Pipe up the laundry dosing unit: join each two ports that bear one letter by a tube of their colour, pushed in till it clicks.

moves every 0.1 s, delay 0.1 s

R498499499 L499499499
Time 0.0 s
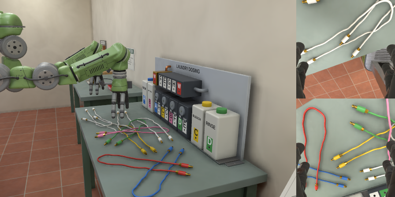C514 R467583526500600500507500600126t518426647i518574647m482574647r482426647e397540499 L420583635500600500493500400126t518574647i518426647m482426647r482574647e362548592

R498496499 L499496499
R498490499e501490500 L499490499e501491501
R498481499e501482500 L498481499e501483501
R498474498e501476500 L498474499e501477501
R498474498e501475500 L498474499e502476501
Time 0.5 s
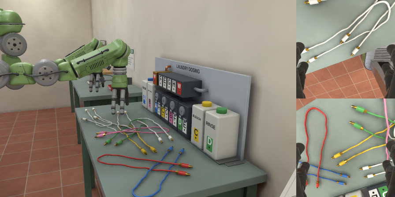C514 R467578526500600500507500600126t518426647i518574647m482574647r482426647e397536499 L420578635500600500493500400126t518574647i518426647m482426647r482574647e362544592

R498475498e501475500 L499474499e502476501
R498477499e501476500 L499476499e502477501
R499480499e501479500 L499480499e501481500
R498487499e500485500 L499487499e501488500
R498495499
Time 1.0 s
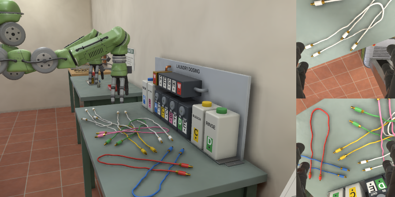C514 R467566526500600500507500600126t518426647i518574647m482574647r482426647e397522499 L420566635500600500493500400126t518574647i518426647m482426647r482574647e362531592

hold
hold
hold
L498499499
R495500494t500505500i500495500m500495500r500505500 L499501498500504500500t500494500i500506500m500506500r500494500
R490502486t500511500i500489500m500489500r500511500 L501505498500511500500t500489500i500511500m500511500r500489500
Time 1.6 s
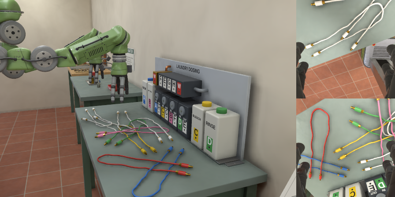C514 R467566526500600500507500600126t518426647i518574647m482574647r482426647e397522499 L420566635500600500493500400126t518574647i518426647m482426647r482574647e362530592

R484505474500501500500t500512500i500489500m500489500r500511500 L504509497501519500500t500488500i500512500m500512500r500488500
R478507463500502500500t500510499i500489499m500489499r500511499 L506512497501525499500t500491500i500511500m500511500r500489500
R473509455500502500500t500507500i500489500m500489500r500511500 L507515496500531499500t500493500i500511500m500511500r500489500
R470510451500502500500t500505500i500489500m500489500r500511500 L508519496500537500500t500495500i500511500m500511500r500489500
R469510450t500505500i500488500m500488500r500512500e484511484 L509521496500541500500t500495500i500511500m500511500r500489500e505506499
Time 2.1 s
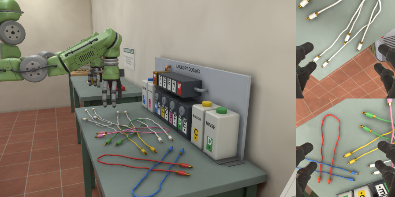C514 R457569510501600500509499600098t518442647i518556647m482556647r482444647e385535487 L423573634500600500452500412098t518558647i518444647m482444647r482556647e363535592

R469511449500502501500t500506500i500489500m500489500r500511500 L510522496500542499500t500494500i500511500m500511500r500489500
R469511449t500507500i500489500m500489500r500511500 L510522496500542499500t500493500i500511500m500511500r500489500
R469513449500502501500t500508500i500488500m500488500r500512500 L510523496500543500500t500492500i500511500m500511500r500489500
R470511449499502501500t500509500i500488500m500488500r500512500 L510520496501542499500t500491500i500512500m500512500r500488500
R470512449499502501500t500509500i500488500m500488500r500512500 L509520496501539499500t500491500i500512500m500512500r500488500
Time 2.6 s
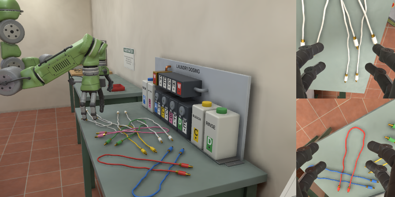C514 R442575484501600501512499599071t518452647i518539647m482539647r482461647e368542474 L429585633499600500404499472072t518548647i518460647m482460647r482540647e366538591

R469511449499502501500t500509500i500488500m500488500r500512500 L507516497500532499500t500491500i500512500m500512500r500488500
R469511449499502501500t500510500i500488500m500488500r500512500 L505512497500524500500t500490500i500512500m500512500r500488500
R470512449499502501500t500512500i500494500m500494500r500506500 L503507498500515500500t500488500i500506500m500506500r500494500
R470512449500502501500t500512500i500495500m500495500r500505500e472494488 Lt500488500i500506500m500506500r500494500e500496499
R469512449500502501500t500512500e473494489 Lt500488500
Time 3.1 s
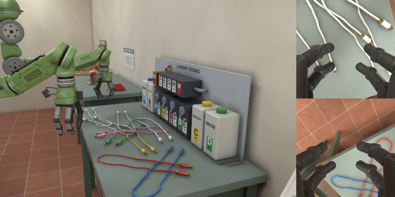C514 R427581458501600501516499599041t518468647i518524647m482524647r482476647e353545466 L432592632500600500401500517041t518532647i518475647m482475647r482525647e367539591

R469511450t500511497i500480494m500480494r500520494 L499498499500500499500t500488497i500520494m500520494r500480494
R471510452499502500500t500502500i500499500m500499500r500501500 Lt500498500i500501500m500501500r500499500
R474510457t500501500e489510492 L499499500t500499500e500499500
R476510459499502501500 Le500497500
R476509459
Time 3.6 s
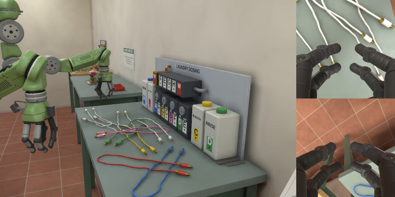C514 R413586435501600501518499598025t518477646i518518646m482518646r482482646e344547462 L432592632500600500401500517024t518523646i518482646m482482646r482518646e367539591

R475509458499501500500
R474510458499502500500
R477508463
R482506473
R489503484
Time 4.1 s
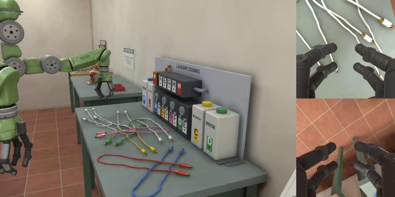C514 R400592413501600501521499598028t518478646i518522647m482522647r482478647e341550458 L432592632500600500401500517028t518522646i518478647m482478647r482522647e367538591

R495501493
hold
R500499500500501500500
hold
R499500500500500500500
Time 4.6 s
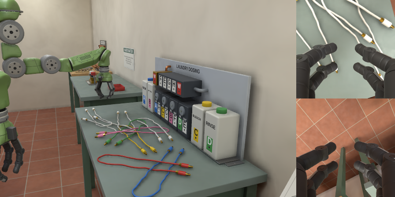C514 R398592410500600500522500598028t518478646i518522647m482522647r482478647e341550457 L432592632500600500401500517028t518522646i518478647m482478647r482522647e367538591

hold
hold
R499499500 L498499499
hold
hold
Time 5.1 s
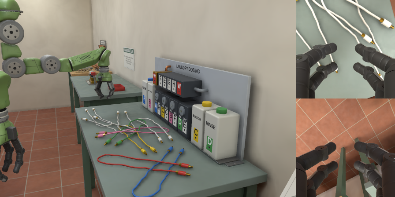C514 R398592410500600500522500598028t518478646i518522647m482522647r482478647e341550457 L432592631500600500401500517028t518522646i518478647m482478647r482522647e367538591

hold
B502499501
B507497506
L499499500 B515495512
B524492518
B533489524
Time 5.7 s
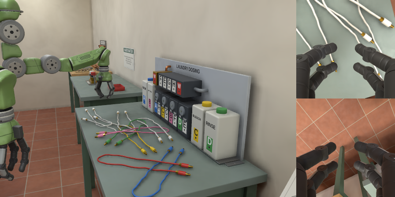C514 R406592411501600500519500598028t518478646i518522647m482522647r482478647e348550456 L433591633501600500401501514028t518522646i518478647m482478647r482522647e370538591

B540486530
B546484534
B550483538
B554482541
B557482543
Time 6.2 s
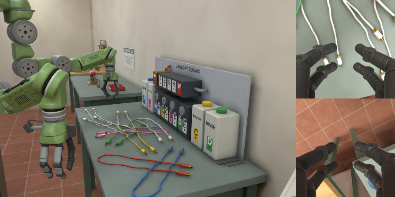C514 R445592415500600500506500600028t518478646i518522647m482522647r482478647e380550452 L443591639500600500400500501028t518522646i518478647m482478647r482522647e385538589

B559481544
B559481544
B558481544
B555482542
B552483539
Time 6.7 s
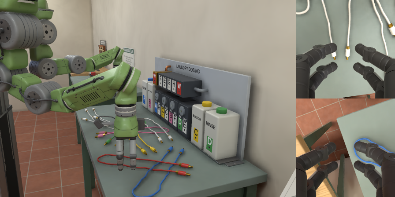C514 R491593427500600500490500600028t518478646i518522647m482522647r482478647e421550454 L453592648500600500401500485028t518522646i518478647m482478647r482522647e403538589

B547484536
B541486532
B534488526
B527491520
B519493515
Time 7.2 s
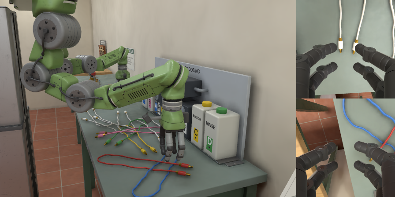C514 R520593440500600500479500598028t518478646i518522647m482522647r482478647e447550459 L458592655500600500403500475028t518522646i518478647m482478647r482522647e415538591

B511496509
hold
hold
hold
hold
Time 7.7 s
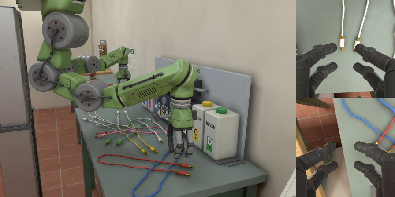C514 R523592441500600500478500598028t518478646i518522647m482522647r482478647e451550460 L458591656501600500404501473028t518522646i518478647m482478647r482522647e417538592

hold
hold
hold
hold
hold
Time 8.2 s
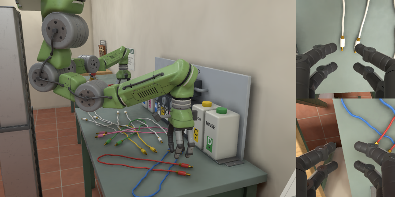C514 R523592442500600500478500598028t518478646i518522647m482522647r482478647e451550460 L459592656500600500404500473028t518522646i518478647m482478647r482522647e417538592

L500507499
L503516499500501500500
L505527498
L506533499500501500500
L505536498
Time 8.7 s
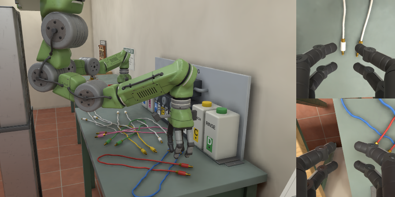C514 R523592442500600500478500598028t518478646i518522647m482522647r482478647e451550460 L461602656500600499403500474028t518522646i518478647m482478647r482522647e418543592

L503533499501501500500
L501527499
L500519499
L499509499
hold
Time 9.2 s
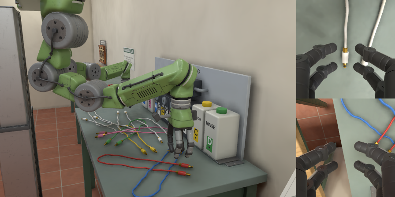C514 R523592442500600500478500598028t518478646i518522647m482522647r482478647e451550460 L462615656500600500403500475028t518522646i518478647m482478647r482522647e418549592

hold
L500506500
L500514500500500499500
L500520500
L500523500
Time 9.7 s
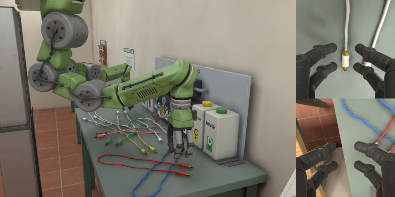C514 R523592442500600500478500598028t518478646i518522647m482522647r482478647e451550460 L462620656500600500403500475028t518522646i518478647m482478647r482522647e419551592

L499521500
L499515500
L499507499
hold
L499502498
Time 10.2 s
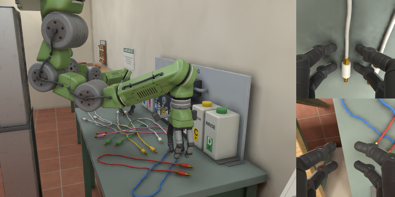C514 R523592442500600500478500598028t518478646i518522647m482522647r482478647e451550460 L462626656501600500403501475028t518522646i518478647m482478647r482522647e419553593

hold
Lt500497500i500503500m500503500r500497500
Lt500495500i500505500m500506500r500495500
hold
Lt500495500i500506500m500506500r500495500
Lt500495500i500505500m500506500r500495500
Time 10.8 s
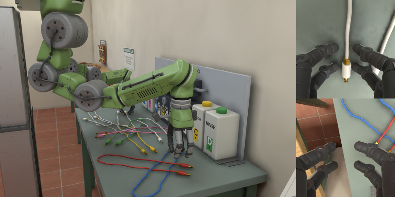C514 R523592442500600500478500598028t518478646i518522647m482522647r482478647e451550460 L462626656501600500403501475020t518518646i518482647m482483647r482518647e419553593

Lt500495500i500505500m500506500r500495500
Lt500495500i500506500m500506500r500495500
Lt500495500i500506500m500501500r500499500
Lt500495500i500506500m500501499
Lt500495500i500506500r500500499
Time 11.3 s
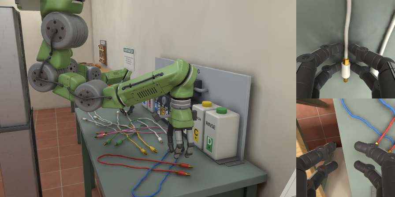C514 R523592442500600500478500598028t518478646i518522647m482522647r482478647e451550460 L462626656501600501403501475004t518510647i518490647m482486647r482515647e419553593

Lt500495500i500506500
Lt500494499i500507499
Lt500497499i500504499r500498500
Lt500490495i500514493m500512495r500488496
Lt500483491i500524487m500522490r500478491
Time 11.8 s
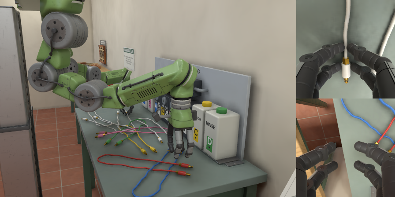C514 R523592442500600500478500598028t518478646i518522647m482522647r482478647e451550460 L462626656501600500403501475002t518509648i518490648m482487647r482515647e419553593

Lt500479489i500530483m500527486r500473487
L498502499
L498496499e500495500
L498489499
L499479499
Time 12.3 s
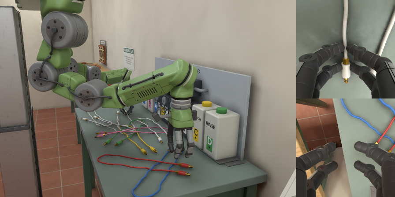C514 R523592442500600500478500598028t518478646i518522647m482522647r482478647e451549460 L462624656501600500403501475002t518508647i518490648m482488646r482514646e419551593

L499475499
L499476499
L499483499
L499490499
hold
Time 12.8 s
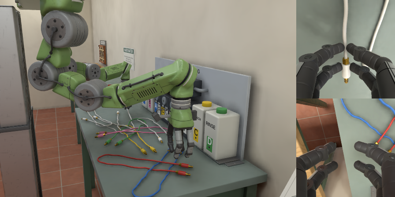C514 R523592442500600500478500598028t518478646i518522647m482522647r482478647e451549460 L462615656501600500403501475002t518508647i518490648m482488646r482514646e418549592

hold
hold
hold
L503493496500505500500
L508485492500510501500
L514477486500517501500
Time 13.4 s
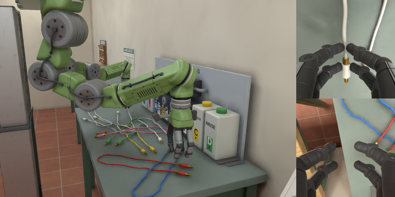C514 R523592442500600500478500598028t518478646i518522647m482522647r482478647e451549460 L463613655500600500402500480002t518508647i518490648m482488646r482514646e418548592

L517473481500523500500
L519475476500529500500
L519481473500533500500
L518491470500535500500
L516498469500536500500
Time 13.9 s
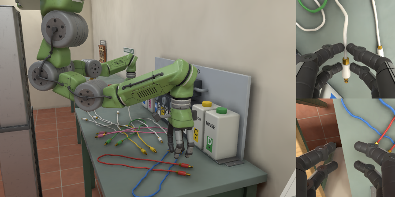C514 R523592442500600500478500598028t518478646i518522647m482522647r482478647e451549460 L473601642500600501406500534002t518508647i518490648m482488646r482514646e421543585

L515502468499536500500
L515503468499536500500
L515504468500536500500
L515505469500535500500
L518509475500530500500
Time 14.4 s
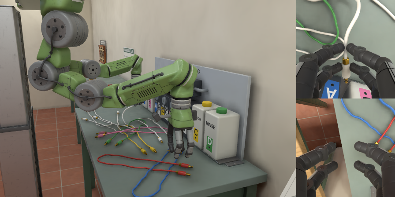C514 R523592442500600500478500598028t518478646i518522647m482522647r482478647e451549460 L482603626500600501447499585002t518508647i518490648m482488646r482514646e421543578

L521513484500524499500
L525520494499515499500
L526524502499507500500
L522522507500502500500
L516517507
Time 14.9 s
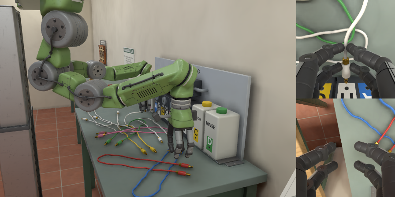C514 R523592442500600500478500598028t518478646i518522647m482522647r482478647e451549460 L494614623499600500470500595002t518508647i518490648m482488646r482514646e430545580

L508508504
hold
L498499500
hold
L499500500
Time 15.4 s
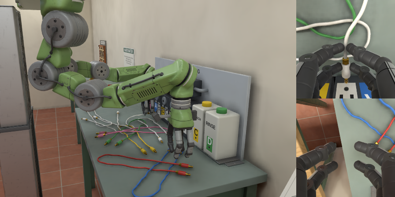C514 R523592442500600500478500598028t518478646i518522647m482522647r482478647e451549460 L497616624500600501470500595002t518508647i518490648m482488646r482514646e432545581

hold
L500500500
L500500501
L499500500
hold
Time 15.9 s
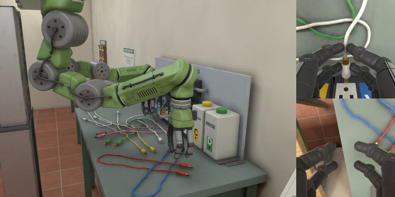C514 R523592442500600500478500598028t518478646i518522647m482522647r482478647e451549460 L497616624500600501469500595002t518508647i518490648m482488646r482514646e433545582

hold
hold
L504498502500501500500
L509498504499501500500
L511498504499501500500
L509499503
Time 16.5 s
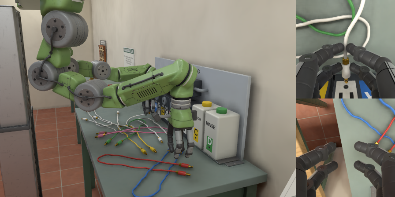C514 R523592442500600500478500598028t518478646i518522647m482522647r482478647e451549460 L500616625500600500470500595002t518508647i518490648m482488646r482514646e436544584

L505499502501500499500
L502499501501500497500
L500499500501500496500
L500499500501500495500
L501499500502500495500
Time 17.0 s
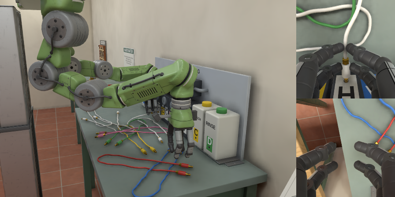C514 R523592442500600500478500598028t518478646i518522647m482522647r482478647e451549460 L502616626504600501471500596002t519507647i518490648m482488646r482514646e435545583

L501499501502500495500
L502498501501500495500
L503497501501500496500
L504497502502500496500
L506496502
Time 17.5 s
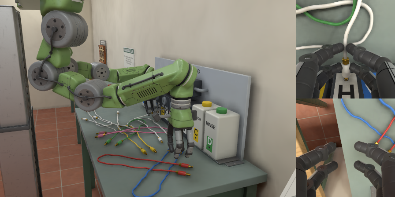C514 R523592442500600500478500598028t518478646i518522647m482522647r482478647e451549460 L503616626511599503471500596002t519507647i518490648m482488646r482514646e432548582

L505496502501500497500
R500500500 L504496502
L501498501
hold
L501497501t500476486i500537477m500532482r500469482
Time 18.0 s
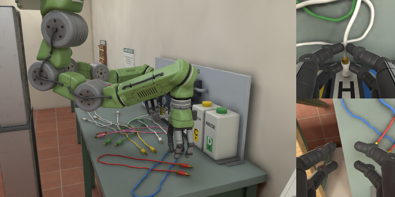C514 R523592442500600500478500598028t518478646i518522647m482522647r482478647e451549460 L504616627513599504471500596002t519507647i518490648m482488646r482513646e432548582

L504497502t500463472i500552454m500547461r500453462
L506497503501500498500t500456460i500558435m500554444r500446444
L508497504501500497500i500558434m500554443r500446444
L510497504501500497500i500558435m500553445r500448447
L512498505501501497500
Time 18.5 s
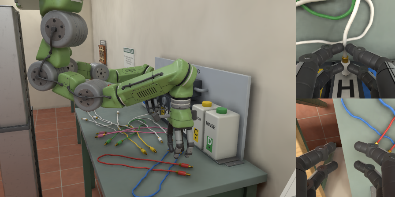C514 R523592442500600500478500598028t518478646i518522647m482522647r482478647e451549460 L504616627514599504471500596001t518507646i518490648m482490645r482511645e432548582

L514498506501501497500m500553445r500448446
L513500506
L509502504
L504502502
L499502500501501501500
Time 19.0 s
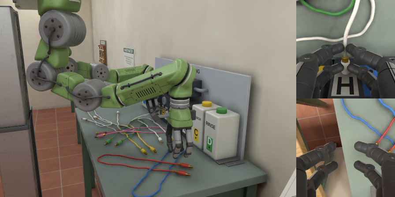C514 R522592441501600501478500598028t518478646i518522647m482522647r482478647e451549460 L506615628517599504471501596001t518507646i518490647m482490645r482510645e433548583

L499502499
hold
hold
hold
L500500500t500459467i500555444m500550452r500450453
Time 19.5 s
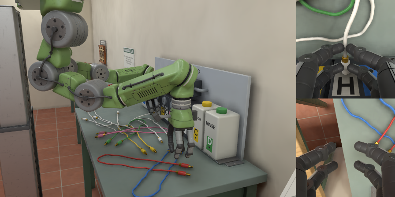C514 R523592442500600500478500598028t518478646i518522647m482522647r482478647e451549460 L506615628516599505471500596001t518507645i518490647m482490645r482511645e432549582

L500499500500500500500t500478486i500536474m500532479r500468479
Lt500505498i500501495m500500498r500499498
L499497500t500516501i500487499m500487502r500513502
L497489499t500517502i500484500m500484502r500515502
L493480498i500484502m500484502r500515502
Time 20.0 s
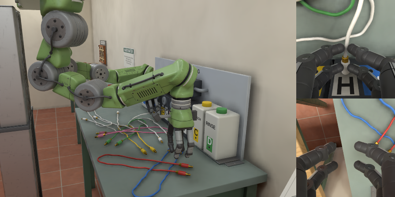C514 R523592442500600500478500598028t518478646i518522647m482522647r482478647e451549460 L505614628516599505471500596014t519516645i518486645m482485645r482515645e431548581

L484476494t500504501i500493501m500494501r500506501
L474476490t500498500i500500501m500501500r500499500
L466479483499502500500i500502500
L466483478499506501500
L477489472499512502500
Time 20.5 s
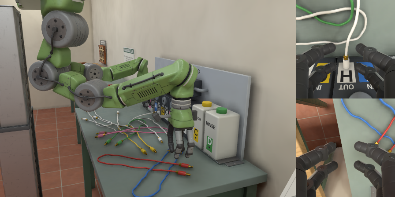C514 R523592442500600500478500598028t518478646i518522647m482522647r482478647e451549460 L494603622517598505473500596029t519522647i518477647m482477647r482523646e419548574

L492495466499518503500i500501500e491503487
L506500461500523503500e501504490
L515502458500526504500
L518502457500528504500
L517502457500528503500
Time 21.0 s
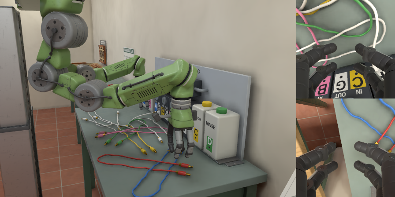C514 R523592442500600500478500598028t518478646i518522647m482522647r482478647e451550460 L494601605513599500505499600028t519522647i518478647m482478647r482522646e418549569

L516502457500527503500
L517502457501528503500
L517502457501528502500
L517502457501527502500
L517503457501527502500
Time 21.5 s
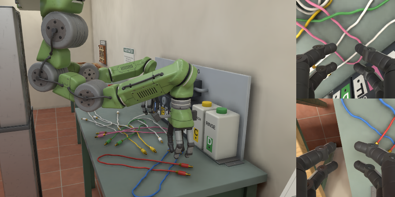C514 R523592442500600500478500598028t518478646i518522647m482522647r482478647e451550460 L504603580506600497558499582028t519522647i518478647m482478647r482522646e426546564

L518503458502528502500
L518504459502527501500
L519506462502525501500
L522514473501520501500
L525521485501514500500
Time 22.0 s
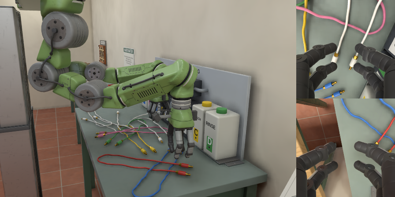C514 R523592441500600500478500598028t518478646i518522647m482522647r482478647e451550460 L514606559500600499589500546028t519522647i518478647m482478647r482522646e438544557

L522522496500507499500
L515517502
L507509504500500499500
hold
hold
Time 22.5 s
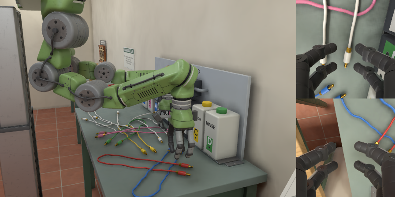C514 R524592442500600500478500598028t518478646i518522647m482522647r482478647e451550460 L523615557500600500593500537028t519522647i518478647m482478647r482522646e446544557

hold
hold
L500500501
L500504501
L500510501
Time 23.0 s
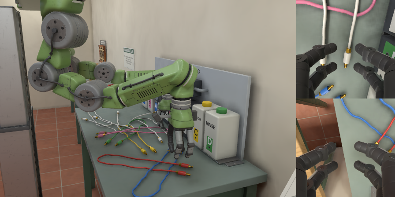C514 R523592441500600500478500598028t518478646i518522647m482522647r482478647e451550460 L523615557500600500593500537028t519522647i518478647m482478647r482522646e446544557

L499517501
L499522501
L499523501e505505501
L500519501e504502501
L499512501
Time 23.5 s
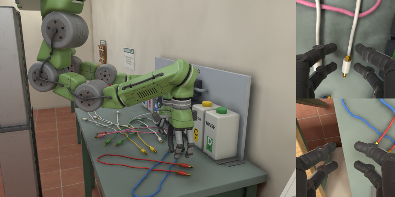C514 R523592441500600500478500598028t518478646i518522647m482522647r482478647e451550460 L523625558500600500593500537028t519522647i518478647m482478647r482522646e448547557

hold
L498503500499500500500
Lt500495500i500504500m500504500r500496500
hold
Lt500495500m500505500r500496500
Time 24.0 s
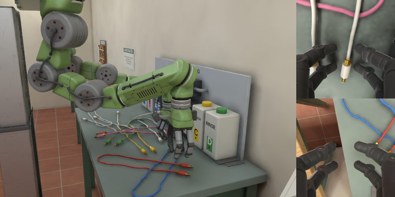C514 R523592441500600500478500598028t518478646i518522647m482522647r482478647e451550460 L524626558500600500593500537026t519521647i518479646m482479646r482521646e448547557

Lt500494499i500504500m500504500r500496500
Li500504500m500504500r500496500
Lt500495500i500504500m500504500r500496500
Lt500496500i500504500m500504500r500496500
L498503501t500496500m500504500r500496500
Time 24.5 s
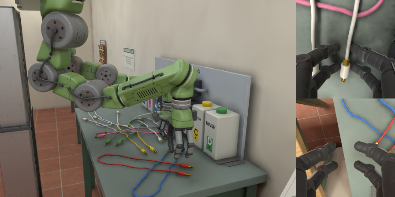C514 R523592441500600501478500598028t518478646i518522647m482522647r482478647e451550460 L524626558500600500593500537014t519514646i518484646m482485646r482516646e448547557

Lt500495500i500504500m500499500r500501500
Li500504500r500501500
Lt500495500
Lt500495500i500504500
Lt500495500i500504500
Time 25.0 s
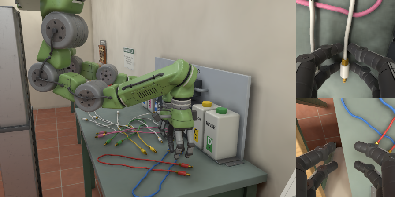C514 R523592441500600500478500598028t518478646i518522647m482522647r482478647e451550460 L524626558501600500593499537005t519510647i518489646m482484647r482515647e448547557

Lt500494500i500505500
L495504500t500493499i500506500
Lt500492499i500507499
Lt500493497i500507497m500505499r500495499
Lt500485493i500518491m500515494r500484494
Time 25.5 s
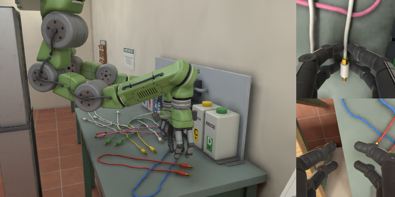C514 R523592441500600501478500598028t518478646i518522647m482522647r482478647e451550460 L524626558501600500593499537003t519509649i518489648m482484647r482515647e448547557

Lt500479489i500527485m500524489r500475489
Lt500477487i500530483m500526487r500474487
L494501500m500525488
L493494499
L494485499
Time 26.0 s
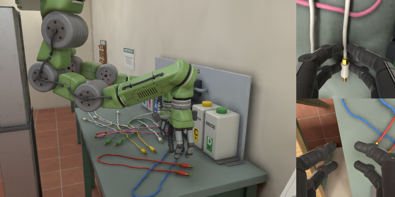C514 R523592441500600500478500598028t518478646i518522647m482522647r482478647e451550460 L524626558501600500593499537002t519508648i518489647m482487646r482512646e448547557

L494475499
L494474499
L495479499
L496487499
hold
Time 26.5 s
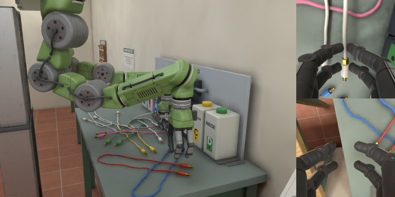C514 R523592441500600501478500598028t518478646i518522647m482522647r482478647e451550460 L521615557501600499593500537002t519508648i518489647m482487646r482512646e444544557

hold
hold
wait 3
L498499501
hold
hold
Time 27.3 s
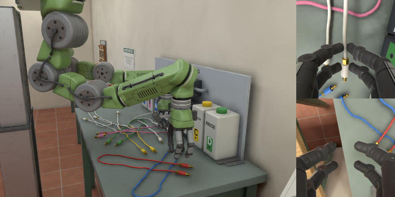C514 R523592441500600500478500598028t518478646i518522647m482522647r482478647e451550460 L521615557500600499593500537002t519508648i518489647m482487646r482512646e444544557

hold
L494493500500495500500
L488486500500490499500
L480479500500484499500
L475475500499479500500
L475475502499472500500
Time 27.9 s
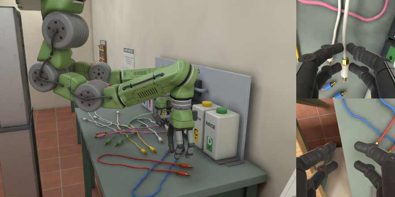C514 R523592441500600501478499598028t518478646i518522647m482522647r482478647e451550460 L515609557501600499585499553002t519508648i518490647m482487646r482512646e436545557

L477479506499467500500
L483488509499463500500
L489496512499460499500
L492501514499459499500e492507503
L493503514499459499500e493505503
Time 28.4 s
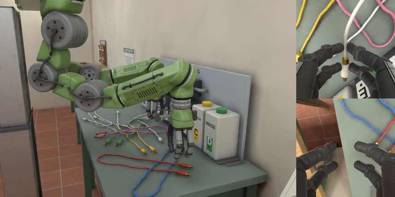C514 R523592441500600500478500598028t518478646i518522647m482522647r482478647e451550460 L507602561504600499537500593002t519508648i518490647m482487646r482512646e427548558

L494504514500460499500
L496505514500462499500
L502510514500469499500
L511515514500477500500
L519521513500486500500
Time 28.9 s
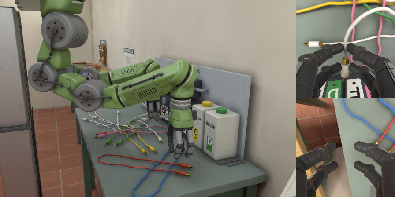C514 R523592441500600500478500598028t518478646i518522647m482522647r482478647e451550460 L506606568506600501473500596002t519508648i518490647m482487646r482512646e427552560

L522523511
L520519508
L515514506501500499500
L507507503
hold
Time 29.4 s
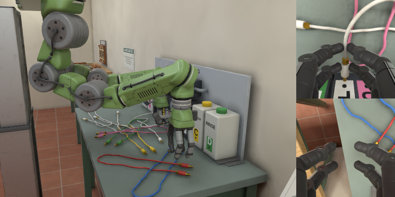C514 R524592442500600500478500598028t518478646i518522647m482522647r482478647e451550460 L516616573505600503464499593002t519508648i518490647m482487646r482512646e436553562

hold
hold
hold
L505500503499500499500
L510500505t500466478i500544469m500539475r500461474
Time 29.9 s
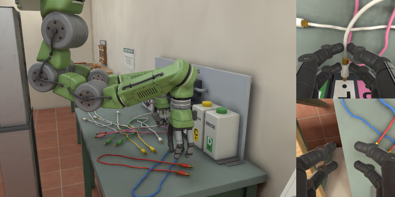C514 R523592441500600500478500598028t518478646i518522647m482522647r482478647e451550460 L516616573505600503465499594002t519508648i518490647m482487646r482512646e436553562

L510500505t500455461i500556443m500552451r500448450
L509499504t500453457i500557437m500554446r500446444
L507499503500500499500m500553446r500446444
L506499503501500497500m500553446
L505499503
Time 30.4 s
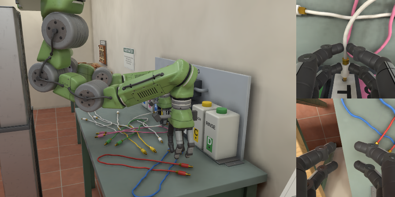C514 R523592442500600500478500598028t518478646i518522647m482522647r482478647e451550460 L522616575506600502465501594001t519508647i518490646m482488645r482512645e441552563

L508498504501500498500
L511497506501500498500
L511498506i500556439
L512496506
L513496507501500497500m500553447r500446445
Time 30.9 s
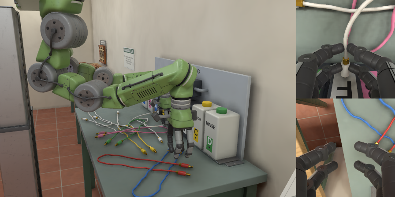C514 R523592441500600501478500598028t518478646i518522647m482522647r482478647e451550460 L524616575508600503465500594001t519508646i518491646m482489644r482512645e443551564

L512498507
L508502505m500552448r500448447
L503502503500500500500
L498502501500500501500
L497502500
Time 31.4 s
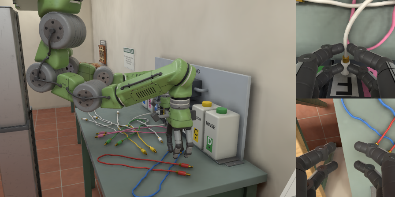C514 R523592441500600501478500598028t518478646i518522647m482522647r482478647e451550460 L525615576510599503465501593001t519508646i518491646m482490644r482510644e443551564

hold
hold
hold
L499501500t500456465i500554447m500549455r500450454
L500500500500500500500t500475484i500536475m500532480r500467479
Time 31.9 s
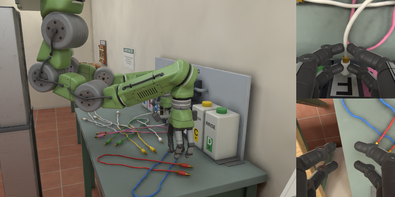C514 R523592441500600500478500598028t518478646i518522647m482522647r482478647e451550460 L525615576510599503464500593001t519508646i518491646m482490644r482510644e443551563

Lt500502498i500503497m500502499r500497499
L499498500t500512500i500489500m500490502r500510502
L497490499t499513500i500487501m500488503r500512502
L492480498t499512501i500486502m500488503r500512502
L481475494t500504501i500494501m500495501r500505501
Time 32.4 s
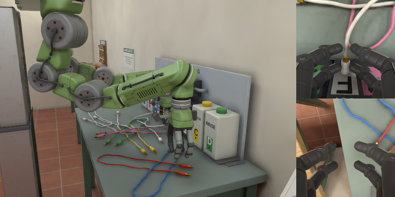C514 R523592442500600500478500598028t518478646i518522647m482522647r482478647e451550460 L525613576510599503464500593021t518520646i518482646m482481646r482519646e441551563

L469476491t500501500i500498500m500498500r500502500
L457480493500497500500
L449483501500493501500
Re501501500 L448491515499489502500e459500500
L452497528499485502500
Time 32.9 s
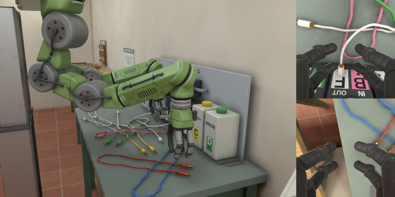C514 R523592441500600501478499598028t518478646i518522647m482522647r482478647e451550460 L505602574510599504458501591028t518522646i518478646m482478647r482522646e422553561

L456501536499482502500
L458503539499482502500
L464502543499481502500
L470502547499481502500
L475502551500481502500
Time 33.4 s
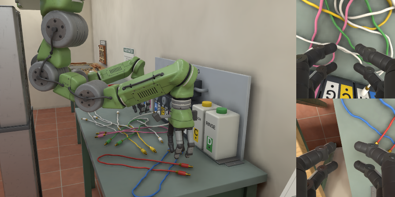C514 R523592442500600500478500598028t518478646i518522647m482522647r482478647e451550460 L485602593507600504432502573028t518522646i518478646m482478647r482522646e410554563

L476502552500482502500
L472502550500483501500
L467502548500483501500
L463501544500483501500
L460501542500484501500
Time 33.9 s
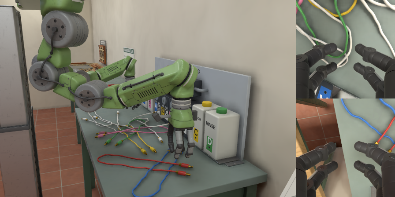C514 R523592442500600500478500598028t518478646i518522647m482522647r482478647e451550460 L470603619504600504413501548028t518522646i518478646m482478647r482522646e409554569

L456501539500485501500
L454501536499485501500
L452501532499484501500
L451502529500484501500
L449502525500483501500
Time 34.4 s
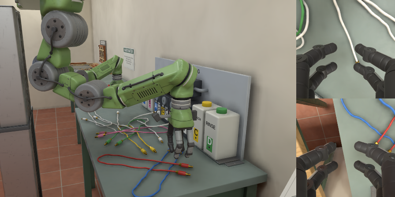C514 R523592442500600500478500598028t518478646i518522647m482522647r482478647e451550460 L447604638502600503402501522028t518522646i518478646m482478647r482522646e404555573

L447502522500483501500
L447501519499483501500
L447501518499482501500
L449501522499482500500
L450502527499481500500
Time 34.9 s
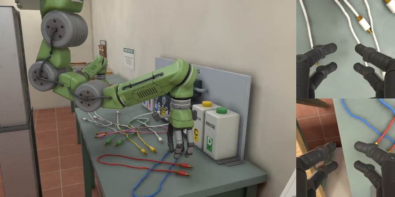C514 R523592442500600500478500598028t518478646i518522647m482522647r482478647e451550460 L419605650501600501400501490028t518522646i518478646m482478647r482522646e399555577

L453502531499481501500
L457504533500483501500
L464511530500485501500
L472519524500488500500
L483522514500493500500
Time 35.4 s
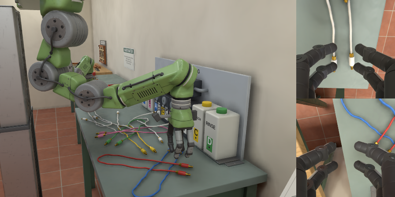C514 R523592442500600500478500598028t518478646i518522647m482522647r482478647e451550460 L397609665501600499408500460028t518522646i518478646m482478647r482522646e395555590

L492521506
L498513501501499501500
L500504499
L501499499501500500500
hold
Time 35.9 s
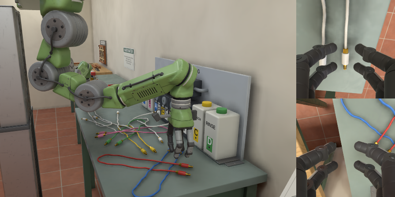C514 R523592442500600500478500598028t518478646i518522647m482522647r482478647e451550460 L394616668500600499410500456028t518522646i518478646m482478647r482522646e394557592

L500501499
L500510498
L500520498501500500500
L500525498
L500522499
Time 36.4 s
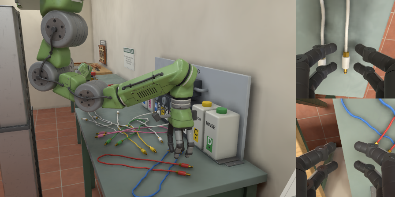C514 R523592442500600500478500598028t518478646i518522647m482522647r482478647e451550460 L395622668500600500410500456028t518522646i518478646m482478647r482522646e394560591

L500514499
hold
hold
Lt500496500i500504500m500505500r500496500
L499502498
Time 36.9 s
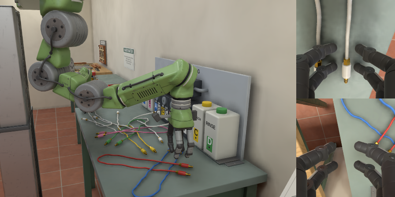C514 R523592442500600500478500598028t518478646i518522647m482522647r482478647e451550460 L395626668500600501410501456028t518522646i518478646m482478646r482522646e394561591

hold
Lt500496500i500504500m500505500r500496500
Lt500496500i500504500m500505500r500496500
Li500504500
Lt500496500i500504500m500505500r500496500
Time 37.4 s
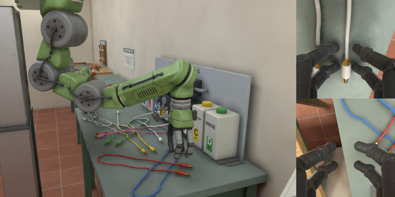C514 R523592442500600500478500598028t518478646i518522647m482522647r482478647e451550460 L395626668500600501410501456018t518517646i518483646m482484646r482517646e394561591

Lt500496500i500504500m500505500r500496500
Lt500496500i500504500m500502500r500501500
Lt500496500i500504500m500499500
Lt500496500i500504500m500499500r500501500
Lt500496500i500504500
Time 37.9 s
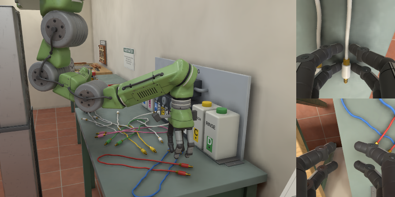C514 R523592442500600500478500598028t518478646i518522647m482522647r482478647e451550460 L395626668500600501410501456006t518511646i518489646m482486647r482517646e394561591

Lt500496500i500504500
Lt500495500i500505500
Lt500495500i500506500
Lt500494499
Lt500492499i500508499
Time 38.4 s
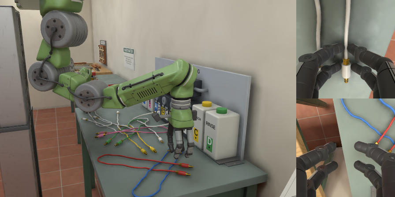C514 R523592442500600500478500598028t518478646i518522647m482522647r482478647e451550460 L395626668501600500410501456003t518509648i518491648m482486647r482517647e394561591

Lt500492497i500509496m500507498r500493498
Lt500485493i500520490m500517493r500483494
Lt500478488i500529483m500526487r500474488
L499501499i500531482m500526486r500474487
L499494499t500478488r500475488
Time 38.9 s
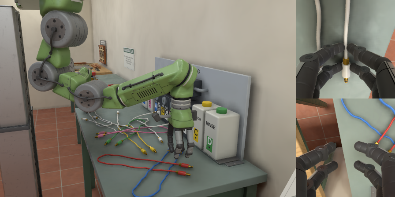C514 R523592442500600500478500598028t518478646i518522647m482522647r482478647e451550460 L395626668501600500410501456002t518509648i518491648m482488646r482514646e394561591

L499484499m500525487
L499475499
L499474498
L500479498
L500487499
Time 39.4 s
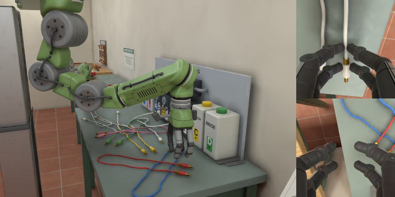C514 R523592442500600500478500598028t518478646i518522647m482522647r482478647e451550460 L395618668500600501410501456002t518509648i518491648m482489646r482514646e394559590

L500494500
hold
hold
hold
hold
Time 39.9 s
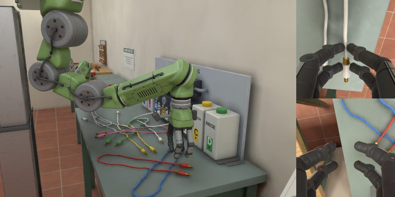C514 R523592442500600500478500598028t518478646i518522647m482522647r482478647e451550460 L395615668500600500410500456002t518509648i518491648m482489646r482514646e394557591

hold
L499499498
hold
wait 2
L508498499500505500500
L519496499500509500500
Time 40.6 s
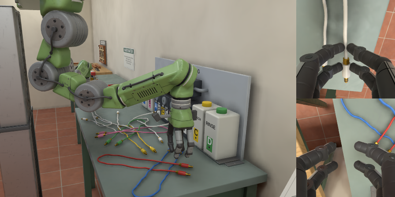C514 R523592442500600500478500598028t518478646i518522647m482522647r482478647e451550460 L395614667500600500410500457002t518509648i518491648m482489646r482514646e394557590

L531494500500514500500
L539493500500518500500
L545492501501522500500
L548492500501523500500
L548492495500523500500
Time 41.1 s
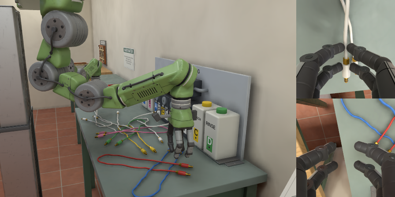C514 R523592442500600500478500598028t518478646i518522647m482522647r482478647e451550460 L414612668500600501401500487002t518509648i518491648m482489646r482514646e400556592

L547492489500523499500
L545493481500522499500
L543494473500521499500
L539494466501520499500
L536496460500519499500
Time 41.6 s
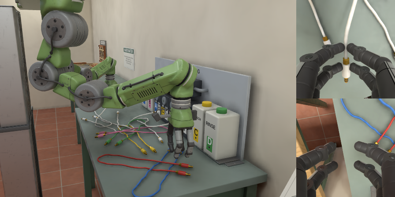C514 R523592442500600500478500598028t518478646i518522647m482522647r482478647e451550460 L440608657500600502405500530002t518509648i518491648m482489646r482514646e408555587

L534496458500518500500
Re501501500 L533496458500517500500e503498478
L533497458499517499500
L534497458499517499500
L534498458499517499500
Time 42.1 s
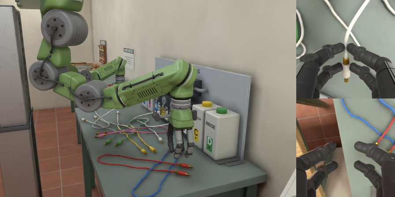C514 R523592442500600500478500598028t518478646i518522647m482522647r482478647e451550460 L459606635501600502419499559002t518509648i518491648m482489646r482514646e410555575

L534497458500518499500
L533497458500518500500
L534496458500517500500
L533497458499517499500
L533497459499517499500
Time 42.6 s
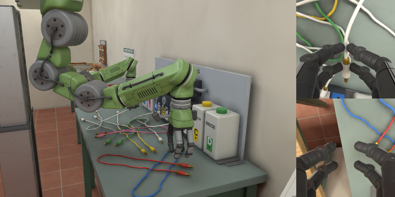C514 R523592442500600500478500598028t518478646i518522647m482522647r482478647e451550460 L475605616501600502439499579002t518509648i518491648m482489646r482514646e412555570

L533496459499517499500
L534498460499517499500
L534504468499515499500
L535510479500511499500
L533517492500506499500
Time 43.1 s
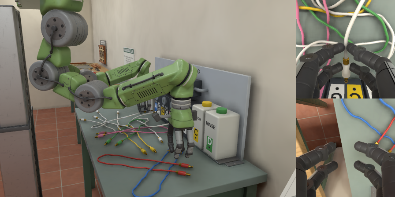C514 R523592442500600500478500598028t518478646i518522647m482522647r482478647e451550460 L493606596502600501465500594002t518509648i518491648m482489646r482514646e420555567

L529522502500503499500
L523521507
L516515507
L507508505
hold
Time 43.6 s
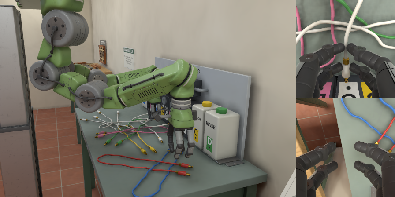C514 R523592442500600500478500598028t518478646i518522647m482522647r482478647e451550460 L507616597502600501469500595002t518508648i518491648m482489646r482514646e433555570

hold
L499499500
hold
Lt500476486i500534479m500528484r500472485e502504501
L503499503t500463474i500549459m500544467r500456468
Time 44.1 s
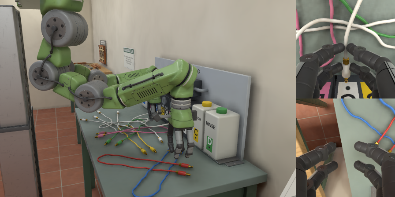C514 R523592442500600500478500598028t518478646i518522647m482522647r482478647e451550460 L507616597502600501469500595002t518508648i518491648m482489646r482514646e432556570

L508499507499500501500t500453458i500558434m500554444r500445446
L511499507t500453457i500558433m500554443r500445445
L510500505
L506499503500499498500t500454458
L503499502501499496500
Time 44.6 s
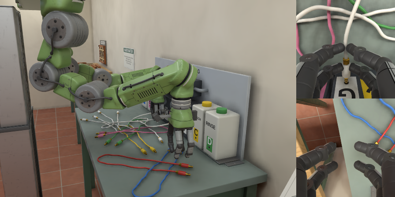C514 R523592442500600500478500598028t518478646i518522647m482522647r482478647e451551460 L512616600502600500468501595001t518508647i518491647m482490645r482513645e438554573

L501499501502500495500m500553445
L502499501502500495500t500453459
L504498502501500496500i500557435
L507497503501500497500
L509497505501500497500
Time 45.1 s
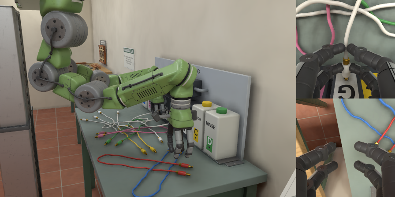C514 R523592442500600500478500598028t518478646i518522647m482522647r482478647e451551459 L512616600508600502468501595001t518509646i518492647m482490645r482513645e435556572

L511497505
L511498505501500498500
L513498506
L513499506501501498500
L509503505
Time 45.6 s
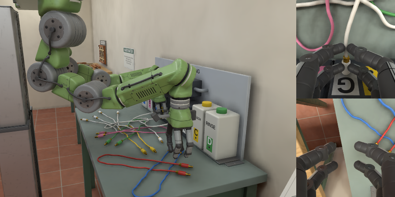C514 R522592441500600501478500598028t518478646i518522647m482522647r482478647e451551459 L515615601511599503468501595001t518509646i518492647m482491645r482511645e438556573

L504503503500501500500r500447447
L499503500500501501500
L498503500
L498503499
hold
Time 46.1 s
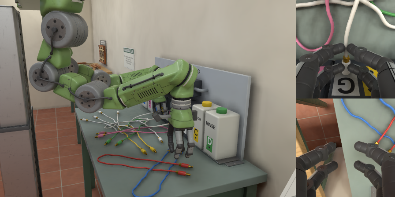C514 R524592442500600500478500598028t518478646i518522647m482522647r482478647e451551460 L515615601511599503468500595001t518509646i518492647m482491645r482511645e436556572

hold
L499501500500500501500t500455463i500556440m500551449r500449451
L499500501t500470480i500542467m500537473r500462473
L499500501500500500500t500496496i500509493m500507496r500491496
L499498501t500511501i500489500m500489502r500509502
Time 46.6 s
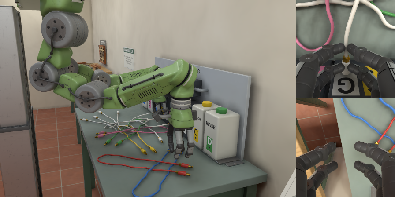C514 R523592441500600500478500598028t518478646i518522647m482522647r482478647e451551459 L515615601511599504468500595001t518509646i518491647m482491645r482511645e436556572

L497489500t500513500i500487499m500487502r500511502
L493480498t500514501i500485500m500485502r500512502
L481476493t500505500i500493500m500493501r500506501
L471476488t500501500i500497500m500497500
L465479480499504501500i500500501
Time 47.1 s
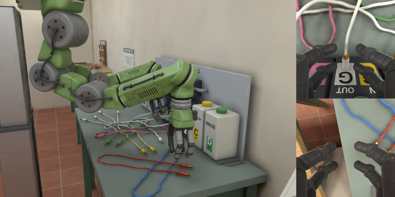C514 R524592442500600500478500598028t518478646i518522647m482522647r482478647e451551459 L510607600511599504468500595028t518523646i518478646m482478647r482522647e433556571

L465483472499509501500
L476491464500516502500
L488498457500523503500
L497502453499527503500
L500502452499528503500
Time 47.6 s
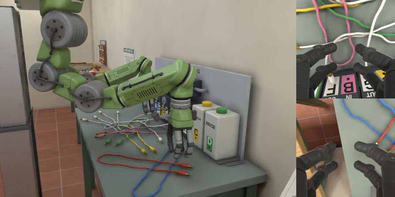C514 R523592442500600500478500598028t518478646i518522647m482522647r482478647e451551459 L498601582510600501494500600028t518522646i518478647m482478646r482522647e420557564

L501502452500528503500
L500502452500528502500
L499503452500528502500
L500502452500528502500
L501502452500527502500
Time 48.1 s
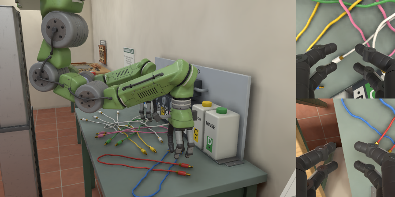C514 R523592441500600500478500598028t518478646i518522647m482522647r482478647e451551460 L499603554504600498548500588028t518522646i518478647m482478646r482522647e421555556

L501502453501527501500
L501503453501528501500
L501505454501527501500
L500512460500523501500
L499520469500518501500
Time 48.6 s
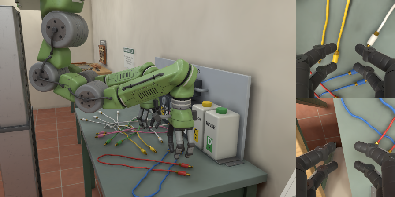C514 R523592441500600500478500598028t518478646i518522647m482522647r482478647e451551460 L500606530500600500583500555028t518522646i518478647m482478646r482522647e426554549

L499523481500511500500
L499521492500505499500
L499513499
hold
L499499501499500500500
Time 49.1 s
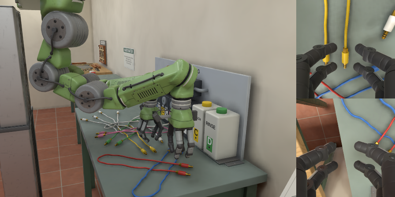C514 R523592442500600500478500598028t518478646i518522647m482522647r482478647e451551460 L500615525500600500589500546028t518522646i518478647m482478646r482522647e426557547

hold
hold
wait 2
L499500502
hold
hold
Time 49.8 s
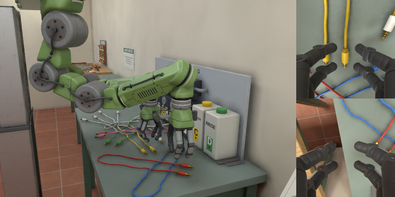C514 R523592441500600500478500598028t518478646i518522647m482522647r482478647e451551460 L500615525500600499589500546028t518522646i518478647m482478646r482522647e426557547

L499499501
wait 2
L498506500
L498513500501500499500
L498520500
L498524500
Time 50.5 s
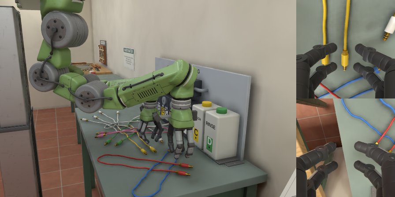C514 R523592441500600500478500598028t518478646i518522647m482522647r482478647e451551460 L500619525500600500589500546028t518522646i518478647m482478646r482522647e426558547

L498522500
L499515500
L499507500
hold
hold
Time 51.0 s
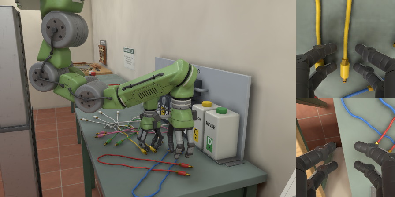C514 R523592441500600500478500598028t518478646i518522647m482522647r482478647e451551460 L500626525500600500589499546028t518522646i518478646m482478646r482522647e426560547

Lt500498500i500502500m500502500r500497500
Lt500496500i500504500m500504500r500495500
Lt500496500
Lt500496500i500504500m500504500r500495500
Lt500496500i500504500m500504500r500495500
Lt500496500i500504500m500504500r500495500
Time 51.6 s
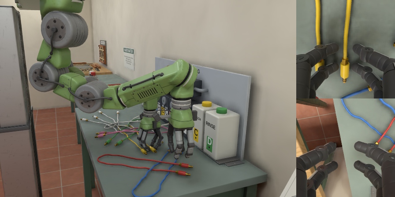C514 R523592441500600500478500598028t518478646i518522647m482522647r482478647e451551459 L500626525501600500589499546019t518517646i518482646m482482646r482518647e426561547

Lt500496500i500504500m500504500r500495500
Lt500496500i500504500m500504500r500495500
Lt500496500i500504500m500501500r500495500
Lt500496500i500504500m500499500r500499500
L497503501t500496500i500504500r500500499
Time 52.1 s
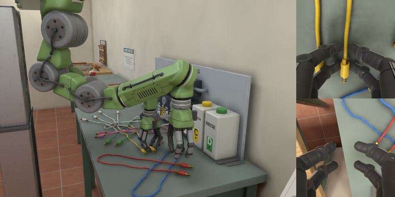C514 R523592441500600500478500598028t518478646i518522647m482522647r482478647e451551460 L500626525501600500589499546009t518512646i518487646m482485647r482514647e426561547

Lt500496500i500504500
Lt500496500i500504500
Lt500495500i500505500
Lt500495500
Lt500495498i500506498m500505499r500495499
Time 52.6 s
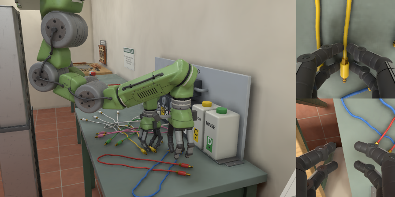C514 R523592441500600501478500598028t518478646i518522647m482522647r482478647e451551460 L500626525501600500589499546003t518508647i518489647m482483647r482514646e426561547

Lt500488494i500517492m500516494r500485494
Lt500482490i500526486m500525489r500476489
L497502501t500480489i500529484m500526487r500474487
L497496501
L497489501
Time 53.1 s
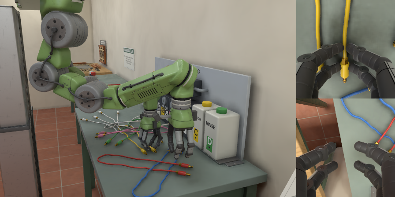C514 R523592441500600500478500598028t518478646i518522647m482522647r482478647e451551459 L500626525500600501589499546002t518507647i518489647m482486646r482512646e426560547

L499479501r500476488
L499474501
L498476501
L498483501
L499490500
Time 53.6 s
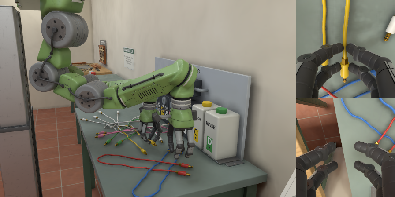C514 R523592441500600500478500598028t518478646i518522647m482522647r482478647e451551460 L500617525501600500589499546002t518507647i518489647m482486646r482512646e425558547

hold
hold
Le502491499
hold
hold
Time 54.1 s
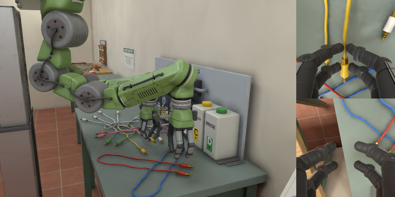C514 R523592441500600500478500598028t518478646i518522647m482522647r482478647e451551459 L500614525500600500589499546002t518507647i518489647m482486646r482512646e426556547

hold
L499492507499497500500
L500484515499493501500
L500475526500488501500
L499471534500484500500
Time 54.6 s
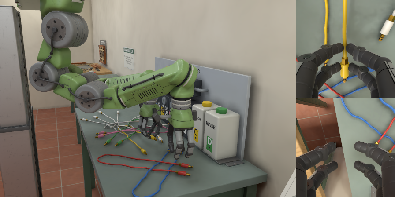C514 R523592441500600501478499598028t518478646i518522647m482522647r482478647e451551459 L500611527500600500587500550002t518507647i518489647m482486646r482512646e426555548

L496475542500480500500
L494484547500477500500
L493493550500475500500
L492499550500474500500
L491502550500474500500
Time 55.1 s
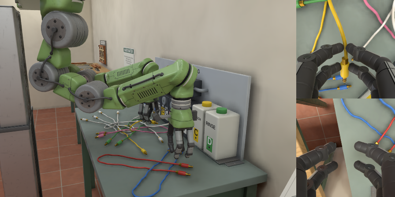C514 R523592441500600501478499598028t518478646i518522647m482522647r482478647e451551459 L498601552501600499558501581002t518507647i518489647m482486646r482512646e421553556

L492503550501474500500
L491503551501475500500
L491502550501475499500
L491502550500474499500
L492503550500474500500
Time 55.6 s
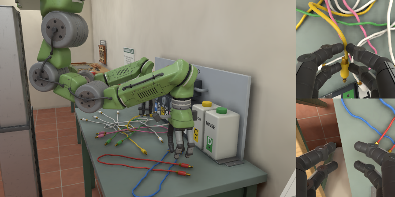C514 R523592441500600501478500598028t518478646i518522647m482522647r482478647e451551459 L494602576502600499520501598002t518507647i518489647m482486646r482512646e419556562

L492502550501475500500
L493504548501476499500
L499508544501479499500i500528485
L507513537501483500500
L517519527501490500500
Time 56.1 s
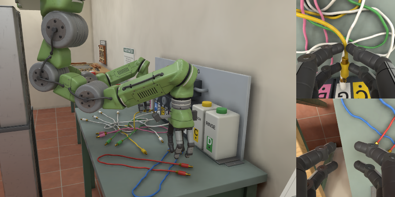C514 R523592442500600500478500598028t518478646i518522647m482522647r482478647e451551459 L492605601503600499475501597002t518507647i518490647m482486646r482512646e421557569

L523524518501496500500
L522522510501499499500
L518516505
L510508502
hold
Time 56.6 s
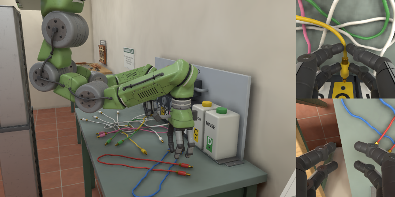C514 R524592442500600500478500598028t518478646i518522647m482522647r482478647e451551460 L502616611502600500465501594002t518507647i518490647m482486646r482512646e431558575

hold
hold
hold
hold
L499500499
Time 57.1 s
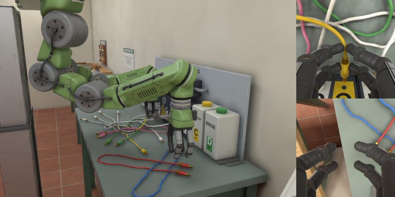C514 R523592442500600500478500598028t518478646i518522647m482522647r482478647e451551459 L503616611503600501466500594002t518507647i518490647m482486646r482512646e432558576

L499500499
L499500499
hold
hold
L505498502500499501500t500476486i500534480m500531483r500469483
L510497504t500463472i500549459m500547463r500453463
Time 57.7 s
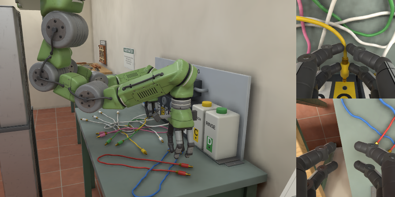C514 R523592442500600500478500598028t518478646i518522647m482522647r482478647e451551460 L503616610503600501466500594001t518507647i518490647m482486646r482512646e432558575

L510498504500499500500t500455460i500556440m500555446r500446445
L508499503501499499500t500455459i500556439m500554445r500446444
L505499502501500497500m500554445
L504498502501500496500
L504498502502500496500
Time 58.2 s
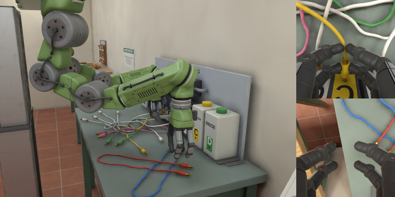C514 R523592442500600500478500598028t518478646i518522647m482522647r482478647e451551460 L508616612505600501464500593001t518507646i518490646m482488645r482511645e435557577

L506497503502500497500
L509497505501500497500
L512497506
L511499506501500498500m500552447r500448446
L513498507
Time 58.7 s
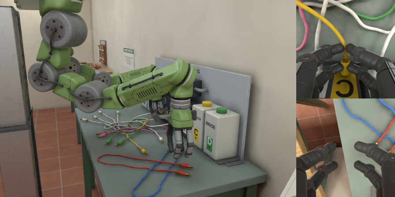C514 R523592441500600501478500598028t518478646i518522647m482522647r482478647e451551460 L510615613508600503464500593001t518507646i518490646m482490644r482510645e437557577

L512499507
L507503504
L502502502500500500500
L498502500500500501500
L497503500500500502500
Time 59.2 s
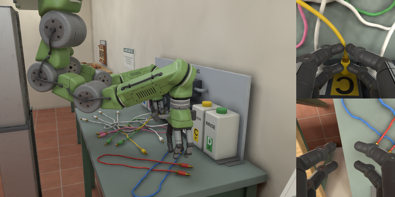C514 R523592441500600500478500598028t518478646i518522647m482522647r482478647e451551459 L511615613509600503464500593001t518507646i518490646m482490644r482510645e437557577

hold
hold
hold
L499501499t500456461i500555441m500551449r500448447
L500500499500500500500t500466474i500547460m500543465r500456464
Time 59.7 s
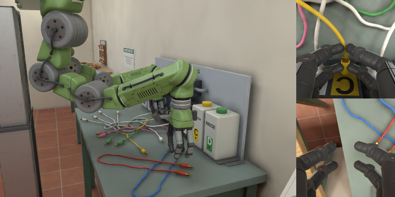C514 R523592441500600500478500598028t518478646i518522647m482522647r482478647e451551459 L511615613508600504464500593001t518507646i518490646m482490644r482510645e437557577

Lt500491493i500519489m500517491r500482491e502491501
L500498499t500511500i500493500m500493502r500507501
L497489499t500514501i500488501m500489503r500511502
L493481497t500514501i500485502m500486503r500512502
L483476494t500507501i500491502m500491502r500508502
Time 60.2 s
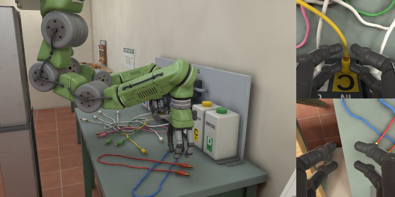C514 R523592442500600500478500598028t518478646i518522647m482522647r482478647e451551459 L510611613509600504464500593022t518520647i518482646m482482647r482518646e435555577

L473477489499501501500i500497500m500497500r500503500
L468479483499505501500i500499500m500499500r500501500
L470483477499510501500
L482491471500518501500
L496497467500525502500
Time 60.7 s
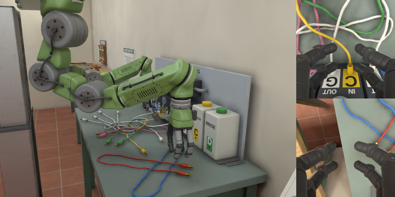C514 R523592442500600500478500598028t518478646i518522647m482522647r482478647e451551459 L498602605509600503474500597027t518522647i518478647m482478647r482522647e425556572

L506501464500531503500
L510503464499533503500
L511503463499534502500
L511502463500534502500
L511502463501534502500
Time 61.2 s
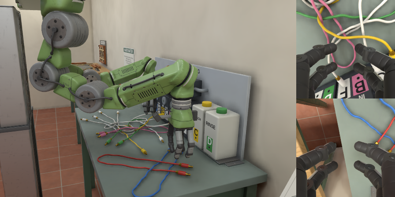C514 R524592442500600500478500598028t518478646i518522647m482522647r482478647e451551460 L502603586505600498530500595028t518522647i518478647m482478647r482522647e425555566

L511502464501533501500
L511502463500533501500
L512502463500534501500
L512503464501534501500
L511505465501532500500
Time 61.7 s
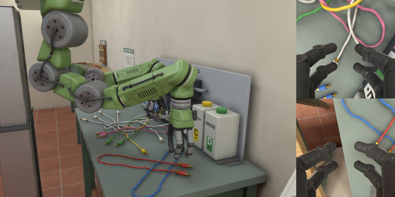C514 R523592442500600500478500598028t518478646i518522647m482522647r482478647e451551460 L509605564500600499584500555028t518522647i518478647m482478647r482522647e432551559

L509512470501528500500
L506520476500521500500
L503523486500513500500
L501520495
L499512499
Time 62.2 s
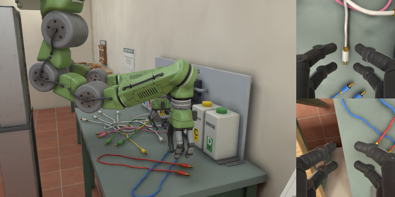C514 R523592441500600500478500598028t518478646i518522647m482522647r482478647e451551459 L513614554499600500597501524028t518522647i518478647m482478647r482522647e436553556

L499504500500500499500
hold
hold
hold
L499499501
L499499502
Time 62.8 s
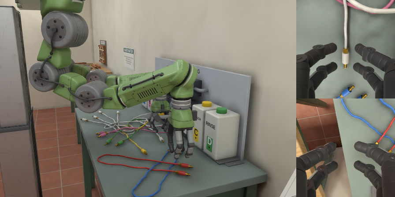C514 R523592441500600500478500598028t518478646i518522647m482522647r482478647e451551460 L513615554500600500597500524028t518522647i518478647m482478647r482522647e436553555

L498498502
hold
hold
hold
L499507500
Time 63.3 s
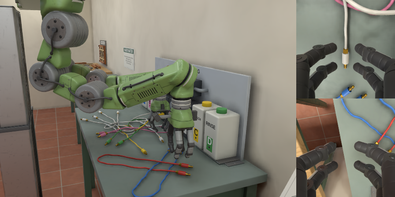C514 R523592441500600500478500598028t518478646i518522647m482522647r482478647e451551460 L512615554500600500597500524028t518522647i518478647m482478647r482522647e435553556

L499514500
L499520500
L499523501
L499521501499500499500
L499516501
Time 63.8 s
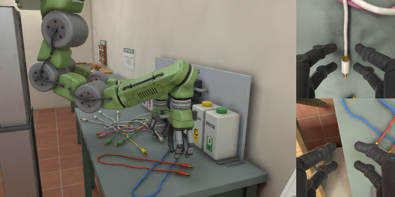C514 R523592441500600500478500598028t518478646i518522647m482522647r482478647e451551460 L512624554499600500597501524028t518522647i518478647m482478647r482522647e436556556

L499508500
hold
Lt500495500i500505500m500505500r500495500
hold
Lt500495500m500505500r500495500
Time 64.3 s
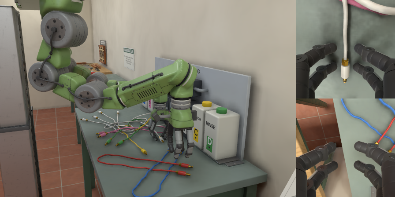C514 R523592441500600500478500598028t518478646i518522647m482522647r482478647e451551460 L513626554500600500597500524025t518520647i518479646m482479647r482520647e436557556

Lt500495500i500505500m500505500r500495500
Lt500495500i500505500m500505500r500495500
Lt500495500m500505500r500495500
Lt500494500i500505500m500505500r500495500
Lt500494500i500505500m500501500r500499500
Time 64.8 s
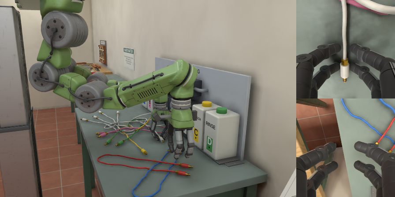C514 R523592441500600500478500598028t518478646i518522647m482522647r482478647e451551459 L513626554501600500597499524012t518513647i518485646m482484647r482514647e436557556

Lt500494500i500505500
Lt500494499i500505500
Lt500494500i500505500
L496504501500500501500t500494500i500506500
Lt500493499i500507499
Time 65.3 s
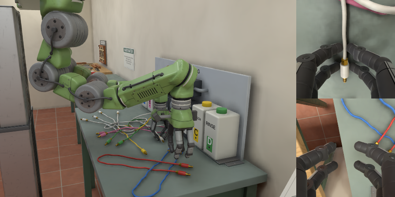C514 R523592441500600501478500598028t518478646i518522647m482522647r482478647e451551459 L513626554501600500597499524003t518508648i518488648m482484647r482514647e436557556

Lt500493497i500508497m500507498r500493498
Lt500486493i500519491m500518493r500482493
Lt500479489i500528485m500526488r500473487
L496501501t500478487i500530483m500528486r500472485
L496494501t500478488
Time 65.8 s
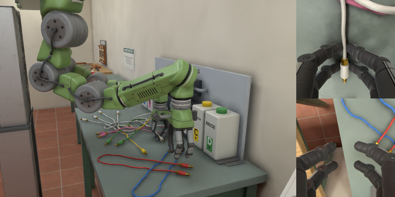C514 R523592441500600501478500598028t518478646i518522647m482522647r482478647e451551459 L513626554501600500597499524002t518507648i518488648m482486647r482512647e436557556

L497484501i500530484
L499475500r500473486
L499475500
L499479500
L499486500
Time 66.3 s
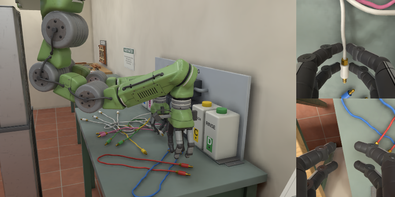C514 R523592441500600500478500598028t518478646i518522647m482522647r482478647e451551459 L513616554500600500597500524002t518507648i518488648m482486647r482512647e435554556

hold
hold
hold
hold
L494492505500496500500
L490483510500492500500
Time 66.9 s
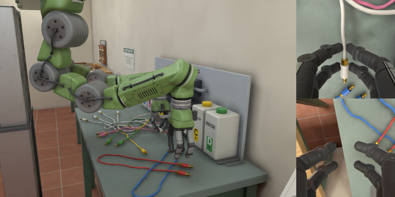C514 R523592441500600500478500598028t518478646i518522647m482522647r482478647e451551459 L512615554500600500597500525002t518507648i518488648m482486647r482512647e435554556

L484474515500487500500
L480467519500482500500
L478462522500479500500
L477460525500478500500
L478462528500477500500
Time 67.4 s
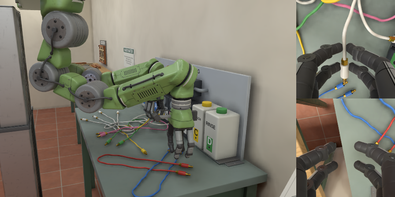C514 R523592441500600501478499598028t518478646i518522647m482522647r482478647e451551459 L505601562501600500588499548002t518507648i518489647m482486647r482512647e428551558

L479466530499475501500
L482470534499473501500
L484473537500472501500
L486477538500471500500
L488479540500470500500
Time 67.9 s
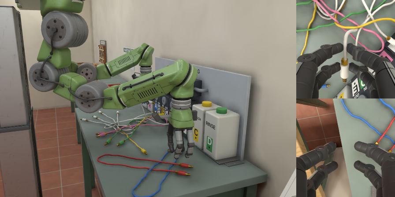C514 R523592442500600501478500598028t518478646i518522647m482522647r482478647e451551459 L495583580502600499553500585002t518507648i518489647m482486646r482512647e422544564

L491481541500470500500
L494481542500471500500
L496482541501473501500
L497482540501474501500
L496485534501478500500
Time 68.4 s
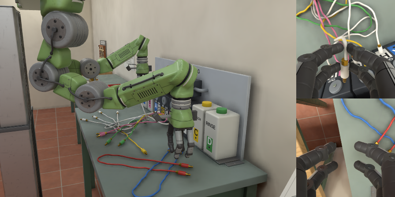C514 R523592442500600500478500598028t518478646i518522647m482522647r482478647e451551459 L492573601503600500503500600002t518507648i518489647m482486646r482512647e425539572

L494488528501482500500
L495490522501485500500
L499492519500487500500
L507496519501489500500e513496512
L515499518501491500500e516495512
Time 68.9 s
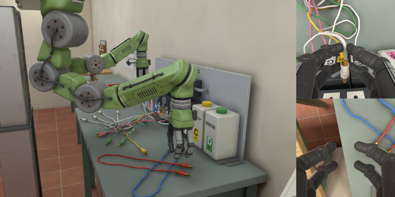C514 R523592442500600500478500598028t518478646i518522647m482522647r482478647e451551459 L491568615503600501473500596002t518507648i518489647m482486646r482512647e429536578

L519502513e517496511
L518503508e515496508
L511503504e509498505
L503500501500500499500
hold
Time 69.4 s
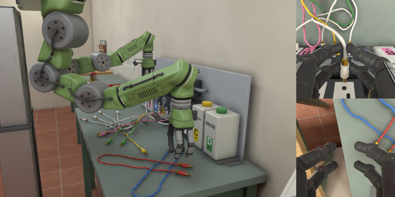C514 R524592442500600500478500598028t518478646i518522647m482522647r482478647e451551459 L499570620503600502467499594002t518507648i518489647m482486646r482512647e435534581

hold
L499498500
hold
hold
L503500501501499499500t500473484i500536478m500533481r500467480
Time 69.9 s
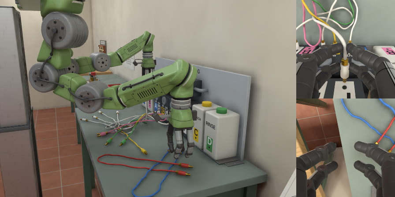C514 R523592442500600500478500598028t518478646i518522647m482522647r482478647e451551459 L499570620503600502467500594002t518507648i518489647m482486646r482512647e435534581

L507500502501499498500t500461470i500551457m500549461r500451460
L509500503500499498500t500454457i500557438m500556443r500444441e507500503
L508499504i500557437r500444440e507496504
L507499503500500500500t500454457e508494504
L506499502500500502500t500454458i500557438r500444441e509493504
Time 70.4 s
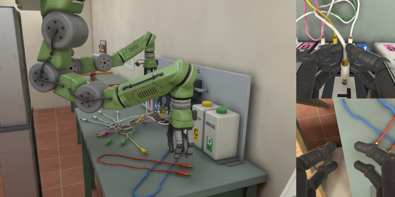C514 R523592442500600500478500598028t518478646i518522647m482522647r482478647e451551459 L503570621505600502465500594001t518506647i518489646m482488645r482512646e438534583

L506498503500500502500t500454459i500557439m500555445e510493505
L506498504499500502500i500557440e510494505
L508498504e510495505
L510499505500500500500e509497504
L510499506501500498500e506498503
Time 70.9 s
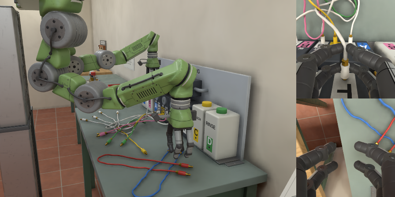C514 R523592441500600501478500598028t518478646i518522647m482522647r482478647e451551459 L506570622502600501465500594001t518507646i518490646m482488645r482512646e442531585

L511497506
L511499506
L508500504
L502499502501500500500
L499498501500500501500
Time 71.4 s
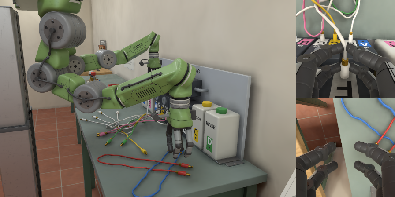C514 R522592441501600501478500598028t518478646i518522647m482522647r482478647e451551459 L508570623504600501465500594001t518507646i518490646m482487645r482511646e443531585

L499497500
L499497500500500501500
hold
hold
hold
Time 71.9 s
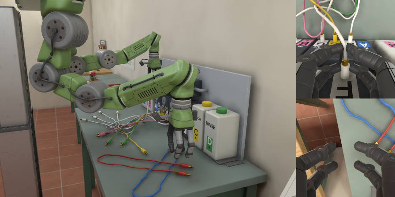C514 R523592442500600500478500598028t518478646i518522647m482522647r482478647e451551460 L507570623502600501465500594001t518507646i518490646m482488645r482512646e442531585

R500502509500503500500 L500499500t500458465i500554448m500552452r500447449
R501505519500506500500 L499499499500500499500t500476484i500536476m500535478r500464476
R502509531500510500500 Lt500503498i500504497m500505498r500495497
R504512540500514500500 L499497499t500514501i500490501m500492502r500508501
R504513546500516500500 L496489499t500514500i500487501m500491501r500509500
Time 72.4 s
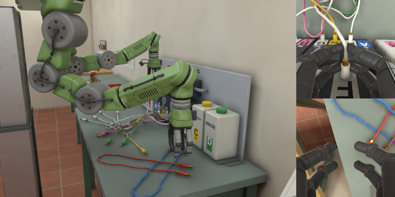C514 R524595451500600500489500599028t518478646i518522647m482522647r482478647e451555462 L507570622503600501465500594003t519510646i518490645m482487645r482514646e442531584

R504514549500517500500 L491481497t500512501i500486501m500490501r500509500
R504515549500517499500 L482481493t500504500i500494500m500495500r500505500e487484494
R504517548501517499500 L474487489t500501500i500498500
R503523540501514500500 L474495484499498501500
R502528531501511500500 L481503479499496501500
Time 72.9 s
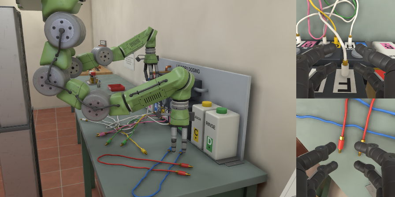C514 R527604476500600499519501598028t518478646i518522647m482522647r482478647e453562468 L500563619503600501465500594029t519522647i518478646m482478646r482522646e434527580

R501528518 L491511469499494501500
R501522507501503499500 L498516459500493501500
R500513501 L500518451500492501500
L500518445499492501500
L500515443499491501500
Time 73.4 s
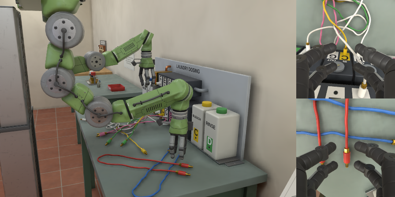C514 R528615483500600500527501596028t518478646i518522647m482522647r482478647e453567469 L497569603502600502455500589029t519522647i518478646m482478646r482522646e429533572

L502512442499491500500
L503507442499490500500
L502503442499490501500
L498503444498490501500
L495506447498490500500
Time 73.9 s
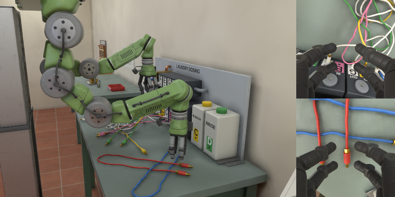C514 R528615483500600500527500596028t518478646i518522647m482522647r482478647e453567469 L498574572501600502440499580029t519522647i518478646m482478646r482522646e426540561

L496517454499490500500e495513487
Re501497500 L499529461499491500500e499517489
Re500495500 L504538467499493500500e502521491
L508539473499494500500
L508532480499496500500
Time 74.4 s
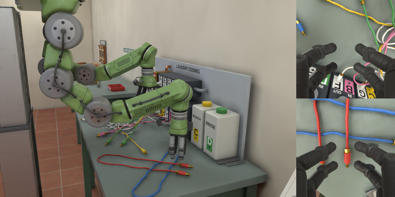C514 R528615483500600500527500596028t518478646i518522647m482522647r482478647e453566469 L498588547500600501427499568029t519522647i518478646m482478646r482522646e426550553

L506521487499497499500e503511497
L503511494e500504499
Le500501500
hold
hold
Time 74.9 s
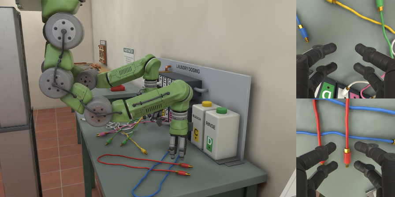C514 R528615483500600500527500596028t518478646i518522647m482522647r482478647e453566469 L501596542500600500425500566029t519522647i518478646m482478646r482522646e426553552

hold
hold
L499499500
hold
hold
R499505501
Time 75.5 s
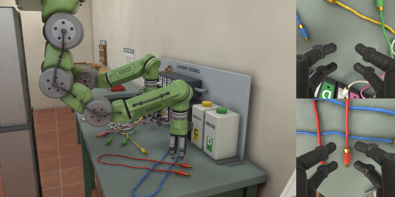C514 R528615483500600500527500596028t518478646i518522647m482522647r482478647e453566469 L501596543501600500425500566029t519522647i518478646m482478646r482522646e426553552

R500513501
R501521502500501500500
R501524502
R500521501
R499515500
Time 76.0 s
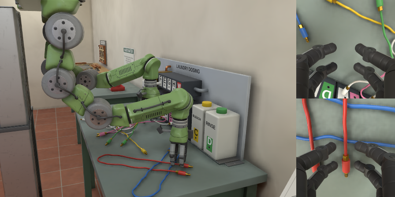C514 R528625484499600500528500596028t518478646i518521646m482522647r482478647e453569469 L501596543501600500425500566029t519522647i518478646m482478646r482522646e426553552

R498508499
R498507498t500504500i500501501m500495500r500505500
Ri500503502
Rt500504501m500495500r500506500
Rt500504500i500504502m500494500r500506500
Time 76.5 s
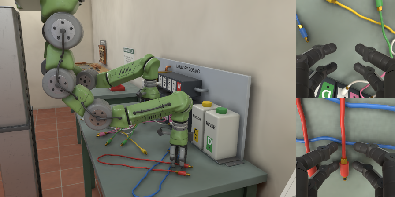C514 R529626484500600501528499596023t518481646i518520644m482518647r482482647e453569469 L501596543501600500425501566029t519522647i518478646m482478646r482522646e426553552

Rt500505500m500495500r500506500
Rt500505500m500494500r500506500
Rt500505500i500504502m500499499r500501499
Rt500505500i500505502m500499499
Rt500505500r500500499
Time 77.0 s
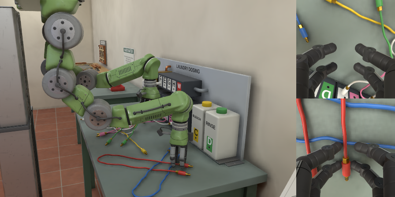C514 R528626484500600501528499596018t518488647i518521644m482515647r482485647e453569469 L501596543501600500425501566029t519522647i518478646m482478646r482522646e426553552

Rt500506500
Rt500506499i500505503
Rt500505498i500501502m500495498r500505498
Rt500512494i500490499m500484494r500515494
Rt500518491i500480495m500476489r500524489
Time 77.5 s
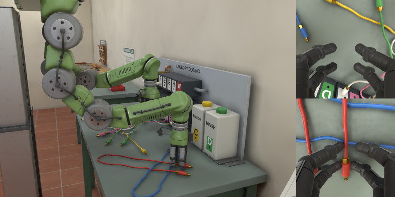C514 R528626484500600501528499596016t518491647i518523644m482515646r482486646e453569469 L501596543501600500425500566029t519522647i518478646m482478646r482522646e427553552

R499502499t500517491i500478493m500473487r500526487
R498495498
R498486497t500512493i500481493r500525487
R498476499m500472486
R498474500
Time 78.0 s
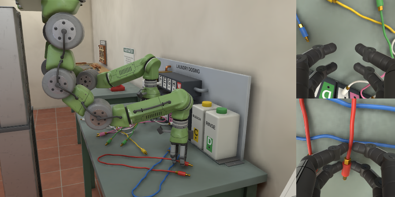C514 R528621483500600500528500596003t518498644i518517644m482514646r482488646e453568469 L501596542500600500425500566029t519522647i518478646m482478646r482522646e426553552

R499478501
R499486501
hold
hold
hold
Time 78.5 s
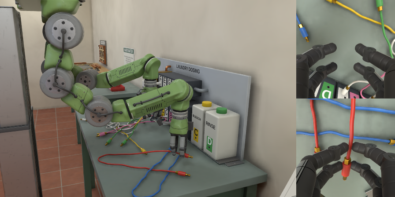C514 R528615484500600500528500596003t518498644i518517644m482514646r482488646e454566469 L501596543501600500425500566029t519522647i518478646m482478646r482522646e426553552

hold
R499498491500499500500 L504502492500498500500
R500497480500497500500 L510505482500495500500
R500496468500495500500 L518509471500492500500
R500496460500494500500 L524511462500490500500
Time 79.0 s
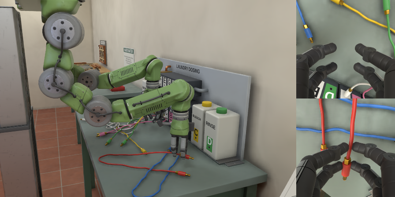C514 R528614476500600500524500597003t518498644i518518644m482514646r482488646e453566467 L505598536500600500420500561029t519522647i518478646m482478646r482522646e431553550

R500496457500493500500 L528513457500489500500
R500496459500493500500 L528515455500488499500
R499496467499495500500 L524522461499490499500
R498496478499497500500 L518528470499492499500
R498497490 L510528483499495499500
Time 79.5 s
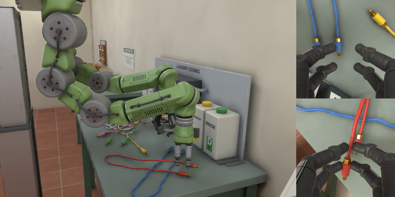C514 R529612458500600500515500599003t518498644i518518644m482514646r482488646e453564463 L518607517499600501411499546029t519522647i518478646m482478646r482522646e444552541

L504522493
Ri500481492 L499513499
hold
L498501500
hold
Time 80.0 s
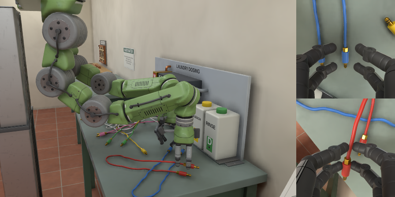C514 R529612457500600500514500599003t518499644i518518644m482514646r482488646e453564463 L520615513500600500410500543029t519522647i518478646m482478646r482522646e447554538

hold
L499506500500499499500
R499499500 L499513500500498499500
L499520499500498500500
L499523499500498500500
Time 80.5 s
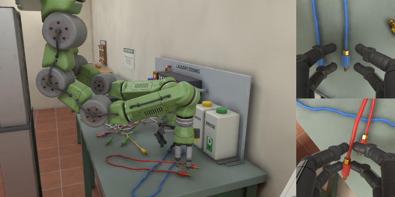C514 R529612457500600500514500599003t518499644i518518645m482514646r482488646e453564463 L520619513500600500409500542029t519522647i518478646m482478646r482522646e447555538

L498521499
L498515500
L499507501
hold
Lt500495500i500504500m500504500r500496500
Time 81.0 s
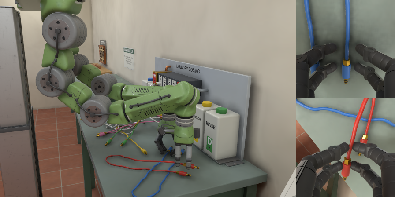C514 R529612457500600500514500599004t518499644i518518645m482514646r482488646e453564463 L520626512500600500409500541028t519522646i518478646m482478646r482523646e448556538

hold
Lr500496500
Lt500495500i500504500m500504500r500496500
Lt500495500i500504500m500504500r500496500
Lt500495500i500504500m500504500r500496500
Lt500494499i500504500m500504500r500496500
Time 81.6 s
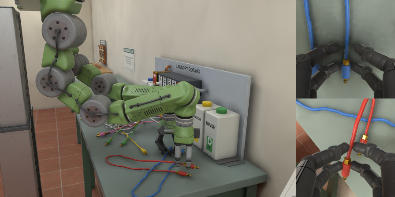C514 R529612457500600500514500599004t518499643i518518645m482514646r482488646e453564463 L520626513500600500409500541020t519519647i518483646m482483646r482518646e448556538

Li500504500m500504500r500496500
Lt500494499i500504500m500504500r500501500
Lt500496500i500504500m500499500
Lt500496500i500504500
L497503501t500496500i500504500
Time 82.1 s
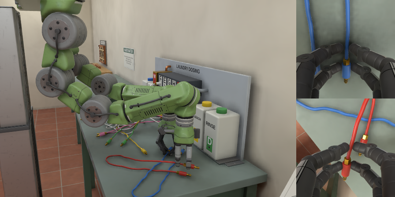C514 R529612457500600500514500599004t518499643i518518645m482514646r482488646e453564463 L521626512500600500409500541007t519512646i518489646m482487646r482517646e448556538

Lt500496500i500504500
Lt500496500i500504500r500501500
Lt500495500i500505500
L498503501500500500500t500495500i500506500
Lt500494499
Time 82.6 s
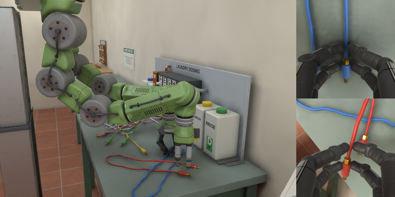C514 R529612457500600500514500599003t518499643i518519645m482514646r482488646e453564463 L520626512501600500409501541003t519509647i518491647m482485646r482517646e448556538

Lt500495498i500506497m500504499r500496499
Lt500487494i500517492m500514495r500486495
Lt500481490i500526485m500523489r500477490
L497499501t500479489i500529484m500525488r500475489
L497491501
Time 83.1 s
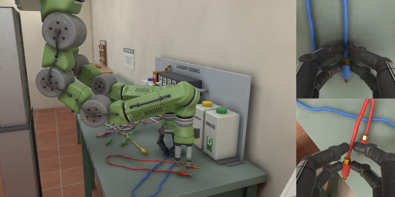C514 R529612457500600500514500599003t518499643i518519645m482514646r482488646e453564463 L520626512500600500409501541002t519509647i518491647m482489645r482514645e447556538

L498477501m500523488
L499463501
L498457501
L498457500
L499463500
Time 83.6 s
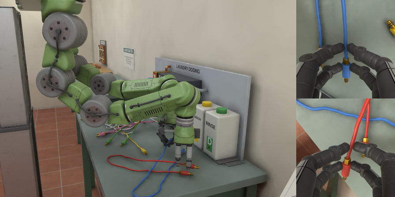C514 R529612457500600500514500599003t518500643i518519645m482514646r482488646e453564463 L520611513501600500409501541002t519509647i518491647m482489645r482514646e447553538

L499472500
L499483501
Ri500479491 L499492501
hold
hold
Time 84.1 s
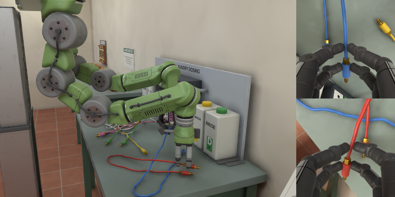C514 R529612457500600500514500599003t518500643i518519645m482514646r482488646e453564463 L520601513501600500409501541002t519509647i518491647m482489645r482514646e448550538

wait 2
Rt500510495
R499499500 B500501500
R500499499 B500502500
R500499497500499500500 B500504500
R501499496 B500506499
R502499495 B500507499
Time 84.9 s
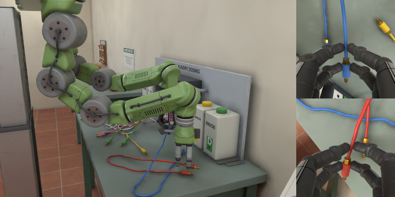C514 R529612456500600500513500599003t518500642i518520646m482514646r482488646e453564464 L520601513500600500409500541002t519509647i518491647m482489645r482514646e447550539

R502499495 B500508499
R502499493 B500509500
R502499492 B500510499
R503499492 B500510499
R503499492 B500510499
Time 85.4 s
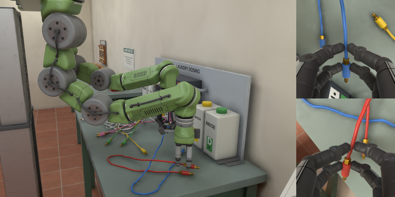C514 R529612457500600500514500599003t518501642i518520646m482514646r482488646e453563467 L518601518500600500409500541002t519509647i518491647m482489645r482514646e446550544

R503499492 B500511499
R503499492 B500511499
R503499492 B500510499
R502498493 B500509500
R501499494 B500508500
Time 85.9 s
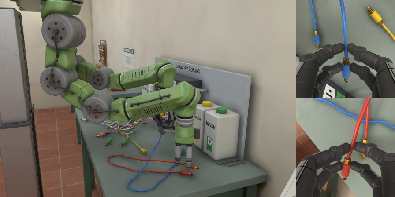C514 R529612457500600500514500599003t518501642i518520646m482514646r482488646e454563470 L516601522500600500409500541002t519509647i518491647m482489645r482514646e444550548

R501499495 B500506500
R501499496 B500505499
R501499497 B500504499
R500499498
hold
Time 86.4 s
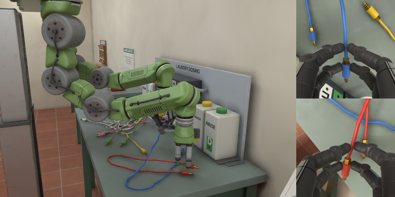C514 R529612457500600500514500599003t518502642i518520646m482514646r482488646e454562472 L515601525500600500409500541002t519509647i518491647m482489645r482514646e443550551

R500499498 B500502500
R501499496500499500500 B500505500
R501499495 B500508499
R502498494 B500510499
R503498492 B500512499
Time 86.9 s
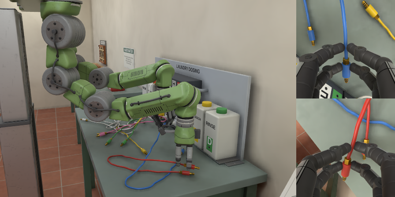C514 R529612457500600500513500599002t518502642i518520646m482514646r482488646e454562473 L514601526500600500409500542002t519509647i518491647m482489645r482514646e442550553

R504498490 B500514499
R505499488 B500515499
R505499487 B500515499
R504499488 B500515499
R505499488 B500515499
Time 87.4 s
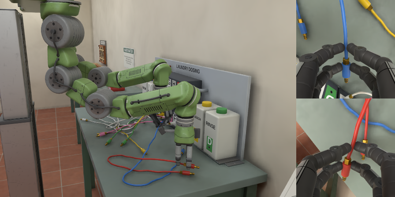C514 R529612457500600500514500599002t518502641i518520646m482514646r482488646e455561478 L512601533500600500409500542002t519509647i518491647m482489645r482514646e439550560

R504499489499499499500 B500514499
R503499490 B500512499
R503499492 B500510499
R502499494 B500508499
R501499496 B500506499
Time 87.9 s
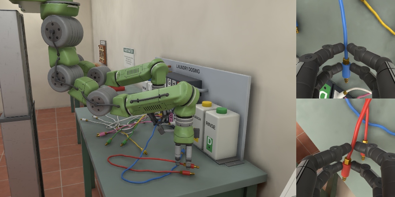C514 R529612457500600500513500599002t518502641i518520646m482514646r482488646e456560481 L509601539500600500409500542002t519509647i518491647m482489645r482514646e437550566

hold
hold
hold
L489499504500501500500
L478498511500503500500
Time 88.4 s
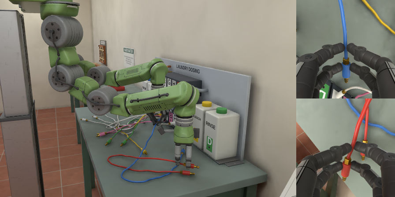C514 R529612457500600500513500599002t518503641i518520646m482514646r482488646e455560481 L509601540500600500409500542002t519509647i518491647m482489645r482514646e436551567

L467498520500504500500
L460497528500506500500
L461496538500507500500
L466493545501508501500
L474484547501508501500
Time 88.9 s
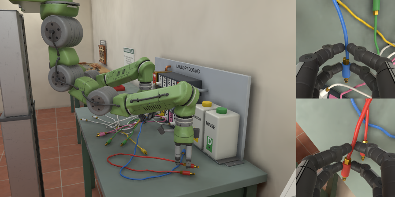C514 R529612457500600500513500599002t518503641i518520646m482514646r482488646e455560481 L492600553501600500414501551002t519509647i518491647m482489645r482514646e418557576

L480473547501508501500
L484465545501508501500
L486462543501507501500
L489465545501507501500
L493471549501508501500
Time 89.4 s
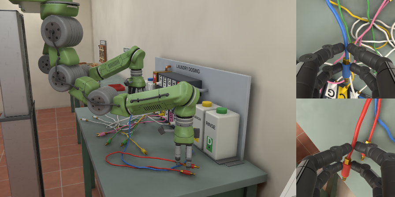C514 R529612457500600500513500599002t518503641i518520646m482514646r482488646e456560481 L482584576501600500422501562002t519509647i518491647m482489645r482514646e409547584

L497482554501508500500
L499491557501509500500e503492515
L496497559501509500500e503498515
L491499558501508500500e501500515
L483501556501508500500e495501514
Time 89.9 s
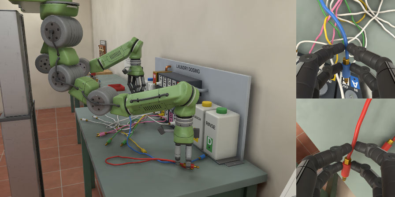C514 R529612457500600500513500599002t518503641i518520646m482514646r482488646e456560481 L481578605501600500432501574002t519509647i518491647m482489645r482514646e409542592

L477503553501508500500e491504513
L473512549501508500500
L472522543501507500500
L475533537500506500500
L477541533501506500500
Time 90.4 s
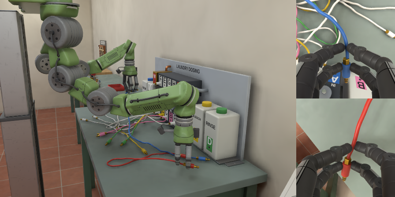C514 R529612457500600500513500599002t518503641i518521646m482514646r482488646e456560481 L469585630502600500443501582002t519509647i518491647m482489645r482514646e403549596

L477541533501506500500
L475536535501506500500
L472524540501507500500
L471513544501509500500
L473505549501509500500
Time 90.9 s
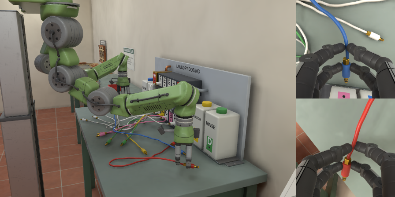C514 R529612457500600499513500599001t518503641i518521646m482514646r482488646e456560481 L456602650502600500454501589002t519509647i518491647m482489645r482514646e399556600

L476503552501509500500
L484503550501508500500
L494505544501507500500
L509508535501505500500
L522511526i500529484
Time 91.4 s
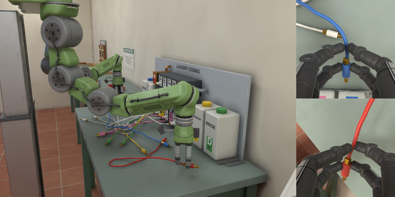C514 R529612458500600499513500599001t518504640i518521647m482514646r482488646e456560481 L448605673502600500466501594001t519509647i518491647m482489645r482514646e402555611

L530513518
L534513514
L535513511
L534512510
L528511508
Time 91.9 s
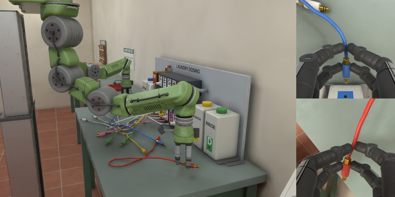C514 R529612458500600499513501599001t518504640i518521647m482514646r482488646e456560481 L462612683501600500468501595001t519509647i518491647m482489645r482514646e414553623

L522508506
L513504503
hold
hold
hold
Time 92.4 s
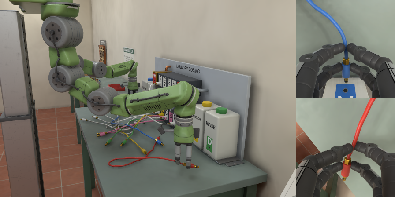C514 R529612458500600499513501599000t518504640i518521647m482514646r482488646e455560481 L472616687501600500468500595001t519509647i518491647m482489645r482514646e420550628

hold
hold
hold
L500500498
hold
hold
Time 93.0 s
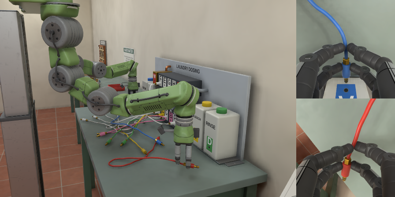C514 R529612458500600499513501599000t518505640i518520647m482514646r482488646e456560481 L472616686502600501468500595001t519509647i518491647m482489645r482514646e420551628

hold
L504498502t500474485i500535478m500529483r500470483
L509498505500500501500t500462471i500549456m500545463r500454464
L511497505t500454459i500556437m500553446r500446447
L510498504t500454458i500556436m500553445r500446446
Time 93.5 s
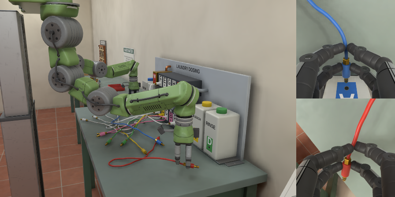C514 R529612458500600499513501599000t518505639i518520646m482514646r482488646e456560481 L474616687501600501468500595001t519509647i518492647m482489645r482514645e422549629

L508499503m500552446r500446447
L506499502500500498500
L505498502501501497500i500556437
L504498502501501496500
L505499501501500497500t500454459m500551447r500448448
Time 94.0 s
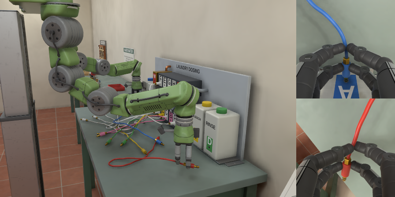C514 R529612458500600499513501599000t518505639i518520646m482514646r482488646e455560481 L479615689503600501468500595001t519508647i518492647m482491644r482512644e425547631

L507499502501500498500
L510498503
L510498504500500499500
L511498504501500498500
L512498505
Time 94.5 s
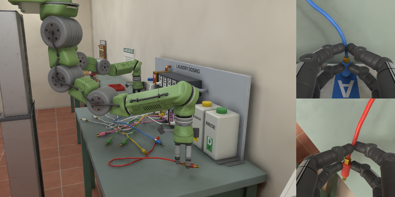C514 R528612458500600499513500599000t518506639i518520646m482514646r482488646e456560481 L481615690506600501468500595001t519508647i518492647m482491644r482512644e426546632

L510500504
L507501504
L502501502500501500500
L498502499500501501500
Rr500525487 L497502499
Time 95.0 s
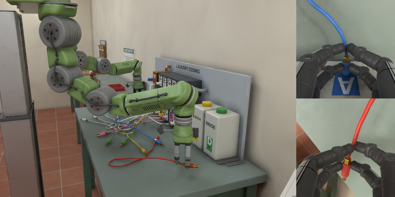C514 R528612457500600500513500599000t518506639i518520646m482514646r482488646e456560481 L482615690506600502468500595001t519508647i518492647m482492644r482512644e427546632

hold
hold
hold
hold
L499500499
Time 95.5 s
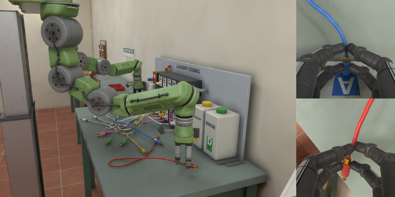C514 R529612457500600499513501599000t518506639i518520646m482514646r482488646e456560481 L482615690506600502468500595001t519508647i518492647m482492644r482512644e426547632

L499499500t500460468i500551450m500546458r500452459
Lt500481487i500529480m500525484r500473484
R499500500 L498497500t500505498i500497498m500496500r500501500
R502507501 L496489499500500500500t500512500i500488500m500488502r500509502
R505514503501500500500 L492480497t500513501i500485501m500485503r500511503
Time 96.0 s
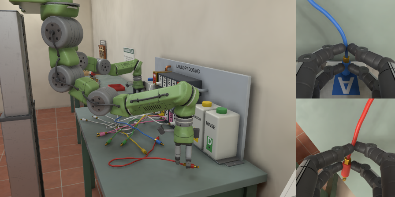C514 R529613458500600499513501599000t518506639i518519646m482514646r482488646e456561481 L482613690506600502468500595006t519512645i518490645m482490644r482512644e426546632

R508521504 L481476492t500510502i500487502m500488503r500510503
R509523504 L470477487500501500500t500503500i500495501m500496501r500504501
R507522504500501500500 L460479479500502500500t500501500i500498500m500499500r500502500
R505516503r500525488 L455483470499503501500
R503508501t500497502i500483493m500479491r500518492 L457490461499504502500
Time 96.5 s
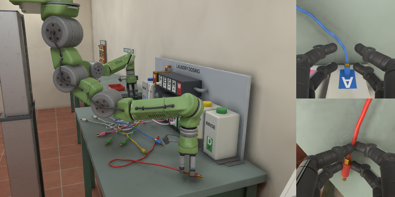C514 R533624460499600500514500599000t518506639i518519646m482514646r482488646e459562481 L466602682507600503470499595027t519522647i518478646m482479647r482522647e413551621

Rt500484506i500493497m500494497r500503498 L462495454499506502500
R499500500t500475508i500501500m500505500r500493501 L470499449499508502500e471506460
Rt500474507m500506500r500491501e500497500 L478501447498509503500e475501462
Rt500480504i500506502m500508501r500491501 L494501447498510503500
R499499500t500488502i500501501m500503500r500495500 L510500448499512503500
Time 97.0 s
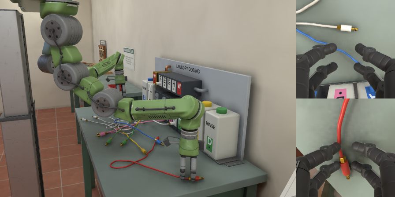C514 R534625460500600500514500599020t518483646i518519646m482518646r482481647e460562481 L453601659504600502482499598028t519522647i518478646m482478647r482522647e400555604

R500489500t500489501i500503500m500503500r500495500 L521492453499512503500
R500478500i500502500 L524483458499511503500
R499466500 L522475465499509502500
R499460500r500501499 L517471472499507501500
R499463500t500503500r500503500 L510474479499504500500
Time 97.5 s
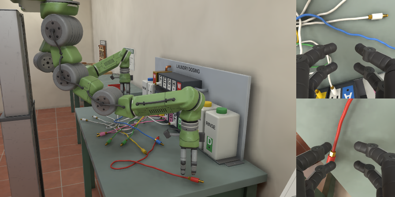C514 R534612460500600500514500599035t518470647i518522646m482522647r482475647e460559481 L464591636500600501502499600028t519522647i518478646m482478647r482522647e401550596

R498473501t500507500r500503500 L507479484499503500500
R499486501 L508480483499504500500e508492500
Rt500505499e503499500 L511478480499505500500e509492499
L512482479499505500500
R499499500 L512489479499505500500
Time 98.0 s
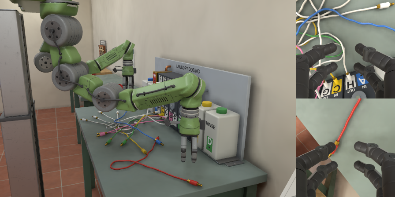C514 R534605460500600500514500599028t518478647i518522646m482522647r482478647e461556481 L469581627500600500508500600028t519522647i518478646m482478647r482522647e403545595

L513494473500506500500
L515496466500507500500
L514498456500509500500
L512500448499510499500
L507501446499511499500
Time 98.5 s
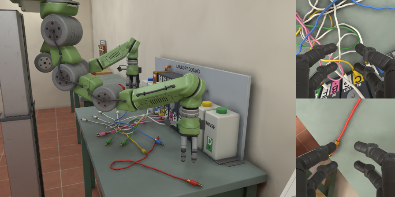C514 R534605460500600500514500599027t518478646i518522646m482522647r482478647e461556481 L478579606500600501523499597028t519522647i518478646m482478647r482522647e407543591

L503502448499511500500
L501500458499509500500
L502500468499507500500
L503504476499506500500
L504510479499505500500
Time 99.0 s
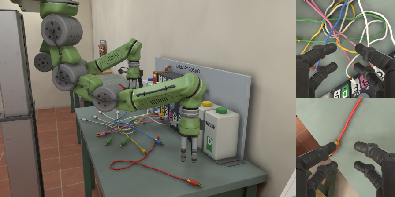C514 R534605460500600500514500599027t518478646i518522646m482522647r482478647e461556481 L480580585499600500538500593028t519522647i518478646m482478647r482522647e408544586

L506515479499505499500
L506519479500505500500e507512494
Re501501500 L506519481501504502500e508503494
Re501502500 L505516484502503504500e511496494
L505515486502503505500e513496493
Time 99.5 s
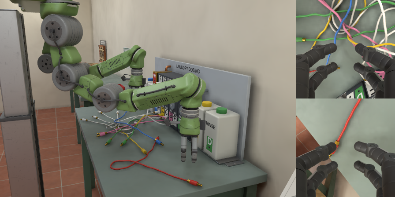C514 R534605460500600500514500599027t518478646i518522646m482522647r482478647e461557481 L483589574496600502545500589028t519522647i518478646m482478647r482522647e412547582

Re501501500 L505516485502504505500e514497493
L507519481502505503500e514500491
L509521475501506501500
L513520465501508501500
L517517455501510501500
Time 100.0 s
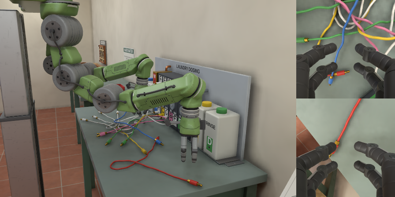C514 R534605460500600500514500599027t518478646i518522646m482522647r482478647e461557481 L488599562490599506554500584028t519522647i518478646m482478647r482522647e420548577

L520511450501511501500
Re500494500 L522508452500511501500e517498485
L525513464500509500500e530493478
Re501498500 L526519478500506500500e530494483
L522520492
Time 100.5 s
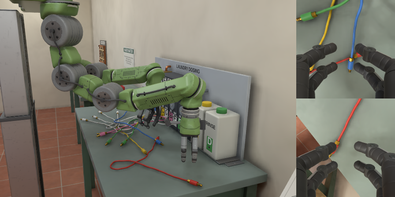C514 R534606460500600500514500599027t518478646i518522646m482522647r482478647e461556481 L499606542489599510567500575028t519522647i518478646m482478647r482522647e433546566

L516516500499502499500
L508510503
hold
hold
hold
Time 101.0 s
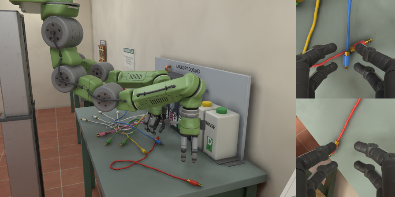C514 R534605460500600500514500599027t518478646i518522646m482522647r482478647e461556481 L505612541489599510568500573028t519522647i518478646m482478647r482522647e440545564

R499499500
hold
L499499502
L498499503
hold
hold
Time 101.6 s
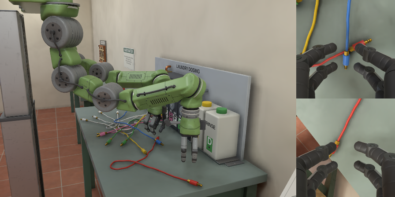C514 R534606460500600500514500599027t518478646i518522646m482522647r482478647e461556481 L505612542489599510568500573028t519522647i518478646m482478647r482522647e440546564

hold
Lt500497500i500502500m500503500r500496500
Lt500495499i500507498m500508498r500492498
Lt500480492i500529488m500529487r500470487
Lt500498500i500502500m500501500r500499500
L498500501t500488496i500515494m500515494r500484493
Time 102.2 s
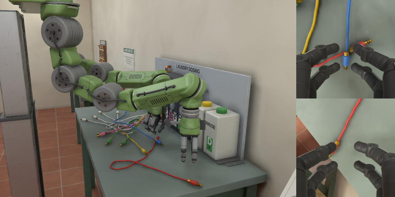C514 R534606460500600500514500599027t518478646i518522646m482522647r482478647e461556481 L505612542489599510568500573012t519515645i518487644m482488644r482513644e440546564

L499506501t500509504i500487506m500488505r500512505
L499513501
L499519502500501500500r500511504
L499522502
L499520501
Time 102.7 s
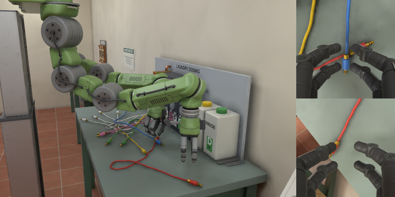C514 R534606460500600500514500599027t518478646i518522646m482522647r482478647e461556481 L506619542489599510569500572018t519518646i518483647m482483646r482517646e441548564

L499515500
L499507500
hold
hold
hold
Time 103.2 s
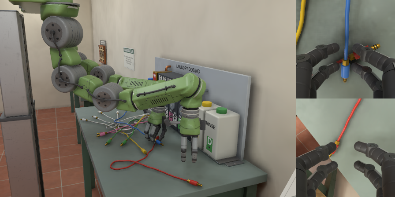C514 R534606460500600500514500599027t518478646i518522646m482522647r482478647e461556481 L506624542489599510569500572020t519518647i518482647m482482646r482518646e441549564

hold
hold
hold
Lt500495500i500506500m500504500r500495500
hold
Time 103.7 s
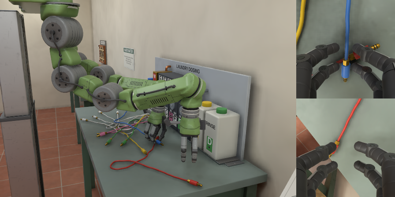C514 R534606460500600500514500599027t518478646i518522646m482522647r482478647e461556481 L506624542489599510569500572020t519518647i518482647m482482646r482518646e441549564

Lt500495500m500505500
Lt500495500i500506500m500505500r500495500
Lt500495500i500506500m500502500r500500499
Lt500495500i500506500m500501500r500500499
Lt500495500i500506499
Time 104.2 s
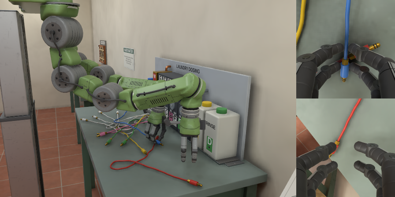C514 R534606460500600500514500599027t518478646i518522646m482522647r482478647e461556481 L506624542489599510569500572004t519510647i518490647m482485647r482514647e441549564

Lt500494499i500507499
Lt500493499i500508499r500501500
Lt500494498i500508497m500507498r500496499
Lt500486494i500519491m500518493r500485495
Lt500479489i500528484m500527487r500475489
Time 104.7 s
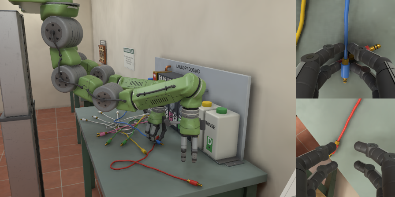C514 R534606460500600500514500599027t518478646i518522646m482522647r482478647e461556481 L506624542489599510569500572003t519510649i518491649m482485647r482515646e441549564

L499497501t500477488i500531482m500528486r500473487
L499490501
L498482501
L498476500
L499474500
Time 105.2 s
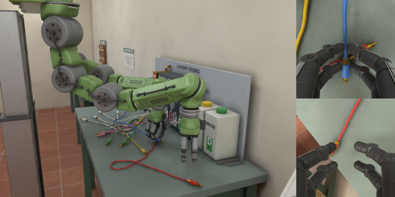C514 R534606460500600500514500599027t518478646i518522646m482522647r482478647e461556481 L506621542489599510569500572002t519509648i518491649m482488647r482513646e440548564

L499479500
L499486501
L498493501
hold
hold
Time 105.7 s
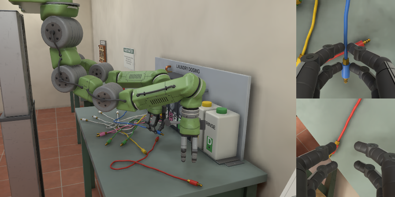C514 R534606460500600500514500599027t518478646i518522646m482522647r482478647e461556481 L506612542490599510569500572002t519509648i518491649m482488647r482513646e440546564

hold
R496499509500495500500 L491493505500498500500
R492499519500490500500 L482486510500495499500
R488498532499485500500 L472479519499491499500
R485498541499481500500 L465476527499488499500
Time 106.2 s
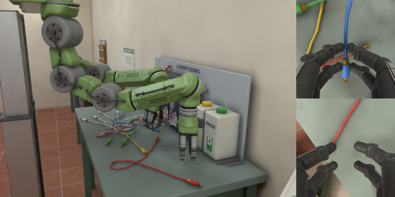C514 R532606467500600500502500600027t518478646i518522646m482522647r482478647e457557484 L499607546490599509564500577002t519509648i518491649m482488647r482513646e433548568

R484498547500477500500 L465478537499485498500
R484499548501476500500 L469483544499483498500
R484500549501475500500 L475483546499482499500
R484500549500475500500 L481480544499483499500
R484500548500476500500 L487480535500487499500
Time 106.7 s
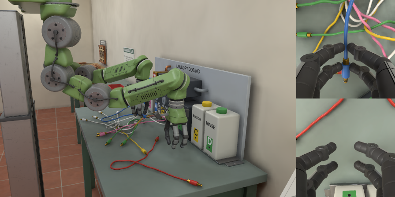C514 R524605492500600499459501591027t518478646i518522646m482522647r482478647e448559493 L485596567493600503539500592002t519509648i518491649m482488647r482513646e416550580

R483499549501476500500 L490481526500491499500
R483499549501475500500 L491482519500493497500
R483499548500475501500 L492483517499494495500
R484499548500476501500 L493484516499494495500
R484500549501476500500e495497511 L493484517499494497500
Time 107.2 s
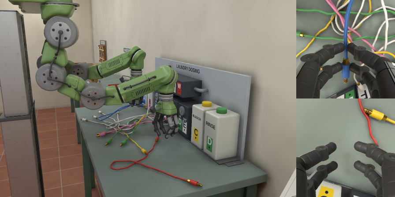C514 R516605515500600499426501568027t518478646i518522646m482522647r482478647e443559498 L482588577498600501528500596002t519509648i518491649m482488647r482513646e410548583

R483500549501475500500e495496511 L492482521500493499500e496495503
R484502547501476500500 L491480525500491500500
R486510540501480500500 L492487525500491500500
R489517532501484500500 L492495524500491500500
R493522519501490500500 L490501529500489501500
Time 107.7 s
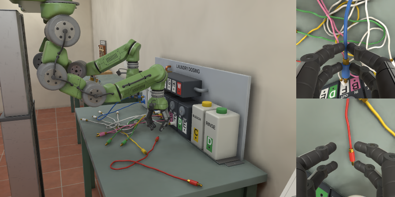C514 R508609540500600499405500530027t518478646i518522646m482522647r482478647e441559505 L478580590501600500512500599002t519509648i518491649m482488647r482513646e405545587

R497521508501496500500 L487504534501487501500
R498513502 L487505531501489500500
L488507525501491500500
R499499499 L489511521500492500500
L490516519500493500500
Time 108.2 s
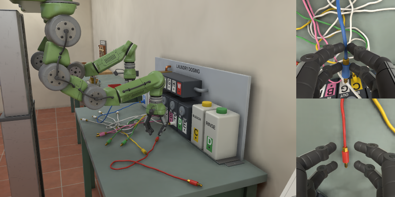C514 R507615543500600500404500527027t518478646i518522646m482522647r482478647e440562505 L472584605500600500493500600002t519509648i518491649m482488647r482514646e401549589

L492516515500494501500e497509502
L494515514501495501500e498506502
L492520518501493500500e493507502
Re501500500 L489528525500491499500e492512502
L492531532500489498500
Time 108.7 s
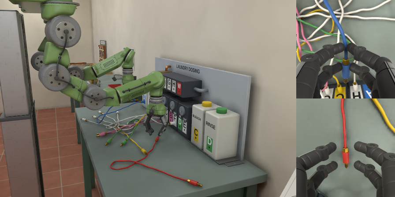C514 R507615542500600500404500527027t518478646i518522646m482522647r482478647e440562505 L468595615500600500480500598002t519509648i518491649m482488647r482514646e398554591

L498530536501489498500
L512526531501492499500
L524522524501495499500
L533518518
L535515514
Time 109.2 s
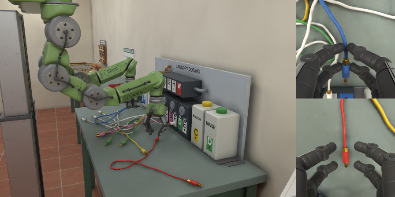C514 R507615543500600500404500527027t518478646i518522646m482522647r482478647e440562505 L475609630501600500468500595002t519509648i518491649m482488647r482514646e406560597

L535513512
L534512511
L530510510
L523507507
L513503503
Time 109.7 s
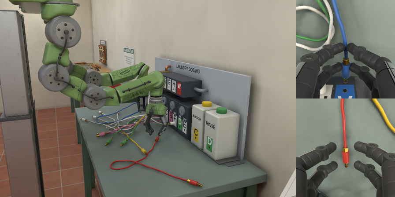C514 R507615543500600500404500527027t518478646i518522646m482522647r482478647e440562505 L491615636501600500468500595002t519509648i518491649m482488647r482514646e419559602

hold
hold
hold
hold
hold
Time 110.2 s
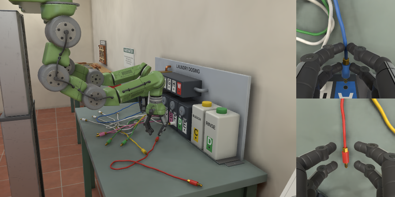C514 R507615543500600500404500527027t518478646i518522646m482522647r482478647e440562505 L493616636502600501468500595002t519509648i518491649m482488647r482514646e422559603

hold
L499499498
L499499498
hold
hold
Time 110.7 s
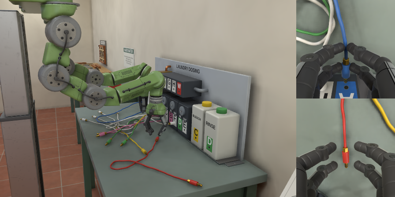C514 R507615543500600500404500527027t518478646i518522646m482522647r482478647e440562505 L493616636502600501468500595002t519509648i518491649m482488647r482514646e422559603

L504499502500499501500t500467478i500545465m500541471r500459473
L509499504t499455461i500556439m500554447r500446449
L511499504500499500500t499453457i500558432m500555441r500444443
L508500503500500499500
L506499502501500497500
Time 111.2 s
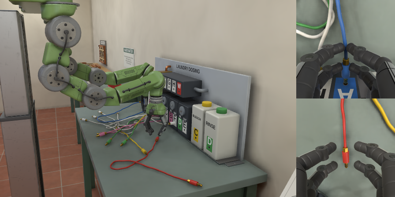C514 R507615543500600500404500527027t518478646i518522646m482522647r482478647e440562505 L497616637501600501467500594001t519508647i518491648m482489646r482513646e425557605

L504498501502500496500
L504498501502500496500t500453459i500557434m500555443
L506497503501500496500
L510496504
L512496505501500498500
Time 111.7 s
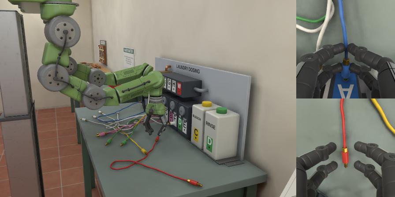C514 R507615542500600500404500527027t518478646i518522646m482522647r482478647e440562505 L500616638506600502467500594001t519509646i518492647m482489645r482513646e426558605

L512497505501500498500
L513494506
L512496506
L508498504
L503498502
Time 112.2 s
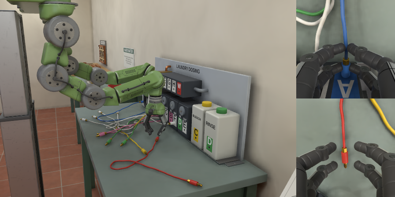C514 R507615542500600500404500527027t518478646i518522646m482522647r482478647e440562505 L501616639507600502466500594001t519509646i518492647m482489645r482513645e428557606

L499498500501500500500
L498498500
hold
hold
hold
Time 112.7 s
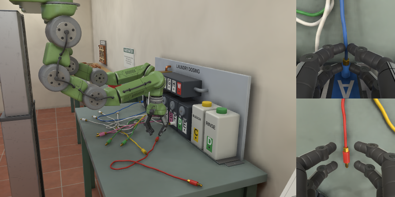C514 R508615543500600500404500527027t518478646i518522646m482522647r482478647e440562505 L501616639506600503466500594001t519509646i518492647m482489645r482513645e427558605

R499512500500498500500
R500524500500497500500
R500528500
R500524500
R499515500
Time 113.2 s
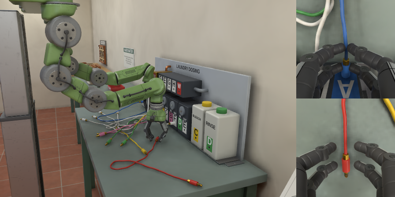C514 R508626543499600500403500524027t518478646i518522646m482522647r482478647e440565505 L501616639506600503466500594001t519509646i518492647m482489645r482513645e427558605

hold
R498503499500499500500t500502500i500498500m500498500r500502500 L499499500500500500500
Rt500504500i500496500m500496500r500504500
hold
Rt500504500m500496500r500504500
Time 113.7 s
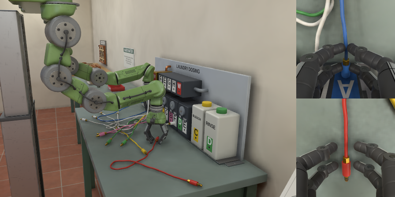C514 R508626543500600500403500523024t518481646i518520646m482520646r482480646e440565505 L501616639506600502467500594001t519509646i518492647m482489645r482513645e427558605

Rt500504500i500496500m500496500r500504500
Rt500504500m500496500r500504500
Rt500504500i500496500m500496500r500504500
Rt500504500i500496500m500496500r500504500
Rt500504500m500496500r500504500
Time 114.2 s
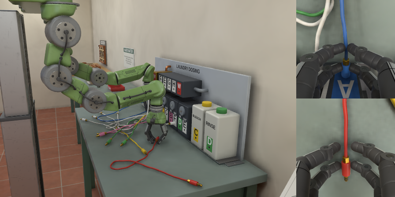C514 R508626543500600500403500523013t518486646i518515646m482515646r482485646e440565505 L501616639506600502467500594001t519509646i518492647m482489645r482513645e427558605

Rt500504500i500496500m500501500r500504500
Rt500504500i500496500r500499500
Rt500504500
Rt500504500i500496500
Rt500504500i500496500
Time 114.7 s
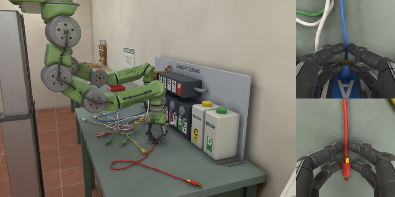C514 R508626543501600500403501523005t518491647i518511646m482516646r482484646e440565505 L501616639506600502467500594001t519509646i518492647m482489645r482513645e427558605

Rt500505500
Rt500505500i500495500
Rt500506499
Rt500507499i500493499
Rt500503499i500497499
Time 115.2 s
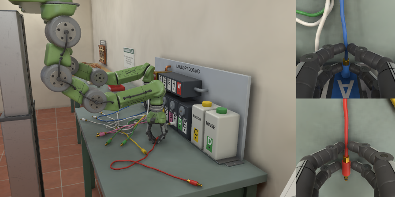C514 R508626543501600500403501523003t518492648i518511648m482516646r482484646e440565505 L501616639506600502467500594001t519509646i518492647m482489645r482513645e427558605

Rt500510496i500487495m500490497r500510497
Rt500517491i500477488m500480492r500520491
Rt500522488i500470484m500475488r500526488
R497503499r500524488
R497498499
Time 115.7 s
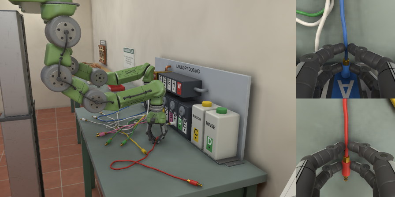C514 R508626543500600500403500523002t518493648i518511648m482513645r482488645e440565505 L501616639506600502467500594001t519509646i518492647m482489645r482513645e427558605

R497490499
R498479499
R499473500
R499476500
R499483500
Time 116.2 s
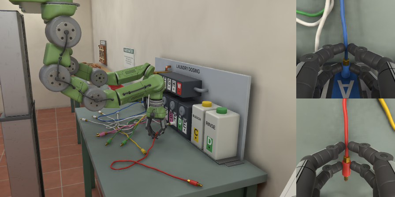C514 R508618543500600500403500523002t518493648i518511648m482513645r482488645e440563505 L501616639506600502467500594001t519509646i518492647m482489645r482513645e427558605

R499491500
hold
R499499499
hold
R500499498500501500500
R504500492500504500500
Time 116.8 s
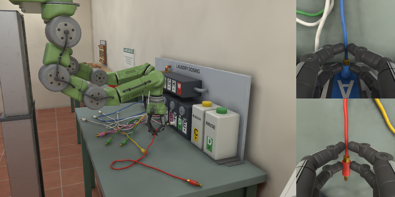C514 R508615543500600500403500524002t518493648i518511648m482513645r482488645e440562505 L501616639506600502467500594001t519509646i518492647m482489645r482513645e427558605

R509500484500508500500
R515500474500512500500
R519500467500516499500
R521501463500518499500
R520501462500519500500
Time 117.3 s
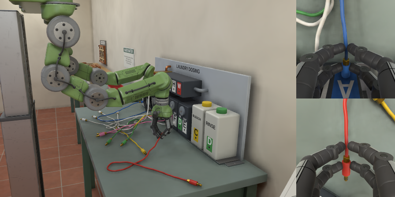C514 R516615529500600500411500546002t518493648i518511648m482513645r482488645e444562502 L501616639506600502467500594001t519509646i518492647m482489645r482513645e427558605

R519501461499519500500
R518501461499520500500
R517500462499520500500
R515500465500519499500
R511500472500515499500i500470483
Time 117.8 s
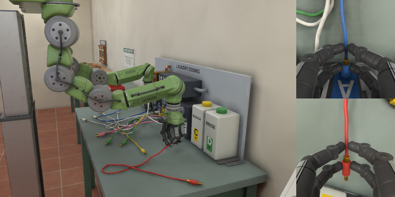C514 R526616509500600500433500574002t518493648i518511648m482513645r482488645e450562498 L501616639506600502467500594001t519509646i518492647m482489645r482513645e427558605

R507500480499510500500
R503499490499505500500
R500499497
hold
hold
hold
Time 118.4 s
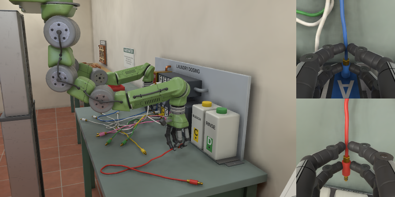C514 R528616504500600500440500580002t518493648i518511648m482513645r482488645e452562496 L501616639506600502467500594001t519509646i518492647m482489645r482513645e427558605

R502500493500505500500
R506500484500510500500
R510501474500515499500e510496492
R513501468500518499500
R514501464500520500500
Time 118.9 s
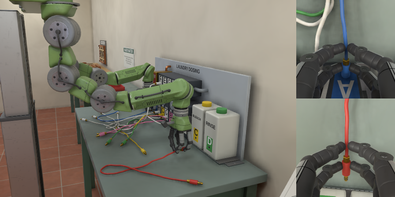C514 R533617494500600500457500590002t518493647i518511648m482513645r482488645e455561493 L501616639506600502467500594001t519509646i518492647m482489645r482513645e427557605

R514503464500521500500
R513508468500519500500
R510513474500515499500
R506516484499510499500
R502517492t500520489i500470484r500522489
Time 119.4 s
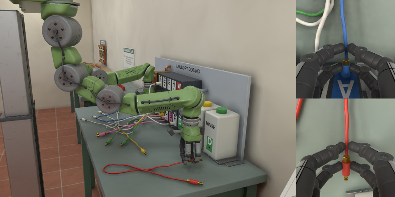C514 R539622479500600500486500599002t518493647i518511648m482513645r482488645e462560488 L501616639506600503467500594001t519509646i518492647m482489645r482513645e427557605

R500510498t500513493i500479489m500483493r500515493
R498503500500500499500t500498497i500496495m500496498r500502498
Rt500488499i500508499m500506501r500493501
Rt500486500i500510499m500507501r500492501
R499499500500500500500t500487501i500511501m500508501r500492502
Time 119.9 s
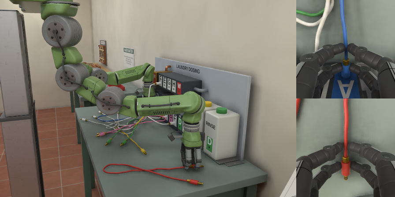C514 R539625479501600500487500599016t518484646i518516646m482517646r482483646e462561488 L501616639506600503467500594001t519509646i518492647m482489645r482513645e427557605

Rt500495500i500505500m500504500r500496501
Rm500501500
R498498500i500501500m500501500r500499500
R497492500
R496486499t500499500
R494479498
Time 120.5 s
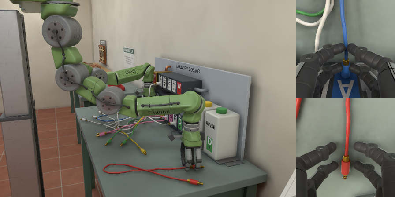C514 R539623479500600500487500599027t518479646i518521646m482521646r482478647e461561488 L501616639506600503467500594001t519509646i518492647m482489645r482513645e427557605

R493475498
R494477498
R495484499
R497491499
hold
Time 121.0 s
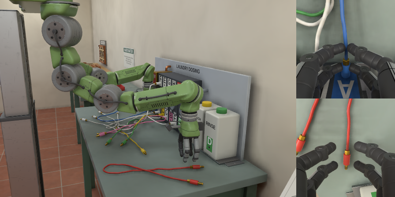C514 R536614478501600500487500599028t518478646i518521646m482521646r482478647e459559488 L501616639506600503467500594001t519509646i518492647m482489645r482513645e427557605

R499499500
hold
Lt500453461i500557436m500554444r500445445
Lt500463474i500548457m500546462r500453463
L499499500500500500500t500488492i500519487m500519489r500479489
Lt500509499i500491498m500494500r500504500
L498498500t500512500i500487499m500490501r500508501
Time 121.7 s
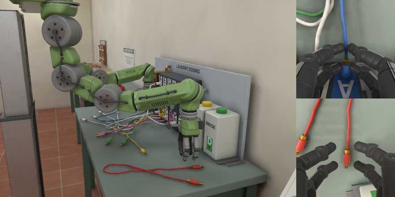C514 R536613478500600500487500599028t518478646i518521646m482521646r482478647e460559488 L501616639506600503467500594003t519510645i518491646m482488645r482514646e427557605

L496490499t500513502i500485501m500489501r500509501
L492481497t500507501i500490501m500492501
L482475493t500501501i500497501m500498501r500502501
L470476489t499500500i500499500m500499500r500501500
L459479484500503501500
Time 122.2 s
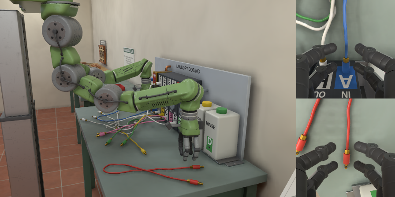C514 R536613478500600500487500599028t518478646i518521646m482521646r482478647e460559488 L494607636506600503467500594027t519521647i518478646m482478647r482522647e420557603

L453482479499508501500t500501500
L452483475499513501500
L455483473499517502500
L461478473500520503500
L467473474500523503500
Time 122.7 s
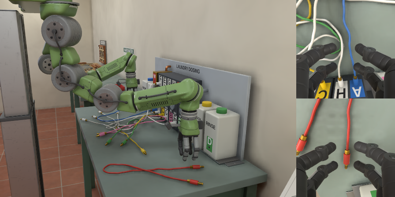C514 R536613478500600500487500599028t518478646i518521646m482521646r482478647e460559488 L471597623506600501490499600028t519522647i518478646m482478646r482522647e400557593

L473472474499527503500
L478475474499531503500
L484482474500535503500e488486493
L489489473500537503500e492495495
L492497475501536503500e495500496
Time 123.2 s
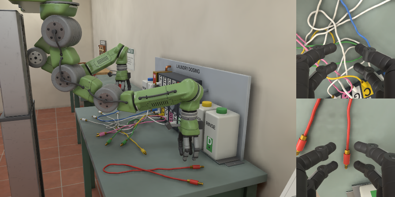C514 R536613478500600500487500599028t518478646i518521646m482521646r482478647e460559488 L462586611502600500539499592028t519522647i518478646m482478646r482522647e392549588

L493503478501533502500e494500496
L495506482500527502500e493501497
L496506485500522501500e495503498
L496507486501520501500e496505498
Re501497500 L495509484501522501500e495504498
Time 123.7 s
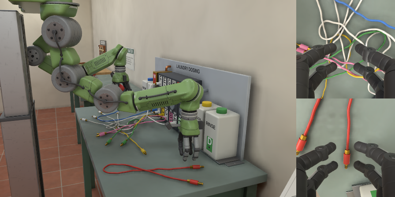C514 R536613478500600500487500599028t518478646i518521646m482521646r482478647e460560488 L459588600499600502582500558028t519522647i518478646m482478646r482522647e388551586

L494511480501528501500e492504498
L494514476501534501500
L493516473502536501500
L493515472502536500500
L492515472502537499500
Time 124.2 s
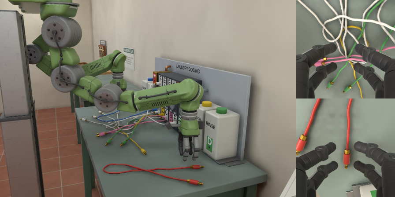C514 R536613478500600500487500599028t518478646i518521646m482521646r482478647e460559488 L457595587499600506600500502028t519522647i518478646m482478646r482522647e382553586

L491514472501537499500
L489512471501537500500
L486510472501537499500
L482509474501536499500
L479509476501535498500
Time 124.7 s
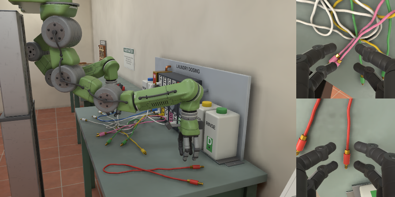C514 R536613478500600500487500599028t518478646i518521646m482521646r482478647e460559488 L451602572505600507579501438028t519522647i518478646m482478646r482522647e375555589

L480515481501531499500
L483521487500524499500
L489523493500514499500
L494521497500506499500
L497513499499502500500
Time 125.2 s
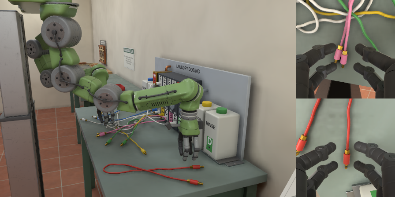C514 R536613478500600500487500599028t518478646i518521646m482521646r482478647e460559488 L444611566509599507552501414028t519522647i518478646m482478646r482522647e368557593

hold
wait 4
L499500501
hold
hold
hold
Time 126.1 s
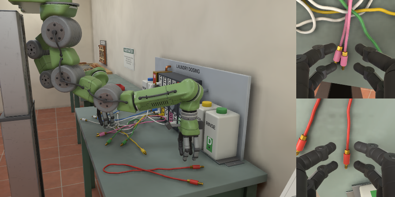C514 R536613478500600500487500599028t518478646i518521646m482521646r482478647e460559488 L444613566509599506551500414028t519522647i518478646m482478646r482522647e367558593

L504506499500503501500
Re500499500 L508514497499505501500e510512494
Re500498500 L508519496499505502500e510514495
L505519496499505501500
L499515497499503501500
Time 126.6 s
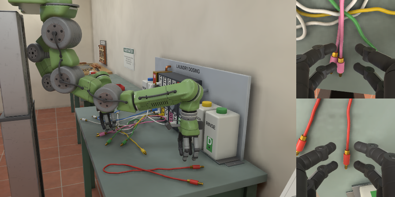C514 R536613478500600500487500599028t518478646i518521646m482521646r482478647e460558488 L447620565507600504544500410028t519522647i518478646m482478646r482522647e371563591

L493511497
L492508497499500501500
L491507497499500502500
L491508497499500502500m500499501
L491508497499500502500
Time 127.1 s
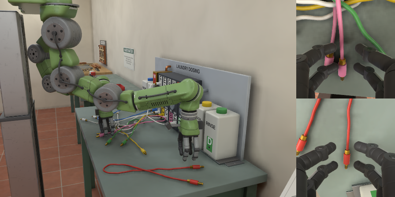C514 R536613478500600500487500599028t518478646i518521646m482521646r482478647e460558488 L443625563504600503544500410028t519522647i518478646m482480646r482522647e370564592

L493505497498500503500m500498501
L493504498498500504500i500500501m500498501
Lm500498501
hold
hold
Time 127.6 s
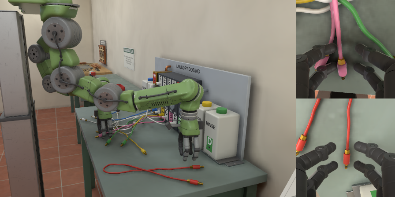C514 R536613478500600500487500599028t518478646i518521646m482521646r482478647e460558488 L442626562501600501543501410028t519522647i518478646m482478647r482522647e371564592

hold
Lm500499500
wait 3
L497502502500498499500i500499501
L497501503501497497500m500499499
L497500504501496496500
L498499505502496495500
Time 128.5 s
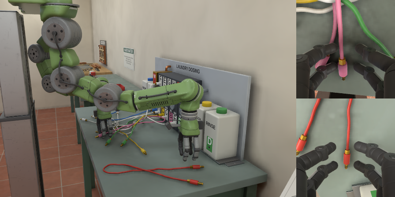C514 R536613478500600500487500599028t518478646i518521646m482521646r482478647e460558488 L442626562504600503546501411027t519522647i518479646m482478646r482522647e370564593

L499498505502496495500i500498501
L499498504502497496500
L499499502501498497500m500500501
hold
hold
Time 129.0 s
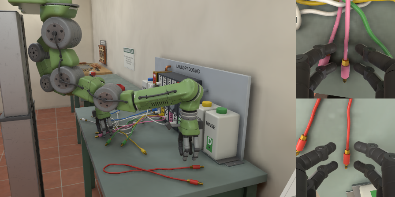C514 R536613478500600500487500599028t518478646i518521646m482521646r482478647e460558488 L442625564510599506550500414028t519522647i518478647m482478647r482522647e366564595

Lt500497500i500503500m500502500r500497500
Lt500495500i500506500m500505500r500495500
Lt500495500m500505500
Lt500495500i500506499m500505500r500495500
Lt500495500i500506499m500505500r500495500
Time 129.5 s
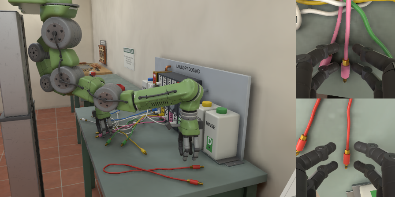C514 R536613478500600500487500599028t518478646i518521646m482521646r482478647e460558488 L442625564510599506550500414017t519517647i518484647m482482647r482517647e366564595

Lt500495500i500506500m500505500r500495500
Lt500495500i500505500m500505500r500495500
Lt500495500i500505500m500501500r500499500
Lt500495500i500506500
Lt500495500r500500499
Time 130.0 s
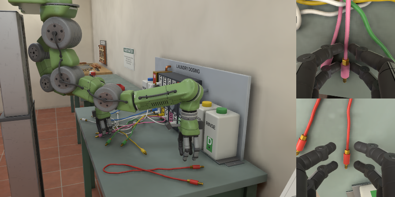C514 R536613478500600500487500599028t518478646i518521646m482521646r482478647e460558488 L442625564510599506550500414004t519510647i518490647m482485647r482515647e366564595

Lt500494499i500507499
Lt500493499i500508499
Lt500493497i500509496m500508497r500493498
Lt500486493i500519490m500518492r500482493
Lt500479489i500529484m500527487r500473488
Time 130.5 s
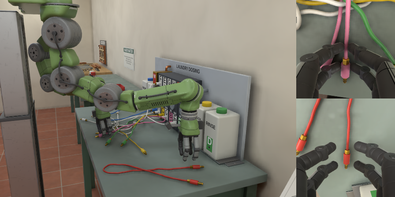C514 R536613478500600500487500599028t518478646i518521646m482521646r482478647e460558488 L442625564510599506550500414003t519510648i518490648m482486647r482514647e366564595

Lt500478488i500531482m500528486r500472486
L499498501
L499493501i500531483
L499486500
L499479500
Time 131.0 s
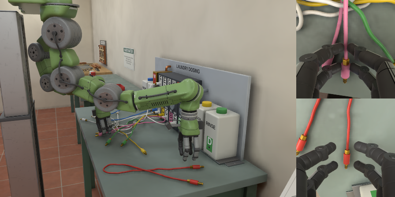C514 R536613478500600500487500599028t518478646i518521646m482521646r482478647e460558488 L442622564511599506550500414002t519509648i518490648m482488646r482513646e366563595

L499475500
L499478500
L499483500
L499491500
hold
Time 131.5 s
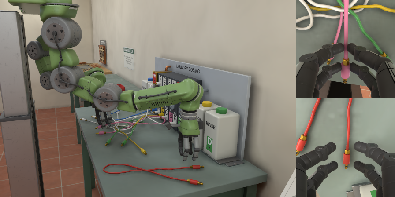C514 R536613478500600500487500599028t518478646i518521646m482521646r482478647e460558488 L442613564511599506550500414002t519509648i518490648m482488646r482513646e367560595

hold
hold
R498489501500499500500 L505493504500495501500
R495479504500496500500 L512487508500489501500
R489475511500490500500 L520479514500483500500
R481480518500483500500 L524476521500478500500
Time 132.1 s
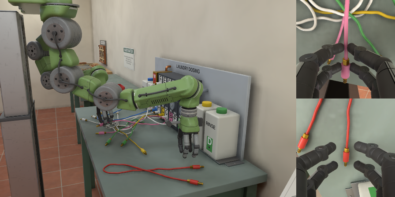C514 R536609478501600500484500599028t518478646i518521646m482521646r482478647e459557488 L444610566509599506557500418002t519509648i518490648m482488646r482513646e369559593

R475487525500476500500 L523477529499473501500
R470495529500471501500 L519481534499469501500
R468499532500469501500 L512486538500466501500
R468501533500469501500 L507490539500465500500
R471501533500468501500 L503491539499465500500
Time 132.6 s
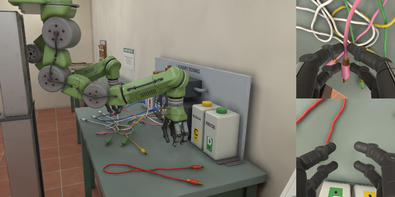C514 R523604491501600500444500583028t518478646i518521646m482521646r482478647e447556493 L455600581503600508589501455002t519509648i518490648m482488646r482513646e379556587

R474500534500468501500 L502490539499465500500
R480500536501467500500 L503488539499466500500
R484500538501467500500 L506487539499466500500
R484500538501468501500 L511488540499467500500
R479500537500469501500 L516489540500468499500
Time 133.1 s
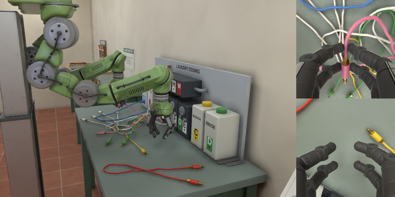C514 R510604512501600500405501532028t518478646i518521646m482522646r482478647e435556497 L458594603498600505597501523003t519509648i518490648m482488646r482513646e388554587

R470501533500471500500 L517490541500469499500
R461500528501473500500 L516492541500470499500
R455499523501474500500 L510497540500470498500e522496515
R454499520501474501500 L504502539500469498500e515498514
R457498521500473501500 L497511536500468498500e507503512
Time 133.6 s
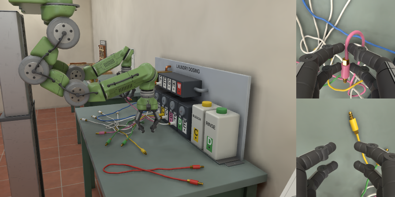C514 R492604527501600500402501481028t518478646i518521646m482522646r482478647e421555494 L466591625497600502570501572002t519509648i518490648m482488646r482513646e401552594

R460497524500471501500e484503491 L491519533500467498500e502504506
R465491527500471501500 L487523530500466498500
R467488528501471501500 L484522528500465498500
R468487530501470501500 L483518526501463498500
R468491530500469501500 L483513525501462498500
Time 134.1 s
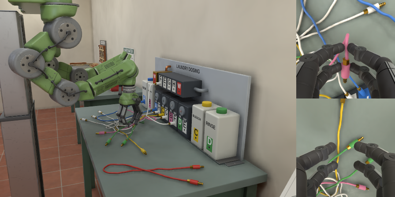C514 R473600541500600500425500434028t518478646i518521646m482522646r482478647e416553491 L460601642500600499515501599002t519509648i518491648m482488646r482513646e400558598

R468497531500470500500 L489509523501466498500
R468504531501470500500 L498508521501472498500
R469509530501470501500 L513510518501481499500
R469511530501470501500 L525512516501489500500
R469511530501470501500 L533514514501495500500
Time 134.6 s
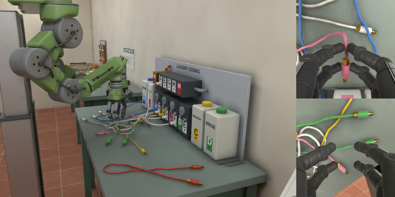C514 R458601555500600499467500406028t518478646i518521646m482522646r482478647e418552492 L459606652503600501467500594002t519509648i518491648m482488646r482513646e402562602

R470511530501470501500 L535514513
R474516526501474500500 L535513511
R478522520501480500500 L534512511
R487525512501488500500 L529510509
R494522505501495501500 L523508506
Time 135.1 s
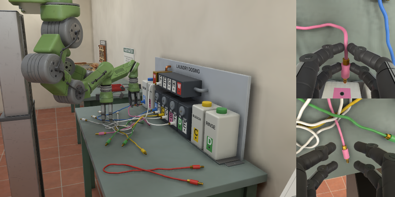C514 R443610570500600499517499402028t518478646i518521646m482522646r482478647e420556497 L478614661502600501462500593002t519509648i518491648m482488646r482513646e418560613

R499513500501499501500 L512504502
R500504499 L504500500
hold
hold
hold
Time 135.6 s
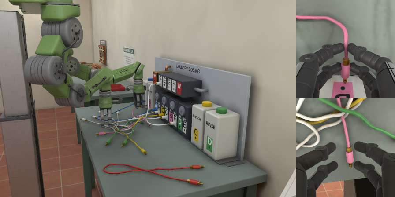C514 R442615571500600500520500402028t518478646i518521646m482522646r482478647e420558498 L483616662502600502463499593002t519509648i518491648m482488646r482513646e421560614

R500500499
R500500498 L500500498
R500500498
hold
L499499498
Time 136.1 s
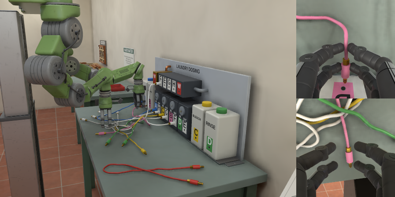C514 R442615571500600500519500402028t518478646i518521646m482522646r482478647e420558497 L483616662502600502463499593002t519509648i518491648m482488646r482513646e421560614

hold
hold
L506499501499501500500
L511499502t500467479i500544467m500541472r500458472
L512498502t500456463i500556442m500554449r500446449
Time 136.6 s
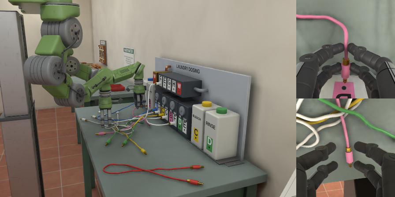C514 R442615571500600500519500402028t518478646i518521646m482522646r482478647e420558497 L485616662502600500464500593002t519509648i518491648m482488646r482513646e423559615

L510499502t500453458i500557435m500555442r500444442
L508498502501500499500m500555442
L506498501501500498500m500555443
L506497502501500497500t500454460
L508496503502500497500i500557437
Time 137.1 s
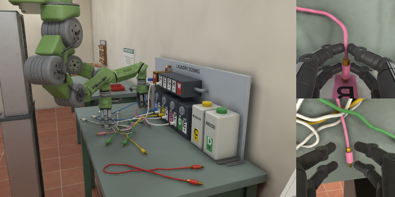C514 R442615571500600500520500402028t518478646i518521646m482522646r482478647e420558497 L489617663504600501464501593001t519509646i518491646m482489645r482513646e425557617

L511496504
L511497504501500498500
L512495505
L514494506
L513496506502500498500
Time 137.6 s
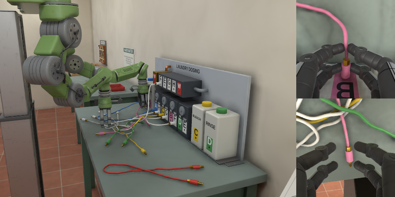C514 R442615571500600500520500402028t518478646i518521646m482522646r482478647e420558497 L492617665505600501463501593001t519509646i518491646m482489645r482513646e428556618

L510497504
L505497502501500499500
L500497500500500500500
L500498500
L500498499501500500500
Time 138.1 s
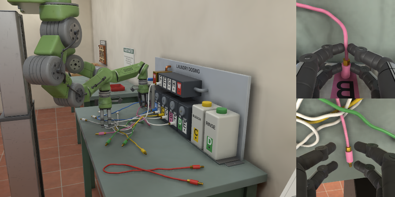C514 R442615571500600500519500402028t518478646i518521646m482522646r482478647e420558497 L492617664505600501463501593001t519509646i518491646m482489645r482513646e427557618

hold
hold
R499506497500497500500
R500513496500495500500
R500520495500494499500
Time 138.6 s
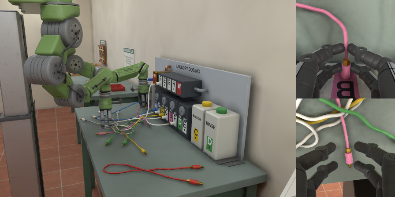C514 R442617571500600500522500402028t518478646i518521646m482522646r482478647e420558497 L492617664505600502463500593001t519509646i518491646m482489645r482513646e427557617

R499523496500494499500
R499522497500496500500
R499516498
R500508499
hold
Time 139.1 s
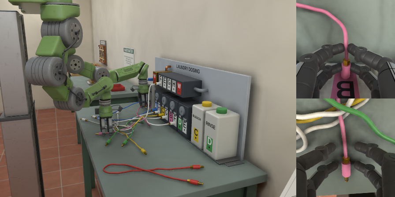C514 R442626570500600500528500404028t518478646i518522646m482522646r482479646e420562496 L492617664505600502463500593001t519509646i518491646m482489645r482513646e427557617

R500503498t500504500i500496500m500496500r500504500
hold
Rt500504500
Rt500504500i500496500m500496500r500504500
Rt500504500i500496500m500496500r500504500
Rt500504500i500496500m500496500r500504500
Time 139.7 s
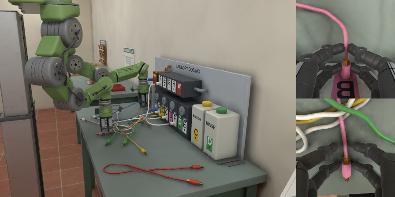C514 R442626570500600500528500404019t518483646i518518646m482518646r482483646e420562496 L492617664505600502463500593001t519509646i518491646m482489645r482513646e427557617

Rt500504500i500496500m500496500r500504500
Rt500504500i500496500m500496500r500504500
Rt500504500i500496500m500496500r500504500
Rt500504500i500496500m500501500r500499500
Rt500504500i500496500r500499500
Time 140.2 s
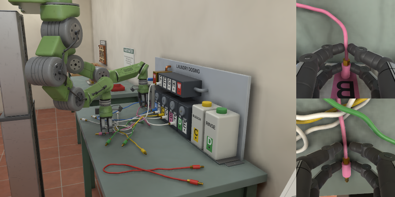C514 R442626570500600500529500404008t518489646i518513646m482516647r482486646e420562496 L492617664505600502463500593001t519509646i518491646m482489645r482513646e427557617

Rt500504500i500496500m500501500
Rt500504500i500496500
Rt500505500i500495500
Rt500505500
Rt500506499i500494499
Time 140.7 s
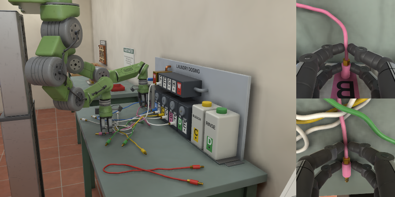C514 R442626570500600500529500404004t518491647i518511647m482517646r482485646e420562496 L492617664505600502463500593001t519509646i518491646m482489645r482513646e427557617

Rt500507499i500493499
Rt500503499i500496499m500499500
Rt500510495i500486494m500489496r500510496
Rt500517491i500476488m500479491r500520491
Rt500522488i500470483m500474487r500526487
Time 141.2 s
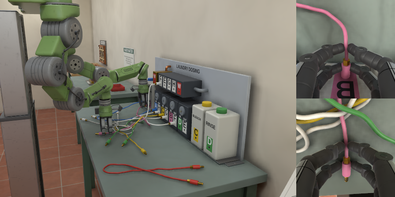C514 R442626570501600500529500404002t518492648i518510648m482514646r482487646e420562496 L492617664505600502463500593001t519509646i518491646m482489645r482513646e427557617

Rm500476488r500524488
R499500497i500471484
R499494497
R499484498
R500475499
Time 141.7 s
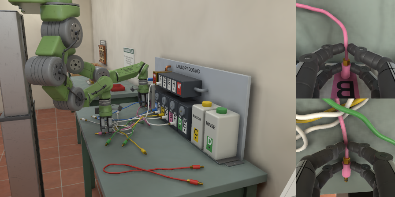C514 R442625569500600500529500404002t518493647i518510647m482514646r482488645e419561496 L492617664505600502463500593001t519509646i518491646m482489645r482513646e427557617

R500475499
R500480500
R499487500
R499493499
hold
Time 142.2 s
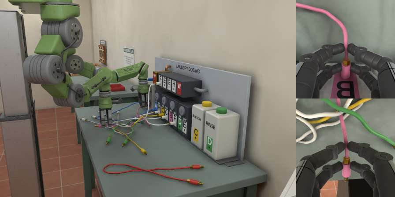C514 R442615570500600500528500404002t518493647i518510647m482514646r482488645e420558496 L492617664505600502463500593001t519509646i518491646m482489645r482513646e427557617

hold
hold
R506496495500504500500 Lt500457466i500554445m500552451r500446450
R513491490500510500500 L500499499500500500500t500475485i500536475m500535478r500463477
R522485485501516499500e499506496 Lt500501498i500503497m500504498r500494497e500506500
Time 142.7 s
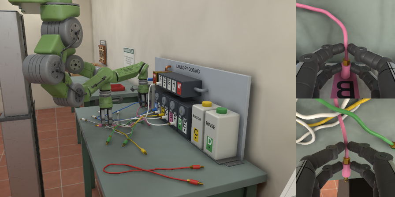C514 R445613568500600500522500402002t518493647i518510647m482514646r482488645e419557495 L492616664505600501464500593001t519509646i518491646m482489645r482513646e427557617

R528481481500521499500 L499497498t500512501i500488501m500491502r500507501
R532478478500525500500 L496489497t500513500i500486500m500490501r500508500
R534477477500527500500 L491479496t500512501i500485501m500490501r500507500
R533480476499529499500 L478475492t500504500i500494500m500495500r500504500
R531483477499531499500 L466475488i500498500m500498500r500502500
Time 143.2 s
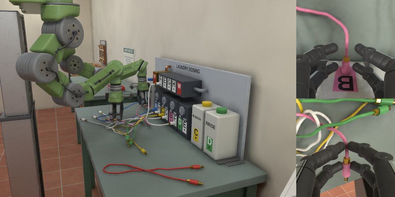C514 R460603559500600501483501401002t518493647i518510648m482514646r482489645e419557494 L490611664505600502463500593028t519523646i518478646m482479647r482521646e425557617

R529488479499534499500 L452479490500499501500
R527492481500536499500 L444483496
R526495482500538500500 L440489504499497502500
R525496482500538500500 L439493511499496502500
R525497482499538499500 L439495515499496503500
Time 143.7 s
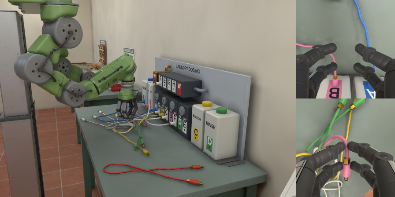C514 R476598547500600501422500437002t518493647i518510648m482514646r482489645e422557496 L460601663505600502460500592028t519522646i518478646m482478647r482522646e406561608

R525497483499538499500 L439496516499497503500
R524498488499539499500e512499507 L439496516499497503500
R523500496499540499500e515499509 L439496516499496503500e481497497
R520502509499539499500e518501513 L442496515499496502500
R516505521500537499500e521504517 L446498513499497502500
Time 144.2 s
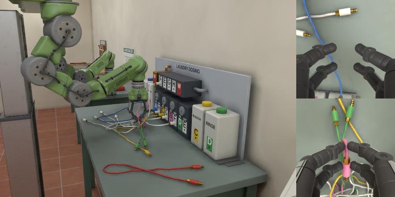C514 R488598544500600500400500503002t518493647i518510647m482514645r482488645e429558501 L429599671502600501454500589028t519522646i518478646m482478647r482522646e394560606

R513506531500536499500 L458497511499498502500
R511508535500534500500 L470499507499498502500
R511508537501533500500 L484499503
R511508536501533499500
R511509535501532499500
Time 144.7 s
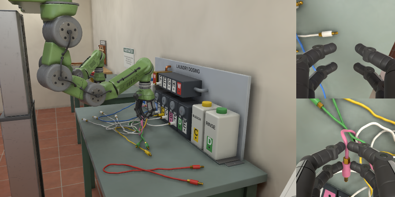C514 R495603563500600499421501561002t518493647i518510647m482514645r482488645e440561513 L416598675500600500452501588028t519522646i518478646m482478647r482522646e391558606

R513511534502530499500
R517514531502525499500
R521516528502520499500
R524518524502515498500
R524519519502511498500
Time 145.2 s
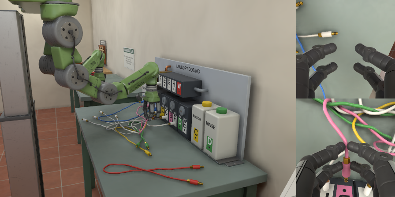C514 R505610579501600500453501588001t518493647i518510647m482514645r482488645e451562525 L416598675500600500452500588028t519522646i518478646m482478647r482522646e391558606

R520516514502508498500
R516512510502505498500 L499499499
R509507504
R502502500
hold
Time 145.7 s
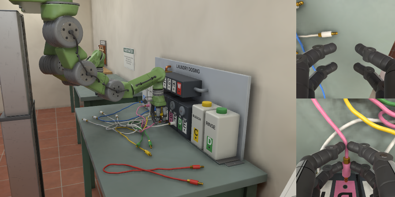C514 R512616584503600501460500592001t518493647i518510647m482514645r482488645e456560529 L416599675500600500452500588028t519522646i518478646m482478647r482522646e391558606

hold
hold
hold
hold
hold
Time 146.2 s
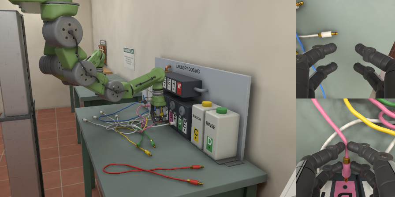C514 R512616584503600501460500592001t518493647i518510647m482514645r482488645e455560529 L416599675500600499452500588028t519522646i518478646m482478647r482522646e391558606

hold
hold
hold
R505499501500501501500
R510499502499502501500
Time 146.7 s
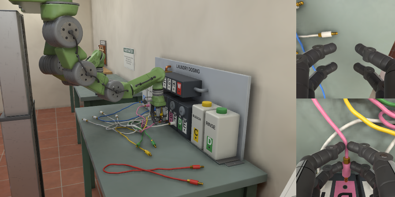C514 R512616584503600501460500592001t518493647i518510647m482514645r482488645e455561529 L416598675500600500452500588028t519522646i518478646m482478647r482522646e391558606

R511499502
R509499502
R506499501501500499500
R503498501502500497500
R502499500502500496500
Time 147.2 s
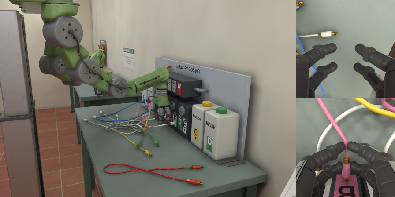C514 R517616586503600501462500592001t518493647i518510647m482514645r482488645e459558532 L416599675500600499452500588028t519522646i518478646m482478647r482522646e391558606

R503498500502500496500
R506498501502500496500
R507497502
hold
hold
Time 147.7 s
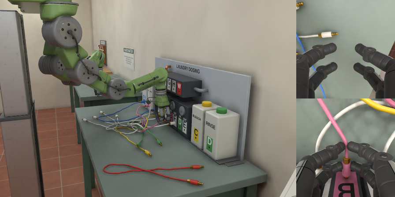C514 R518616586507600503462500592001t518493647i518510647m482514645r482488645e459558531 L416598675500600500452500588028t519522646i518478646m482478647r482522646e391558606

R503498500
hold
R502497499501500498500
hold
hold
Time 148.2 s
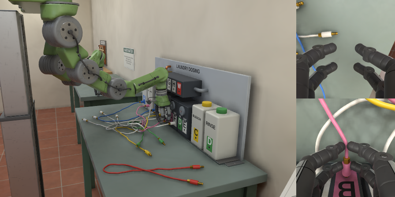C514 R519616586508600503462500592001t518493647i518510647m482514645r482489645e458558531 L416598675500600500452500588028t519522646i518478646m482478647r482522646e391558606

hold
R504497501
R507497502501500498500t500532479i500457469m500461475r500538475
R510497502t500544463i500445444m500448452r500551452
R512497502501500497500t500546458i500444437m500446446r500553446
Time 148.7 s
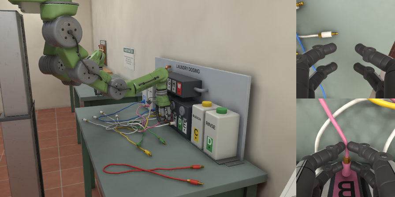C514 R519616587508600504461500592000t518493647i518510647m482513645r482489645e459558531 L416598675500600500452500588028t519522646i518478646m482478647r482522646e391558606

R513496503i500444437
R515496504501501496500
R514499503t500545460i500444439m500447450r500551449
R510502502i500444439m500448449r500551448
R504502500500499500500
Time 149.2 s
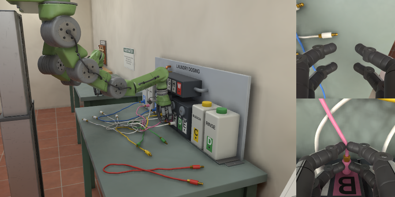C514 R521615587510599504462500593000t518493646i518509646m482512644r482491644e460557532 L415598675500600500452500588028t519522646i518478646m482478647r482522646e391558606

R499502499
R498502499500500501500
hold
hold
hold
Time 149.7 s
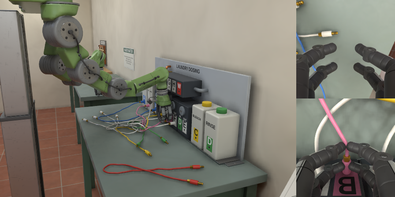C514 R521615587510599504462500593000t518493646i518509646m482512644r482491644e459558531 L416598675500600500452500588028t519522646i518478646m482478647r482522646e391558606

R500501499t500542466i500447447m500450456r500548455
R500500500500500500500t500523484i500465475m500467480r500531480
Rt500497498i500497497m500496499r500501499
R500498500500500500500t500487501i500511501m500509503r500489503
R498490499t500487501i500514501m500511503r500487503
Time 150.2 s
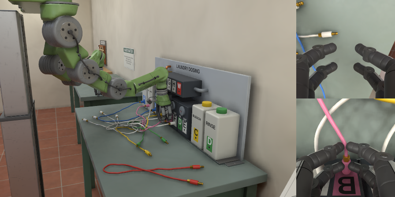C514 R521615587510599504463500593005t518489645i518510645m482512644r482488645e459558531 L416598675500600500452500588028t519522646i518478646m482478647r482522646e391558606

R494481497t500488501i500515501m500512503r500487502
R482476492t500496500i500506500m500505501r500495500
R471475487500501500500t500499500i500502500m500502500r500498500
R466479481499506501500
R469483477499511503500
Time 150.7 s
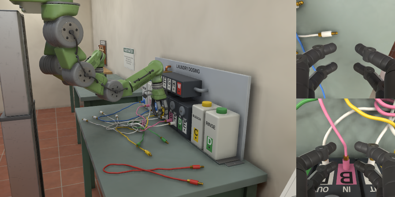C514 R511604583510599504466500594028t518478647i518522646m482522647r482478647e452561527 L416598675500600499452500588028t519522646i518478646m482478647r482522646e391558606

R482491474499520505500
R496496471498529507500
R505500469499534508500
R509501467500536508500r500501500
R510501466501537508500e508497486 Le500501500
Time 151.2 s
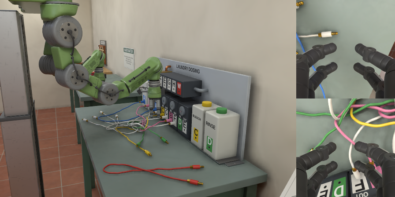C514 R507602570501600501509499600028t518478647i518522646m482522647r482477647e450562522 L416599675500600499452500588028t519522646i518478646m482478647r482522646e391558606

R509500467502537508500
R508502467503537507500
R508505467504536506500
R508511472504531505500
R506519478504524504500
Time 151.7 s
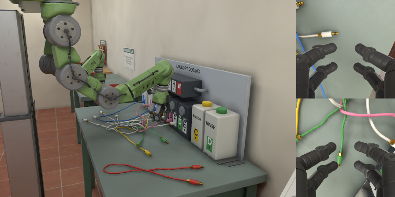C514 R512603553491599509569500573028t518478647i518522646m482522647r482478647e453564513 L416598675500600499452500588028t519522646i518478646m482478647r482522646e391558606

R504523486502514502500
R501521493501506500500
R500512498500502500500
hold
R499500499
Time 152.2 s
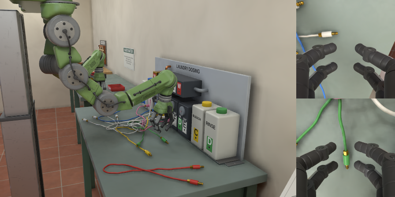C514 R514613549490599514581500558028t518478647i518522646m482522647r482478647e452569509 L416598675500600500452500588028t519522646i518478646m482478647r482522646e391558606

hold
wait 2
R500506499501499500500
R500513498501497500500
R500520498501496500500
R500522499501497500500
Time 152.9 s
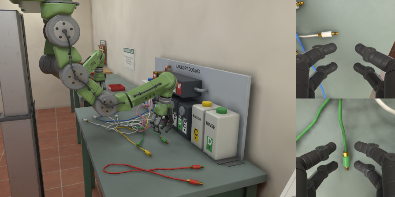C514 R514617548489598514579500561028t518478647i518522646m482522647r482478647e452571508 L416598675500600500452500588028t519522646i518478646m482478647r482522646e391558606

R500521499501498500500
R500515499
R499507499
R499502499
hold
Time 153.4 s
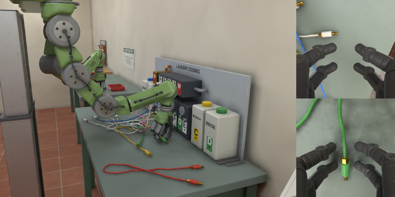C514 R514625548489598515578500563028t518478647i518522646m482522647r482478647e451572508 L416598675500600500452500588028t519522646i518478646m482478647r482522646e391558606

hold
Rt500503500i500498500m500497500r500503500
Rt500505500i500495500m500495500r500505500
Rt500505500m500495500r500505500
Rt500505500i500495500m500495500r500505500
Rt500505500i500495500m500495500r500505500
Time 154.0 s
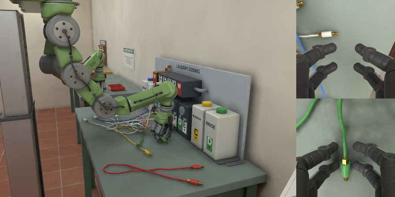C514 R514625548489598515578500563020t518482647i518519646m482518647r482482647e451572508 L416598675500600500452500588028t519522646i518478646m482478647r482522646e391558606

Rt500505500i500495500m500495500r500505500
Rt500505500i500495500m500495500r500505500
Rt500505500i500495500m500499500r500501500
Rt500505500i500495500m500500499r500500499
Rt500505500i500495500
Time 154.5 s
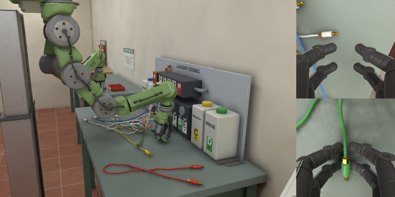C514 R514625548489598515578500563005t518490647i518511647m482515648r482486648e451572508 L416598675500600500452500588028t519522646i518478646m482478647r482522646e391558606

Rt500506500i500495500
Rt500507500i500494500
Rt500508499i500493499
Rt500508496i500490496m500492498r500507498
Rt500516492i500478490m500482493r500518493
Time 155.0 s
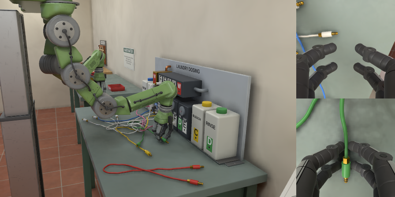C514 R514625548489598515578500563003t518493649i518512649m482516647r482485647e451572508 L416598675500600500452500588028t519522646i518478646m482478647r482522646e391558606

Rt500522487i500469483m500473487r500527487
R499498499t500523487i500468482m500472486r500527486
R499492499
R499485499r500526487
R500478499m500473487
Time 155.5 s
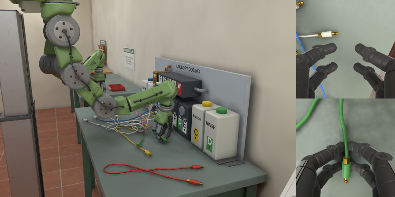C514 R514624548489598515578500563002t518493648i518511648m482514646r482488646e451572508 L416598675500600500452500588028t519522646i518478646m482478647r482522646e391558606

R499475499
R499478499
R499483500
R500490500
R500496499
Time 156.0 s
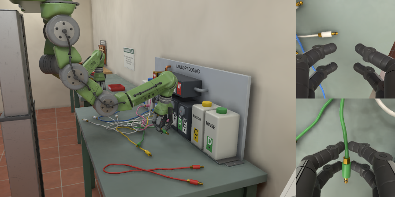C514 R514612549489598515578499563002t518493648i518511648m482514646r482488646e452569508 L416598675500600500452500588028t519522646i518478646m482478647r482522646e391558606

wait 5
R499499498
hold
hold
hold
R497492500499494500500
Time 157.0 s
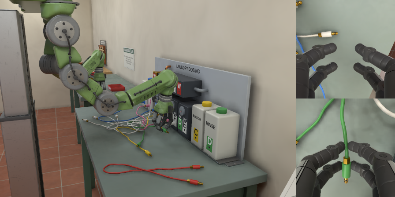C514 R514612548489598514578500563002t518493648i518511648m482514646r482488646e452569508 L416598675500600500452500588028t519522646i518478646m482478647r482522646e391558606

R496484501499486499500
R494477502498476498500
R493476503497468497500
R493482505497461495500
R494492506498457495500
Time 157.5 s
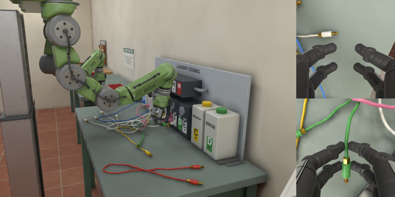C514 R511603549489599506548500587002t518493648i518511648m482514646r482488646e452562511 L416598675500600500452500588028t519522646i518478646m482478647r482522646e391558606

R495500507499455495500
R497505507500455494500
R502510507501460495500
R508515508501468496500
R517521510501480497500
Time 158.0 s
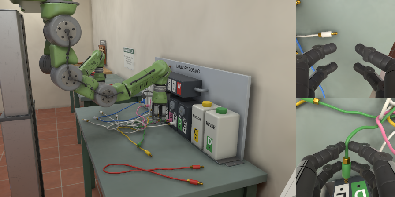C514 R511605553497600499474500597002t518493648i518511648m482514646r482488646e450562514 L416598675500600500452500588028t519522646i518478646m482478647r482522646e391558606

R524525510501491498500
R524523508500497499500
R518518506
R510509503
hold
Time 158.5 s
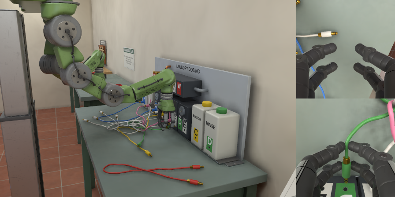C514 R521617558498600499461501592002t518493648i518511648m482513646r482488646e458562518 L416599675500600500452500588028t519522646i518478646m482478647r482522646e391558606

hold
hold
hold
R505500500501501500500
R510500502
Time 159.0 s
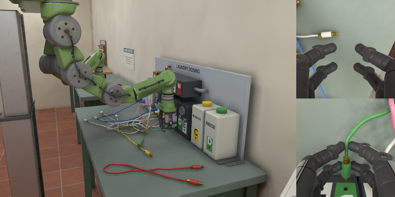C514 R522617559499600499462500592002t518493648i518511648m482513646r482488646e458562518 L416598675500600500452500588028t519522646i518478646m482478647r482522646e391558606

R512500503
R510499502
R506499501501500498500
R502499500502500496500
R500500499502500495500
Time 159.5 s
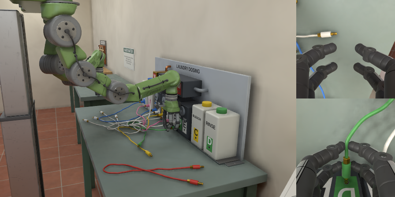C514 R527617560500600501463499593002t518493648i518511648m482514646r482488646e461561519 L416599675500600499452500588028t519522646i518478646m482478647r482522646e391558606

R501499499502500495500
R502499499502500496500
R502498499502500496500
R503498500502500496500
R504498500502499495500
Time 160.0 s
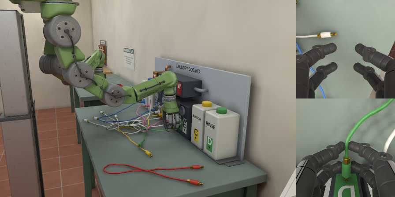C514 R527617560507600504463499593002t518493648i518511648m482514646r482488646e457564517 L416598675500600499452500588028t519522646i518478646m482478647r482522646e391558606

R505496500
R506495501501500496500
R506495501
R506496500
R506496500m500473486
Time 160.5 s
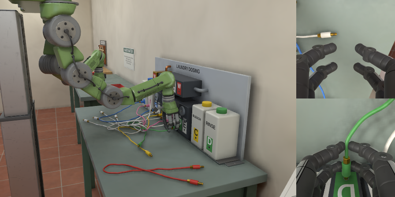C514 R528617561511599505463500593002t518493648i518511648m482514647r482488646e456564517 L416598675500600500452500588028t519522646i518478646m482478647r482522646e391558606

hold
hold
hold
R506496500501500498500
R510496502t500533478i500454467m500458472r500540472
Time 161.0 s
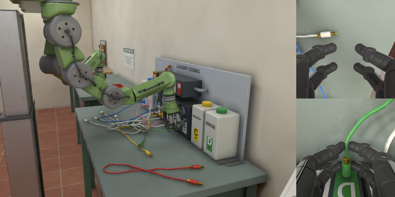C514 R529617561511599505462500593002t518493648i518511648m482514647r482488646e457564517 L416599675500600499452500588028t519522646i518478646m482478647r482522646e391558606

R513495503501501497500t500545461i500443441m500445448r500553448
R516495504t500547457i500441434m500443442r500555442
R516496503t500546457
R514496503
R507496501501500498500t500542462i500443438r500553445
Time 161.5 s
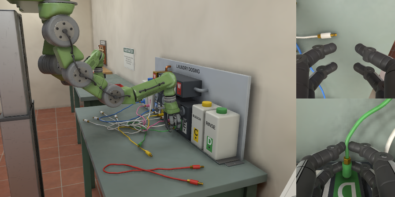C514 R530618561512599505464499593000t519498644i518509646m482513646r482490644e458563518 L415598675500600500452500588028t519522646i518478646m482478647r482522646e391558606

R501494500500499499500i500443439
R500495500500499500500
R501495500
hold
hold
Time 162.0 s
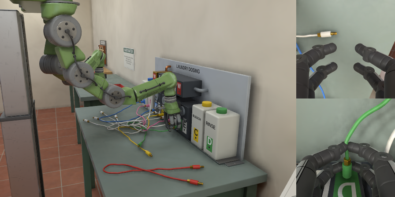C514 R530618561511599505463499593000t519498644i518508645m482513646r482490644e458564517 L416599675500600499452500588028t519522646i518478646m482478647r482522646e391558606

hold
R506495501501500498500
R509494502
R513493502501500497500
R516492503501500496500
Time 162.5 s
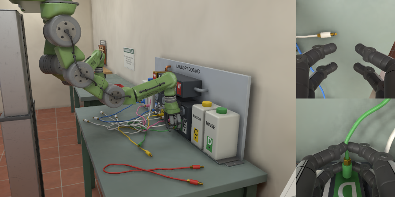C514 R530618561511599505463499593000t519498644i518508645m482513646r482491644e458563518 L416598675500600500452500588028t519522646i518478646m482478647r482522646e391558606

R515493503
R512495502
R512496502
R512497502
R511498502r500552448
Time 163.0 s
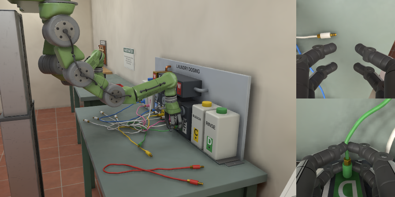C514 R531618561512599505464499593000t519498644i518509645m482513646r482491644e459563518 L415598675500600500452501588028t519522646i518478646m482478647r482522646e391558606

R508493503t499540464i500444441m500449446r500546451
R497489500501500498500i500445440r500544453
R489487497500499500500
R490488498r500544452
R493488499501500500500
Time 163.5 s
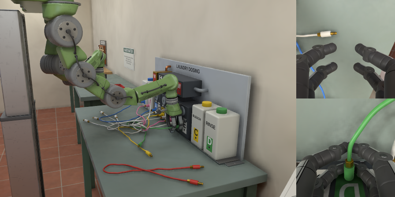C514 R532620561512599505463500593000t519499643i518508645m482507644r482499642e458564518 L417599675500600499452500588028t519522646i518478646m482478647r482522646e391558606

hold
Rt499538466i500446444m500452450r500542455
R497490500t499535470i500449450m500455455r500539460
R498494501501500499500t499523481i500459467m500465471r500529475
R498498501t500498497i500488492m500491493r500502496
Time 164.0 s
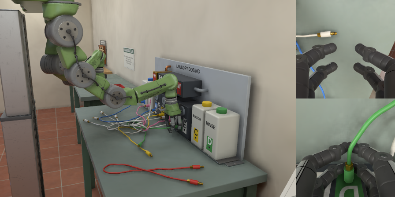C514 R531620561511599504463500593000t519499643i518508645m482507644r482499642e458564517 L416599675500600499452500588028t519522646i518478646m482478647r482522646e391558606

R498499501t500478502i500514501m500515502r500480504
R499497500t500477503i500519503m500519503r500477505
R499489499500500500500
R497481498t500493501i500510502m500509502r500490502
R493473496m500502500r500498500
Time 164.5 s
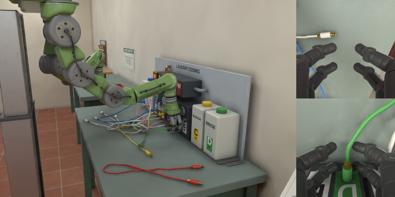C514 R530617561511599505464500593032t519475646i518523647m482523647r482477646e458563518 L416598675500600500452500588028t519522646i518478646m482478647r482522646e391558606

R486470494i500495499m500497499r500502499
R472472488500502500500t500513495i500477491m500478491r500521492
R461478482500504501500t500502501i500499500m500499500r500501501
R460485475500512502500t500512496i500483493m500483493r500516494
R465491470499521503500t500495503i500512504m500511504r500490504
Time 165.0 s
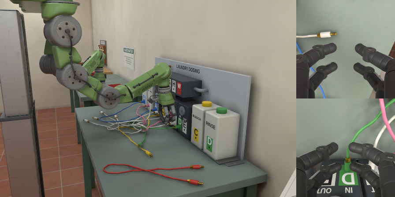C514 R520605557512599505466499594012t519483644i518511643m482512643r482487643e451565514 L416599675500600499452500588028t519522646i518478646m482478647r482522646e391558606

R473497466499530503500
R480502465500535504500m500512504r500489504
R483504464500536504500i500505501r500496501
R483504464500537504500
R483503464500537504500
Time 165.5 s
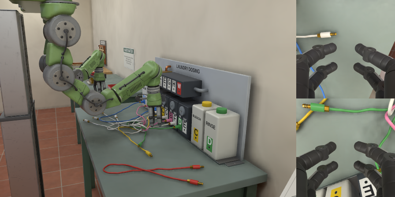C514 R506603538508600500523499597028t519478647i518522647m482522646r482478646e437569503 L416599675500600499452500588028t519522646i518478646m482478647r482522646e391558606

R483503464501536504500
R483503464501536503500
R484505465501535503500
R486513469502531503500
R489521476501524502500
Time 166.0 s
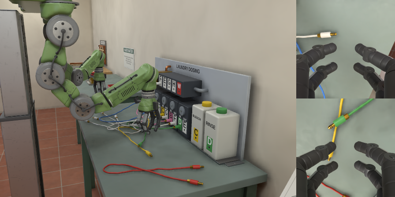C514 R498606520501600500578499563028t519478647i518522647m482522646r482478646e428572496 L416598675500600500452500588028t519522646i518478646m482478647r482522646e391558606

R493524486500515501500
R497522493500507500500
R498513497
hold
R499500500
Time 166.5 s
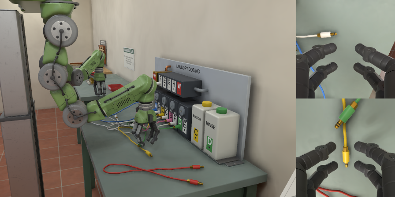C514 R495615515500600501589500546028t519478647i518522647m482522646r482478646e425577495 L416598675500600500452500588028t519522646i518478646m482478647r482522646e391558606

hold
hold
hold
hold
R500511499
R500523499500499500500
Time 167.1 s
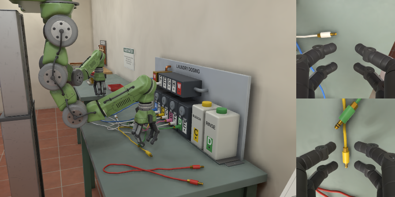C514 R495617515500600500588500547028t519478647i518522647m482522646r482478646e424578495 L416598675500600500452500588028t519522646i518478646m482478647r482522646e391558606

R499528499
R499525499
R499515499
hold
R499503499
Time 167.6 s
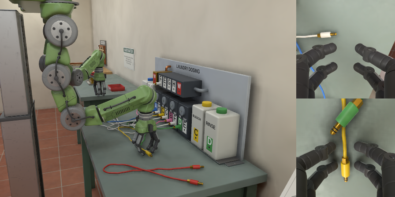C514 R495626515500600500588500548028t519478646i518521646m482522646r482478646e423580494 L416598675500600500452500588028t519522646i518478646m482478647r482522646e391558606

Rt500504500i500496500m500496500r500504500
hold
hold
Rt500505500i500496500m500496500r500504500
Ri500496501m500496501
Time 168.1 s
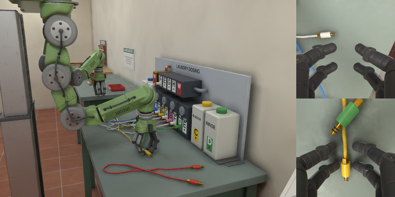C514 R495626515500600500588500548023t519479647i518518646m482519646r482482646e423580494 L416598675500600500452500588028t519522646i518478646m482478647r482522646e391558606

Rt500505500r500504501
Rt500506499i500495500m500496500
Rt500505500i500495500m500495500r500504500
Rt500505500i500495500m500495500r500505500
Rt500504500i500495500m500499500r500501500
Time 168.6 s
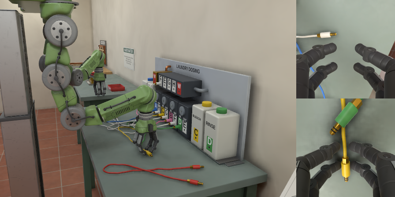C514 R495626515501600500588499547011t519485646i518512647m482514647r482485647e423580494 L416599675500600499452500588028t519522646i518478646m482478647r482522646e391558606

Rt500505500i500495500m500501500
Rt500505500i500495500
Rt500505500i500495500
Rt500505500i500494500
Rt500506500m500499500
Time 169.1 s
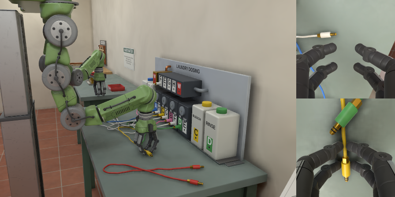C514 R496626515501600501588499547003t519490648i518508648m482515647r482485647e423580494 L416598675500600500452500588028t519522646i518478646m482478647r482522646e391558606

Rt500506498i500492497m500493498r500507498
Rt500513493i500482490m500482493r500517493
Rt500520489i500472484m500473487r500526488
R498501498t500521489i500470483m500472486r500527487
R498494498
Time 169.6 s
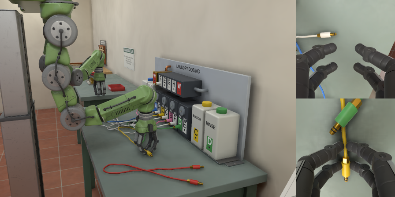C514 R496626515501600501588499547002t519491647i518509647m482513646r482487646e423580494 L416598675500600500452500588028t519522646i518478646m482478647r482522646e391558606

R498484498
R499475499
R499475500r500526487
R500480500
R500487499
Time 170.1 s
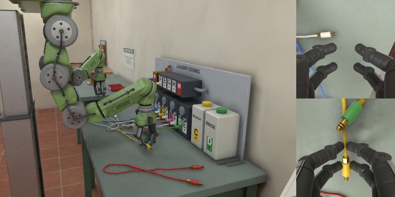C514 R495616515501600500588499548002t519491647i518508647m482513646r482488646e424578495 L416598675500600500452500588028t519522646i518478646m482478647r482522646e391558606

hold
R499499499
hold
hold
hold
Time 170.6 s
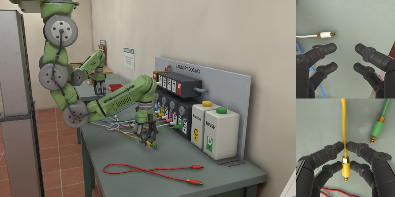C514 R495615515500600500588500548002t519491647i518508647m482513646r482488646e425577495 L416598675500600500452500588028t519522646i518478646m482478647r482522646e391558606

hold
R505492500500495500500
R511484501499489500500
R517476502499481500500
R522472503500475500500
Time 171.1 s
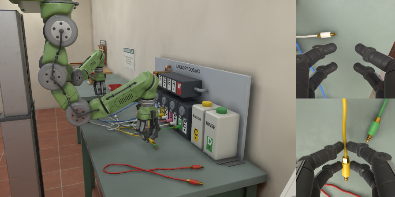C514 R498610515500600499582500557002t519491647i518508647m482513646r482488646e428575496 L416598675500600500452500588028t519522646i518478646m482478647r482522646e391558606

R526475502500468500500
R527483501499463499500
R526493500500459499500
R524500500500458499500
R524503499500458499500
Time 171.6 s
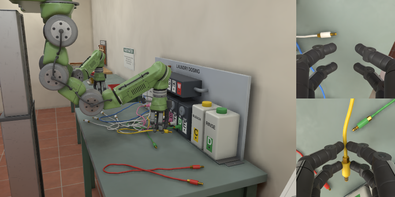C514 R513602517501600499525501597002t519491647i518508647m482513646r482488646e442566499 L416598675500600500452500588028t519522646i518478646m482478647r482522646e391558606

R524505499500459498500
R526509501501463498500
R528514504501470499500
R529520507500481499500
R528524508500491499500
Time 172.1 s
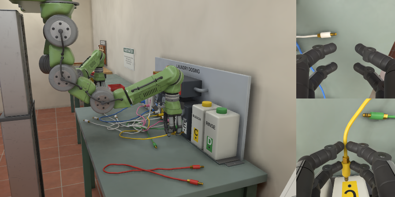C514 R526607518502600501469500595002t519491647i518508647m482513646r482488646e451564501 L416598675500600500452500588028t519522646i518478646m482478647r482522646e391558606

R523522508
R517517506
R509509503
R502503501
hold
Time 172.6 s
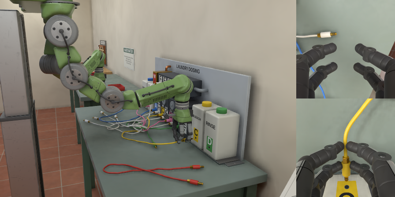C514 R536616521502600501465500594002t519491647i518508647m482513646r482488646e460564503 L416598675500600500452500588028t519522646i518478646m482478647r482522646e391558606

hold
hold
hold
R505500501t500532480i500456467m500459472r500540473
R510499503500500501500t499544464i500445442m500446448r500553449
R512499504t499546460i500443435m500444442r500555443
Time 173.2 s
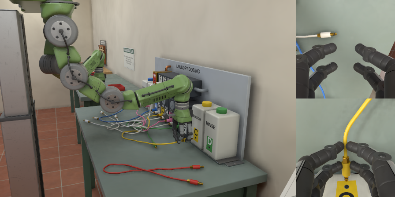C514 R537616522502600501465500594001t519491647i518508647m482513646r482488646e462563504 L416598675500600500452500588028t519522646i518478646m482478647r482522646e391558606

R510499503t499546459i500443434
R507499502500500498500
R505498501501500497500i500443435r500554445
R505498502502500497500
R508497502501500497500
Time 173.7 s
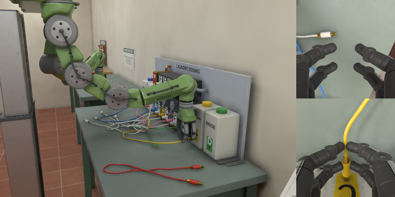C514 R541616523503600501465500594001t519491646i518508647m482513646r482489645e465562504 L416598675500600500452500588028t519522646i518478646m482478647r482522646e391558606

R511497503501500497500t500545461
R512497503
R513495503
R515495504500499497500
R512498503
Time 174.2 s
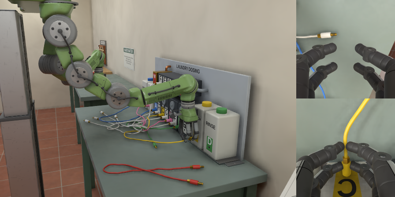C514 R544616524505600502466499594001t519491646i518508647m482513646r482489645e467560505 L415598675500600500452500588028t519522646i518478646m482478647r482522646e391558606

R510499502
R505499501500500499500
R500499499500500500500
hold
R500499500
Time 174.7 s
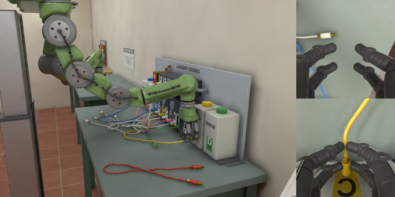C514 R544616524505600502465500594001t519491646i518508647m482513646r482489645e466561505 L416598675500600500452500588028t519522646i518478646m482478647r482522646e391558606

R500499500
hold
R501500500500500500500i500444437m500445444r500554446
R500500500t499535475i500452458m500453462r500546464
Rt500511493i500481488m500479489r500519490
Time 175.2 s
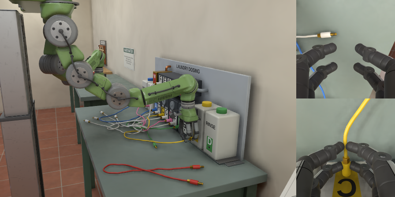C514 R544616524505600502465500594001t519491646i518508647m482512646r482489645e466561505 L416598675500600500452500588028t519522646i518478646m482478647r482522646e391558606

Rt500491500i500509499m500505500r500494501
R499498499t500488501i500514500m500508501r500491502
R497490498t499487502i500515501m500509501r500490502
R492481497t500493501
R482476493t500499500i500503500m500502500r500498500
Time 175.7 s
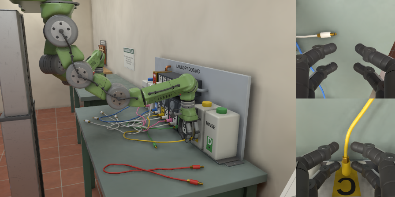C514 R544613524506600502465500594026t518479647i518520646m482520647r482480647e465561504 L416599675500600500452500588028t519522646i518478646m482478647r482522646e391558606

R472477490500501500500t500500499i500501500m500501500r500499500
R464480490500506500500
R462484493500514501500t500499500
R467491501500524502500
R474497508500532502500
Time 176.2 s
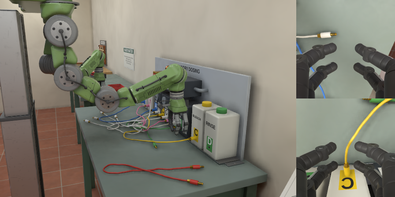C514 R528603520507600502478500598028t518478646i518522646m482521647r482478647e452565502 L416598675500600500452500588028t519522646i518478646m482478647r482522646e391558606

R478501513500538502500
R480503514500540503500
R481503515501540502500e493503504
R481502515501540502500e490498503 Le500501500
R480502514501540502500
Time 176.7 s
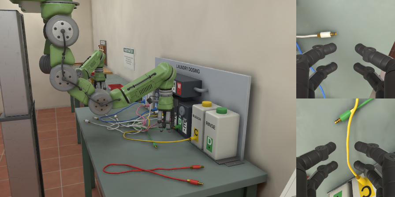C514 R517604528503600499546500589029t519478646i518522646m482522647r482478647e446567504 L416598675500600500452500588028t519522646i518478646m482478647r482522646e391558606

R480502514501540501500
R481504514501540501500
R482505514502538501500
R484512512502533501500
R488520508501526500500
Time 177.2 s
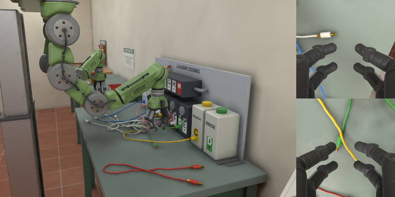C514 R508605535501600499590500543029t519478647i518522646m482522647r482478647e442569504 L416598675500600500452500588028t519522646i518478646m482478647r482522646e391559606

R493523505501515500500
R496520502501507500500
R498512500
hold
hold
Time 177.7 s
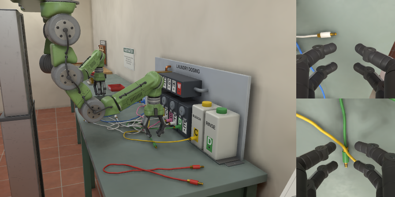C514 R505615538500600500598500518029t519478647i518522646m482522647r482478647e439575504 L416598675500600500452500588028t519522646i518478646m482478647r482522646e391559606

hold
R502502489
R504504477
R506507464500500501500
R507509458
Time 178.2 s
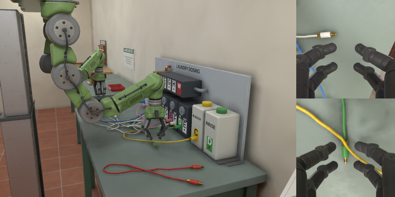C514 R506617529500600500598500519029t519478647i518522646m482522647r482478647e438576501 L416599675500600499452500588028t519522646i518478646m482478647r482522646e391559606

R506511461
R504513471
R502517484
R501518496
R498512508
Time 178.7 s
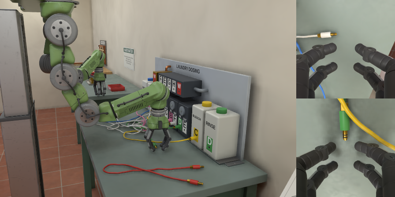C514 R509625517499600500598501519029t519478647i518522646m482522647r482478647e436577498 L416598675500600500452500588028t519522646i518478646m482478647r482522646e391559606

R496505516
R495501521
R494500523m500501500
R494500525
R494500525
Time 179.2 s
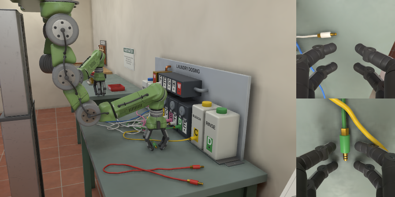C514 R506626528500600500598500519029t519478647i518522646m482522647r482478647e436577500 L416598675500600500452500588028t519522646i518478646m482478647r482522646e391559606

R495500524i500499500
R495500523
R495501521
R496501515
R499502502i500501501r500499500
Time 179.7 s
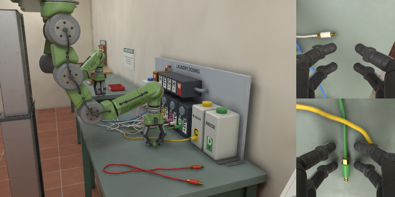C514 R504626539500600500598500519027t519478647i518521646m482522646r482479647e438577503 L416598675500600500452500588028t519522646i518478646m482478647r482522646e391559606

R501503491
R501503489
hold
Ri500503501
Rm500501501
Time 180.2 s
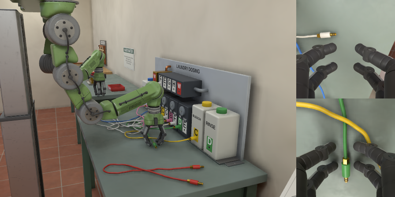C514 R505626538500600500598500519027t519478647i518520646m482521646r482479646e437577503 L416599675500600499452500588028t519522646i518478646m482478647r482522646e391559606

Rt500503500i500499500m500498500r500501500
Rt500505500i500496500m500496500r500504500
hold
Rt500505500i500496500m500496500
Rt500505500i500496500m500496500r500504500
Rt500505500i500496500r500504500
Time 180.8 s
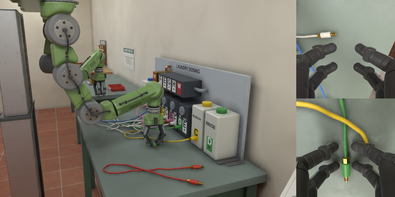C514 R505626537500600500598500519017t519483647i518516646m482518646r482482646e437577503 L416598675500600500452500588028t519522646i518478646m482478647r482522646e391559606

Rt500505500i500496501m500496501
Rt500505500i500496501m500496501r500504501
Rt500505500i500496500m500496500r500504500
Rt500505500i500495500m500501500r500499500
Rt500505500i500494500m500501500
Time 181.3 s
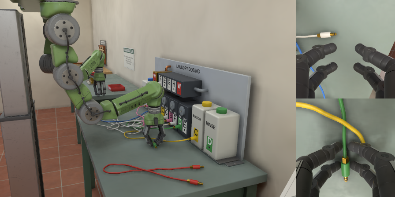C514 R505626537500600500598500519005t519489647i518510647m482514647r482485647e437577503 L416599675500600499452500588028t519522646i518478646m482478647r482522646e391559606

Rt500506500i500495500
Ri500494500
Rt500507499i500493499
Rt500504499i500492499
Rt500508497i500490496m500493498r500507498
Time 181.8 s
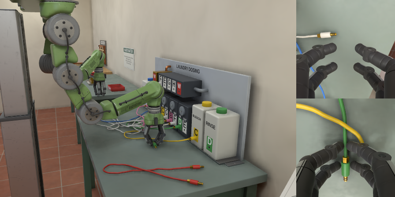C514 R505626537500600501598500519002t519491649i518509648m482515647r482484647e437577503 L416598675500600500452500588028t519522646i518478646m482478647r482522646e391559606

Rt500515492i500480490m500483493r500517493
Rt500522488i500472483m500474487r500525488
R499504498t500523488i500470483m500474487r500525488
R499498498i500470483
R499490498
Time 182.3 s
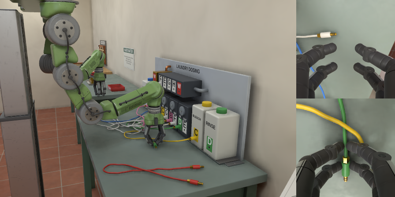C514 R505626537500600501598500519002t519491648i518509648m482513646r482487645e437577503 L416598675500600500452500588028t519522646i518478646m482478647r482522646e391559606

R500480498
R499474499
R499476499
R500482499
R500491499
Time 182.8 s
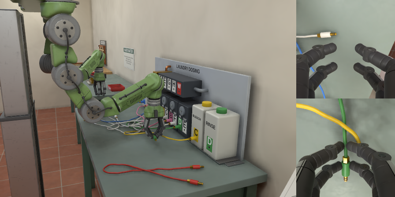C514 R505616537500600500598500519002t519491648i518509648m482513646r482487645e439575503 L416598675500600500452500588028t519522646i518478646m482478647r482522646e391559606

R500497499
hold
hold
R500499497500499500500
R501499488500497499500
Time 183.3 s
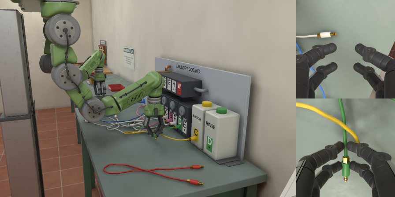C514 R505615537499600500598501519002t519491648i518509648m482513646r482487645e439575504 L416598675500600500452500588028t519522646i518478646m482478647r482522646e391559606

R503499478500493499500
R507498465500489500500
R510498455500484500500
R512499451500478500500
R513499453500473500500
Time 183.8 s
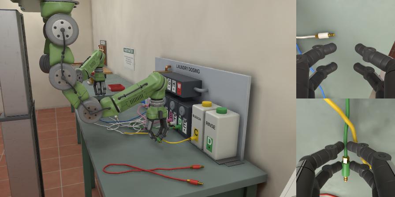C514 R509614519500600500591500542002t519491648i518509648m482513646r482487645e438574499 L416598675500600499452501588028t519522646i518478646m482478647r482522646e391559606

R515500460500468500500
R516500465499465499500
R516500468499462499500
R516500470499462499500
R517500473499462500500
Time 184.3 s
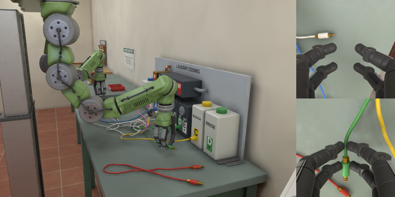C514 R517614501500600500548499588002t519491648i518509648m482512646r482487645e443572495 L416598675500600499452500588028t519522646i518478646m482478647r482522646e391559606

R520500476499464500500
R524501482499467500500
R528501489500470499500
R530501496500474499500
R530500500500478499500
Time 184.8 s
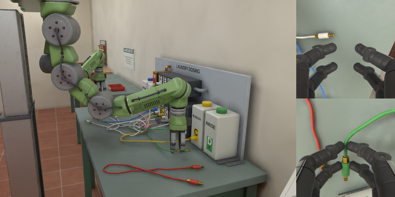C514 R529615493500600500497500600002t519491648i518509648m482512646r482487646e452568493 L416598675500600500452500588028t519522646i518478646m482478647r482522646e391559606

R530500503500481499500
R529500503500482499500
R525500503500484499500
R519499502500488499500
R510499501500493499500
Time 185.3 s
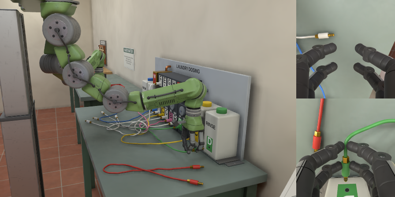C514 R545616495500600500464500593002t519491648i518509648m482512646r482487646e468560494 L416598675500600500452500588028t519522646i518478646m482478647r482522646e391559606

hold
R499499499500500499500
hold
hold
R500500500
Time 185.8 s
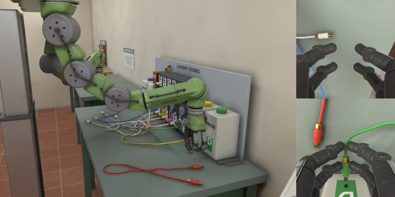C514 R546615495501600500462500592002t519491648i518509648m482512646r482487646e468560494 L416598675500600500452500588028t519522646i518478646m482478647r482522646e391559606

R505501502t500533478i500456466m500460473r500539474
R510501504500500501500t500545462i500444441m500447450r500552452
R511500504t500547458i500443434m500446444r500554446
R508499503500500499500m500446444r500554446
R505499502501500497500
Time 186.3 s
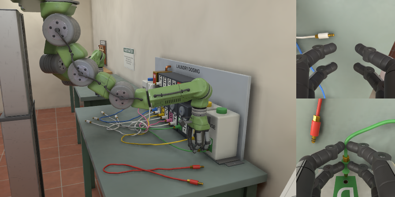C514 R550616497500600500462500593000t519492647i518509647m482504642r482496641e472558495 L416598675500600500452500588028t519522646i518478646m482478647r482522646e391559606

R504498501501500496500m500453452r500545455
R505498501501500496500
R507498501501499497500i500443436
R509498502501499498500
R510498502501500498500
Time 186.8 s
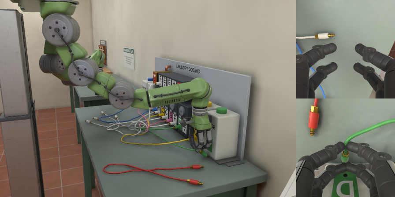C514 R553615498506600502462501592001t519492646i518508647m482504642r482496641e473558495 L416598675500600500452500588028t519522646i518478646m482478647r482522646e391559606

R509498503
R509498503501499498500
R507502502
R503505500
R496507498500500501500
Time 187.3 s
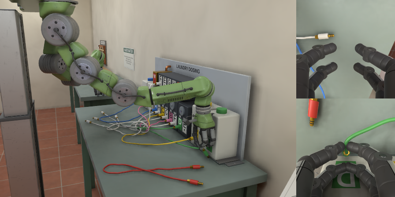C514 R556614499507600503462500592001t519492646i518509646m482504642r482496641e475556495 L415598675500600500452501588028t519522646i518478646m482478647r482522646e391559606

R491506497499500502500
R492504497
hold
hold
R499500499
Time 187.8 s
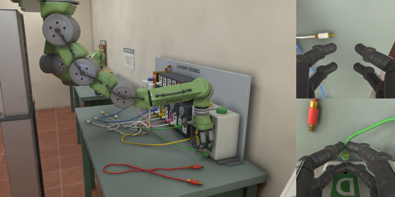C514 R554616499505600502462500592001t519492646i518509646m482504642r482496641e474557495 L416598675500600500452500588028t519522646i518478646m482478647r482522646e391559606

hold
hold
R490499497500500501500
R480498494499501502500
R471497493499504503500
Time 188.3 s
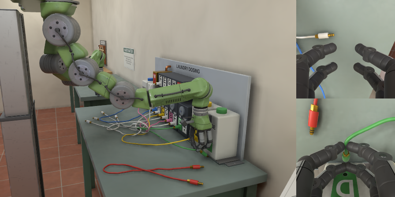C514 R551616498504600501462500593001t519492646i518509646m482504642r482496641e473558495 L416598675500600500452500588028t519522646i518478646m482478647r482522646e391559606

R467496494499510503500
R470498498500521503500
R476501503500531502500
R480502507500538501500
R480503508500541501500
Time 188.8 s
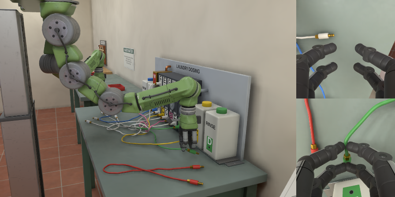C514 R538615497501600500497500600001t519492646i518509646m482504642r482496641e462564494 L416598675500600500452500588028t519522646i518478646m482478647r482522646e391559606

R480503508500542501500
R480503508501541500500
R482502507501537500500
R485504505500531500500
R490509503500520501500
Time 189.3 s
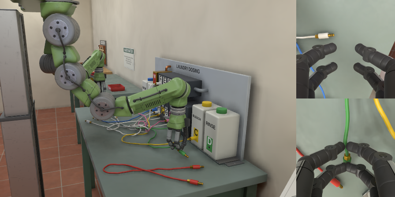C514 R527617502501600500567500574000t519492646i518508646m482504642r482496641e452570496 L416598675500600500452500588028t519522646i518478646m482478647r482522646e391559606

R495513502501511501500t500546461i500444438m500454452r500544456
R498510501t500536474i500452458m500463469r500535472
Rt500511493i500481488m500489494r500510495
Rt500490500i500508500m500513504r500487505
Rt500487500i500513500m500516504r500484505
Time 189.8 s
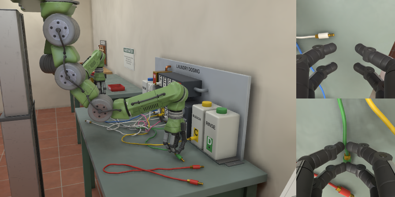C514 R526621502500600500574500568003t518490646i518508645m482506643r482494642e450571496 L416598675500600500452500588028t519522646i518478646m482478647r482522646e391559606

Rt500487501i500516501
Rt500493501i500510501
Rt500499501i500503501
R499498499t500500501i500501500m500503500r500497500
R499494499t500500499m500502500
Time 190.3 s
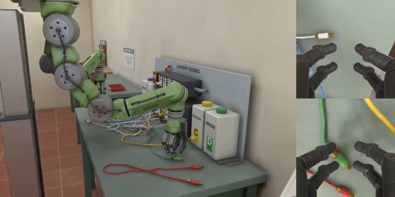C514 R526621502500600500574500568028t519478647i518522647m482520646r482480647e450571496 L416598675500600500452500588028t519522646i518478646m482478647r482522646e391559606

R499489499t500500499
R499486499
R499487500
R499493500
hold
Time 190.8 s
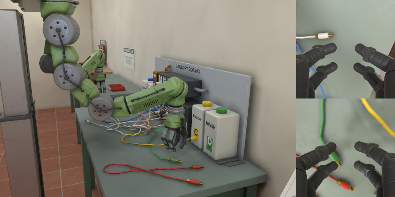C514 R526615502500600501574499568028t519478646i518522646m482522646r482478646e451570496 L416598675500600500452500588028t519522646i518478646m482478647r482522646e391559606

hold
hold
R496499495500492500500
R491499491499483500500
R487499487499475500500
R484500485500470500500
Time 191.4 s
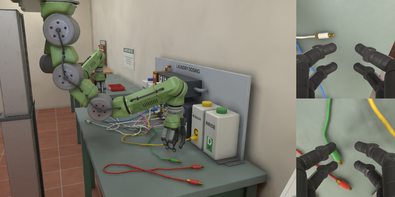C514 R525615501500600500565500576028t519478646i518522646m482522646r482478646e450570495 L416598675500600500452500588028t519522646i518478646m482478647r482522646e391559606

R486500486500473500500
R490500489500480500500
R495500494500489500500
hold
hold
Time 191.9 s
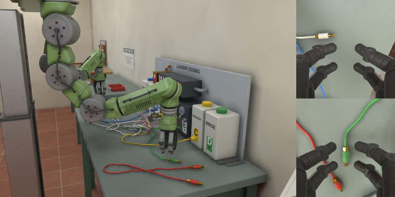C514 R519615495500600500530500595028t519478646i518522646m482522646r482478646e444571494 L416598675500600500452500588028t519522646i518478646m482478647r482522646e391559606

hold
R499499499
hold
R499506499
R498518500
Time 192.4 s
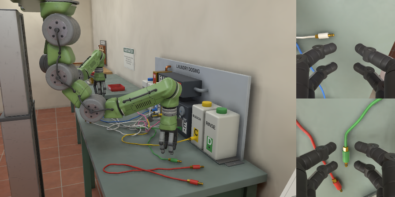C514 R519616495500600500530500595028t519478646i518522646m482522646r482478646e444571494 L416598675500600500452500588028t519522646i518478646m482478647r482522646e391559606

R498526500
R499527500
R499520499
R499510499
hold
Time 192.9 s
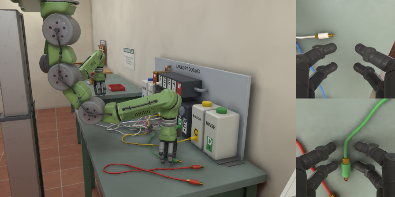C514 R519626495500600500530500595028t519478646i518522646m482522646r482478646e442573494 L416598675500600500452500588028t519522646i518478646m482478647r482522646e391559606

R499503499500501500500t500504500i500496500m500496500r500504500
hold
hold
Rt500504500i500496500m500496500r500504500
Rm500496501r500504501
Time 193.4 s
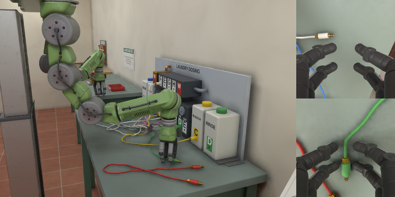C514 R519626495501600500531500595022t519482646i518519646m482518646r482481646e442574494 L416599675500600500452500588028t519522646i518478646m482478647r482522646e391559606

Rt500504501i500496501
Rt500504500m500496500r500504500
R498503499t500504500i500496500m500495500r500505500
Rt500505500i500495500m500494500r500506500
Rt500505500i500495500m500499500r500501500
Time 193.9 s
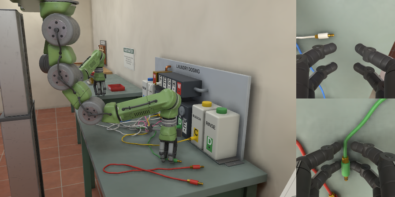C514 R519626495501600500531500595012t519487646i518515647m482514647r482485647e442574494 L416599675500600500452500588028t519522646i518478646m482478647r482522646e391559606

Rt500505500i500495500
Rt500505500i500495500m500500499r500500499
Rt500505500i500495500
Rt500506500i500494500
Rt500506499
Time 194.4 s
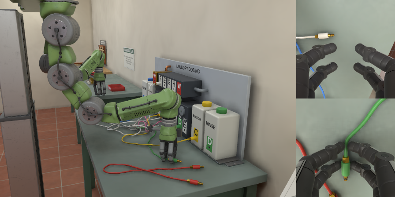C514 R519626495501600500531500595003t519492647i518511647m482515647r482484647e442573494 L416598675500600500452500588028t519522646i518478646m482478647r482522646e391559606

Rt500507499i500493499
Rt500507497i500491496m500494498r500506498
Rt500514493i500481491m500484494r500516494
Rt500521488i500471484m500475488r500525488
Rt500522488i500469483m500474487r500525488
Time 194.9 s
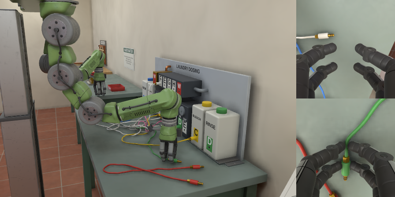C514 R519626495500600500531500595002t518493648i518511648m482513646r482487646e443573494 L416598675500600500452500588028t519522646i518478646m482478647r482522646e391559606

R498500499
R498494499
R498484499
R499475500
R499475500
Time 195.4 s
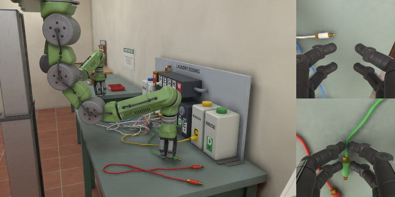C514 R519620495500600500531500595002t518493648i518511648m482513646r482488646e443572494 L416598675500600500452500588028t519522646i518478646m482478647r482522646e391559606

R499479500
R499487500
hold
R500499499
hold
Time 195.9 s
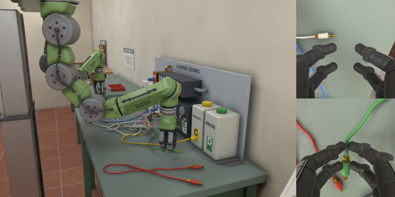C514 R519615495500600500531500595002t518493648i518511648m482513646r482488646e444571494 L416598675500600500452500588028t519522646i518478646m482478647r482522646e391559606

hold
hold
R505499500500495500500
R513500500500489500500
R519501500500485499500
R522501499500482499500
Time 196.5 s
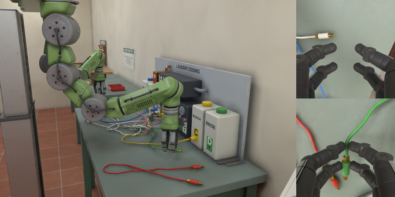C514 R522615495500600500521500598002t518493648i518511648m482513646r482488646e448569494 L416598675500600500452500588028t519522646i518478646m482478647r482522646e391559606

R524500499500481499500
R525500500500481498500
R524500500500481498500
R523500500500480499500
R523500499501481499500
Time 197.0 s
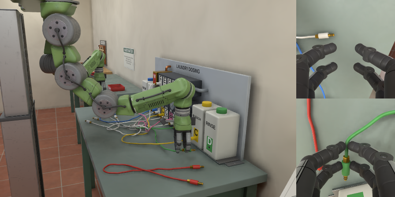C514 R534615495502600500491500600002t519493648i518511648m482513646r482488646e457566494 L416598675500600500452500588028t519522646i518478646m482478647r482522646e391559606

R523500499501481498500
R520500499500484498500
R514500499500488499500
R507500499500494499500
R502499499
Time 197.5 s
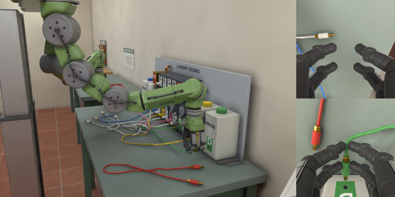C514 R546616495502600502460499592002t519494648i518512648m482513646r482488646e467561494 L416598675500600500452500588028t519522646i518478646m482478647r482522646e391559606

hold
hold
hold
R500499499
R504499501
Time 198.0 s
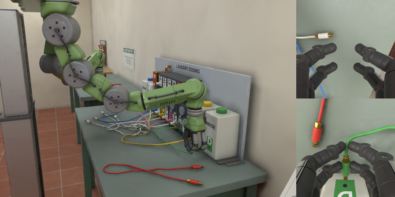C514 R546616495503600501460500592002t519494648i518512648m482513646r482488646e467561494 L416598675500600500452500588028t519522646i518478646m482478647r482522646e391559606

R508499503
R510499503
R509499502
R507499502501500499500
R506499502501500498500
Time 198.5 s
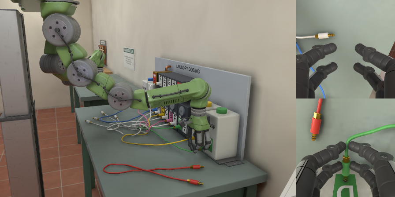C514 R551616497504600502460500592002t519494648i518512648m482513646r482488646e471559494 L416598675500600500452500588028t519522646i518478646m482478647r482522646e391559606

R506499501
R507497501500500498500
R506497501
R505498501
hold
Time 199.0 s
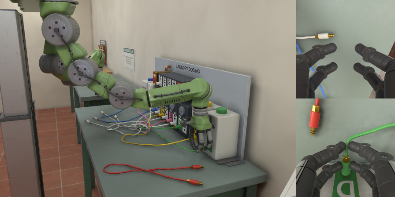C514 R553616498505600502460500592002t519494648i518512648m482513646r482488646e472558494 L416598675500600500452500588028t519522646i518478646m482478647r482522646e391559606

hold
hold
R505497501t500532478i500455467m500460473r500539474
R510497502501499499500t500543462i500443442m500447450r500552451
R513496503501499498500t500545458i500442435m500445444r500554445
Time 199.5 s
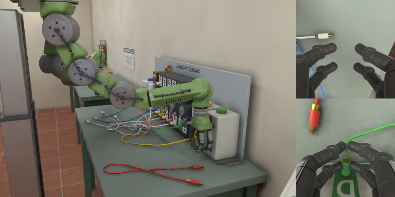C514 R553616498505600503460500592001t519494647i518511648m482513646r482489645e474557495 L416598675500600500452500588028t519522646i518478646m482478647r482522646e391559606

R515496504t500545458
R514497504
R509500502r500551449
R504500501
R499500499499500500500t500544462i500442440m500446449r500550453
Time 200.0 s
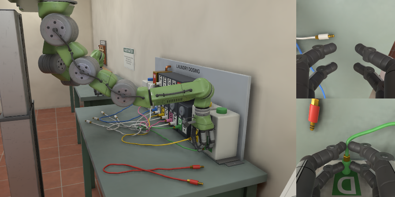C514 R555615498506600503460500592001t519494646i518511647m482511644r482490644e475556495 L415598675500600500452500588028t519522646i518478646m482478647r482522646e391559606

R498501499t500543463i500443442m500448452r500550453
Rt500544462i500443441m500448451r500550452
Rt500541466i500444447m500450457r500548458
Rt500539471i500447454m500453463r500545464
Rt500537473i500449457m500455466r500543467 L500500498501499500500
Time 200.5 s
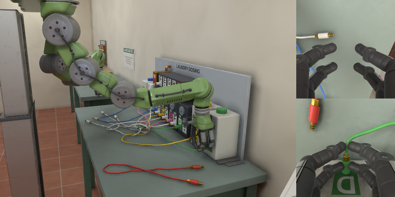C514 R554615498506600502461500592001t519494646i518511647m482511644r482490644e474557495 L416598675500600500452500588028t519522646i518478646m482478647r482522646e391559606

R499500500t500527482i500459471m500465478r500534478 L505501493501494500500
R500499499t500505495i500485491m500488495r500511495e501500500 L510502486500487500500e500499490
R500499499500500500500t500488500i500506499m500507502r500492502e502500500 L516502478500479500500e499499485
R499498499t500485500i500510499m500510502r500490502e501499500 L521503471500472500500e499503483
R496490498t500484501i500513500m500511502r500489502e499499499 L524504467500468500500e498505482
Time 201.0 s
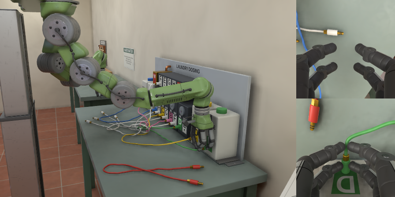C514 R555615498506600502461500592013t519485646i518514646m482515646r482485646e474557495 L422600667499600501429499570028t519522646i518478646m482478647r482522646e391560600

R491481496t500493500i500508500r500493501e496500499 L526505466500467499500e498506483
R481475492t500499500i500502500m500502500r500498500 L526505466500467499500
R468476487t500500501i500501501m500501500r500499500 L525505466499466499500
R459479479500501501500 L525505466499465499500
R454482471500502501500 L525505466499466499500
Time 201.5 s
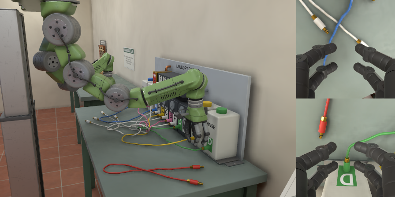C514 R543604493507600502461500592028t519478647i518522647m482522647r482478646e464561492 L436603649499600501401499517028t519522646i518478646m482478647r482522646e390564592

R455488462500504502500 L525505466499466499500
R458494456500505503500 L525507467500467499500
R461497453499506503500 L523514471500471499500
R462498452499506503500 L518522476499476499500
R461497452499506503500e476492490 L510525486499485499500
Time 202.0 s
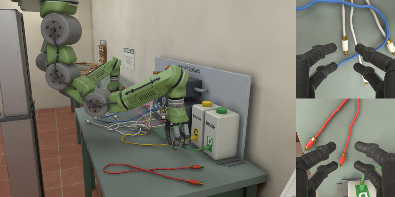C514 R521600470504600502469500595029t519478647i518522647m482522647r482478646e448563486 L449609633500600501407500463028t519522646i518478646m482478647r482522646e390572590

R461497452499506503500 L504522494499493500500
R462497455499505503500 L500513499
R466498459499505502500e485491494 Le495487496
R474499467499504502500 L499500500500500499500
R482499477499503502500
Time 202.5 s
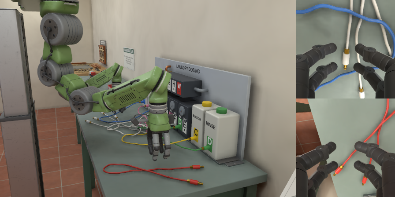C514 R504599449501600501478500598029t519478647i518522647m482522647r482478647e438559483 L450615631500600500409500458028t519522646i518478646m482478647r482522646e390575590

R490499489
hold
hold
hold
hold
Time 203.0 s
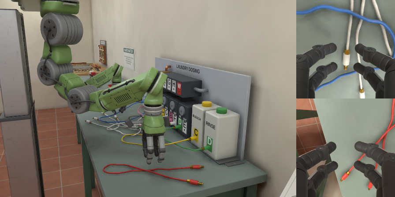C514 R502599446500600500479500598029t519478647i518522647m482522647r482478647e438559482 L450615631500600500409500458028t519522646i518478646m482478647r482522646e390575590

hold
L498500501
hold
R499499501
hold
hold
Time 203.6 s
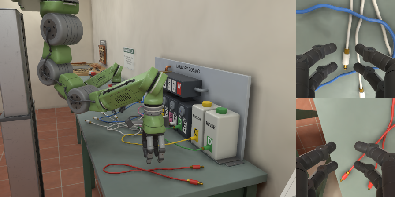C514 R502599446500600500479500598029t519478647i518522647m482522647r482478647e438559482 L450615632500600500409500458028t519522646i518478646m482478647r482522646e389575589

hold
Lt500496500i500504500m500504500r500496500
Lt500496499i500506498m500507498r500493498
Lt500499500i500501500m500502500r500498500
Lt500498499i500503499m500503499r500497499
Lt500492497i500511496m500511496r500489496
Lt500501500i500500501m500501500r500500501
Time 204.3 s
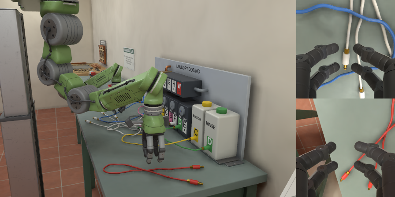C514 R502599446500600500479500598029t519478647i518522647m482522647r482478647e438559482 L450615632500600500409500458021t519518646i518482645m482483646r482518646e389575589

Lt500495499i500508498m500509498r500492498
Lt500504503i500495503m500494503r500506503
L498506501501501500500t500502502
L497517501501503500500m500493502r500506502
L497525501500503500500
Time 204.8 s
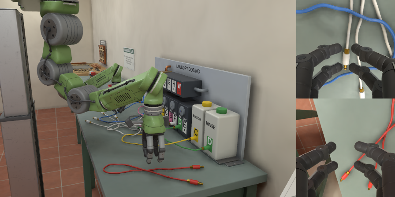C514 R502599446500600500479500598029t519478647i518522647m482522647r482478647e438559482 L450617632500600501409500459018t519518647i518484646m482484646r482516646e389576589

L498527501500502500500
L498521501
L499510500500501499500
Lt500501500i500503500m500503500r500497500
Li500505500m500505500r500495500
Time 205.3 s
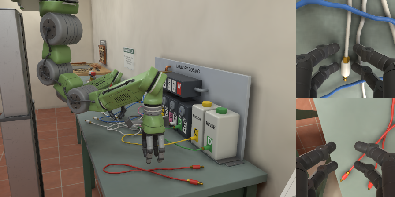C514 R501599446500600500479500598029t519478647i518522647m482522647r482478647e438559482 L449625632500600500408500461019t518518646i518483647m482482647r482518647e388577588

Li500505500r500495500
Lt500503502i500505500m500505500r500495500
Lt500503502i500505500m500501500r500499500
Li500505500
Li500505499m500500499r500500499
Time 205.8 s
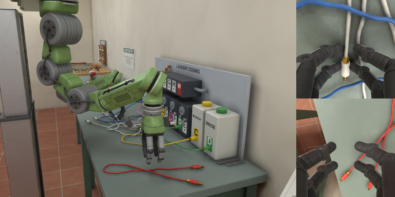C514 R502599446500600500479500598029t519478647i518522647m482522647r482478647e438559482 L449625632500600500408500462013t518519645i518489647m482486647r482514647e388577588

Li500505499
Li500505500
hold
Li500504500
Lt500502501i500501500r500499500
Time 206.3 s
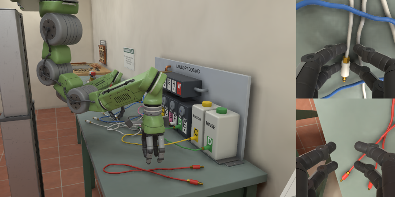C514 R502599446500600500479500598029t519478647i518522647m482522647r482478647e438559482 L449625632500600500408500462008t518519645i518495647m482485646r482515647e388577588

Lt500497499i500507496m500507497r500492497
Lt500491497i500515491m500516493r500483493
Lt500485495i500523486m500524488r500475488
Lt500485495m500524488r500475487
R500500501
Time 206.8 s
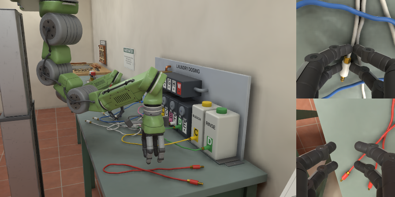C514 R501599446500600500479500598029t519478647i518522647m482522647r482478647e438559482 L449626632500600500408500462000t518517644i518504642m482488645r482514646e388577588

hold
L501503501
L500498502
L500490502
L500480501t500488495i500517489m500523489r500474487
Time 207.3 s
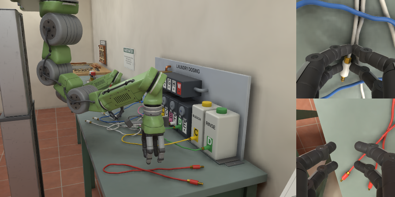C514 R502599446500600500479500598029t519478647i518522647m482522647r482478647e438559482 L449624632500600500408500462000t518514644i518504643m482489645r482514646e388577588

L500474500
L498476499
L498482499m500524488
L499491500
Lr500473487
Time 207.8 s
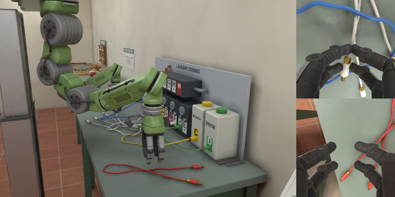C514 R502599446500600500479500598029t519478647i518522647m482522647r482478647e438559482 L449614632500600501408501461000t518514644i518504643m482489645r482514646e389575589

hold
hold
L499499500t500488495
L499499500e502505501
L502504501500502500500i500518488e504506502
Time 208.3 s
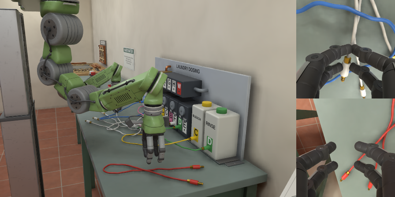C514 R502599446500600500479500598029t519478647i518522647m482522647r482478647e438559482 L449614632500600500408500461000t518514644i518504643m482489645r482514646e389575589

L506509503500504500500e506504504
L509514504499505500500
L510519505499506500500
L507519503500504500500
L503516501i500518489
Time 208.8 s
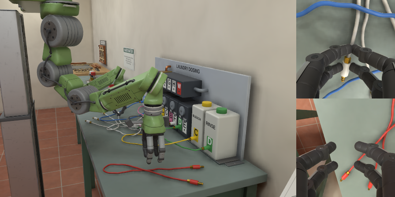C514 R502599446500600500479500598029t519478647i518522647m482522647r482478647e438559482 L453621634499600499405499469000t518514644i518504643m482489645r482513646e392577591

L500510500t501491496i500511492m500519491r500479490
Lt501499500i500494500m500505498r500493497
Lt500506502i500479503m500493501r500505500
Lt500507502i500476503m500490501r500508500
Lt500506502i500481503m500490501r500508500
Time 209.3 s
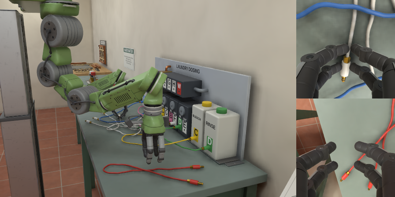C514 R502599446500600500479500598029t519478647i518522647m482522647r482478647e438559482 L454625634500600500405500469013t518518646i518489645m482484646r482516646e392578591

L499500500m500494500
Lm500498500r500502500
hold
Lm500501500r500499500
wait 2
L498504499500502499500
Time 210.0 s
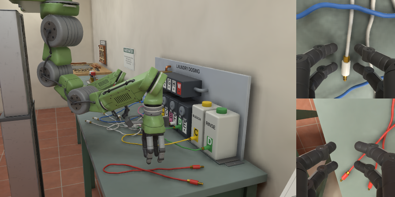C514 R502599446500600500479500598029t519478647i518522647m482522647r482478647e438559482 L454625634500600500405500469026t519521647i518479646m482479646r482521646e392578591

L498507498500504499500t500497500i500502500m500502500r500498500
L498506499t500495500i500504500m500504500r500496500
Li500504500m500504500
Lt500495500i500505500m500504500r500496500
Lt500495500i500505500m500504500r500496500
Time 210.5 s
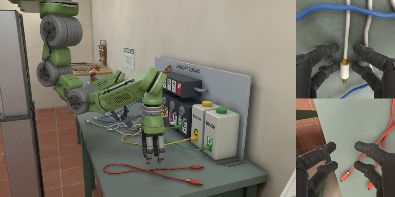C514 R501599446500600500479500598029t519478647i518522647m482522647r482478647e438559482 L453626633500600500404500472019t518518647i518483646m482483646r482517646e391579591

Lt500495500m500504500r500496500
Lt500495500i500505500m500504500r500496500
Lt500494499i500505500m500502500r500499500
Lt500494500m500499500r500501500
Lt500495500i500505500m500499500
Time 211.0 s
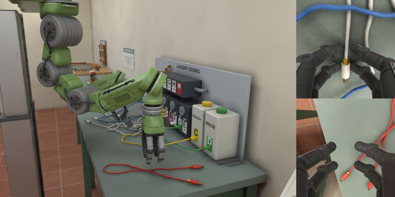C514 R502599446500600500479500598029t519478647i518522647m482522647r482478647e438559482 L454626633500600500404500472006t518512646i518490646m482486646r482516646e391579591

Lt500495500i500505500
R499499501 Lt500495500i500505500
Lt500494500i500506500
Lt500493499i500507499
Lt500492499i500508499
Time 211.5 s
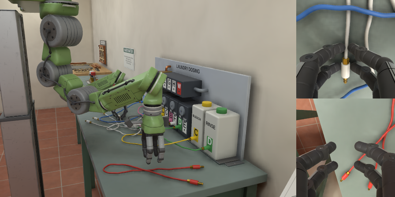C514 R501599446500600500479500598029t519478647i518522647m482522647r482478647e438559482 L454626633501600500404501472002t518510648i518492648m482485647r482516646e391578591

Lt500495498i500505498m500501500r500499500
Lt500488494i500515493m500511496r500489496
Lt500481490i500524486m500521491r500479491
L499504500t500476488i500531482m500526487r500474487
L499497500
L499490500
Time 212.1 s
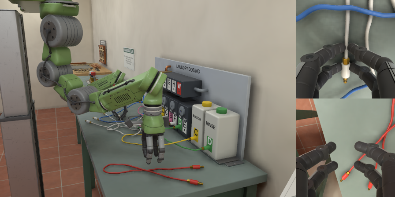C514 R502599446500600500479500598029t519478647i518522647m482522647r482478647e438559482 L454626633501600500404500472002t518510648i518492648m482488646r482513646e391578591

L499480500t500477488
L499474500
L499476500
L499483500
L499491500
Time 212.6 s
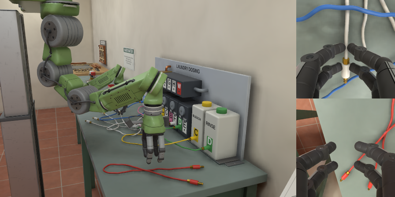C514 R502599446500600500479500598029t519478647i518522647m482522647r482478647e438559482 L454616633501600500404501472002t518510648i518492648m482488646r482513646e393576592

hold
hold
hold
L502490498500502500500
L505479495500504501500
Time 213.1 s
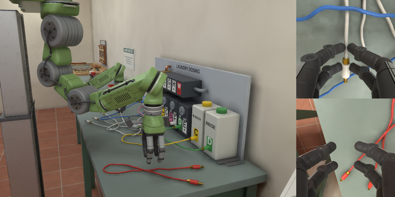C514 R502599446500600500479500598029t519478647i518522647m482522647r482478647e438559482 L454614633500600500404500473002t518510648i518492648m482488646r482513646e393575592

L508467492500507501500
L511458490499508500500
L513454489499509500500
L514456490500509500500
L512466492500507499500
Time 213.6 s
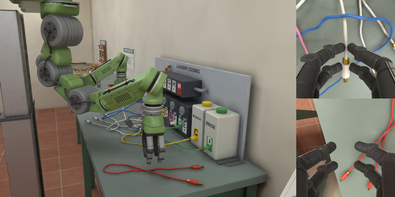C514 R502599446500600500479500598029t519478647i518522647m482522647r482478647e438559482 L459595628499600500401499486002t518510648i518492648m482488646r482513646e398558593

L510476493500506499500
L512480492500507500500
L515480490500509500500
L518481488499511499500
L521484486499512499500
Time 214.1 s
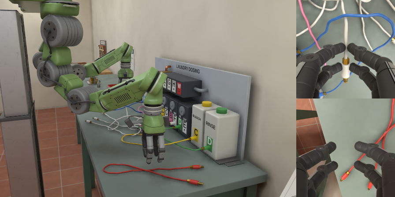C514 R502599446500600500479500598029t519478647i518522647m482522647r482478647e438559482 L467583624499600500400499500002t518510648i518492648m482488646r482513646e402547594

L525486483500514499500
L528487478500516499500
L530488472499520499500
L530489467499522500500
L525490465500522500500
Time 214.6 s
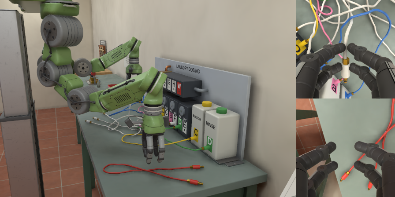C514 R502599446500600500479500598029t519478647i518522647m482522647r482478647e438559482 L481577612499600500405500530002t518510648i518492648m482488646r482513646e413541593

L520491466500520499500
L515491466499520499500
L512490466499521499500
L511490462499523499500
L510490459499525499500
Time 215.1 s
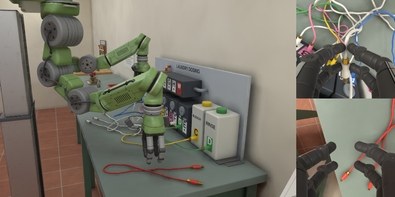C514 R502599446500600500479500598029t519478647i518522647m482522647r482478647e438559482 L491572594499600500423499564002t519510648i518492648m482488646r482513646e420536588

L507490459499525500500r500476488
L505490463499524500500
L506491472499519499500
L508492482499514499500e510490493
L516495490499511500500e518490495
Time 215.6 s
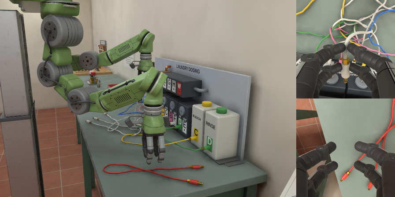C514 R502599446500600500479500598029t519478647i518522647m482522647r482478647e438559482 L496568575500600500455500589002t519510648i518492648m482488646r482513646e424531582

L524498495499509500500e525491496
L531502502500506500500e530493499
L534504509500503499500e530491502
L529504511e526493503
L521503510e519496503
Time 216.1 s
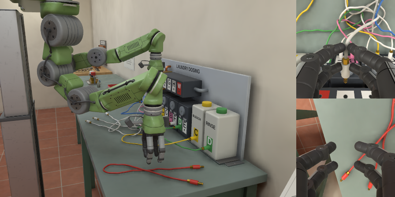C514 R502599446500600500479500598029t519478647i518522647m482522647r482478647e438559482 L509568575499600500466500594002t519510648i518492648m482488646r482513646e436527581

L510501506
L502499503
hold
hold
hold
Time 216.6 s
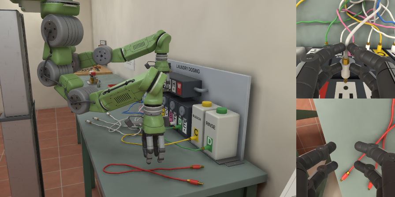C514 R502599446500600500479500598029t519478647i518522647m482522647r482478647e438559482 L515569577500600500466500594002t519510648i518492648m482488646r482513646e440526582

hold
L504499503500500501500
L508499505499500502500
L510498505
L509499504500500500500
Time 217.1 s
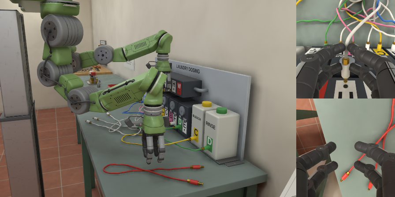C514 R502599446500600500479500598029t519478647i518522647m482522647r482478647e438559482 L517569578498600499466500594002t519510648i518492648m482488646r482513646e444524583

L506499503501500498500
L503499503501500497500
L503498503501500496500
L505498503501500497500
L505498503
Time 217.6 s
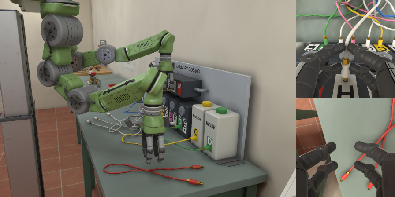C514 R501599446500600500479500598029t519478647i518522647m482522647r482478647e438559482 L520569579501600500466500594002t519510648i518492648m482488646r482513646e445525583

hold
hold
hold
hold
L503498503t500466478i500545466m500539474r500461475
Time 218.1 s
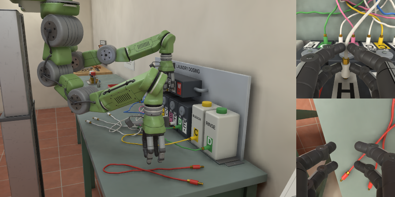C514 R502599446500600500479500598029t519478647i518522647m482522647r482478647e438559482 L522570580501600501466500594002t519510648i518492648m482488646r482513646e446525583

L507499504500500498500t500454462i500556440m500552451r500448452
L510498505t500452457i500557433m500554445r500446445
L512499507501500498500i500557432m500553445
L511500507i500557433
L509501505r500446446
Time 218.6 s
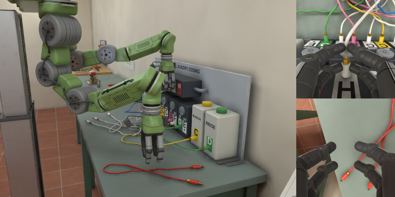C514 R501598445500600500479500598029t519478647i518522647m482522647r482478647e438559482 L523570580503600501466500594001t519509647i518492647m482489645r482513645e448525583

L503500503
L499499501500500500500i500557434
L499499501t500452459m500553446
L499499501
L499499501500500500500
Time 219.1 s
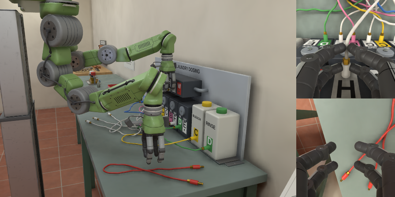C514 R502599446500600500479500598029t519478647i518522647m482522647r482478647e438559482 L523570580502600501466500594001t519510647i518493647m482490644r482513645e447525583

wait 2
Lt500452460i500556436m500552448r500446448
Lt500462473i500548457m500544465r500454465
Lt500487492i500518487m500518491r500480490
L498498501t500508499i500490499m500493501r500504501
L496490499t500511500i500486500m500490502r500508502
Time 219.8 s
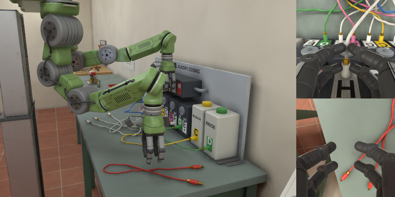C514 R502599446500600500479500598029t519478647i518522647m482522647r482478647e438559482 L523570580502600501466500594002t519510646i518492647m482488645r482513645e447525583

L491482497t500512501i500484501m500490502r500509502
L480482494500499500500t500507501i500490501r500507501
L469487492m500497500r500503500
L459494493500495500500
L454500498500491501500
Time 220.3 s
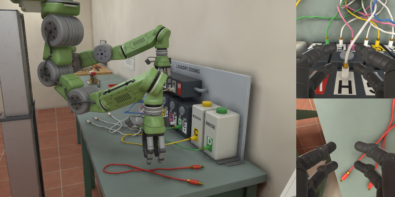C514 R502599446500600500479500598029t519478647i518522647m482522647r482478647e438559482 L512563577503600501463500593028t519522646i518478646m482478647r482522647e437524582

L460508508500485501500
L469513518500479502500
L474518528500475502500
L475519535500473501500
L474518539499474501500
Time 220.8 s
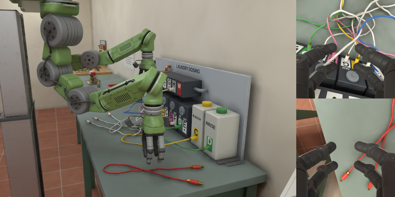C514 R502599446500600500479500598029t519478647i518522647m482522647r482478647e438559482 L497569585502600502435500576028t519522646i518478646m482478646r482522647e424531585

L472516540499475501500
L470516539500476501500
L468515537501476501500
L466515535500476501500
L465515534500476500500
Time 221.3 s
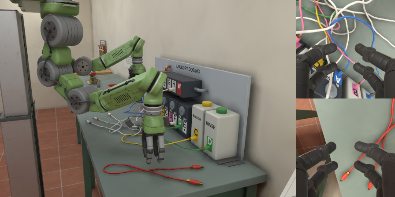C514 R502599446500600500479500598029t519478647i518522647m482522647r482478647e438559482 L480578607501600501407500536028t519522646i518478646m482478646r482522647e409542591

L466517534500475500500
L469517535500474501500
L475517537500473501500
L480518539500473501500e494511507
L484518540500472500500e498507508
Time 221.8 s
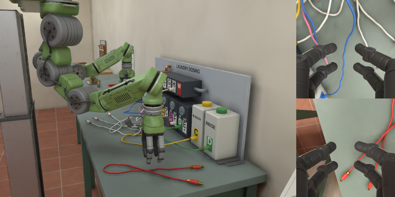C514 R502599446500600500479500598029t519478647i518522647m482522647r482478647e438559482 L466587626500600500401500488028t519522646i518478646m482478646r482522647e401550594

L485519540500473500500e499506509
L481520537501476500500
L474522532501481500500
L464526522501489500500
L456530513
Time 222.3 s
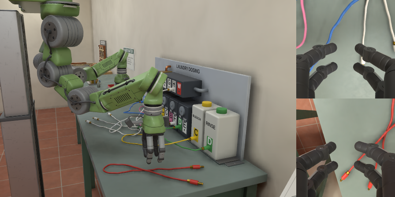C514 R502599446500600500479500598029t519478647i518522647m482522647r482478647e438559482 L454599643500600500412500452028t519522646i518478646m482478646r482522647e396557596

L456532506500501500500
L462532503500502500500
L475528501501503500500
L487522500
L495513500500501501500
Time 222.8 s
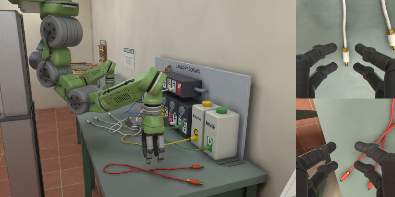C514 R502599446500600500479500598029t519478647i518522647m482522647r482478647e438559482 L438614645501600500411501455028t519522646i518478646m482478646r482522647e387564589

hold
hold
hold
L500505501500498499500
L501513502500495499500
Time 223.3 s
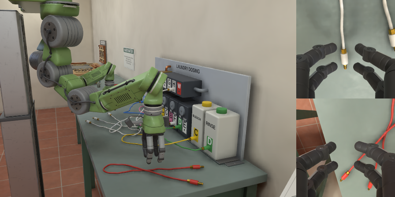C514 R502599446500600500479500598029t519478647i518522647m482522647r482478647e438559482 L438616645500600500411500454028t519522646i518478646m482478646r482522647e387565589

L501520502501493500500
L501523502500494500500
L501521501500496500500
L500516500
L499508500
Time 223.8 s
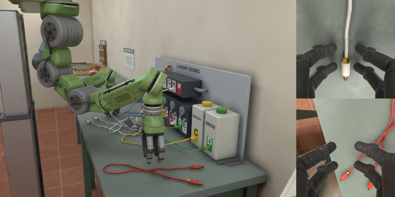C514 R502599446500600500479500598029t519478647i518522647m482522647r482478647e438559482 L439626646500600500416500446028t519522646i518478646m482478646r482522647e387568589

hold
Lt500495500i500504500m500504500r500496500
hold
Lm500504500r500496500
Lt500495500i500504500m500504500r500496500
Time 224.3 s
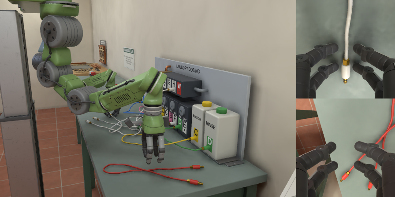C514 R502599446500600500479500598029t519478647i518522647m482522647r482478647e438560482 L438626646500600500416500447021t519518646i518481646m482482646r482519646e387569589

Li500504500m500504500r500496500
Lt500495500i500504500m500504500r500496500
Lt500495500i500504500m500504500r500496500
Lt500495500i500504500m500504500r500496500
Lt500495500i500504500m500499500r500500501
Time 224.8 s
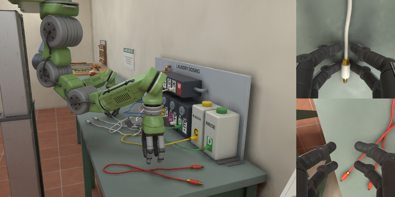C514 R502599446500600500479500598029t519478647i518522647m482522647r482478647e438560482 L438626646500600500415500447010t519512647i518487646m482486647r482516647e387569589

Lt500495500i500504500m500499500
Lt500495500i500504500
Lt500495500i500504500
L499503500t500494500i500505500
Lt500493500i500506500
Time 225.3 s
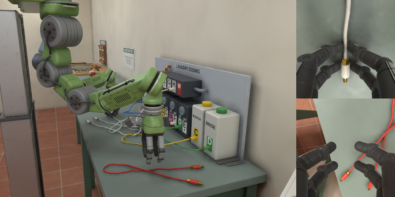C514 R501599446500600500479500598029t519478647i518522647m482522647r482478647e438559482 L438626646500600500415500447003t519509648i518490647m482485647r482516647e387569589

Lt500492499i500507499r500500499
Lt500496498i500505499
Lt500488494i500514493m500511496r500487495
Lt500482491i500523488m500521491r500478491
Lt500476488i500530483m500527487r500472487
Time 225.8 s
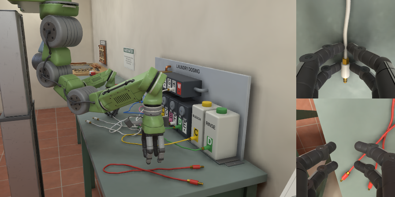C514 R501599446500600500479500598029t519478647i518522647m482522647r482478647e438560482 L438626646500600500415500447002t519509648i518490648m482486646r482513646e387569589

Lt500476488
L499500500
L499494500
L499484500e499493499
Re500499500 L499475500e500489500
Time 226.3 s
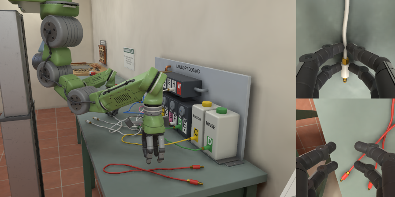C514 R502599446500600500479500598029t519478647i518522647m482522647r482478647e438559482 L438623646500600500415500447002t519508648i518490648m482487646r482512646e387568589

L499474500
L499480500
L499488500
L499495500
hold
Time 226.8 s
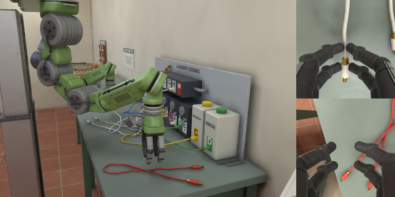C514 R502599446500600500479500598029t519478647i518522647m482522647r482478647e438559482 L438615646500600500415500447002t519508648i518490648m482487646r482512646e387565589

hold
hold
L506492500500502500500
L515484500500505500500
L525474500500509500500
L532469498499512499500
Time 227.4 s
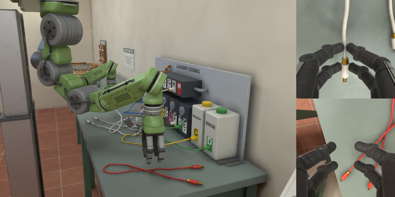C514 R502599446500600500479500598029t519478647i518522647m482522647r482478647e438559482 L443610646500600500413500451002t519508648i518490648m482487646r482512646e391562593

L534464491500515499500
L531464481500519500500
L526467471500522500500
L522470465499523500500
L520472463499524500500
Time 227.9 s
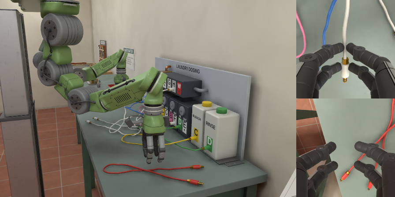C514 R502599446500600500479500598029t519478647i518522647m482522647r482478647e438559482 L459593637500600500402500481002t519508648i518490648m482487646r482512646e398552595

L521473464500525499500
L524476466500525499500
Re500501500 L528478468499526500500e518486499
L531481469499527500500
L532484470499527500500
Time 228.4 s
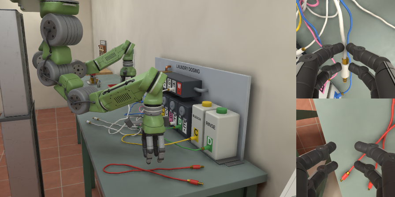C514 R502599446500600500479500598029t519478647i518522647m482522647r482478647e438560482 L472580619500600500404500528002t519508648i518490648m482487646r482512646e406543593

L532486469500527500500
L530486469500527499500
L524488470499525499500
L519490471499523499500
L514491469500524499500
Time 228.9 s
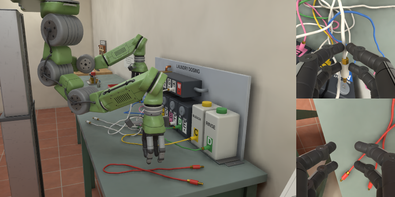C514 R502599446500600500479500598029t519478647i518522647m482522647r482478647e438559482 L488573603499600500427500569002t519508648i518490648m482487646r482512646e417536591

L512490466500526499500
L510490470499524499500
L510490478499520500500
L510492489500513500500
L512495499500508499500
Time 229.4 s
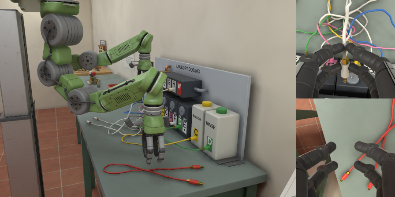C514 R502599446500600500479500598029t519478647i518522647m482522647r482478647e438559482 L495569588500600500461500592002t519508648i518490648m482487646r482512646e423531587

L520499506
L528500510
Re501501500 L528500510e527492504
L522500508e521492504
Re501502500 L512500504e511494502
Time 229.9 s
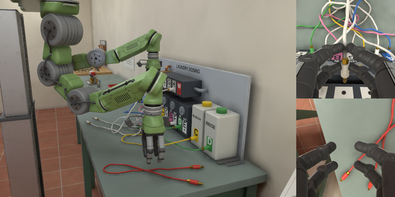C514 R502599446500600500479500598029t519478647i518522647m482522647r482478647e438560482 L507568591500600500465500594002t519508648i518490648m482487646r482512646e434528588

Le504499501
hold
hold
hold
hold
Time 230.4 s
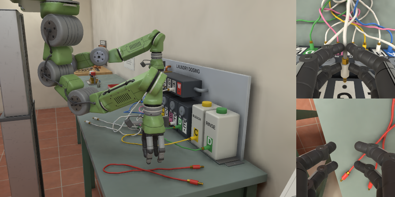C514 R501599446500600500479500598029t519478647i518522647m482522647r482478647e438560482 L509569591501600500465500594001t519508648i518490648m482487646r482512646e435528588

hold
L499500502
hold
L498499501
hold
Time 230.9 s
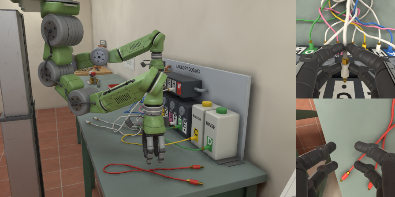C514 R502599446500600500479500598029t519478647i518522647m482522647r482478647e438560482 L510569592501600500465500594001t519508648i518490648m482487646r482512646e435528588

hold
L504500502500501501500
L508500503
L509500504
L508500504
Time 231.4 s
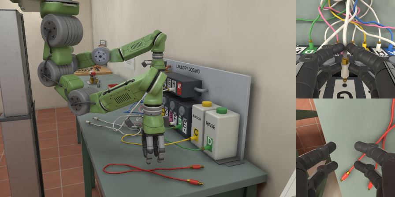C514 R502599446500600500479500598029t519478647i518522647m482522647r482478647e438560482 L512569592500600500466500594001t519508648i518490648m482487646r482512646e438527589

L506500503
L505499503500500498500
L505499503
L505499504501500498500
L505498504
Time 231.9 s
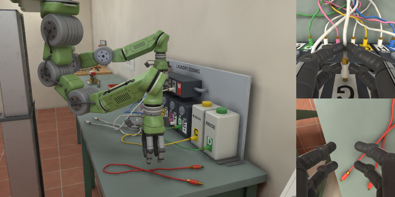C514 R501599446500600500479500598029t519478647i518522647m482522647r482478647e438560482 L515569593501600500466500594001t519508648i518490648m482487646r482512646e440527589

L504499503
hold
hold
hold
hold
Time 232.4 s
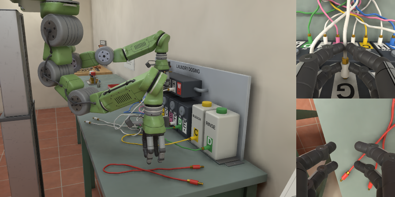C514 R502599446500600500479500598029t519478647i518522647m482522647r482478647e438560482 L516569594501600501466500594001t519508648i518490648m482487646r482512646e441527589

hold
L503498503500501499500
L506498504t500466477i500544467m500540473r500460473
L509497505500501498500t500455460i500556441m500553450r500447449
L511497506t500453456i500557435m500555444r500445443
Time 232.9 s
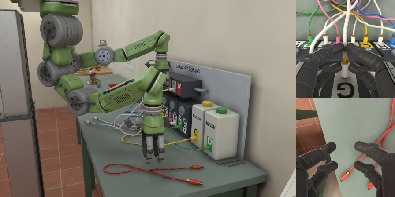C514 R501599446500600500479500598029t519478647i518522647m482522647r482478647e438560482 L517569594502600501466500594001t519507648i518490648m482488646r482512646e442527590

L510499507501501498500t500453456i500557434
L508502506t500453457i500557435m500552446
L503503504500500500500m500552446
L500501502500500502500i500557435
L499501501
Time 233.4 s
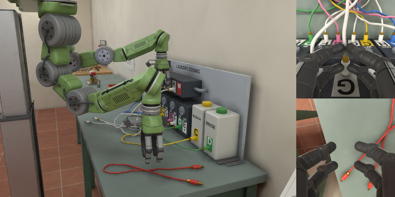C514 R501599446500600500479500598029t519478647i518522647m482522647r482478647e438560482 L517568594503600500467501594001t519508647i518491647m482490645r482510645e442526590

hold
hold
hold
L503500502500500499500
L506498503
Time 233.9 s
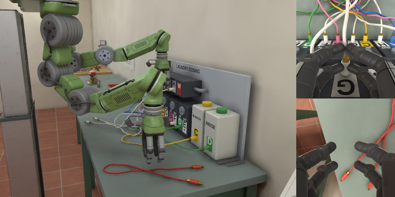C514 R502599446500600500479500598029t519478647i518522647m482522647r482478647e438560482 L517568594502600501467500594001t519508647i518491647m482490645r482511645e442526589

L508497505
L511496506501501498500i500557436
L511498506
L510500505
L507502504500500499500
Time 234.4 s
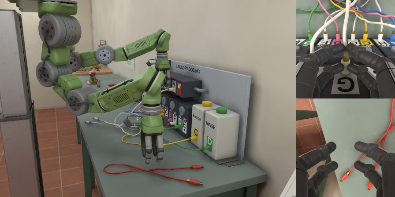C514 R501598446500600500479500598029t519478647i518522647m482522647r482478647e438560482 L518568595503600501467500594001t519508647i518491647m482491645r482510645e443526590

L506503504
L507504504i500555439
L506504504t499453458
L501503502500501501500
L497501500499501502500
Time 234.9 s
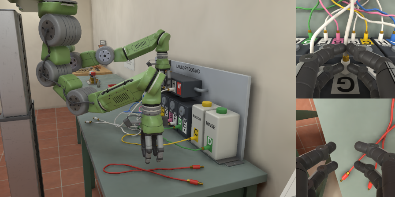C514 R501598446500600500479500598029t519478647i518522647m482522647r482478647e438560482 L518568595504600501467500594000t519508647i518493646m482490645r482510645e443527590

L496500499
hold
hold
hold
L498500500500500501500t499453459i500554440m500552447r500447446
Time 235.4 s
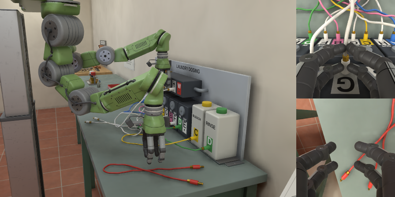C514 R502599446500600500479500598029t519478647i518522647m482522647r482478647e438560482 L518568595503600501467500594000t519507647i518493646m482490645r482510645e442527590

L499500500t499463473i500546460m500543464r500455463
Lt499489492i500517489m500517490r500482490
L499498500t499510499i500490500m500492501r500507501
L497490500t499513500i500485501m500488502r500511502
L493482498t499514501i500482502m500486503r500513502
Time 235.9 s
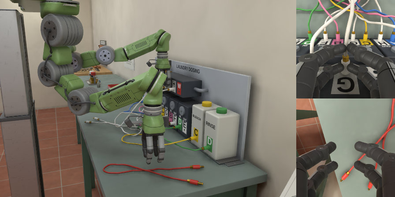C514 R501599446500600500479500598029t519478647i518522647m482522647r482478647e438560482 L518568595502600501467500594000t519509646i518493645m482490644r482510645e442526589

L483481495t500507501i500490502m500491502r500509502
L473486492500500500500m500497500r500503500
L468493495t500501500r500501500
L468500502
L473508516500499501500
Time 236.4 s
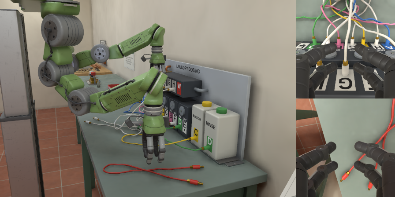C514 R502599446500600500479500598029t519478647i518522647m482522647r482478647e438560482 L508561592503600501467500594028t518522647i518478647m482478646r482522647e431525588

L478514529500498501500t500499500
L478518541500497501500t500499500e485516514
Re499497500 L475519547e483520516
L470518549500498501500e481519516
Re500497500 L468515549500498501500e482517514
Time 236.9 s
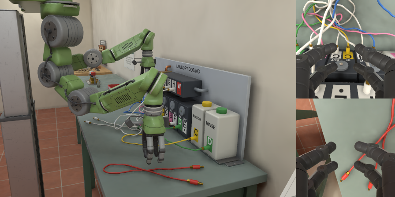C514 R502599446500600500479500598029t519478647i518522647m482522647r482478647e438559482 L495569610502600501464500593027t518522647i518478647m482478646r482522647e421533595

Re500499500 L467515548500498501500e483514514
L468514548500498501500
L469514548500498501500
L470514549501498501500
L469514548501498500500
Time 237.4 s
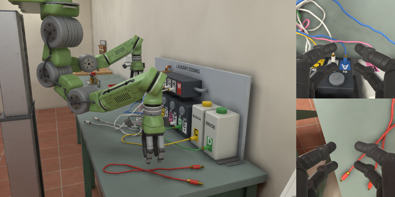C514 R502599446500600500479500598029t519478647i518522647m482522647r482478647e438559482 L479577635501600500460501592027t518522647i518478647m482478646r482522647e413539602

L467514547501498500500
L464514545500498501500
L462514543500498501500
L459513541
L457513538501498501500
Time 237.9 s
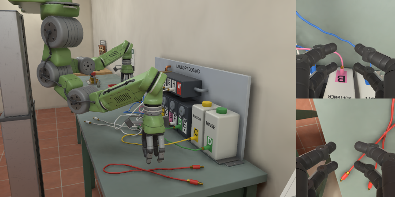C514 R502599446500600500479500598029t519478647i518522647m482522647r482478647e438559482 L463584657501600499457501590027t518522647i518478647m482478646r482522647e408542608

L454514533
L451514528501498501500
L448515521501498500500
L446515515500498500500
L447515508500498501500
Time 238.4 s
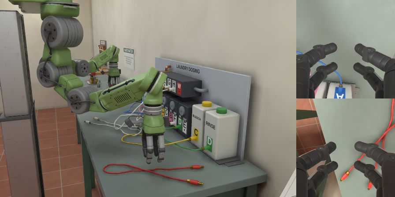C514 R502599446500600500479500598029t519478647i518522647m482522647r482478647e438559482 L436592675501600500454501589027t518522647i518478647m482478646r482522647e397547609

L452514503500498501500
L464511500500498501500
L475508499
L487504499
hold
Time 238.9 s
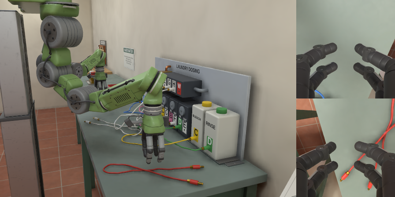C514 R502599446500600500479500598029t519478647i518522647m482522647r482478647e438559482 L416598676500600499452501588027t518522647i518478647m482478646r482522647e391550605

hold
hold
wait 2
L499499499
hold
hold
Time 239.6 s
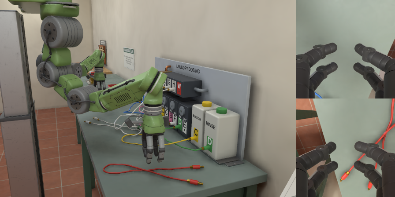C514 R502599446500600500479500598029t519478647i518522647m482522647r482478647e438559482 L416598676500600499452500588027t518522647i518478647m482478646r482522647e391550605

hold
B500504500
B499515500
B497529500
B496542500
B495550501
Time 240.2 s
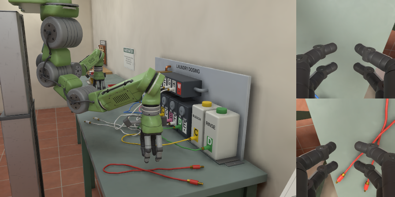C514 R498599454500600501479499598029t519478647i518522647m482522647r482478647e433559492 L412598684499600500452500588027t518522647i518478647m482478646r482522647e386550614

B495552501
L499501501500500500500 B495548500
B497538500
B498523500
hold
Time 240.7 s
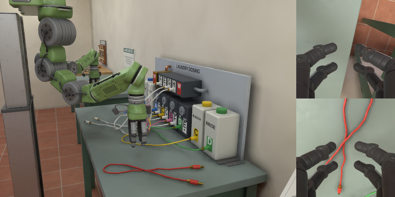C514 R487598477500600499479501598029t519478647i518522647m482522647r482478647e424559512 L401599707500600499452501587027t518522647i518478647m482478646r482522647e376550634

hold
hold
hold
hold
hold
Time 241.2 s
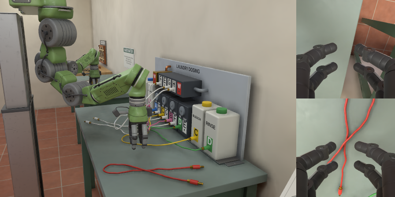C514 R488599475500600500479500598029t519478647i518522647m482522647r482478647e424559511 L402598704499600500452500587027t518522647i518478647m482478646r482522647e377550634

hold
hold
hold
R496501506500495500500
R492501517500490500500e487496510 Le500501500
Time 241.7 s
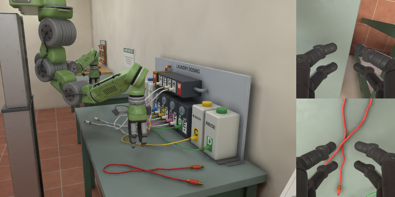C514 R487599476500600500477500597029t519478647i518522647m482522647r482478647e423559512 L401598705500600500452500587027t518522647i518478647m482478646r482522647e377550634

R491501529500483500500
R494501537501478500500
R503502542501474500500
R512502544500473500500
R516503546500473500500
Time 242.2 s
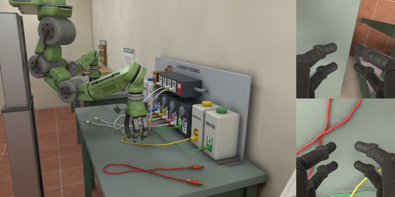C514 R487600496500600499441500581029t519478647i518522647m482522647r482478647e417558519 L401598705500600500451500587027t518522647i518478647m482478646r482522647e377550634

R515503548501475500500
R512502551501478500500
R507501554501479500500
R502501555501481499500
R497501556501482499500
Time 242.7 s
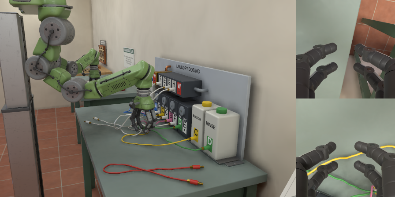C514 R493601520499600499415500553029t519478647i518522647m482522647r482478647e419558522 L401598705500600500452500587027t518522647i518478647m482478646r482522647e377550634

R489501555501483500500
R481501552501484500500
R470501547501485500500
R461501542501486500500
R455500537502486500500
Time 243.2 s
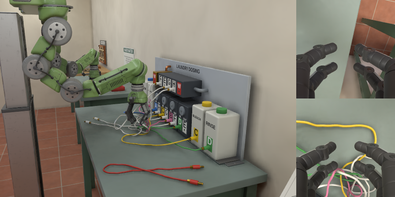C514 R481602550500600499403501523029t519478647i518522647m482522647r482478647e411560525 L401598705500600500452500587027t518522647i518478647m482478646r482522647e377550634

R452500533502486500500
R452501533501485501500
R454502534500484501500
R456502535501483501500
R456502535501482501500
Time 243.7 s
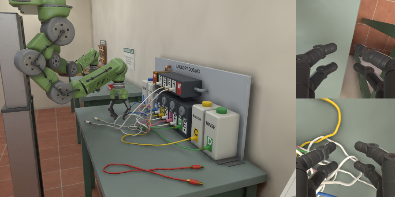C514 R457602568501600499400501494029t519478647i518522647m482522647r482478647e401561519 L401598705500600500452500587027t518522647i518478647m482478646r482522647e377550634

R455502533501480501500
R454502529501479501500
R453502525501478501500
R453502523501476501500
R456502526500475501500
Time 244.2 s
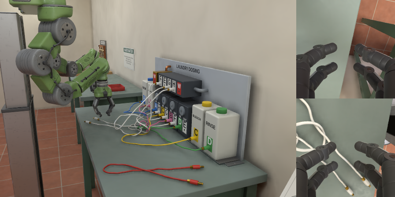C514 R433604584501600500410501456029t519478647i518522647m482522647r482478647e402562516 L401598705500600500452500587027t518522647i518478647m482478646r482522647e377550634

R462502531500474501500
R468502538501475501500
R472504542501476501500
R477511539501480501500
R483519531501484501500
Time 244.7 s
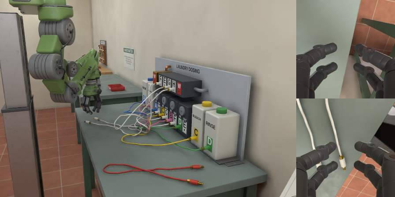C514 R416607603501600499437500422029t519478647i518522647m482522647r482478647e406562529 L401598705500600500452500587027t518522647i518478647m482478646r482522647e377550634

R490523519501490501500
R496521508
R499513501
hold
R500500499501500500500
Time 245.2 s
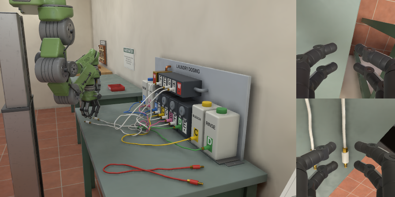C514 R414615609500600500445500417029t519478647i518522647m482522647r482478647e406566533 L401598705500600500452500587027t518522647i518478647m482478646r482522647e377550634

hold
R500502499
R500512500
R500523500
R499527500
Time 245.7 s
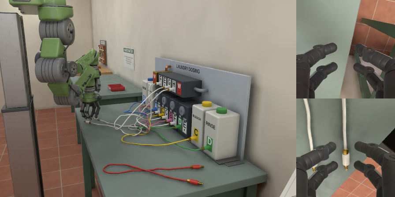C514 R414620609500600500445500417029t519478647i518522647m482522647r482478647e406568533 L401598705500600500451500587027t518522647i518478647m482478646r482522647e377550634

R499525499
R499515499
hold
hold
Rt500506500i500495500m500495500r500505500
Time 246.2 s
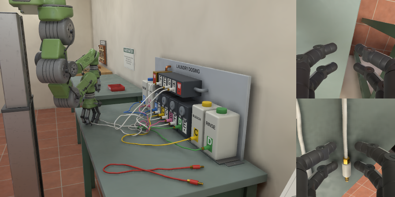C514 R414626609500600500445500417028t519478647i518522647m482522646r482478646e406569533 L401598705500600500452500587027t518522647i518478647m482478646r482522647e377550634

hold
hold
Rt500506499i500495500m500495500r500505500
Rt500506499i500495500m500495500r500505500
Rt500506500i500495500r500505500
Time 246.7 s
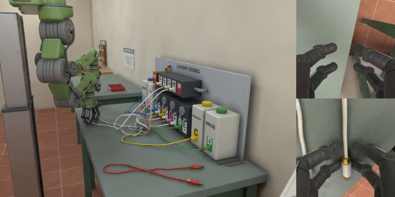C514 R414626609500600500445501417015t519485647i518517646m482516646r482485647e406570532 L401598705500600500452500587027t518522647i518478647m482478646r482522647e377550634

Rt500505500i500495500m500495500r500505500
Rt500504500i500495500m500501500r500501500
Rt500505500i500495500
Rt500505500i500495500r500499500
Rt500505500i500495500
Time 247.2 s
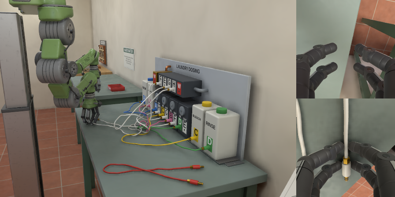C514 R414626609500600501445501417005t519491647i518512647m482516647r482486647e406570533 L401598705500600500452500587027t518522647i518478647m482478646r482522647e377550634

Rt500506500i500494500
R500504497t500507499i500493499
Rt500503499i500495499
Rt500510495i500487494m500489496r500511496
Rt500517491i500477489m500479492r500521491
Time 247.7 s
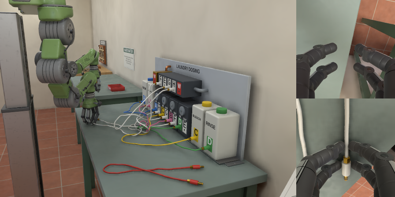C514 R414626609500600500445501417003t519492648i518512648m482515646r482486647e406569533 L401598705500600500452500587027t518522647i518478647m482478646r482522647e377550634

Rt500522488i500470483m500473487r500527486
Ri500470484
R500500497r500525487
R500494497
R500484498
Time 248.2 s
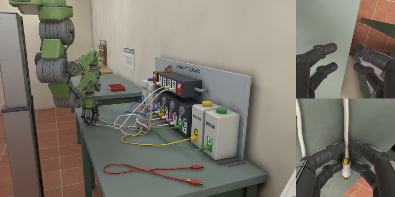C514 R414625609500600500445500417003t519493647i518512647m482514646r482488646e406569532 L401598705500600500452500587027t518522647i518478647m482478646r482522647e377550634

R500475499
R499475499
R499480499
R499487499
hold
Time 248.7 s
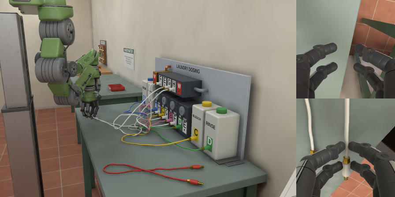C514 R414615609500600500445500417003t519493647i518512647m482514646r482488646e406567533 L401598705500600500452500587027t518522647i518478647m482478646r482522647e377550634

hold
hold
R500499499
R502496495500502500500
R507491489500506500500
R513485481500512500500
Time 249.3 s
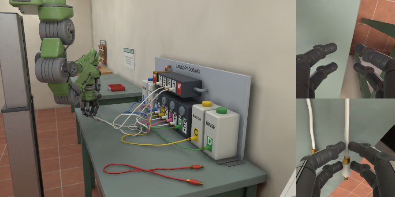C514 R414614608500600500443500418003t519493647i518512647m482514646r482488646e406565532 L401598705500600500452500587027t518522647i518478647m482478646r482522647e377550634

R518479473500518500500
R523474468500522499500
R526473466500524499500
R530476468499525500500
R535480471499527500500
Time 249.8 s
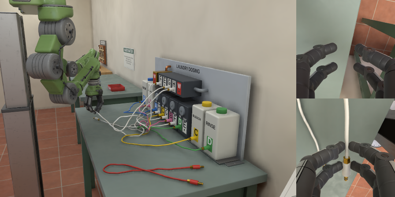C514 R424603595500600501421501439003t519493647i518512647m482514646r482488646e405562523 L401598705500600500452500587027t518522647i518478647m482478646r482522647e377550634

R540485474499528500500
R543489477499528500500
R544492477499528500500
R544492475499528499500
R541493472499527499500
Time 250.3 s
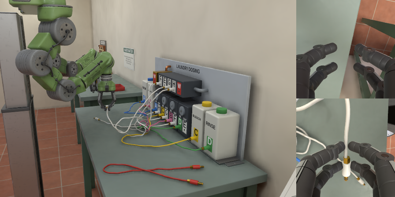C514 R447595581499600501401499490003t519493647i518512647m482514646r482488646e405558522 L401598705500600500452500587027t518522647i518478647m482478646r482522647e377550634

R538495468500527499500
R535498464500527499500
R533502462499527499500
R533505462499527499500
R534508464500527499500
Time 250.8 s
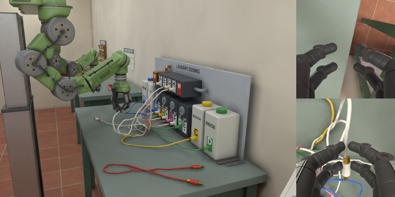C514 R467594563500600501408500539003t519493647i518512647m482514646r482488646e407558524 L401598705500600500452500587027t518522647i518478647m482478646r482522647e377550634

R536509466500527500500
R538509468499527500500
R539509469499526499500
R541509471499526499500
R545509476500523499500
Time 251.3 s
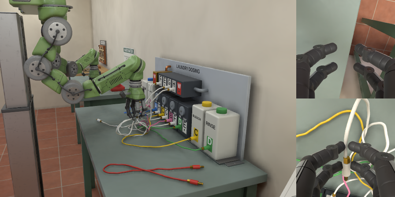C514 R487599546500600501437499578003t519493647i518512647m482514646r482488646e419563526 L401598705500600500452500587027t518522647i518478647m482478646r482522647e377550634

R550510484500519497500
R553512495501513496500
R553514505501507496500
R548518511501503497500
R539522513
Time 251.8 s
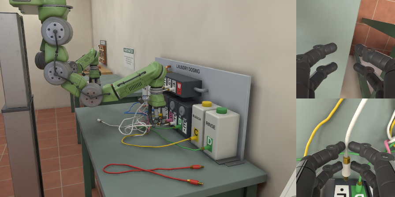C514 R514606542502600502459499591003t519493647i518512647m482514646r482488646e441565529 L401598705500600500452500587027t518522647i518478647m482478646r482522647e376550634

R529523512
R520520510
R512514507
R505506504500500498500
hold
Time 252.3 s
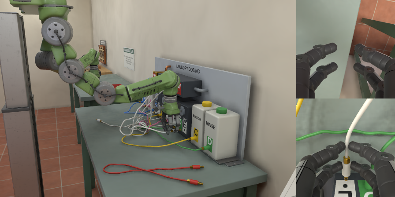C514 R526616547503600502460499592003t519493647i518512647m482514646r482488646e449564531 L401598705500600500451500587027t518522647i518478647m482478646r482522647e376550634

hold
hold
hold
R504500501501500499500
R509500501
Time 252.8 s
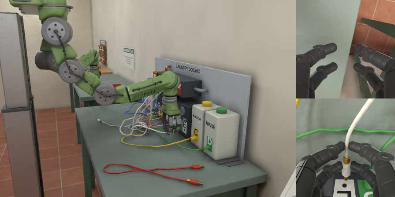C514 R527616547505600502460500592003t519493647i518512647m482514646r482488646e449564531 L401598705500600500452500587027t518522647i518478647m482478646r482522647e376550634

R510499502
R508499502500501499500
R507499502500500498500
R506499502501500497500
R505499502
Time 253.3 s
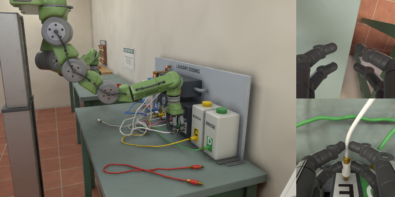C514 R532616549507600503461500592003t519493647i518512647m482514646r482488646e452563532 L401598705500600500452500587027t518522647i518478647m482478646r482522647e376550634

R506498502501500498500
hold
hold
hold
hold
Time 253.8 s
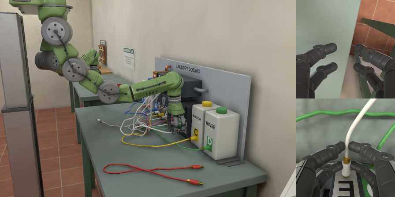C514 R533616549508600504461500592003t519493647i518512647m482514646r482488646e453562532 L401598705500600500452500587027t518522647i518478647m482478646r482522647e377550634

R501498500
R503497501t500532479i500456469m500460474r500539474
R506497502501499498500t500544463i500444444m500447451r500553451
R509497502t500546458i500442437m500445444r500554444
R510496503r500554444
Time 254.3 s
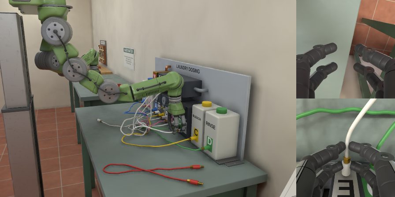C514 R534616549508600504460499592002t519494647i518512647m482513646r482489645e453562532 L401598705500600500452500587027t518522647i518478647m482478646r482522647e376550634

R512495504
R514495504m500445445
R511497503
R509497503i500443439
R504498501r500553445
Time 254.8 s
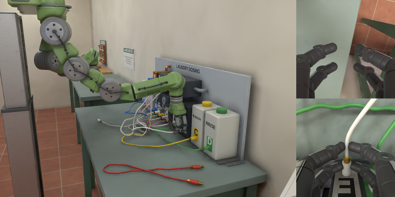C514 R535616550508600504460499592002t519493646i518511646m482513645r482489645e455561532 L401598705500600500452500587027t518522647i518478647m482478646r482522647e377550634

R498498499500499499500
R497498499
R498498500
R498498500500500500500
hold
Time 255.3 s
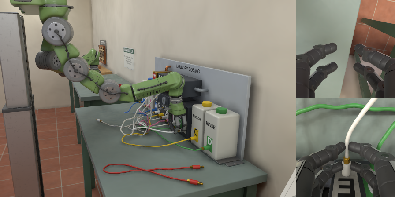C514 R535616550508600504460499592002t519493646i518511646m482513645r482489645e454562532 L402598705499600500451500587027t518522647i518478647m482478646r482522647e377550634

Rt500545461i500443440m500446446r500553446
R499499501t500535474i500451460m500454464r500545464
R499499501500499499500t500510493i500479488m500480490r500518490
Rt500489500i500506500m500504501r500494501
R498498500t500486500i500510500m500508501r500490501
R496489499t500485501i500513501m500509501r500491501
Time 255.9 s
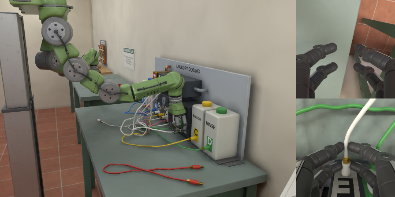C514 R535616550509600504460500592007t519489645i518512645m482514646r482485646e453562532 L401598705500600500451500587027t518522647i518478647m482478646r482522647e376550634

R491480497t500493501r500493501
R481475492t500499501i500503501m500502501r500498501
R468476488t500500501i500501500m500501500r500499500
R455479487500497500500
R446482489500494501500
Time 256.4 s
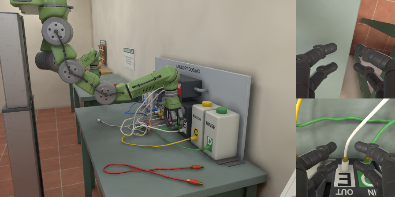C514 R527607547510599504459500591028t519478647i518522647m482521647r482478647e447564531 L401598705500600500452500587027t518522647i518478647m482478646r482522647e376550634

R441486494500491502500
R441488501499488502500
R444490509499484502500
R447490516499481502500
R453489524499479502500
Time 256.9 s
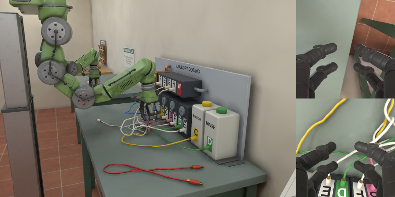C514 R498599546509599505443500582028t519478647i518522646m482522647r482478646e424567527 L401598705500600500452500587027t518522647i518478647m482478646r482522647e376550634

R459486529499477502500
R463481533499476502500t500500499
R465478534499475502500
R466482535499475501500
R465490536499474501500
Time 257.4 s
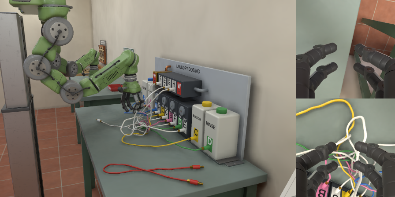C514 R475589564504600505413501549028t519478646i518522646m482522647r482478646e411558526 L401598705500600500452500587027t518522647i518478647m482478646r482522647e377550634

R465501536499474501500
R465509536499474501500
R465515535499475501500
R465516536499475501500
R465514536500474501500
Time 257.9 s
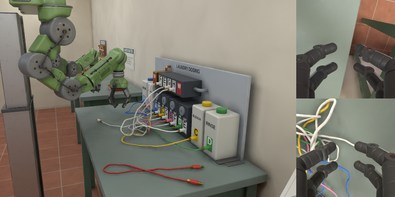C514 R457592583501600503400501505028t519478646i518522646m482522647r482478646e409559528 L401598705500600500452500587027t518522647i518478647m482478646r482522647e377550634

R465510536500474500500
R465509537499474500500
R465510537499474500500
R465514536500474500500
R467519534500476500500
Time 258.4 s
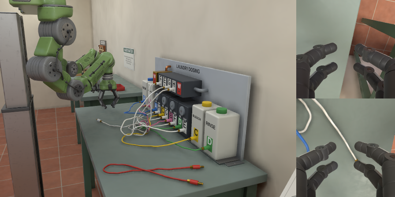C514 R439598602500600501409501459028t519478646i518522646m482522647r482478646e410562536 L401598705500600500452500587027t518522647i518478647m482478646r482522647e377550634

R471527529500479500500
R477533523500484500500
R486532514501490500500
R494526506501495500500
R499514501
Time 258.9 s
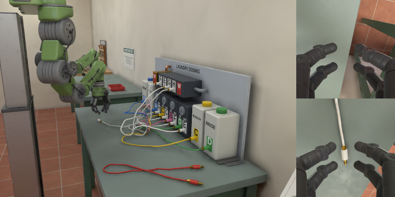C514 R427613615501600499425500434028t519478646i518522646m482522647r482478646e409568542 L401598705500600500452500587027t518522647i518478647m482478646r482522647e377550634

R500504499
R500500499
hold
R500501500
R501511500501499500500
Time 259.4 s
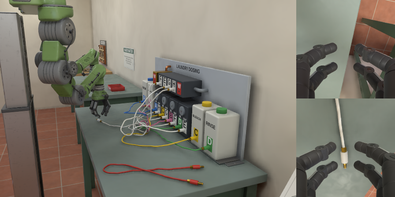C514 R427616615501600500425500434028t519478646i518522646m482522647r482478646e409568541 L401598705500600500452500587027t518522647i518478647m482478646r482522647e377550634

R502522501501498501500
R502527500500498501500
R501524500
R500515499
hold
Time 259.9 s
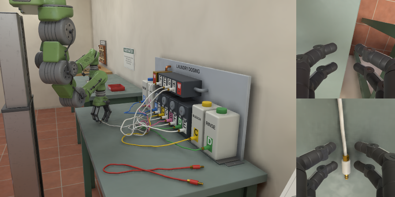C514 R428626616500600500427500432028t519478646i518522646m482522647r482478646e409571541 L401598705500600500452500587027t518522647i518478647m482478646r482522647e377550634

Ri500499500m500498500r500501500
Rt500507498i500490497m500489497r500510497
Rt500514495i500480493m500480493r500520493
Rt500518494i500475490m500475490r500525490
hold
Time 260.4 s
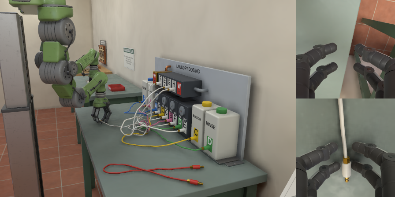C514 R428627616500600500427500432014t519484644i518514644m482514644r482486644e409572541 L401599705500600500452500587027t518522647i518478647m482478646r482522647e377550634

Rt500510497i500487495m500480492r500520492
Ri500486494m500479491r500521491
R500497498t500510496i500485493
R500491498500499500500t500511496i500484493m500478491r500522491
R500482499t500511495m500478490
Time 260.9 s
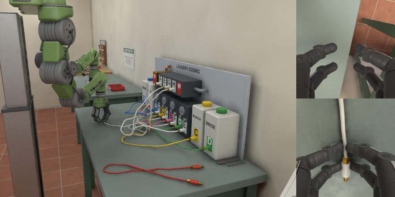C514 R428625615500600500427500432002t519490644i518508643m482513645r482487644e409571541 L401598705500600500452500587027t518522647i518478647m482478646r482522647e377550634

R499475499m500477489r500522490
R499475499t500512495i500483492m500476489r500523490
R499480499i500483491r500523489
R499486499
Rt500513494i500482491r500524489
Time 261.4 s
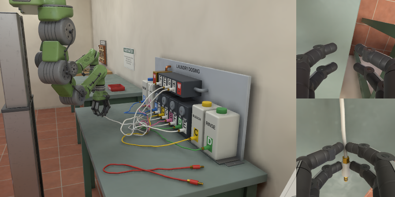C514 R428615616500600501427500431001t519490644i518508644m482513645r482487645e410568542 L401598705500600500452500587027t518522647i518478647m482478646r482522647e377550634

Rm500475488
R500500499
hold
Rr500525488
hold
R500499498
Ri500481490
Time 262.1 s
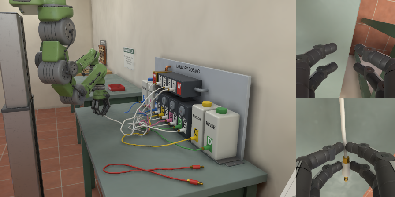C514 R428615615500600500427500431001t519490644i518508644m482513646r482487646e410568542 L401598705500600500452500587027t518522647i518478647m482478646r482522647e377550634

Rt500514494
hold
hold
R503490498500503500500m500474488
R507478498500506500500
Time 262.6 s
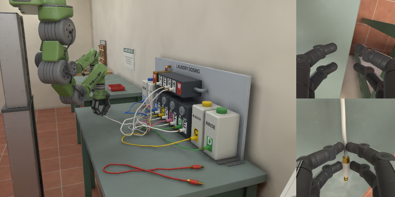C514 R429613615500600500426500432001t519491645i518508644m482513646r482487646e410568542 L401598705500600500452500587027t518522647i518478647m482478646r482522647e377550634

R511465497500509499500m500474487
R514456497500511499500t500514493r500525488
R517450496500514500500
R520448496500517500500
R524452494499521500500i500480489
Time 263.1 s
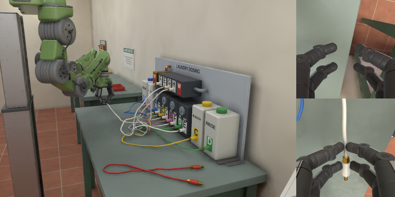C514 R437591614500600501413501451001t519491645i518508644m482513646r482487646e413556545 L401598705500600500452500587027t518522647i518478647m482478646r482522647e377550634

R528460493499525500500
R532470492500530500500
R534479491500533500500
R536485492500534500500
R536488493500534500500
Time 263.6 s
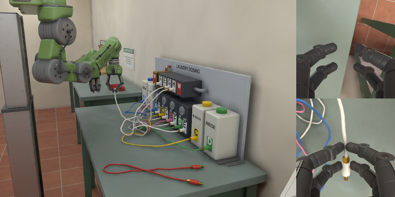C514 R452577611500600500400500497001t519491645i518508644m482513646r482487646e417543547 L401598705500600500452500587027t518522647i518478647m482478646r482522647e377550634

R532490494500530499500r500526487
R528492494500526499500
R527492493500525499500
R527491491500526499500
R529490488501530499500
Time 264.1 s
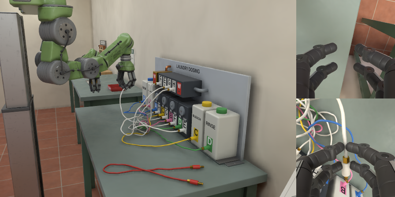C514 R470572607500600500414500552001t519491645i518508644m482513646r482488646e426537550 L401598705500600500452500587027t518522647i518478647m482478646r482522647e376550634

R531489486501533499500
R529490485500531500500
R527491486500528500500
R530494490500524499500
R535498495500520499500e523495508
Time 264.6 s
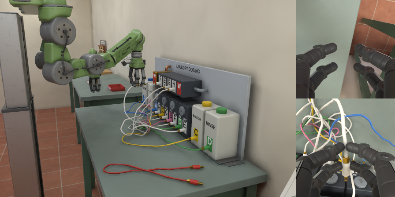C514 R486567601501600501453500588001t519491645i518508644m482513646r482488646e434533551 L401598705500600500452500587027t518522647i518478647m482478646r482522647e376550634

R538502502500512499500e526493511
R537504507500505499500e526491513
R531504509e522492512
R523503507e517494510
R511502504
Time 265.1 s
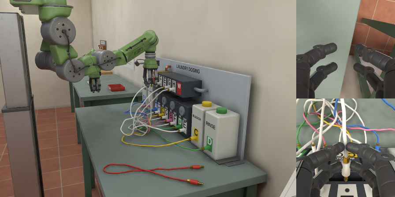C514 R504569605501600500463501593001t519492645i518508644m482513646r482488646e446529557 L401599705500600500452500587027t518522647i518478647m482478646r482522647e376550634

R503500501
hold
hold
hold
hold
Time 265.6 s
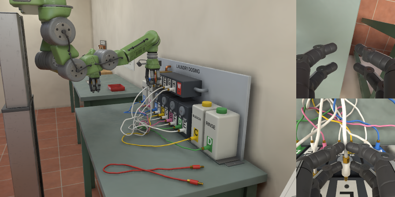C514 R504569605502600500463500593000t519492645i518508644m482513646r482488646e447529558 L401598705500600500451500587027t518522647i518478647m482478646r482522647e376550634

R505500501501500500500
R510500503501499499500
R511499504
R510498503
R510498502
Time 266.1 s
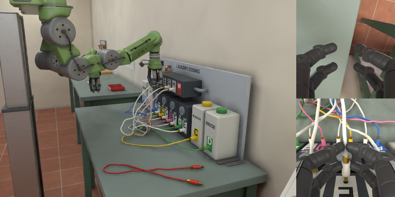C514 R509570607502600501462500593000t519492645i518508644m482513646r482488646e450528560 L401598705500600500452500587027t518522647i518478647m482478646r482522647e376550634

R509499502
R506499501
hold
hold
hold
R505499500t500518490i500473484m500467481r500532482
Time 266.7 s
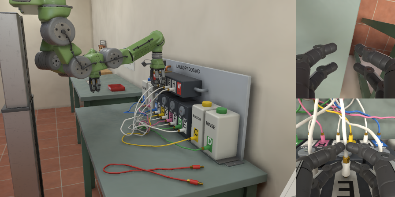C514 R511569608502600501462500593000t519492645i518508644m482513646r482487646e452528561 L401598705500600500452500587027t518522647i518478647m482478646r482522647e376550634

R508499501501500499500t500531478i500458465m500451461r500548462
R511499502t500539467i500450447m500444443r500555444
R513499502501499498500i500450446m500444442
R512500502t500539467i500450447r500555444
R508501501
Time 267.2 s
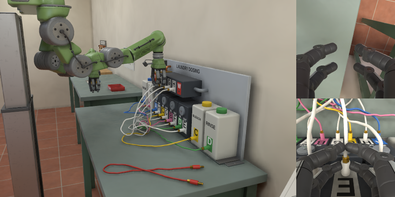C514 R513570609502600502462499592000t519493644i518507644m482511645r482488645e454527562 L400598705500600500452500587027t518522647i518478647m482478646r482522647e376550634

R504500499500500500500m500445444
R500499498499500501500
R499499498
hold
hold
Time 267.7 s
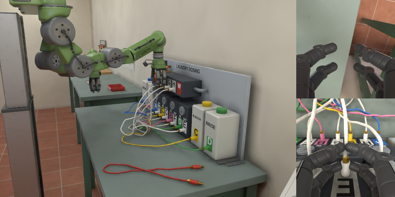C514 R513570609502600501462500593000t518493644i518507644m482511645r482488645e453527561 L401599705500600500452500587027t518522647i518478647m482478646r482522647e377550634

hold
R500500499t500535471i500453454m500448451r500553451
Rt500519487i500470479m500465477r500536477
Rt500496500i500500499m500496498r500505498
R499499499t500487502i500513502m500509501r500492501
R496491498t500486503i500516503m500510501r500491501
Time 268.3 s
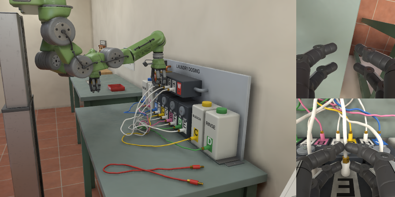C514 R513569609502600501462500593005t519488644i518509644m482514646r482486646e453527561 L401598705500600500451500587027t518522647i518478647m482478646r482522647e376550634

R492483496i500516503m500510501r500491501
R482481492t500497501i500506502m500504501r500496501
R471486486t500499500i500502500m500502500r500498500
R466493476500501501500e473499479 Le500501501
R468499466500502501500
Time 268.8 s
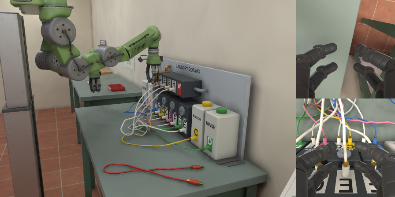C514 R504563605502600502462499592028t519478647i518522647m482522647r482478647e448525558 L401599705500600499452500587027t518522647i518478647m482478646r482522647e376550634

R482506459499503501500
R497512456499503501500
R509514451499504501500e496515478
R514515446499504501500e500517478 Le500502501
R515514443499504501500
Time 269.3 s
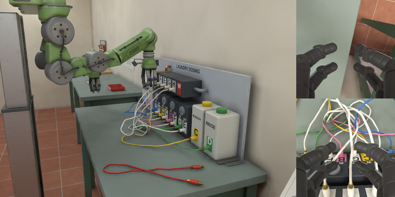C514 R501568580502600501468499595028t519478647i518522646m482522646r482478646e438532542 L401599705500600499452500587027t518522647i518478647m482478646r482522647e377551634

R514511442500504501500
R511510441500504500500
R508509441499503500500
R504509441499503500500
R499509441499504500500
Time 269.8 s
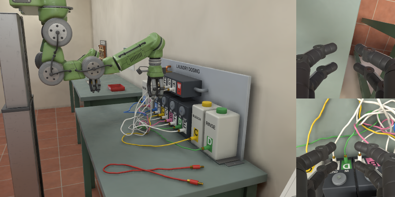C514 R507574549501600501474499597028t519478647i518522646m482522646r482478646e436536530 L401598705500600500451500587027t518522647i518478647m482478646r482522647e377551634

R493509442499504500500
R490510442499504501500
R494510441499504501500
R501511442499504500500
R510511444499504500500
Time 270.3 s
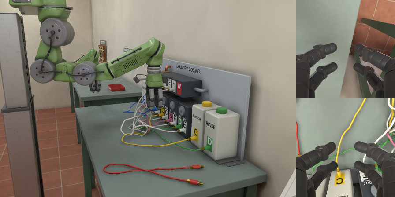C514 R505579519501600501481499598028t519478647i518522646m482522646r482478646e432541521 L401598705500600500451500587027t518522647i518478647m482478646r482522647e377551634

R518511445499504501500
R522511445499505500500
R522511445499505500500
R522510445499504500500
R522510447499504499500
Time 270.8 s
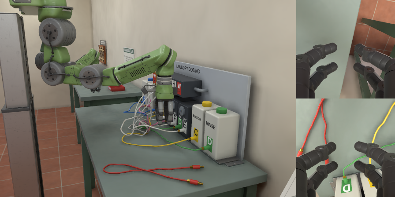C514 R514585493499600501488499599028t519478647i518522646m482522646r482478646e442542513 L401598705500600500452500587027t518522647i518478647m482478646r482522647e377551634

R524516455499504499500
R526525466499503499500
R528535482
R529543497499501499500
R528545507
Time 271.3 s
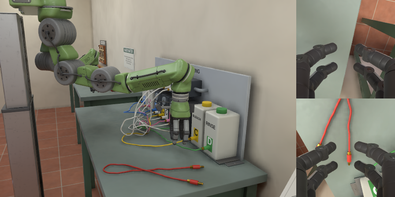C514 R528598475498600501493499600028t519478647i518522646m482522646r482478646e456543502 L401598705500600500452500587027t518522647i518478647m482478646r482522647e377551634

R525542511
R519533510
R513522508500500498500
R507511505
hold
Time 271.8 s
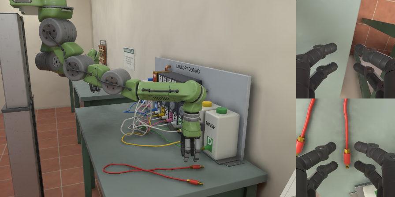C514 R538616478499600501494499600028t519478647i518522646m482522646r482478646e466545502 L401598705500600500452500587027t518522647i518478647m482478646r482522647e376551634

hold
hold
hold
hold
R499499501
R499498502
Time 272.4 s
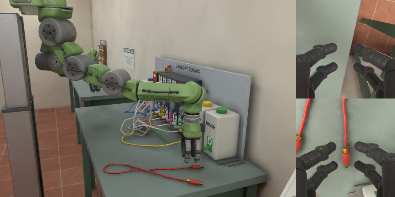C514 R539616479500600500494500600028t519478647i518522646m482522646r482478646e466546502 L401598705500600500452500587027t518522647i518478647m482478646r482522647e377551634

hold
hold
hold
R500511499
R500523499499501500500
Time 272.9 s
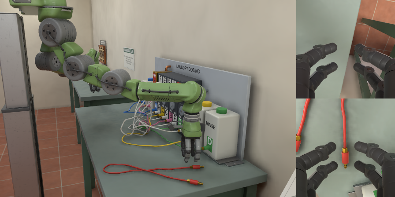C514 R539617479500600500494500600028t519478647i518522646m482522646r482478646e466546502 L401598705500600500452500587027t518522647i518478647m482478646r482522647e377551634

R499528499
R500523500
R499513500500500499500
hold
R497503500t500505500i500496500m500496500r500504500
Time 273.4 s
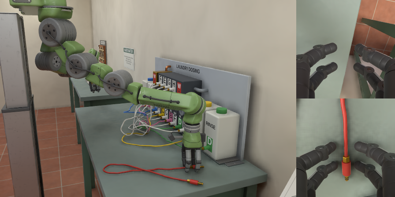C514 R539626479500600500494500600028t518478646i518522646m482522646r482478646e467547502 L401598705500600500452500587027t518522647i518478647m482478646r482522647e377551634

hold
hold
Rt500505500i500496500m500496500r500504500
Rt500505500i500496501m500496501r500504501
Rt500505500
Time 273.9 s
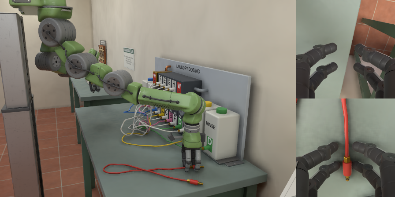C514 R539626478500600499494501600018t519483647i518517646m482517646r482483646e468547502 L401598705500600500452500587027t518522647i518478647m482478646r482522647e377551634

Rt500506500i500496500m500496500r500505500
Rt500505500i500495500m500495500r500506500
Rt500505500i500495500m500495500
Rt500505500i500495500m500499500r500501500
Rt500505500i500495500r500500499
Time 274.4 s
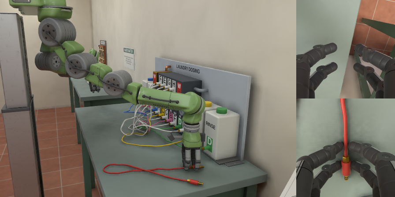C514 R539626479501600500494500600005t519490647i518512647m482515647r482486647e467547502 L401598705500600500452500587027t518522647i518478647m482478646r482522647e377551634

Rt500506500i500495500m500500499
Rt500506499i500494499
Rt500507499i500493499
Rt500506497i500493497m500494498r500505498
Rt500513494i500483492m500484494r500515494
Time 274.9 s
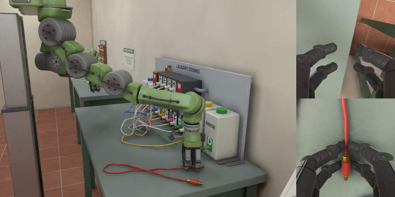C514 R539626479500600500494500600003t518493648i518511648m482515647r482485646e468547502 L401598705500600500452500587027t518522647i518478647m482478646r482522647e377551634

Rt500519490i500473486m500475489r500524489
Rt500521488i500470484m500473487r500526487
R497501501
R498494501
R498485500
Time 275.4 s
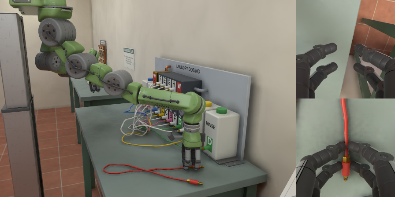C514 R539625479500600500494500600002t518493647i518511647m482513646r482488646e467547502 L401598705500600500452500587027t518522647i518478647m482478646r482522647e377551634

R499475500
R498474500
R498478501
R498486500
hold
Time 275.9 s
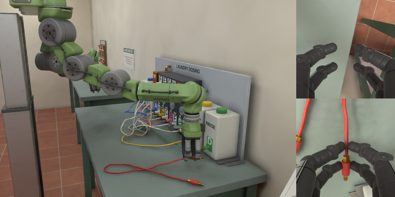C514 R539615479500600500494500600002t518493647i518511648m482513646r482488646e465546503 L401598705500600500451500587027t518522647i518478647m482478646r482522647e377551634

R500498500
hold
R499499500
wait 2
R498499499
hold
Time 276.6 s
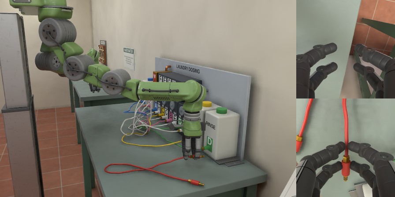C514 R539615479500600500494500600002t518493647i518511648m482513646r482488646e466546503 L401598705500600500452500587027t518522647i518478647m482478646r482522647e377551634

hold
hold
R494491505500499500500
R489481510500498500500
R483471516500497500500
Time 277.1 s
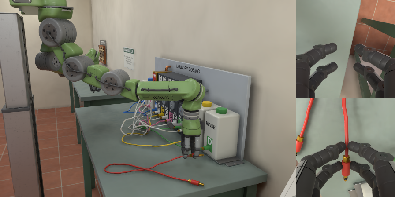C514 R537611480500600500493500600002t519493647i518511648m482513646r482488646e463547504 L402598705499600500452500587027t518522647i518478647m482478646r482522647e377551634

R479463520500497500500
R476458525501496500500
R476457527501495501500
R479463528500496502500
R483471527500496502500
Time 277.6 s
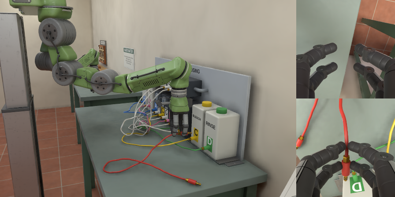C514 R526591493501600500486501599002t519493647i518511648m482513646r482488646e452546511 L401598705500600500451500587027t518522647i518478647m482478646r482522647e377551634

R486479526501496501500
R488483525501497501500
R487483533500496501500e489490514
R485481542500494501500
R484481549500494500500
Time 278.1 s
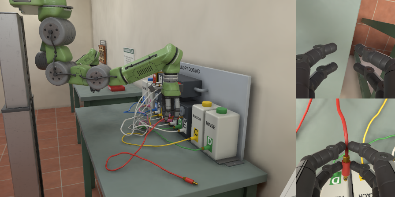C514 R519581509501600500479501598002t519494647i518511648m482513646r482488646e446542518 L401598705499600500452500587027t518522647i518478647m482478646r482522647e377550634

R483483552501494501500
R484483553501493501500
R485483551500493501500
R488486545500495500500
R490488538501496500500
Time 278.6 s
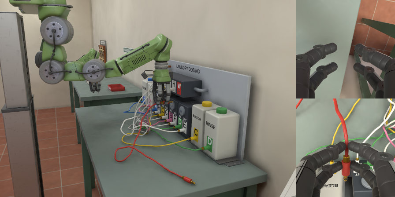C514 R512573536501600499468501595002t519494647i518511648m482513646r482488646e440537527 L401598705500600500452500587027t518522647i518478647m482478646r482522647e377550634

R492492531501496501500
R494495526501496501500
R497495527501497500500
R499493530501497500500t500520489
R502492527
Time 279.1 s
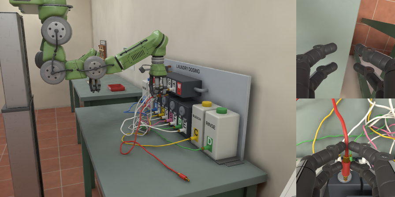C514 R509569552500600500462500592002t519494647i518512648m482513646r482488646e440534532 L401598705500600500452500587027t518522647i518478647m482478646r482522647e376550634

R506494519500498500500
R515497517e516492510 Le500501500
R521501517e522492511
R522502515e522494510
R519503510e518496507
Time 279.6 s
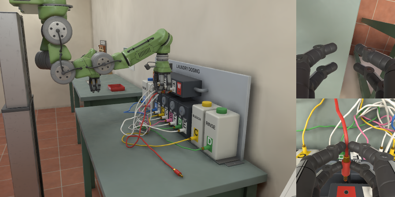C514 R516568561500600500460500592002t519494647i518512648m482513646r482488646e446531537 L401598705500600500451500587027t518522647i518478647m482478646r482522647e376550634

R511501505e511497504
Re504499501
hold
hold
hold
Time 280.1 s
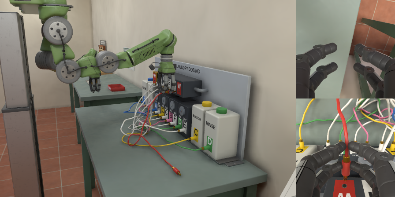C514 R520569564500600500460500592002t519494647i518512648m482513646r482488646e451530539 L401598705500600500451500587027t518522647i518478647m482478646r482522647e376550634

hold
R500500499
R500501498
R500500498
hold
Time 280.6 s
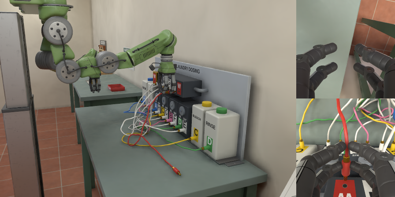C514 R521569563500600500460500592002t519494647i518512648m482513646r482488646e451530539 L401598705500600500452500587027t518522647i518478647m482478646r482522647e376550634

hold
hold
R504500501500499501500
R509500502499499502500
R510499502e512490504 Le500501501
R509499503500499500500e508491503 Le500502501
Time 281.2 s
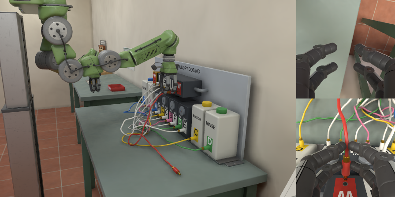C514 R523569564498600499460500591002t519494647i518512648m482513646r482488646e454529540 L401598705500600500451500587027t518522647i518478647m482478646r482522647e376550634

R506499502501499498500
R504499501502500497500
R505499501
R506499501501500498500
R505499501
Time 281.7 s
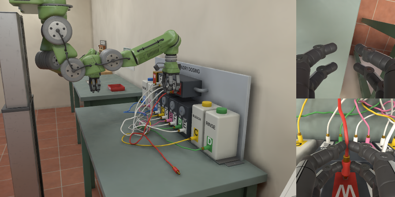C514 R526569565501600501459500591001t519494647i518512648m482513646r482488646e456528540 L401598705500600500451500587027t518522647i518478647m482478646r482522647e376551634

hold
hold
hold
hold
R504498501500500499500t500530480i500455467m500459473r500539474
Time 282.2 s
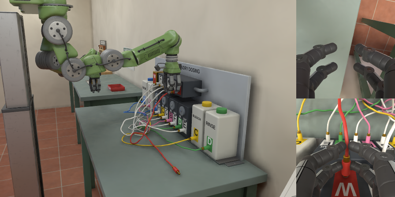C514 R527569566502600501459500591001t519494647i518512648m482513646r482488646e456528541 L401598705500600500452500587027t518522647i518478647m482478646r482522647e377551634

R508498502501500498500t500542464i500444442m500446449r500552451
R510498503t499544459i500442435m500445443r500554444
R512498503m500445443
R512499503500499498500r500553445
R509501503r500553446
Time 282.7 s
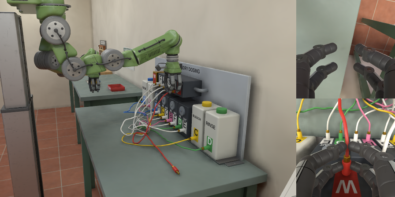C514 R529570566502600502459500591001t519495645i518512647m482513646r482489644e459528541 L400598705500600500452500587027t518522647i518478647m482478646r482522647e377551634

R502499500500500500500t500544461
R498498499499500501500
hold
R498498500
hold
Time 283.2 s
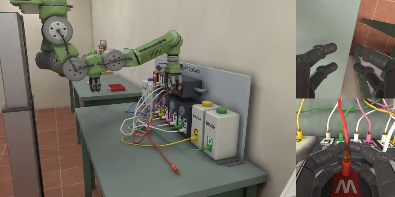C514 R529570566502600501459500591001t519495645i518511647m482513646r482489644e458528541 L402598705499600500451500587027t518522647i518478647m482478646r482522647e377551634

hold
R499499500t499543462i500442438m500445445r500553448
R499500500t500533475i500450458m500453463r500545465
Rt500508493i500479487m500479489r500518491
R498498499t500488500i500505498m500504500r500494501
R496490498t500485501i500510499m500508501r500490502
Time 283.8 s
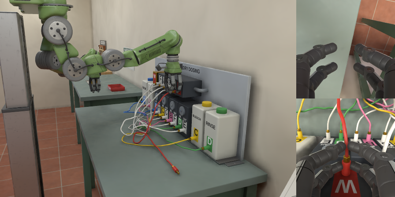C514 R529569566502600501459500591003t519492644i518511646m482513646r482487645e457528541 L401598705500600500451500587027t518522647i518478647m482478646r482522647e376551634

R492482496t499484503i500513501m500509501r500490502
R482481491t500492502i500509501r500493501
R473487486500501501500
R472494480500505501500i500501500
R477501473500510501500
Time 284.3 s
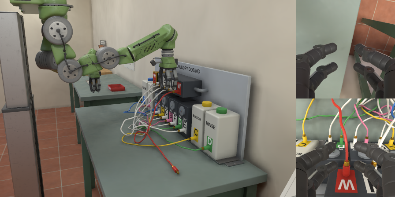C514 R520562561502600501461500592028t519478647i518522646m482522647r482478647e449525537 L401598705500600500452500587027t518522647i518478647m482478646r482522647e376551634

R486509464500515501500
R493514456500520501500
R494516451500522501500
R491515449499522501500
R488513450499523501500
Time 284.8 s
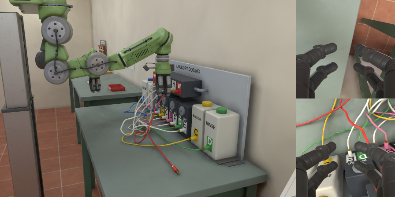C514 R515569539502600501494500600028t519478647i518522646m482522647r482478647e441532528 L401598705500600500452500587027t518522647i518478647m482478646r482522647e377551634

R486513452500524501500
R486513453500526501500
R487514455499527501500
R492514456499528500500
R498514457499529500500
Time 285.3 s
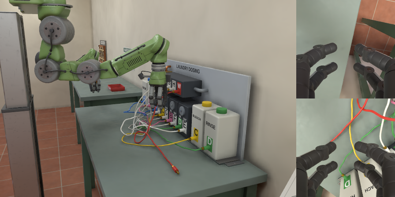C514 R508576515501600500541500591028t519478647i518522646m482522647r482478647e436540520 L401598705500600500451500587027t518522647i518478647m482478646r482522647e377551634

R506514457500530501500
R512514458500529501500e517506485
R516513458499528500500e518500484
R517513458499528500500e518498483
R517516460500527499500e520504482 Le500495500
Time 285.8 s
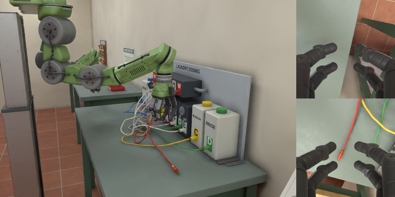C514 R514583495499600500578501562028t519478647i518522646m482522647r482478647e442543514 L401598705500600500452500587027t518522647i518478647m482478646r482522647e377551634

R517522463500525499500e519510483 Le500494499
R514533472499519499500
R510544483499512499500
R506549493499506499500
R504549499
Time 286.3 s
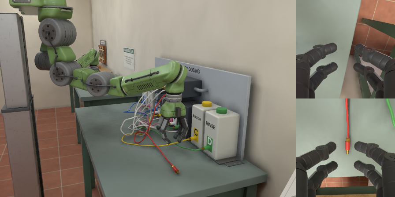C514 R522603480499600500595501530028t519478647i518522646m482522647r482478647e450551506 L401598705500600500452500587027t518522647i518478647m482478646r482522647e376550634

R502539502
R501527503
R500513502
R499505501500499499500
hold
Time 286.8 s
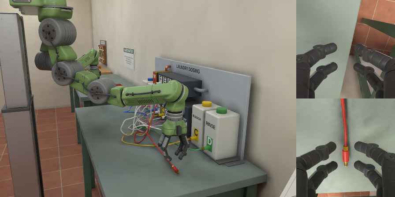C514 R523615480499600500595501530028t519478647i518522646m482522647r482478647e450556506 L401598705500600500452500587027t518522647i518478647m482478646r482522647e376550634

hold
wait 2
R499499501
hold
R499498501
hold
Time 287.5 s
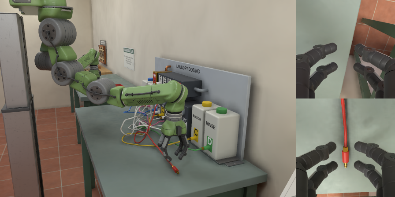C514 R522615481500600500595500531028t519478647i518522646m482522647r482478647e450556506 L401598705500600500452500587027t518522647i518478647m482478646r482522647e376550634

hold
hold
R499506500
R499514500500501500500
R498521500
R499523499
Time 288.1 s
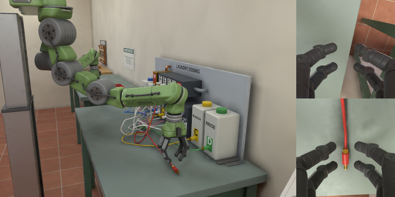C514 R522619481500600500595500530028t519478647i518522646m482522647r482478647e450558506 L401598705500600500452500587027t518522647i518478647m482478646r482522647e376550634

R499521499
R499515500500501499500
R499507500
Rt500504500i500498500m500497500r500503500
Rt500505500i500495500m500495500r500505500
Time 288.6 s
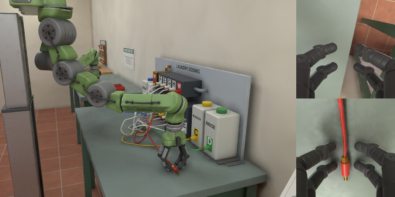C514 R523626480500600500596500529028t519478647i518522646m482522647r482478646e450559506 L401598705500600500452500587027t518522647i518478647m482478646r482522647e376550634

Rt500506500
Rt500506500i500495500m500495500r500505500
R499504501t500506499i500495500m500495500r500505500
Rt500506499i500495500m500495500r500505500
Rt500506499i500495500m500495500r500505500
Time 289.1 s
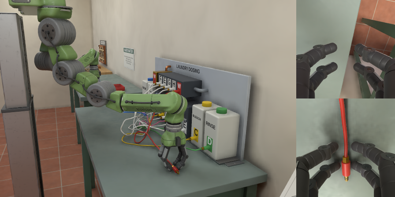C514 R522626480500600500596500529016t519483647i518515646m482515647r482484647e450559506 L401598705500600500452500587027t518522647i518478647m482478646r482522647e377550634

Rt500505500i500495500m500501500r500501500
Rt500504500i500495500m500501500r500501500
Rt500504500i500495500
Rt500504500i500495500
Rt500505500i500495500
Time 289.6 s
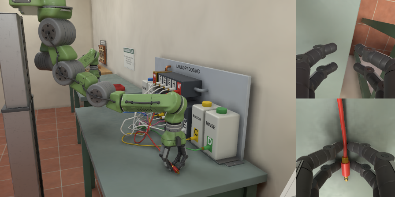C514 R523626481501600500596500529004t519490647i518510647m482515647r482484647e450559506 L401598705500600500451500587027t518522647i518478647m482478646r482522647e376550634

Rt500505500i500494500
Rt500506500
Rt500506498i500493497m500494498r500506498
Rt500513493i500482491m500483493r500517493
Rt500520489i500472484m500474488r500526488
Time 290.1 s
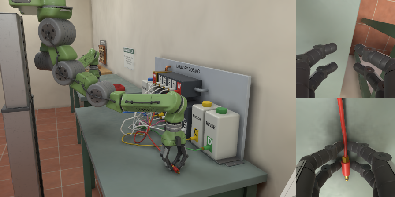C514 R523626481501600500596499529003t519491648i518510648m482514646r482486647e450559506 L401598705500600500452500587027t518522647i518478647m482478646r482522647e377550634

Rt500521489i500470483m500473487r500527487
R497504500
R497498500
R498490500
R499480500
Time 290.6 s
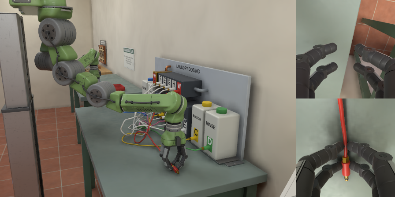C514 R522625481500600500596500529002t519491647i518510647m482513646r482487646e450559506 L401598705500600500452500587027t518522647i518478647m482478646r482522647e376550634

R499473500
R498476500
R499482500
R499490500
R500496500
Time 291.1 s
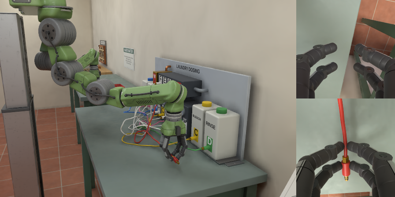C514 R522615481501600500596500529002t519491647i518510647m482513646r482487646e449557506 L401598705500600500451500587027t518522647i518478647m482478646r482522647e376550634

hold
hold
hold
Re500497500 Le500501500
R499495500e500493500 L499495500e500497500
R499487500e500488500 L499487500e500489500
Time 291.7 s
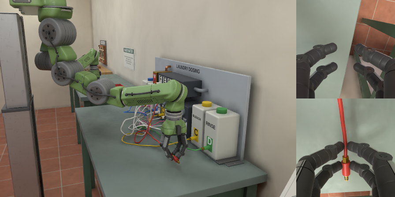C514 R522615481500600500596500529002t519491647i518510647m482513646r482487646e450556506 L401598705500600500452500587027t518522647i518478647m482478646r482522647e376550634

R499479500e501484500 L499480500e500483501
R499478500e501483500 L499479500e500482501
R499481500e501483500 L499482500e500483501
R499484500e501484500 L499485500e500484500
R499490500e500485500 L499490500e499487499
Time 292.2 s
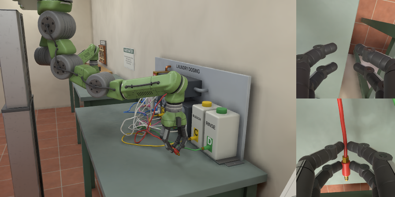C514 R522606481500600500596500529002t519491647i518510647m482513646r482487646e450549506 L401589705500600500451500587027t518522647i518478647m482478646r482522647e377542634

Re501492500
hold
hold
hold
R496491504500496500500
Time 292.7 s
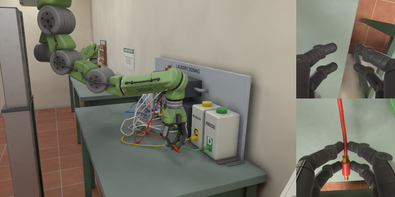C514 R522604481500600500596500529002t519491647i518510647m482513646r482487646e450545506 L401587705500600500452500587027t518522647i518478647m482478646r482522647e377539634

R493482509500491500500
R489471516500486500500
R485464521500482500500
R484458524500480500500
R483457526500478501500
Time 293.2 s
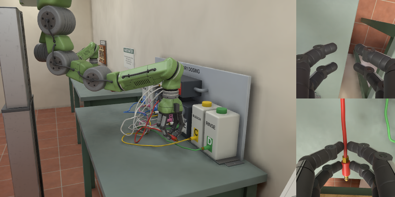C514 R518591488501600500587499550002t519491647i518510647m482513646r482487646e444542511 L401587705500600500452500587027t518522647i518478647m482478646r482522647e376539634

R483459530500478501500
R483464535501478501500
R484470540501479501500
R484476546500480501500
R484482551500482501500
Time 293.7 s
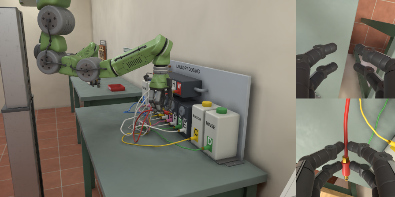C514 R509572506501600500562500579002t519491647i518510647m482513646r482487646e435533518 L401587705500600500452500587027t518522647i518478647m482478646r482522647e377539634

R485487553500483501500
R487490554501484501500
R489491555501484501500
R493491555501484501500
R497491555501484501500
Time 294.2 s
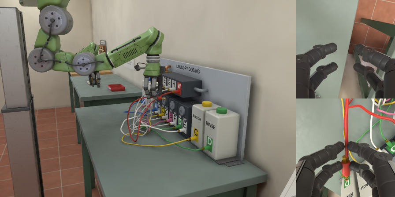C514 R503566534500600499535500594002t519491647i518510647m482513646r482487646e431529526 L401587705500600500452500587027t518522647i518478647m482478646r482522647e377539634

R500490555501484500500
R499491554501485500500
R496492549501487500500
R491494546501489500500
R484495546501489500500
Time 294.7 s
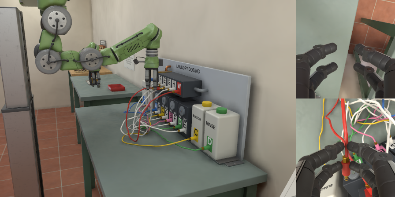C514 R502562562500600500509500600002t519491647i518510647m482513646r482487646e435525536 L401587705500600500452500587027t518522647i518478647m482478646r482522647e377539634

R477496549501488500500
R471497549501488500500
R468500548501489500500
R468502548500490500500
R470503549500490500500
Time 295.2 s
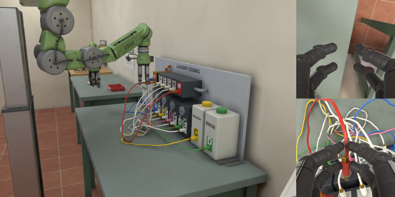C514 R489561588500600500489500599002t519491647i518510647m482513646r482487646e431526545 L401587705500600500452500587027t518522647i518478647m482478646r482522647e376539634

R474503551501490500500
R477503552501491500500e501498527
R480503554501491501500e502491530
R484504555501491500500e505489533
R496507555502493500500e511490536
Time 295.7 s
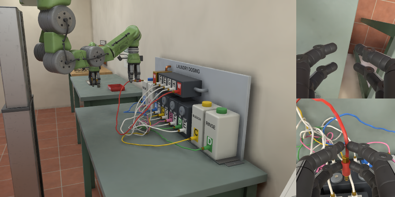C514 R476563616500600499472501596002t519491647i518510647m482513646r482487646e432523560 L401587705500600500452500587027t518522647i518478647m482478646r482522647e377538634

R509509553502495500500
R524509544
R534509534502499499500
R533507520
R525503510
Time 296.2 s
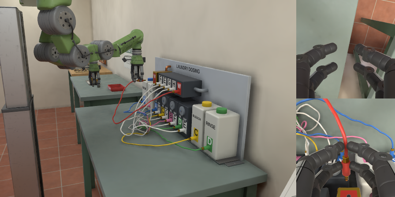C514 R485568640500600499465501594002t519491647i518510647m482513646r482487646e443517578 L401587706500600500452500587027t518522647i518478647m482478646r482522647e376539634

R514500502
hold
hold
R500499498
hold
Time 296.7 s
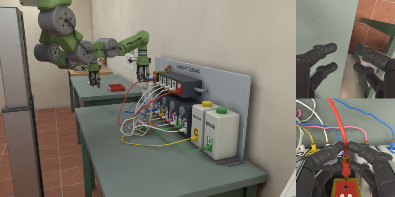C514 R490569642501600500466500594002t519491647i518510647m482513646r482487646e445516579 L401587705500600500451500587027t518522647i518478647m482478646r482522647e376538634

hold
R500499498
R500499497
R500499497
hold
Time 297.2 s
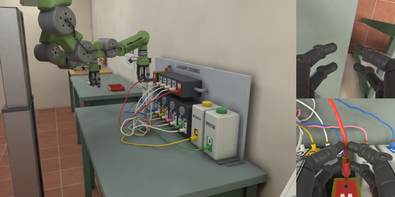C514 R490569642501600500466500594002t519491647i518510647m482513646r482487646e445517579 L401587705500600500452500587027t518522647i518478647m482478646r482522647e376538634

hold
R504500500
R509501502500501500500
R511500502
R510499502
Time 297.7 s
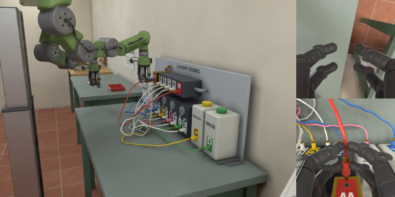C514 R493569643501600500466500594002t519491647i518510647m482513646r482487646e447515581 L401587705500600500452500587027t518522647i518478647m482478646r482522647e376539634

R508499501501500499500
R507499501
R506499501
R507498501
R506498500501500499500
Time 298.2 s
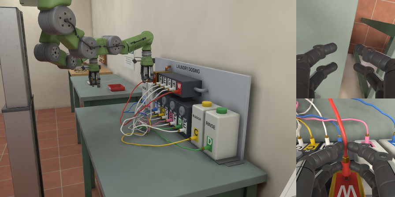C514 R496569644501600500466500594002t519491647i518510648m482513646r482487646e449513582 L401587705500600500451500587027t518522647i518478647m482478646r482522647e376538634

R505499500
R503500499500500499500
hold
hold
R505498500t500526485i500464477m500467481r500532481
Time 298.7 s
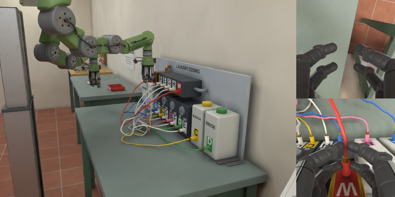C514 R498569645502600501466500594002t519491647i518510648m482513646r482488646e450512582 L401587705500600500452500587027t518522647i518478647m482478646r482522647e376539634

R508497501501500499500t500538472i500449456m500452462r500548462
R511496502501500498500t500546459i500443436m500445443r500555443
R514496502i500443435
R514498502m500445443
R512500501
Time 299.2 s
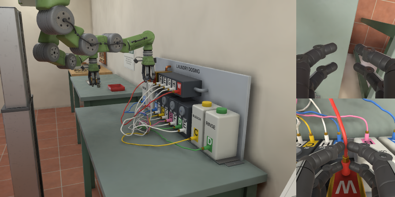C514 R499569645502600501466500594002t519492646i518510647m482512645r482488645e452510584 L400587705500600500451500587027t518522647i518478647m482478646r482522647e376539634

R504499499i500443436
R499497497500500500500
R498497498
hold
hold
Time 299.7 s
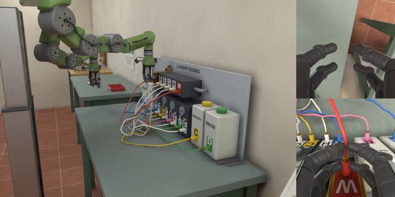C514 R499569645501600501466500594002t519492646i518509647m482512645r482488645e451511583 L402587706500600499452500587027t518522647i518478647m482478646r482522647e377539634

hold
hold
R500499498t500542466i500445445m500448451r500552451
Rt500524484i500464474m500465477r500535477
Rt500498498i500497496m500495497r500505497
R499498498t500488500i500511500m500508501r500491501
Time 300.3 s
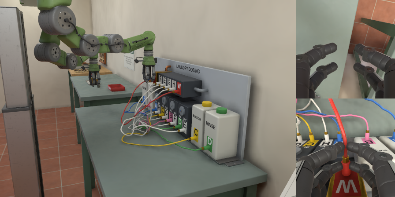C514 R499569645502600501466500594002t519491646i518509647m482512646r482488645e451511583 L401587705500600500451500587027t518522647i518478647m482478646r482522647e376538634

R496490497t500487501i500514500m500509501r500490501
R491481496i500514501m500509501r500490501
R479481491t500496501i500506501m500505501r500496501
R467487485t500501500i500501500m500501500
R456494476499500501500i500498500m500499500r500502500
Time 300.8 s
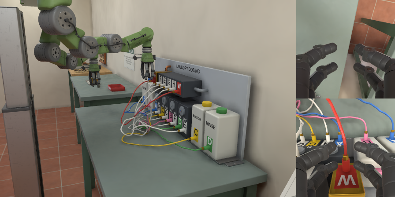C514 R496564644502600501466500594028t519478647i518522646m482522647r482478646e448512581 L401587706500600499452500587027t518522647i518478647m482478646r482522647e376538634

R449499470t500497500i500503500m500503500r500497500e467518471 Le501501501
R448504464t500491500i500509500m500509500r500491500
R449508460t500491500
R451511459499499502500
R452510460t500499500i500502500m500501500r500498500
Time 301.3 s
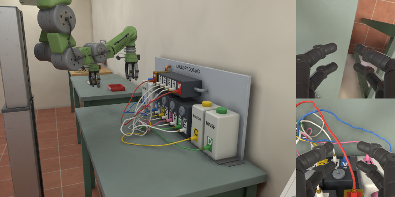C514 R471563628502600501466499594040t519472647i518528646m482528647r482472647e431523564 L401587705500600499452500587027t518522647i518478647m482478646r482522647e376539634

R454509461t500495500i500505500m500505500r500495500
R457509464t500489500i500511500m500511500r500489500e474515465
R466507471t500484500i500516500m500516500r500484500e481512473
R476505480t500482500i500518500m500518500r500482500e488506481
R488502490t500482500i500519500m500519500r500481500e495501492 Le500499500
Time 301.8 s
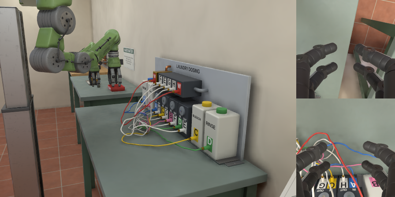C514 R448568609501600501466499594068t519458647i518541647m482541647r482459647e415532543 L401587705500600500451500587027t518522647i518478647m482478646r482522647e377539634

R496502496t500482500i500519500m500519500r500481500e499499498
Re501498500
Rr500493499
hold
hold
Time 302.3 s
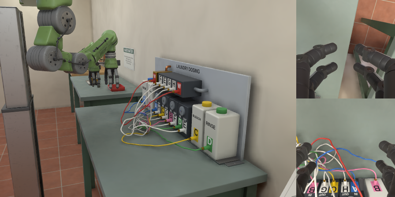C514 R446569608500600500466500594109t519437647i518562647m482562647r482438647e414532542 L401587706500600500452500587027t518522647i518478647m482478646r482522647e377539634

hold
R498500498
R498500498
hold
hold
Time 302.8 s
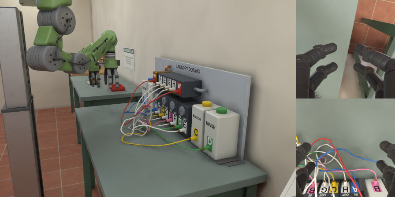C514 R446569608500600500466500594110t519437647i518563647m482563647r482437646e414532542 L401587705500600500452500587027t518522647i518478647m482478646r482522647e377539634

hold
hold
hold
hold
hold
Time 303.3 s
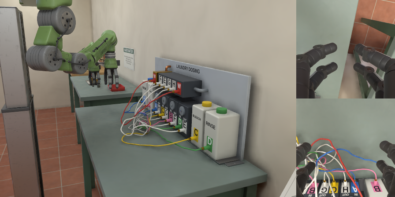C514 R446569608500600500466500594110t519437647i518563647m482563647r482437646e414532542 L401587705500600500452500587027t518522647i518478647m482478646r482522647e377539634

hold
hold
hold
hold
hold
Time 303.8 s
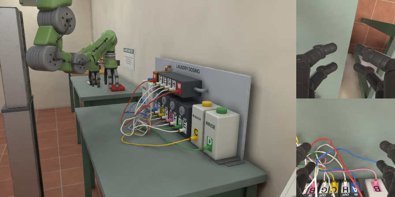C514 R446569608500600500466500594110t519437647i518563647m482563647r482437646e414532542 L401587705500600500452500587027t518522647i518478647m482478646r482522647e377539634

done
